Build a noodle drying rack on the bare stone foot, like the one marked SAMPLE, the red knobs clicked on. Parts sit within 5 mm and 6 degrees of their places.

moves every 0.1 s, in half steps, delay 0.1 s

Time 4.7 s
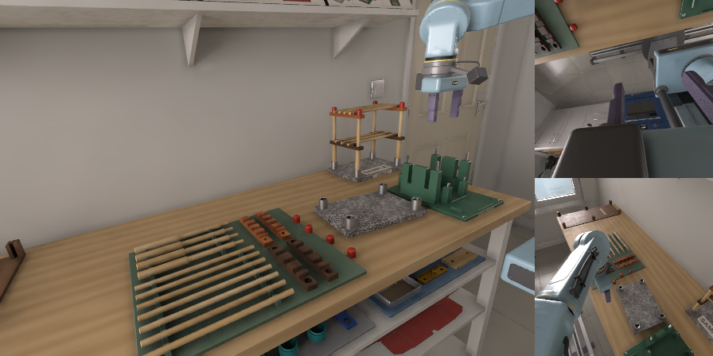C520 R595531412500600500589500546072e676474401

hold
B500502500
B500508500
B500516500
B500524500
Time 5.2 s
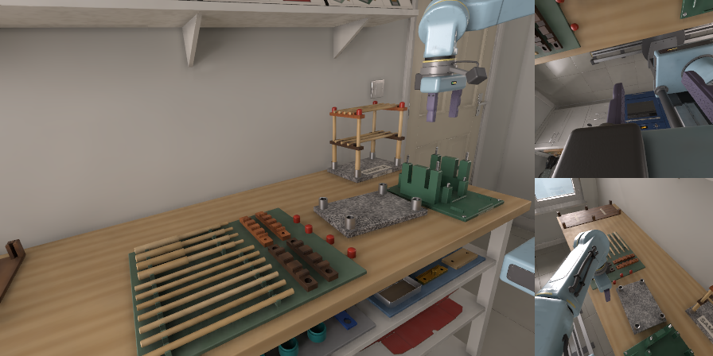C520 R593531411499600500589501546072e673474399

B500531500
B500538500
B500544501
B500550501
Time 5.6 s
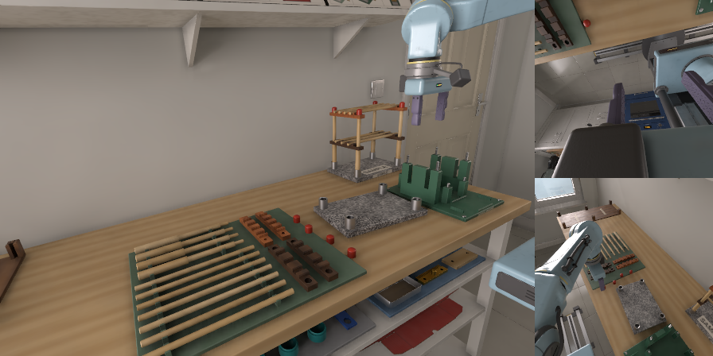C520 R578531403499600500589501546072e659474392

B500555500
B500560500
B500564500
B500566501
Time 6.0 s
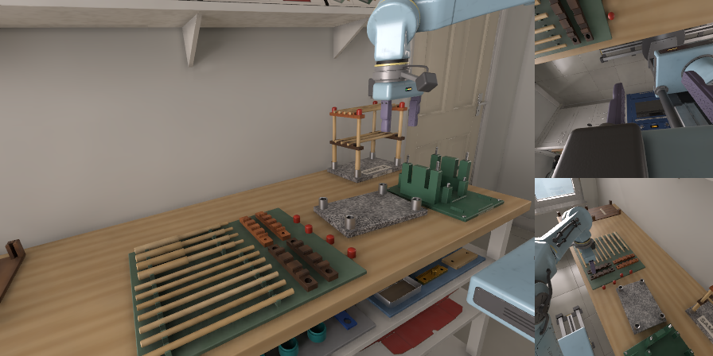C520 R556531391499600500589500546072e636474380

B500568501
B500569501
B501569500
B501569500
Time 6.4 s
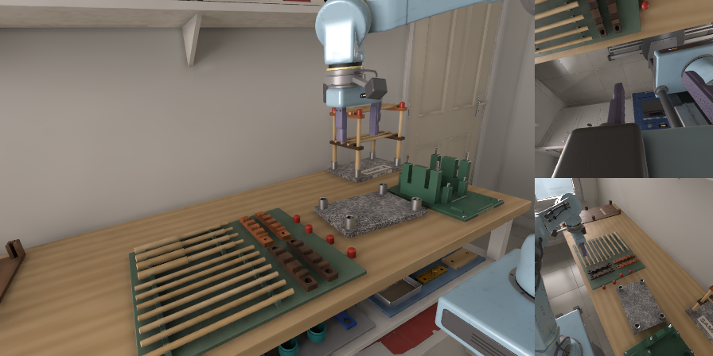C520 R525531376500600500589500546072e609474367

B500567500
B500564501
B500561501
B500557500
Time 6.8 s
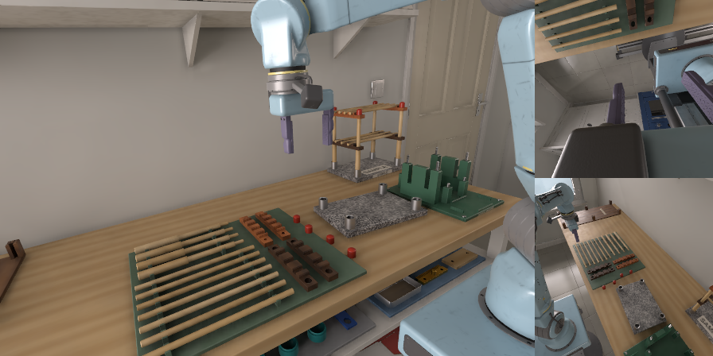C520 R504532365500600500589500546072e584474354

B501553500
B501546500
B500540500
B500534500
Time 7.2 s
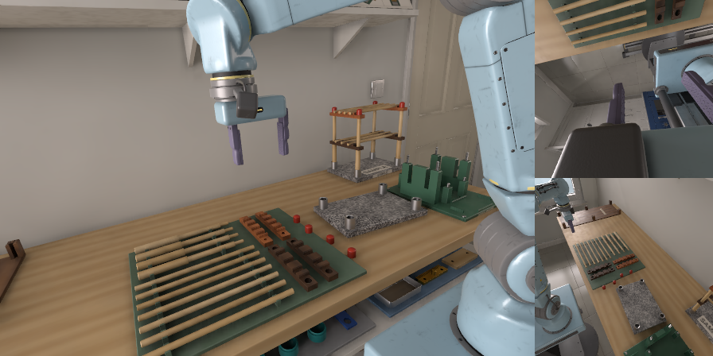C520 R485531355500600500589500546072e566474345

B500527501
B500519500
B500511500
hold
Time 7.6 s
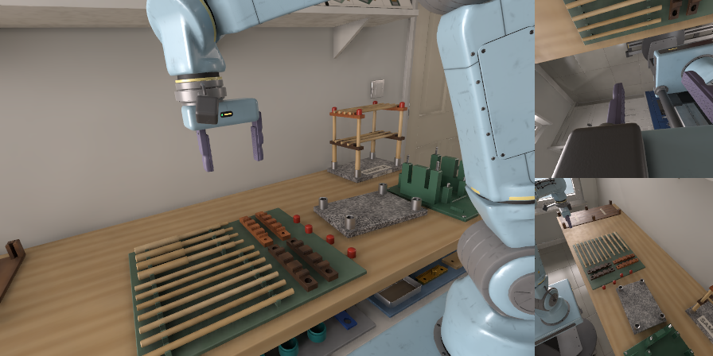C520 R477531351500600500589500546072e558474340

hold
hold
hold
hold
hold
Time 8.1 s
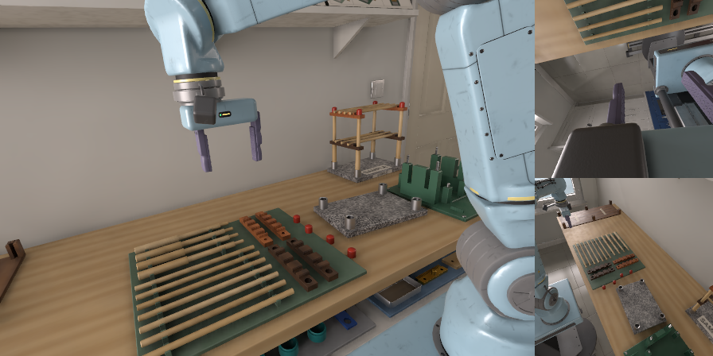C520 R478531351499600500589500546072e558474340

R492512515500492500500
R483526532500482500460
R473538551500472500460
R468544558500466500460
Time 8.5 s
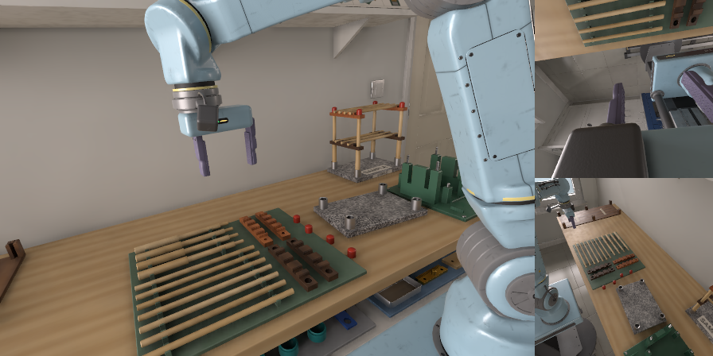C520 R474536357500600500582500557065e554476343

R468546560500462500460
R467546559500462500471
R468544558500464500500
R470542556500464500500
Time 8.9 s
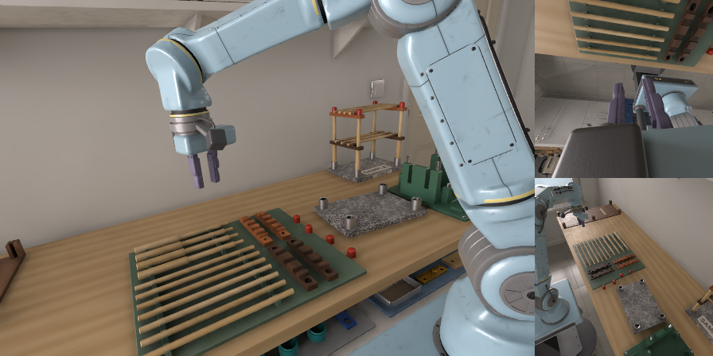C520 R467546370500600500563500578023e544480350

R471542555501462501500
R471542552501462501500
R471542552500462500500
R471544552500462500500
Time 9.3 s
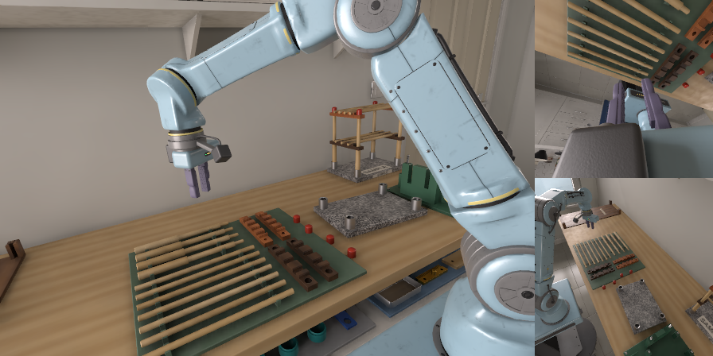C520 R460556384500600500535500594023e536486358

R473544548501464501500
R475548547501464501500
R475552547500462500500
R476554545500462500500
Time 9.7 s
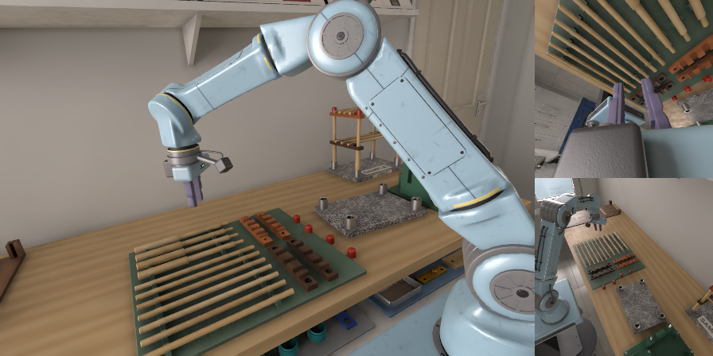C520 R454567394500600500507500600023e529493367

R478558541500462500500
R479562537500462503500
R482568534499464501500
R484570530500464500500
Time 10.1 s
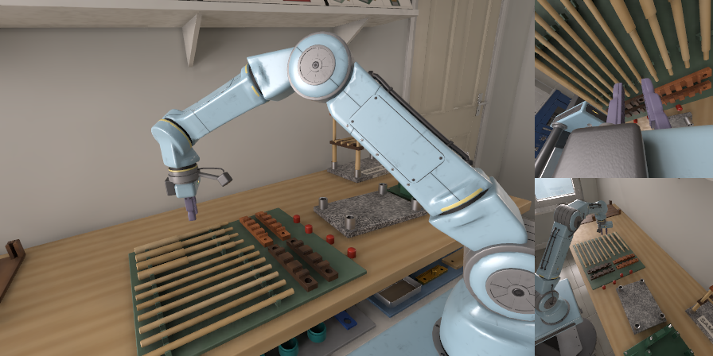C520 R451579401500600500482500598023e523502375

R486578523501462501500
R491578516501464501500
R495564510500474500500
R498546504500482500500
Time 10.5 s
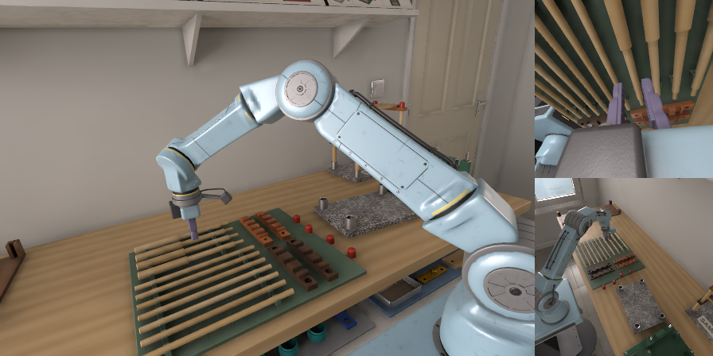C520 R448595405500600500458500591023e519511381

R501522501
R500506500
R500500500500500500500
hold
R500500500
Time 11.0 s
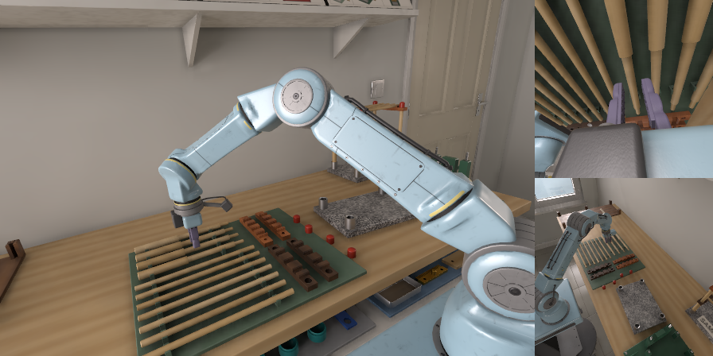C520 R448598405500600500454500589023e518512382

hold
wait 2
R503516500
R504532499
R503542500
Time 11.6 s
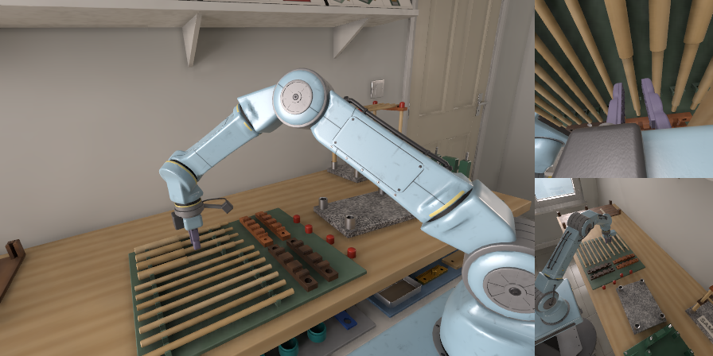C520 R449601405500600500454500589023e518513383

R501542501
R501538501
R499526501
R499516501
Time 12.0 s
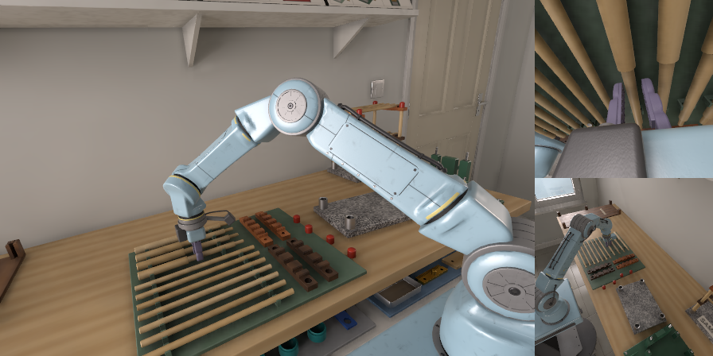C520 R449609405500600500454500589023e516517384

R498510504
hold
hold
R500500500500500500477
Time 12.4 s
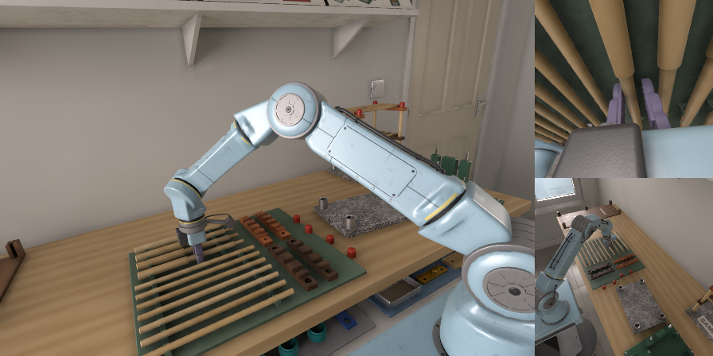C520 R449610406500600500454500589023e515517385

hold
hold
hold
hold
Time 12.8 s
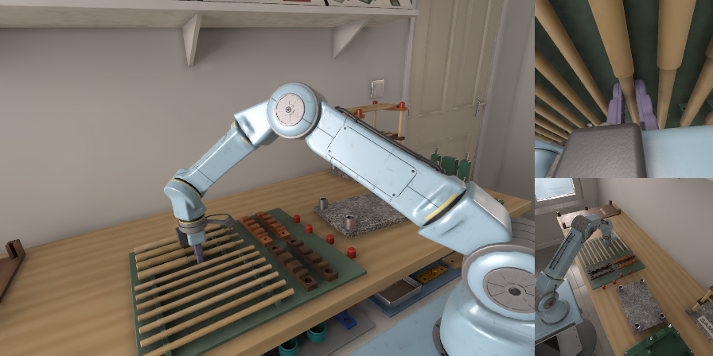C520 R449610406500600500454500589014e515517385

hold
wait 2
R500476500
R504452502501500499500
R518426511506500492500
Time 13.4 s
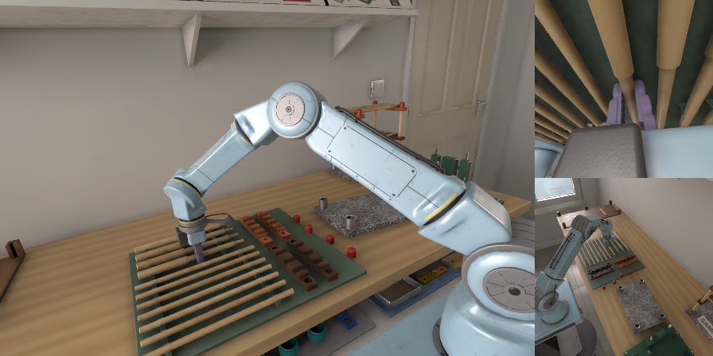C520 R449607406500600500454500589014e517515384

R533418522508500482500
R553418536510502478500
R571432547511502477500
R582448553511502477500
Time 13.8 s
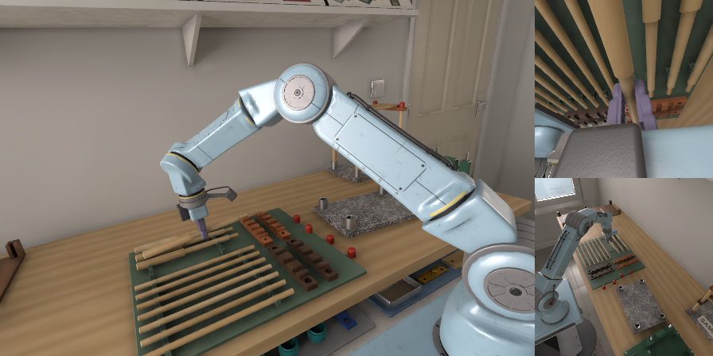C520 R457590411512599506455500589014e521507380

R589458558513502475500
R592466558513502475500
R593472559511502474500
R593474559511502474500
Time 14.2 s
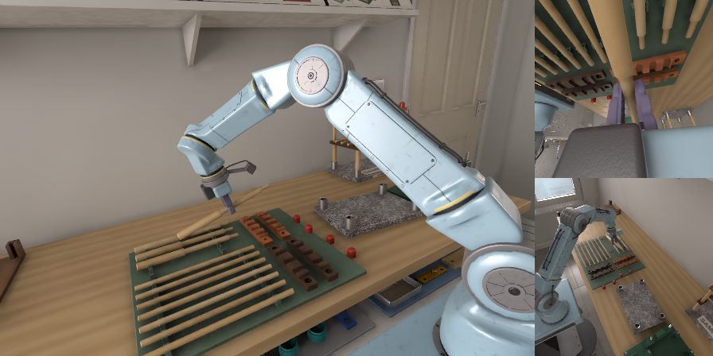C520 R476582423529594515456500590014e527501379

R594476561513502472500
R594476561513502472500
R593478559513502472500
R593478559513502472500
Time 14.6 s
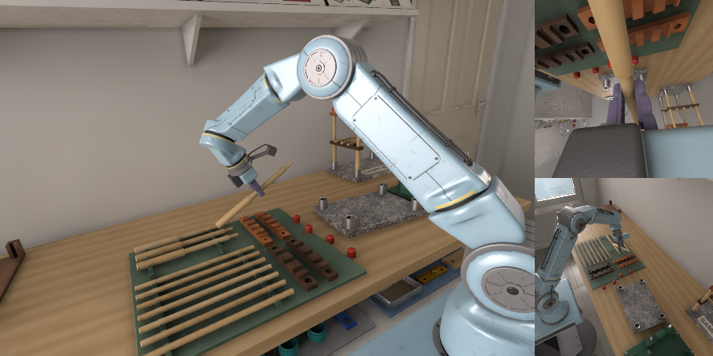C520 R497576436547585522458500591014e531499380

R594476561513502472500
R594474561512502471500
R593474559512502471500
R592476558513502472500
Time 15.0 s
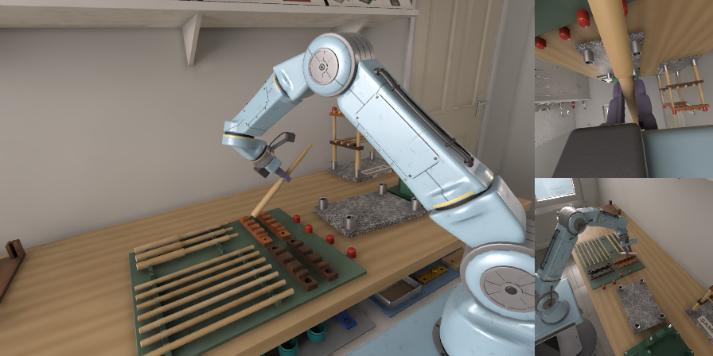C520 R517571449564571528460501591014e533498382

R592476558513502472500
R589474558513502472500
R589474558512502471500
R592476558510502472500
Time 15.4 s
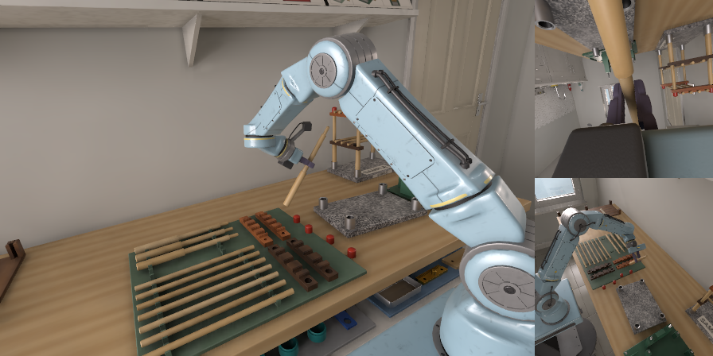C520 R537566461578554532462500592014e535499385

R589476558511500474500
R589474558511500474500
R590474556511502474500
R589474558510502475500
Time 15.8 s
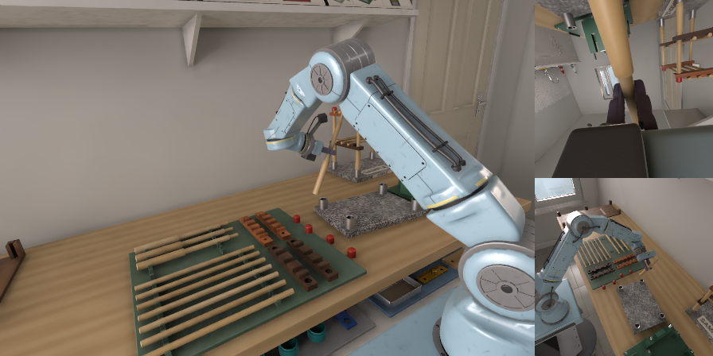C520 R556560474587535535463500593014e536503391

R589474558510502475500e518520538
R587476556510502475500
R589476558510502475500
R586482555508500476500
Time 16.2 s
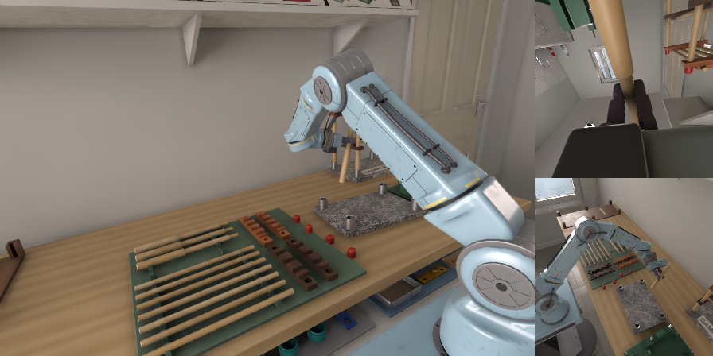C520 R576555486593515534465500594014e540508400

R576490550507500481500
R555506534505500485500
R530518519503500492500
R508514506502498496500
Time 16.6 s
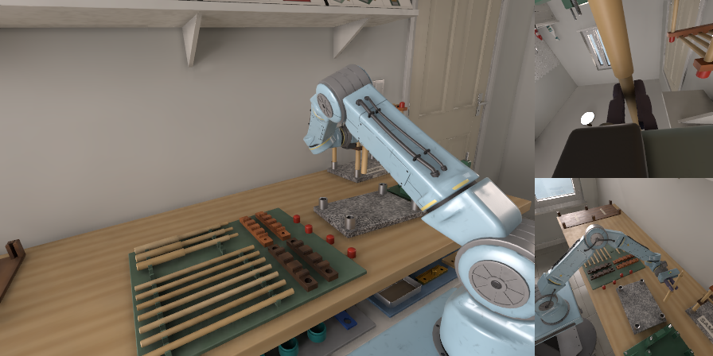C520 R590554495594501534466501594014e542514407

R501504501
R499502499500500500500
hold
R500500500
hold
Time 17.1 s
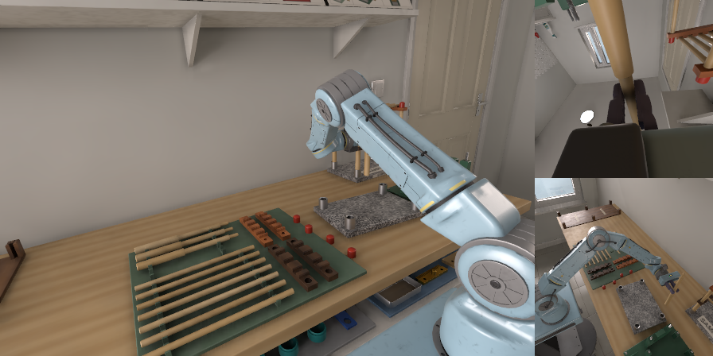C520 R591555495594500535465501594014e542515407

hold
R512504492
R528508483
R547512474
R554516471501502501500
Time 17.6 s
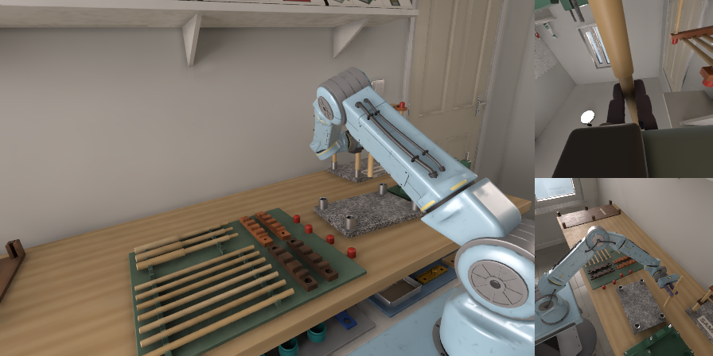C520 R598557491594500534466500594014e544513406

R547514474
R531510483
R513510491
R504514496
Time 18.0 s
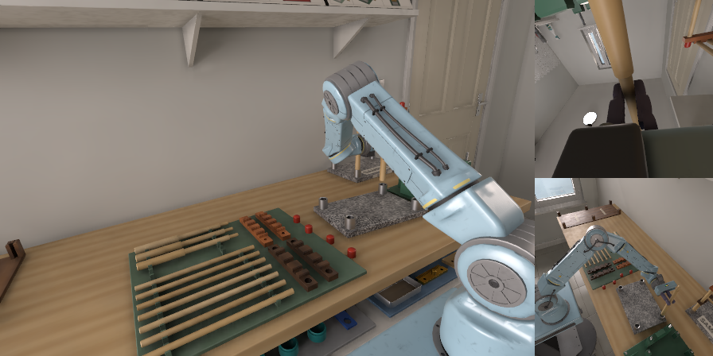C520 R604560488594500534466500594014e546511406

R500516500
R499514501
R500514500
R500514500
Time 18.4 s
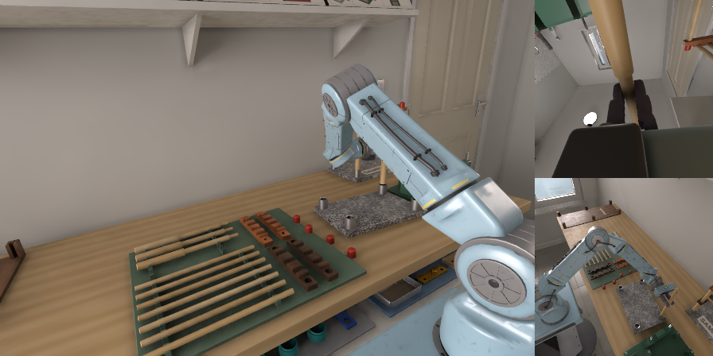C520 R604563488594500534466500594014e545513407

R500510500
Re505500503
hold
R500500500500500500500
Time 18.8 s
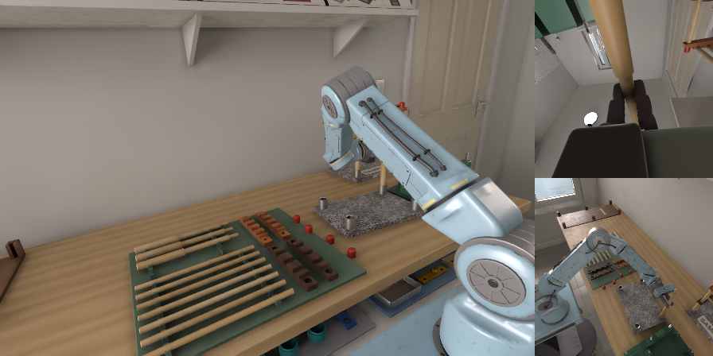C520 R604564488594500534466500594014e546513408

R500502500
R500516500
R501528499
R500530500
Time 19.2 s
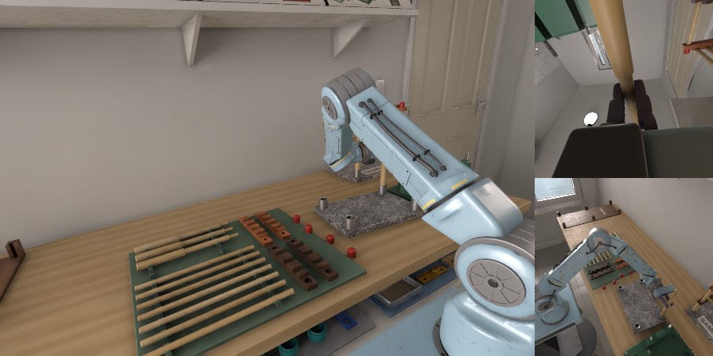C520 R604568488594500534466500594014e545515409

R500524500
R500518500
R500512500
hold
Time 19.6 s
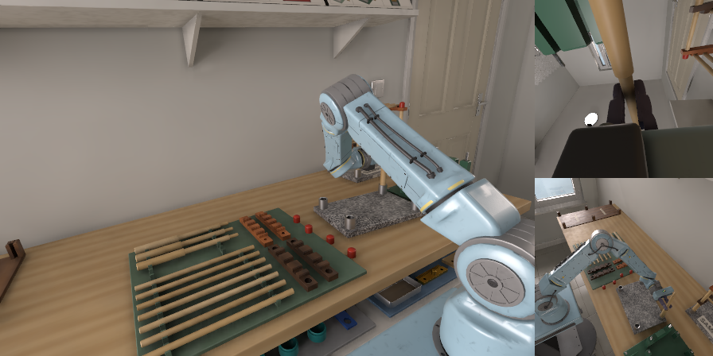C520 R604571488594500534466500594014e545518411

hold
R500502497500500500510
R500502497500500500509
hold
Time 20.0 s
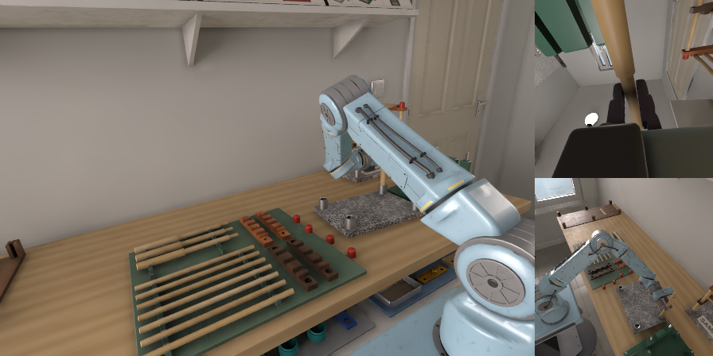C520 R604572488594500534466500594023e545518411

hold
hold
hold
hold
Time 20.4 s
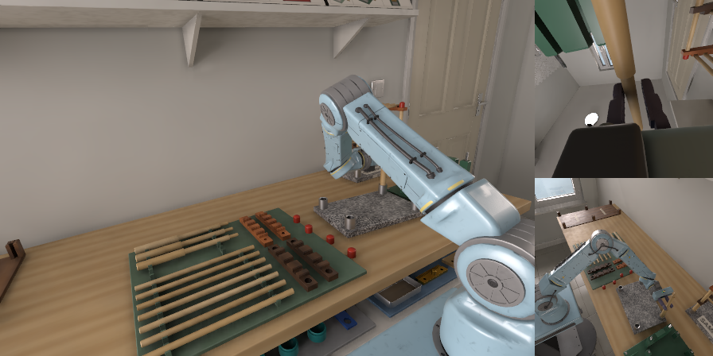C520 R604572488594500534466500594023e545518411

R479500489
R456502480499500501500
R428504470497498508500
R411508464493498517500
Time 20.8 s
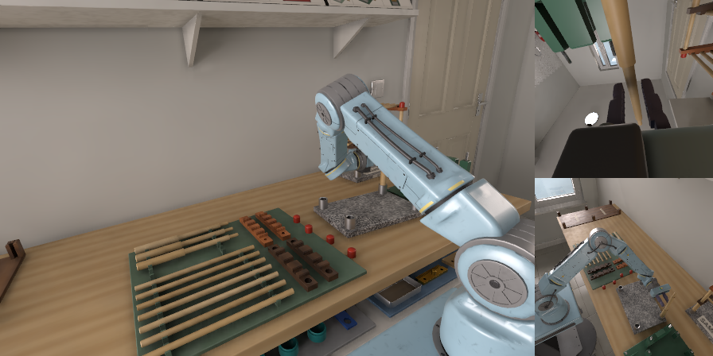C520 R595572484594503534466500594023e541516407

R402512456492498524500e485464459
R403516457490498525500
R406518458490500525500
R402520456489498526500
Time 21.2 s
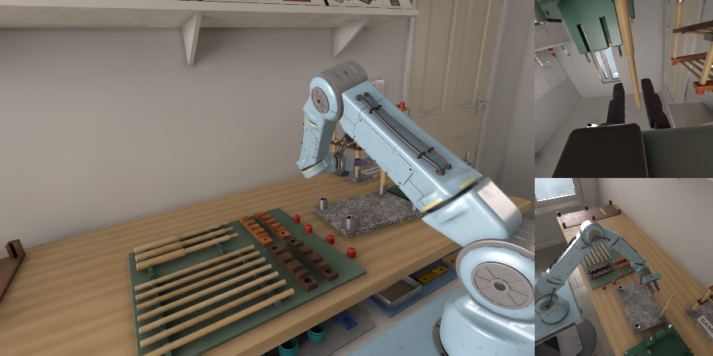C520 R574575475591522535464500593023e537509398

R402520456490498528500
R403518455490498528500
R401518455488498529500
R402520453488498529500
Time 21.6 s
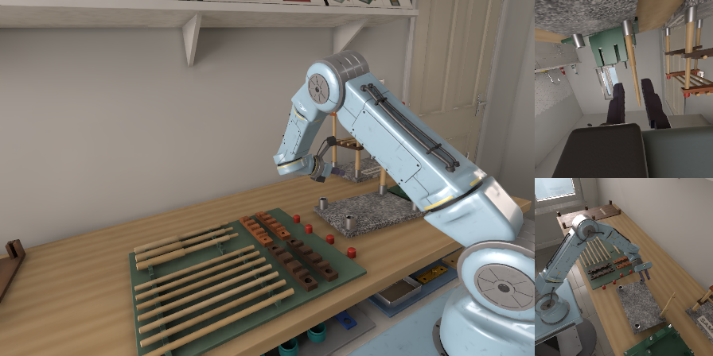C520 R550580464582545534462500592023e535504392

R405520456488500529500
R402520456487498530500
R402518456487498530500
R401518455487498530500e499496496
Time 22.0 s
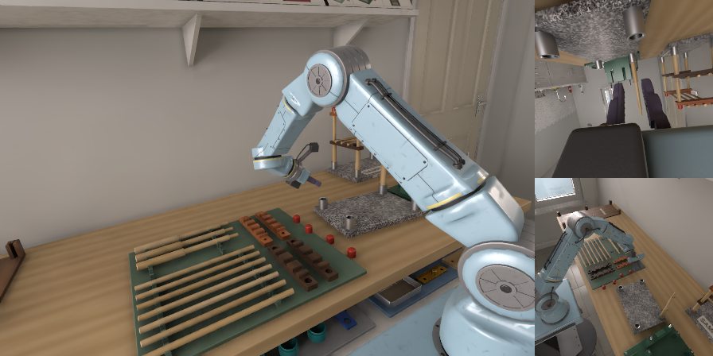C520 R531584455571563531461500592023e534502388

R401520455486498529500
R402518453487498530500
R402518453488498529500
R401518455487498530500
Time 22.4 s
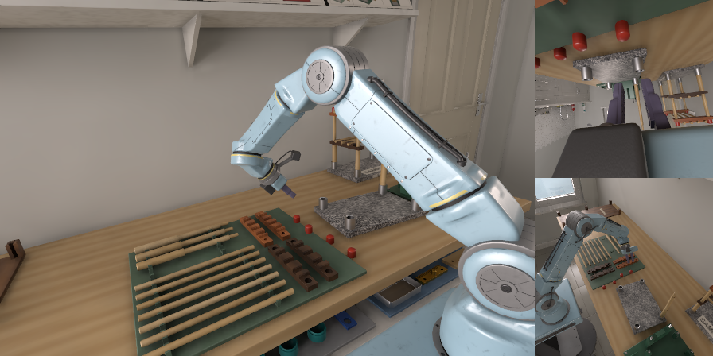C520 R510587445555579525459500591023e532503387

R401518455486498529500
R401518455487498528500
R399518453487498528500
R401518455487498528500
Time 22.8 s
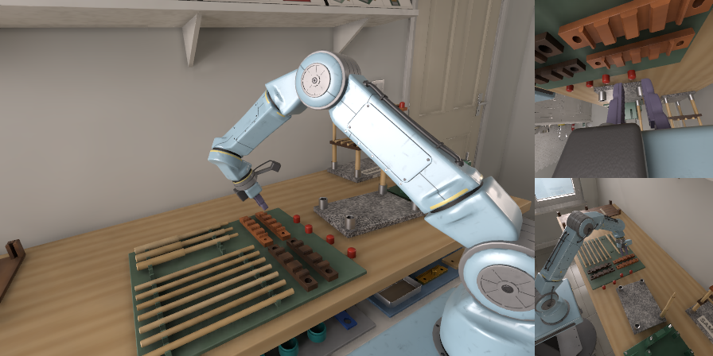C520 R488591435537591518457500590023e528506387

R403516455487498528500
R401516455487498528500
R399516453487498528500
R401516455487498525500
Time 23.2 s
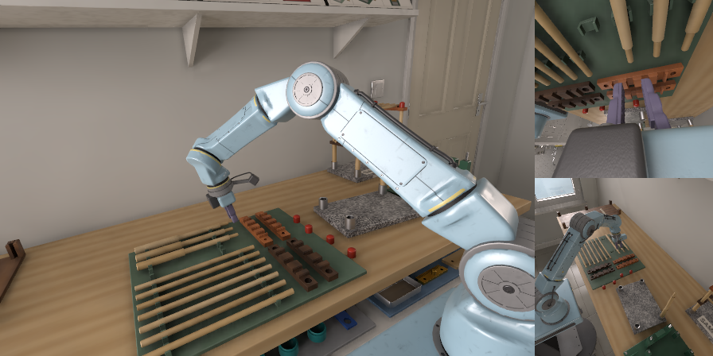C520 R466594425518598509456500590023e524511388

R401516455489498523500
R407516459490498522500
R427512466492500518500
R453508477494500511500
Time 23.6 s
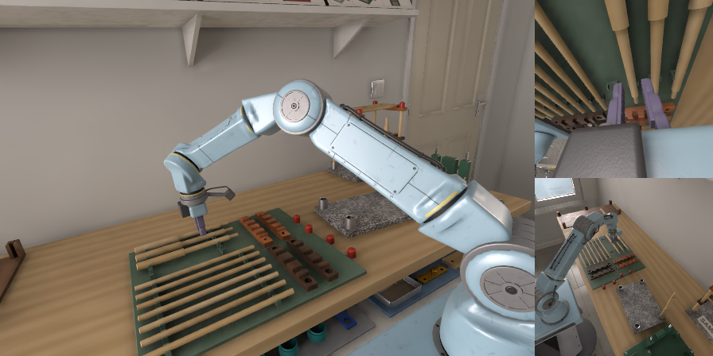C520 R447597416502600501454500589023e517518388

R478504490
R493502498
hold
hold
hold
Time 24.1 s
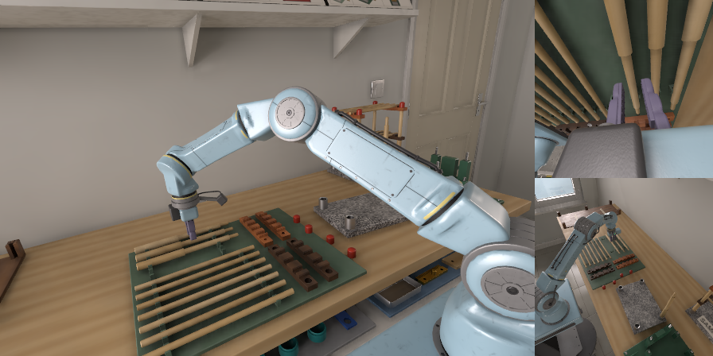C520 R444598415500600500454500589023e516520388

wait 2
R501518499
R503534497500498503500
R501544499
R501542501500500500500
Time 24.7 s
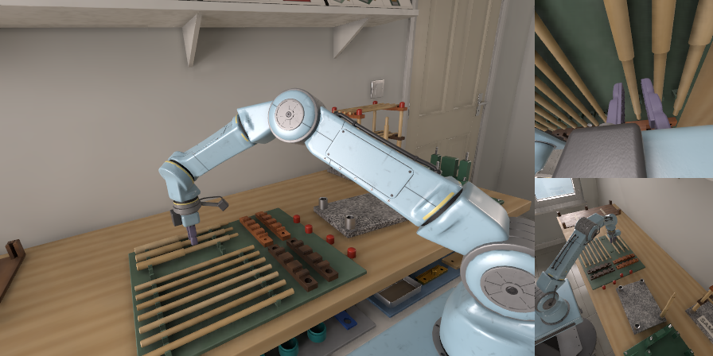C520 R444603415499600500453499589023e515521389

R499538501
R499526501
R500516503
R498510504
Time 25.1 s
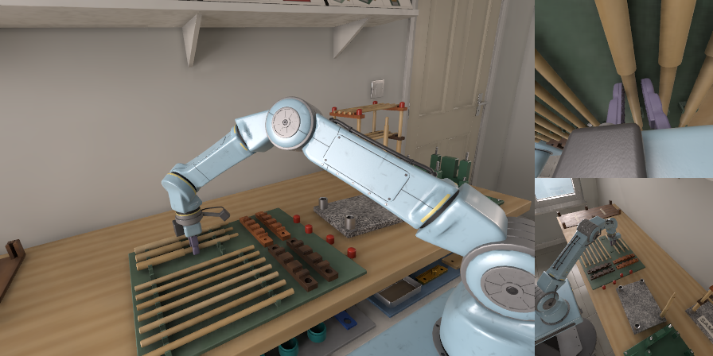C520 R444610415499600500454500589023e514525390

hold
hold
R500498500500500500477
R500500500
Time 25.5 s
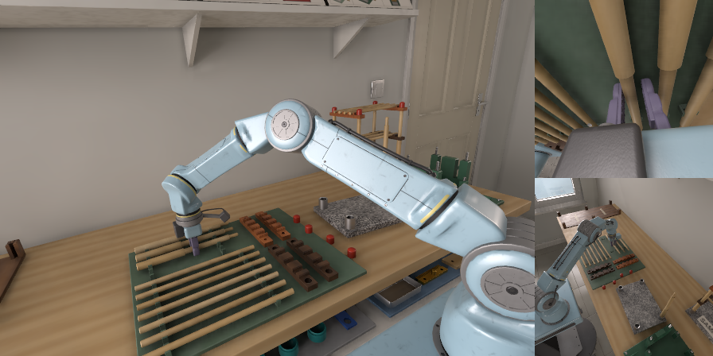C520 R444610415499600500454500589022e514525390

hold
hold
hold
hold
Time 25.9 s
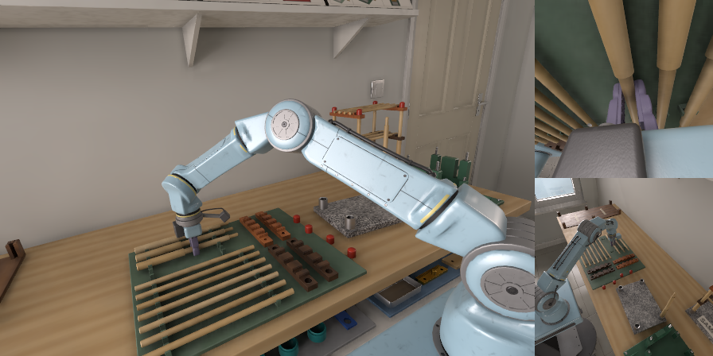C520 R444610415499600500454500589014e514525390

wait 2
R501476499
R506450500502500496500
R522424507506502489500
R542416514508502482500
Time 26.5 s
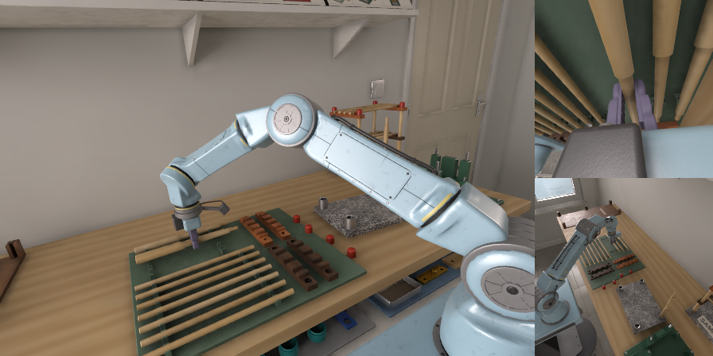C520 R447599416505600503455500589014e515520388

R567420521511502479500e531446483
R586434525511502477500
R599452530511502474500
R606460532513502472500
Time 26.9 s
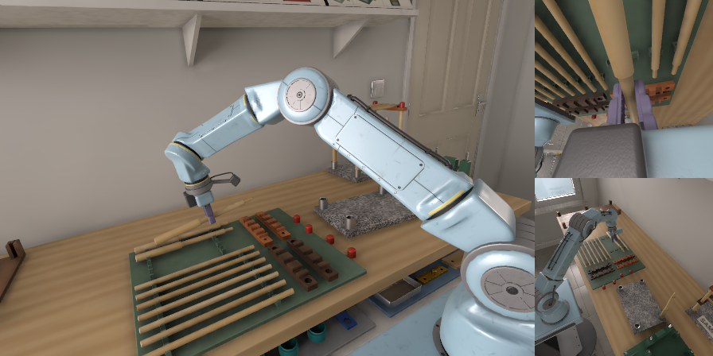C520 R463587421519598510456500590014e522509384

R611468532513502472500
R613474534513502472500
R610478533513502472500
R610480533514502471500
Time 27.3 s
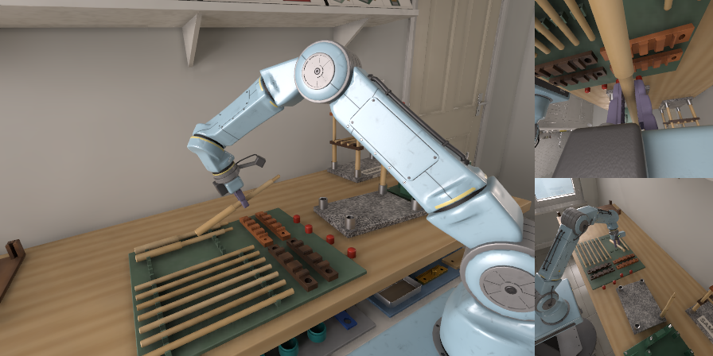C520 R489580428541589520457500590014e530500381

R611480532513502470500
R611478532513502470500
R611478532513502470500
R611478532513504470500
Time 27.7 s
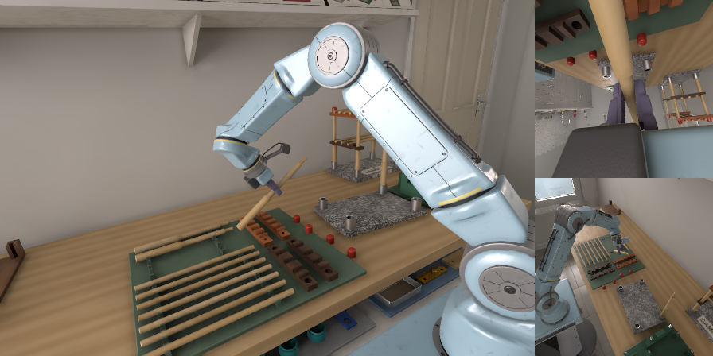C520 R510576434557578526459500591014e536494378

R611478532513504470500
R610476533513502470500
R611476532513502470500
R610478533513502470500
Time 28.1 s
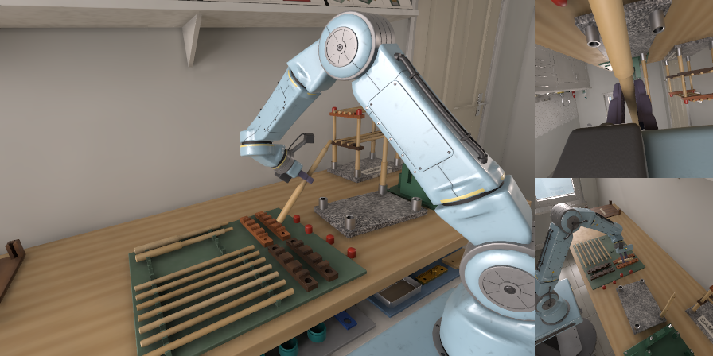C520 R534571441573561531461500592014e540491377

R609478532512502471500
R607478530512502471500e521494511
R607476530512502471500
R607476530513502472500
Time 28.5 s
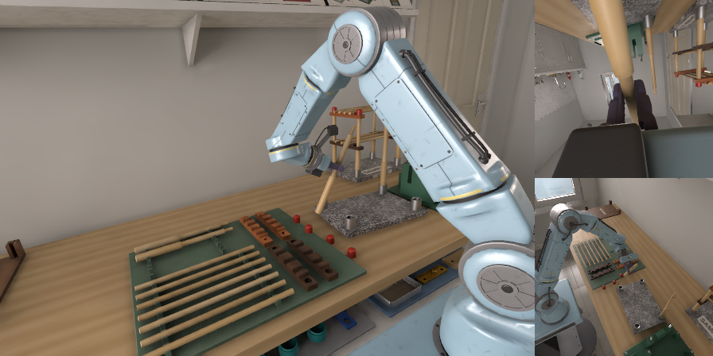C520 R560566448586539534463500593014e544490379

R606478529511502474500
R606478529510502472500
R606478532510502472500
R607476530510502475500
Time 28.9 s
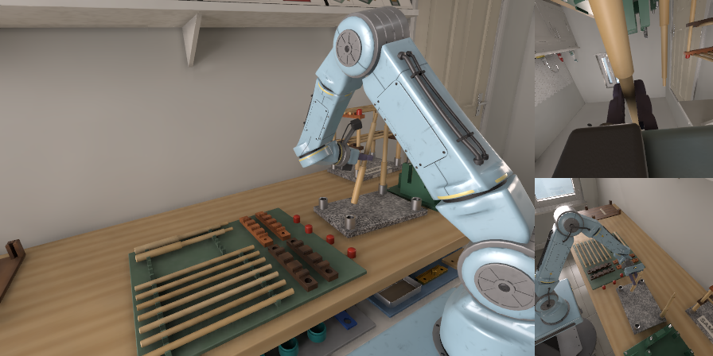C520 R580561454592521534465500594014e547491383

R606476529510502475500
R599478527508500476500
R574484523505500482500
R550490514503500489500
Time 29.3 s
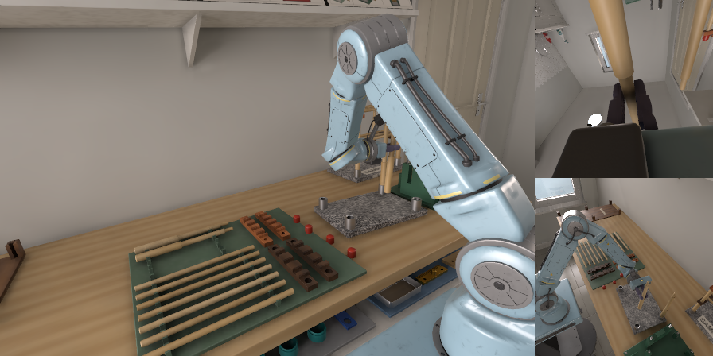C520 R602557460594503534466500594014e549493389

R525494507503500495500
hold
hold
hold
hold
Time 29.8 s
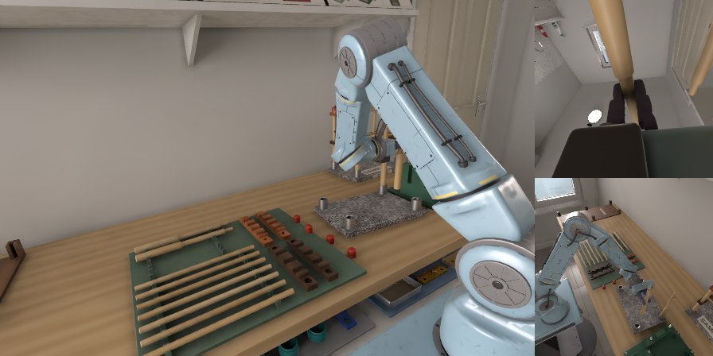C520 R604556460594501534466500594014e550494390

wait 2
R513504494
R528508483
R547512474e524492503
R556514469e528492504
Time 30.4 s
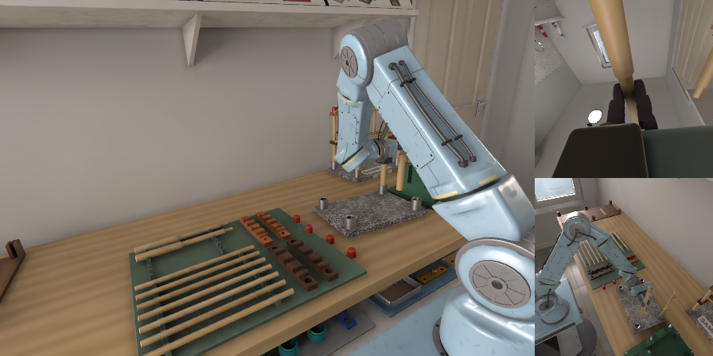C520 R608557458594501534466500594014e553493390

R547512474499500499500e522496504
R531508483
R515510492
R506514498
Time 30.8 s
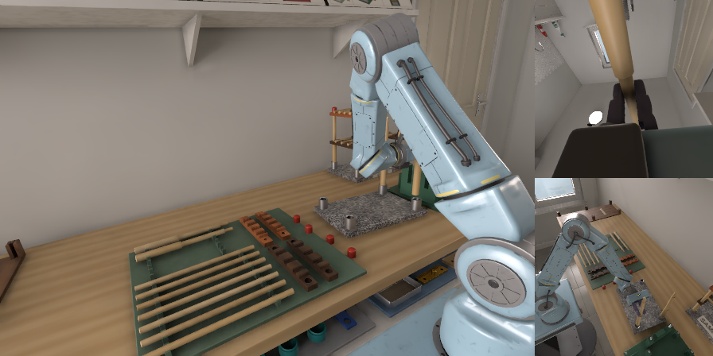C520 R617560453594500534466500594014e556493391

R500516500
R500514500
R500514500
R499514501
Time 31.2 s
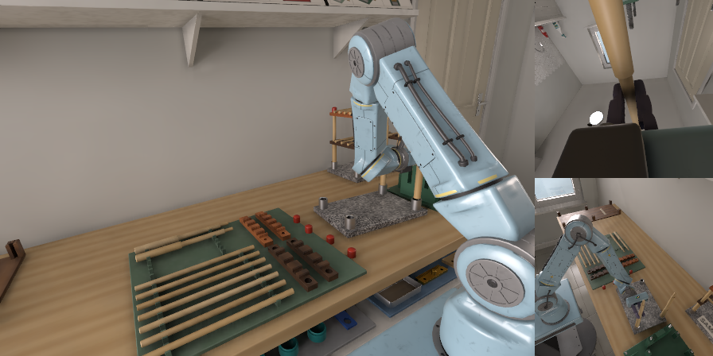C520 R617563453594500534466501594014e555495394

R500510500
hold
hold
hold
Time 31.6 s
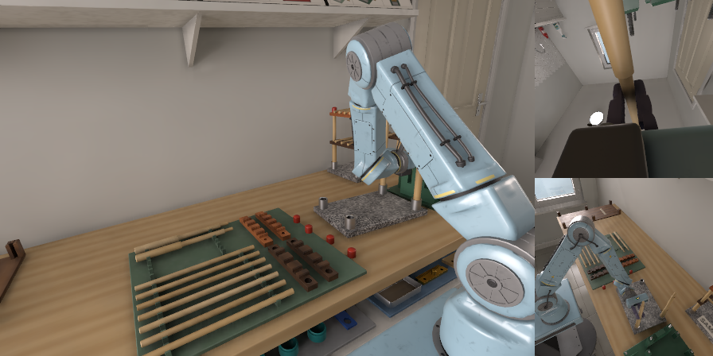C520 R617565453594500534466500594014e555496395

R499514499
R499530499
R500534500
R500524500
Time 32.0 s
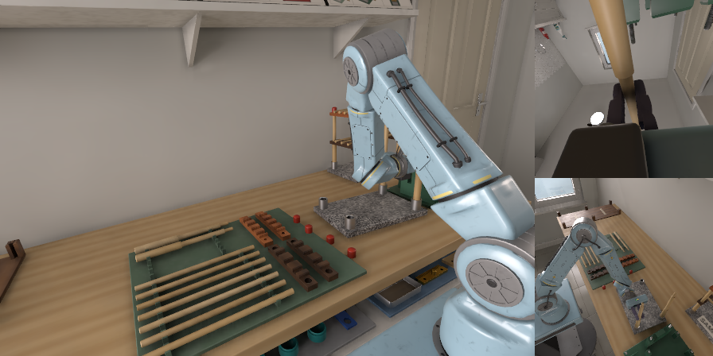C520 R617570453594500534466500594014e553499398

R500516500
R500512500
hold
hold
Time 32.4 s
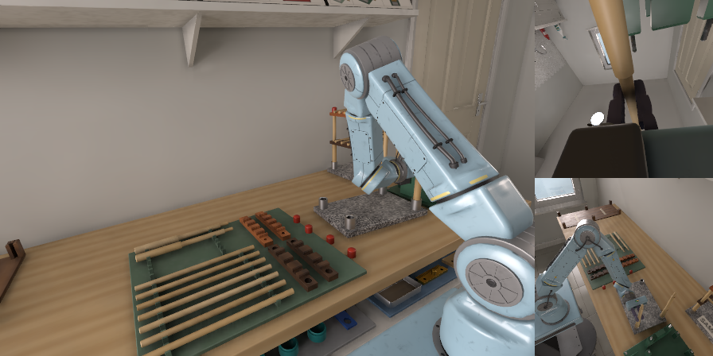C520 R617571453594500534466500594014e553501399

hold
R501504499499500501510
R500504497499500501509
R500504497
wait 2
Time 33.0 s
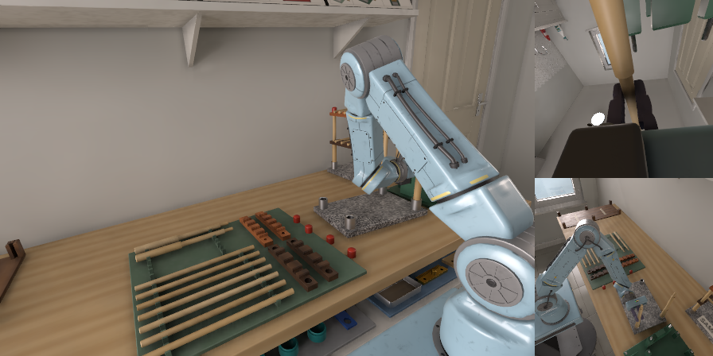C520 R617572453594500534466500594014e553500399

hold
hold
hold
hold
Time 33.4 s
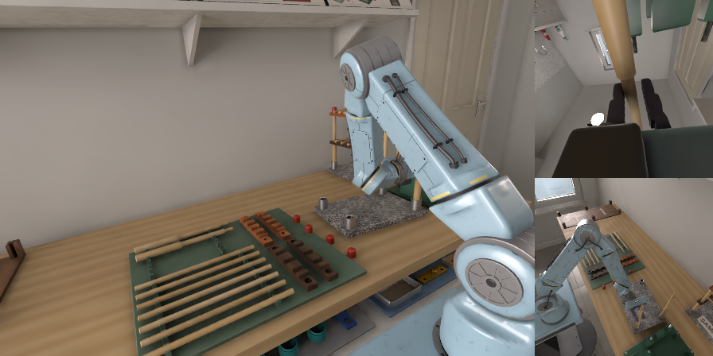C520 R617572452594501534466500594023e553500399

hold
hold
hold
R478500490
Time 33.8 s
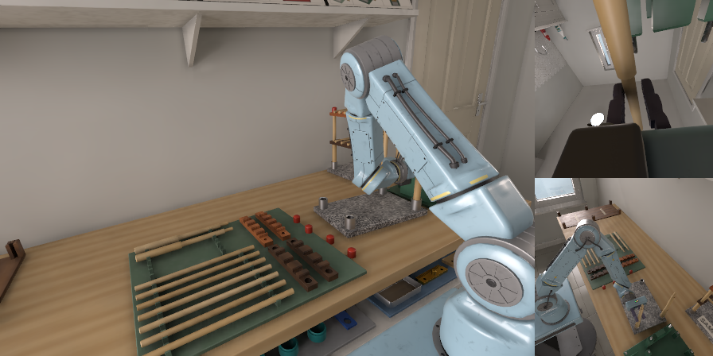C520 R617572452594501534466500594023e553500399

R453502480
R425504476497498508500
R406508476495496518500
R397512477494496524500
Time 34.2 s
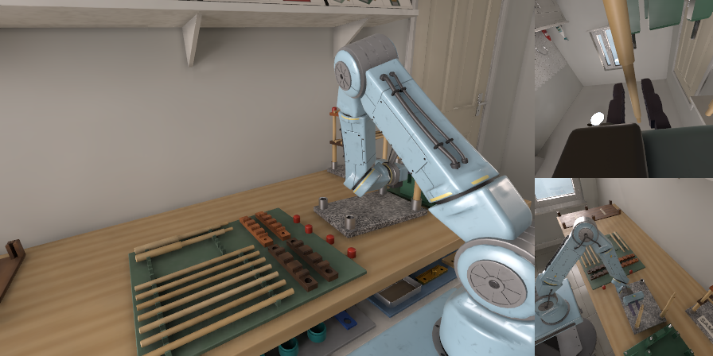C520 R605573449593506535465500594023e548497393

R394516480493498525500
R393518482491498526500
R392520484493496528500e496484474
R393520485491496529500
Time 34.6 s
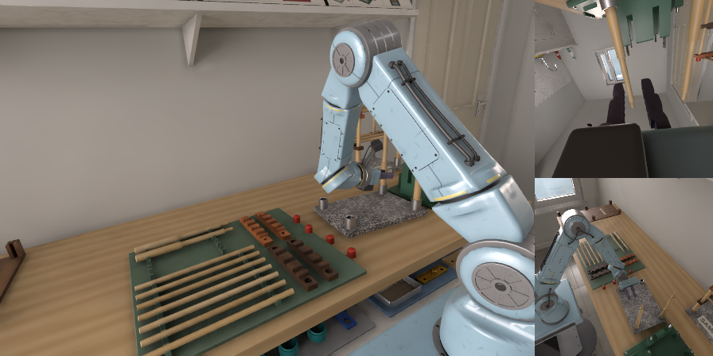C520 R581576444590525537462498593023e545493385

R395520484490496528500
R391520482491496529500
R389520484491496529500
R393518485490496531500
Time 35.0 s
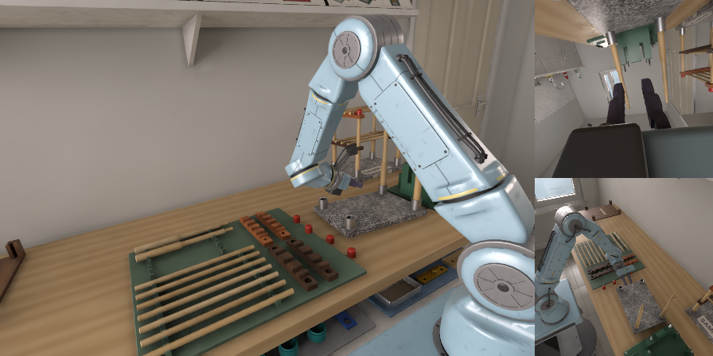C520 R558580441581546538460496591023e543492381

R393520485490494531500
R392520484490494531500
R389520484490496531500
R392518484490496531500
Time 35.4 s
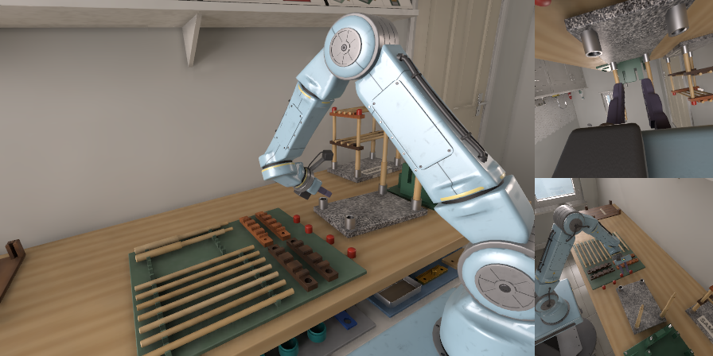C520 R531585437565567536457493590023e541493381

R391518482490496531500
R389518484490496531500
R389518484490496531500
R390518485488494529500
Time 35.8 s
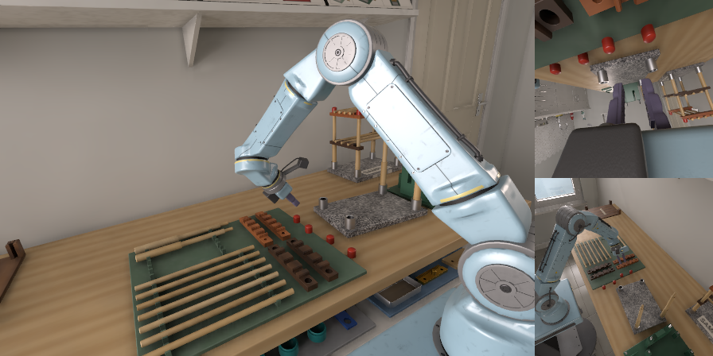C520 R510588433549581533456491589023e537496382

R392518484488494529500e483526523
R389520484488496529500
R389518484488496529500
R388516482488496529500
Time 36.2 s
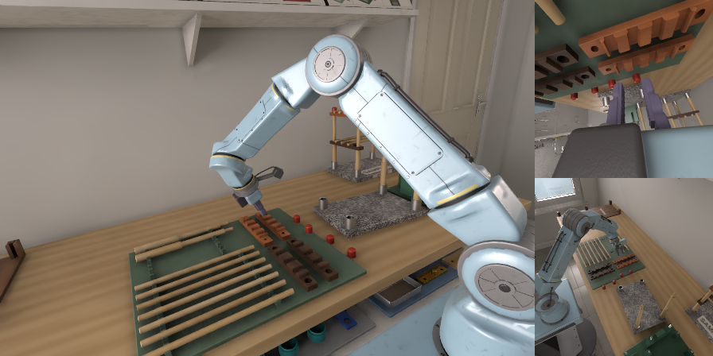C520 R486592430530592527455489589023e532502386

R389516484490496528500
R392516484491496526500
R392518484491496526500
R392516484490496525500
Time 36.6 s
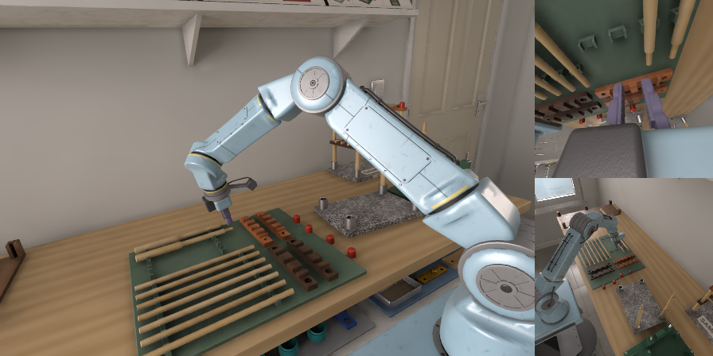C520 R459595425507598519455486588023e524511389

R396516485492496524500
R420512488493498519500
R448508493495498512500
R475504499
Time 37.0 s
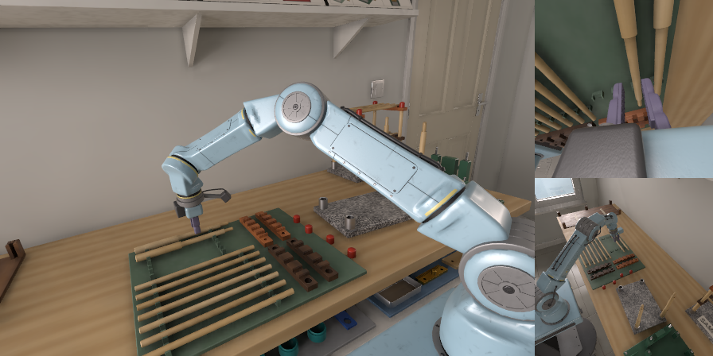C520 R441598422493599514454485588023e517521391

hold
hold
hold
hold
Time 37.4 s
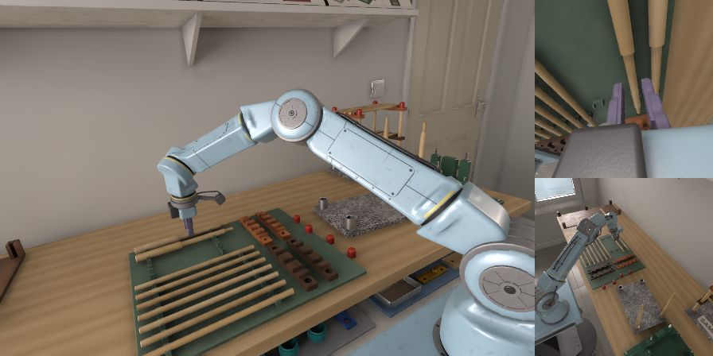C520 R440598422493599514454485588023e517521391

hold
hold
R498516504
R498532507
R498542507
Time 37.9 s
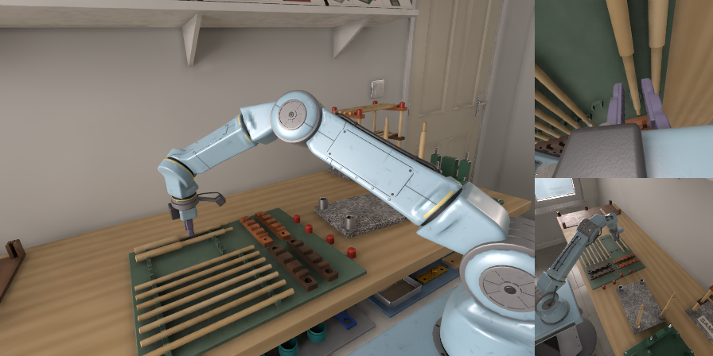C520 R440601423493599514454485588023e516523391

R498542507
R497536505
R497526505
R497516505
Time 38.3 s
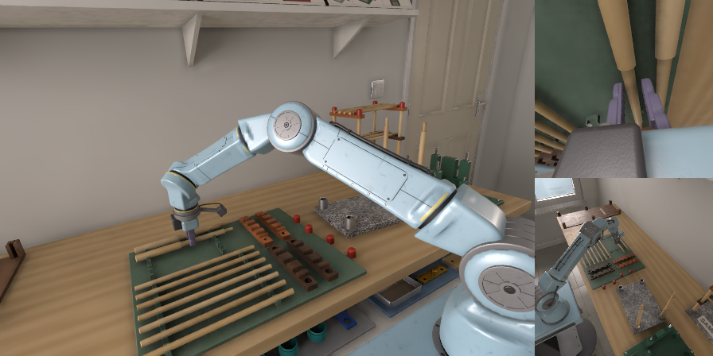C520 R439609425493599514454485588023e514528393

R497508505
R498504504
hold
hold
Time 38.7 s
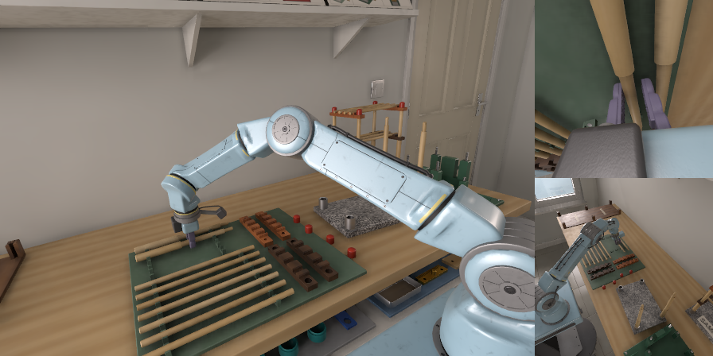C520 R439610425493599514454484588023e514529393

R500500500500502500477
hold
hold
hold
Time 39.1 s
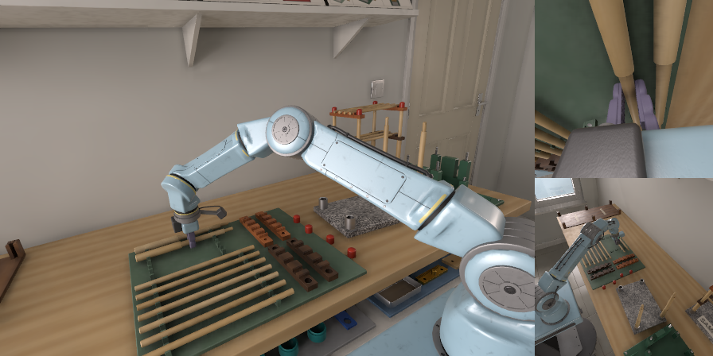C520 R439610425493599514455484588014e514529393

hold
hold
R501476499501498499500
R506450500503498495500
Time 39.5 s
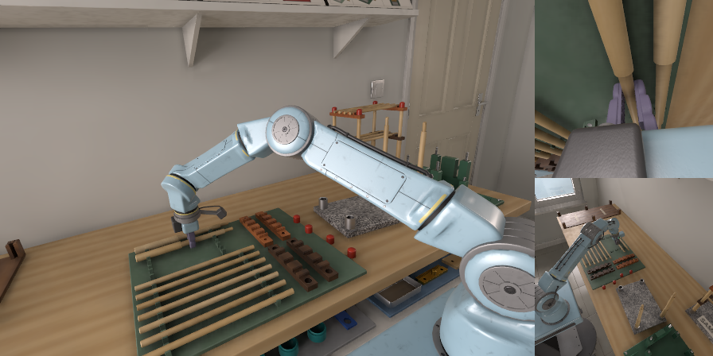C520 R439608425493599514455484588014e514528393

R521424508508500485500
R539414516511500474500
R561416523515500468500
R578428530515500465500e515462484
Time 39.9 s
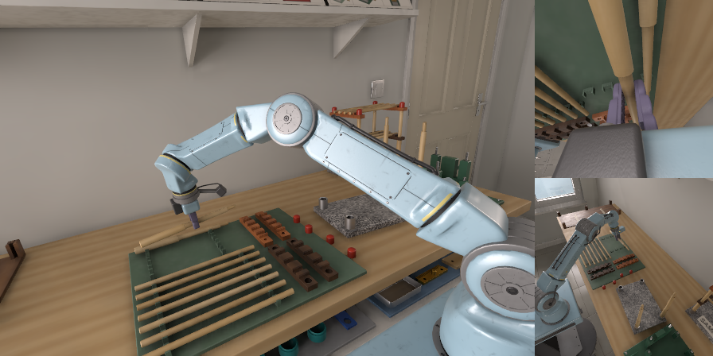C520 R447591428509597522452485586014e515520387

R587440535515500465500
R593452538515500465500
R594460537516500464500
R594464540516500464500
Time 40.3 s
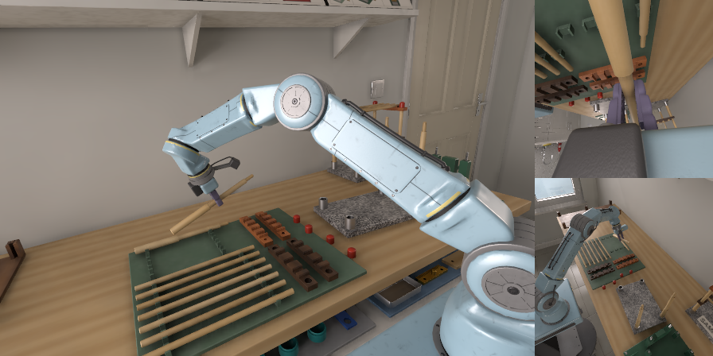C520 R466580436532589532449488585014e519512384

R593468538516500464500
R593470538516500464500
R591470537516500464500
R591470537518500466500
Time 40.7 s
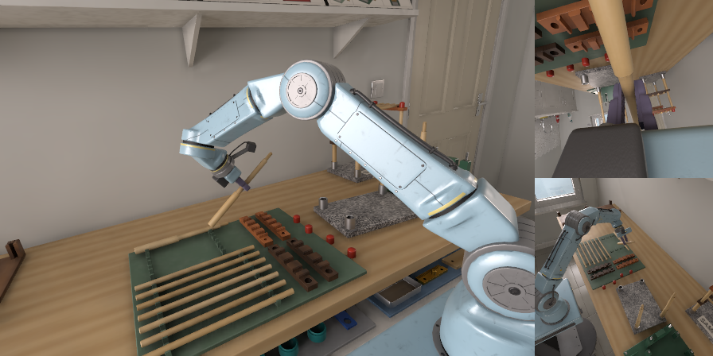C520 R486574444554573541446492584014e522507382

R589470536518500466500
R589470536518500466500
R589470536518500466500
R591468537518500466500e514486498
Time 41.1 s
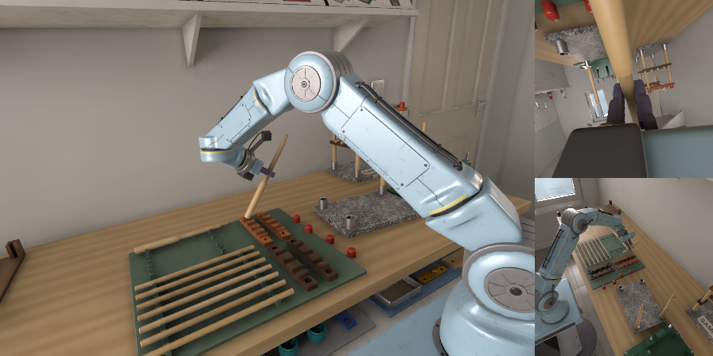C520 R505567451569552550445495583014e525503379

R591468537519498464500e514488501
R596466538519498464500
R597466537519500467500
R596468538517500468500
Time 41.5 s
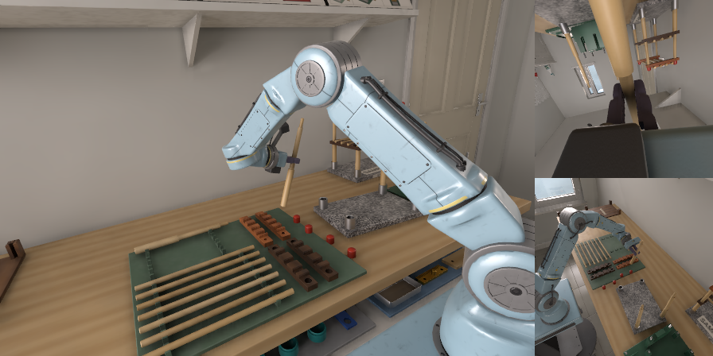C520 R526560459579526555443498582014e528501380

R593472538517500468500
R587480535517500471500
R562500525511500479500
R533514513506498486500
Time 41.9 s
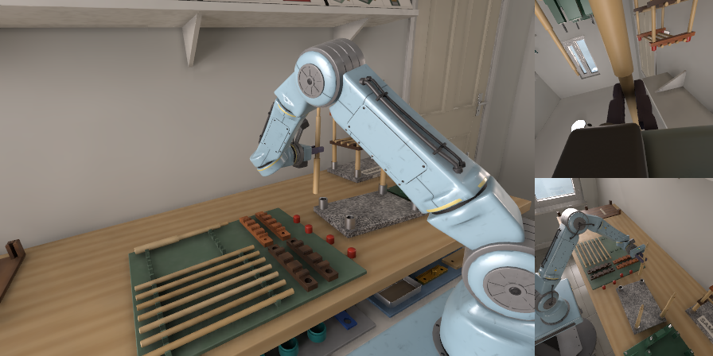C520 R544557467582502557443500582014e529502382

R511514503
R503506500501500499500
hold
hold
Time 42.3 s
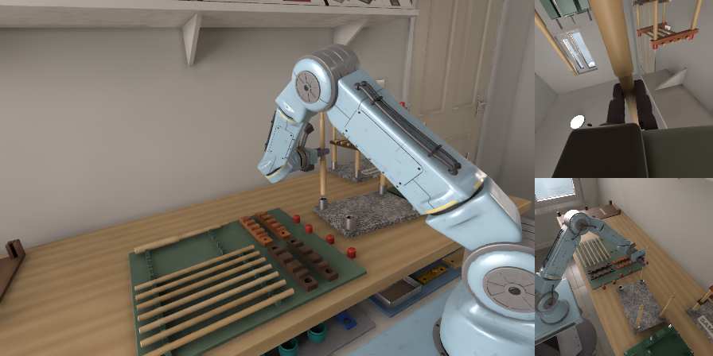C520 R545558467582500557443500582014e528503383

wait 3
R500508503
R500518503
R500520503
R500516500501500501500
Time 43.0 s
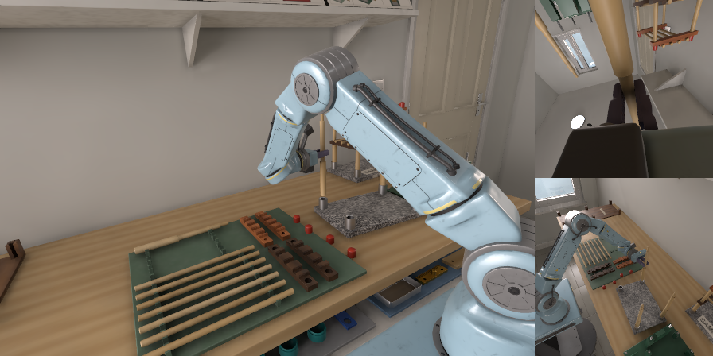C520 R545561467582500557443500582014e527505385

R500516500
R500514500
R500508500
hold
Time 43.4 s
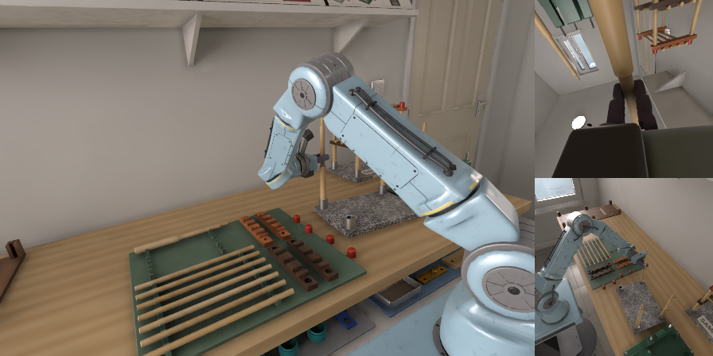C520 R545564467582500557443500582014e526506386

hold
R500516500e501508510
R500530500
R500534500
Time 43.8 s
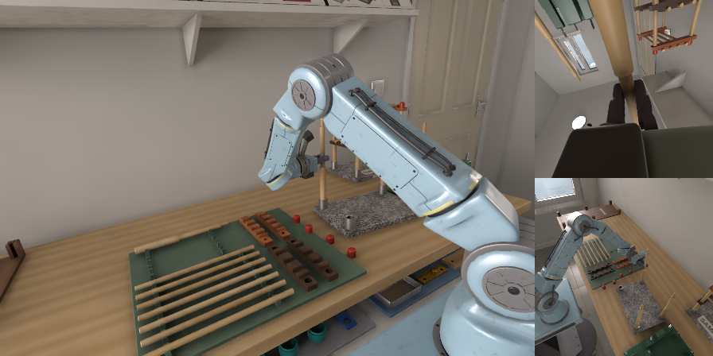C520 R545566467582500557443499582014e526508387

R499526499
R500518500
R500512500
hold
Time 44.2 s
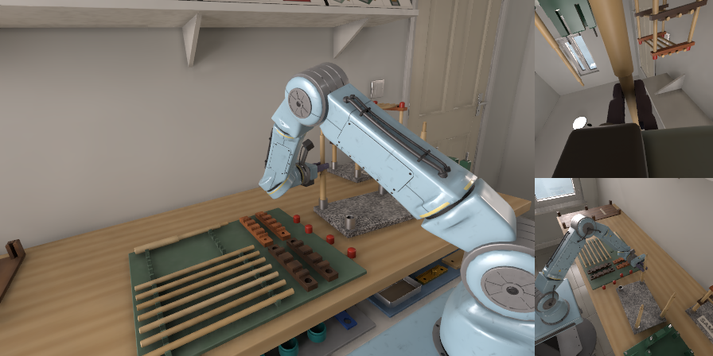C520 R545571467582500557443500582014e524511389

hold
hold
R500502500500500500510
R501502499500500500509
hold
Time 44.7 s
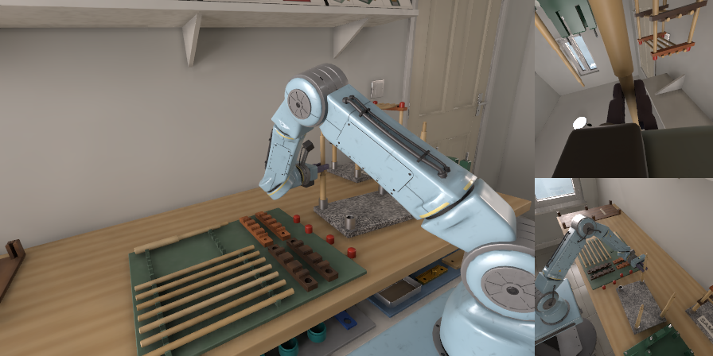C520 R545571467582500557443499582017e524511389

hold
R499500499
hold
hold
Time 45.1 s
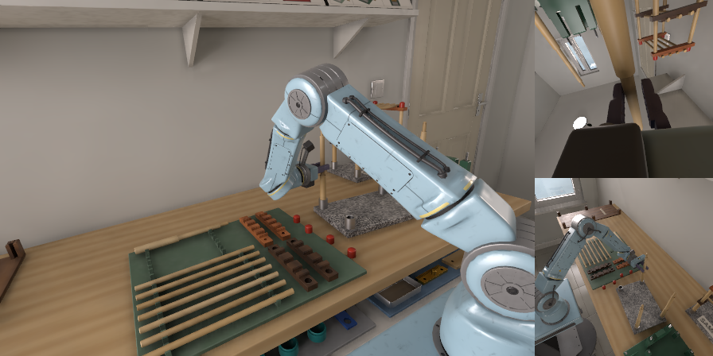C520 R545572467582500557443499582023e524511389

hold
hold
hold
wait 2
R482500486
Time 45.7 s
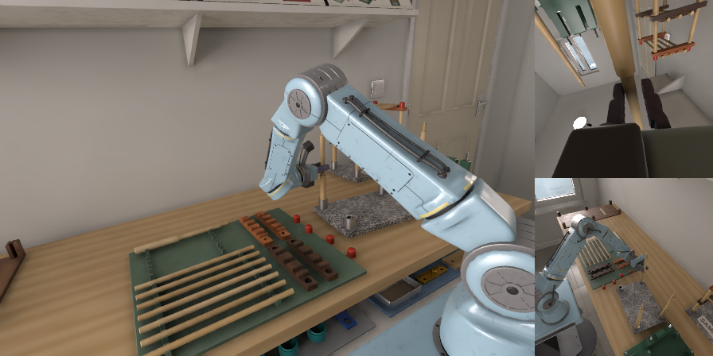C520 R545572467582500557443499582023e524511389

R461502471499500501500
R434508459494498514500
R420514458489498526500
R416518462485498532500
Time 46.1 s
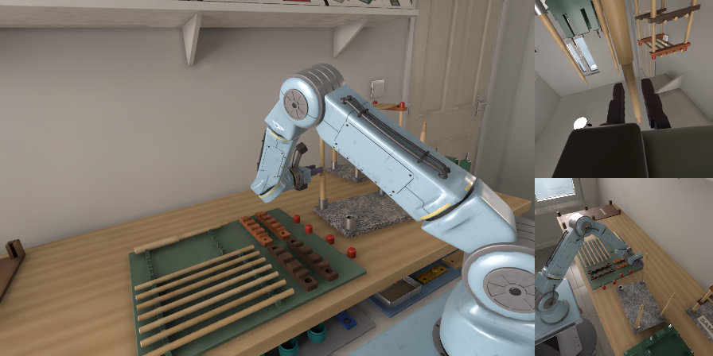C520 R532573459581511558442497582023e522509383

R415522468484496533500e509486492
R417522472485496535500e510490499
R419522475485496535500e507494502
R421524477485496535500
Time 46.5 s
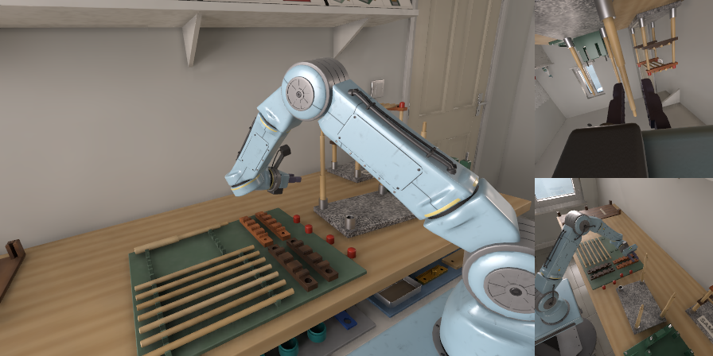C520 R516577454574534558441492580023e523507382

R421524477485496535500
R423524477485498535500
R423524477487498536500
R422522478487496536500
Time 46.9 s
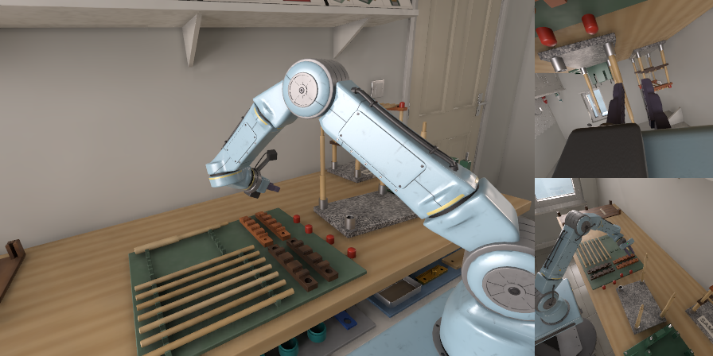C520 R499583449561557554442486580023e523507383

R422522476488496535500
R422522476487496533500
R421522477487496536500
R422520478487496536500
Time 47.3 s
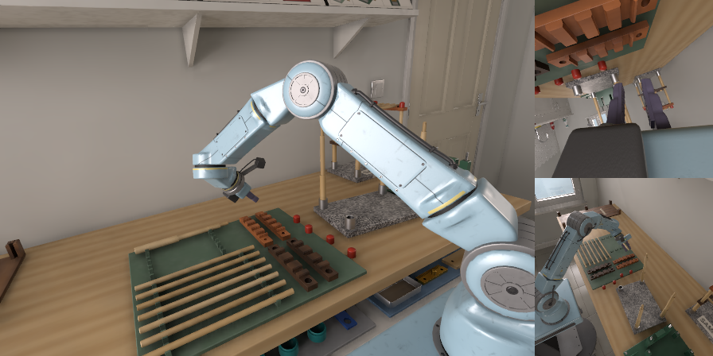C520 R482587444542576550444479580023e523509385

R421520477487496536500e503514521
R419522475488496535500e500518521
R416522475488496535500
R415520474488496535500
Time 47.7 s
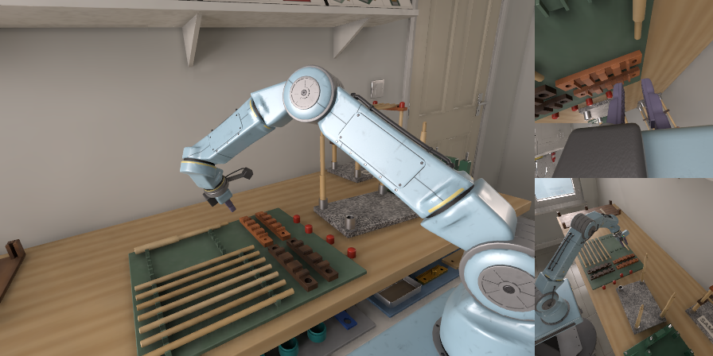C520 R462592438516589542449471581023e523513389

R412522474489498536500
R409522473489496536500
R409520473488496535500
R428516479491498526500
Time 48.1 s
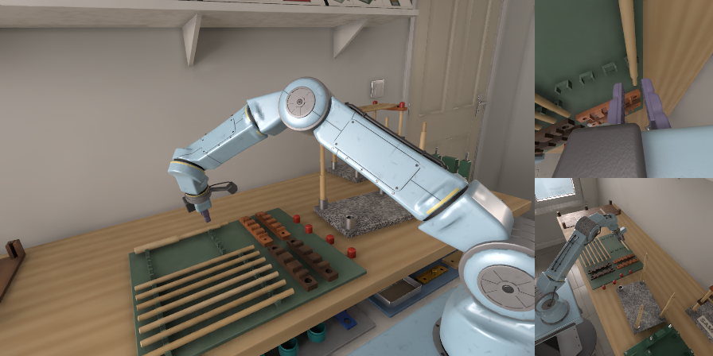C520 R445596433495593536454466582023e519519392

R451512484495498518500
R476506492498498510500
hold
hold
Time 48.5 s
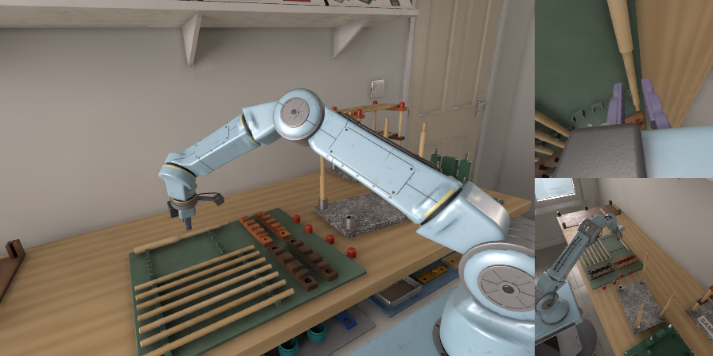C520 R436598430484593532457464583023e518522392

hold
hold
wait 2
R497516505
R495532510
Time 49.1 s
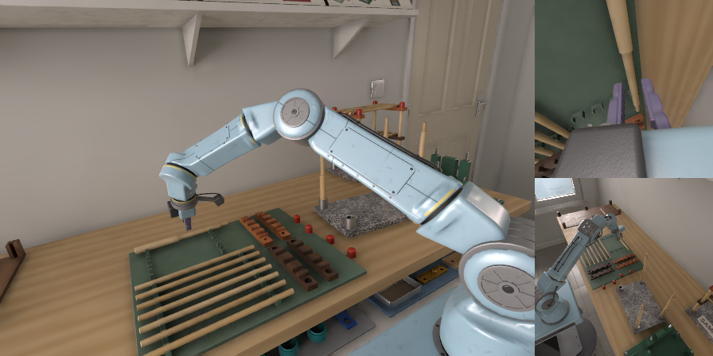C520 R436599430483593532457464583023e517522392

R492542512
R492540512
R492532512
R495524510
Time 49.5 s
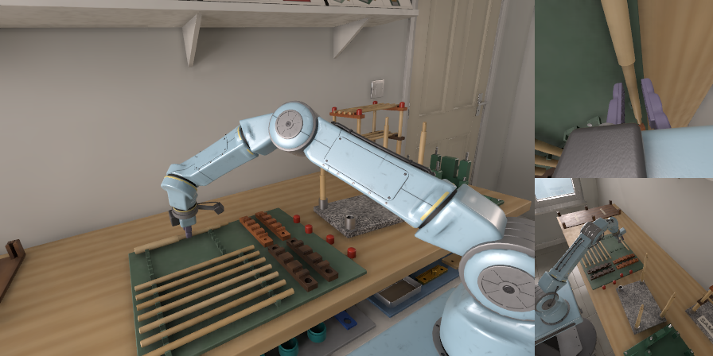C520 R434607433484593532457464583023e515529394

R497514508
R497508505
R498504504
hold
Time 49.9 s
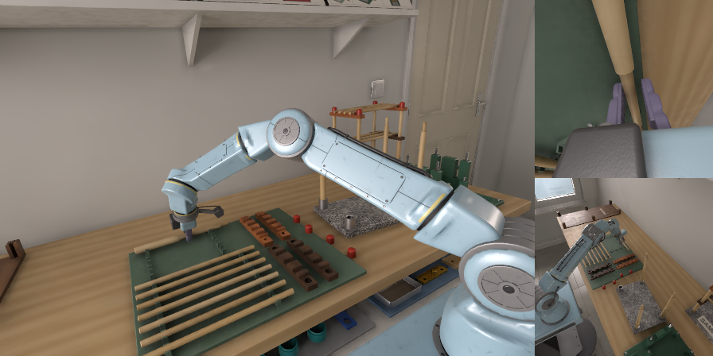C520 R434609435483593532457464583023e514531395

R500500500
R500500500500500500477
hold
hold
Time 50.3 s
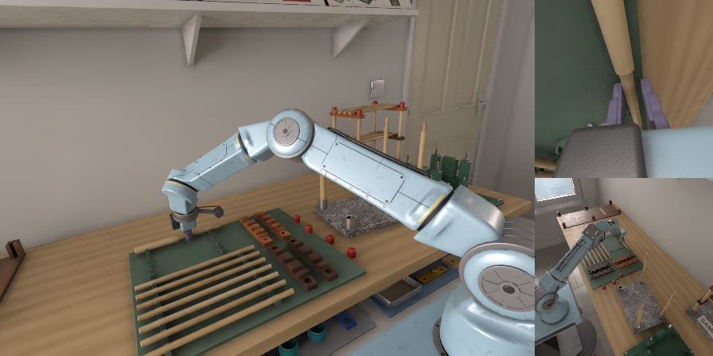C520 R434609435483593532457464583015e514531395

hold
hold
hold
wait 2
R501474499
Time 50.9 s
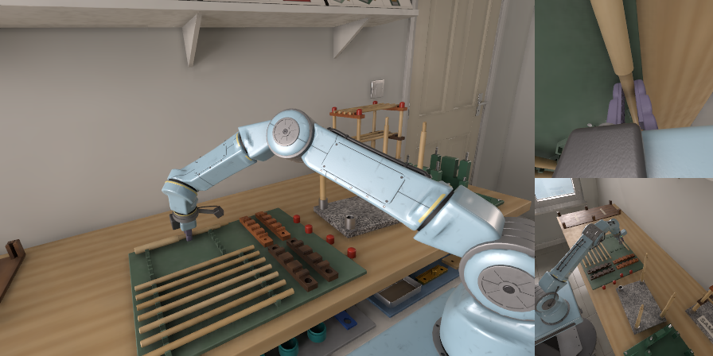C520 R434609435483593532457464583014e514531395

R506448500500500494500
R524422500505502485500e509464484
R545414500509502474500
R571414498510504467500
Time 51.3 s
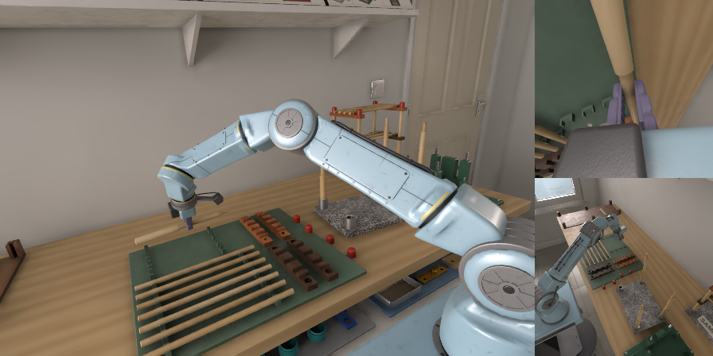C520 R441592434497593536453466582014e516523391

R589428498512504465500
R602444500511504464500
R609452499512504462500
R609462499512504462500
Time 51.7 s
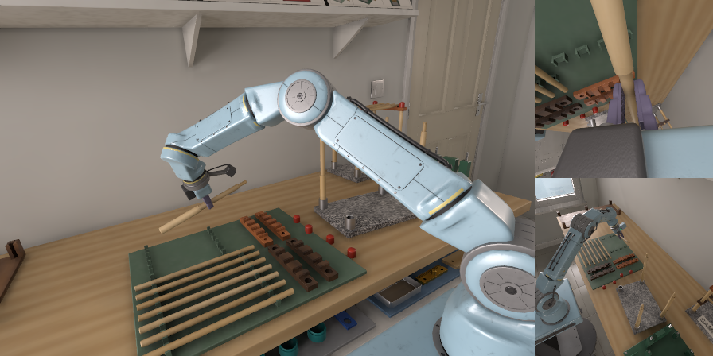C520 R460582434518589543448472581014e522510385

R610466501512504462500
R610470501512504462500
R608470498514504461500e524464476
R605470498515504463500
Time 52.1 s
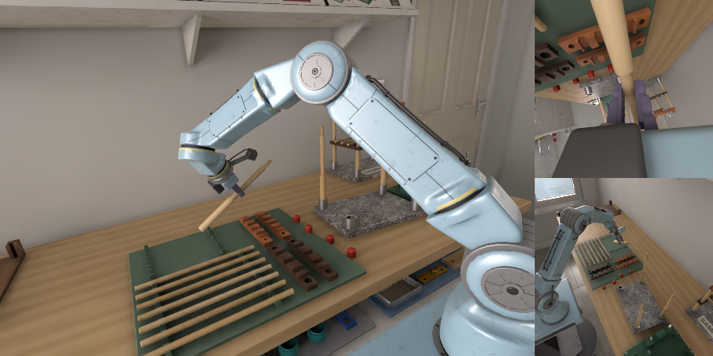C520 R486574433545574551443480580014e528500378

R608472501515504463500
R606472499513504464500
R608470498515506463500
R608468498515504463500
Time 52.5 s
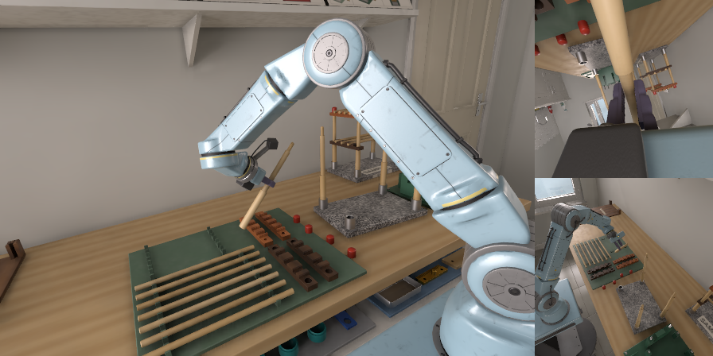C520 R509568433564554555442487580014e533494373

R605468498515504463500
R611468498515504463500
R609468496515504463500
R612466497515504465500
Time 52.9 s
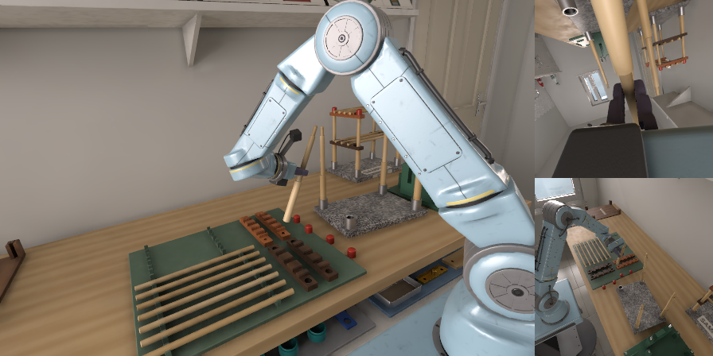C520 R529562432575532558441493581014e537489368

R611468498515504465500
R608474498513504467500e520490501
R598482496513504470500
R572500497510502478500
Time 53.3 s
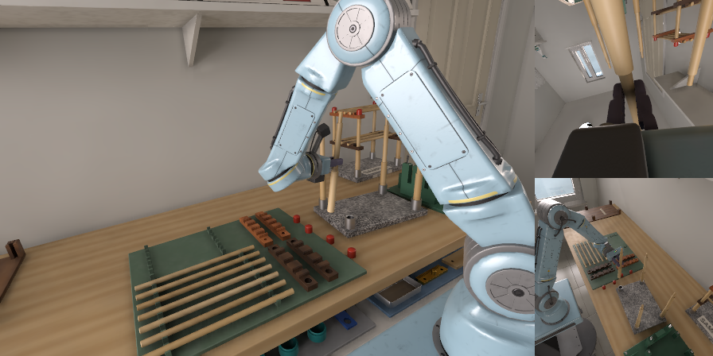C520 R552556432582507557443499582014e541486367

R538514498506500486500
R514514498
R504506499
hold
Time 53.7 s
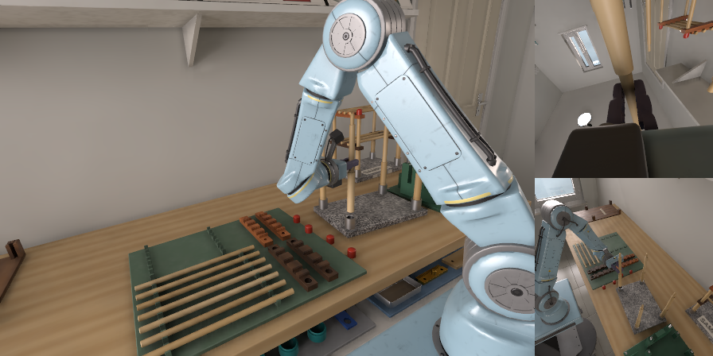C520 R557558431582500557442500582014e539488369

hold
hold
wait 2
R499510501501502499500
R500520503
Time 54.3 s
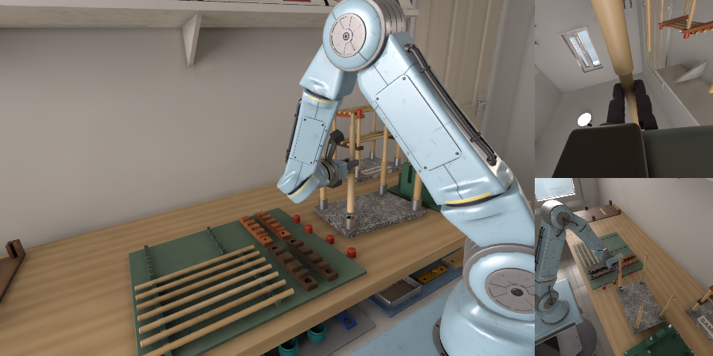C520 R557559431582500557443500582014e538489370

R500522503
R500516500
R500514500
R499514501
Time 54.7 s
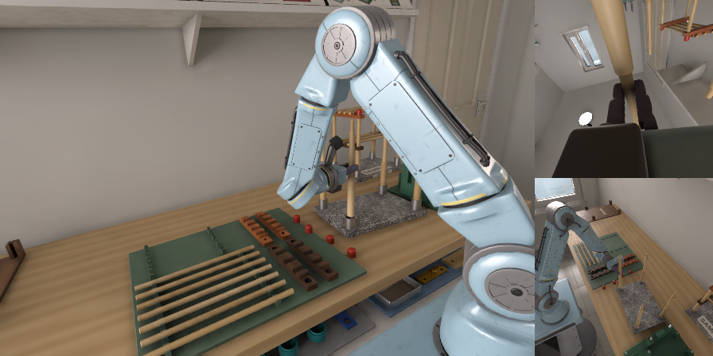C520 R557563432582500557443500582014e536491372

R500510500
hold
hold
hold
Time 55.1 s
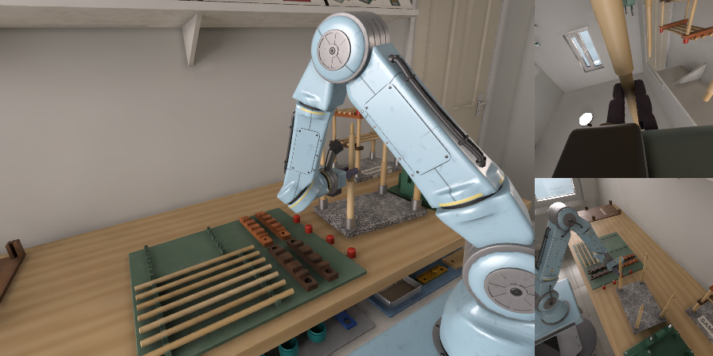C520 R557565432582500557443500582014e535492373

R500514500
R500530500
R499532501
R500524500
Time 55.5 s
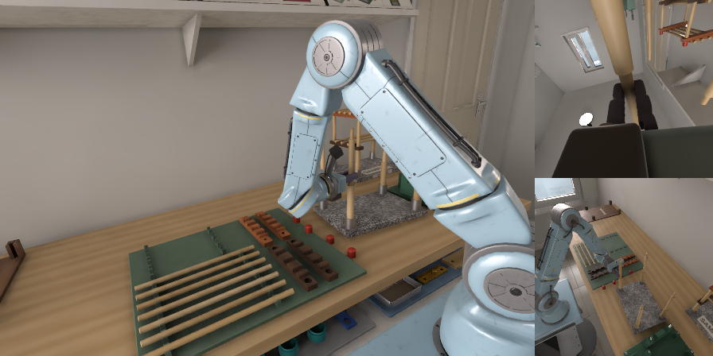C520 R557569432582499557443500582014e533495376

R501516499
R500512500
R500506500
hold
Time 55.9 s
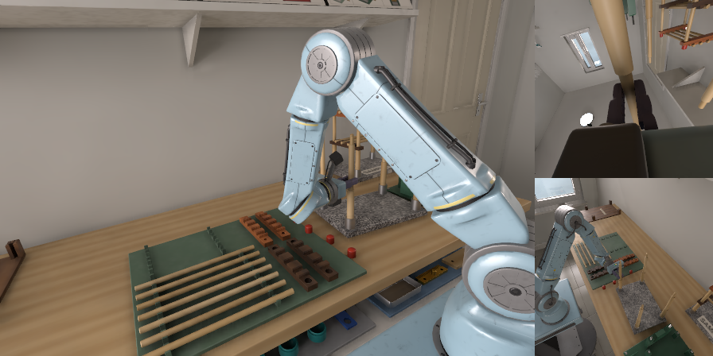C520 R557572432582499557443500582014e531497377

hold
R500504500500500500510
R501504499500500500509
hold
R501498499
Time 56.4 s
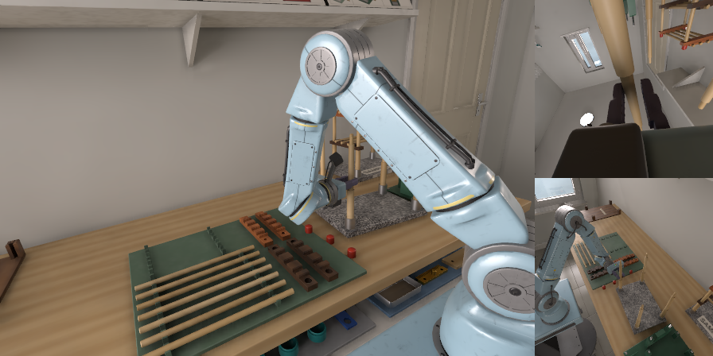C520 R557572431582499557443500582023e531497377

hold
hold
hold
R481500485
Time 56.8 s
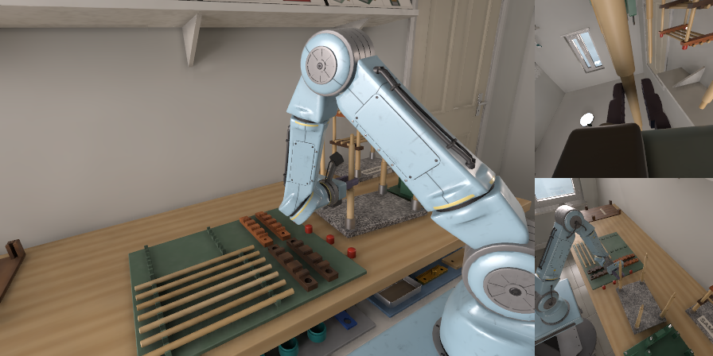C520 R557572431582499557443500582023e531497377

R463502471499502501500
R461504468494512508500
R472508474491524516516
R479510476489528521500
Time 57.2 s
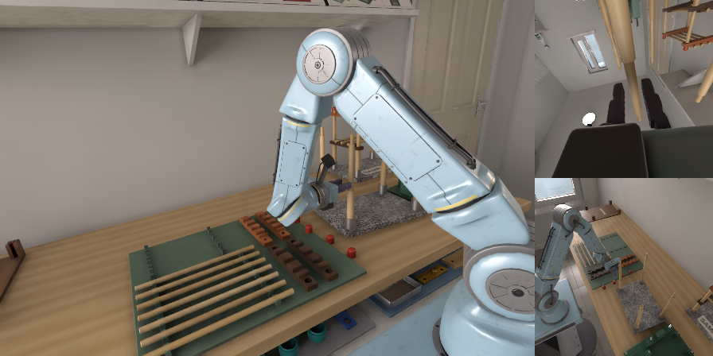C520 R549573425588509547453500588029e530496374

R479512476490530522500
R481512479490530522500
R481514479492530524500e516498518
R481516479493530522500
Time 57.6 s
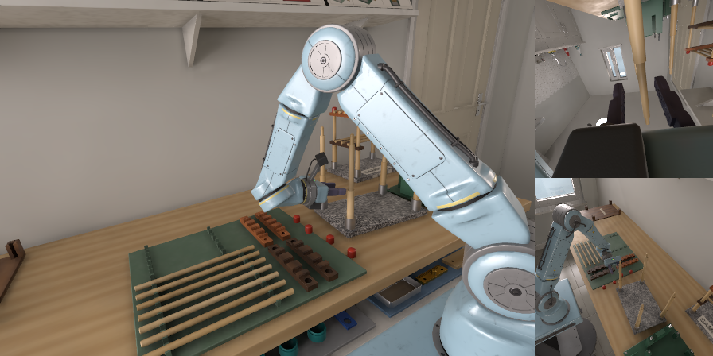C520 R546576420593525528471500596039e532496376

R481516479494530524500
R481516479496530522500
R481514479497530524500
R481516482499530525500
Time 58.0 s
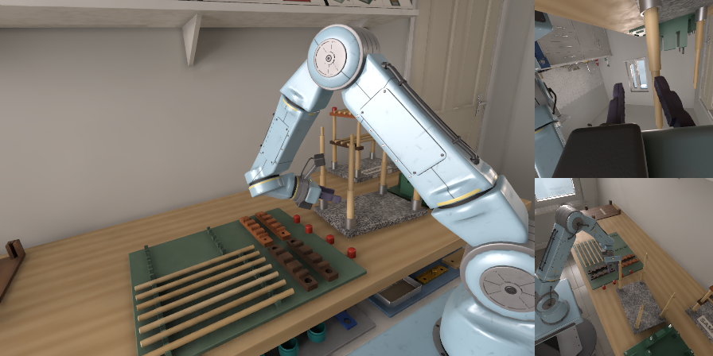C520 R541579416591541507493500600039e535496380

R481516482500530524500
R480516480500530524500
R480516480503530524500
R481516482504528523500
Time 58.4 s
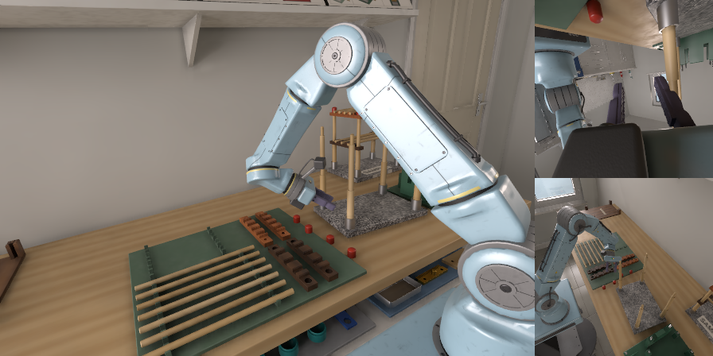C520 R537583412581557488515500599039e539495382

R481518482504528523500
R480518483506530524500
R480516483507530523500
R481516485509530522500
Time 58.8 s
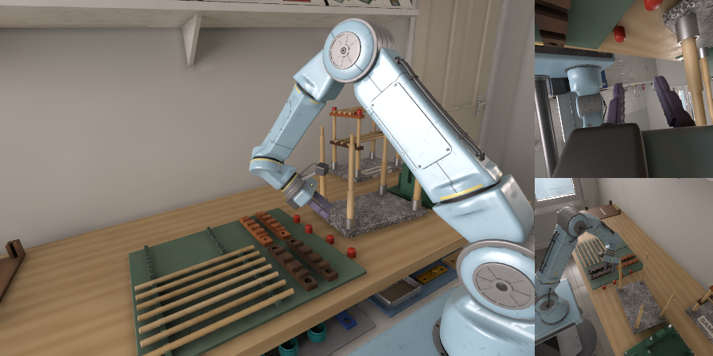C520 R532587408564572473539500592039e543493384

R480516483510530520500
R480516483511530522500
R478516485511530522500
R480516486513530521500
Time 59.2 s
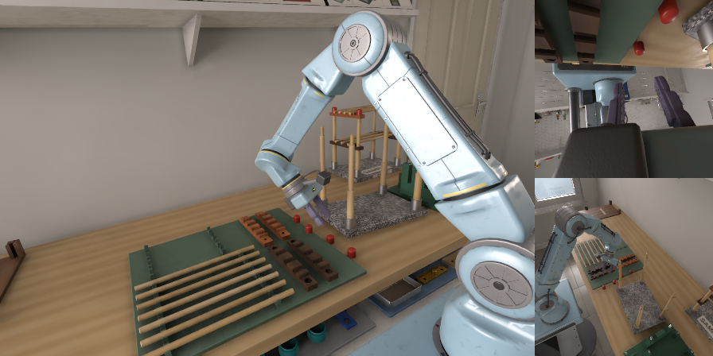C520 R528590405547582468556500583039e547491383

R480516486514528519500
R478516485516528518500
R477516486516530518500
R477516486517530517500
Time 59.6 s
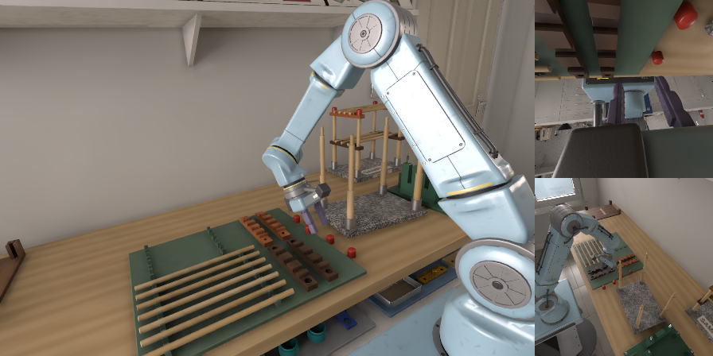C520 R523594401529591470573500569039e550488380

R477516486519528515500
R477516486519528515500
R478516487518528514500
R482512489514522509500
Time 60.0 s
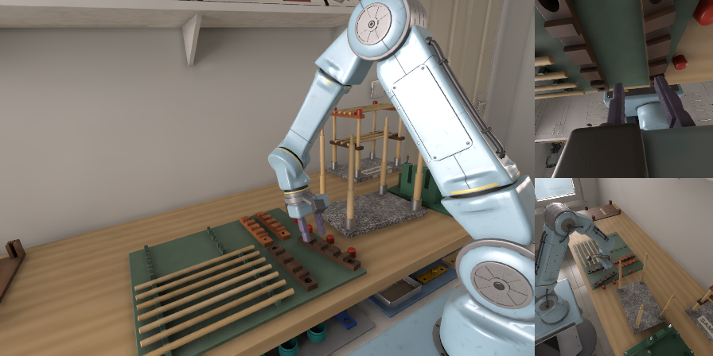C520 R518597399513597478586500552039e551485376

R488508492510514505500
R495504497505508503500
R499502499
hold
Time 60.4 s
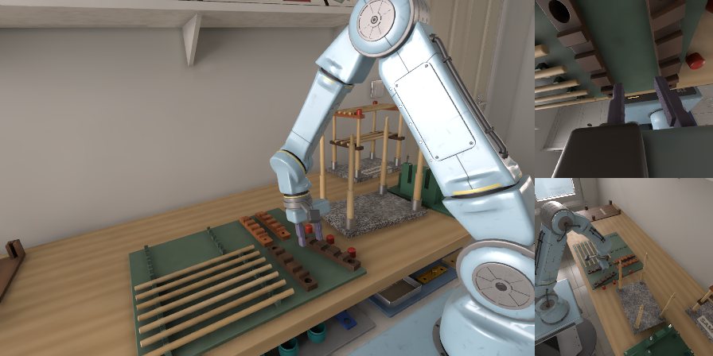C520 R517598397509598482589500545039e551485374

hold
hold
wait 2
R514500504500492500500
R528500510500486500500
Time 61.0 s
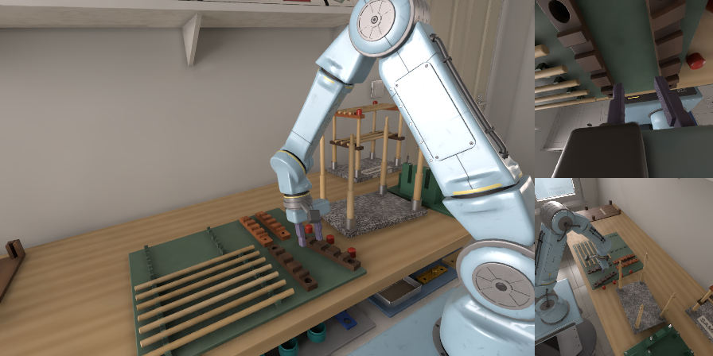C520 R517598398509598482589500546039e551484374

R543500518500478500500
R550500520500474500500
R543500515500476500500
R531500510500484500500
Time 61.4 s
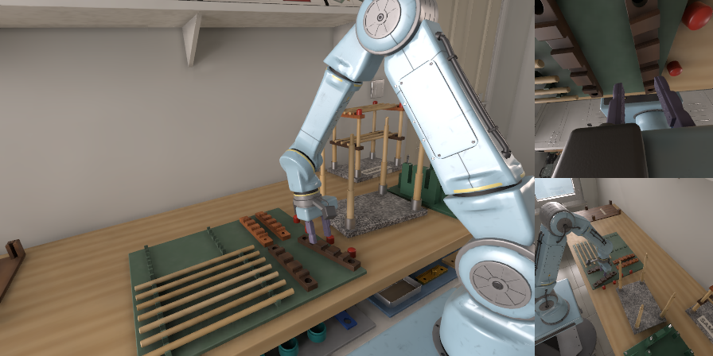C520 R526598401512598484580501560039e556483375

R515500505
R506500500
hold
R500500500
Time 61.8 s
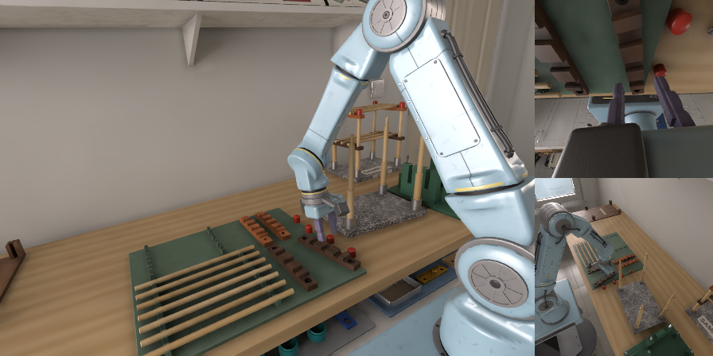C520 R529598402512598484577500564039e557483375

R500500500500498500500
hold
hold
R501516499
R504532496
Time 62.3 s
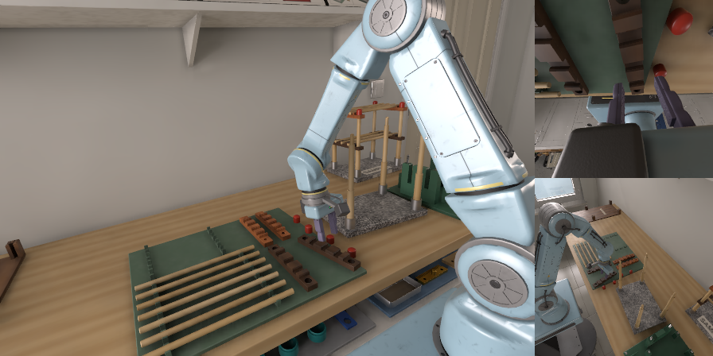C520 R529599402513598485576500565039e556484376

R506542495
R505540493
R506536495
R506526498
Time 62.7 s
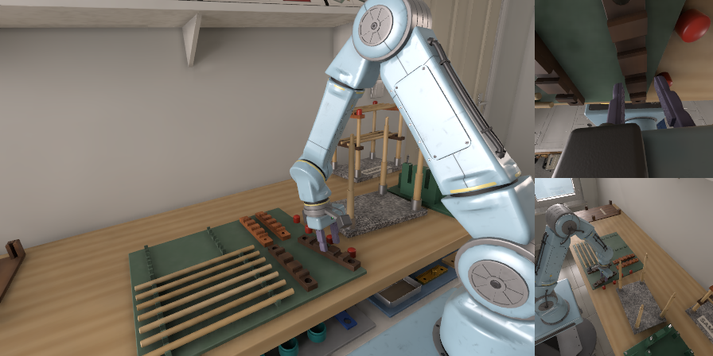C520 R530607401513598484576501565039e552487381

R504516499
R503508500
hold
hold
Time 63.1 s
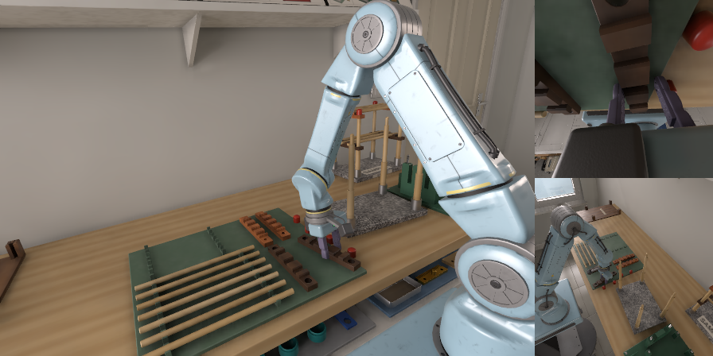C520 R531610401513598484576500564039e552488382

R501500501501500499461
hold
R500500500
hold
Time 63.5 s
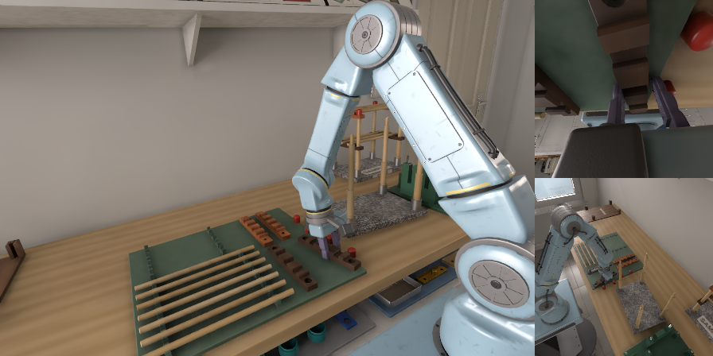C520 R531610401513598485576500564028e551488382

hold
hold
hold
hold
R500476500
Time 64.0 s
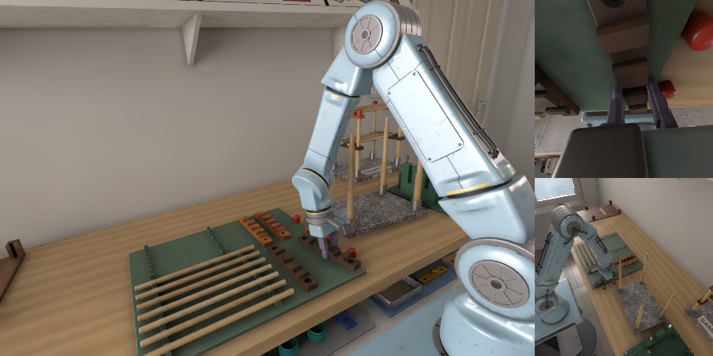C520 R531611401513598485576500564027e551488382

R500450500500502500500
R500420500500504500500
R499402499500504500500
R499392499500504500500
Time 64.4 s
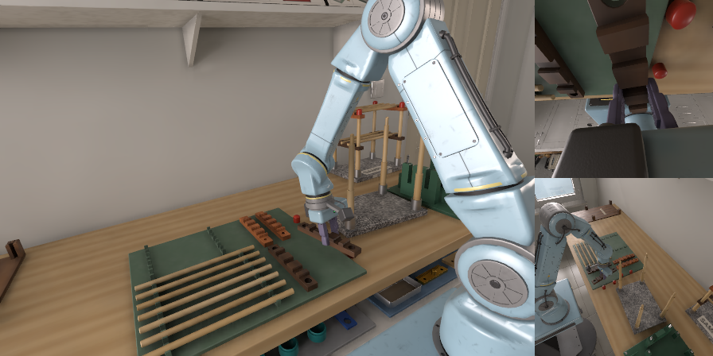C520 R531595401513598485578499563027e559481372

R500392500497506500500
R501390504497506500500
R504392504500506500500
R511394509500506500500
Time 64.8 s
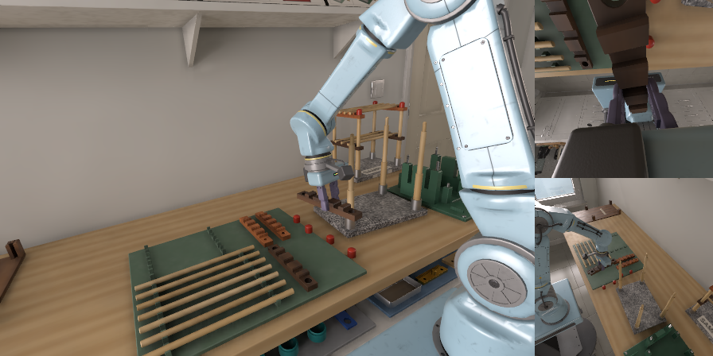C520 R532571401512598484580500559027e569474358

R519394518500508500500
R530402527500508500500
R538408536499506499500
R548414545499506499500
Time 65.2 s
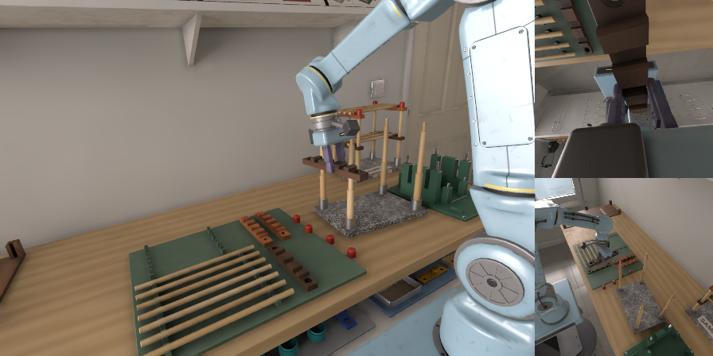C520 R538549406511598484583500555027e575472351

R556424551500508500500
R562436557500508500500
R568444565500506500500
R573456567500506500500
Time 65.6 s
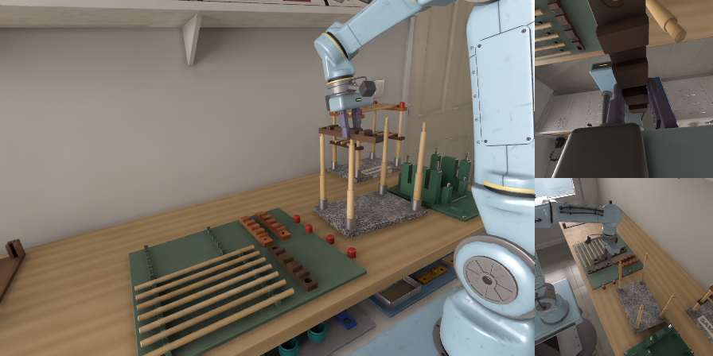C520 R551535418510598483586500551027e577472353

R577460568500508500500
R575464570500508500500
R577464571500506500500
R575466570500506500500
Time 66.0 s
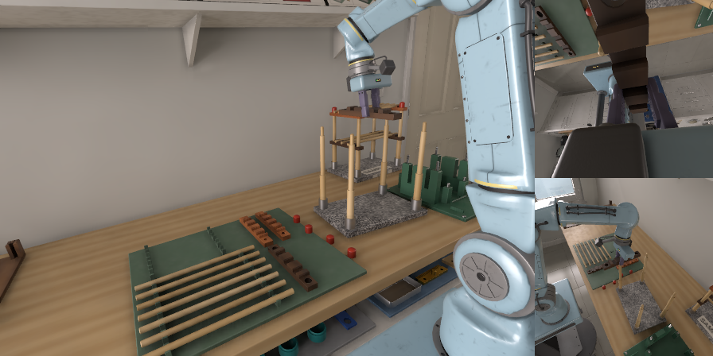C520 R567526432509598482589500546027e578474362

R578466570500508500500
R575468570499506499500
R574468568500506500500
R575478570501506499500
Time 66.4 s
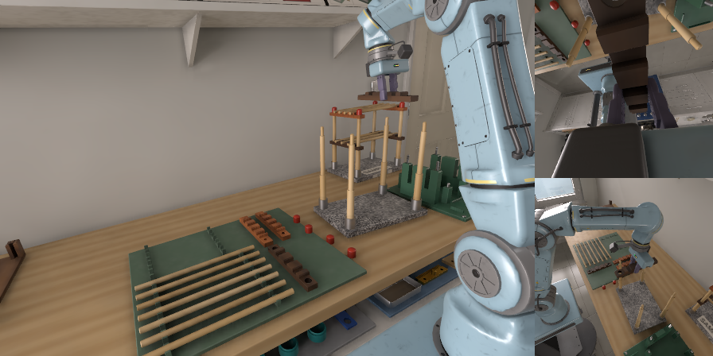C520 R586518449508598482591500541027e580479376

R578488570501506499500
R574508568500506500500
R567528561500506500500
R552552547500506500500
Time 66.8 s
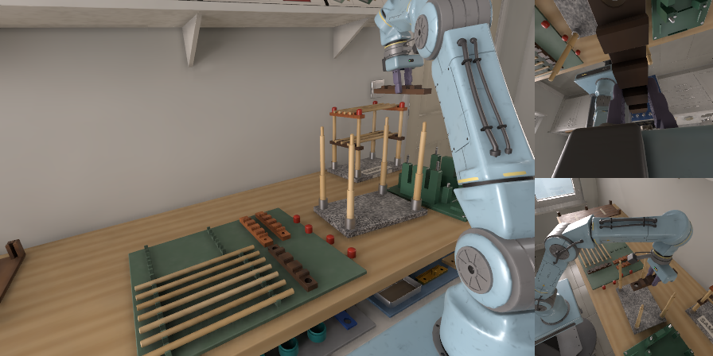C520 R600520462507598481593500537027e586488393

R534568532
R517564517501502499500
R507550507501504499500
R500524500
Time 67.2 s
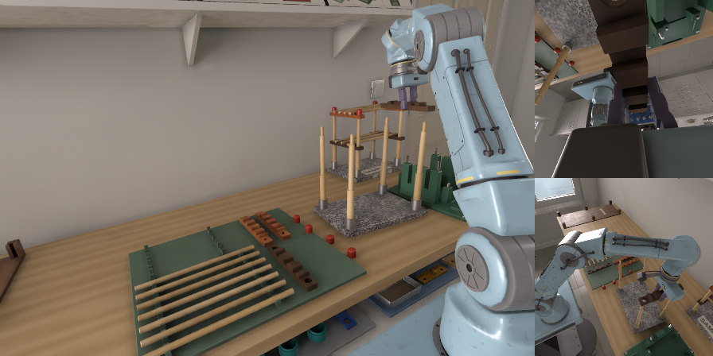C520 R605533466507598481594500535027e588491396

R499508499
hold
hold
hold
hold
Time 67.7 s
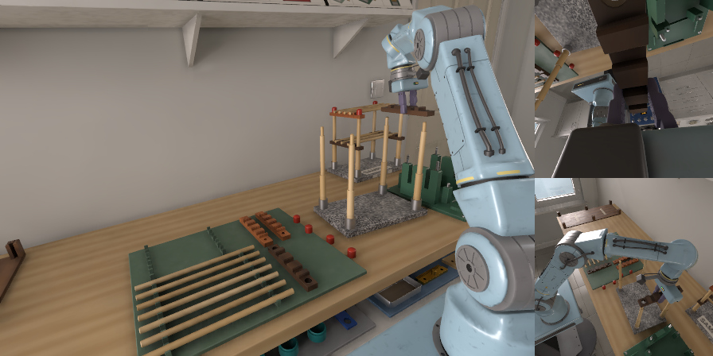C520 R605534466507598482594500534027e588491396

hold
R500510500500498500500
R500520500
R499524501
R499524501
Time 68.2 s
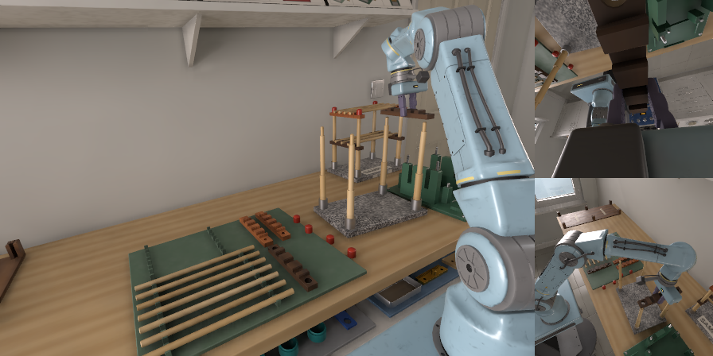C520 R605538466507598482594500535027e588491396

R500530500
R500534500
R500528500
R500518500
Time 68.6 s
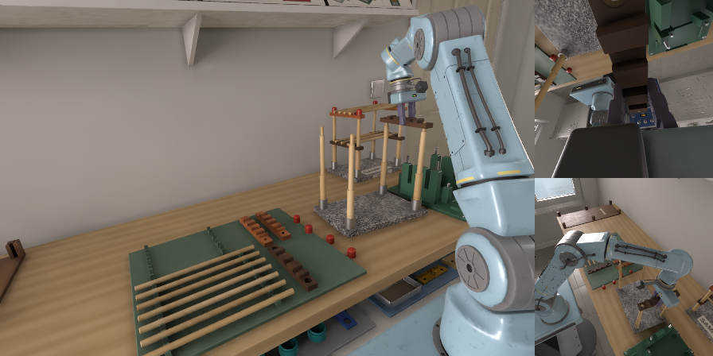C520 R605544466507598481594500535027e588491396

R500512500
R500512500
R500508500
hold
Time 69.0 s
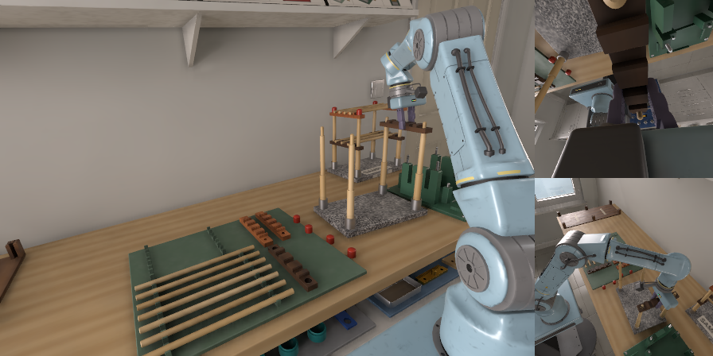C520 R605546466507598482594500535027e587491396

hold
R500522500
R500548500
R500568500
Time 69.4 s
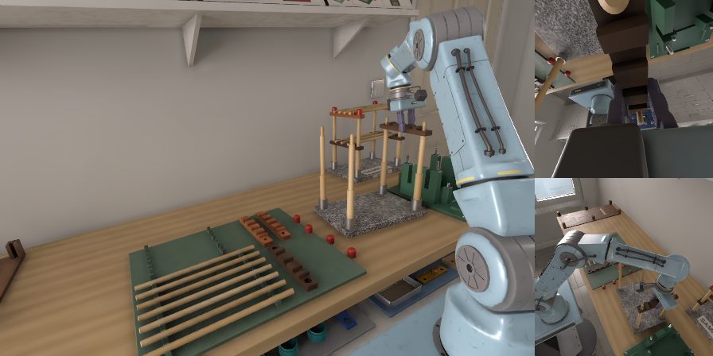C520 R605551466507598481594500535027e587491397

R500576500
R500580500
R500578500
R500566500
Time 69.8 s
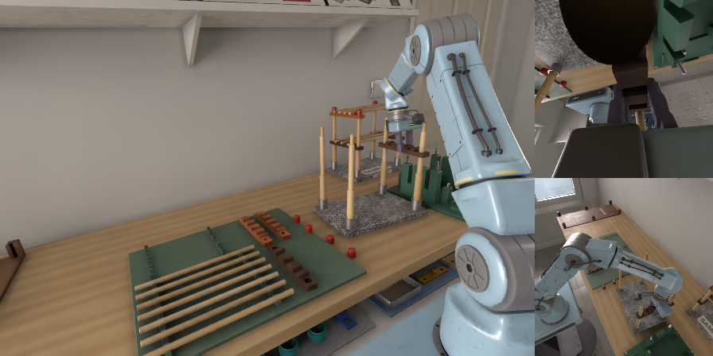C520 R605570467507598481594500535027e587494400

R500552500
R500538500
R500526500
R500512500
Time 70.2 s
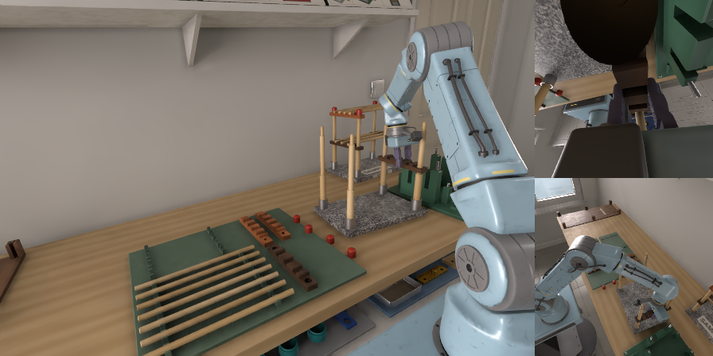C520 R605577467507598481594500535027e588496402

hold
hold
R499502499501498501510
R497502500501498501509
R497502500500500500500
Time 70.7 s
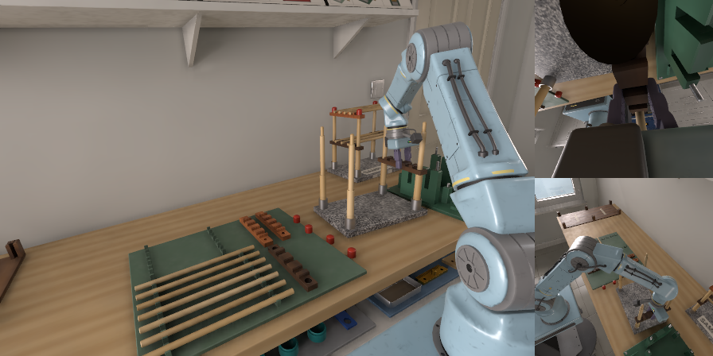C520 R604578466507598482593500536030e588496402

hold
hold
hold
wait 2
R500476500
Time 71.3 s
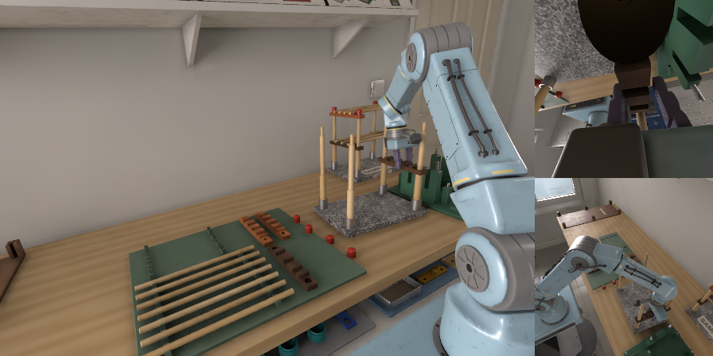C520 R604578467507598482593500536037e587496402

R499448499500500500503
R499418499
R499402499
R496394498
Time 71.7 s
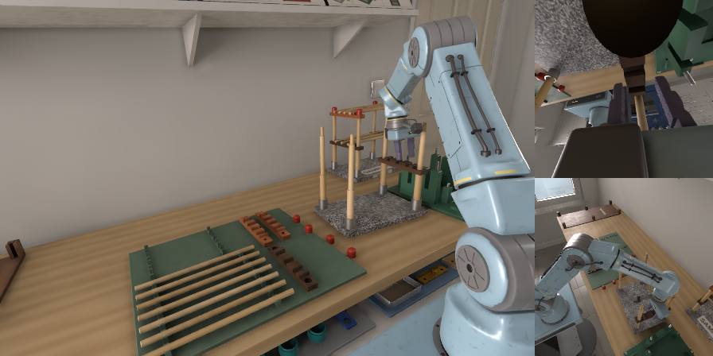C520 R604565466507598482593500536040e587492398

R491394492501498501500
R478398485
R466406474501498501500
R450420464503498503500
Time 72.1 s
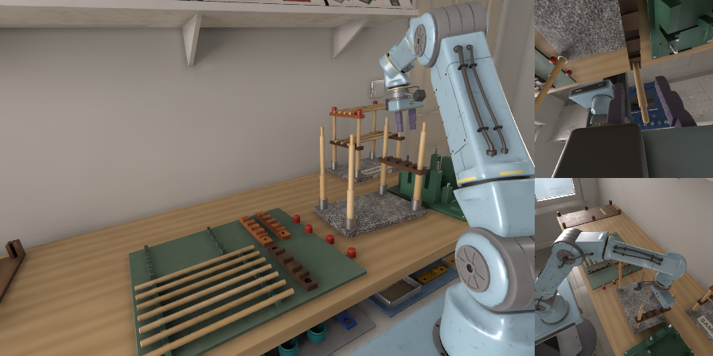C520 R601542464507598483593500536040e586487391

R438434454
R428456443501498501500
R419474439503498500500
R416492436503498500500
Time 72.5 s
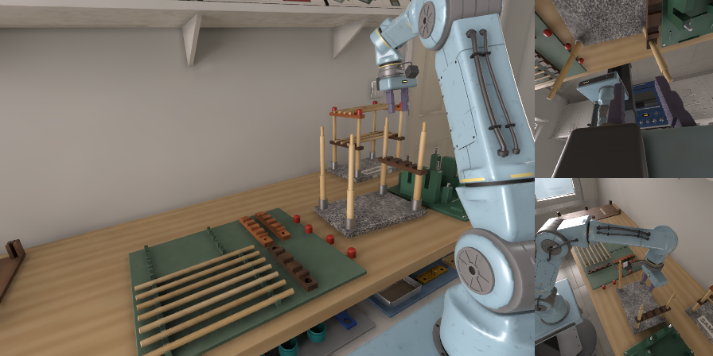C520 R587530453506599485593500538040e581480377

R413504435501498501500
R413510435503498503500
R416510436504498502500
R416512436504498502500
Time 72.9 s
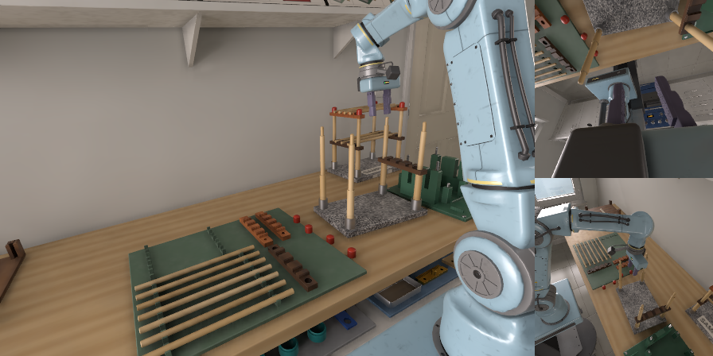C520 R568531439505599488592500539040e578475364

R413512435
R412512434503498503500
R413512435503496503500
R415512434
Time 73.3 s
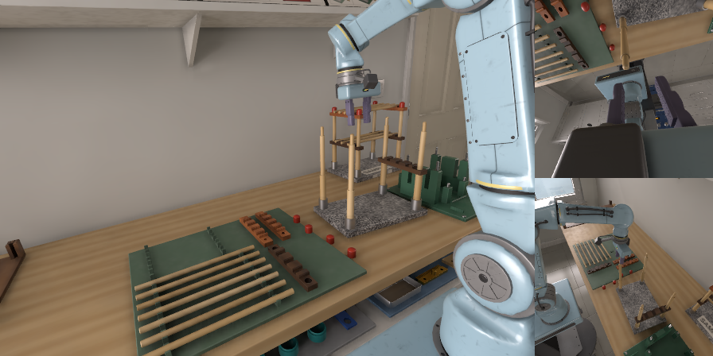C520 R549534425504599491592500540040e577472354

R415512434503498500500
R415514434504498502500
R416516436503498503500
R416524438503498503500
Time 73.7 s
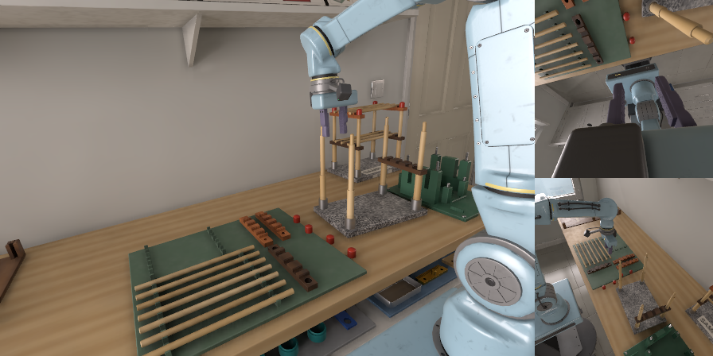C520 R531537411503600493591500542040e575472349

R417534440504498502500
R425548443504496502500
R432560448
R443574457503498503500
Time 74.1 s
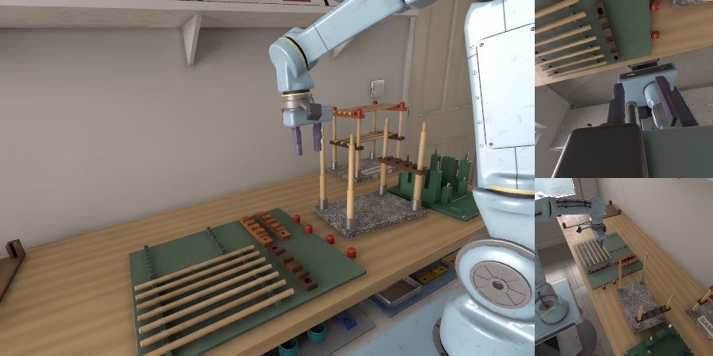C520 R512547397502600496590500544040e571472350

R454588466503498503500
R467598475503498503500
R478604485503498503500
R488606492
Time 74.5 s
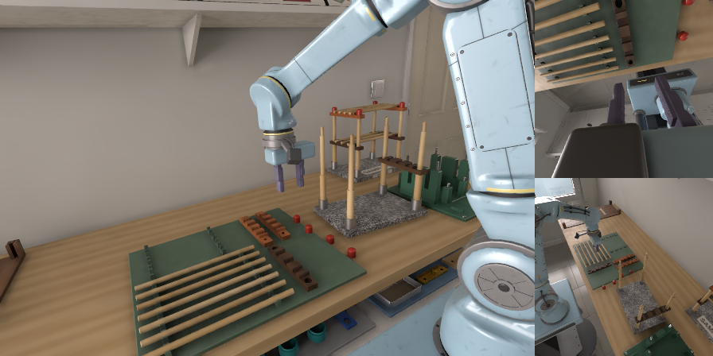C520 R504565392501600497589501545040e563475356

R496606498503498500500
R499606501504498502500
R500600500
R500578500
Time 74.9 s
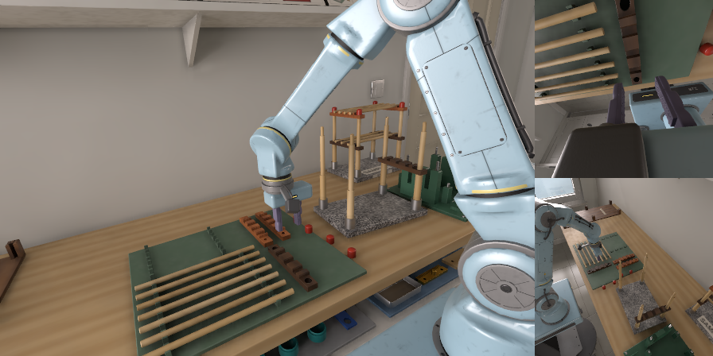C520 R503588391500600499589501546040e552481365

R501552501501498501500
R503526500
hold
hold
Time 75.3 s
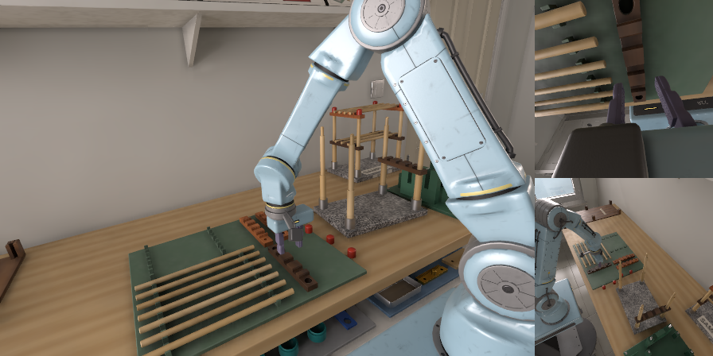C520 R503598391499600500588501547040e548483368

hold
hold
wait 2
R498518504501502499500
R498536507
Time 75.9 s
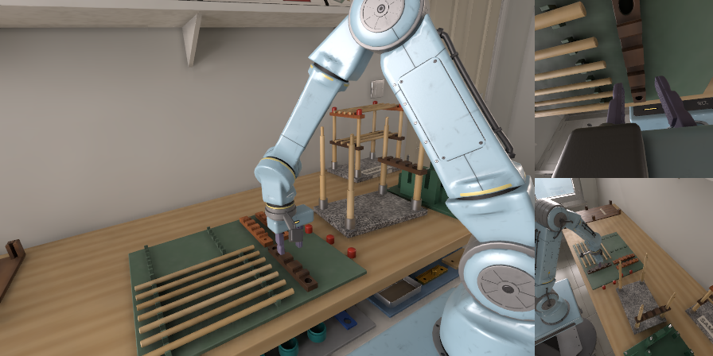C520 R503599392499600501589501547040e547484368

R498546504
R501544501
R503536500500502500500
R503526500
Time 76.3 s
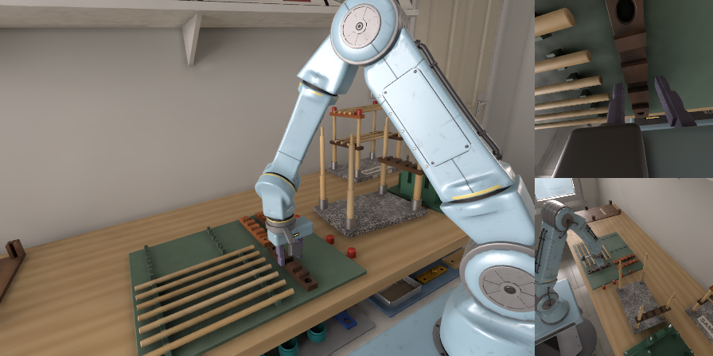C520 R503608392500600501589500546040e541488372

R503516500
R504510502
hold
hold
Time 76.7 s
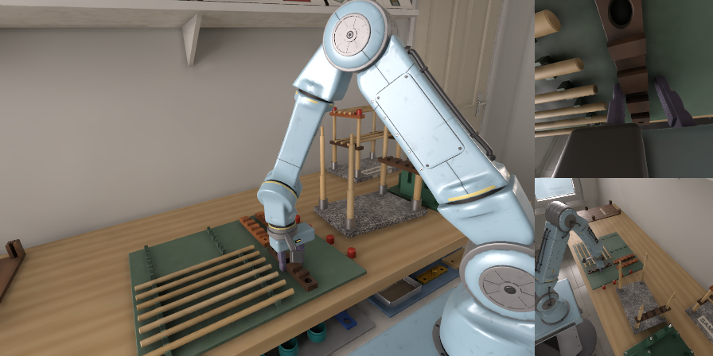C520 R504611393500600501589500546040e540489373

R500498500500500500461
hold
hold
hold
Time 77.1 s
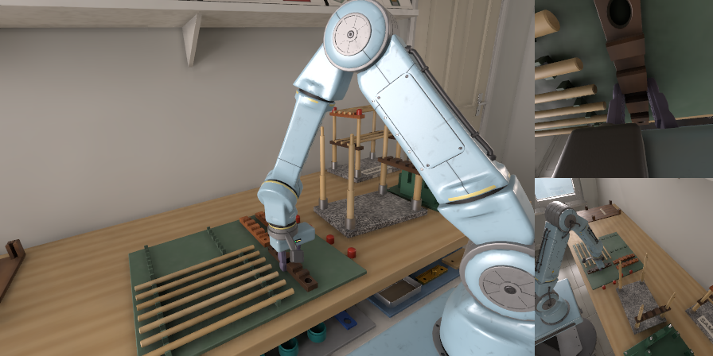C520 R504611393500600501589500546028e540489373

hold
hold
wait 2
R500476500e520488498
R500448500e539474487
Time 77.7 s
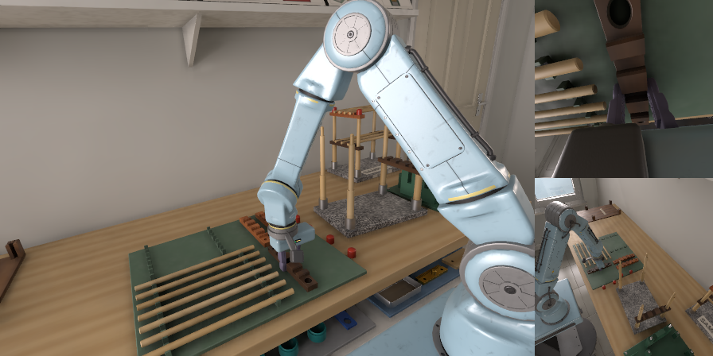C520 R504609392500600501589500546028e541488373

R504420504e554462471
R505402509500502500500
R510394515500504500500
R516394524
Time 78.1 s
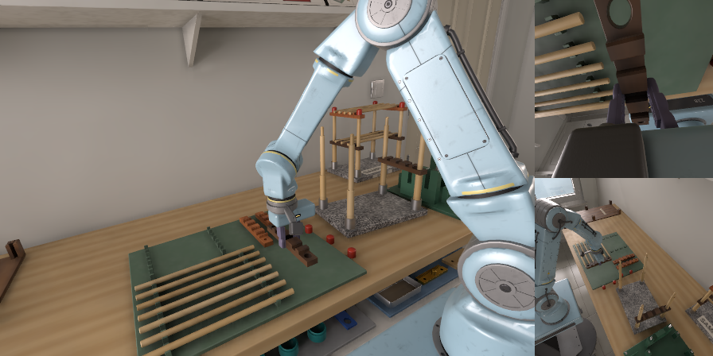C520 R505589394499600501590500544028e554480365

R524400533499504499500
R529404541
R535410549500504500500
R541418558500504500500
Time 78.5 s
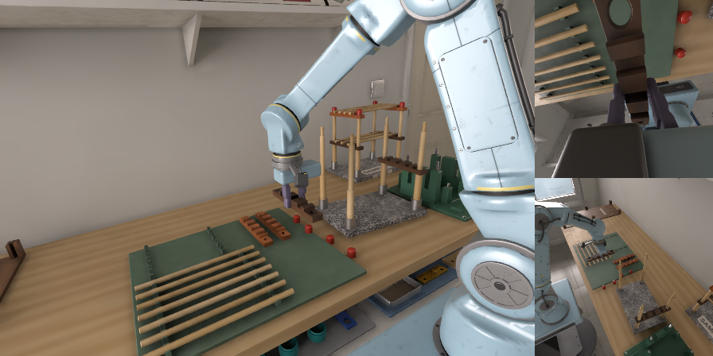C520 R511568403500600501591500542028e565475358

R546426564500504500500
R548434569500504500500
R552436574500504500500
R554442575500504500500
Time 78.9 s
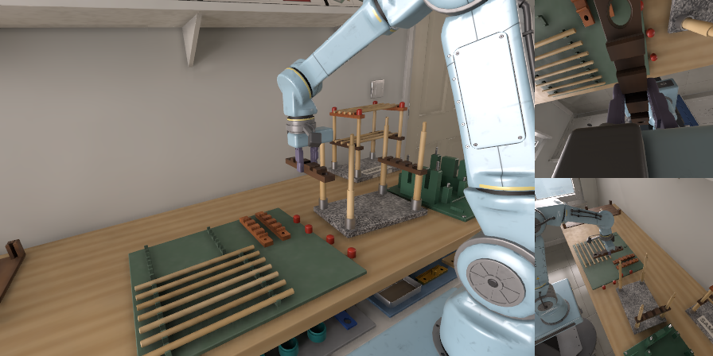C520 R522553417499600501592500539028e570474358

R555444577
R555444577500504500500
R555444577
R552448574500504500500
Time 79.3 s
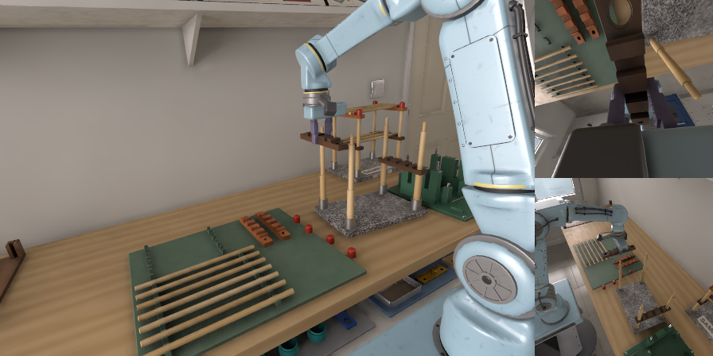C520 R534540433499600501593500537028e572475363

R554454573
R547464565500502500500
R535486549
R520508528501502499500
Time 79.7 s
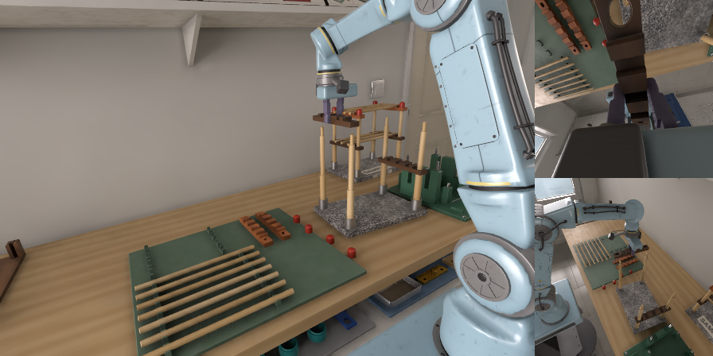C520 R544533447499600500594500535028e573478371

R506510510
R501504501
hold
hold
hold
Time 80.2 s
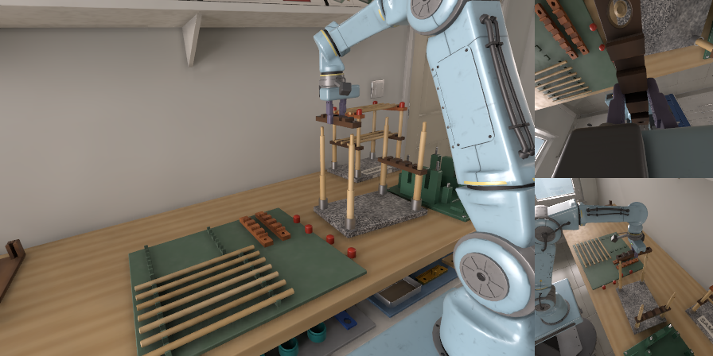C520 R545534448500600501594500534028e573478372

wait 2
R497512500
R497524500
R497528500
R500524500
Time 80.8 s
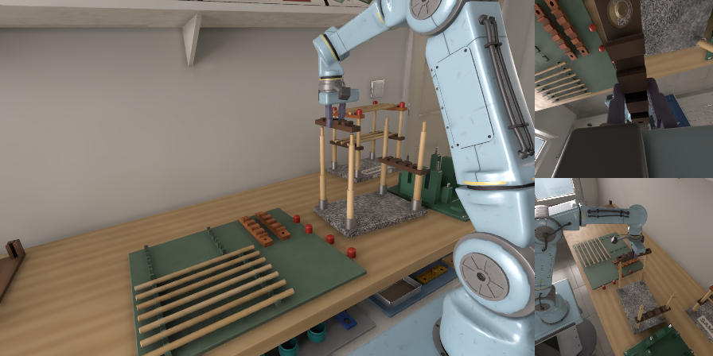C520 R545538448500600501594500534028e573478372

R500528500
R500534500
R500528500
R500518500
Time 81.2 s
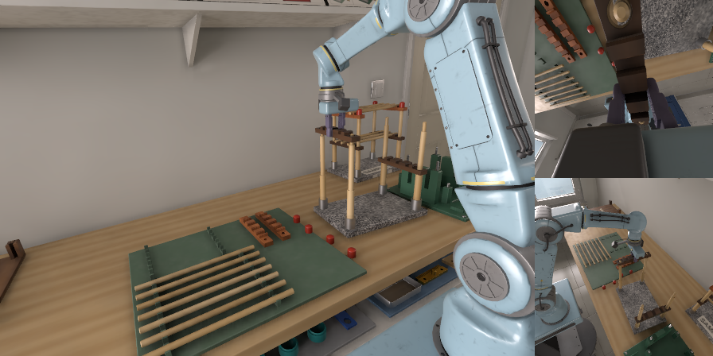C520 R544545448500600501594500535028e572479373

R500512500
R500512500
R500508500
hold
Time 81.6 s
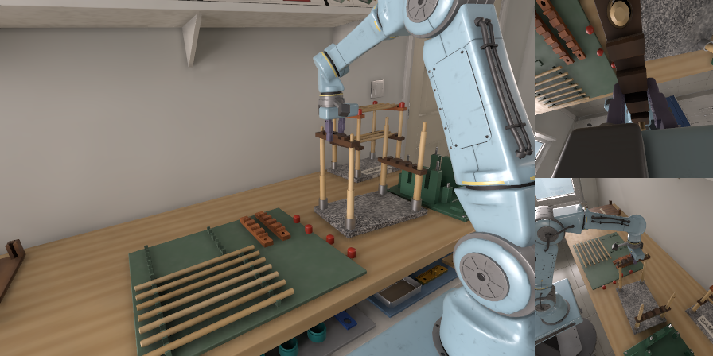C520 R545547448500600501594500534028e572479374

hold
hold
R500522500
R500548500
R500568500
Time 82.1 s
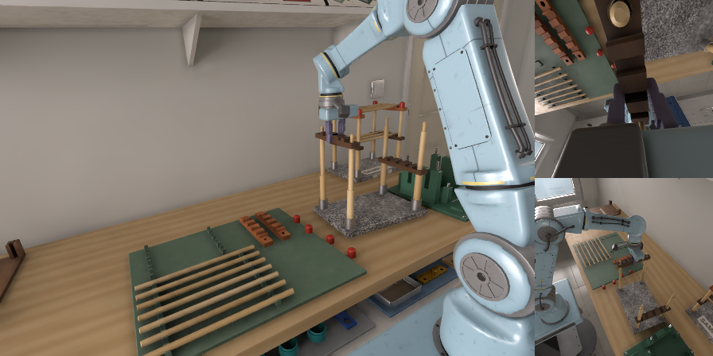C520 R544550449500600501594500535028e572479375

R500576500
R500578500
R500578500
R500566500
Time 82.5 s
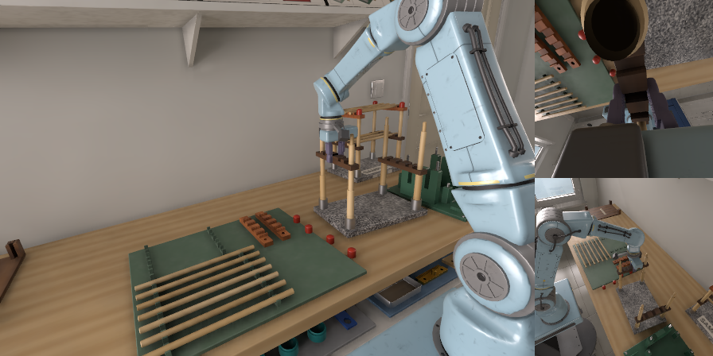C520 R544569449500600501594500535028e570482380

R499554499
R500538500
R501526499
R501512499
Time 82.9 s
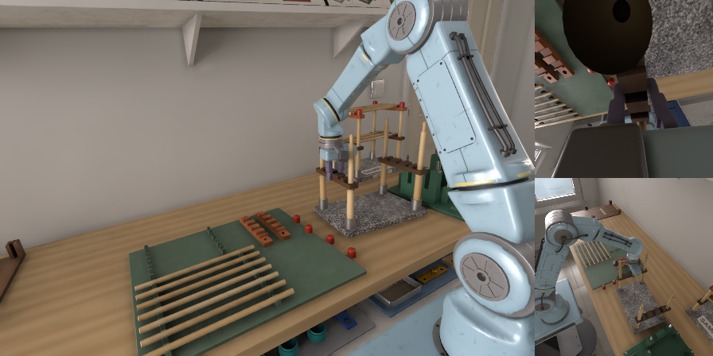C520 R544578449500600501594500535028e569484384

hold
hold
R499504499499500501510
R497504500499500501509
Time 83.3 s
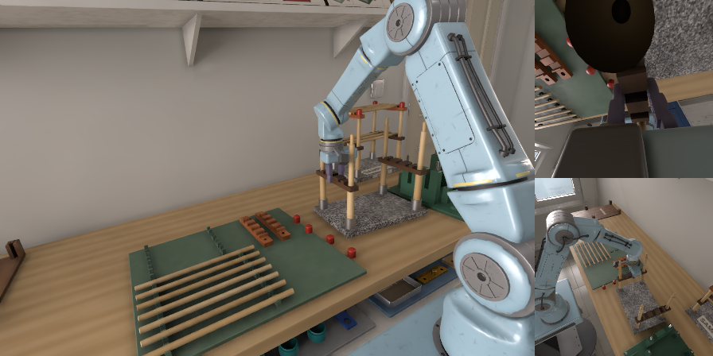C520 R544578449500600501594500534028e569484384

hold
hold
hold
hold
hold
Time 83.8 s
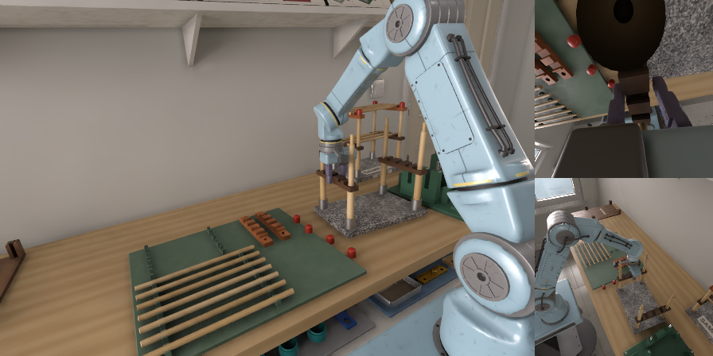C520 R544579449500600501594500534037e569484384

R499476499
R497452500
R499426499
R497416497
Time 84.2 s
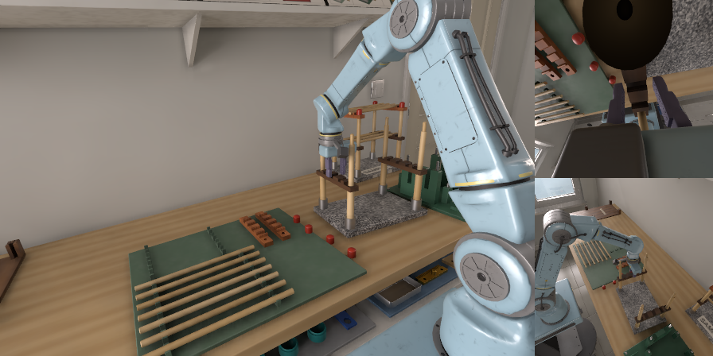C520 R544569448499600501594500534037e570482380

R488430492500506500500
R472458487500514500483
R448494474500522500500
R426518462500528500500
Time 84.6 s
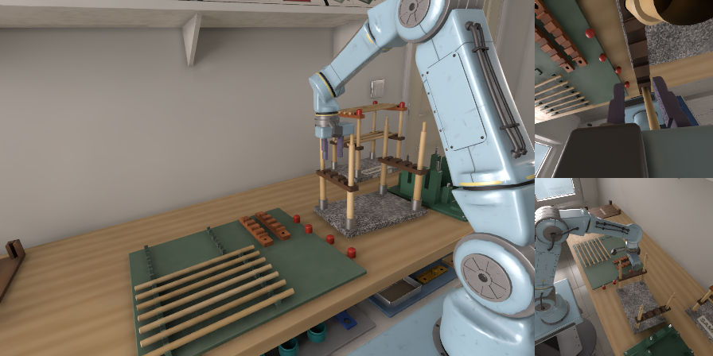C520 R538560445499600501597500525029e569480375

R416532457499534499500
R416536457500536500500
R420538458500536500500
R422536457499536501500
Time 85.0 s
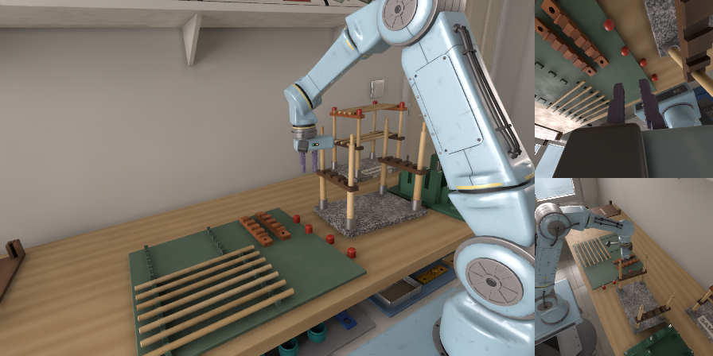C520 R517568435500600501600500496020e560481374

R424534460499536501500
R426534462500536500500
R426534462500536500500
R426534462500536500500
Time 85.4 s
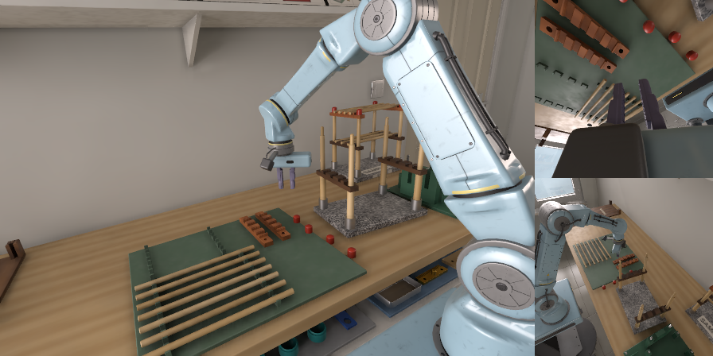C520 R503575427500600500596500472020e550485373

R427532460501536501500
R427532460501536501500
R424534460500536500500
R426534462499536501500
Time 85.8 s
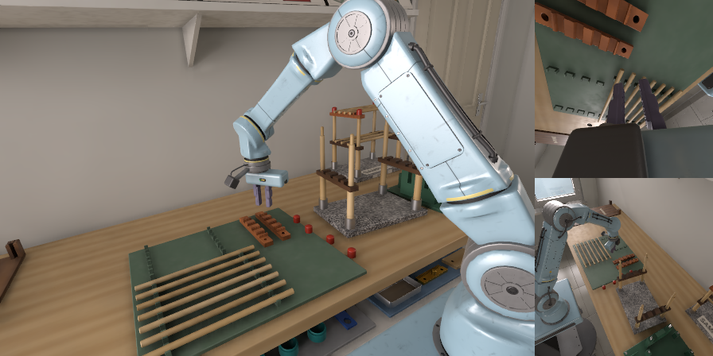C520 R487582419500600501585501447020e538489371

R424534460499536501500
R423534459500536500500
R420536458500536500500
R419538457500536500500
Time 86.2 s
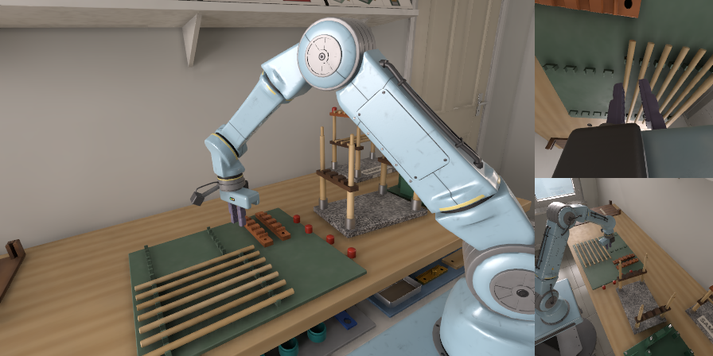C520 R470589410500600500568500426020e526496368

R419538457501534501500
R419536457501532501500e446544481
R438528467500524500500
R460520479500514500500
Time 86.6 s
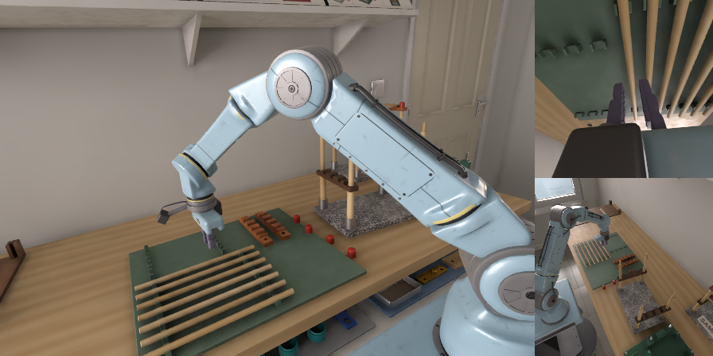C520 R454597402500600500549500413020e514506364

R481508490500506503500
hold
R500498500500500500500
R500500500
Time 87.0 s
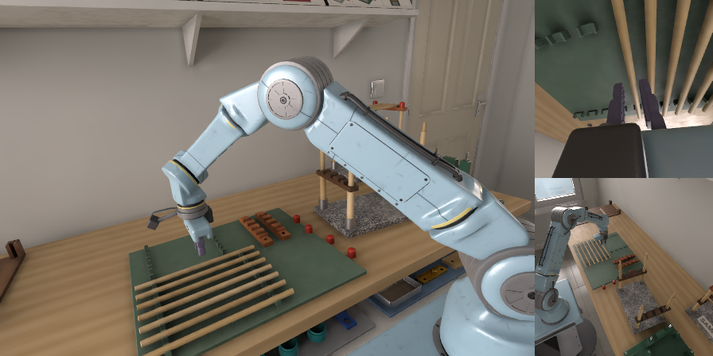C520 R451598400499600500546501411020e512507363

hold
hold
hold
R501516499
R504534499
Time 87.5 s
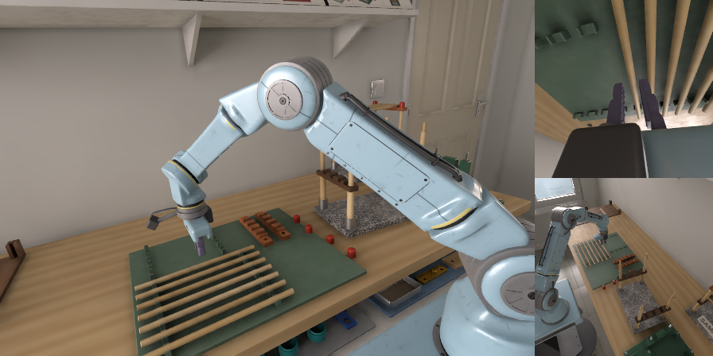C520 R451599400499600500546501411020e512508363

R503544500
R501544499
R501538499
R500526497
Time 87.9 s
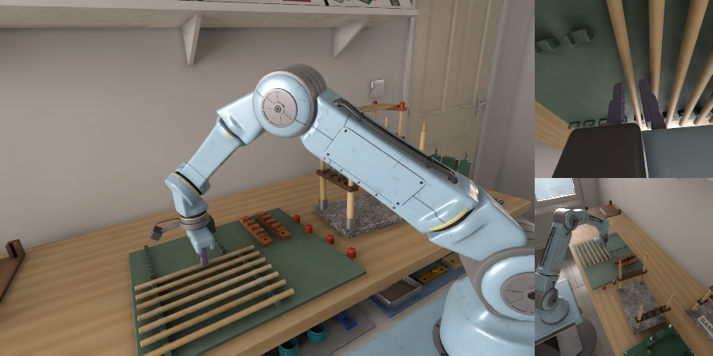C520 R452608400500600500546501411020e509511365

R500516497
R502510496
hold
hold
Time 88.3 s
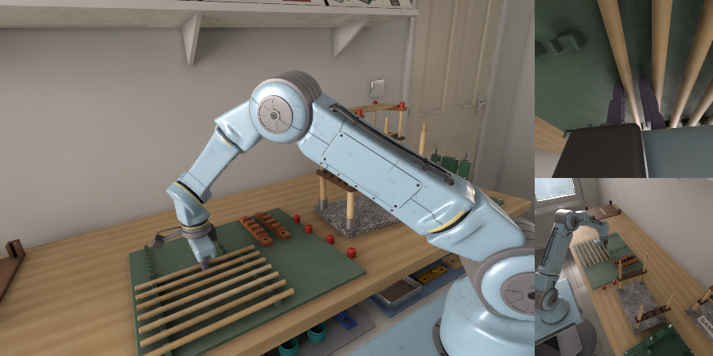C520 R452610400500600500546501411020e508512365

hold
R500500500500500500480
hold
hold
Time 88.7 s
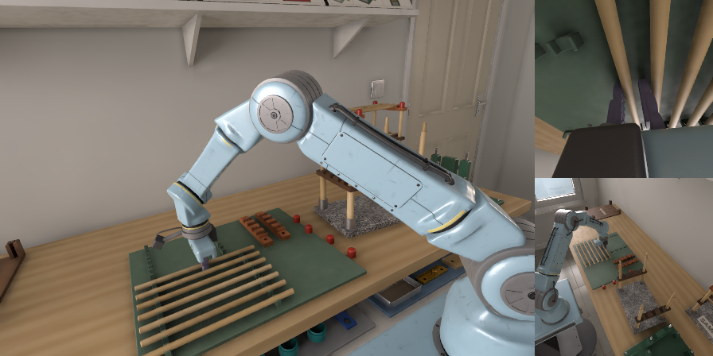C520 R452610400499600500546501411012e508512365

hold
hold
hold
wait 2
R500476500
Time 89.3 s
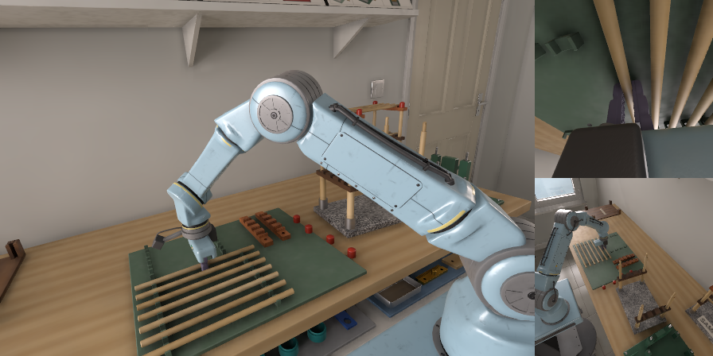C520 R452610400500600500546500411011e508512365

R501448501
R505420503
R511402506500502500500
R522394513
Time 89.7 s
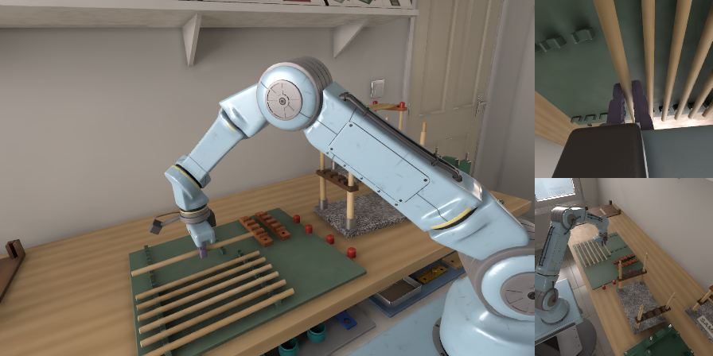C520 R453594400499600501546501411011e514504362

R534400520500502500500
R548410530
R560418535499504499500
R571432541
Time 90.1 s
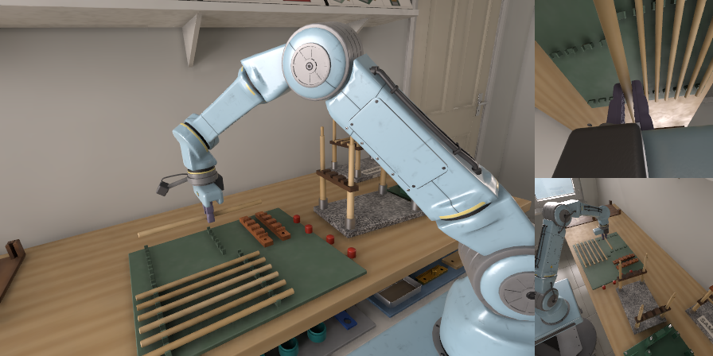C520 R463574406499600500544501410011e525494362

R578446548
R586458552500502500500
R588468553
R592474555500504500500
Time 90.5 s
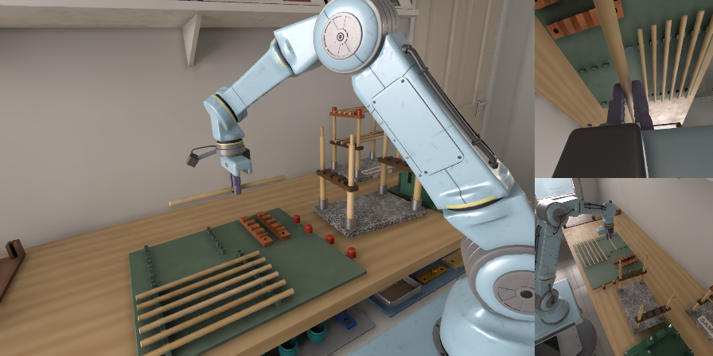C520 R481565416499600500543501410011e537487363

R593478556
R595480555
R592480555501502499500
R592480555
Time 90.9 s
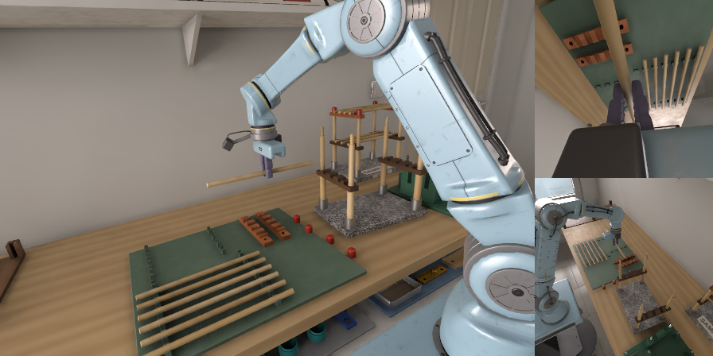C520 R504560430499600501541501409011e547483366

R592480555499504499500
R593480556
R592480555500502500500
R592478555
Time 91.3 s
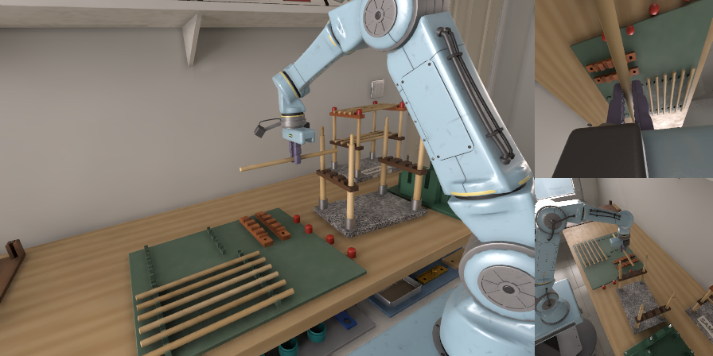C520 R524555442499600500540501408011e555481370

R592478555500502500500
R592480555500504500500
R592482555
R593482556501502499500
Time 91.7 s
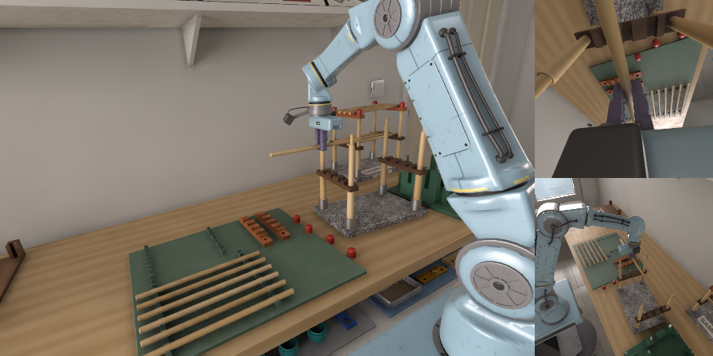C520 R542551452499600500538501408011e561482375

R592486555
R593492554500502500500
R593502554500504500500
R588522553
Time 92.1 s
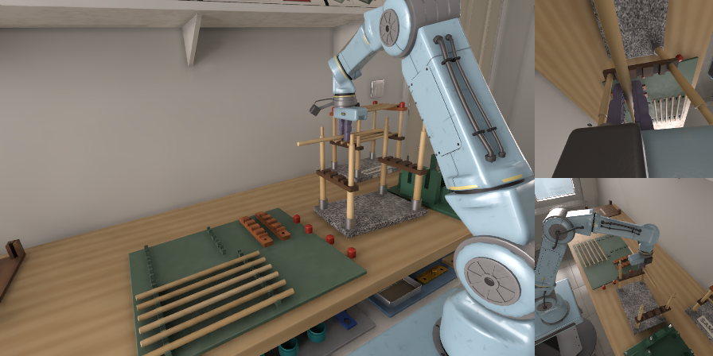C520 R564550465499600500536501407011e566485383

R578542548
R557562535500502500500
R540576524
R520570514
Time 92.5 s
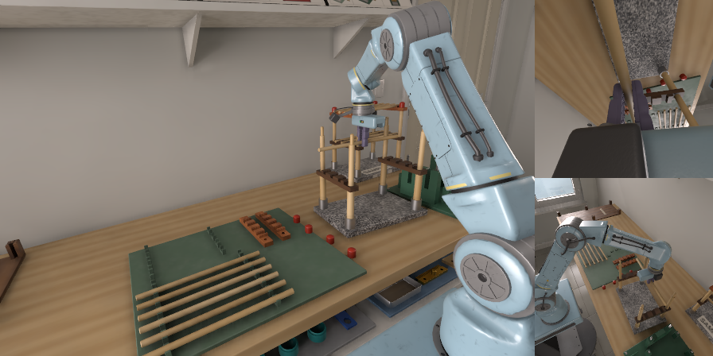C520 R576564472499600500535500406011e570490393

R507548505
R501522499
R500508500
hold
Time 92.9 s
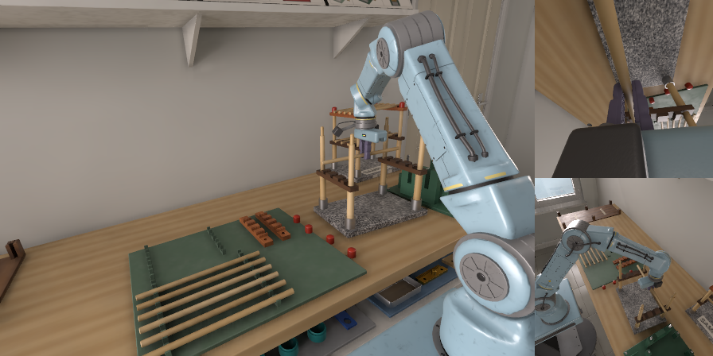C520 R576569472500600500535500406011e570492396

hold
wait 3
R500514497501502499500
R500530497
R499532499
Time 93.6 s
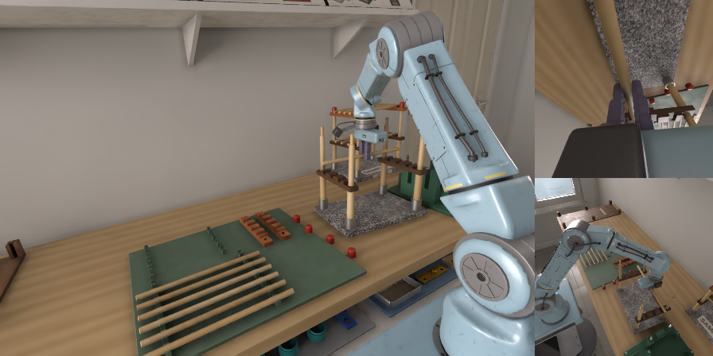C520 R576571472500600501535501406011e569492396

R497526500
R500518500
R500514500
hold
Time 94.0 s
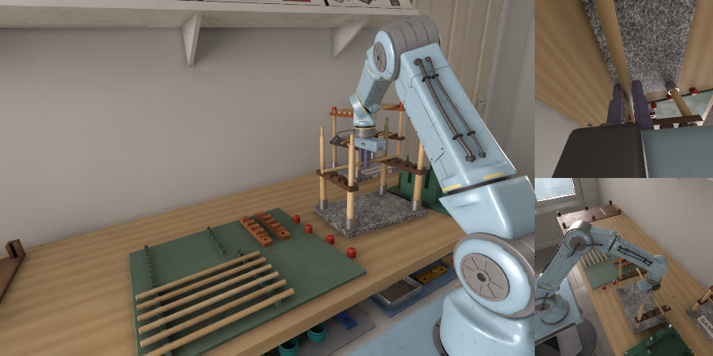C520 R576576472500600501535501406011e569494397

hold
hold
R499500501500500500510
R500500503500500500508
hold
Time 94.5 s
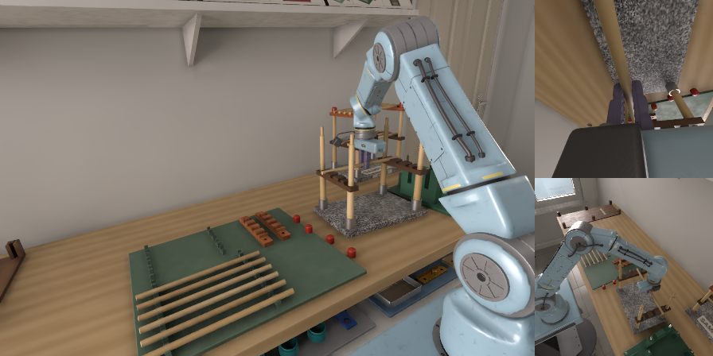C520 R576576472500600501535501406014e569494398

R500500500
hold
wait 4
R499478501
R497452503
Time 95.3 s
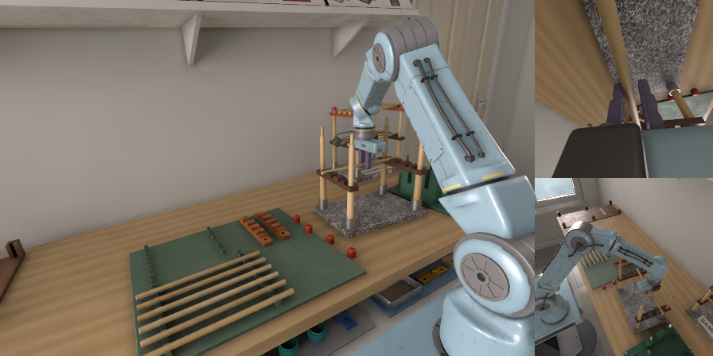C520 R576575473500600501535501406019e569493397

R496422498
R492404494500498500500
R480404486
R464414478
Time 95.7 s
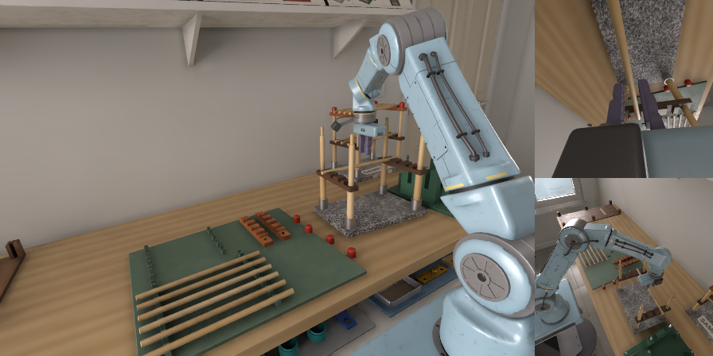C520 R574556471500600501535501406019e569489391

R447436464500498500500
R433456455
R421484447500498500500
R414504445
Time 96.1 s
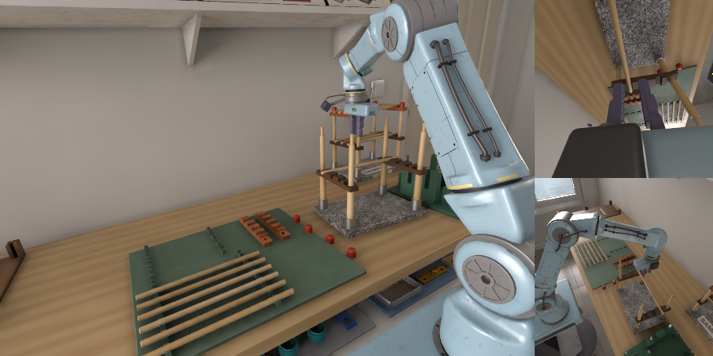C520 R562546463500600502536501407019e566483381

R415522444500498500500
R415532444499496501500
R415538444
R417538446500498500500
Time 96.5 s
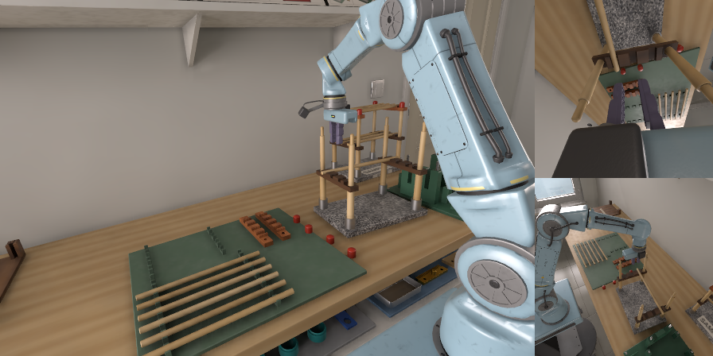C520 R541552450499600501538501408019e561481373

R417538446500498500500
R415538444500498500500
R418538447500498500500
R418538444500496500500
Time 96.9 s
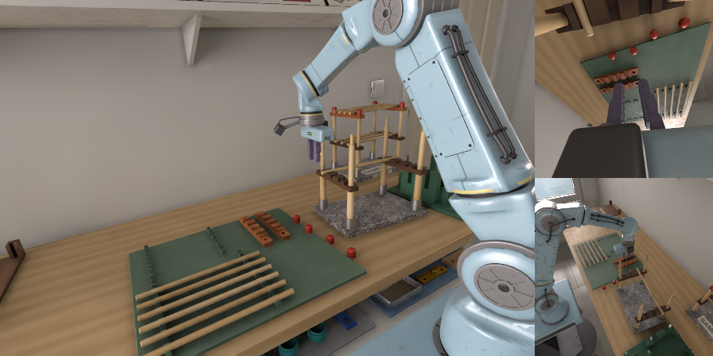C520 R525560440500600501539501408019e555481369

R415540444
R415538444500498500500
R417538446500498500500
R417538446
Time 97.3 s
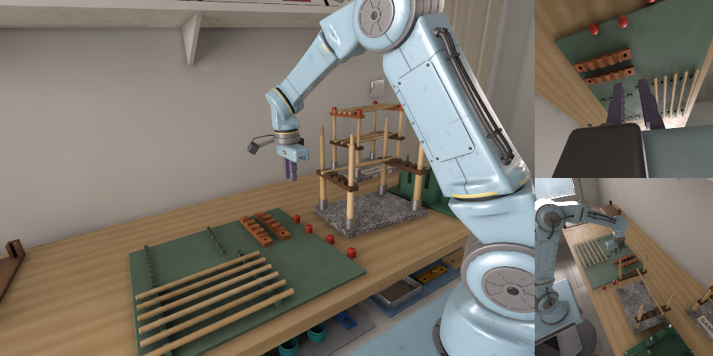C520 R507568428500600501541501409019e547483366

R415538444499496501500
R418538444
R417538446500498500500
R417540446500498500500e454524493
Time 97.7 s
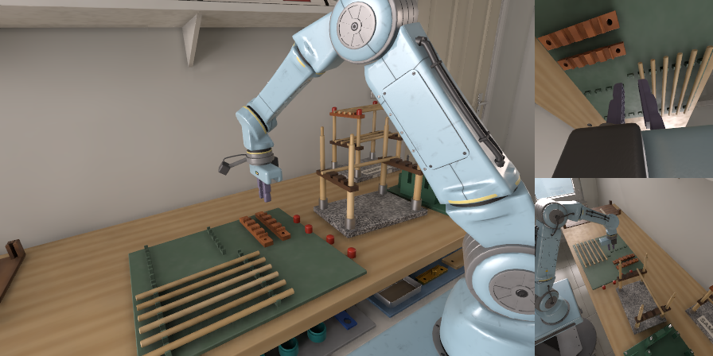C520 R487577414500600501543501410019e537487363

R417538446
R417538446500498500500
R415538444500496500500
R418540444
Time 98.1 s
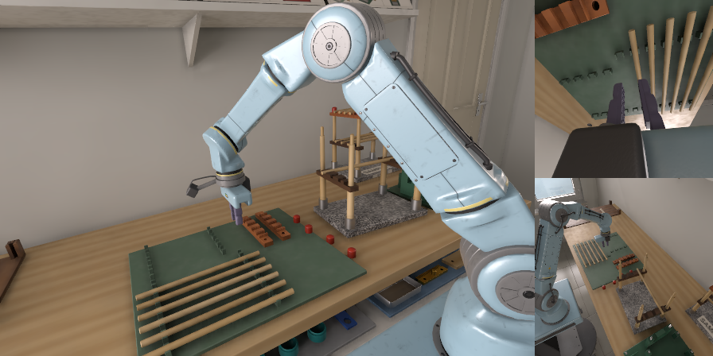C520 R471585404500600501544501410019e525494361

R422544449
R428548452501498501500
R450544467
R473536481
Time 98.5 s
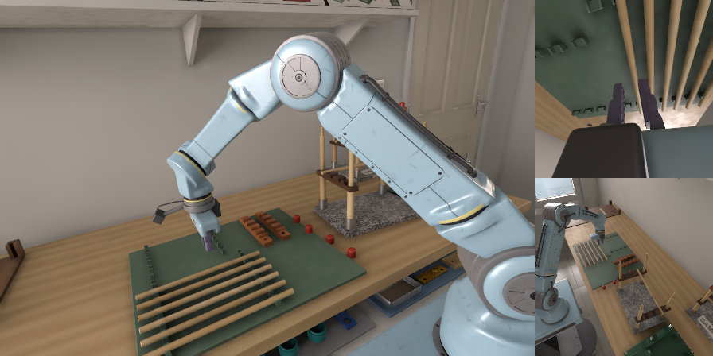C520 R454594393500600501545501411019e514503358

R493520495
R499508499
hold
hold
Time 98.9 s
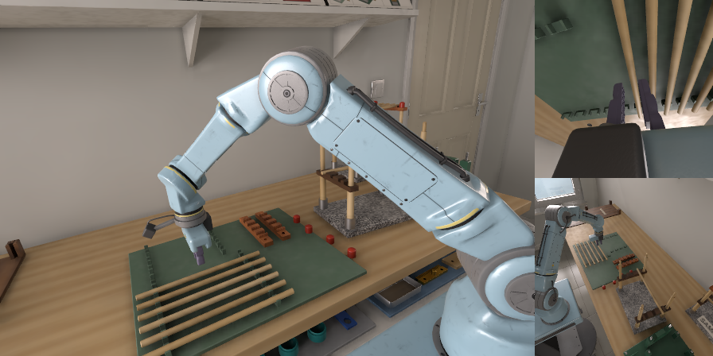C520 R452598392500600501545501411019e513504358

hold
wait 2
R503514497497498500500
R504530496
R503540497
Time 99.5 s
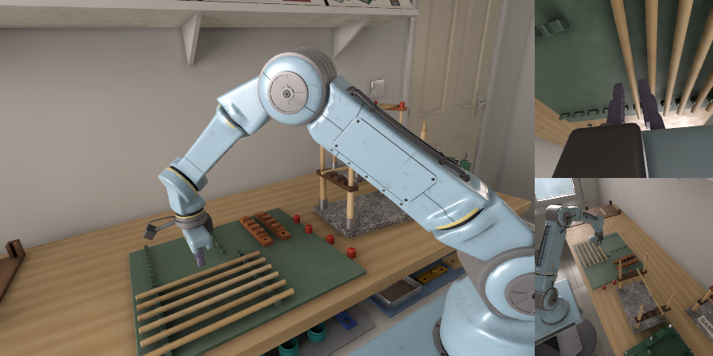C520 R453601392500600500546500411019e512505358

R500542497
R501538499
R501526499
R501516499
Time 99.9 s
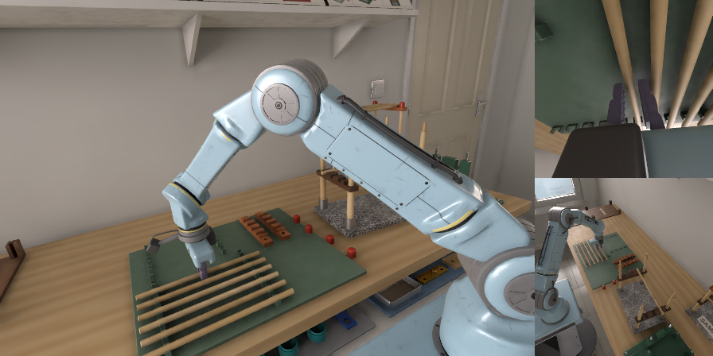C520 R453609391500600500546500411019e509509359

R502510496
hold
hold
hold
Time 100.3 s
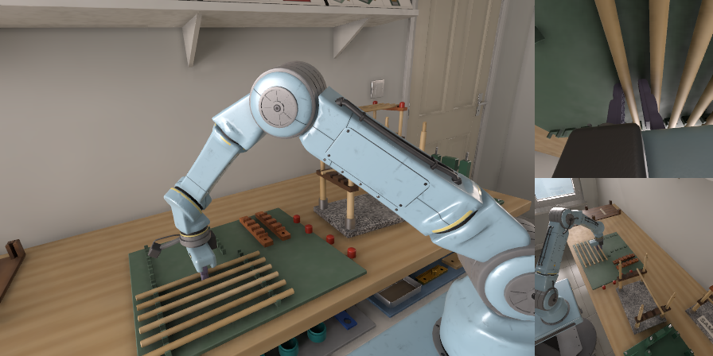C520 R453610391500600500546500411019e509509359

R500500500500500500481
hold
hold
hold
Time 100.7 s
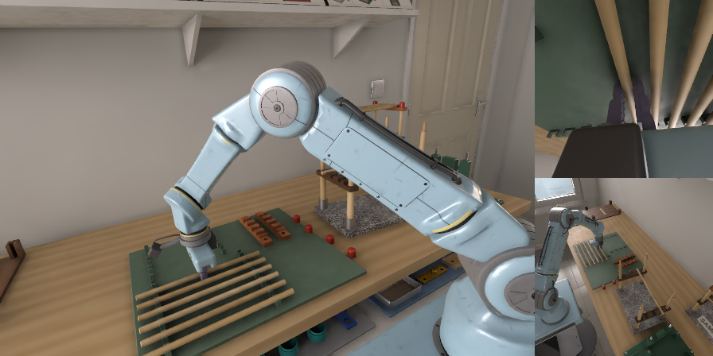C520 R453610391500600500546500411011e509509359

hold
hold
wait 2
R500476500
R500448500
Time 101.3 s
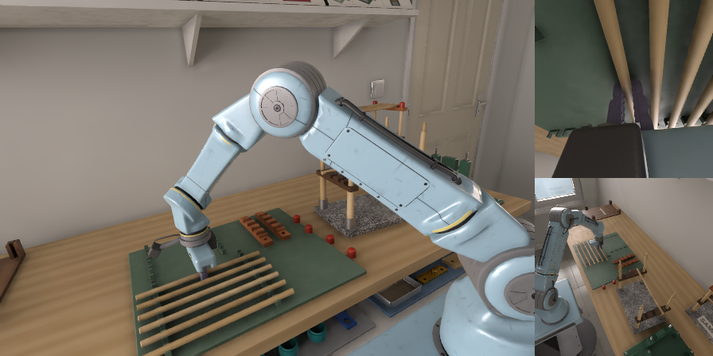C520 R453610391500600500546500411011e510508359

R505420503
R511402509
R522396513500502500500
R533400519
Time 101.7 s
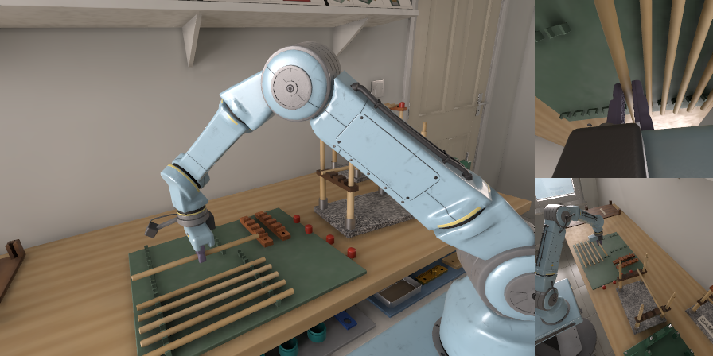C520 R456589392499600500546500411011e518499357

R547410528500502500500
R559416536
R571430541499504499500
R578444546
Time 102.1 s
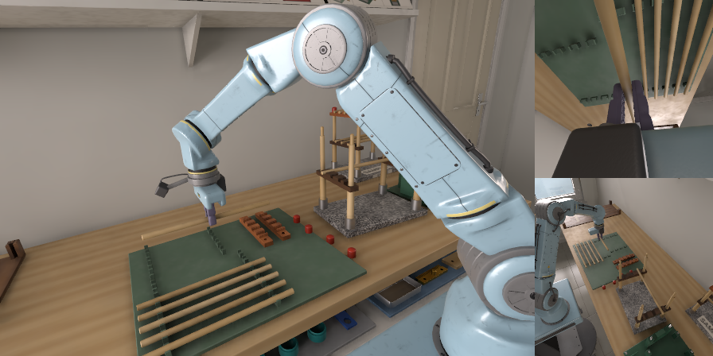C520 R466572398499600500545501411011e530489357

R585458550
R589468552501502499500
R590476553
R590478553500502500500
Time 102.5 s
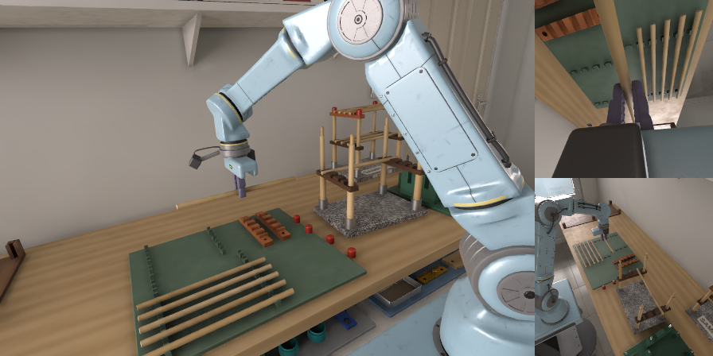C520 R485564409500600500543500410011e542483358

R593480556500504500500
R592480555
R590480553
R593480554500502500500
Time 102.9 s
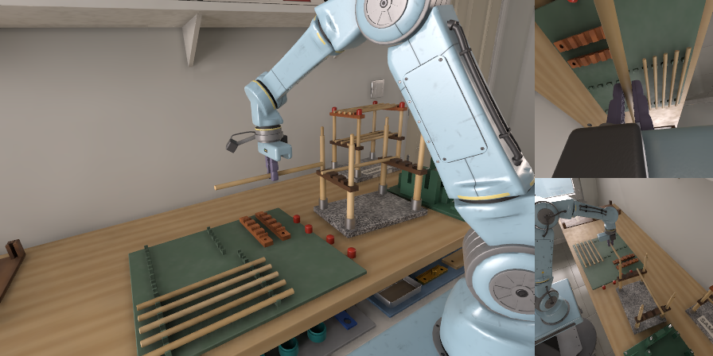C520 R505559421499600500542501409011e552479361

R593480554500504500500
R592480555
R592478555499502499500
R592480555499502499500
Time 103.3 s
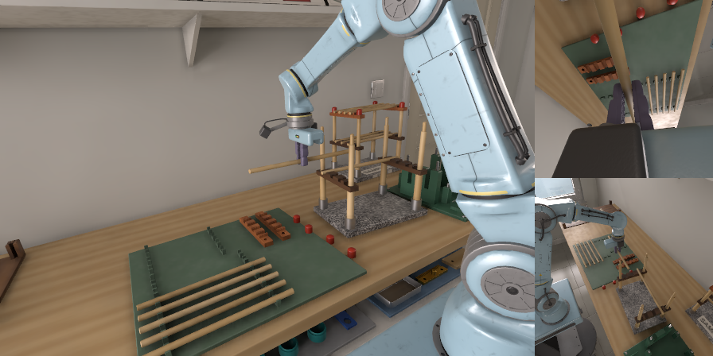C520 R527554434499600500540500408011e559478364

R592480555501504499500
R590480553
R592480555500502500500
R595486555500502500500
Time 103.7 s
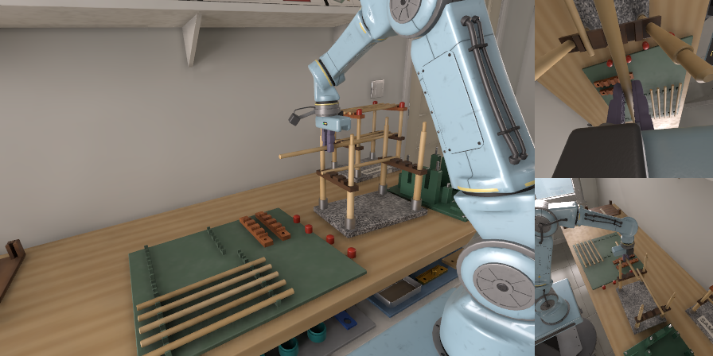C520 R545551444500600500538500408011e564478369

R595494555500502500500
R589504552500502500500
R585522550
R577542544501502499500
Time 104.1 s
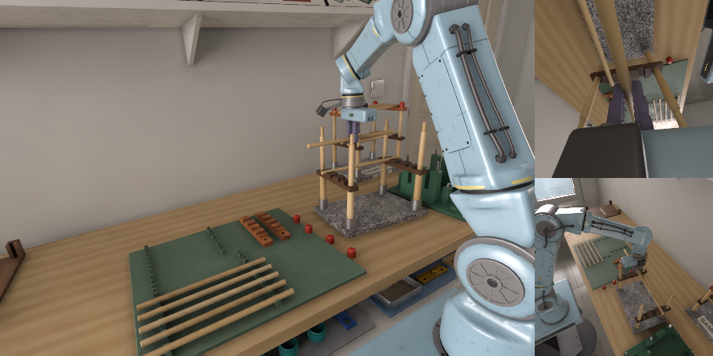C520 R565550455499600500537500407011e568481378

R560562535501504499500
R537574523
R519568512
R510550505
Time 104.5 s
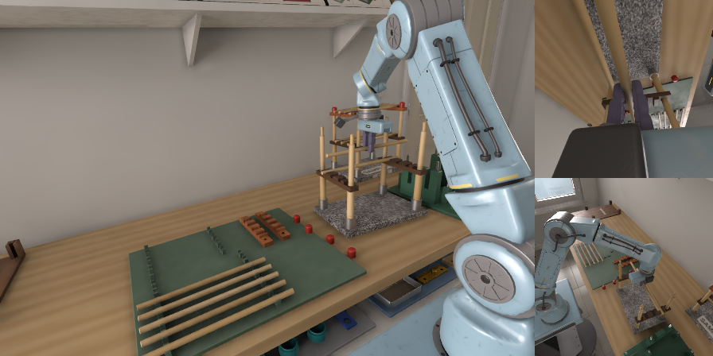C520 R576564462500600500536500407011e569486386

R503524500
hold
hold
hold
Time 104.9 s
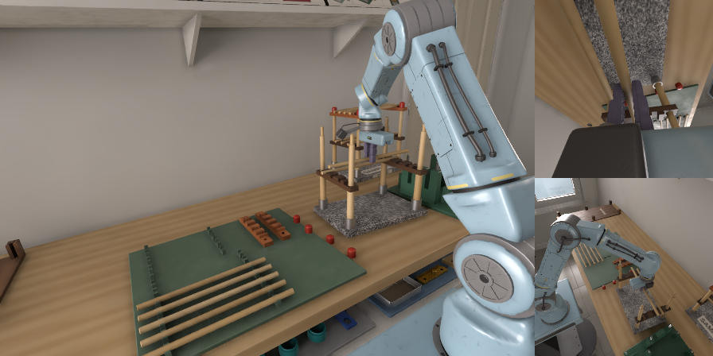C520 R577568462500600501535501407011e569487387

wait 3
R499516499
R499532496
R497534497
R499524499
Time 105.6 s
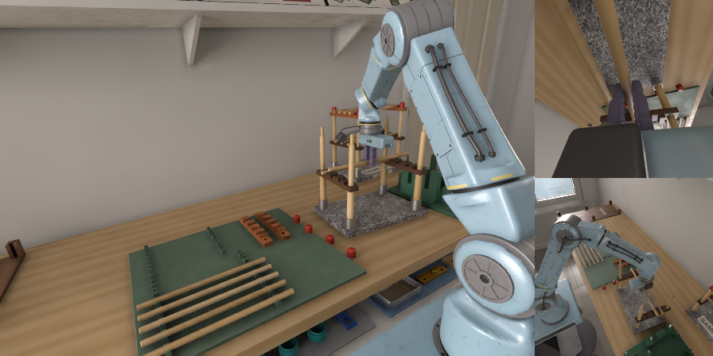C520 R577574462500600500536500407011e568488389

R500518500
R500514500
R500508500
hold
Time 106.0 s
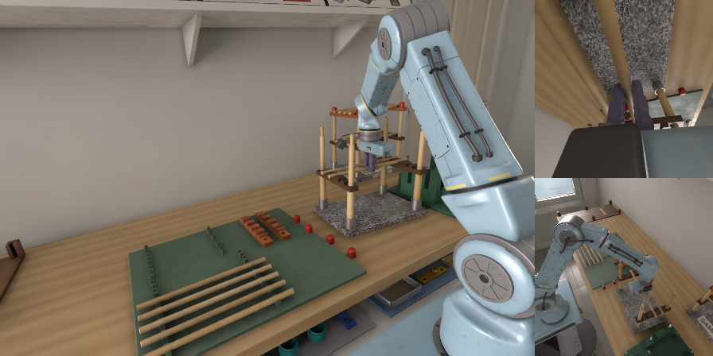C520 R577576462500600501535501406011e568488390

hold
R499502501500500500510
R500502503500500500508
hold
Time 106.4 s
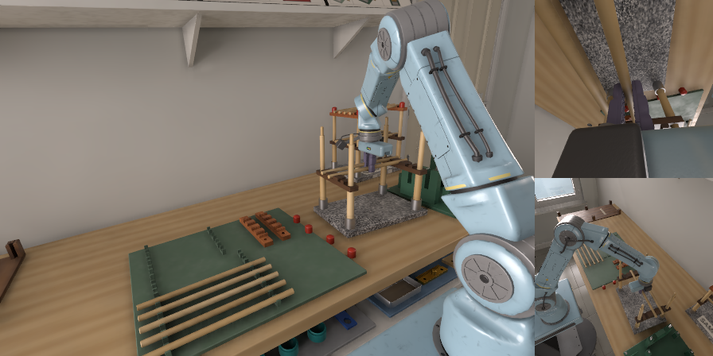C520 R577577462500600500535500406019e568488390

hold
R500500500
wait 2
R499476501
R499446501
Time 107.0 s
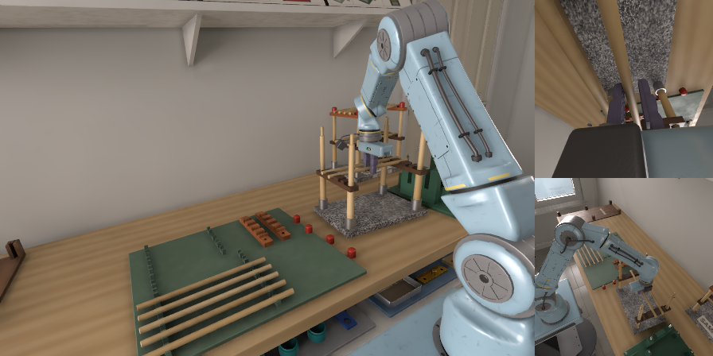C520 R576575462500600500535500406019e568488390

R495416497
R489402494
R475398484500498500500
R462404475
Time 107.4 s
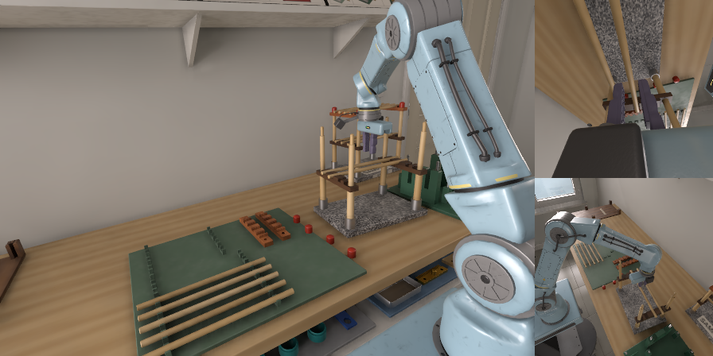C520 R574555461500600501536501407019e569483382

R446420463
R432438456500498500500
R418460447
R411480442499498501500
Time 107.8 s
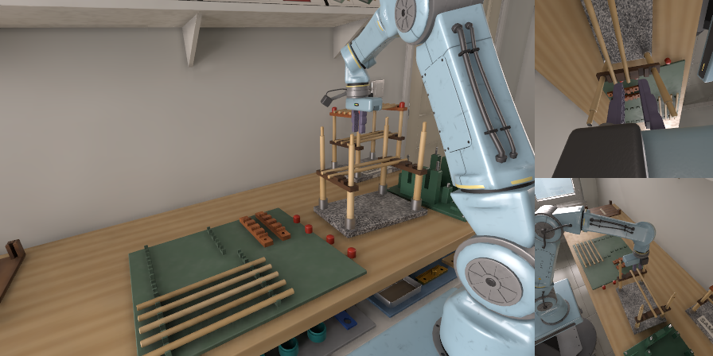C520 R560541451500600501537501407019e568478371

R410496441
R409504439500498500500
R407510438
R407512438500498500500
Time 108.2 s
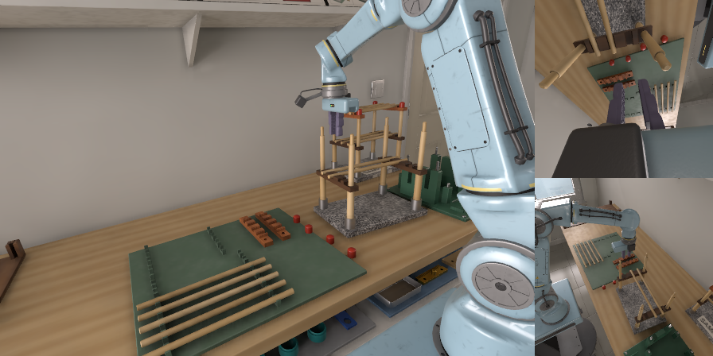C520 R537542437500600501538501408019e565476362

R407514441500496500500
R406514439
R407514438499498501500
R409512439499498501500
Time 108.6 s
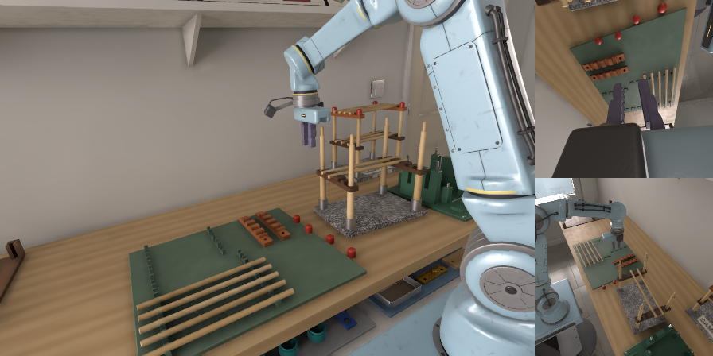C520 R520544425500600501540501408019e562476358

R407512441
R406512439500498500500
R409512439500496500500
R409512439
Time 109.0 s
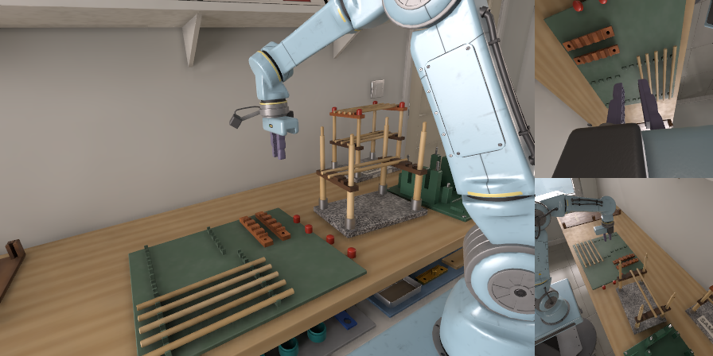C520 R497547411500600501542501409019e555477355

R407514441
R409516439500498500500
R409522439
R410530441499498501500
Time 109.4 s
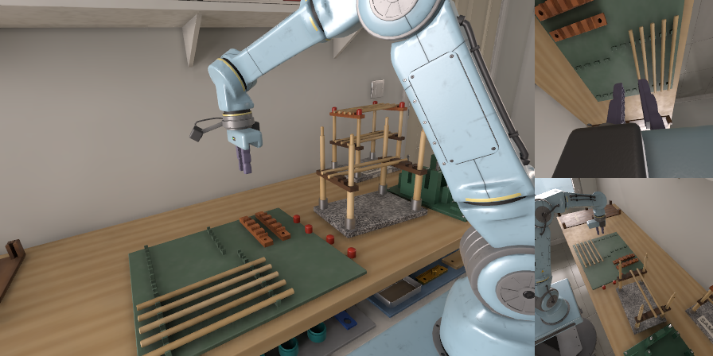C520 R479550399500600501542500409019e544481354

R417544446499496501500
R426558450
R436574458501498501500
R447588464501498501500
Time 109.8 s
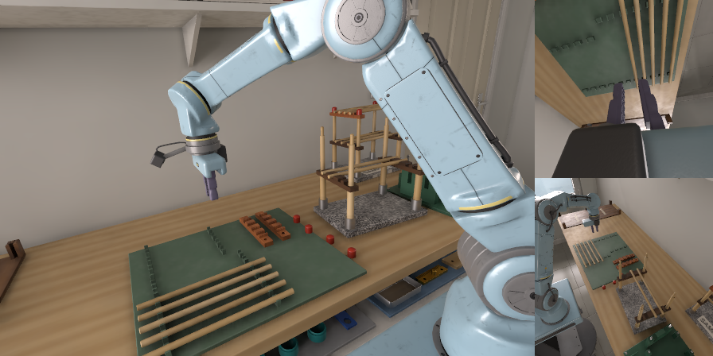C520 R463562389500600500544500410019e532487353

R462598475
R475604484500498500500
R486606491
R495604497499498501500
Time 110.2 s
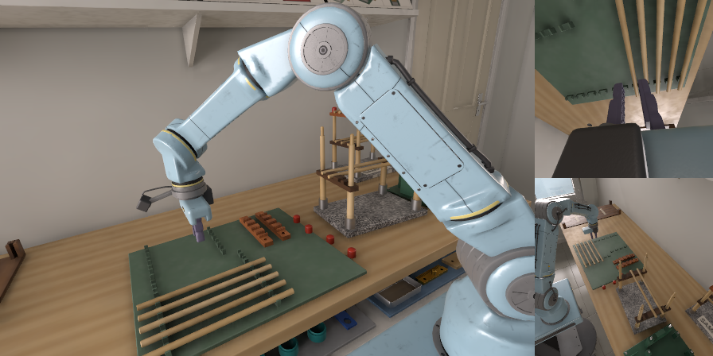C520 R456585384500600500545500411019e521495354

R500582500
R501554501
R501526499
R500508500
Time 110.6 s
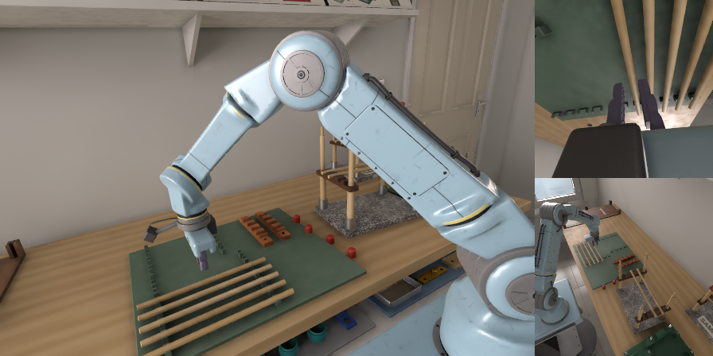C520 R456598384500600500546500411019e516500355

hold
hold
hold
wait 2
R501516499501498499500
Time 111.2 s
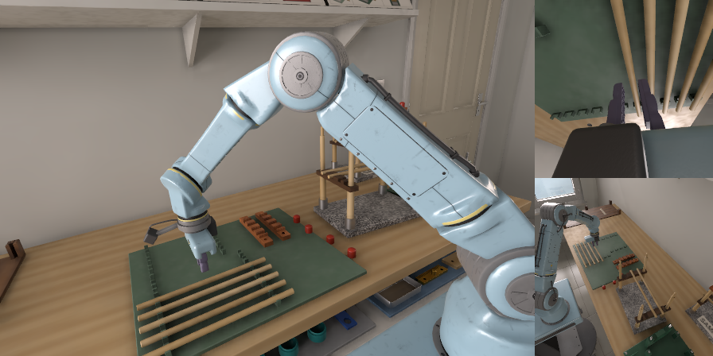C520 R456598384499600500546500411019e516500355

R501534499
R500544497
R501544499
R501536499
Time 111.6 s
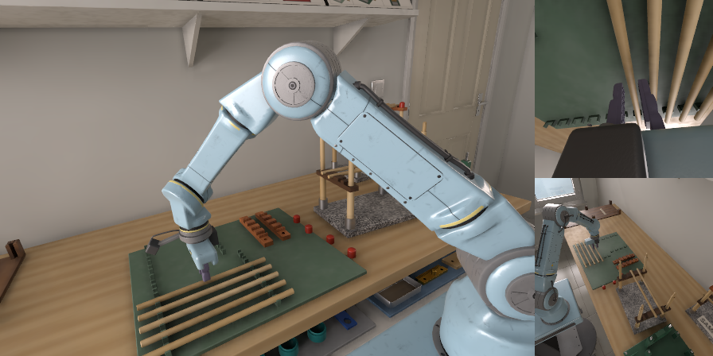C520 R456606384500600501546500411019e513503356

R501526499
R501516499
R502510496
hold
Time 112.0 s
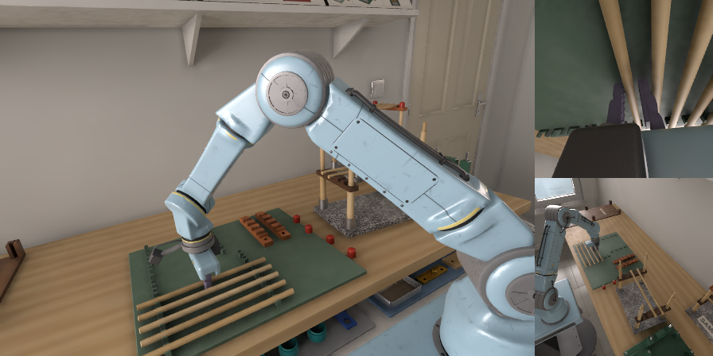C520 R457610384500600501546501411019e511505356

hold
R501500501500500500481
hold
hold
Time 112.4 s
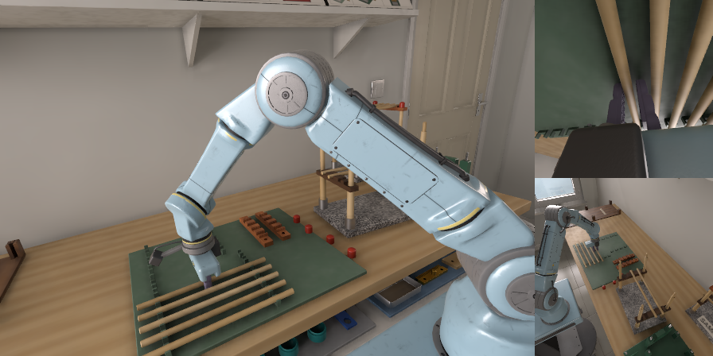C520 R457610384500600501546501411012e511505356

hold
hold
hold
R500474500e513486502
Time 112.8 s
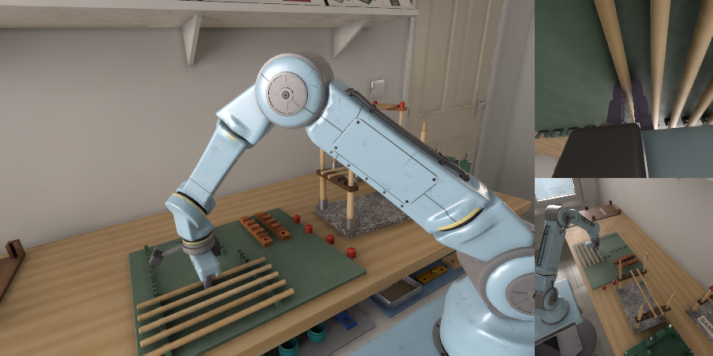C520 R457610384500600501546501411011e511505356

R500446500e524474497
R500416500e536462489
R499400499
R500390500500502500500
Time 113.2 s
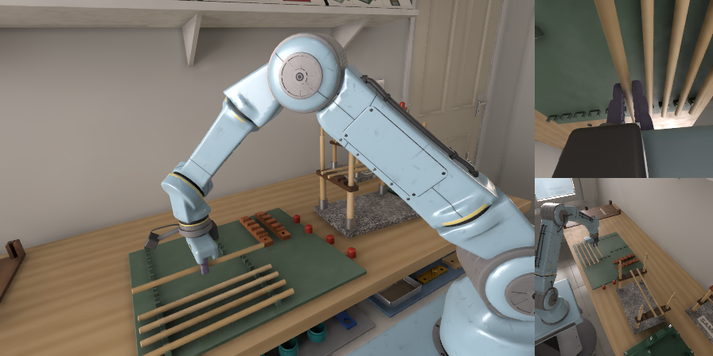C520 R457591383500600501546501411011e518498355

R500390500
R503388500500502500500
R508390503
R518392511501502499500
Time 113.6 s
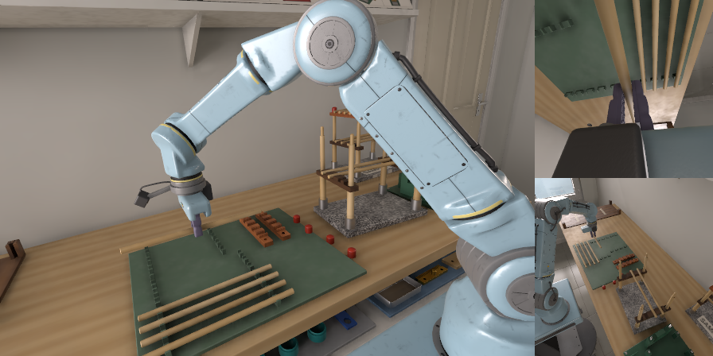C520 R458567384499600501545501411011e527490352

R529396517
R544404525500502500500
R557414535
R571428541500502500500
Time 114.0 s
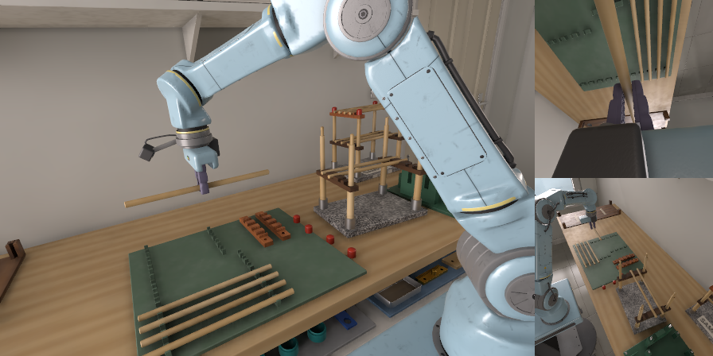C520 R469547390499600501544501410011e538483351

R581442546
R588458550499502499500
R592470552499504499500
R595478555
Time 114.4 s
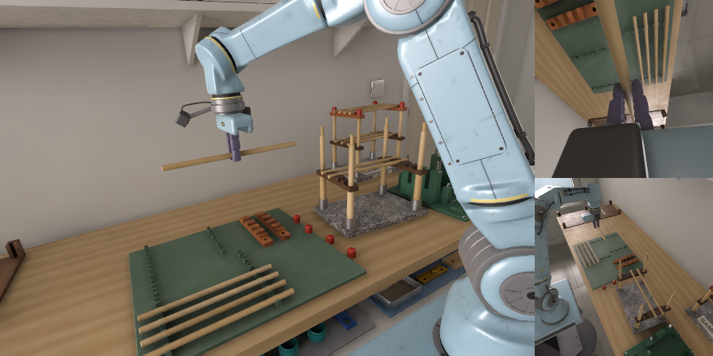C520 R486539399499600501542501409011e551478351

R595482555
R596486557501502499500
R596486554
R595484552500502500500
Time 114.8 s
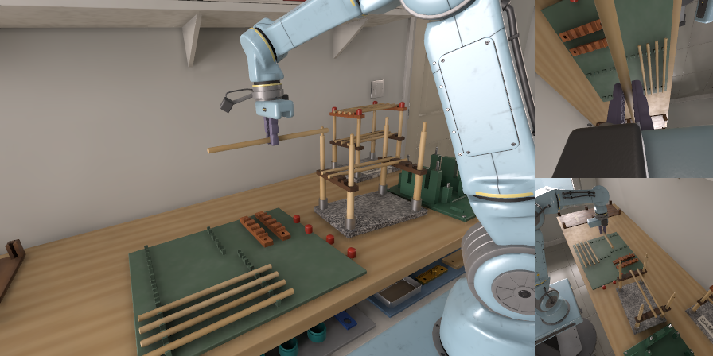C520 R507535411500600501542501409011e562474351

R596484557
R595484555500502500500
R596484554
R596484554501504499500
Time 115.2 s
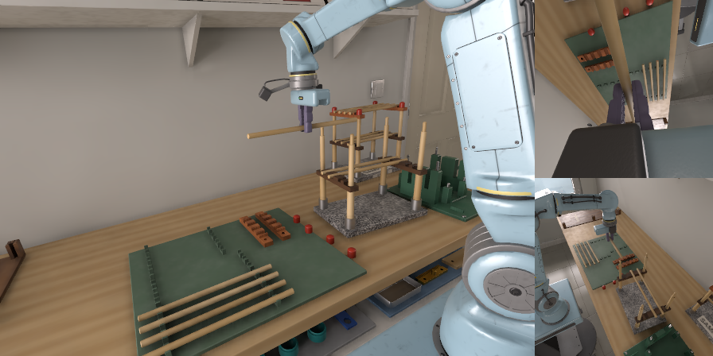C520 R527532422499600501540501409011e569473352

R596484557
R595484555499502499500
R595486555
R595490555500502500500
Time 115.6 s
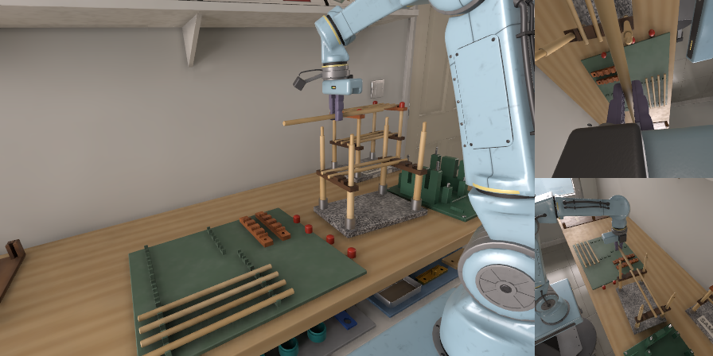C520 R551528436500600501539501408011e571474356

R593496554
R593512554501502499500
R588530550501502499500
R577552544500502500500
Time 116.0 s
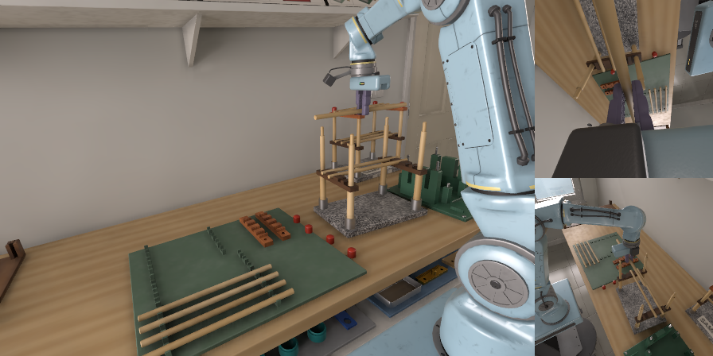C520 R570532447500600501538501407011e572475364

R566570538500502500500
R547590528
R529600517501502499500
R515608508
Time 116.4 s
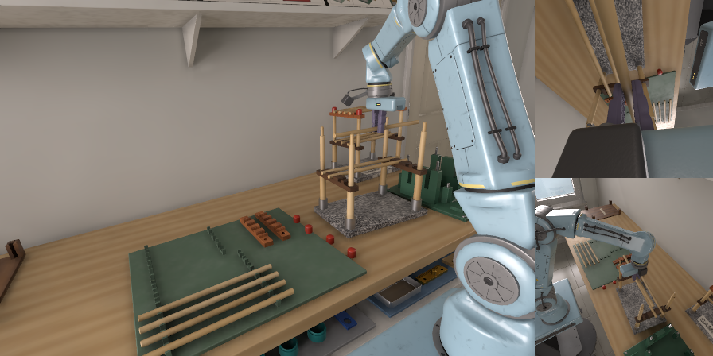C520 R579549452500600501537501407011e572479373

R505602503500502500500
R501580501500502500500
R499554501
R499526499
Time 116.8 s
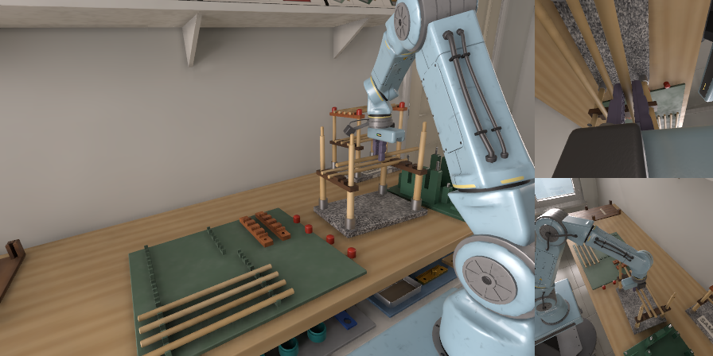C520 R580568453500600501536501407011e570482379

R499508499
hold
hold
hold
hold
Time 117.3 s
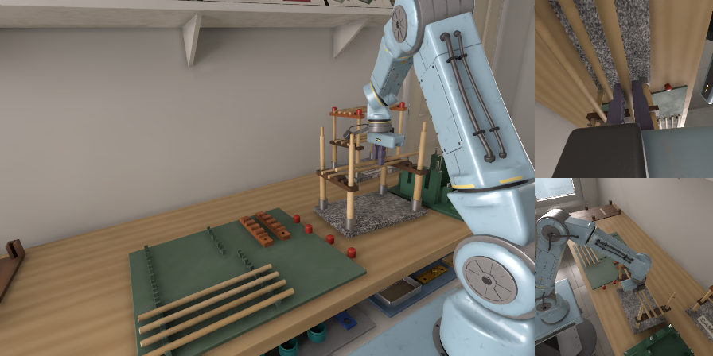C520 R580568453500600501535501407011e570482380

hold
R500516500
R501532499
R500534497
R501526499
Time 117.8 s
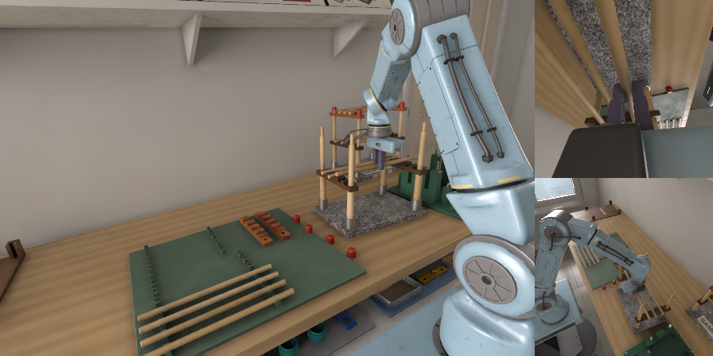C520 R580573452500600501536501407011e569483381

R500518500
R500514500
R500508500
hold
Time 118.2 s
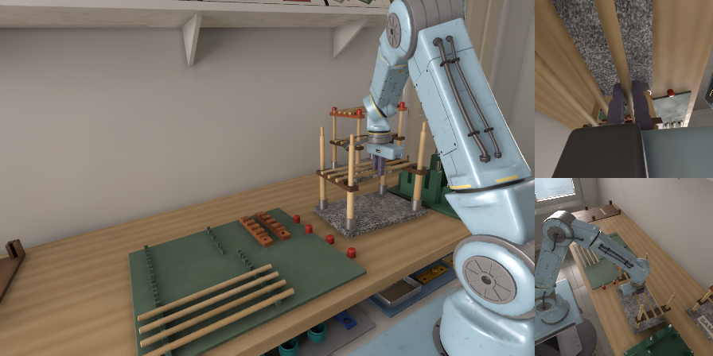C520 R580576452500600501535501407011e569484383

hold
hold
R499500501500500500510
R497500503500500500508
hold
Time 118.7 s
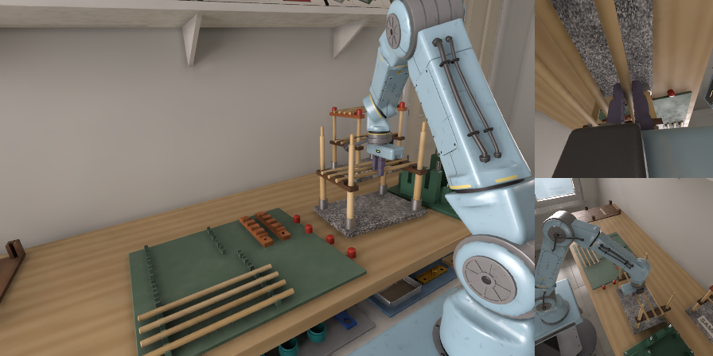C520 R580576453500600501535501407019e568484383

hold
hold
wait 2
R501476501
R500450503500496500520
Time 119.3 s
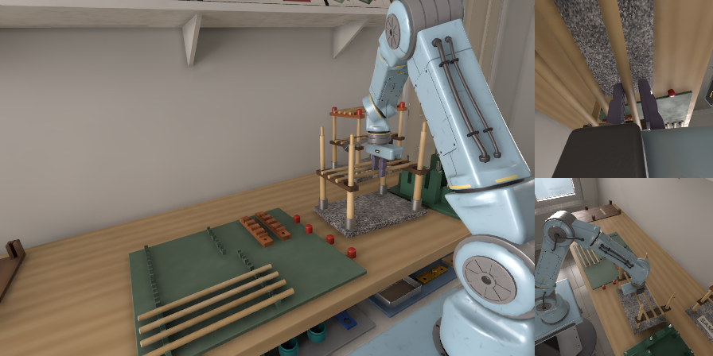C520 R580575453500600501535501406019e569484382

R492428500500482500500
R480422499500470500500
R465428497500464500500
R449442494500462500500
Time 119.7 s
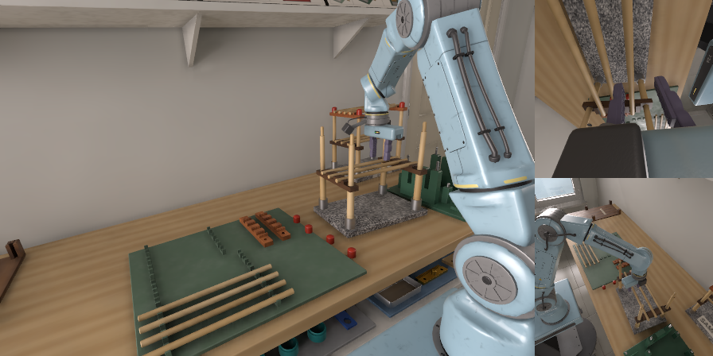C520 R576559453500600501552501415039e571480376

R435462493500462500500
R428480492500462500500
R428496492500462500500
R427504493500460500500
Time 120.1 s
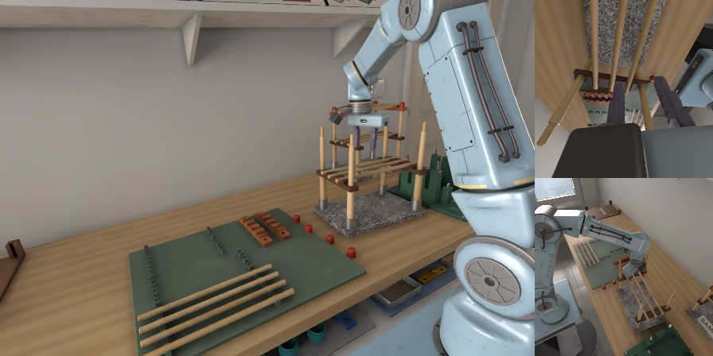C520 R559554451500600502577501436039e568479373

R428512492500462500500
R431516492500464500500
R431518492500462500500
R434520492500462500500
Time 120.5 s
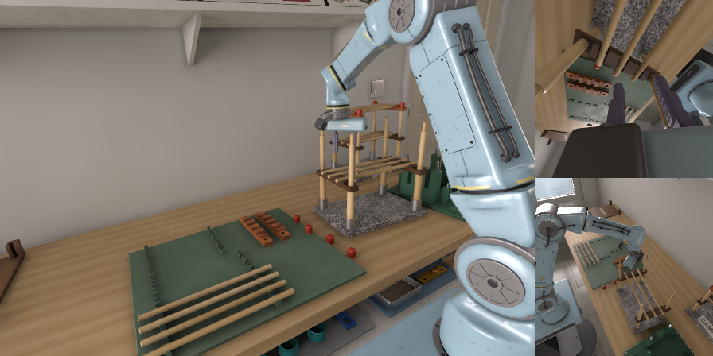C520 R546556449500600501590501457039e564480374

R434522492500462500500
R434520492500462500500
R432520493500462500500
R432522493500462500500
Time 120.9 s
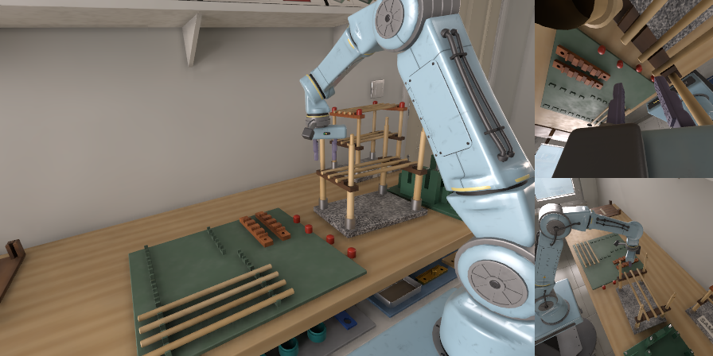C520 R529562448500600501599500489039e559483376

R432524493500464500500
R431524492500462500500
R431528492500462500500
R432532493499464501500
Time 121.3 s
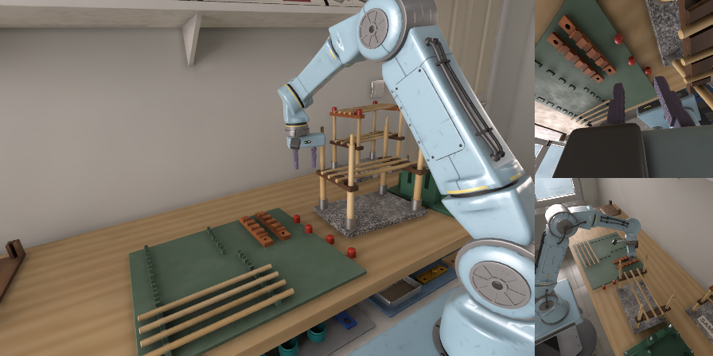C520 R516566446500600501599500514039e553486379

R432538493499464501500
R432548493500462500500
R434558492501466501500
R438570494501472501500
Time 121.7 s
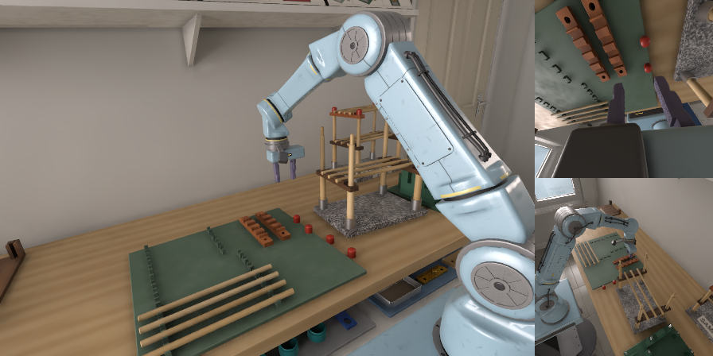C520 R500578445499600500591501542039e546493385

R449584494500484500500
R461594495
R476578497
R492552500
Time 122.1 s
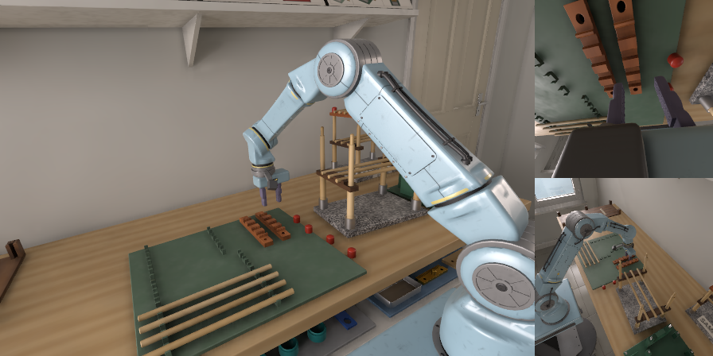C520 R493595444500600500589500546039e537502390

R500524500
R500508500
hold
hold
hold
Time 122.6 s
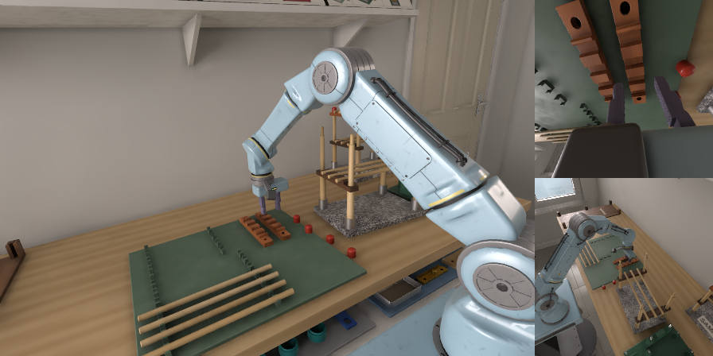C520 R493598444499600500589500546039e537503391

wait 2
R500516500
R501532499
R501544499
R500544500
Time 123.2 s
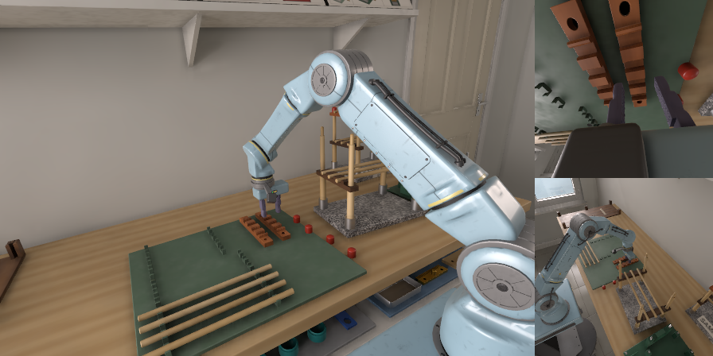C520 R493602444499600500589500546039e535505393

R500536500
R501526501
R504516502
R504510502
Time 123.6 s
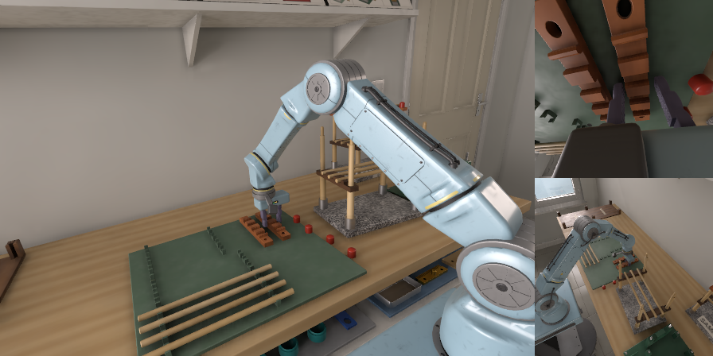C520 R493609444499600500589500546039e534508395

hold
hold
R500500500500498500461
hold
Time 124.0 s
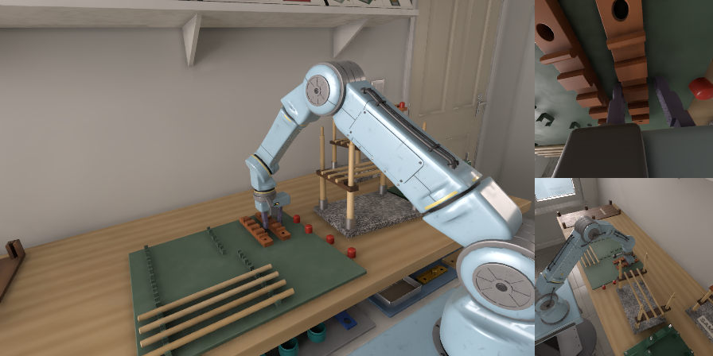C520 R493610444499600500589500546039e534508395

hold
hold
hold
hold
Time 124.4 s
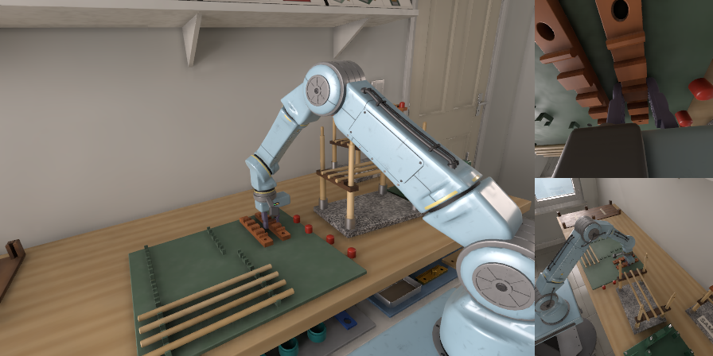C520 R493610444499600500588500547028e534508395

hold
hold
R500476500
R500448500
R500418500500502500500
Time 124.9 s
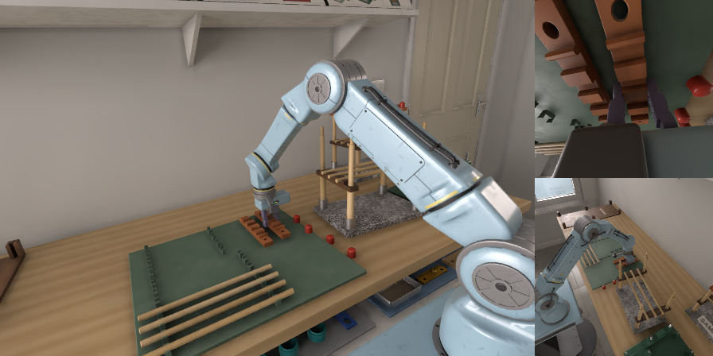C520 R493605444499600500588501547027e535506394

R500398500
R500388500500502500500
R501390499
R503390500500502500500
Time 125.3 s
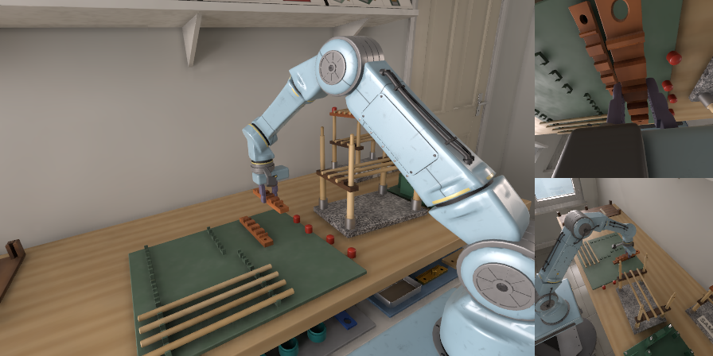C520 R494583444499600500589501545027e541497387

R507390502
R517392504500502500500
R528396507
R543404510500502500500
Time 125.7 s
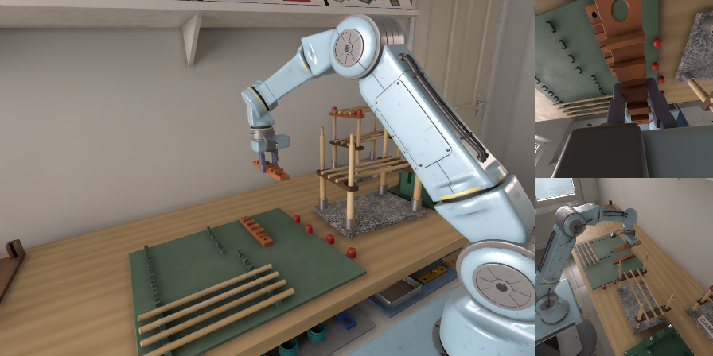C520 R498556445499600501590501544027e546490382

R557410510500504500500
R570420513
R581430516499502499500
R591444518499502499500
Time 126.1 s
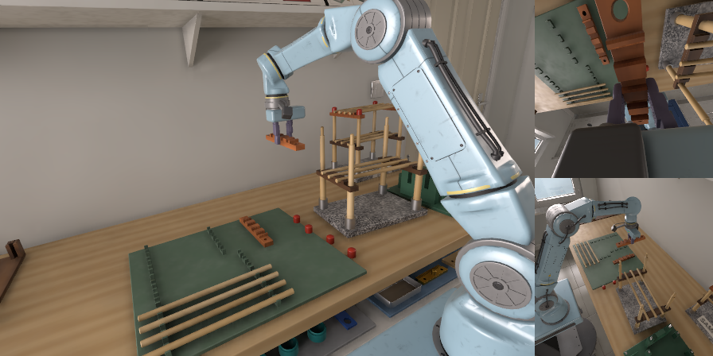C520 R512542447499600501591500542027e555485378

R598456520500502500500
R601466520500502500500
R604470520
R605474522500502500500
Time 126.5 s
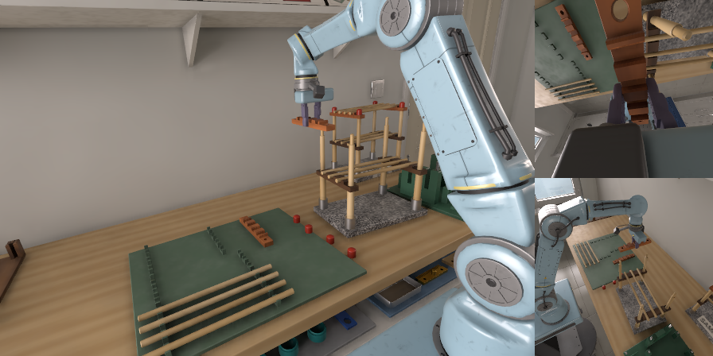C520 R534533451499600501591501541027e565481376

R604474520500504500500
R604474520
R606472520
R606474520500502500500
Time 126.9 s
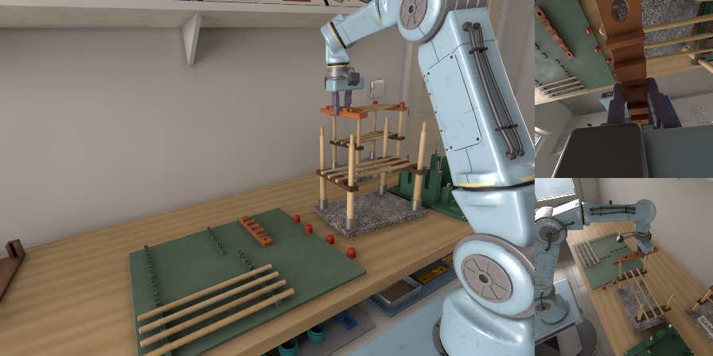C520 R557528456499600501592501539027e573480376

R604474520500504500500
R605474522
R604476520501502499500
R604478520
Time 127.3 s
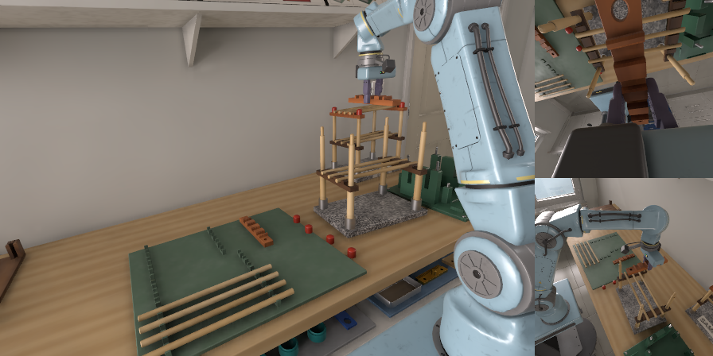C520 R582521460499600501593500537027e580480379

R605482522499502499500
R606494523499504499500
R601506520
R587526516
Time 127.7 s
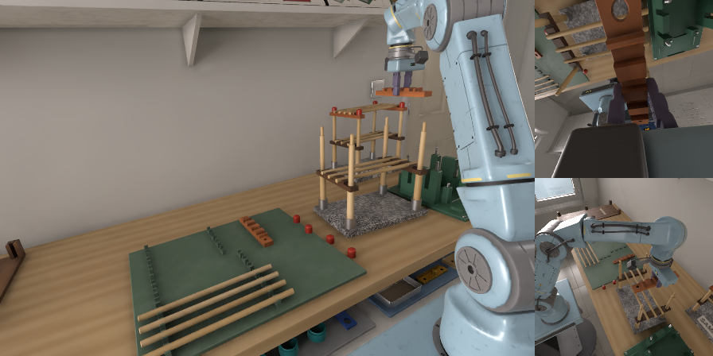C520 R604521465500600501593500536027e587484385

R569546514500502500500
R542552508
R518542502
R503524500
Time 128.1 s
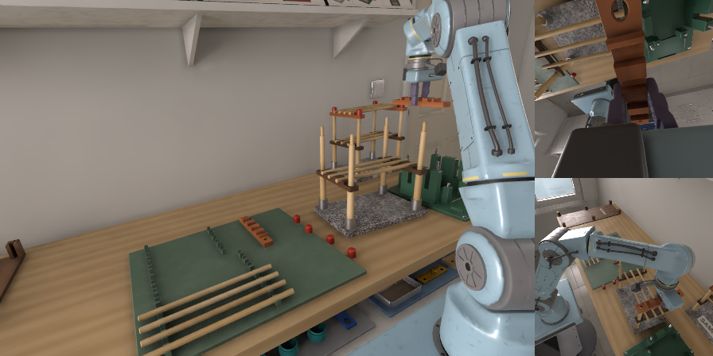C520 R612530466500600500594500535027e591485388

hold
hold
R500498500
hold
hold
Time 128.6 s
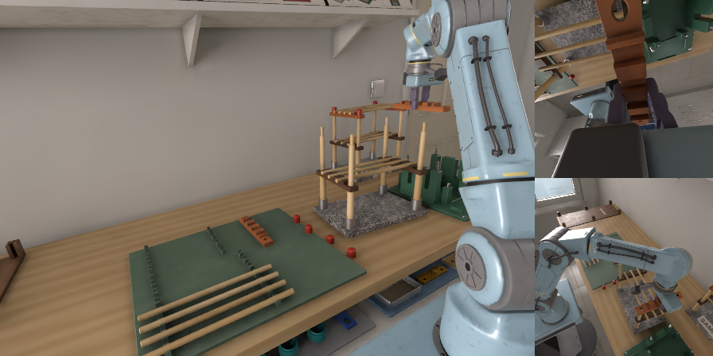C520 R612531466500600501594500535027e591485388

hold
R483508507
R464516513
R458518516
R467516514
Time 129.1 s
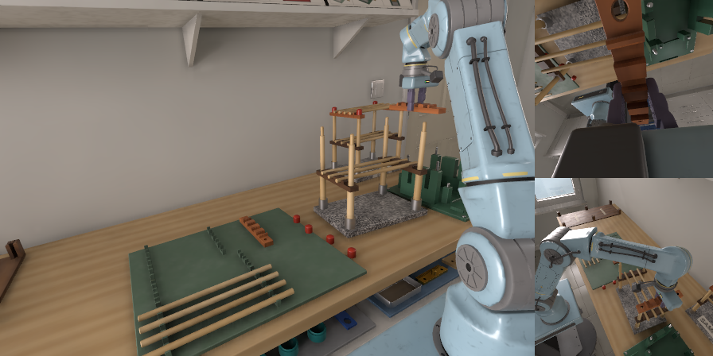C520 R606534469500600500594500535027e589486389

R481514509
R491514502
R500512500
R500512500
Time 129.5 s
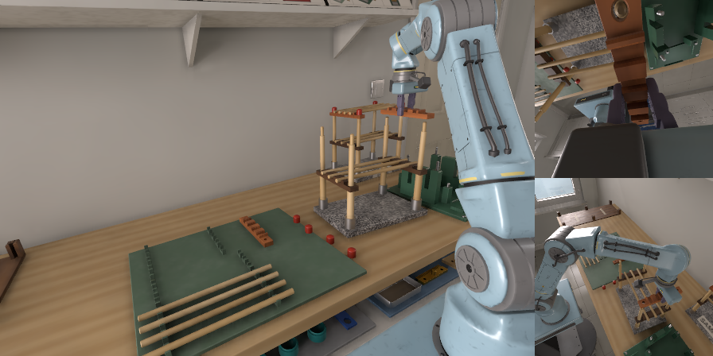C520 R604537470500600500594500535027e588487390

R500514500
R500514500
R500508500
hold
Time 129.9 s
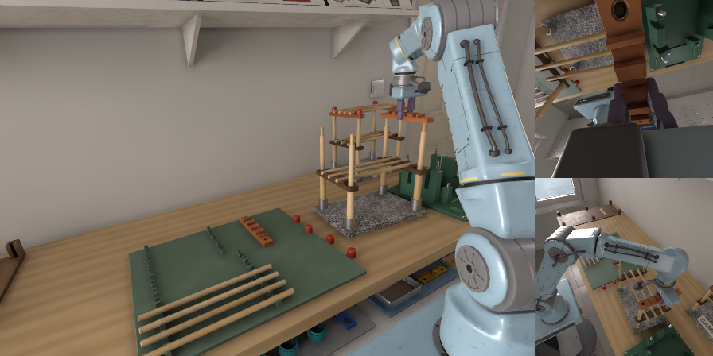C520 R604540470500600500594500535027e588487390

hold
R500510500
R500522500
R500524500
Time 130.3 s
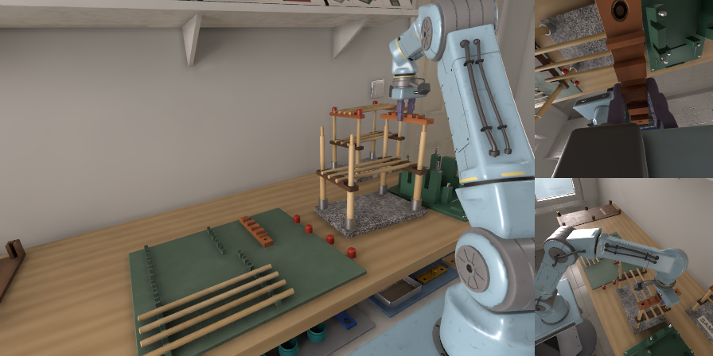C520 R604541470500600501594500535027e588487390

R500520500
R500514500
R500510500
R500506500
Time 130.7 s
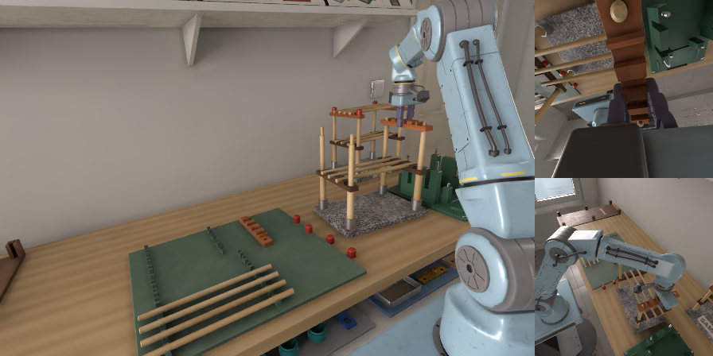C520 R604545470500600500594500535027e588487390

hold
hold
R499502499500500500510
R499502499500500500509
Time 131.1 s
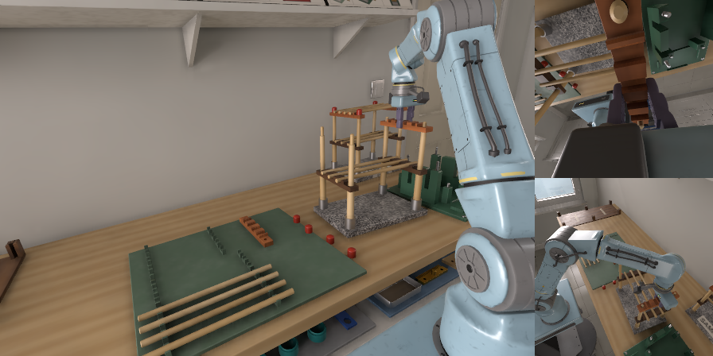C520 R604545470500600501594500535028e587487390

R497502500
hold
hold
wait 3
R499476499
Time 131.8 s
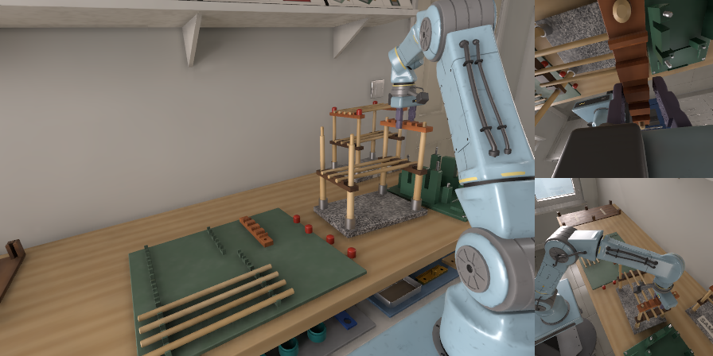C520 R603546470500600501594500535037e587487390

R495454497
R478446493
R458456489500500500503
R430478482500498500500
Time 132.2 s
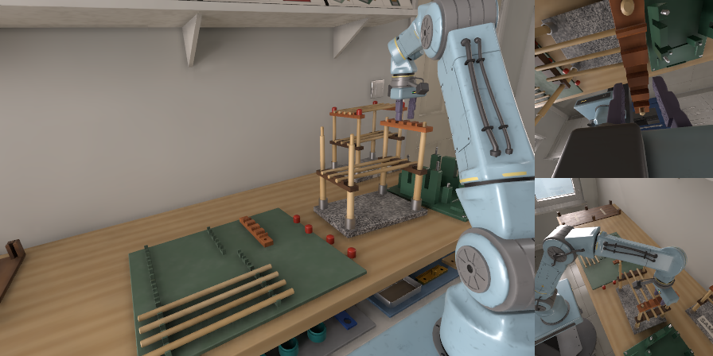C520 R598536468500600501594500535037e586485388

R408502475
R397520474500498500500
R400528474500498500500
R401534473500496500500
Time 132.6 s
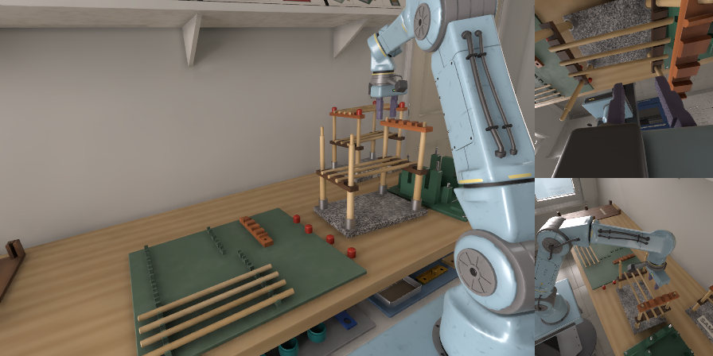C520 R578539463500600501593500536040e578482381

R401534473
R400534474499498501500
R402534474499498501500
R401536473500496500500
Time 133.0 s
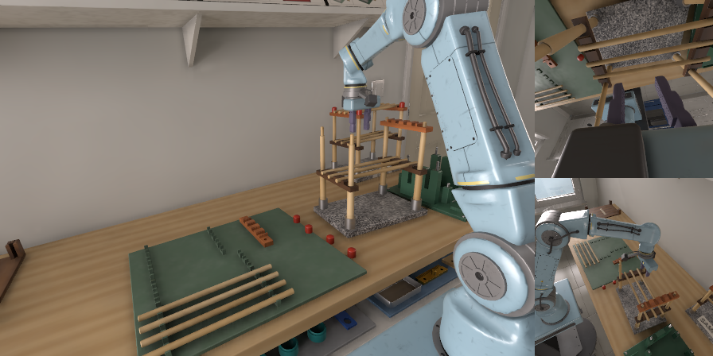C520 R559545458500600500593500538040e572481379

R401534473e458504492
R402532474500498500500
R400534474500496500500
R400536474
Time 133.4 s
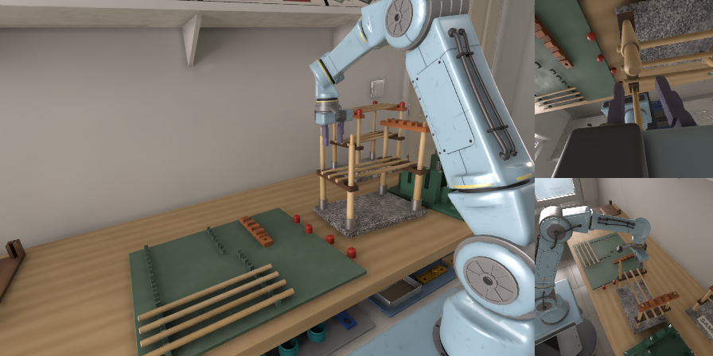C520 R537553452500600500592500540040e563483378

R398536473501498501500
R400534474501498501500
R402534474500496500500
R401538473
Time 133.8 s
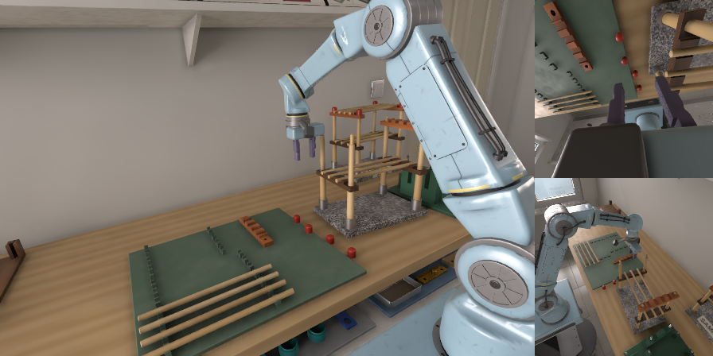C520 R516560447499600501591500542040e553486379

R402542474500498500500
R408550475
R413558478500496500500
R420570480
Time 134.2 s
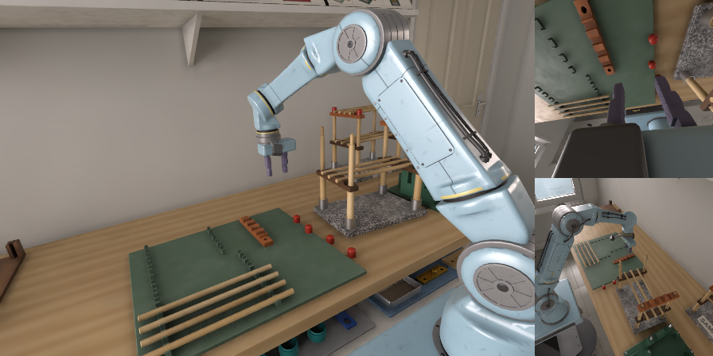C520 R493572441500600501590500544040e541493382

R432578483500498503500
R450588486500498503500
R465590491
R480576496
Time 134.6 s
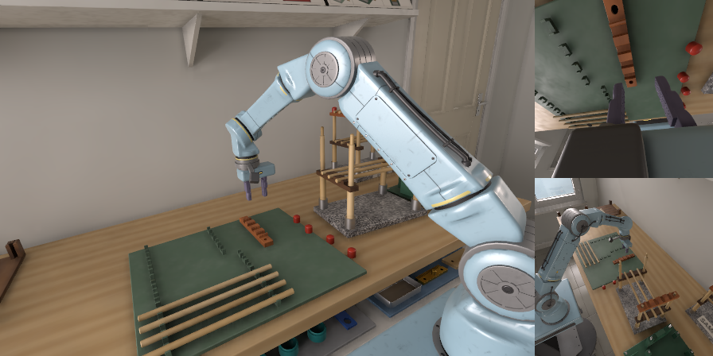C520 R481590438499600500589501545040e531502386

R492554497500498500500
R499524499
hold
hold
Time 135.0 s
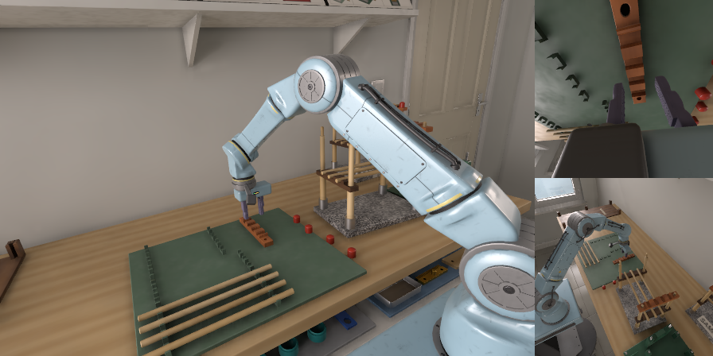C520 R479598438499600500589501546040e529506387

hold
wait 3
R501518499
R503536495
R502546496
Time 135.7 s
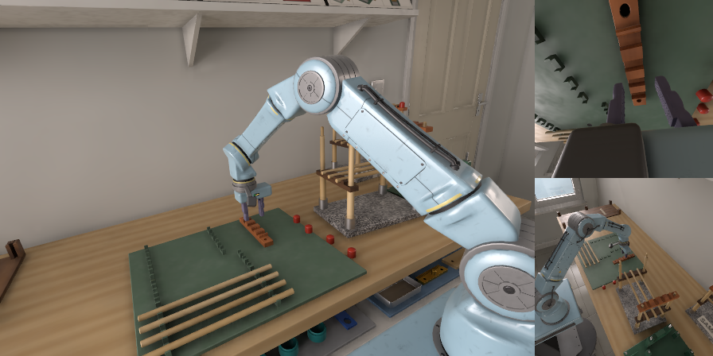C520 R480603437499600500589501546040e528507388

R501544499
R501536501
R501526501
R503514500
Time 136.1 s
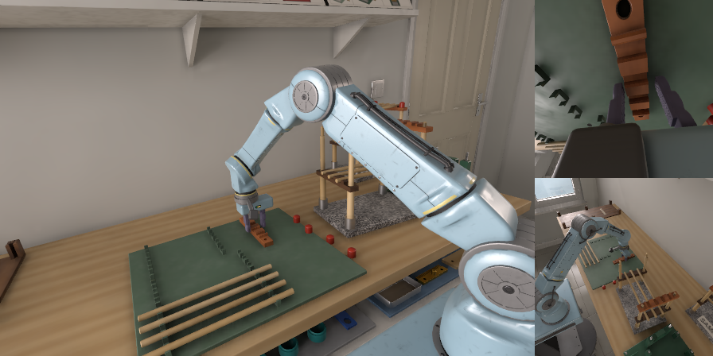C520 R480610437499600500589501546040e526510390

R504510502
hold
hold
R500500500501500499461
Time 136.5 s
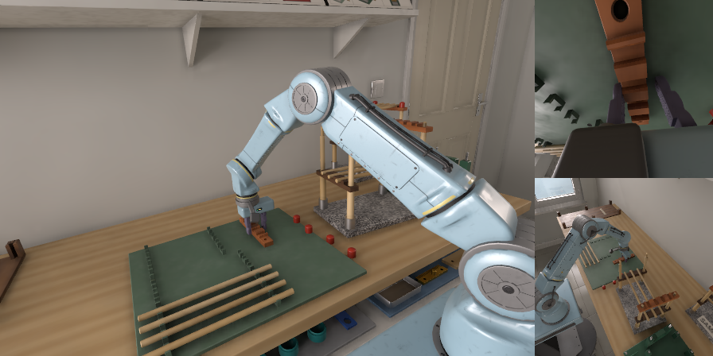C520 R481610438499600500589501546040e526511391

hold
R500500500500500500500
hold
hold
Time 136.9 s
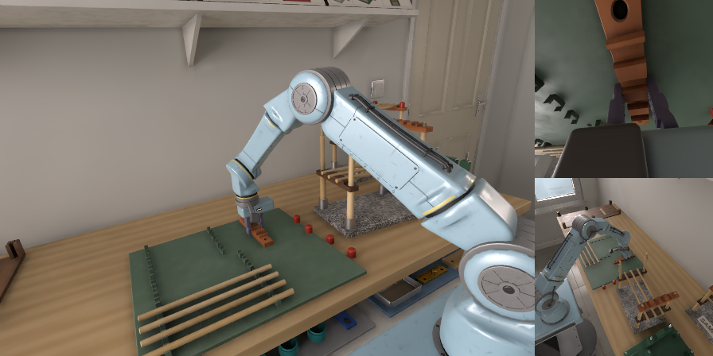C520 R481610438499600501589500546028e526511390

hold
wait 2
R500478500
R500452500
R503424500500502500500
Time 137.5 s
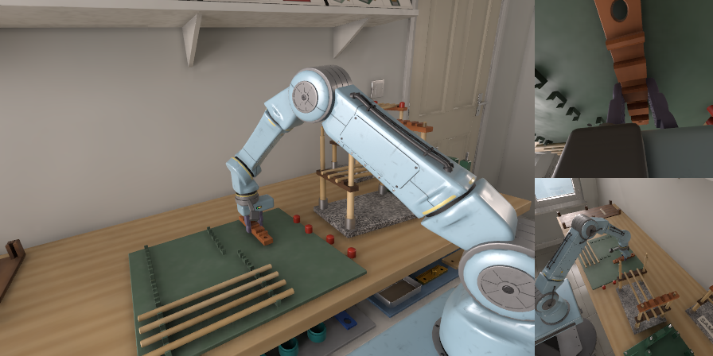C520 R481606438499600501589500546027e527508389

R508408500
R517398501500502500500
R525400501500504500500
R534404505
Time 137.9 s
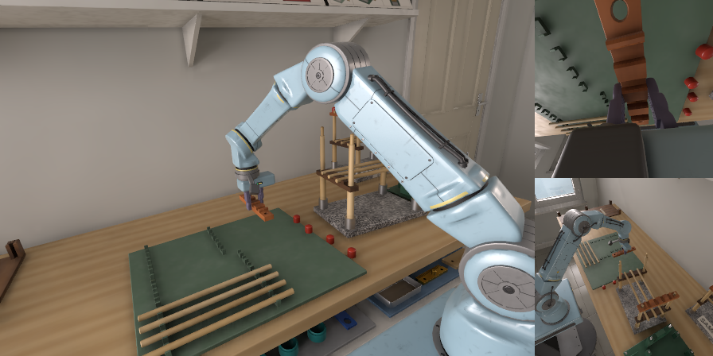C520 R484585438499600501590500544027e534499384

R545404505500502500500
R553412506500504500500
R562418506
R570424507499504499500
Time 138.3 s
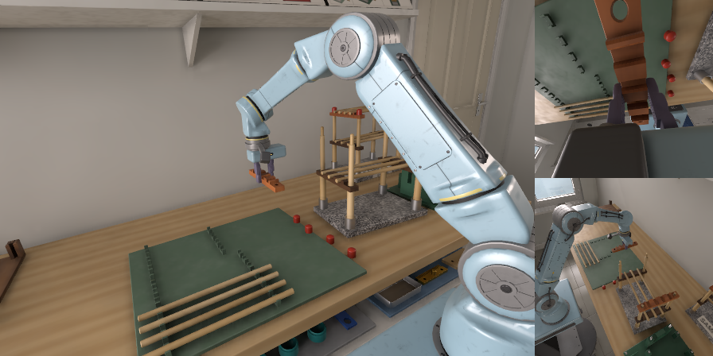C520 R495565439499600501591500542027e545489378

R576430507499504499500
R580436509500504500500
R584442511
R587446511500504500500
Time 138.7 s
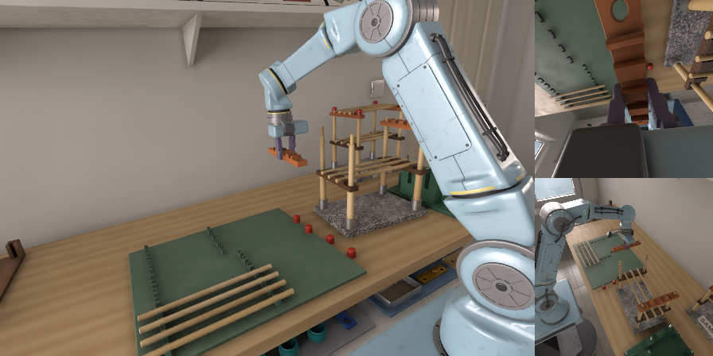C520 R513551441499600501592500540027e556483373

R589446509
R587446508499502499500
R587446508499504499500
R587446511
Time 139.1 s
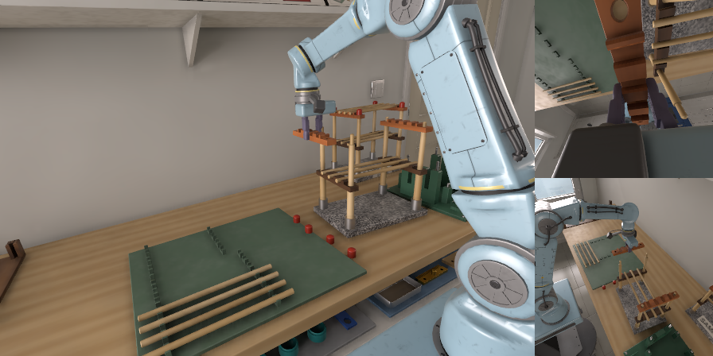C520 R532540442499600501593500537027e565478369

R587446511500502500500
R583456509500502500500
R576468507500504500500
R553490506
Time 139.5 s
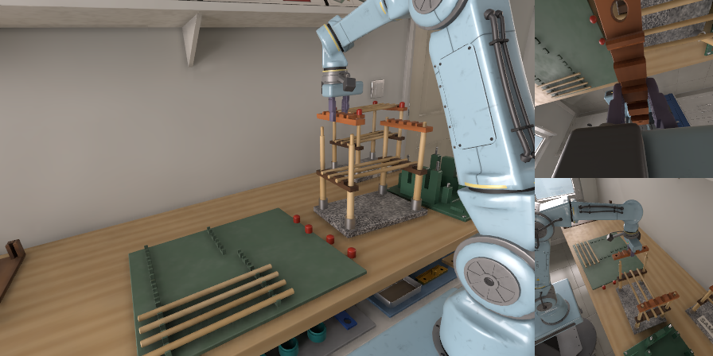C520 R551530444499600501594501535027e572476365

R527508503
R510510502
hold
hold
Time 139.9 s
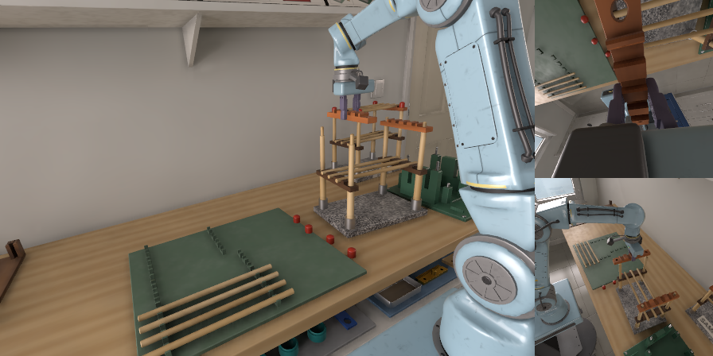C520 R553531444499600501594500535027e573476365

hold
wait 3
R483510507
R464518516
R458522519
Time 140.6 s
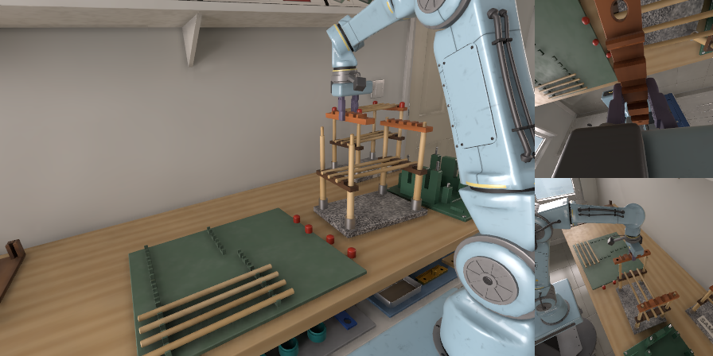C520 R550533446499600501594500535027e571477368

R464518513501500499500
R478514509
R491514502
R500512500
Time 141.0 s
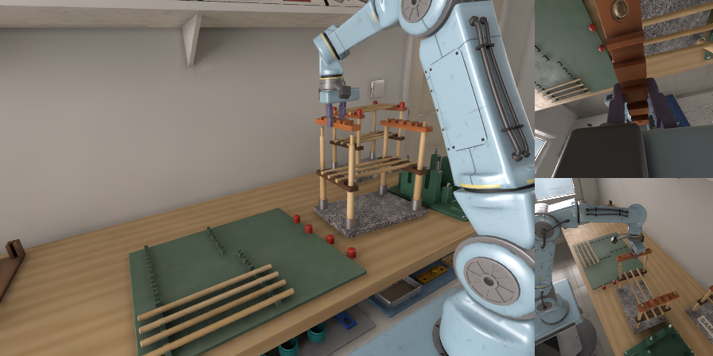C520 R545537448500600501594500534027e569478370

R500510500
R500514500
R500514500
R500508500
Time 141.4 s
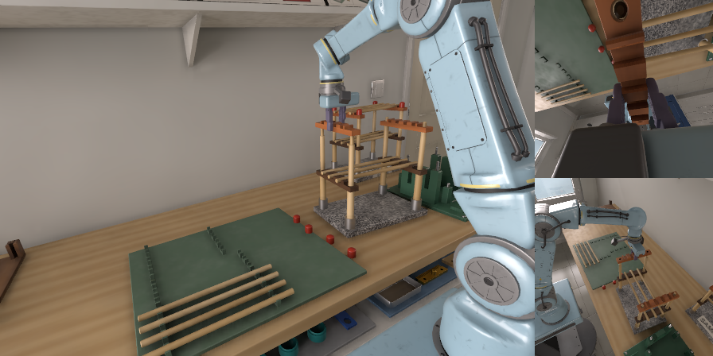C520 R545540448500600501594500535027e569478371

hold
hold
hold
R500512500
R500522500
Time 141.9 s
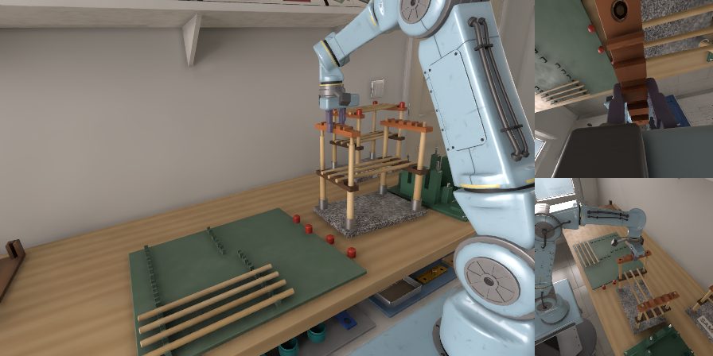C520 R545540448500600501594500535027e569478371

R500524500
R500520500
R500514500
R500510500
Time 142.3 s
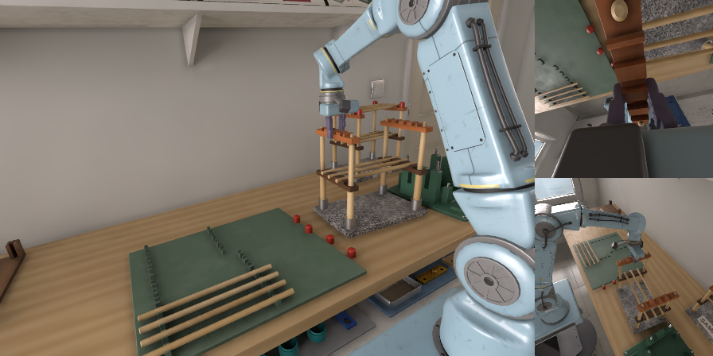C520 R545545448500600501594500535027e568479372

hold
hold
hold
R500504500499500501510
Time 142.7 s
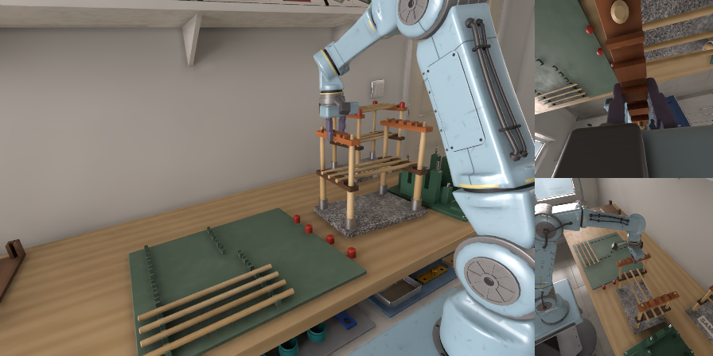C520 R545546448500600501594499535027e568479372

R497504500499500501509
R497504500500500500500
R499500499
hold
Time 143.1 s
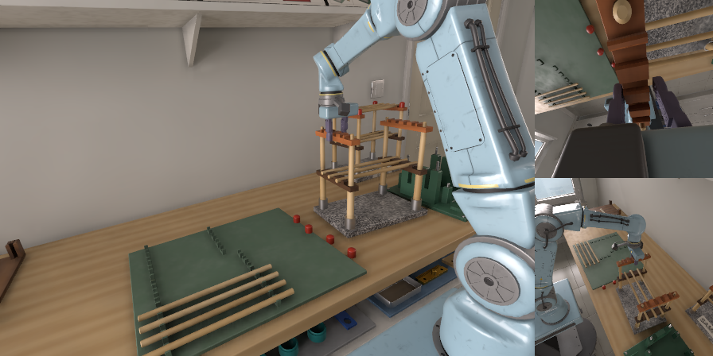C520 R544546448500600501594500535037e568479372

hold
hold
R500476500
R497450497501504501497
R492430491504516502500
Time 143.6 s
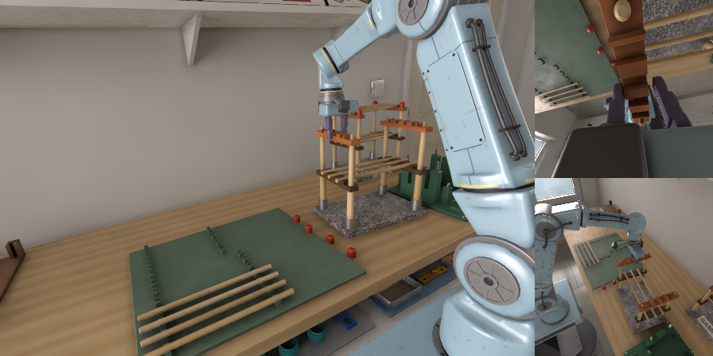C520 R544541448499600501594500533035e569478371

R490428482506530500500
R481454466507534502500
R475484450507534502500
R471514443507534502500
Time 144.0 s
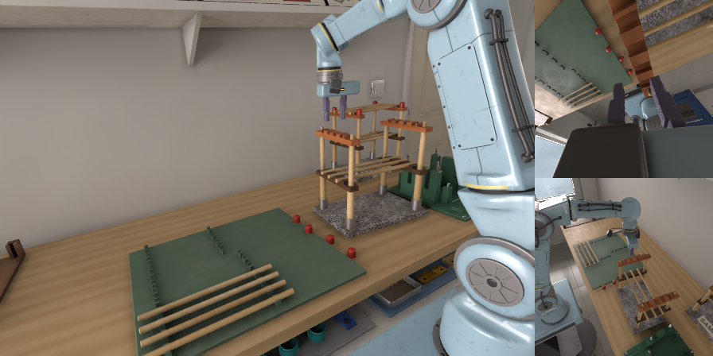C520 R540531441499600507599500511034e570475362

R471534446508536500500
R474548453507538499500
R478554460507536499500
R483560469507536499500
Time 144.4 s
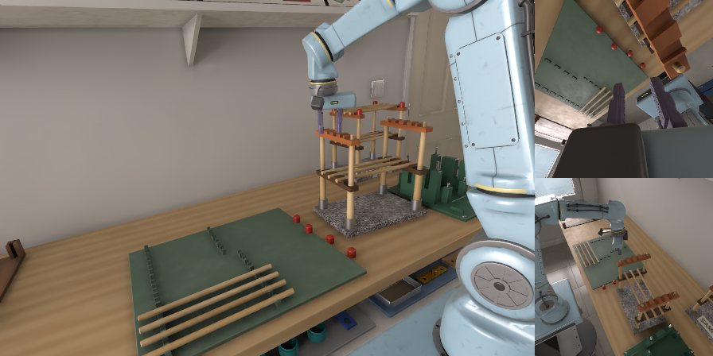C520 R535541431502599512599500483034e571473354

R487562474509536498500
R490566480509538498500
R493568483507538496500
R497568487507538496500
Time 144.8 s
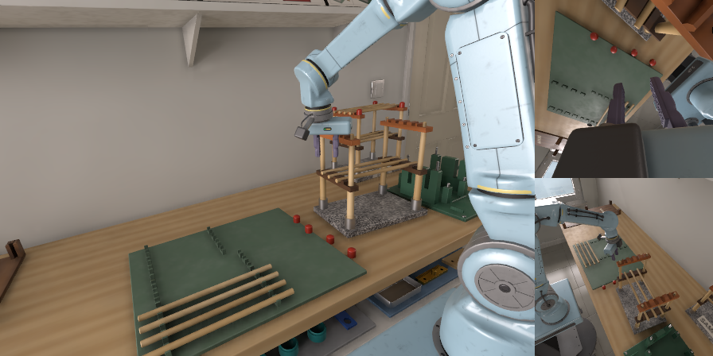C520 R532555426508598517590500457034e569474354

R496568490507536496500
R498570491507536496500
R499570496506536495500
R500570497506536495500
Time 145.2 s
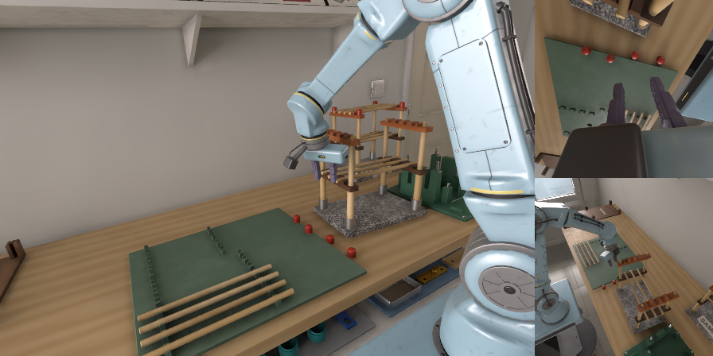C520 R532570424516597519575500434034e562476358

R501574499506538495500
R501576499506538495500
R501578499505536493500
R501582499505536493500
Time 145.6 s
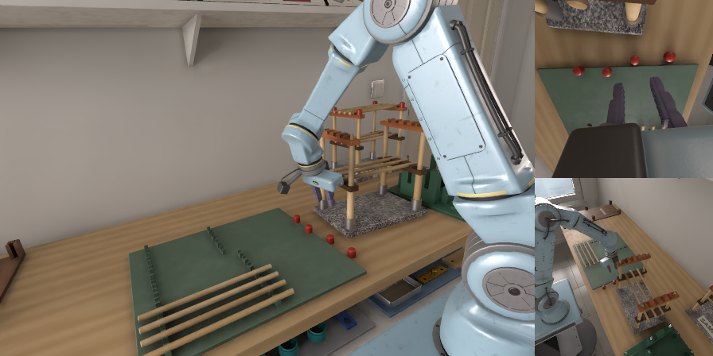C520 R532586424525595517554500416034e549482365

R503578500503534495500
R503562500502528496500
R501542499502518496500
R501522499501510499500
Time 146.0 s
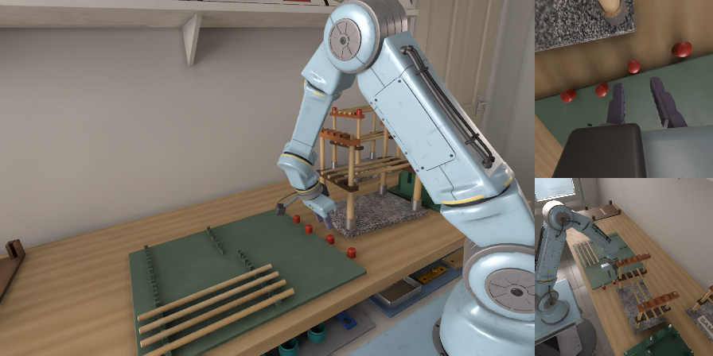C520 R532600424532594513536500407034e538489371

R500508500
hold
hold
hold
hold
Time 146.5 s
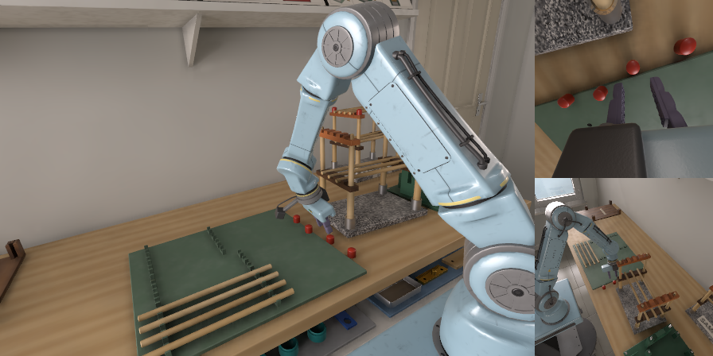C520 R532601424532594512534501406034e538490371

hold
R506514500500498500500
R513528502
R517538504
R514540504
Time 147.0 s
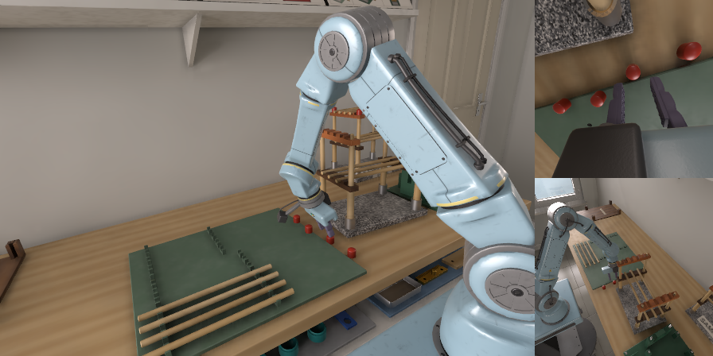C520 R535607425532594513535501406034e536492374

R513534502
R508524500
R507514499
R504508499
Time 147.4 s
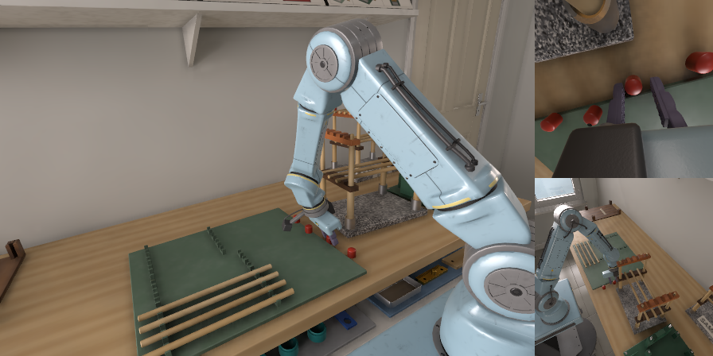C520 R537612425532594513535501406034e533495377

R501504499
hold
hold
R500500500499500499467
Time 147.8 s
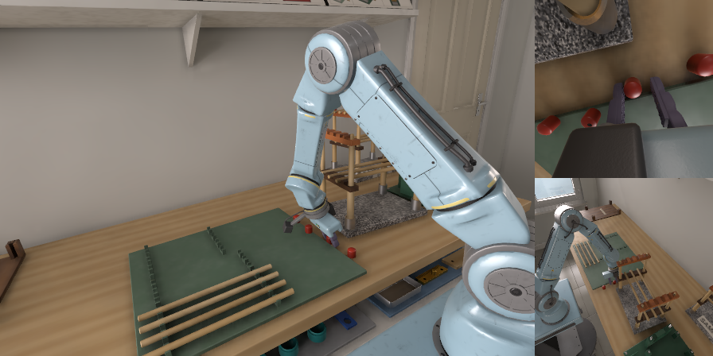C520 R537612425532594513535501406034e533496377

hold
R500500500
hold
hold
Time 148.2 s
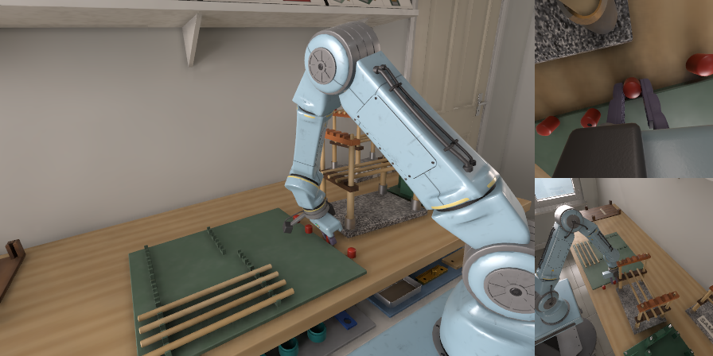C520 R537612425532594512535500406021e533496377

hold
R500478500501498501500
R500450500501496501500
R500422500500490500500
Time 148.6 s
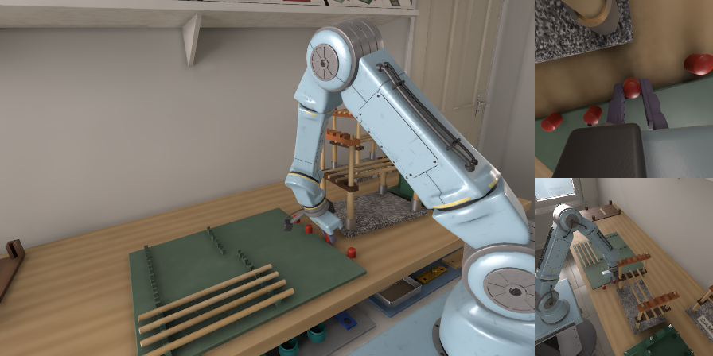C520 R537607425532594513537501407021e536492374

R499406501499484499500
R500394500500478500500
R501392501500478500500
R500396503500478500500
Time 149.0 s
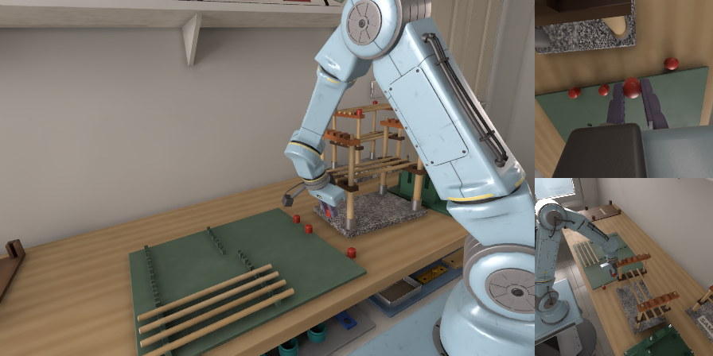C520 R537585425529594517550501413021e549481364

R497394503499476499500
R499394501500474500500
R500396503500474500500
R504394507501474499500
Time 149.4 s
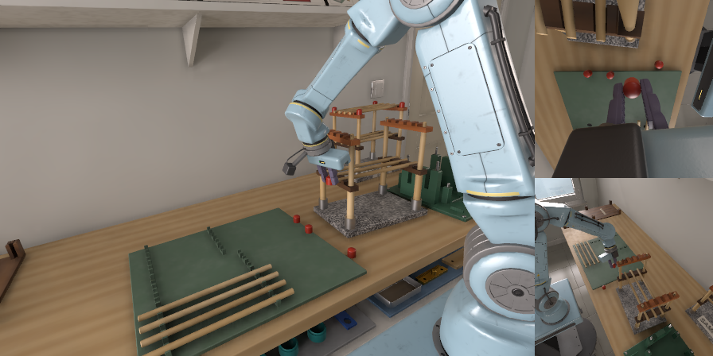C520 R537560425525594523567500426021e563475354

R509394513501474499500
R520400525500474500500
R532408536500474500500
R543424548500474500500
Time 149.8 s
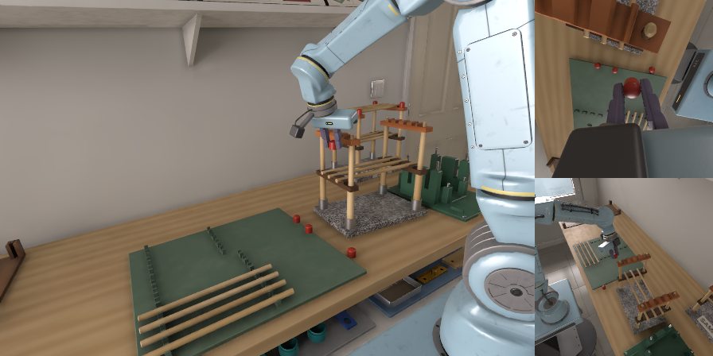C520 R541541430521594528579501439021e572472349

R552440558500474500500
R563456567500474500500
R568474573501474499500
R571488576501474499500
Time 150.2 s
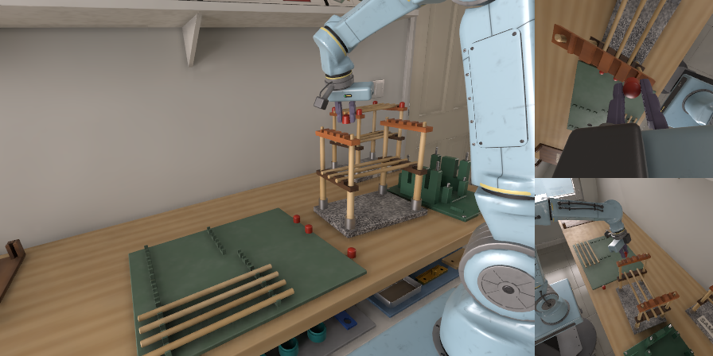C520 R554531443515594531589500455021e574472352

R572498578500474500500
R571504576500474500500
R572506578501474499500
R573508577503474500500
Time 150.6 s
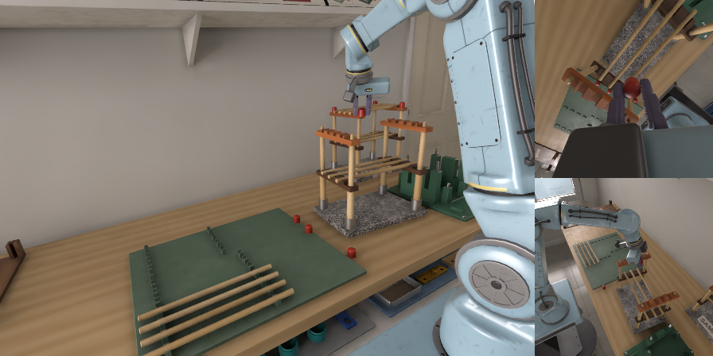C520 R570531460509594533597500474021e573475363

R572508575501474501500
R573506577500476500500
R572508578500476500500
R569508575501478501500
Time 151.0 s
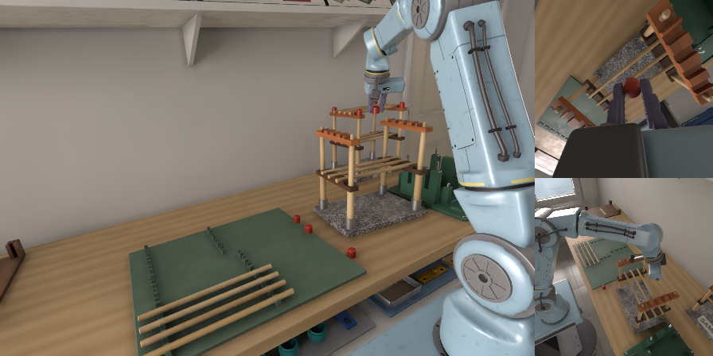C520 R585532476503594534600500492021e576480378

R569506572503480500500
R553506557501484499500
R533504537500490500500
R516500518
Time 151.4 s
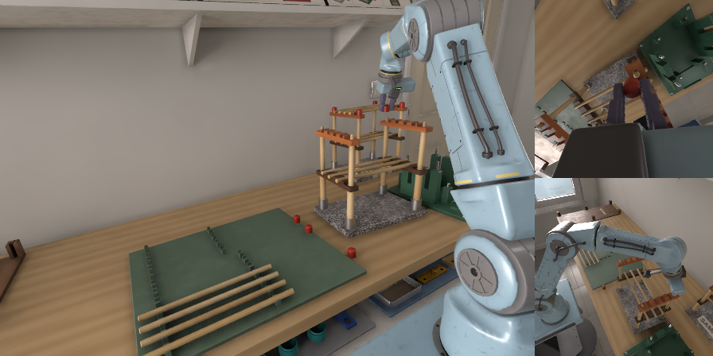C520 R597533488499594535600500504021e582487391

hold
hold
hold
hold
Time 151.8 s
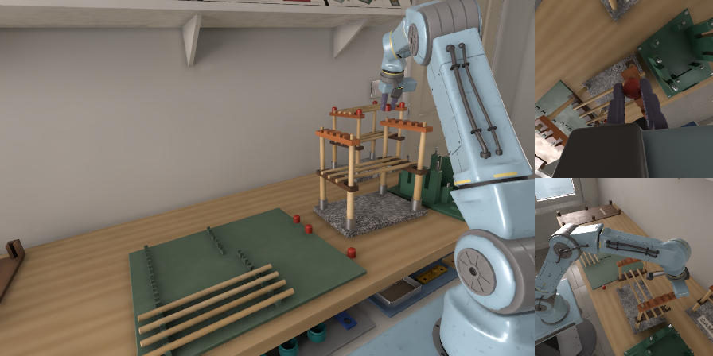C520 R598533489498594535600500504021e583488392

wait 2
R500514500
R499524499
R499522499501498499500
R500512500
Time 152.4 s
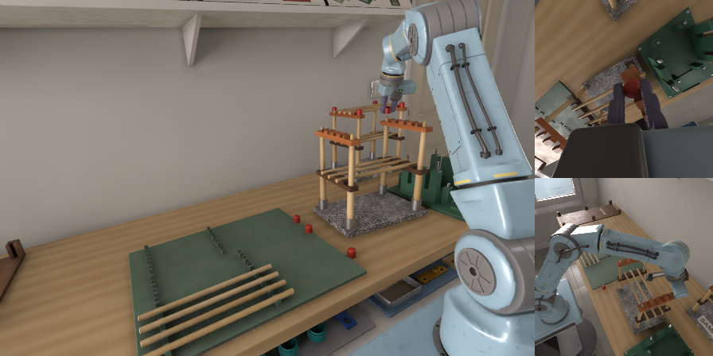C520 R597536489498594535600500504021e582488391

R500508500
R500510500
R500514500
R500516500
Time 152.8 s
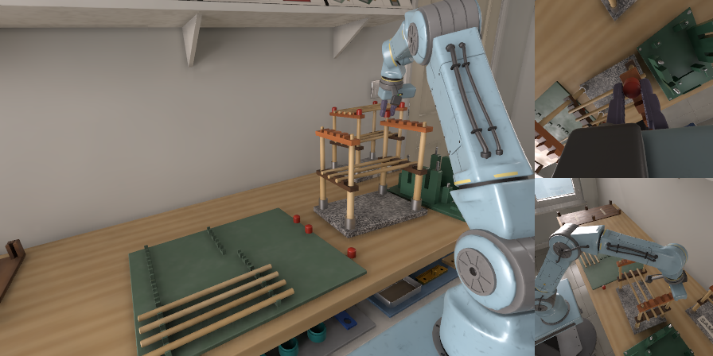C520 R597538489499593536600499505021e582487391

R500518500
R500514500
R500508500
hold
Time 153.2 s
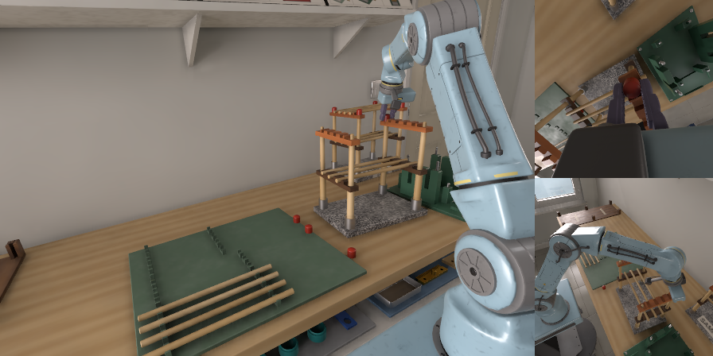C520 R597541489499593536600499505021e582488391

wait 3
R500500500
R500496500
hold
R500496500
hold
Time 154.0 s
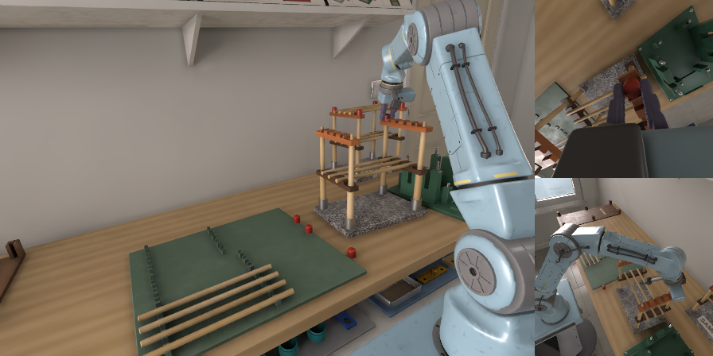C520 R597541489499593536600500505021e582488391

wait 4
R500502500
R500506500500500500510
R499504499500500500509
R497502500
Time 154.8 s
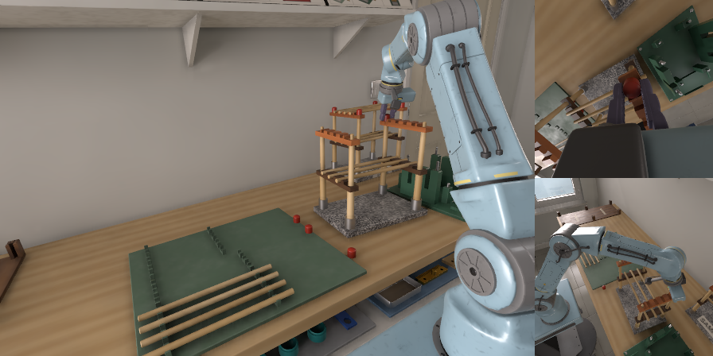C520 R597541489499593536600500505026e582488391

hold
hold
hold
R499478499
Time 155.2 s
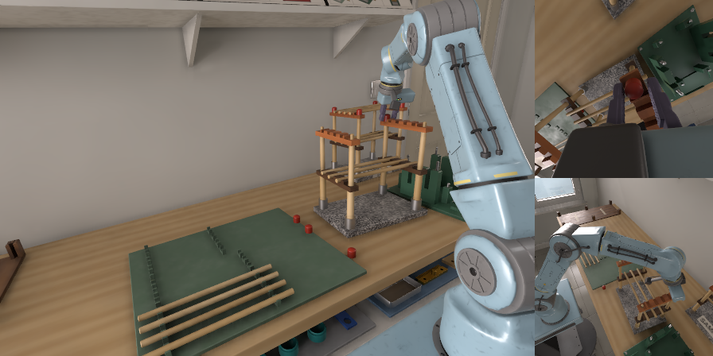C520 R597541489499593536600500505030e582488391

R495458497
R478450485499502501500
R459456472496502501503
R436468455494502500500
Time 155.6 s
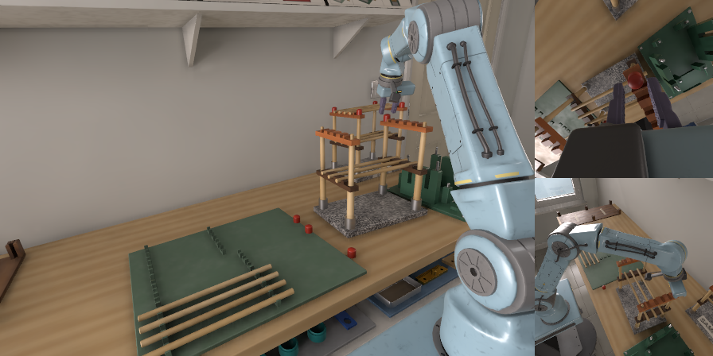C520 R592532486498594534600500504030e580486388

R420482443494504500500
R412490437493504501500
R410492435492504500500
R413494435492504500500
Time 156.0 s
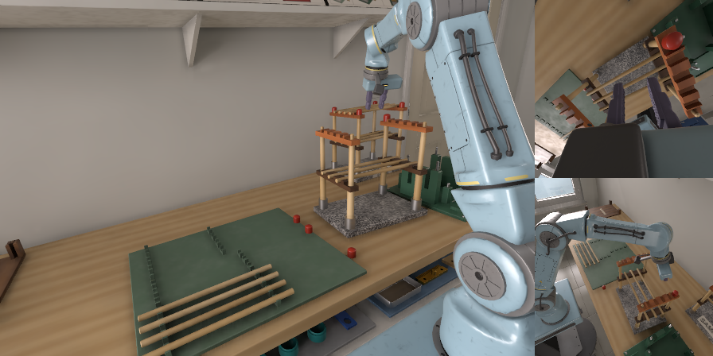C520 R574529473499595530600500501033e574480376

R410494435492504500500
R412494437492504500500
R412494437492504500500
R412496437492504500500
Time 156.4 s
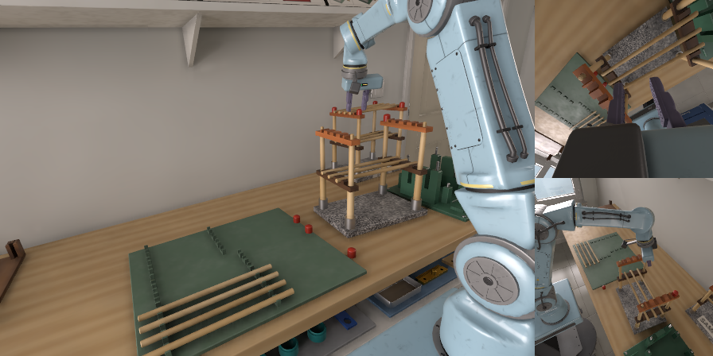C520 R555528459500597525600500498033e570477367

R413498438490504501500
R414508440491504502500
R413520438493504501500
R420538443492504500500
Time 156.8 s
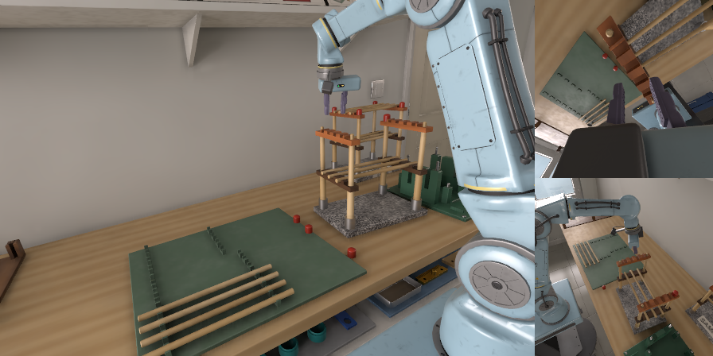C520 R539529448500598519600501495033e567476361

R428556449490504501500
R443574460490506501500
R457588466493504501500
R470600478493504501500
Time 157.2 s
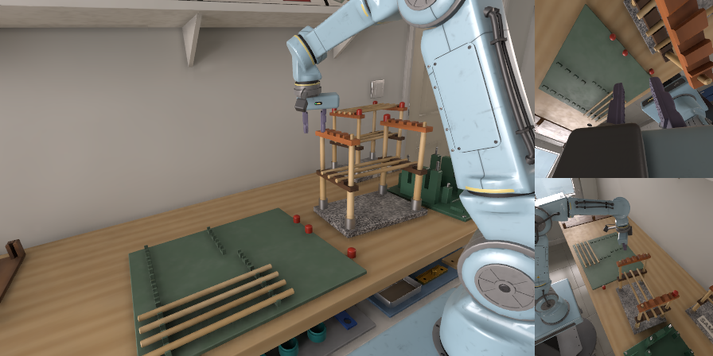C520 R524542437501599513600500491033e562477361

R484604488493504501500
R492606494493504501500e464518526
R498606494493504501500
R500606497493504501500
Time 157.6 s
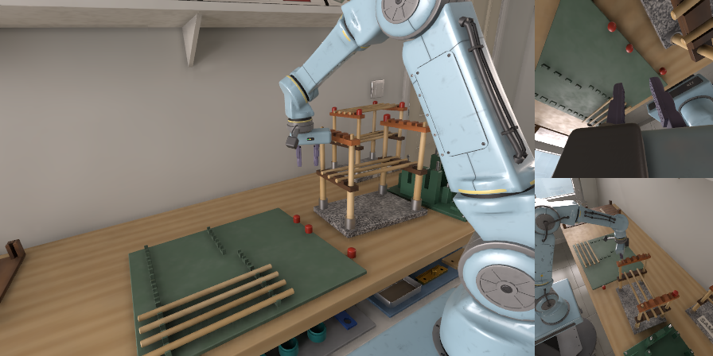C520 R521565435501600508599500488033e555480367

R501606501493504501500
R500608500493504501500
R500600497494504502500
R501576499496502501500
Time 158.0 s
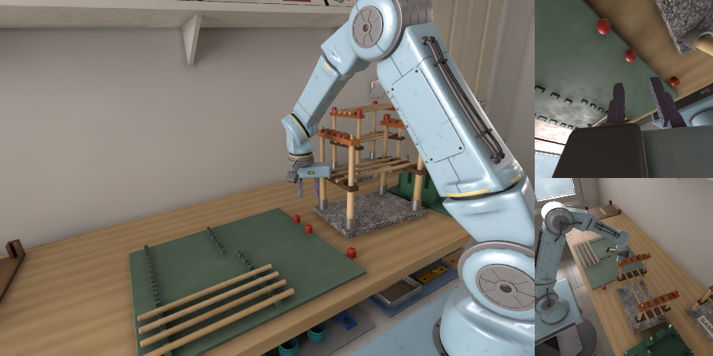C520 R521588435500600502599500485033e548488378

R500552500497502500500
R500524500
hold
R500500500
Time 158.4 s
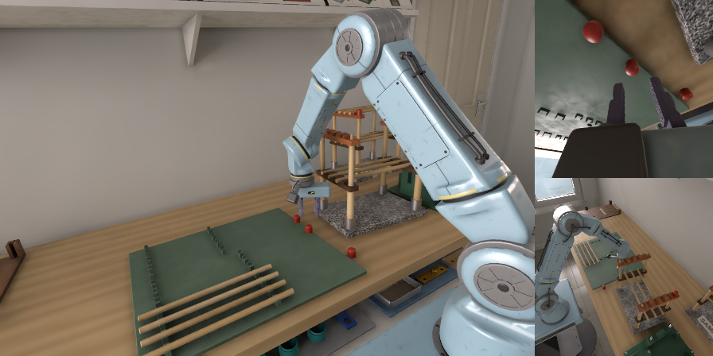C520 R521598435500600501599500484033e546490381

hold
R500500500
hold
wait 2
R500516500
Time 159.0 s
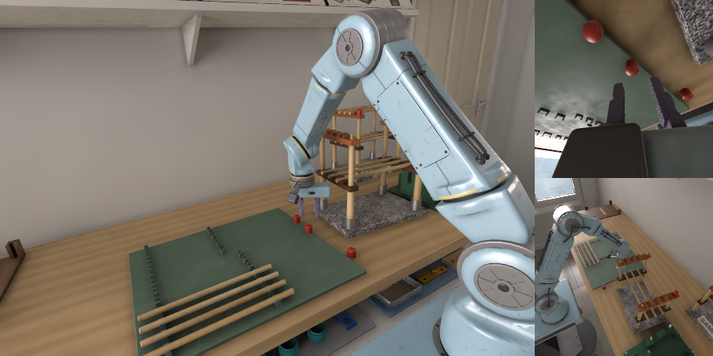C520 R521598435500600501599500484033e546490381

R500532500
R500542500499500501500
R500542500
R500536500
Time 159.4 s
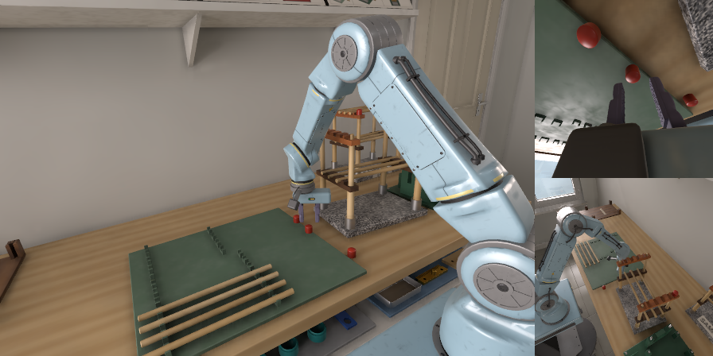C520 R521605435499600500599501484033e544494385

R500524500
R504516499
R504510499
R503504500
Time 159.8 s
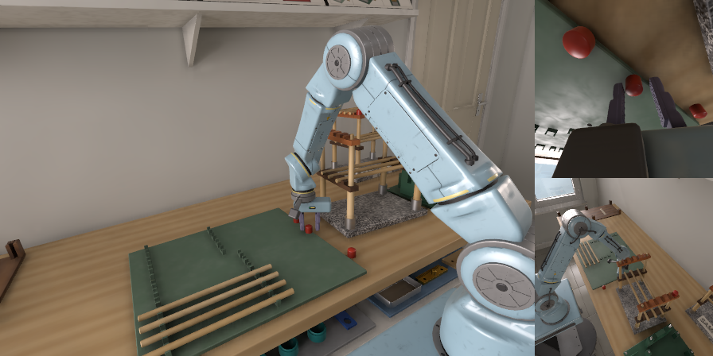C520 R521610435499600500599501484033e543496388

hold
R500500500500500500467
hold
hold
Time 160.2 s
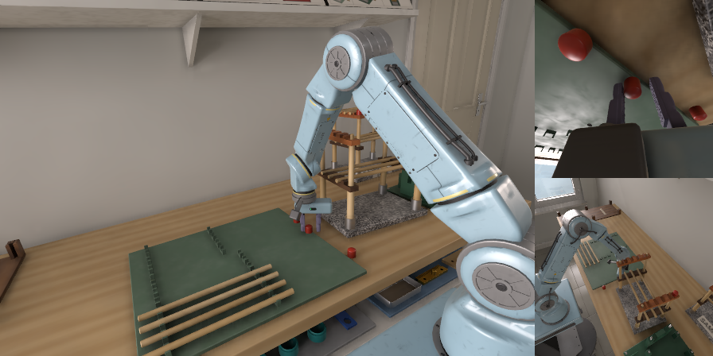C520 R522610435499600500599501484030e543496388

hold
hold
hold
hold
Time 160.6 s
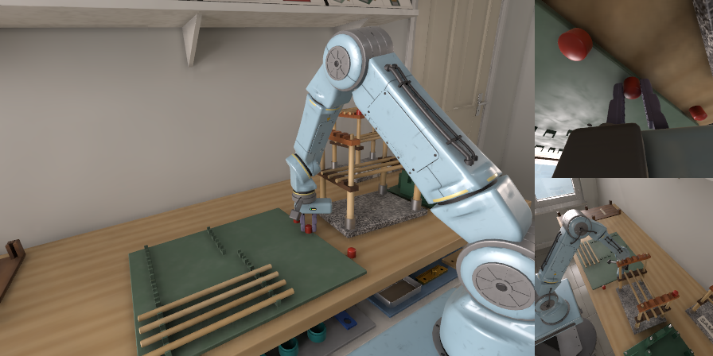C520 R521610435499600500599501484021e543496388

hold
R500476500
R500450500
R500422500500496500500
R500404500500492500500
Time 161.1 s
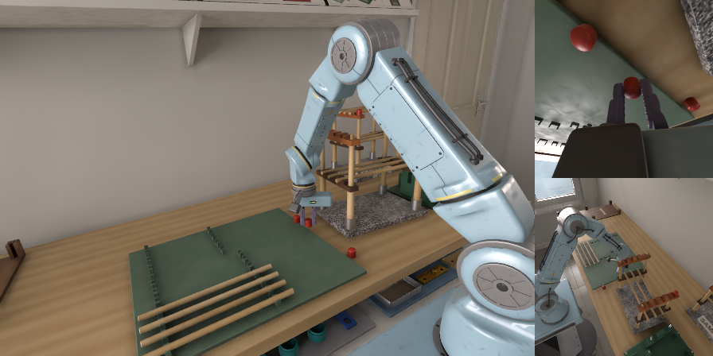C520 R521597435499600500599501486021e546491383

R500394500500490500500
R500392500500490500500
R501394501500490500500
R500394500500490500500
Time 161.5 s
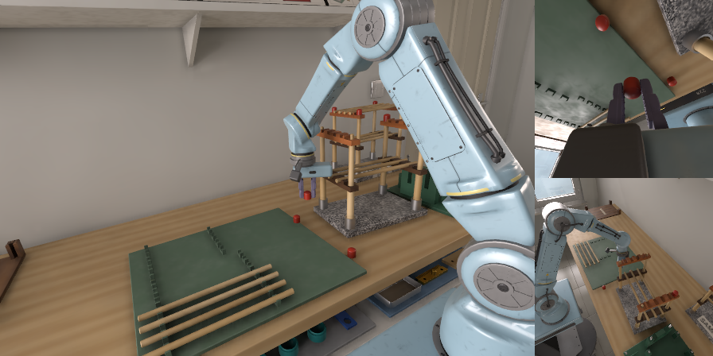C520 R522574435499600501600501493021e554483373

R500394500499490499500
R501394501499490499500
R508394503500490500500
R517396504500488500500
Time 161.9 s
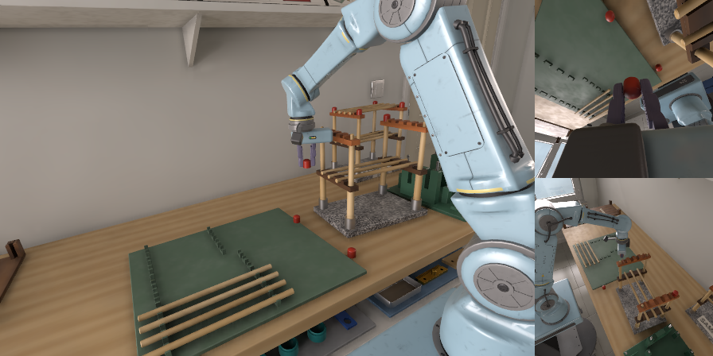C520 R523554435499600501600501499021e560479366

R532402506500488500500
R546412510500488500500
R564428515500490500500
R580442517499490499500
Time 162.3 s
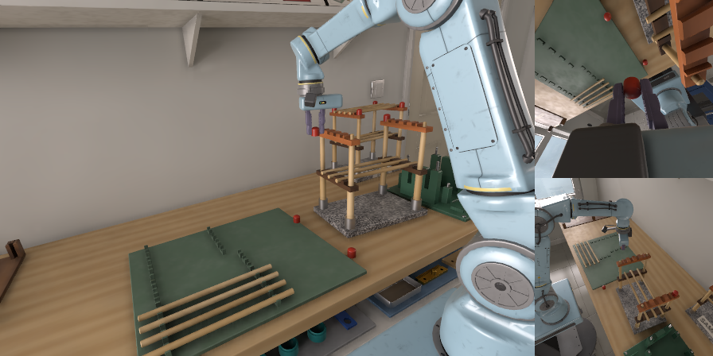C520 R532534436499600501600501508021e567476363

R592462520497488500500
R601480523499488501500
R606494523500488500500
R605504522501490499500
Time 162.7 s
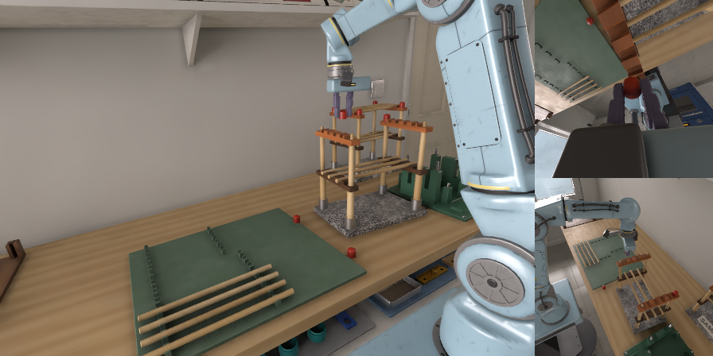C520 R554529441499600500599501517021e573475362

R605508522501490499500
R604510520500490500500
R603510523500490500500
R606512523500490500500
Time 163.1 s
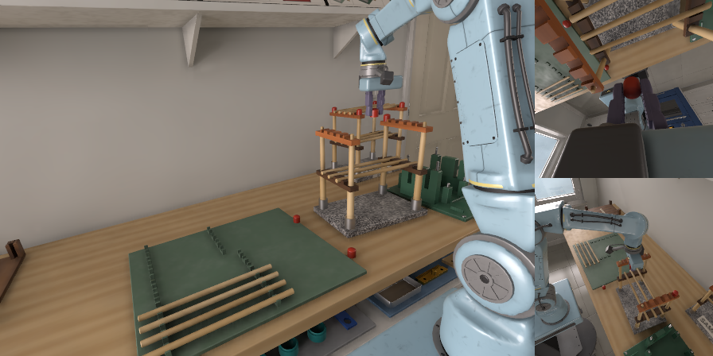C520 R579531446499600500597501525021e578475364

R603510523500490500500
R604508520500490500500
R602510522501490499500
R597510521501492499500
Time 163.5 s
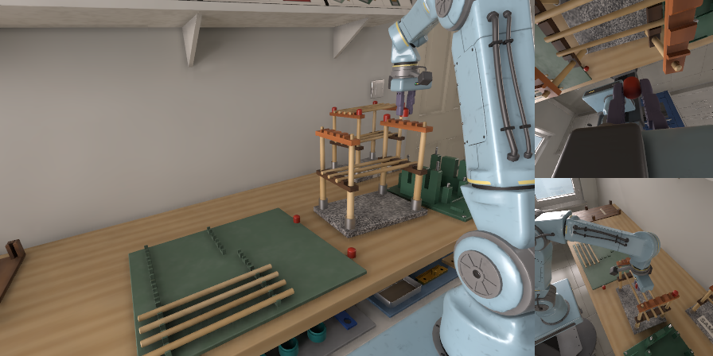C520 R599533450499600500595501532021e583477371

R578508516500494500500
R552504510500496500500
R525502504
hold
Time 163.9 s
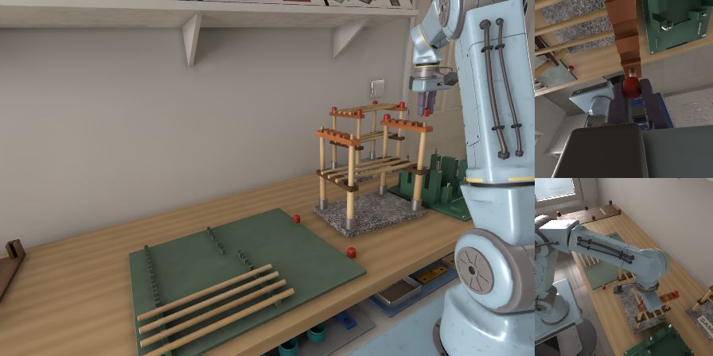C520 R611534452499600500594501535021e586479375

hold
hold
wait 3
R497508500499500499500
R496516498
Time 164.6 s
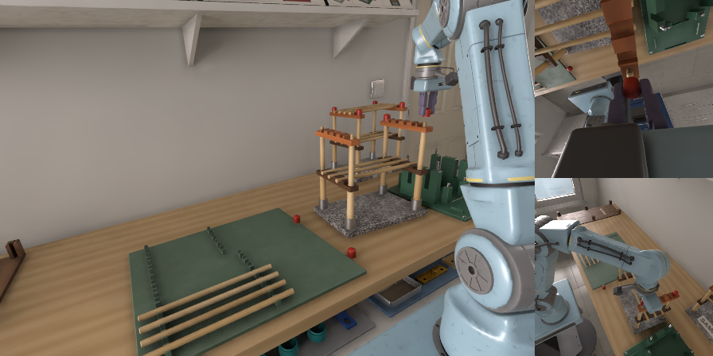C520 R611535452500600500594500535021e586479375

R497516500
R500510500
R500510500
R500510500
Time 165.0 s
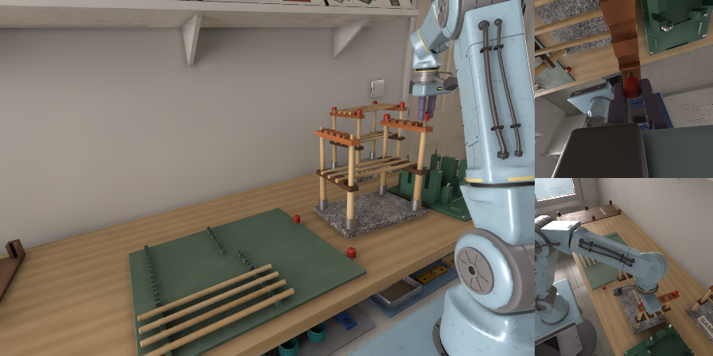C520 R611538452500600500594500535021e586479376

R500514500
R500516500
R500518500
R500514500
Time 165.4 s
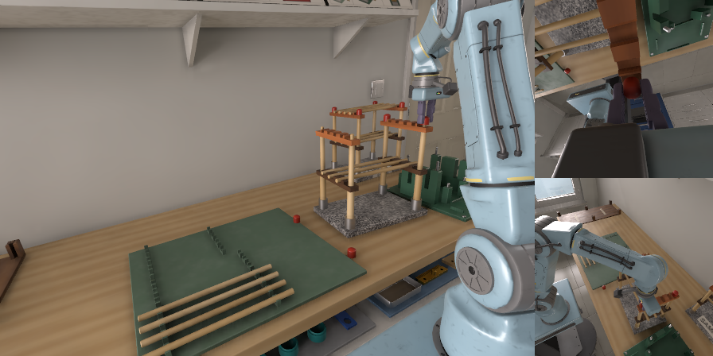C520 R611541452500600500594500535021e586479376

R500508500
hold
hold
R500504500
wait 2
R500498500
R500494500
R500494500
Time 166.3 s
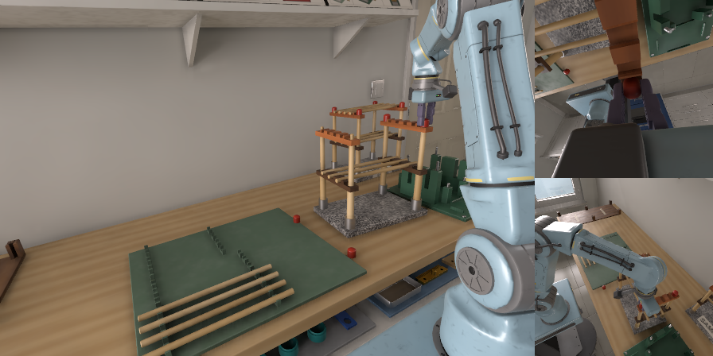C520 R610541452500600500594500535021e586479376

hold
hold
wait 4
R500502500
R500506500500500500510
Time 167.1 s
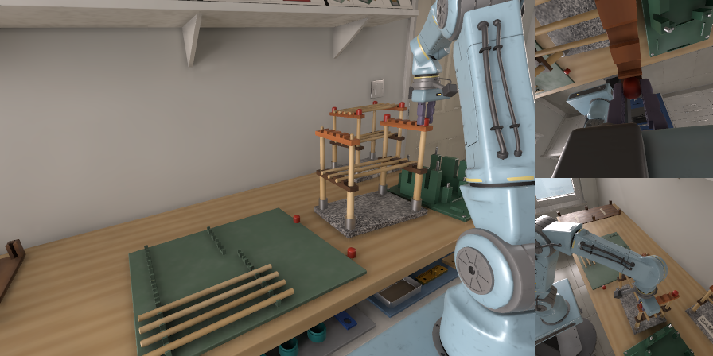C520 R610541452500600500594500535021e586479376

R499506499500500500509
hold
R497500500
hold
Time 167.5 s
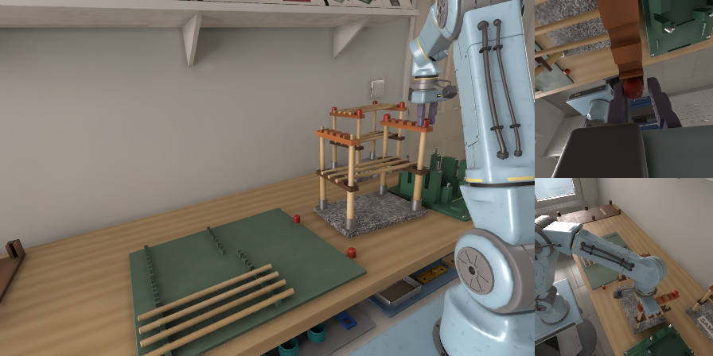C520 R610542452500600500594500535030e586479376

hold
hold
R499478499
R493456498
R473450497500498500500
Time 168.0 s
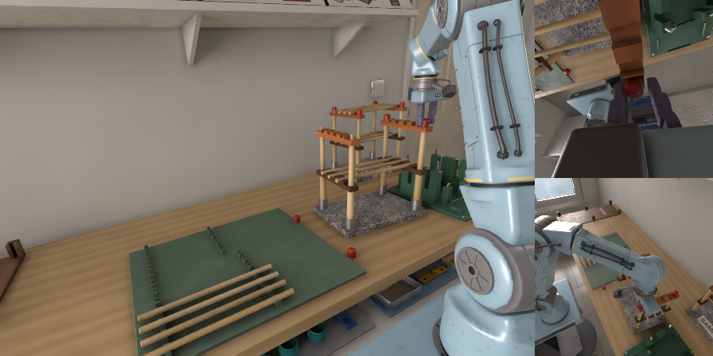C520 R609537452500600500594500535030e586478375

R448456498500494500503
R419470497500492500500
R400484496500490500500
R393492497500490500500
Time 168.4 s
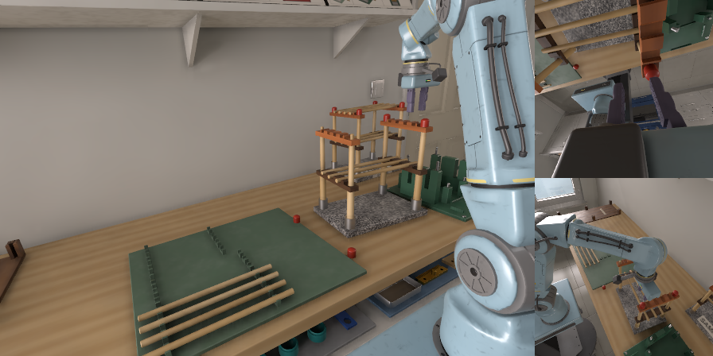C520 R593530451500600500592500540033e582477371

R391492495500490500500
R390492494500490500500
R388494495500488500500
R393494497500488500500
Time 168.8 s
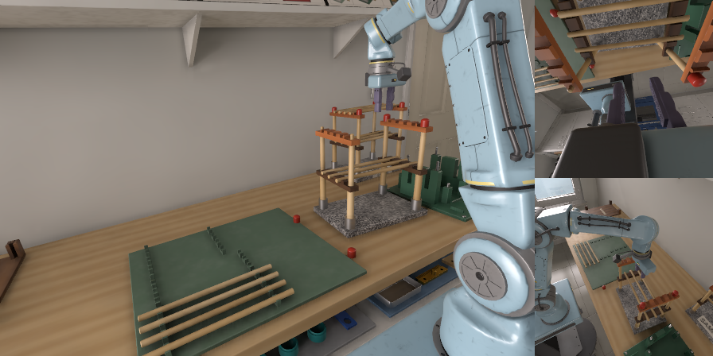C520 R573529450500600500589500546033e576477369

R393494497499490501500
R391494495499490501500
R391498495500488500500
R390506494500488500500
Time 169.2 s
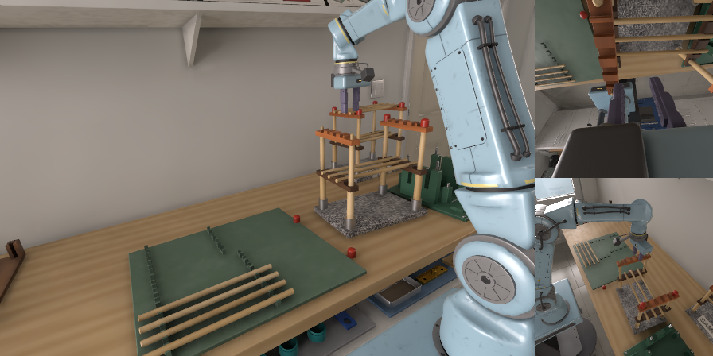C520 R549527450500600500585500553033e569479372

R394516495501488501500e454516514
R401534497501488501500
R408552496500488500500
R425572497500490500500
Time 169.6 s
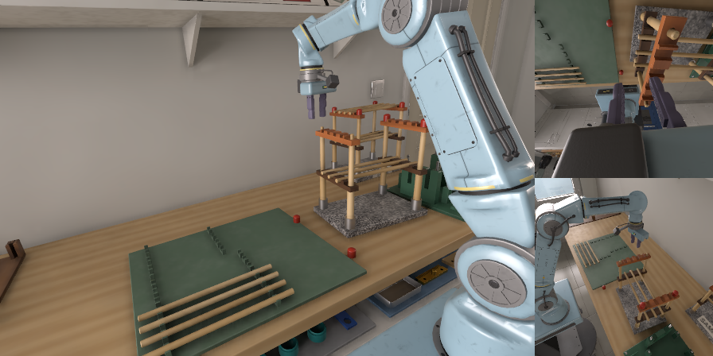C520 R527533449500600500579500561033e559483375

R444586497500490503500
R462600496501488501500
R479606500500488500500
R489608499500490500500
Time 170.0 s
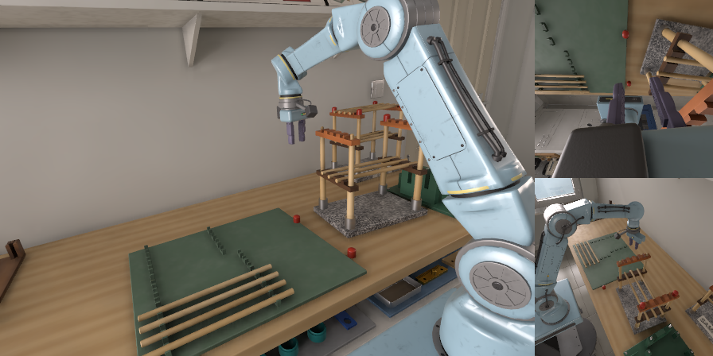C520 R516552448500600500574500567033e554486379

R497608500500490500500
R501610499500490500500
R503610500501490501500
R500610500501490501500
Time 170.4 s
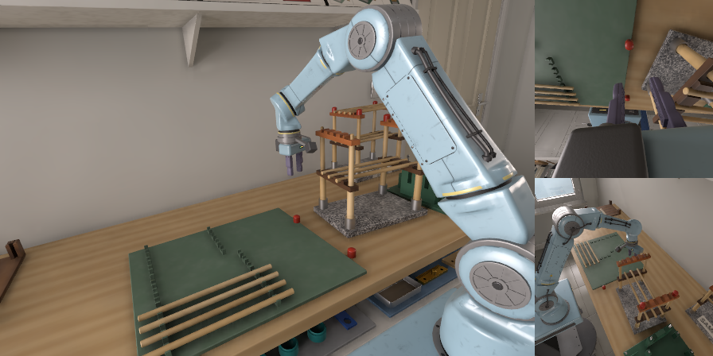C520 R515576448500600499568500573033e550491385

R500600500500492500500
R500578500500494500500
R501554499
R501526499501498501500
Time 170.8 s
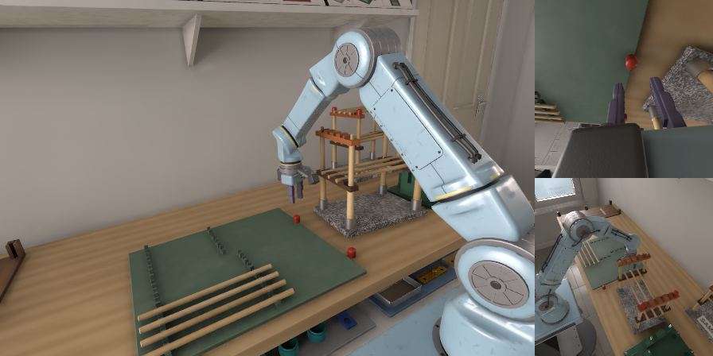C520 R515595449500600500564500577033e547497392

hold
hold
hold
hold
hold
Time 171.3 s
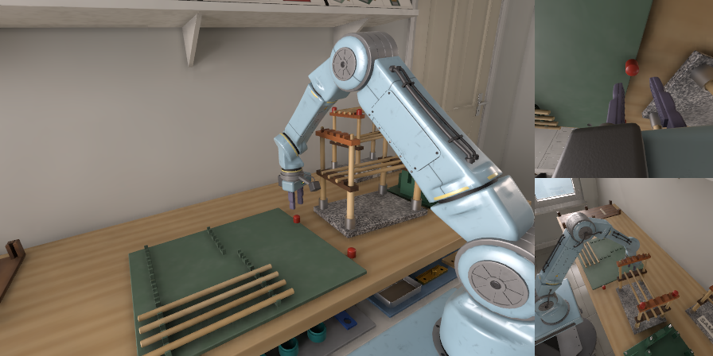C520 R515597448499600500564500577033e547497392

hold
R500516500
R500532500500500497500
R500542500
R500542500
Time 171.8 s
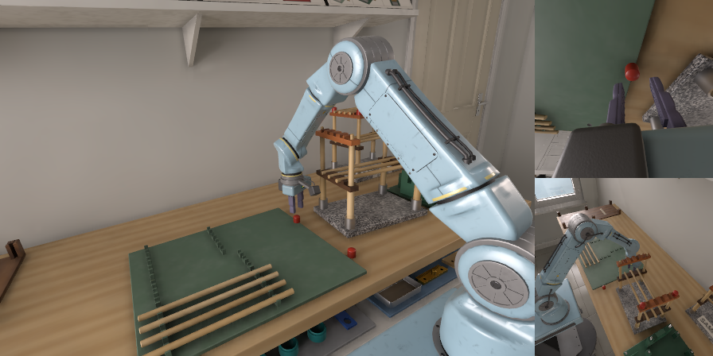C520 R515603448501600500564500577033e545500394

R500536500
R501526501
R501516501
R503510503
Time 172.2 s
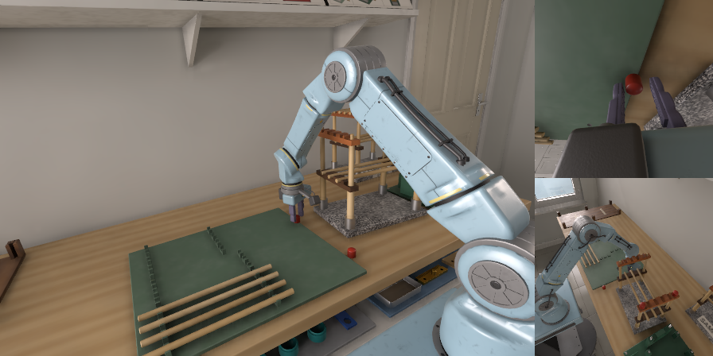C520 R515609449501600500564500577033e544503397

hold
R501500501
R501500501500500500467
hold
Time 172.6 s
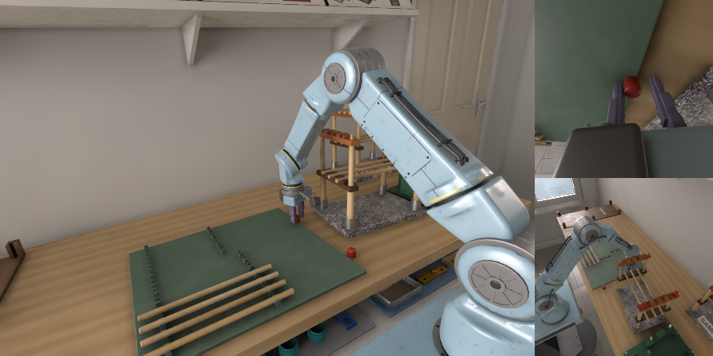C520 R515610449500600500564500577030e544503397

R500500500
hold
hold
hold
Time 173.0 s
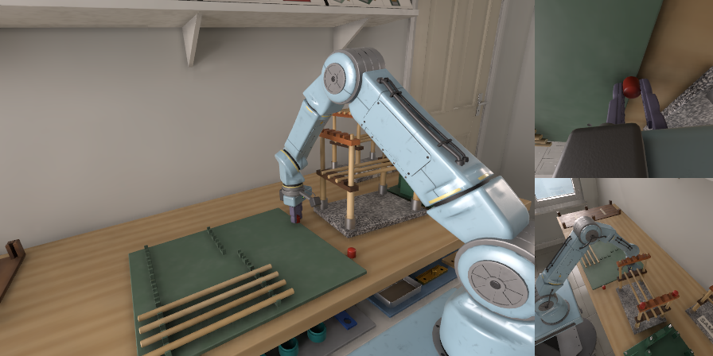C520 R515610449500600500564500577020e544503397

R500478500
R500454500
R500424500501506501500
R497408500500514500500
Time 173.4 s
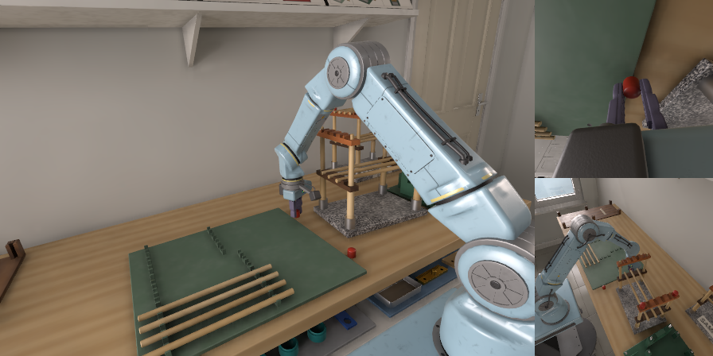C520 R515601449500600500565500576020e546499393

R499398499500516500500
R500400500500516500500
R501398501499516499500
R500396503497518500500
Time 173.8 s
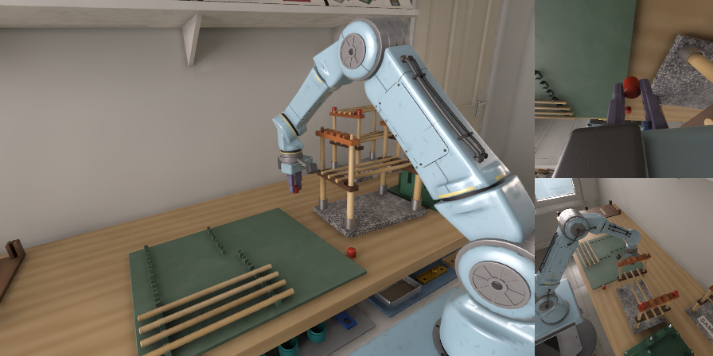C520 R515578449500600500574500567020e550491385

R503398503500518500500
R508400506500518500500
R511400509500518500500
R519404515499518499500
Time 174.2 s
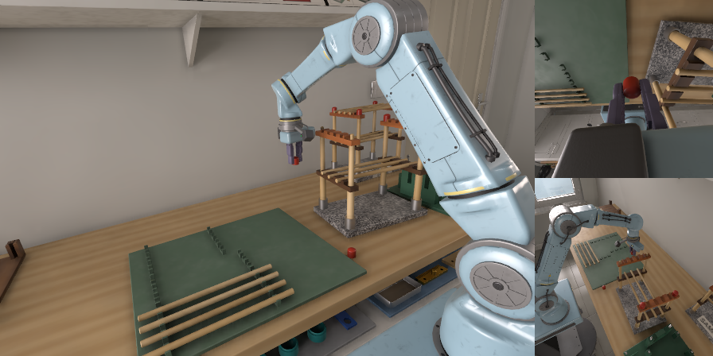C520 R517556450500600501583500556020e553487380

R530408522499518499500
R538414531499518501500
R551428540499516501500
R565444549500516500500
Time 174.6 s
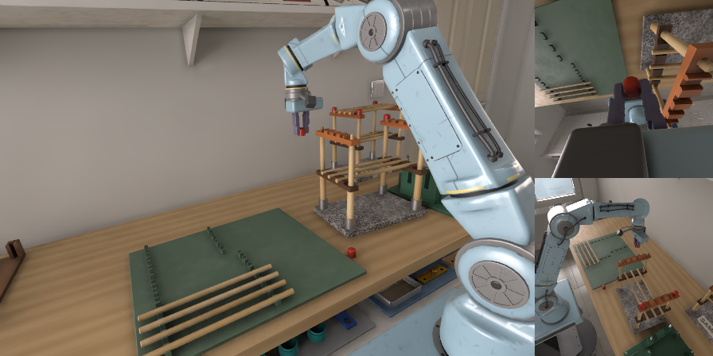C520 R525537456500600500589500545020e557486381

R568462552500514500500
R561478547500512500500
R543498534500510500500
R524512518500506500500
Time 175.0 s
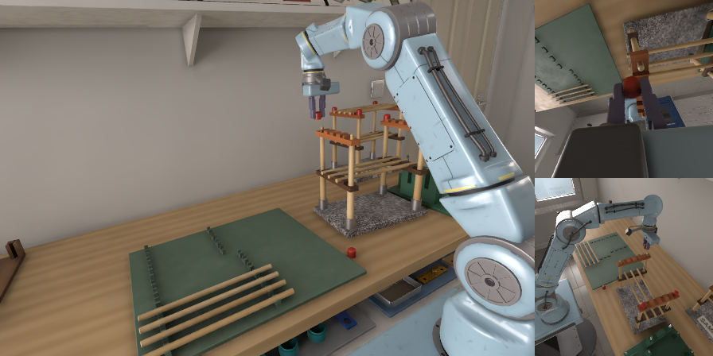C520 R538532465500600500593500536020e560489388

R508512506
hold
hold
R500500500
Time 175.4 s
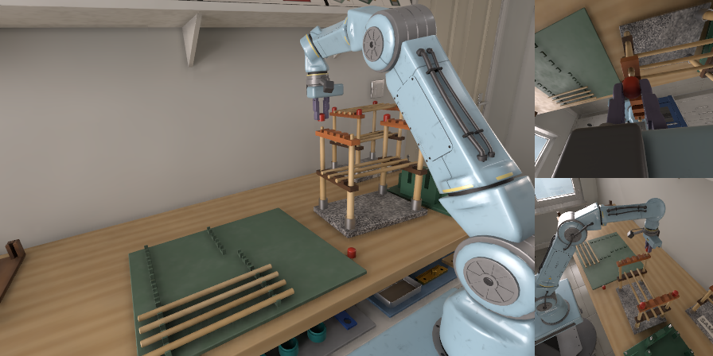C520 R539533466500600500594500535020e561489388

hold
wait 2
R501512501500502500500
R503522500
R503520500
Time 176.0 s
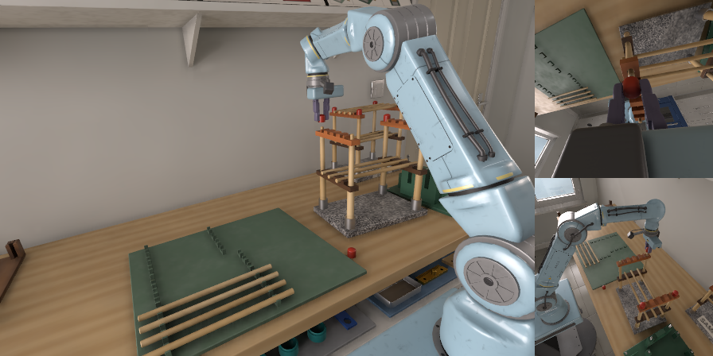C520 R539536466500600500594500535020e561489388

R500512500
R500510500
R500510500
R500512500
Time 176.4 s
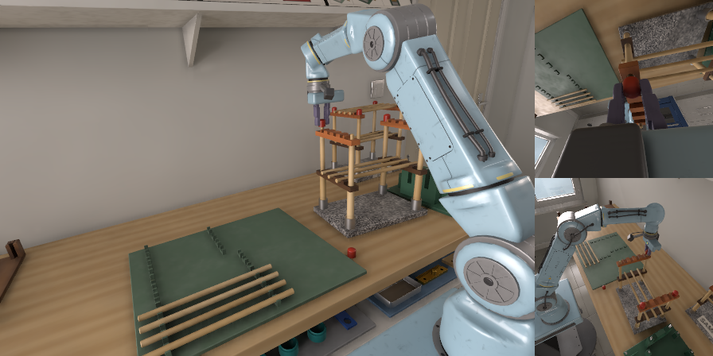C520 R539538466500600500594500535020e561489388

R500516500
R500518500
R500516500e492500500
hold
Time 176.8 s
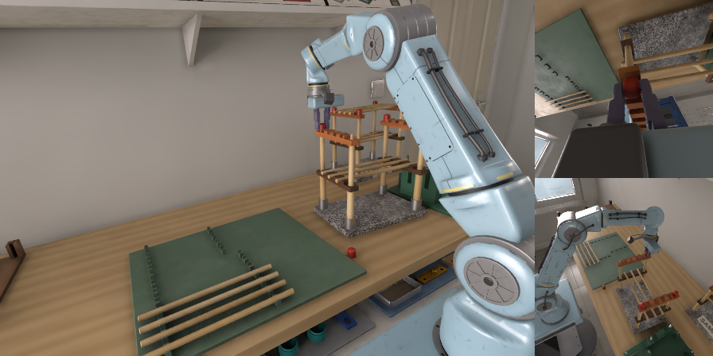C520 R539541466500600500594500535020e560489388

hold
R500506500
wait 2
R500500500
R500496500
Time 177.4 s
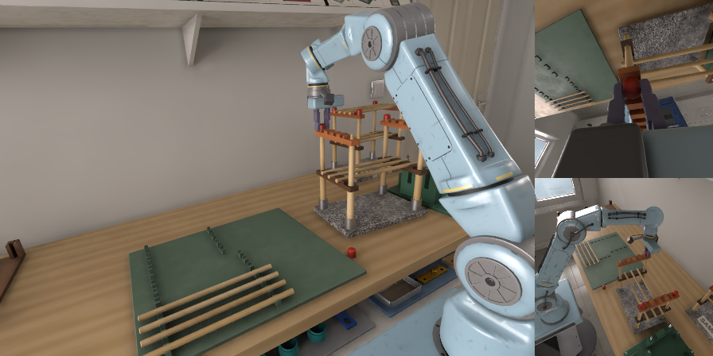C520 R539541466500600500594500535020e560489388

R500494500
hold
hold
hold
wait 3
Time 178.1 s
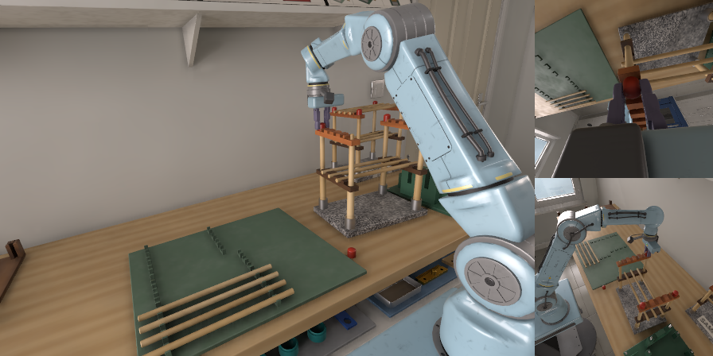C520 R539541466500600500594500535020e560489388

R500502500
R500506500500500500510
R499506499500500500509
R497502500
hold
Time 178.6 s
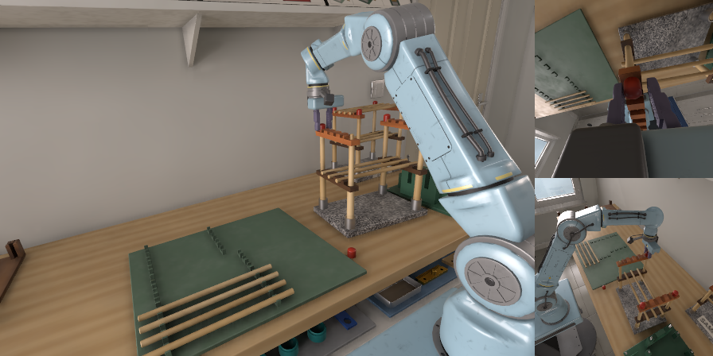C520 R539541466500600500594500535030e560489388

hold
hold
R499476499
R499452496500502500504
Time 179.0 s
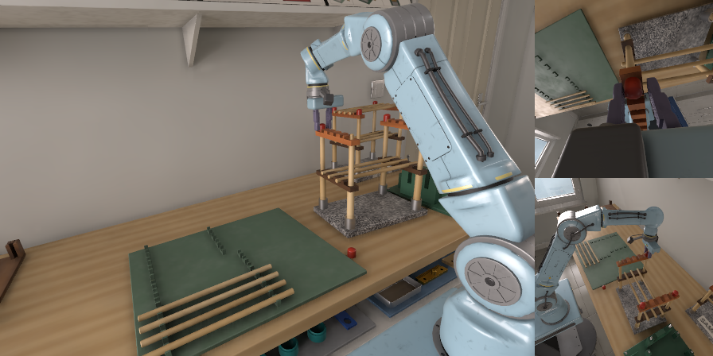C520 R539540466500600500594500535030e560489388

R501434483500508500500
R502434466500516500500
R504452438500520500500
R509478414500522500500
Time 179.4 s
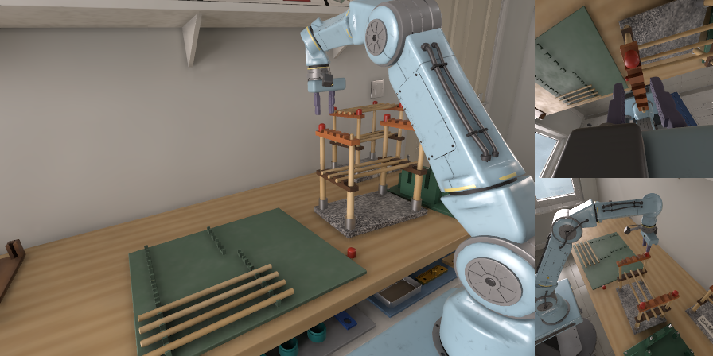C520 R539527456500600500597500523034e561484381

R513502400500526500500
R512520399500528500500
R511534402499528499500
R510542403499528499500
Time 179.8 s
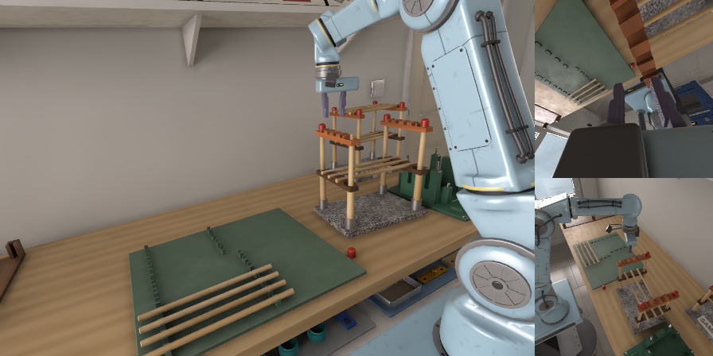C520 R542531437500600500600500505034e569475361

R510552406500528500500
R511560413500528500500
R510570424499530501500
R508580434500530500500
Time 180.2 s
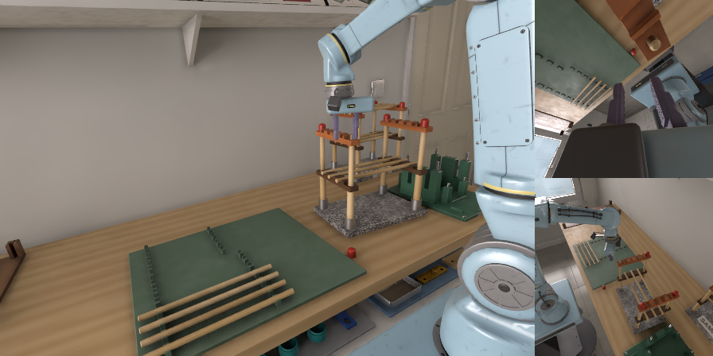C520 R544546417499600500598501480034e577471347

R506590444499530499500
R503596455499530499500
R503600470500528500500
R503604479500528500500
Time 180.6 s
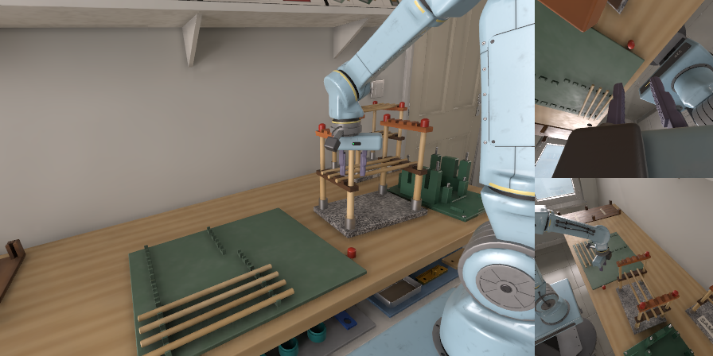C520 R545565408500600500592501462034e577471347

R503606489500528500500
R502606496500528500500
R501606499500526500500
R500598500500522500500
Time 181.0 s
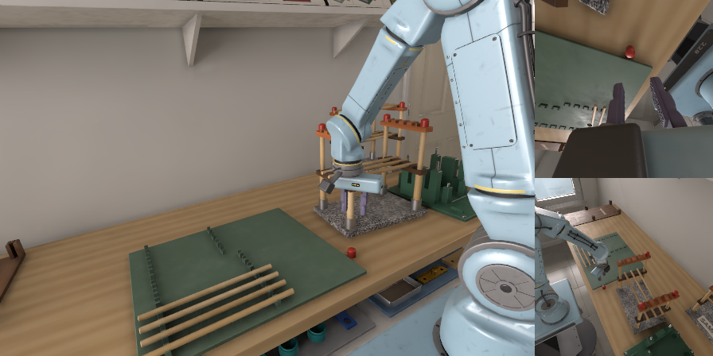C520 R545588407500600500583500444034e566475359

R500578500500518500500
R500550500501512499500
R500524500
hold
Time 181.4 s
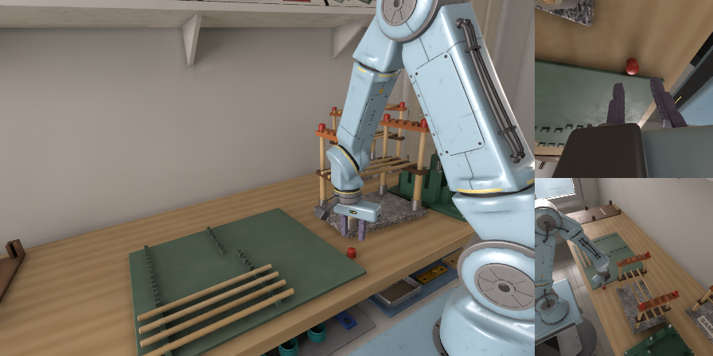C520 R545600407500600501577500436034e558479367

hold
hold
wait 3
R500516500500500503500
R503532500
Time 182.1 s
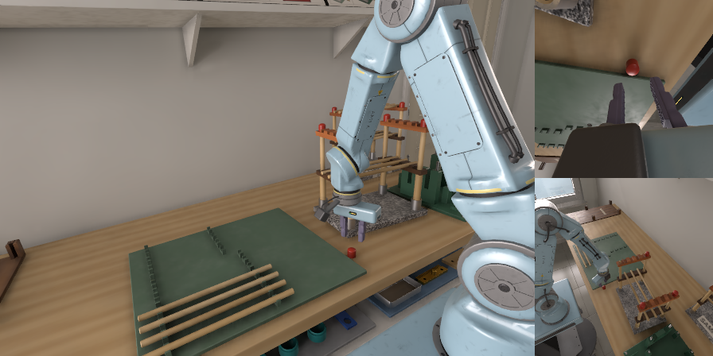C520 R545601407499600501577501436034e558480369

R503542500
R499544499
R499536499
R501526499
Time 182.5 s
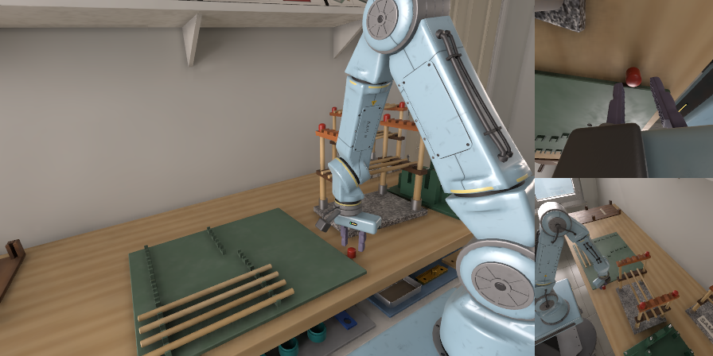C520 R545609407499600500577501436034e555484376

R503516497
R503508497
R504504499
hold
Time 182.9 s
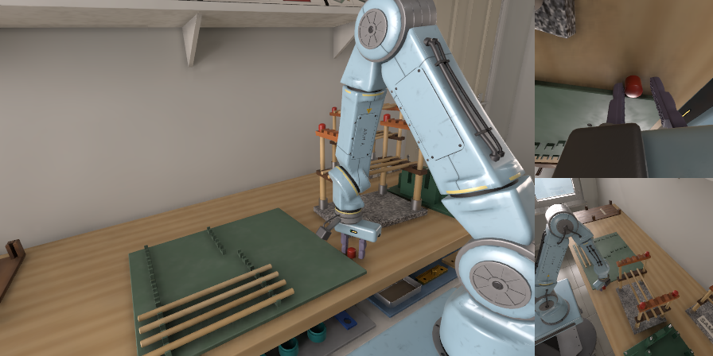C520 R546612407499600501577501436034e555485379

R500500500
R499500499500500500467
hold
R500500500
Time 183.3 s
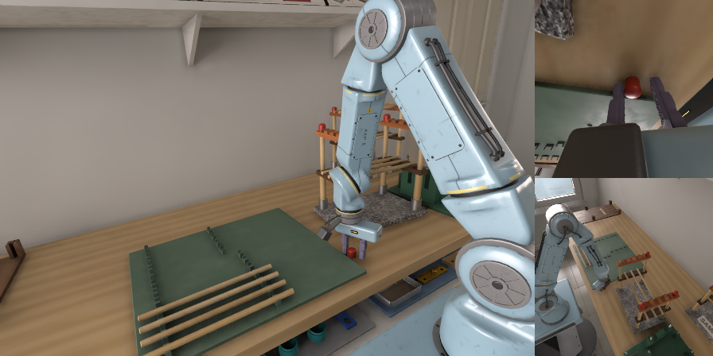C520 R545613406499600501577501436029e555485379

hold
hold
hold
hold
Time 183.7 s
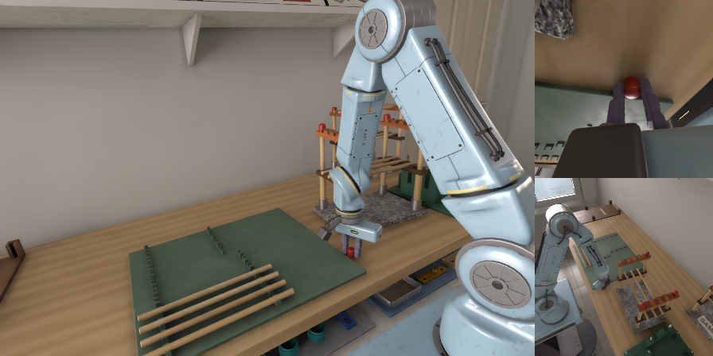C520 R545613407499600501577501436021e555485379

hold
R500478500500498500500
R500454500500494500500
R500426500500486500500
R500408500500476500500
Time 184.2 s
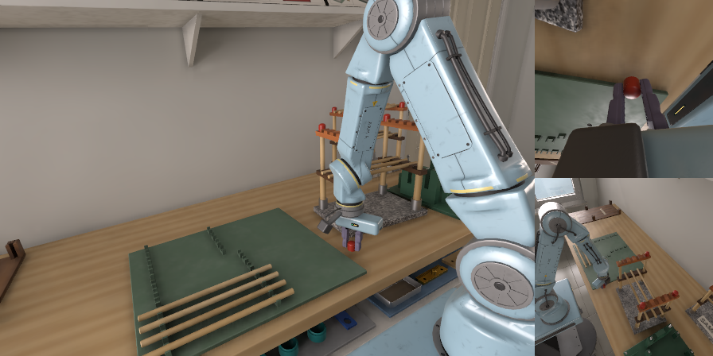C520 R545601407499600501582501442021e559480370

R500398500500468500500
R501398501500466500500
R501398501499466499500
R501398501500464500500
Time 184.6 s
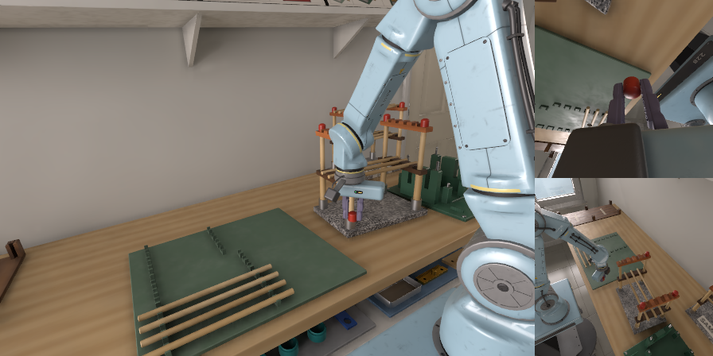C520 R546581406499600500592501462021e571473354

R501404504500464500500
R502402509500464500500
R503402513500464500500
R503406519500464500500
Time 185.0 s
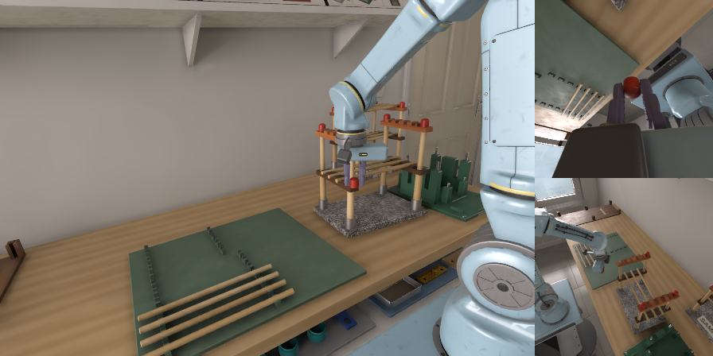C520 R547560408499600501599501487021e580471344

R505408527499462499500
R509410537499464499500
R514420555499466501500
R516430569499466501500
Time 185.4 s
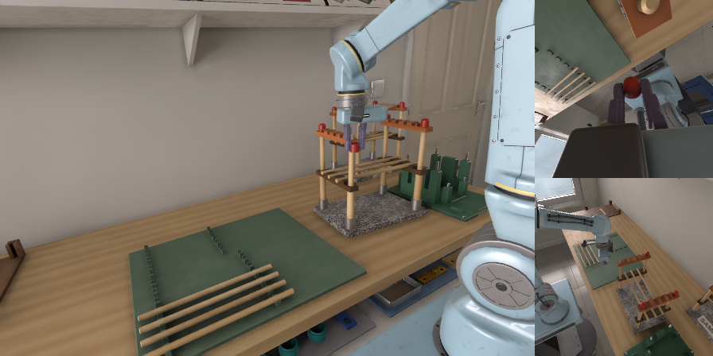C520 R549540416499600500599501514021e581471344

R517448576500468500500
R516466572500472500500
R514490552500482500500
R508508530500490500500
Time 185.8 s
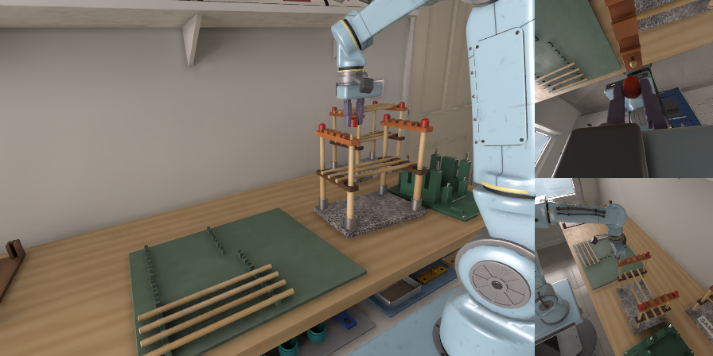C520 R552533430499600499594501533021e576472353

R502510511
R501506504500498500500
R500502500
hold
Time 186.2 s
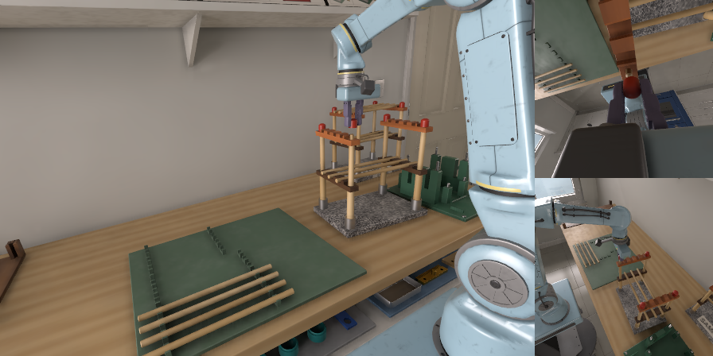C520 R553534431499600499594501535021e575473354

hold
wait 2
R497508500503500500500
R496518498
R496518498
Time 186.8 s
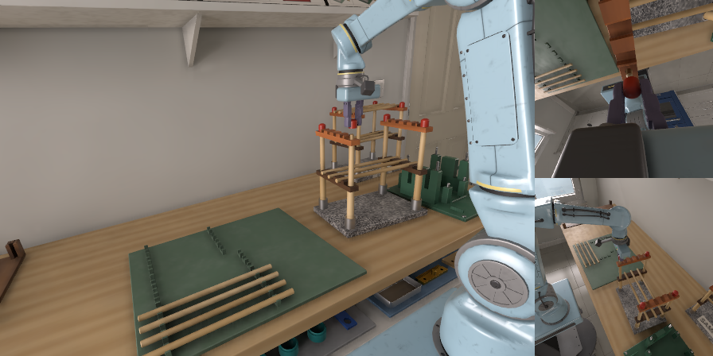C520 R552535431499600500594501535021e575473354

R497512500
R500508500
R500510500
R500514500
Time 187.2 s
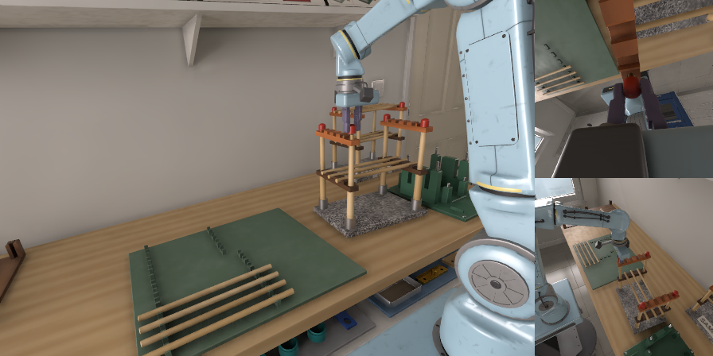C520 R552538431499600500594501535021e575473354

R500516500
R500516500
R500514500
R500508500
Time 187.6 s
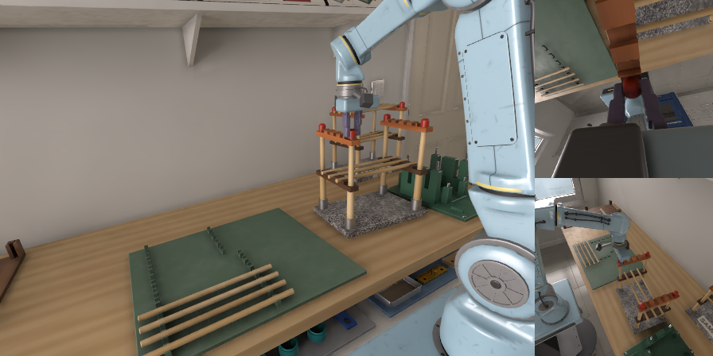C520 R552541431499600500594501535021e575473355

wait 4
R500498500
R500494500
hold
R500496500
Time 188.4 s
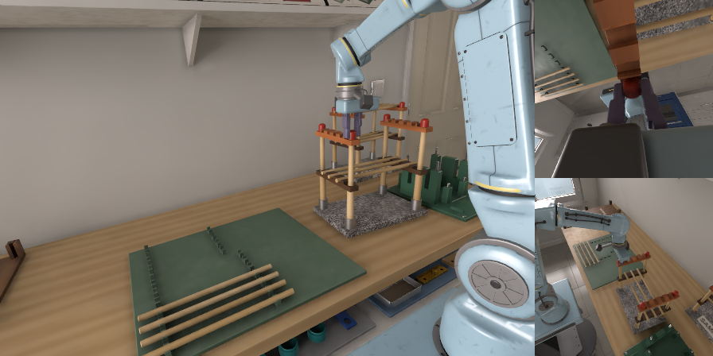C520 R552541431499600500594501535021e575473355

hold
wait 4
R500502500
R500506500500498500510
R499504499500498500509
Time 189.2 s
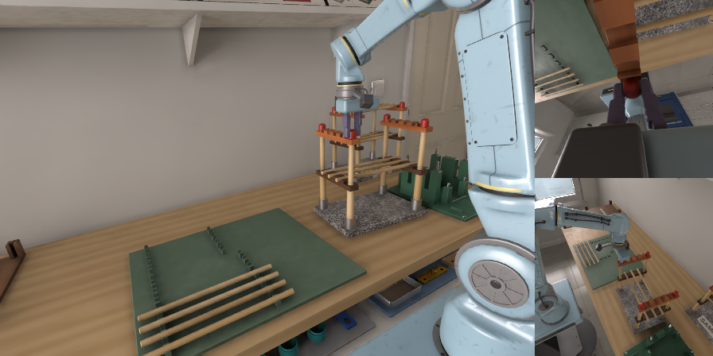C520 R552541431499600500594501535027e575473355

R496502498
hold
hold
hold
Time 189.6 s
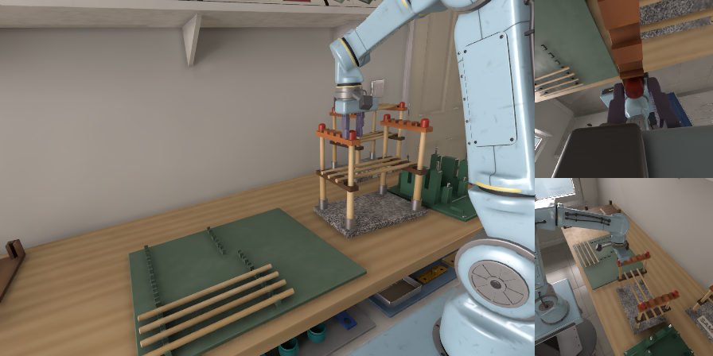C520 R551542431499600500593501536030e575473355

R500480500
R496460498500502500500
R482458489500508500500
R464470478500514500490
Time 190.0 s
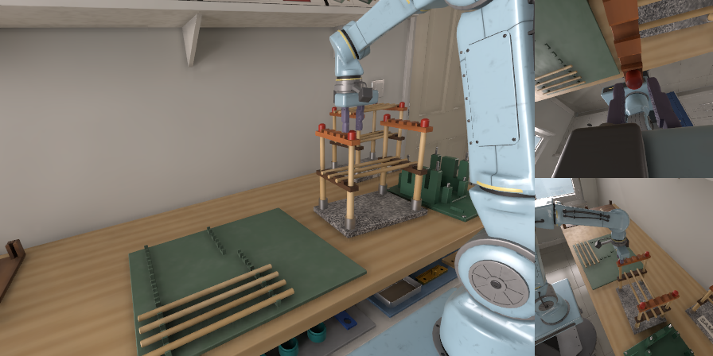C520 R550535430499600501594501533030e575472353

R441494464500520500500
R422516452500526500500
R414528448499528499500
R414530448500530500500
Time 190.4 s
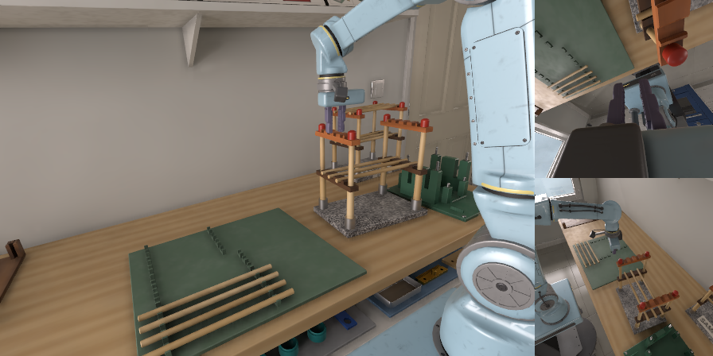C520 R535537421500600500599500516020e574472351

R411532448500532500500
R414530448500532500500
R412532447500534500500
R412532447499536501500
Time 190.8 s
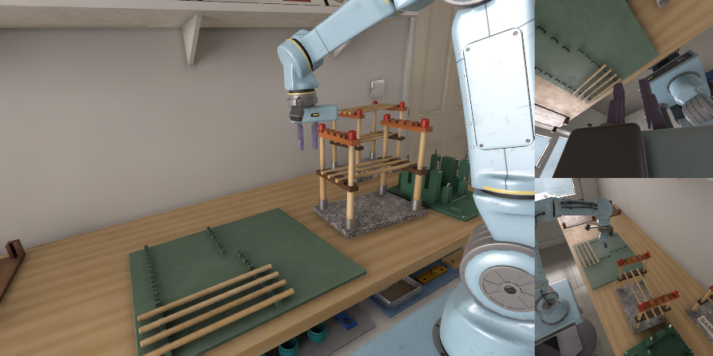C520 R516544409500600501600500491020e568473350

R412530450500536503500
R412530450501534501500
R415530447500534500500
R412532447500536500500e444516497
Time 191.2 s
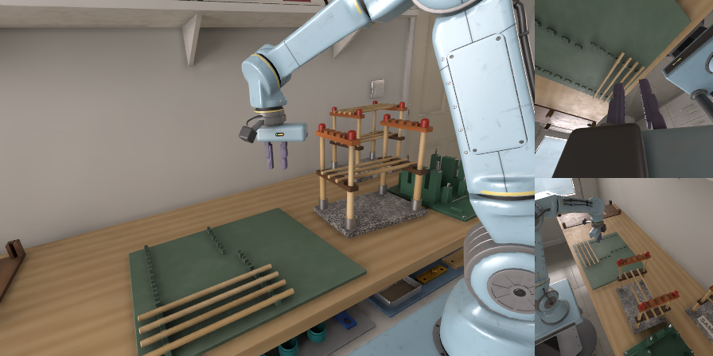C520 R496550398500600501594501466020e559475352

R415534450500536500500
R415538450499534501500
R419546454500534503500
R425556455501534501500
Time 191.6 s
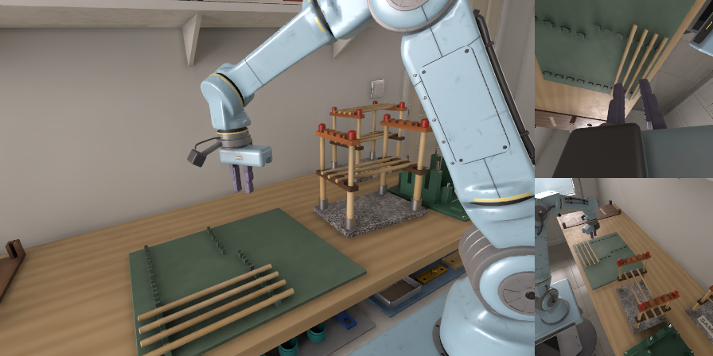C520 R478559388499600501582501442020e545480351

R432568459500534500500
R440580465500534500500
R452586473501532501500
R462592478500530503500
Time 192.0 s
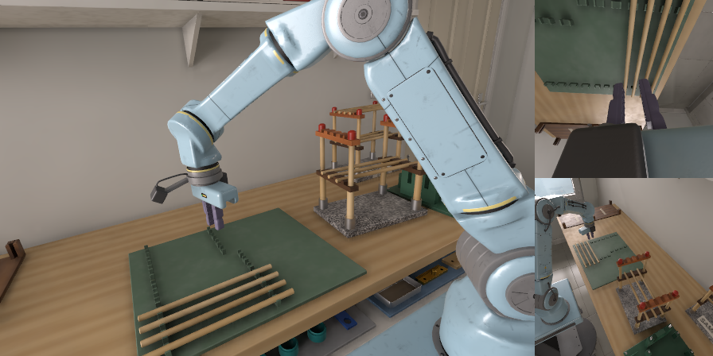C520 R465575380500600501565501424020e531487349

R474600486499530501500
R483598493500526500500
R492576497500520500500
R499550501500512500500
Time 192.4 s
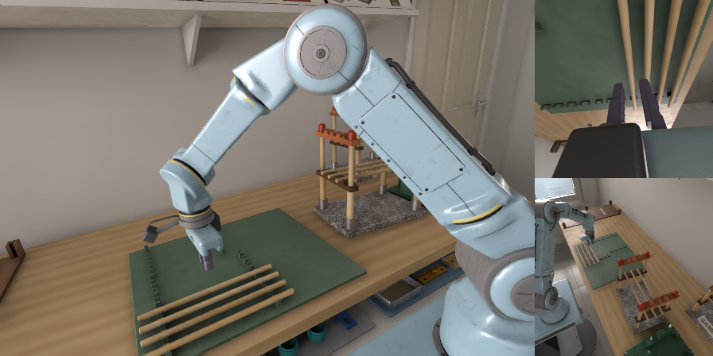C520 R460595377500600501549501413020e519496349

R501524501501506501500
hold
hold
R501500501
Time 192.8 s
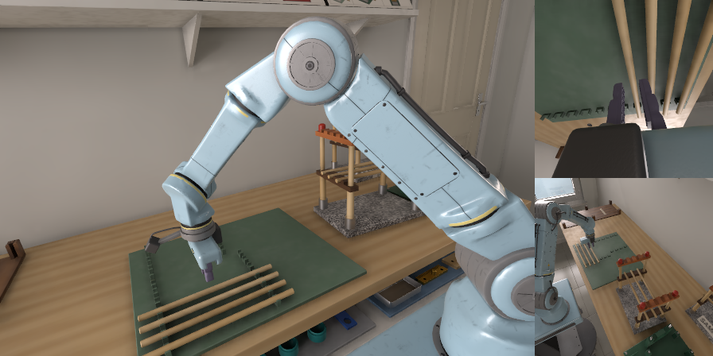C520 R460598377500600502546502411020e518497349

hold
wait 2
R500516497497500500500
R502532496
R501542499
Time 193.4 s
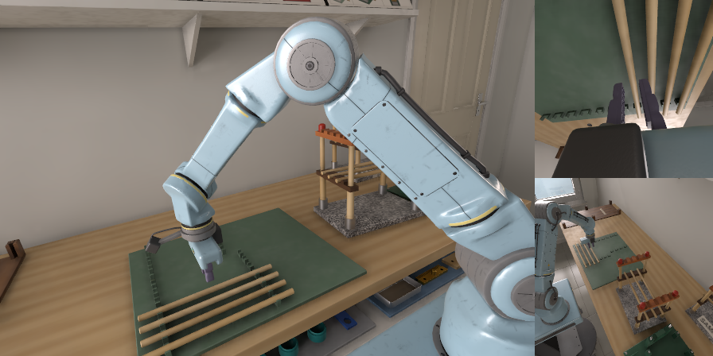C520 R460602377500600500547500411020e517498350

R500542500
R500538500
R500528497
R502516496
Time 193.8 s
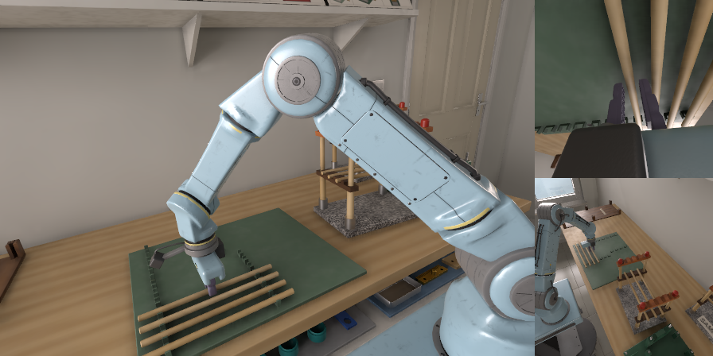C520 R460609377500600500546500411020e513502351

R502508496
hold
hold
R500500500499500501480
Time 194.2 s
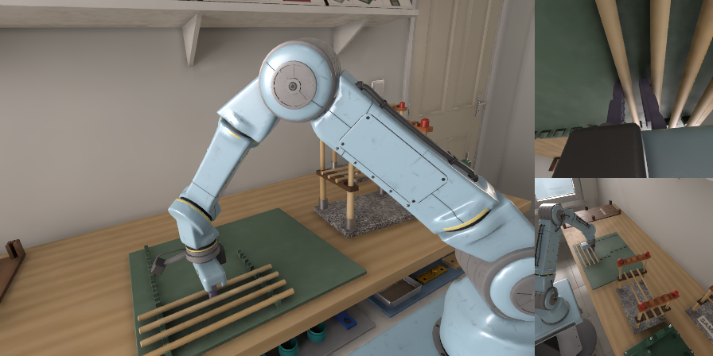C520 R461610376500600500546500411020e513502351

hold
hold
hold
hold
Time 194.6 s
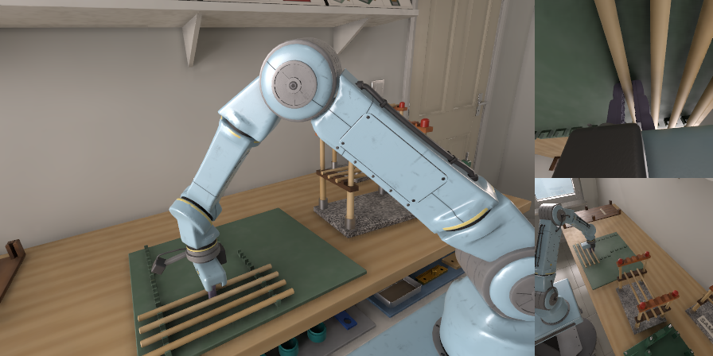C520 R461610376499600500546500411011e513502351

hold
hold
hold
R500476500
R500448500
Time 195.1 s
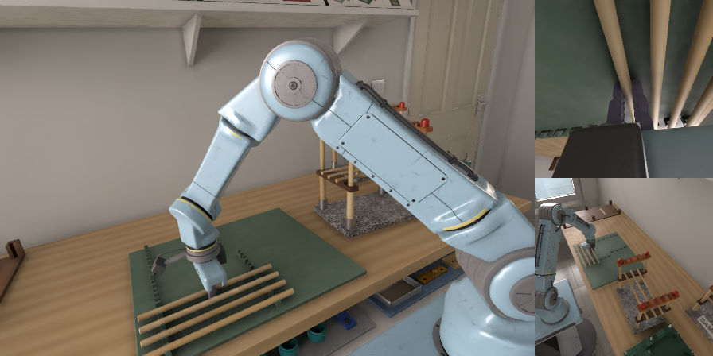C520 R461607376499600500546500411011e514501351

R501420501500502500500
R501404501
R504392504
R508392506501502499500
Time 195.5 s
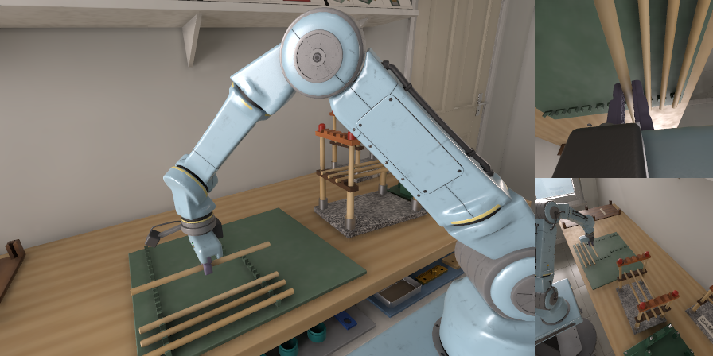C520 R461589377499600500546500411011e523493348

R516396515
R526400523499502499500
R535406533
R543412539500502500500
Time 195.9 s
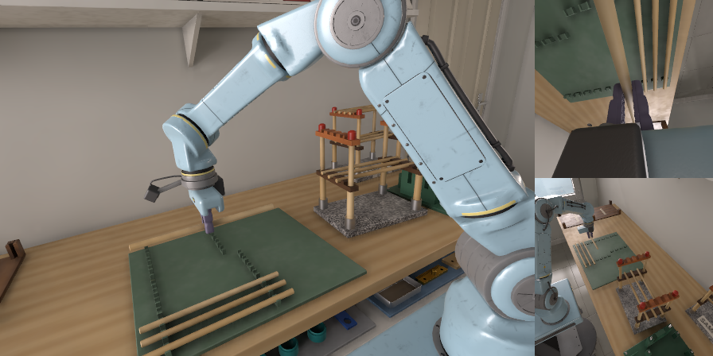C520 R468564382499600499544500410011e534485347

R554422548
R562432555500502500500
R569442562500504500500
R573454564
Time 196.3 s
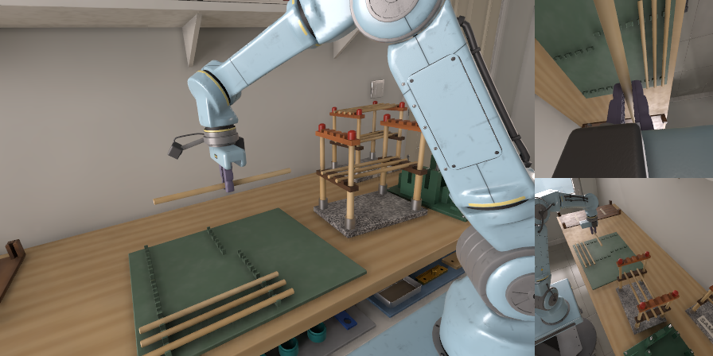C520 R480552393499600500543500410011e546479349

R575462567
R575466567499502499500
R575468567
R578468570500502500500
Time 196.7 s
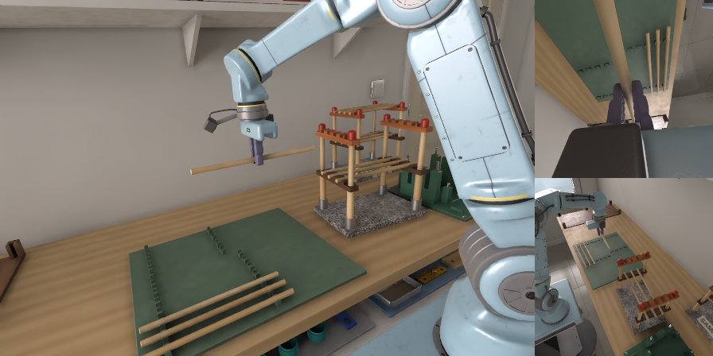C520 R496544407499600499542500409011e554477352

R578468570501502499500
R577468568501504499500
R578466570
R577466568500502500500
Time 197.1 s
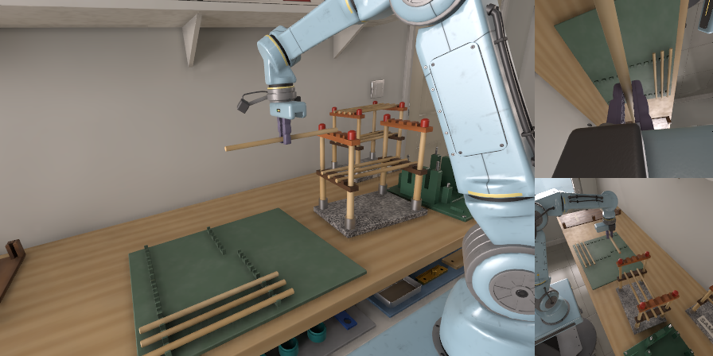C520 R516535424499600500540500408011e560476356

R577468568500502500500
R575470567500502500500
R580468568
R577468568500502500500
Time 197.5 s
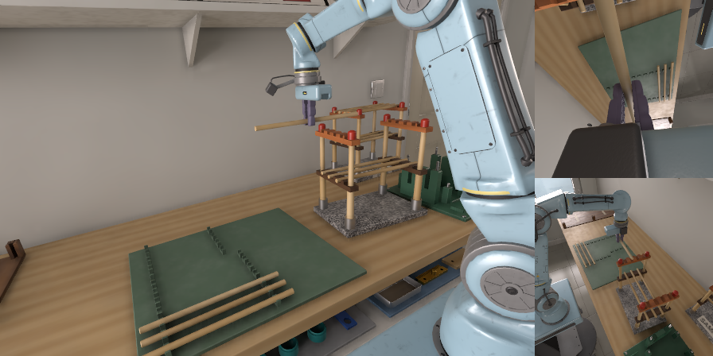C520 R531529436499600500539500408011e562477362

R577468568
R577468568500502500500
R578470570
R578472570501504499500
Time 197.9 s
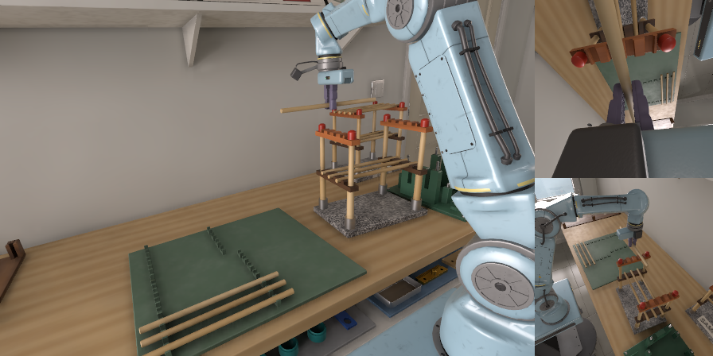C520 R547522451499600499538500407011e563480372

R579478571
R581490570
R575512567500502500500
R566530559
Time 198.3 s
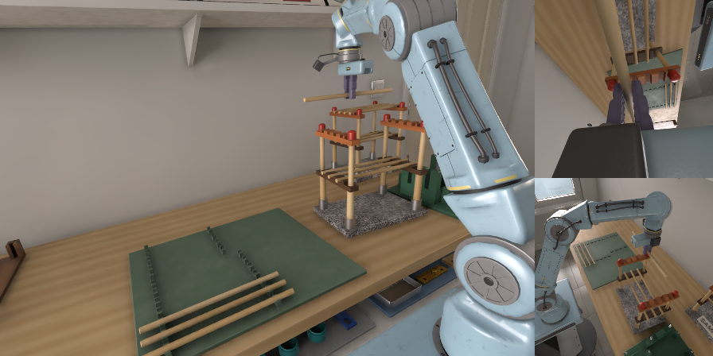C520 R564520466499600500536500407011e567486387

R551554545
R534570529
R518566514
R505548506500502500500
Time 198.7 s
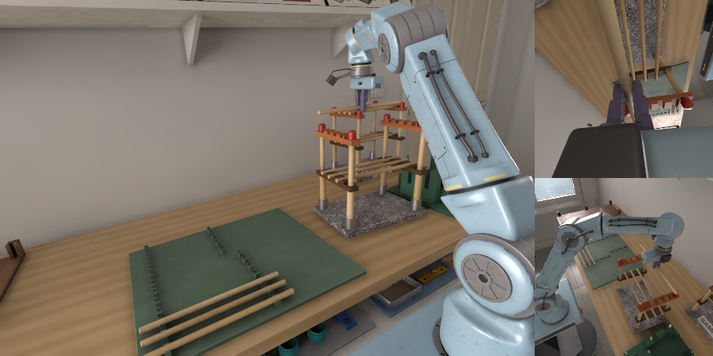C520 R573533473499600500536500407011e569490392

R500524500
R500508500
hold
hold
hold
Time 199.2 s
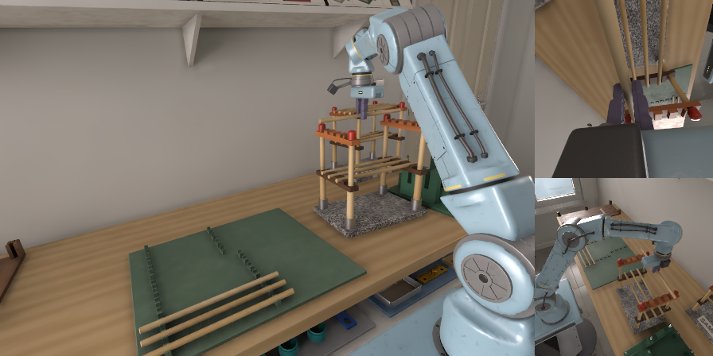C520 R573536473499600500535500406011e568490392

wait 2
R499514499503500500500
R497528497
R497530497
R500524500
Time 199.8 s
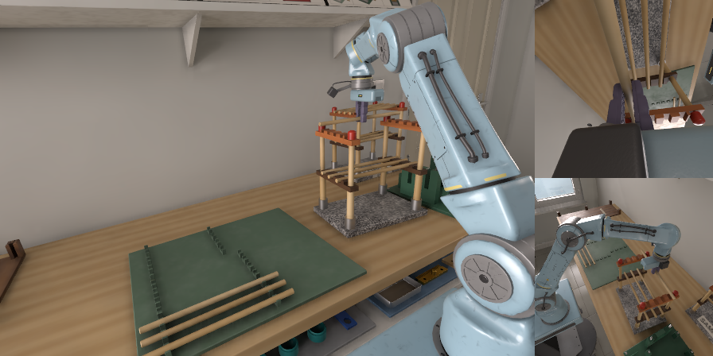C520 R572540473499600501535501406011e568489391

R500518500
R500514500
R500508500
hold
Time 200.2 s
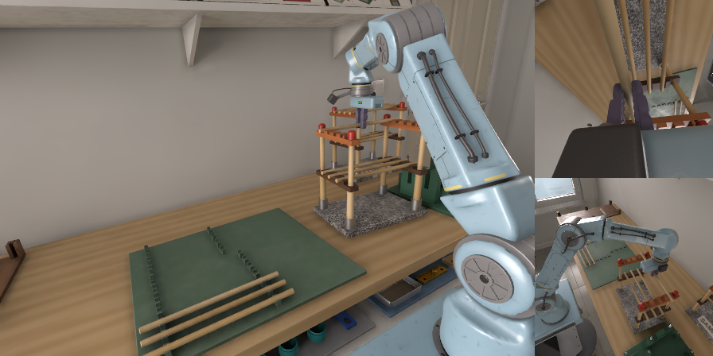C520 R573544473499600501535501406011e567489392

hold
R499502501500500500510
R499502501500500500508
R499502501
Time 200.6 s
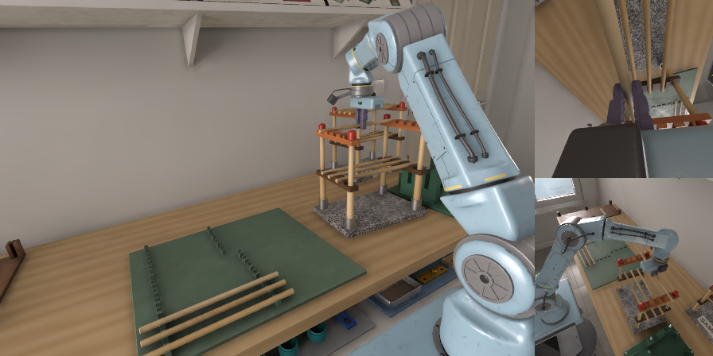C520 R572544473499600501535501406018e567490392

hold
hold
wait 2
R500476503
R497450500
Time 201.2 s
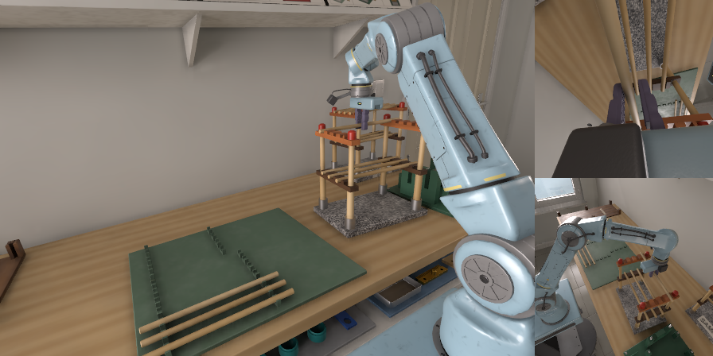C520 R572541473499600501535501406019e568490392

R488434489
R475434474500498500500
R452452455
R434476435500498500500
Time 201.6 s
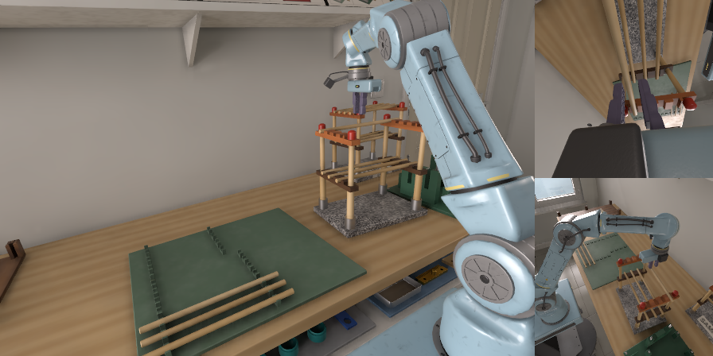C520 R566530468499600501536501407019e567486386

R425500428500498500500
R425516428
R425528428500498500500
R425534425
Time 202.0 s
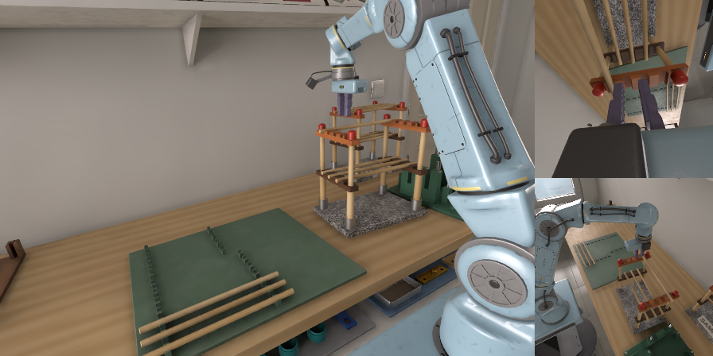C520 R550532452499600501537502407019e564480371

R426534426500498500500
R426534429497496500500
R426536429
R425536428500498500500
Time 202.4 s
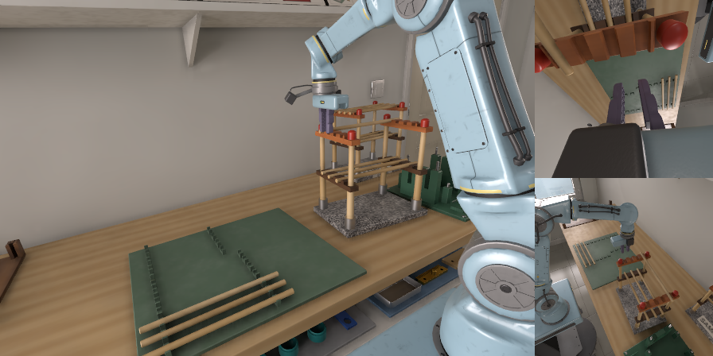C520 R534540437499600501539501408019e563476361

R424536426500498500500
R425534428
R426536429500498500500
R428536428500496500500
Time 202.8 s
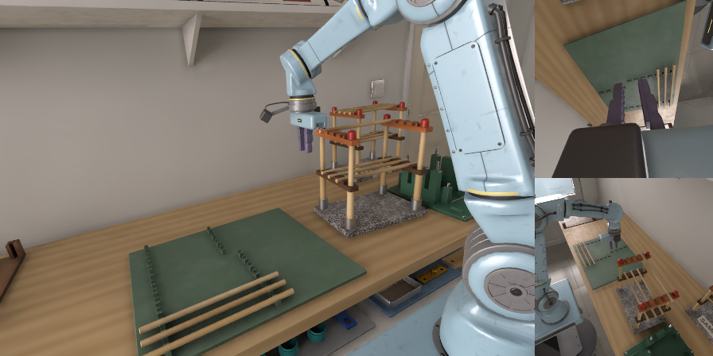C520 R518548421499600501540501408019e561475355

R428534428
R425536428
R425536428500498500500
R424536426500496500500
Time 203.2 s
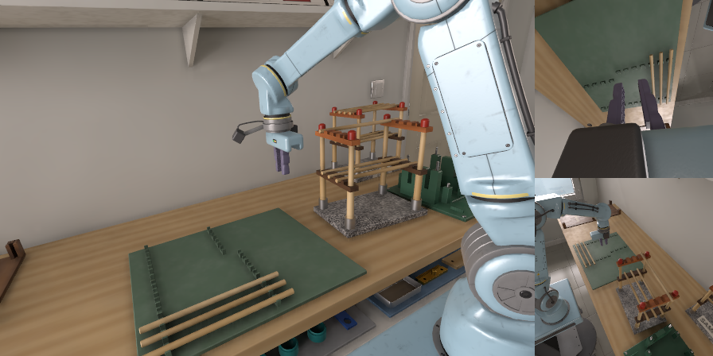C520 R502556406500600501541501409019e556476352

R425536428
R426536429499498501500
R428538431499496501500
R429542429
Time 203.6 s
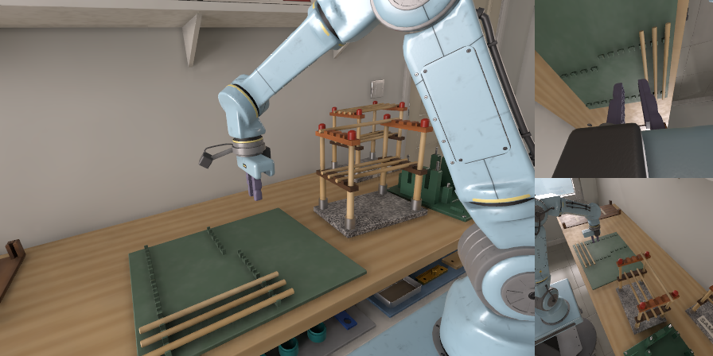C520 R485564390500600500543501410019e547479349

R429550432
R433558437500498500500
R442570444
R450580450500498500500
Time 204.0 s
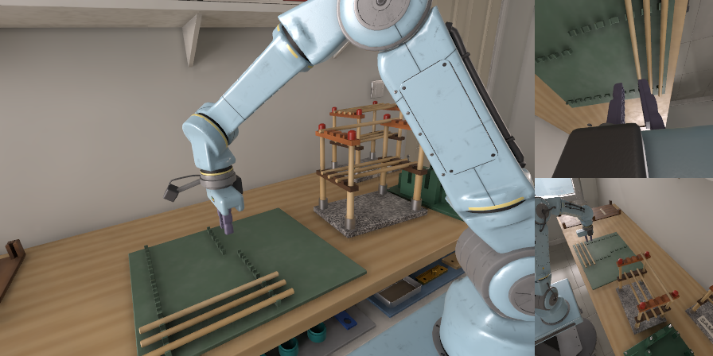C520 R471576376500600501545501411019e535484347

R461590462
R472592474501496501500
R485576486
R495554494
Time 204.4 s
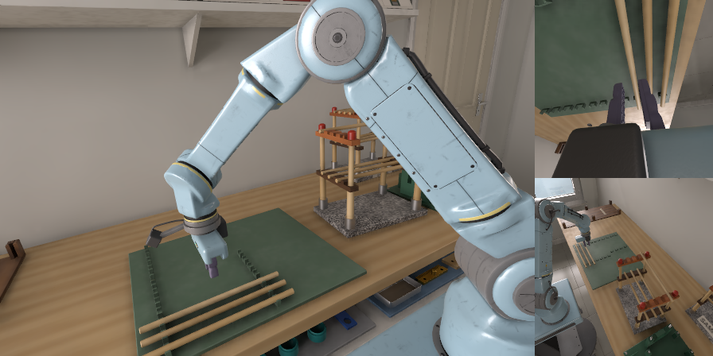C520 R464595370500600501546501411019e523493346

R499526499
hold
hold
hold
hold
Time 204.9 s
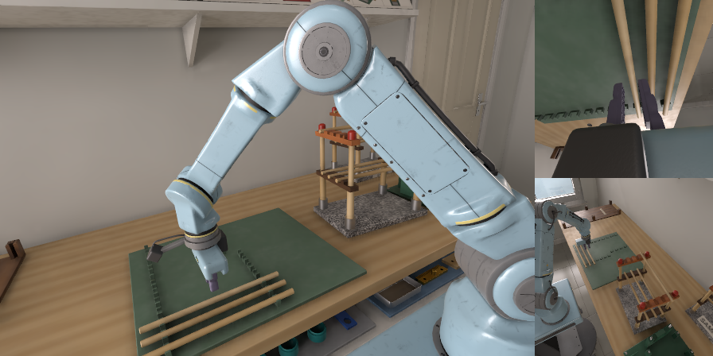C520 R464598370499600501546501411019e521494346

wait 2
R501514499
R503530497497500500500
R501540499
R500542500
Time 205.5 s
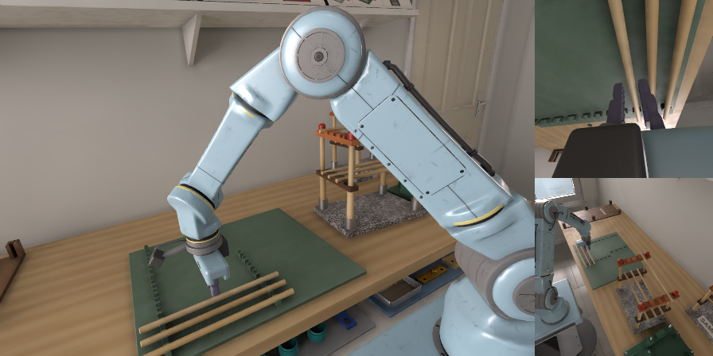C520 R464604370500600500546500411019e519496347

R501536499
R501526499
R501516499
R502510496
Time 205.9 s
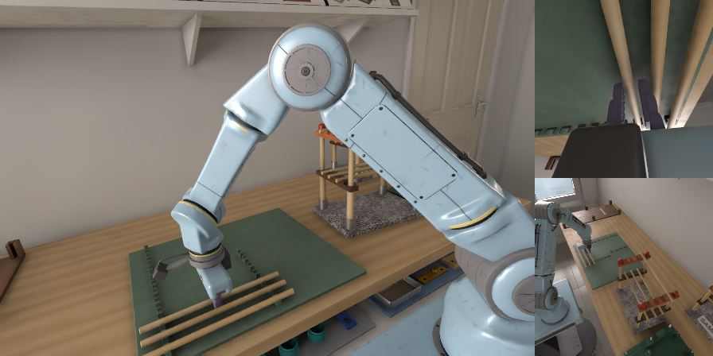C520 R464610369499600500546500411019e516499348

hold
hold
R501500501500500500481
hold
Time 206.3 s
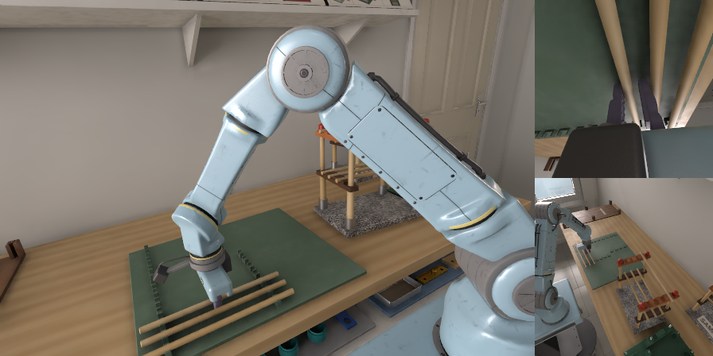C520 R465610369499600500546500411013e515499348

R500500500
hold
hold
hold
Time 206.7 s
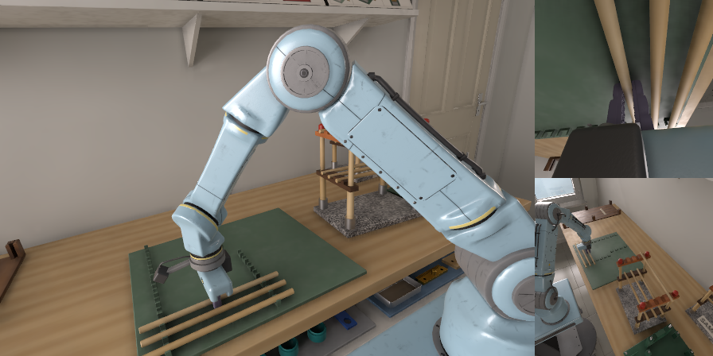C520 R465610369499600500546500411011e515499348

R500478500
R500450500
R500420500500502500500
R500402500
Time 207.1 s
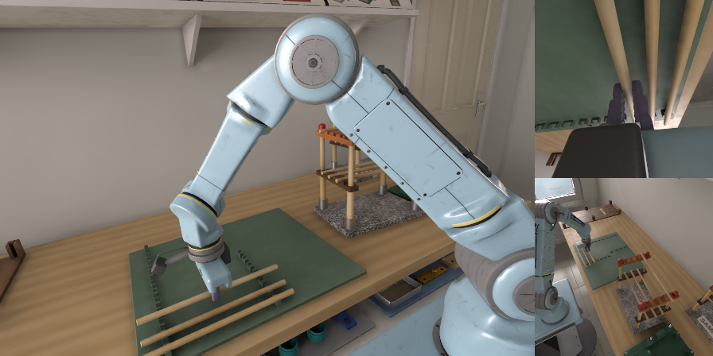C520 R465600369499600500546500411011e520494346

R500394500
R500392500501502499500
R501394504
R504396504500502500500
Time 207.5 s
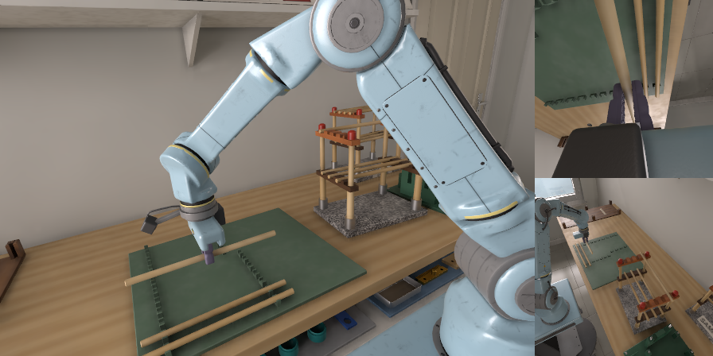C520 R465577369500600500545500411011e531486343

R512394511
R522398518500502500500
R532404530
R543416539499502499500
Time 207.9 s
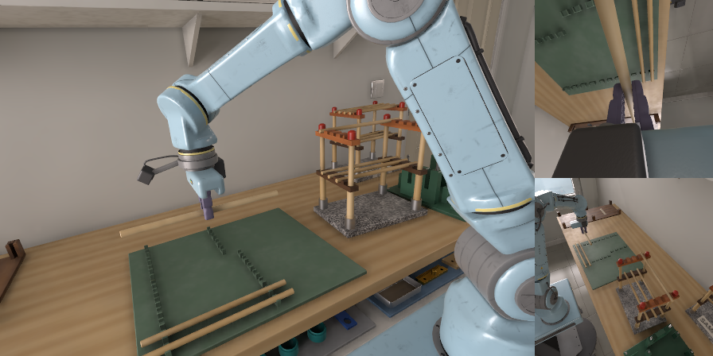C520 R470555373499600500544501410011e542480343

R555428550
R565442558500502500500
R570456564501504499500
R575468567
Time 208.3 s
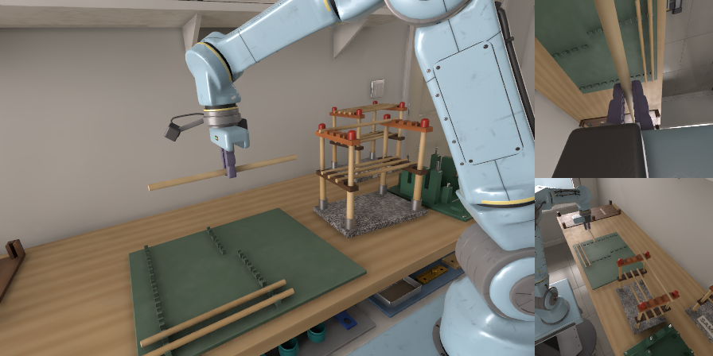C520 R483542385499600500542500409011e553476345

R578478570500502500500
R578484570500502500500
R579486571
R581488570500502500500
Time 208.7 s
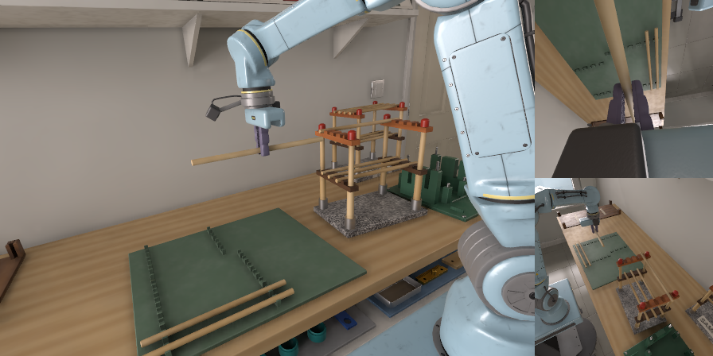C520 R502538402499600500541500409011e561474347

R582488571500504500500
R581488573
R579488571
R581486570500502500500
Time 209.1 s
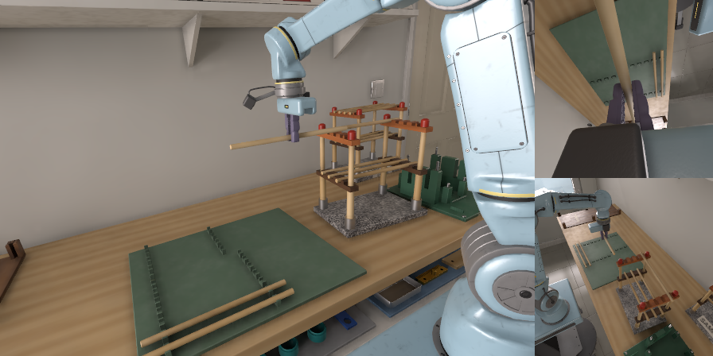C520 R518535415499600500540500408011e566473350

R581486570
R578488570501502499500
R578488570501504499500
R579488571
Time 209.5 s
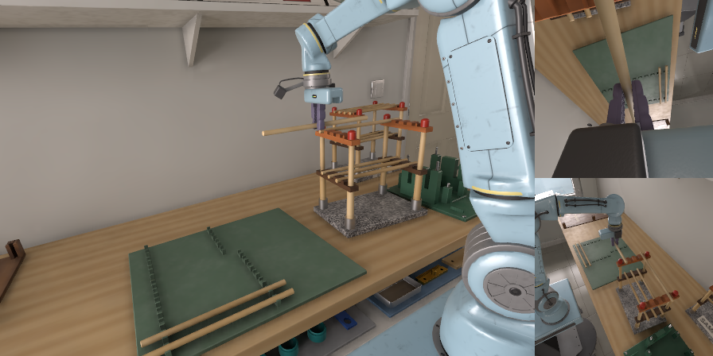C520 R537532432499600500538501407011e567474355

R579488571500502500500
R579488571
R578488570500502500500
R579488571
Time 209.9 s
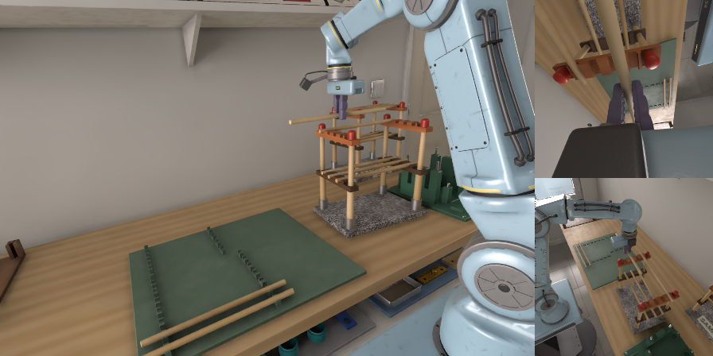C520 R552530445499600500537500407011e566477365

R581492573500502500500
R579498571
R573512564501502499500
R567526558
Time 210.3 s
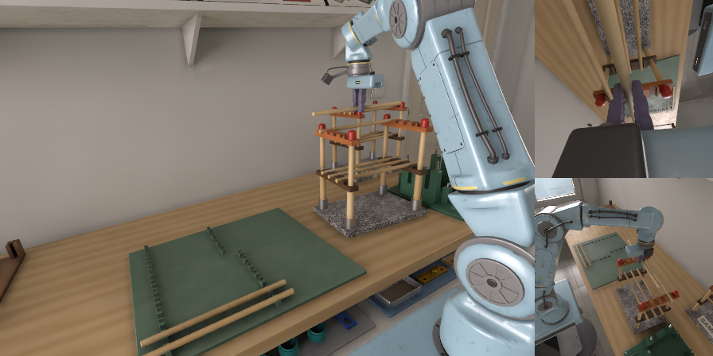C520 R569529460499600500536500407011e567482379

R545534538e499520538
R520534520500502500500
R504522504
hold
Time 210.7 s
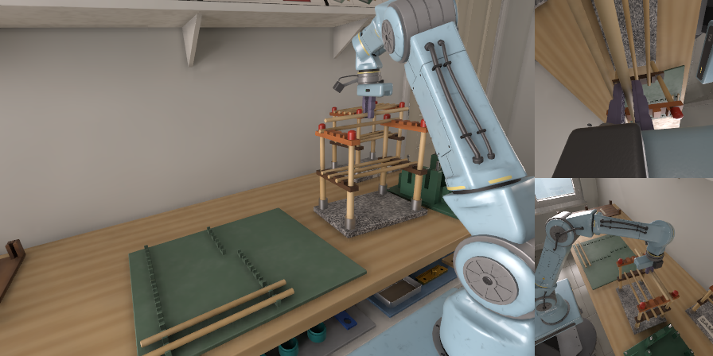C520 R576536466500600500535500406011e567485385

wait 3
R500500500
hold
hold
R500516500501500501500
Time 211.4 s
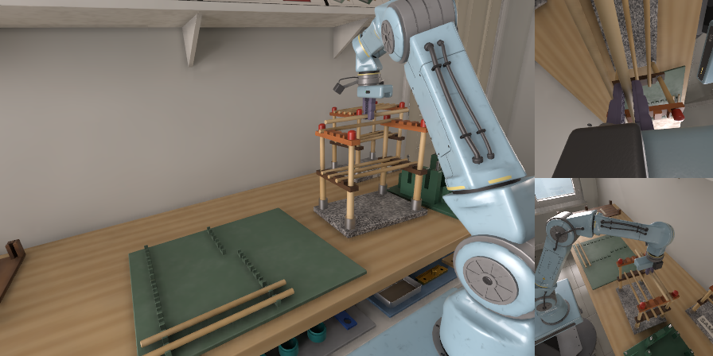C520 R576536465500600500535500406011e567485385

R499530499
R499532499
R500524500
R501518501
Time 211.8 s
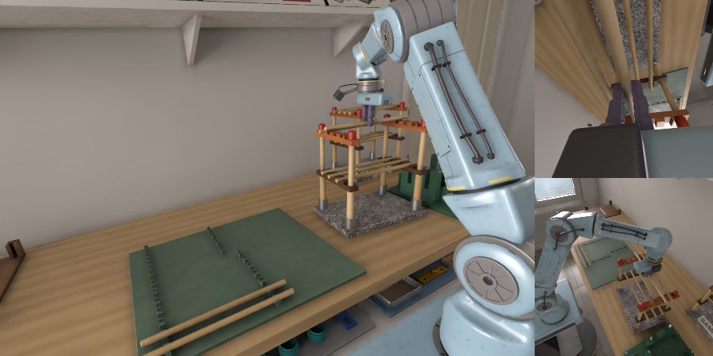C520 R575542465499600501535501406011e567485385

R500514500
R500508500
hold
hold
hold
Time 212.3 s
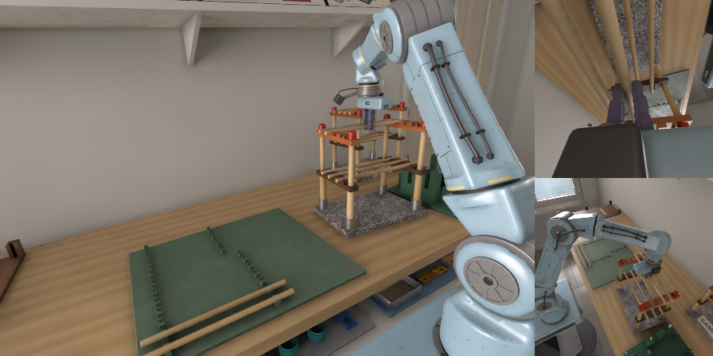C520 R576544465499600501535501406011e567485385

R499502501500500500510
R500502503500500500508
hold
hold
hold
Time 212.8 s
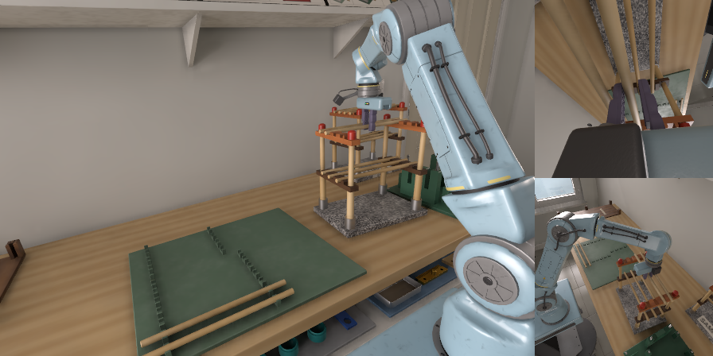C520 R575544466499600501535501406019e567486385

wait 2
R499476501
R496452501
R488436489
R476432476500498500500
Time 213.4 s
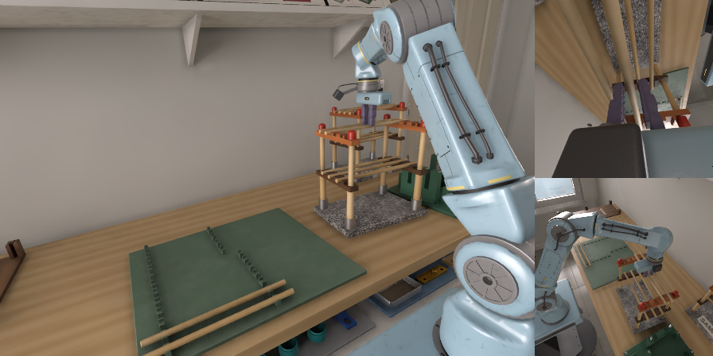C520 R575537466499600501535501406019e567485384

R456444456
R440468441500498500500
R430492431
R425508428500498500500
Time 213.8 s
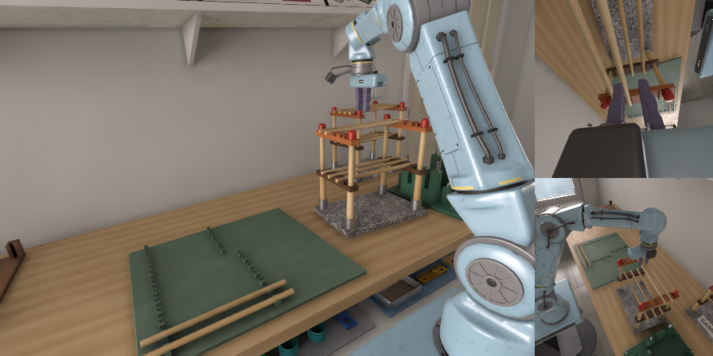C520 R563528454499600501536501407019e566479372

R424518426
R425524428500498500500
R428528428500496500500
R428528428
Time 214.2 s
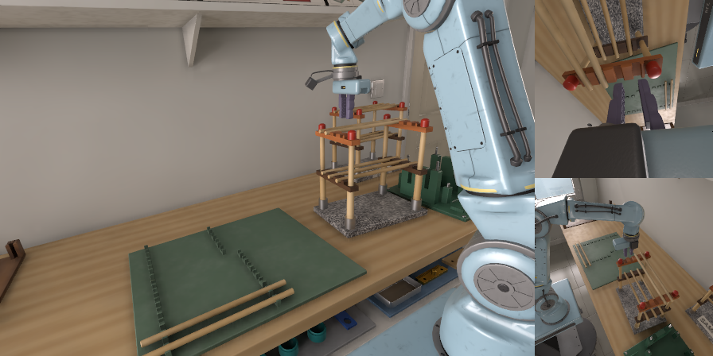C520 R548532440499600501537502407019e567475359

R428528428
R426528429499498499500
R426528429499496501500
R428528431
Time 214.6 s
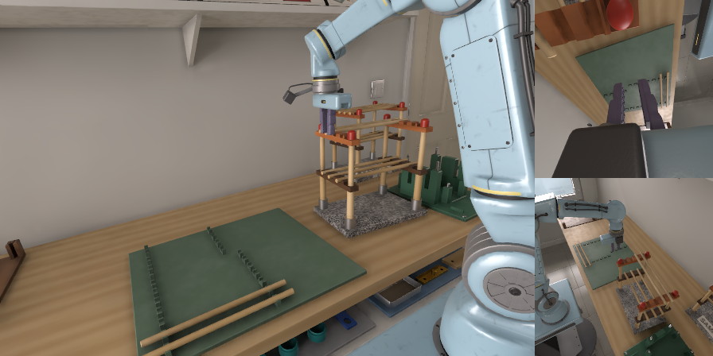C520 R532538424500600501539501408019e568473352

R428528428500498500500
R426530426
R428530428500498500500
R429528429499496501500
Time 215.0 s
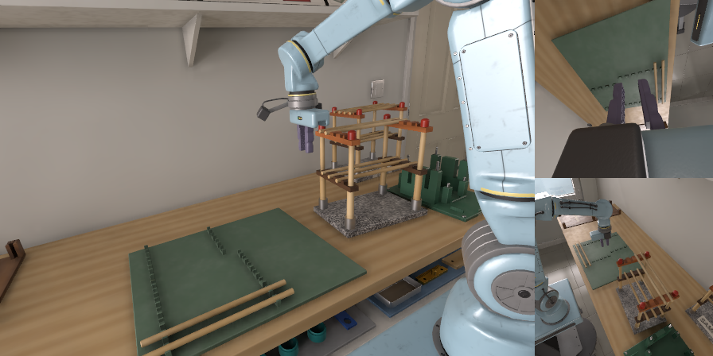C520 R516544409500600501540501408019e567473348

R426528429
R426528429500498500500
R429528429500498500500
R428528428
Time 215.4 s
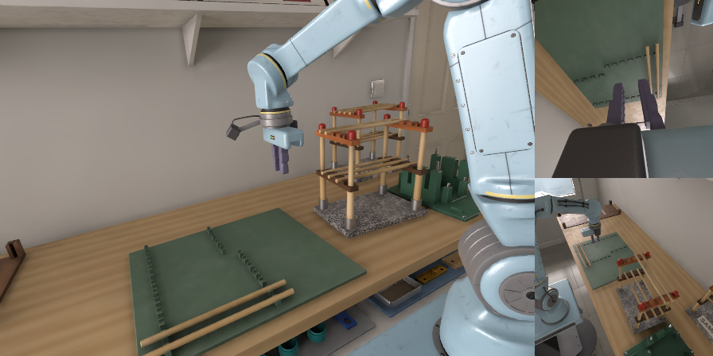C520 R501551394500600501542501409019e561474346

R426532429500498500500
R428536431500496500500
R433544434
R437554438
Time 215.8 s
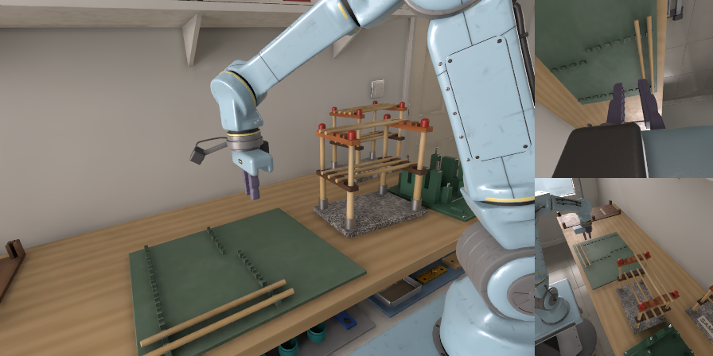C520 R485558379500600501544501410019e551477344

R442566444499498501500
R448578450
R458586459500496500500e437530486
R469592468
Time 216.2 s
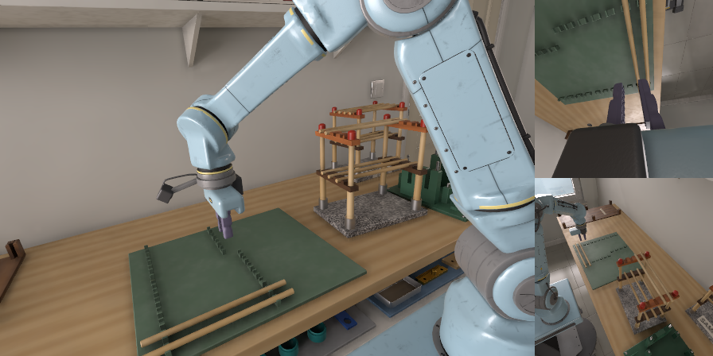C520 R473573367500600500544500410019e537483342

R479598479
R487596488500498503500
R493576493
R497550497
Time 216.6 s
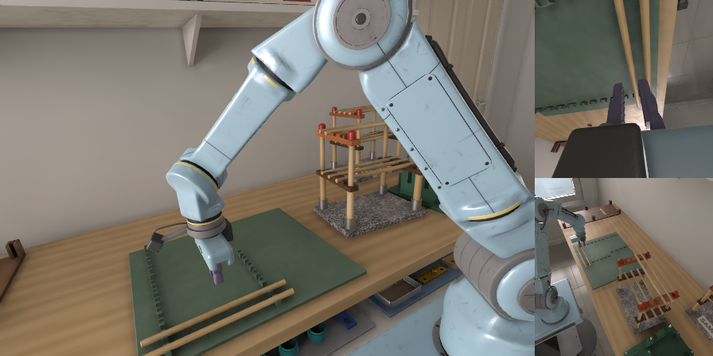C520 R468593363499600501546501411019e526490342

R500524500
hold
hold
hold
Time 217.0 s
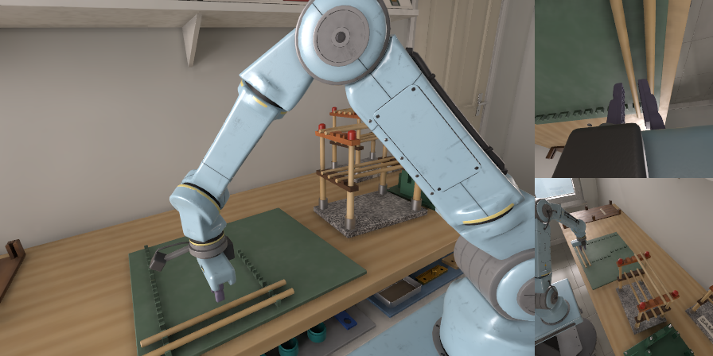C520 R468598362499600501546501411019e524491342

hold
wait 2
R500516500
R500532500500500497500
R500542500
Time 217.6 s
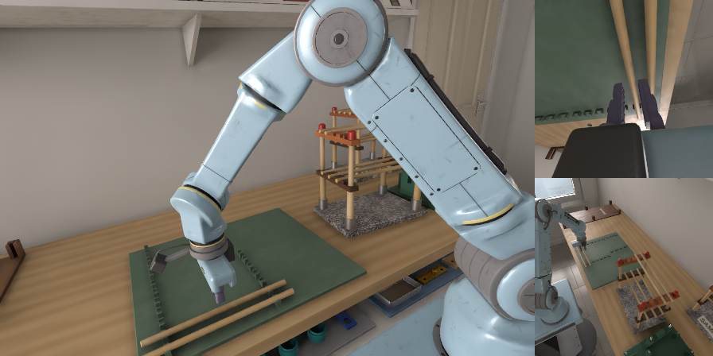C520 R468601362500600501546501411019e522493343

R499542499
R501534499
R501528499
R503516497
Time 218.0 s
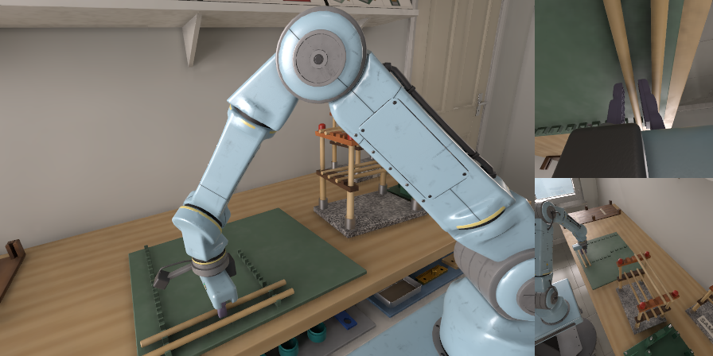C520 R468609362500600501546500411019e518496343

R502510496
hold
hold
R500500500499500501481
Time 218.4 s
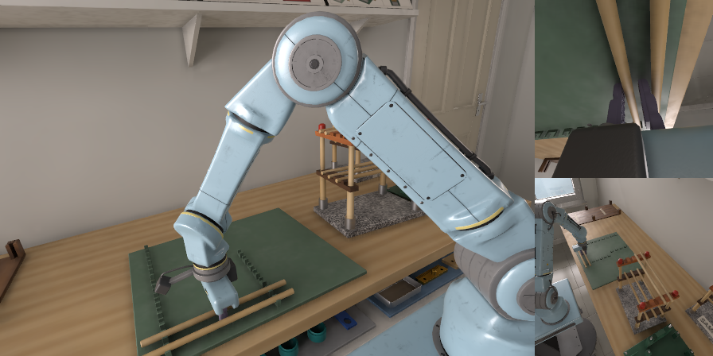C520 R468610362500600500546500411019e517497343

hold
R500500500500500500500
hold
hold
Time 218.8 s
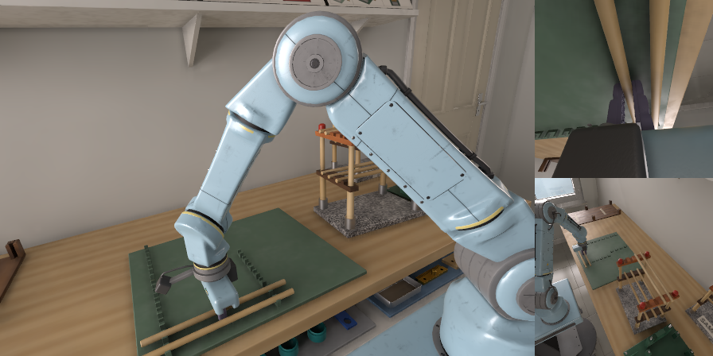C520 R468610361500600500546500411011e517497343

hold
R501476501
R500448500
R500416500
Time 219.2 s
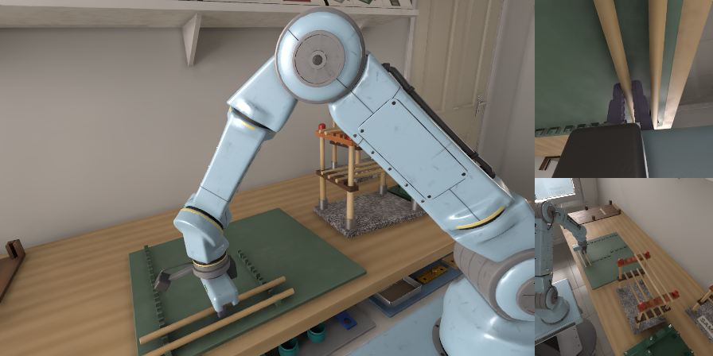C520 R468605362500600500546500411011e520494343

R500400500
R504392504500502500500
R508392509
R516394515500502500500
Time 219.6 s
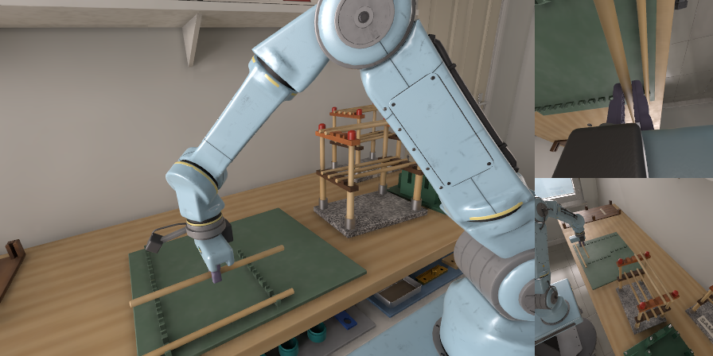C520 R469582363499600500546500411011e533485340

R527398524501504499500
R538406533
R549414543
R558424553499502499500
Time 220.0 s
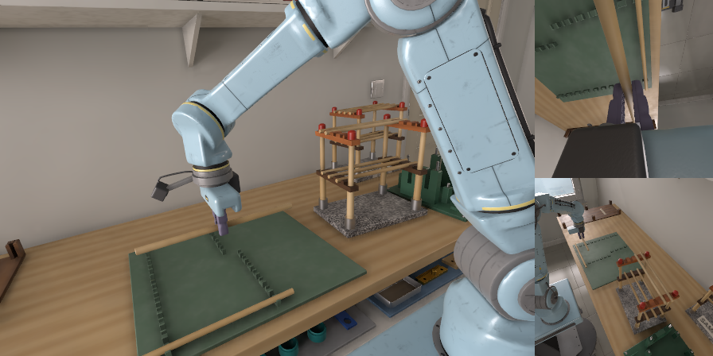C520 R479559371500600501544501410011e547478341

R563436559
R570450564500502500500
R575460567500504500500
R578466570
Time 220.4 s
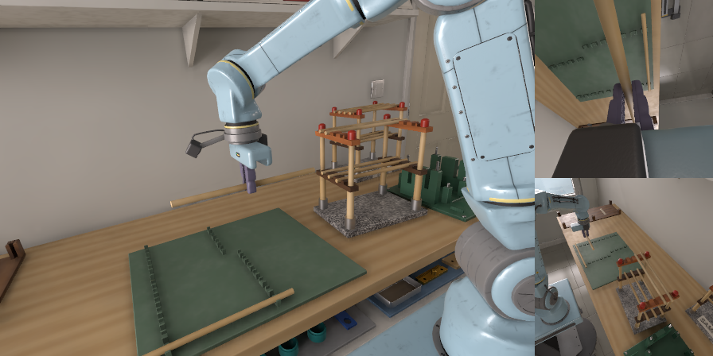C520 R492550383499600500542500409011e559474343

R579470571501502499500
R578472570501502499500
R578472570
R578470573500502500500
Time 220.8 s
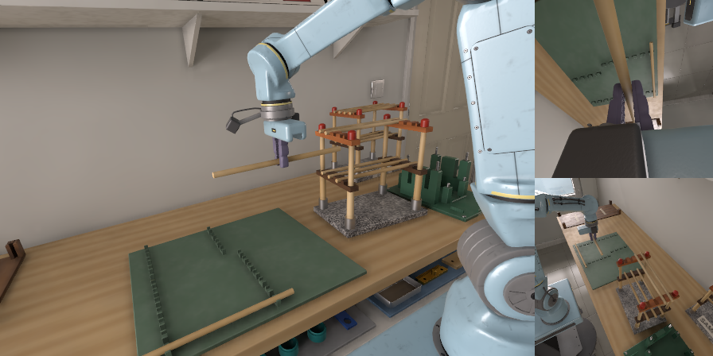C520 R510543398500600500541500409011e568472345

R579470571500504500500
R578472570
R579472571
R578470573501502499500
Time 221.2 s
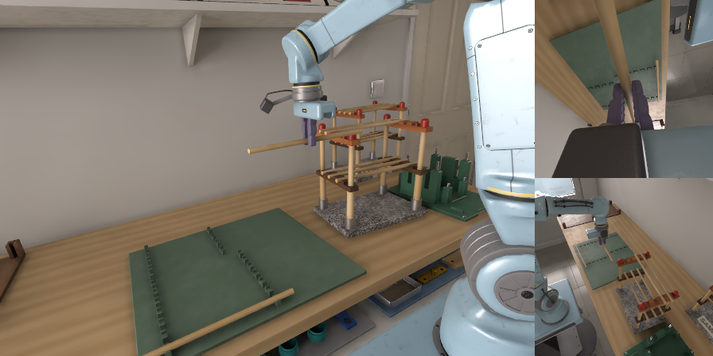C520 R527537413500600500540500408011e572472347

R578470570501504499500
R577472568
R579472571500502500500
R578472573
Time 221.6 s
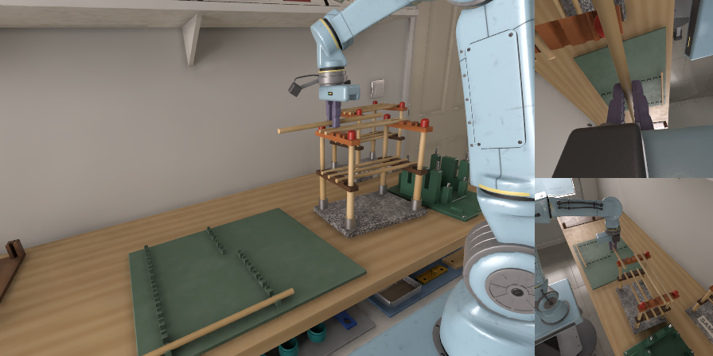C520 R544530428500600501538501408011e571473352

R578472570500502500500
R578476570500504500500
R581480573
R578490573501502499500
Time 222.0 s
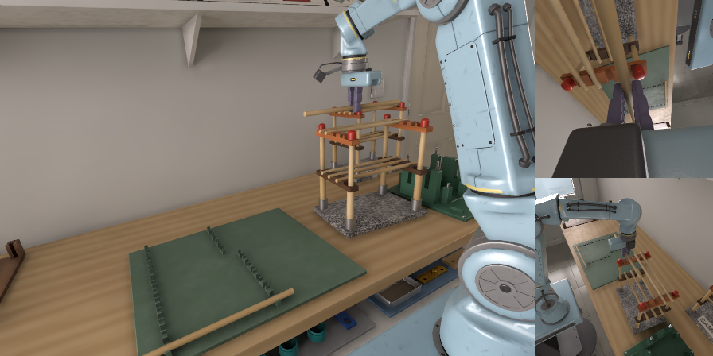C520 R561525444500600500537500407011e569476362

R578502570501502499500
R566526559
R552544547500502500500
R530548527
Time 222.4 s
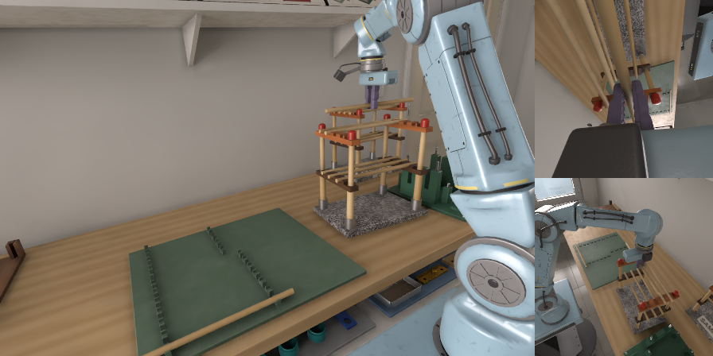C520 R577531457500600500535500406011e568480375

R513544512
R504524502
R500508500
hold
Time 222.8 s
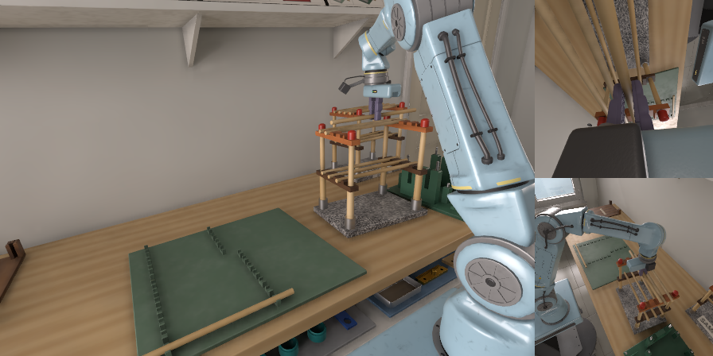C520 R578535458500600501535501406011e568481377

hold
R500500500
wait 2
R501518499
R503536497
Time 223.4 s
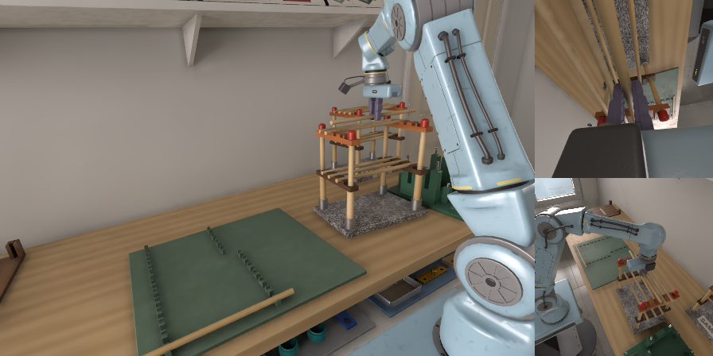C520 R578538458500600501535501406011e568481377

R501536499
R500526500
R500518500
R500514500
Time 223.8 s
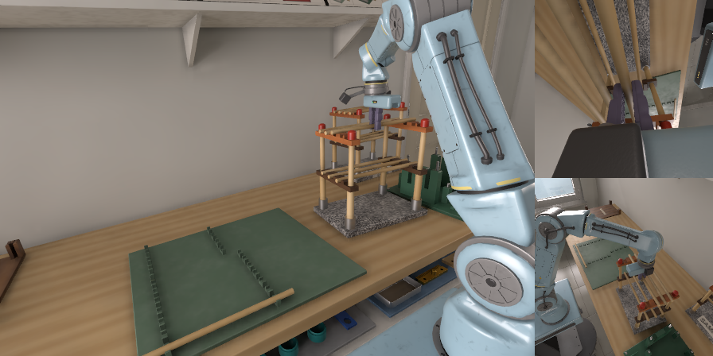C520 R578544458500600501535501406011e568481378

R500508500
hold
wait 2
R499502501500500500510
R500502503500500500508
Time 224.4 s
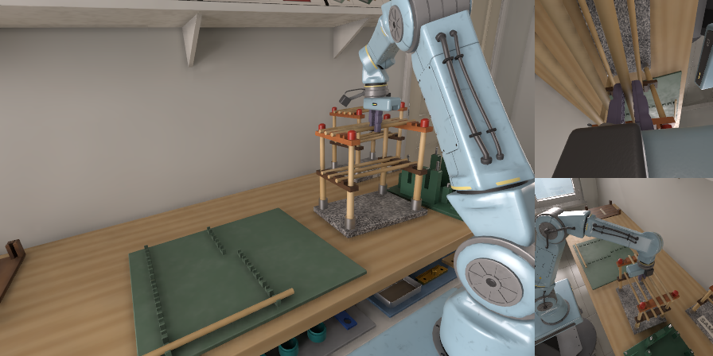C520 R578544458500600501535501406011e567482378

hold
hold
R500500500
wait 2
R499478501
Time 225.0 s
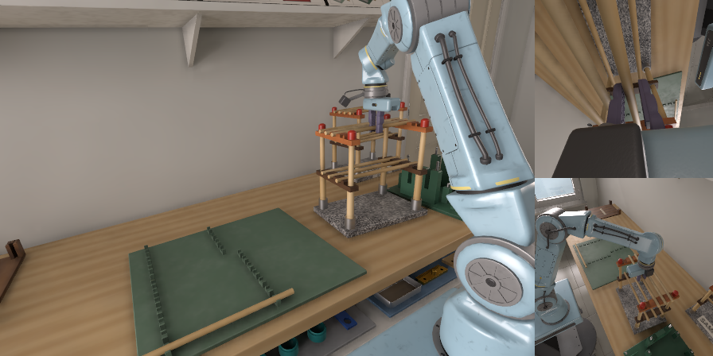C520 R578544458500600501535501406019e567482378

R497454500
R489434491
R477430477
R457446458
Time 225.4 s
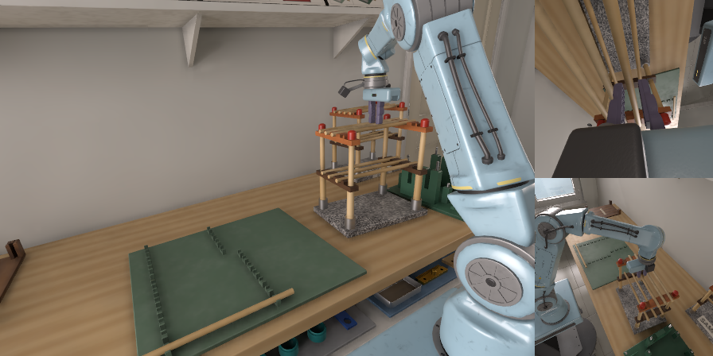C520 R576534457500600501535501406019e568480375

R440468441500498500500
R428490431
R426506426500498500500
R426518426500498500500
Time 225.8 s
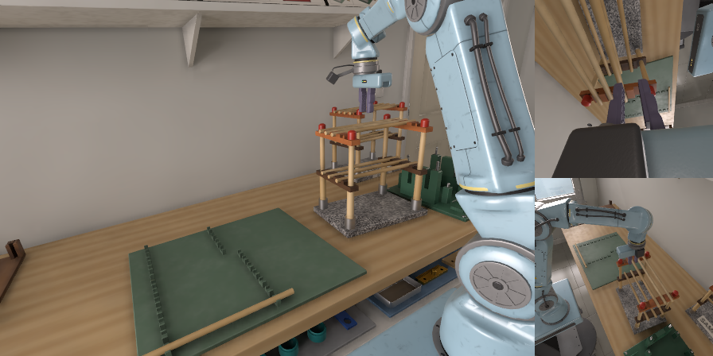C520 R563528444500600501536501407019e570475361

R428524428500498500500
R426528429
R428528428499498501500
R428528428499496501500
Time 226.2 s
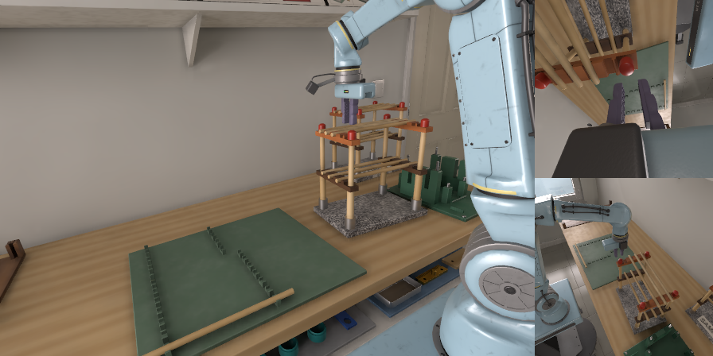C520 R547534428500600501537501407019e573472350

R429528429
R426528429500498500500
R426528429500498500500
R429528429
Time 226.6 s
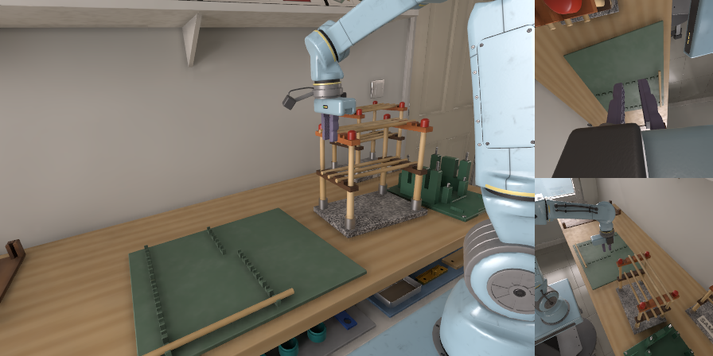C520 R531540413500600501539501408019e574471346

R429528429500498500500
R428530428500496500500
R428530431
R428528428499498501500
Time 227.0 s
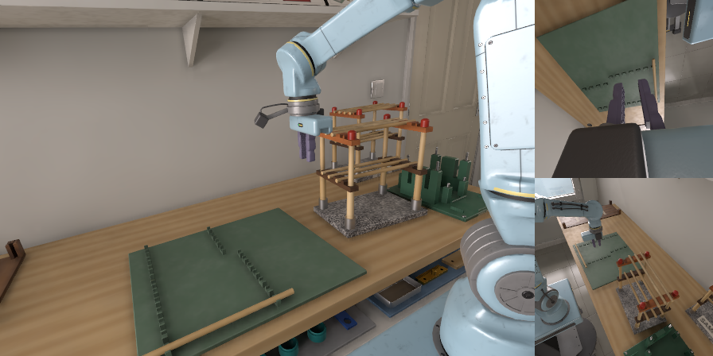C520 R516546398500600501541501409019e571472344

R429528429499498501500
R426528429
R426528429500496500500
R429532429e451510487
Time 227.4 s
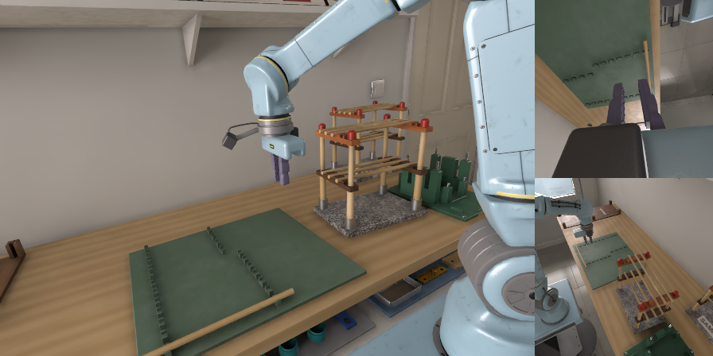C520 R500552382500600501542501409019e564473343

R432536432
R433544434499498501500
R438554440
R444566446499498501500
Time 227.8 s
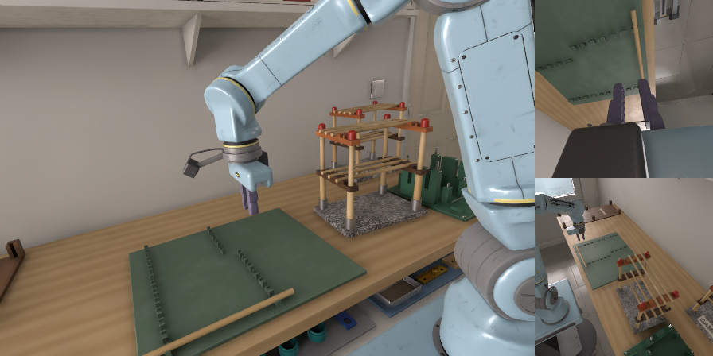C520 R483563366500600501543500410019e551476341

R449576452500496500500
R460586461
R469592468
R479598479500498503500
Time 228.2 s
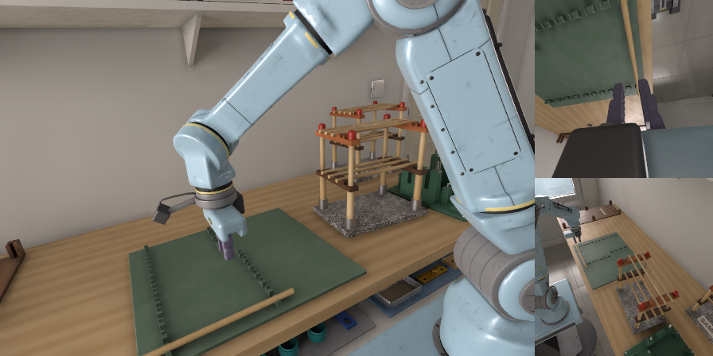C520 R474581357501600501545500411019e537483339

R487594488
R493576495500498500500
R497550500
R500524500
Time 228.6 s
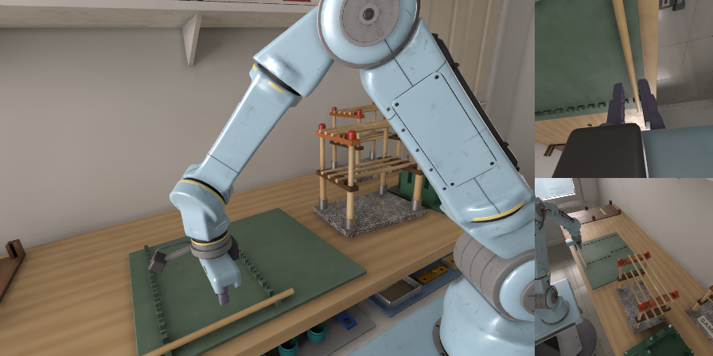C520 R471597355500600501546501411019e527489339

hold
hold
hold
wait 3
R501514499499500501500
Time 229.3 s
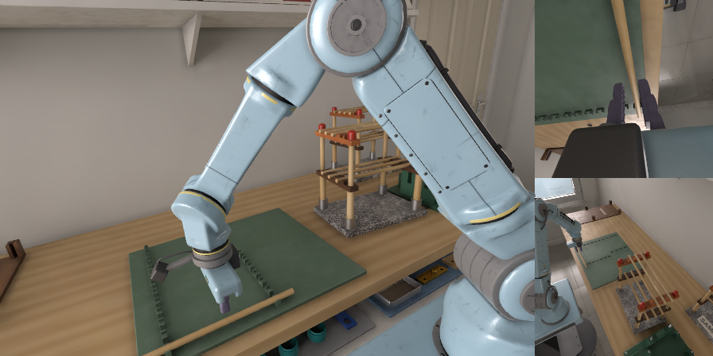C520 R471598355500600501546501411019e526489339

R500530497
R500540497
R500544497
R501536499
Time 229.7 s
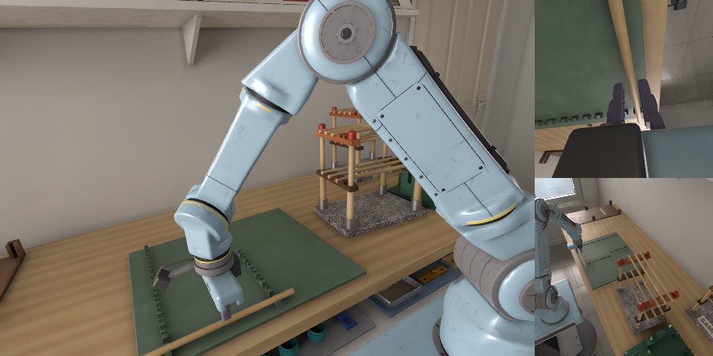C520 R471605355500600500546500411019e522493340

R501526499
R502516496
R502510496
hold
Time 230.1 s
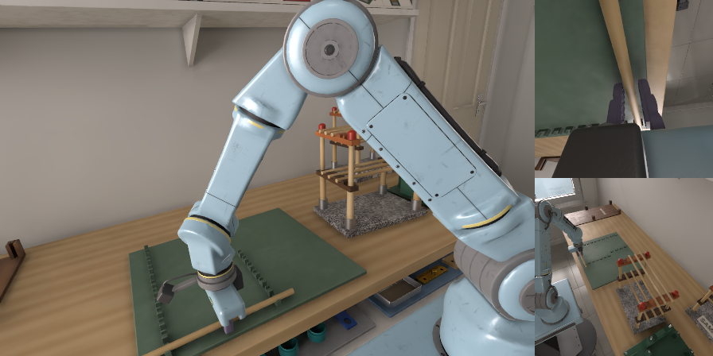C520 R472610354499600500546500411019e519495340

hold
R500500500500498500481
hold
hold
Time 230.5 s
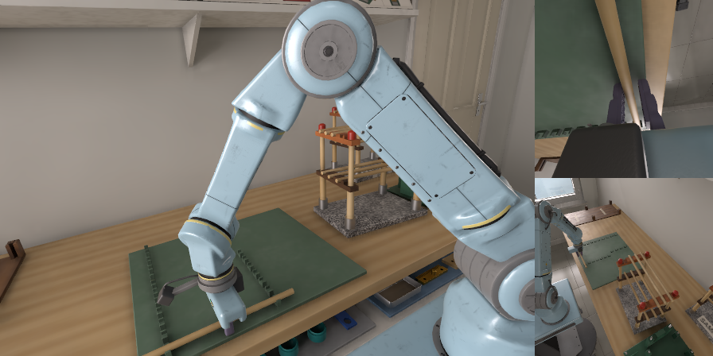C520 R472610354499600500547500412012e519495340

hold
hold
hold
R500476500
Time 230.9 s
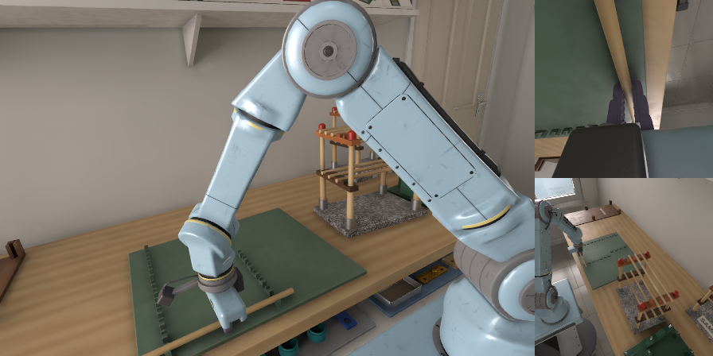C520 R472610354499600500547500412011e519495340

R501448501
R508422506500502500500
R516406515
R528400526500502500500
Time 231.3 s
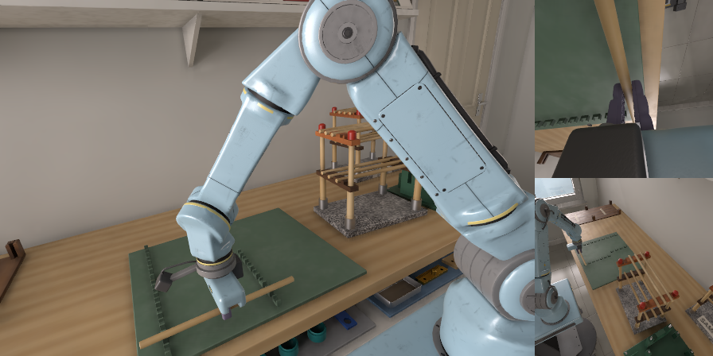C520 R473598355499600500546500411011e530487339

R539408535
R551418545500502500500
R558428553
R566436559500504500500
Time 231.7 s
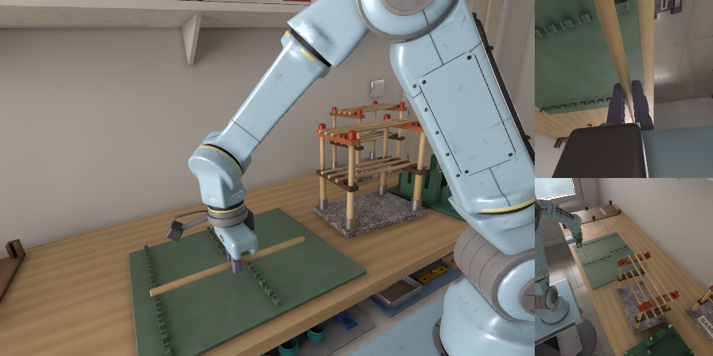C520 R482578363499600500545501411011e546478341

R569444562
R570450564500502497500
R573456567500502497500
R575458570
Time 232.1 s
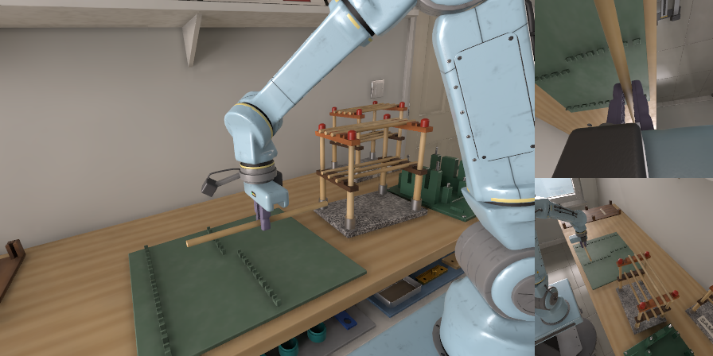C520 R497566376499600500543500410011e561474343

R577458568500502500500
R574458565500504500500
R573458567
R574458568501502499500
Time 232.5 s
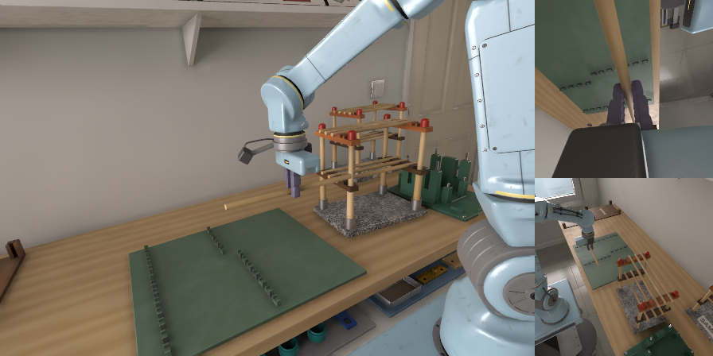C520 R514557391499600500542500409011e572472343

R575458570
R573460567500504500500
R574458568
R575458567
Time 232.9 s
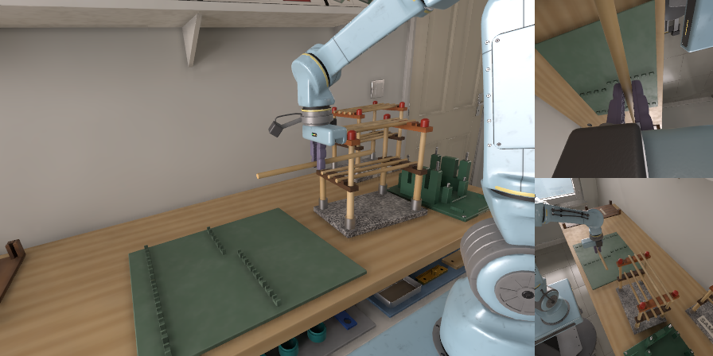C520 R530548405499600500540501408011e577471344

R574458565501502499500
R574458568500504497500
R574458568
R573460567500502500500
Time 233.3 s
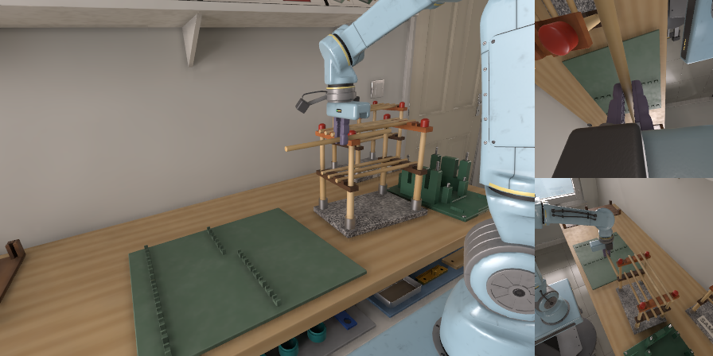C520 R547539420499600500538500408011e577471347

R573460567
R574462568500502500500
R574466568501504499500
R577474568
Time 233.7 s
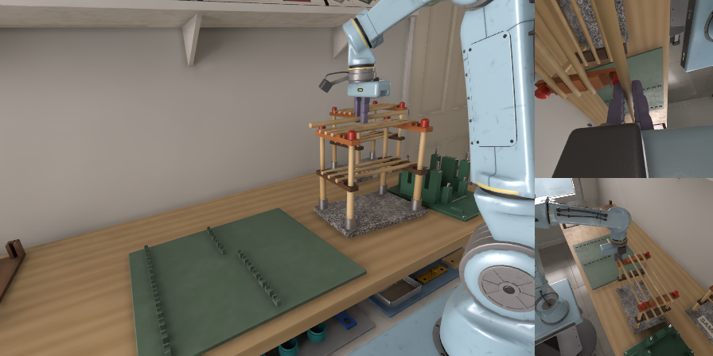C520 R563530434499600500537500407011e574473355

R577486568500502500500
R569512562500502500500
R554536548
R530544527
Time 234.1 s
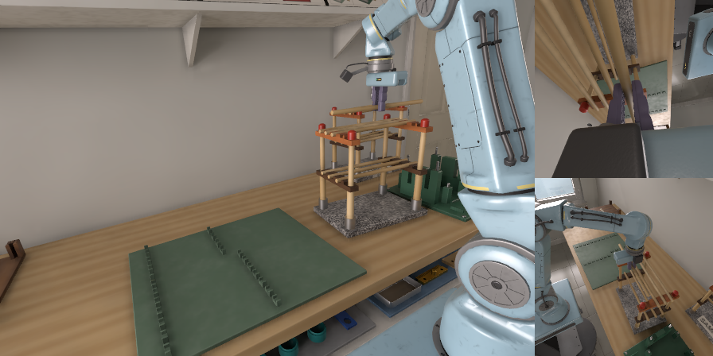C520 R578530448499600500536500407011e571477368

R513542512
R503526503
hold
R499500499500502500500
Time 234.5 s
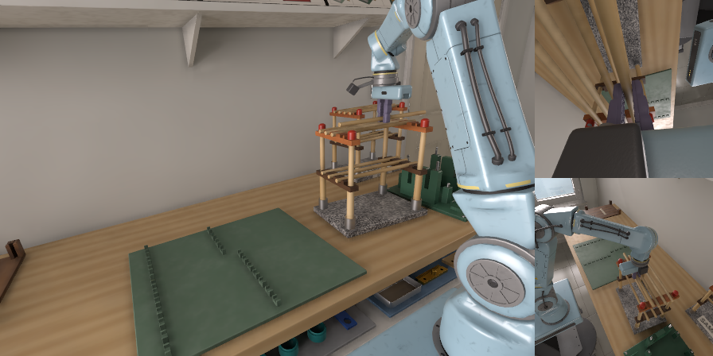C520 R581537451499600500535501407011e570478370

hold
hold
hold
hold
R499514499e492502500
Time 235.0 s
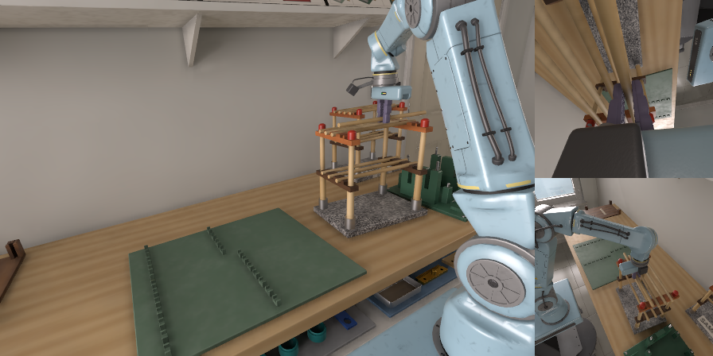C520 R581537451499600500535501406011e570478370

R496526496
R496528498
R499524499
R500518500
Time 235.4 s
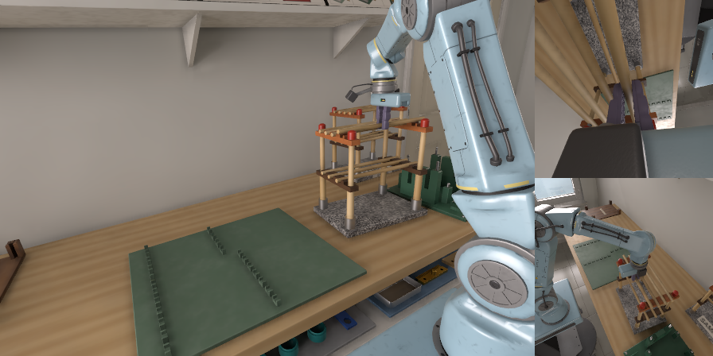C520 R580543450499600500535501406011e569478371

R500514500
R500508500
hold
hold
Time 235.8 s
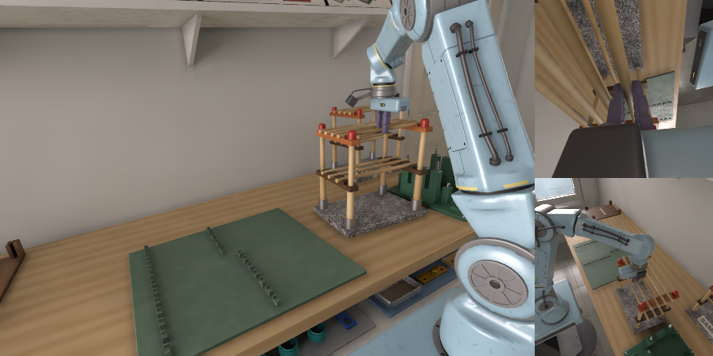C520 R580544450499600500535501406011e569478371

hold
R500500503500500500510
R500500503500500500508
hold
R500500500
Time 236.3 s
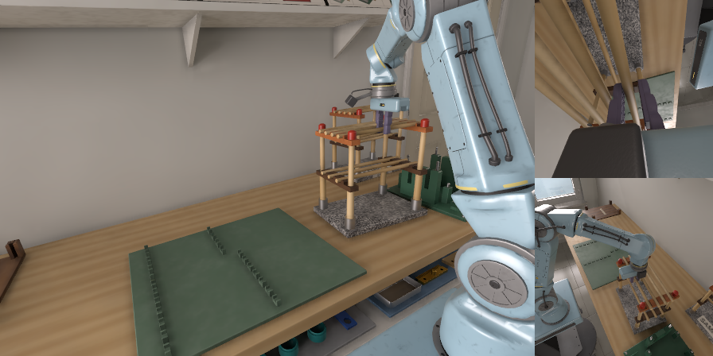C520 R580544450499600500535501406019e569479371

hold
hold
R499480501
R500458503500500500540
R500430503500500500540
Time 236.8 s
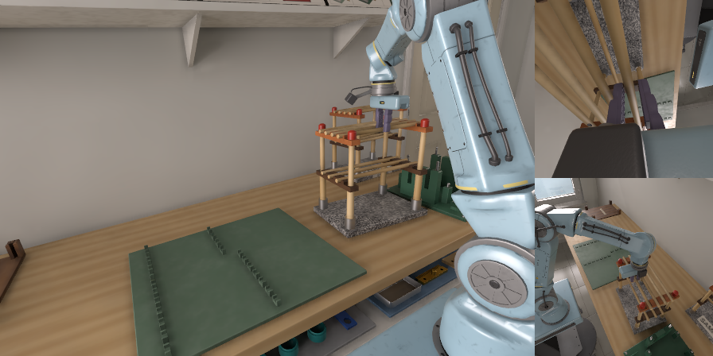C520 R580538451499600500535501406025e569478371

R500412500500500500539
R500404500
R500408500
R499432501
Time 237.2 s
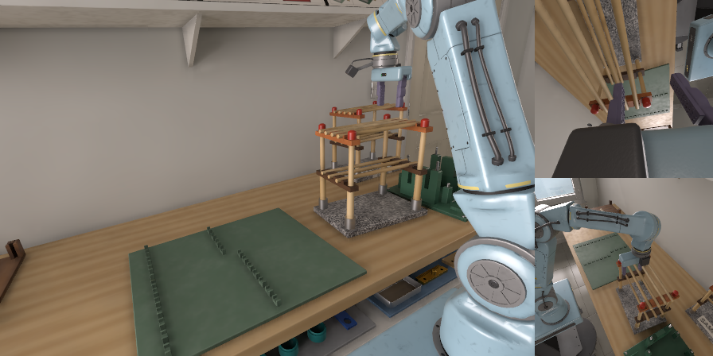C520 R580520451499600501535501406060e571478370

R500454500
R500478500
hold
hold
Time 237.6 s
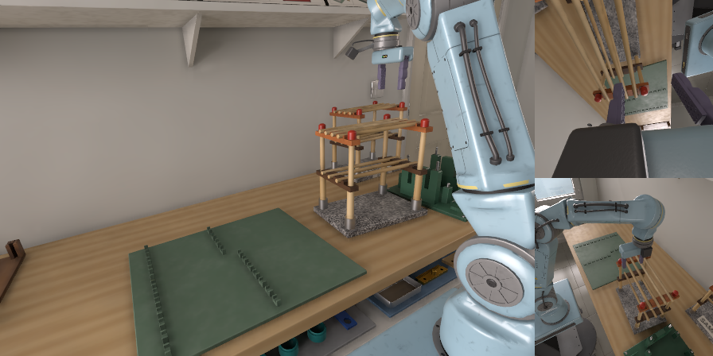C520 R580514451499600501535501406060e571478371

hold
hold
hold
hold
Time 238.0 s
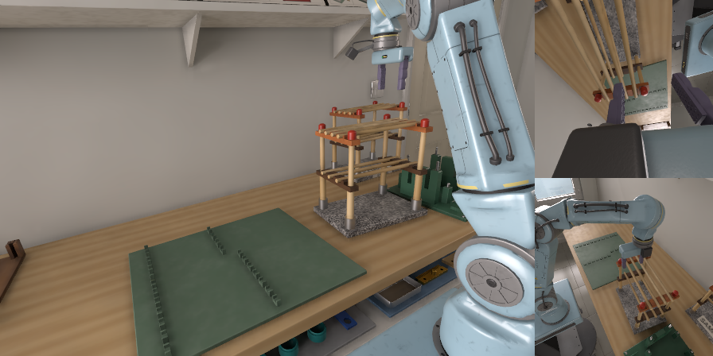C520 R580514451499600500535501406060e571478371

hold
hold
hold
hold
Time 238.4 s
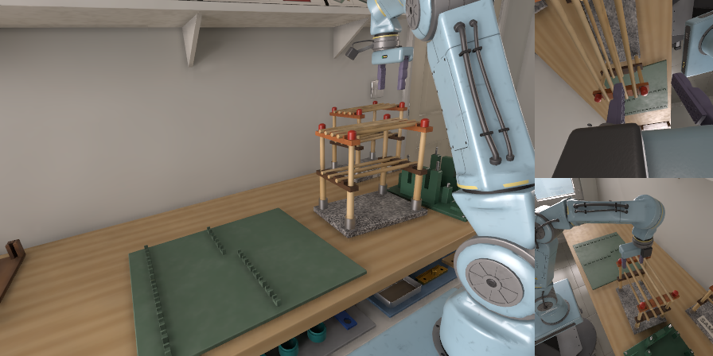C520 R580514451499600500535501406060e571478371

done
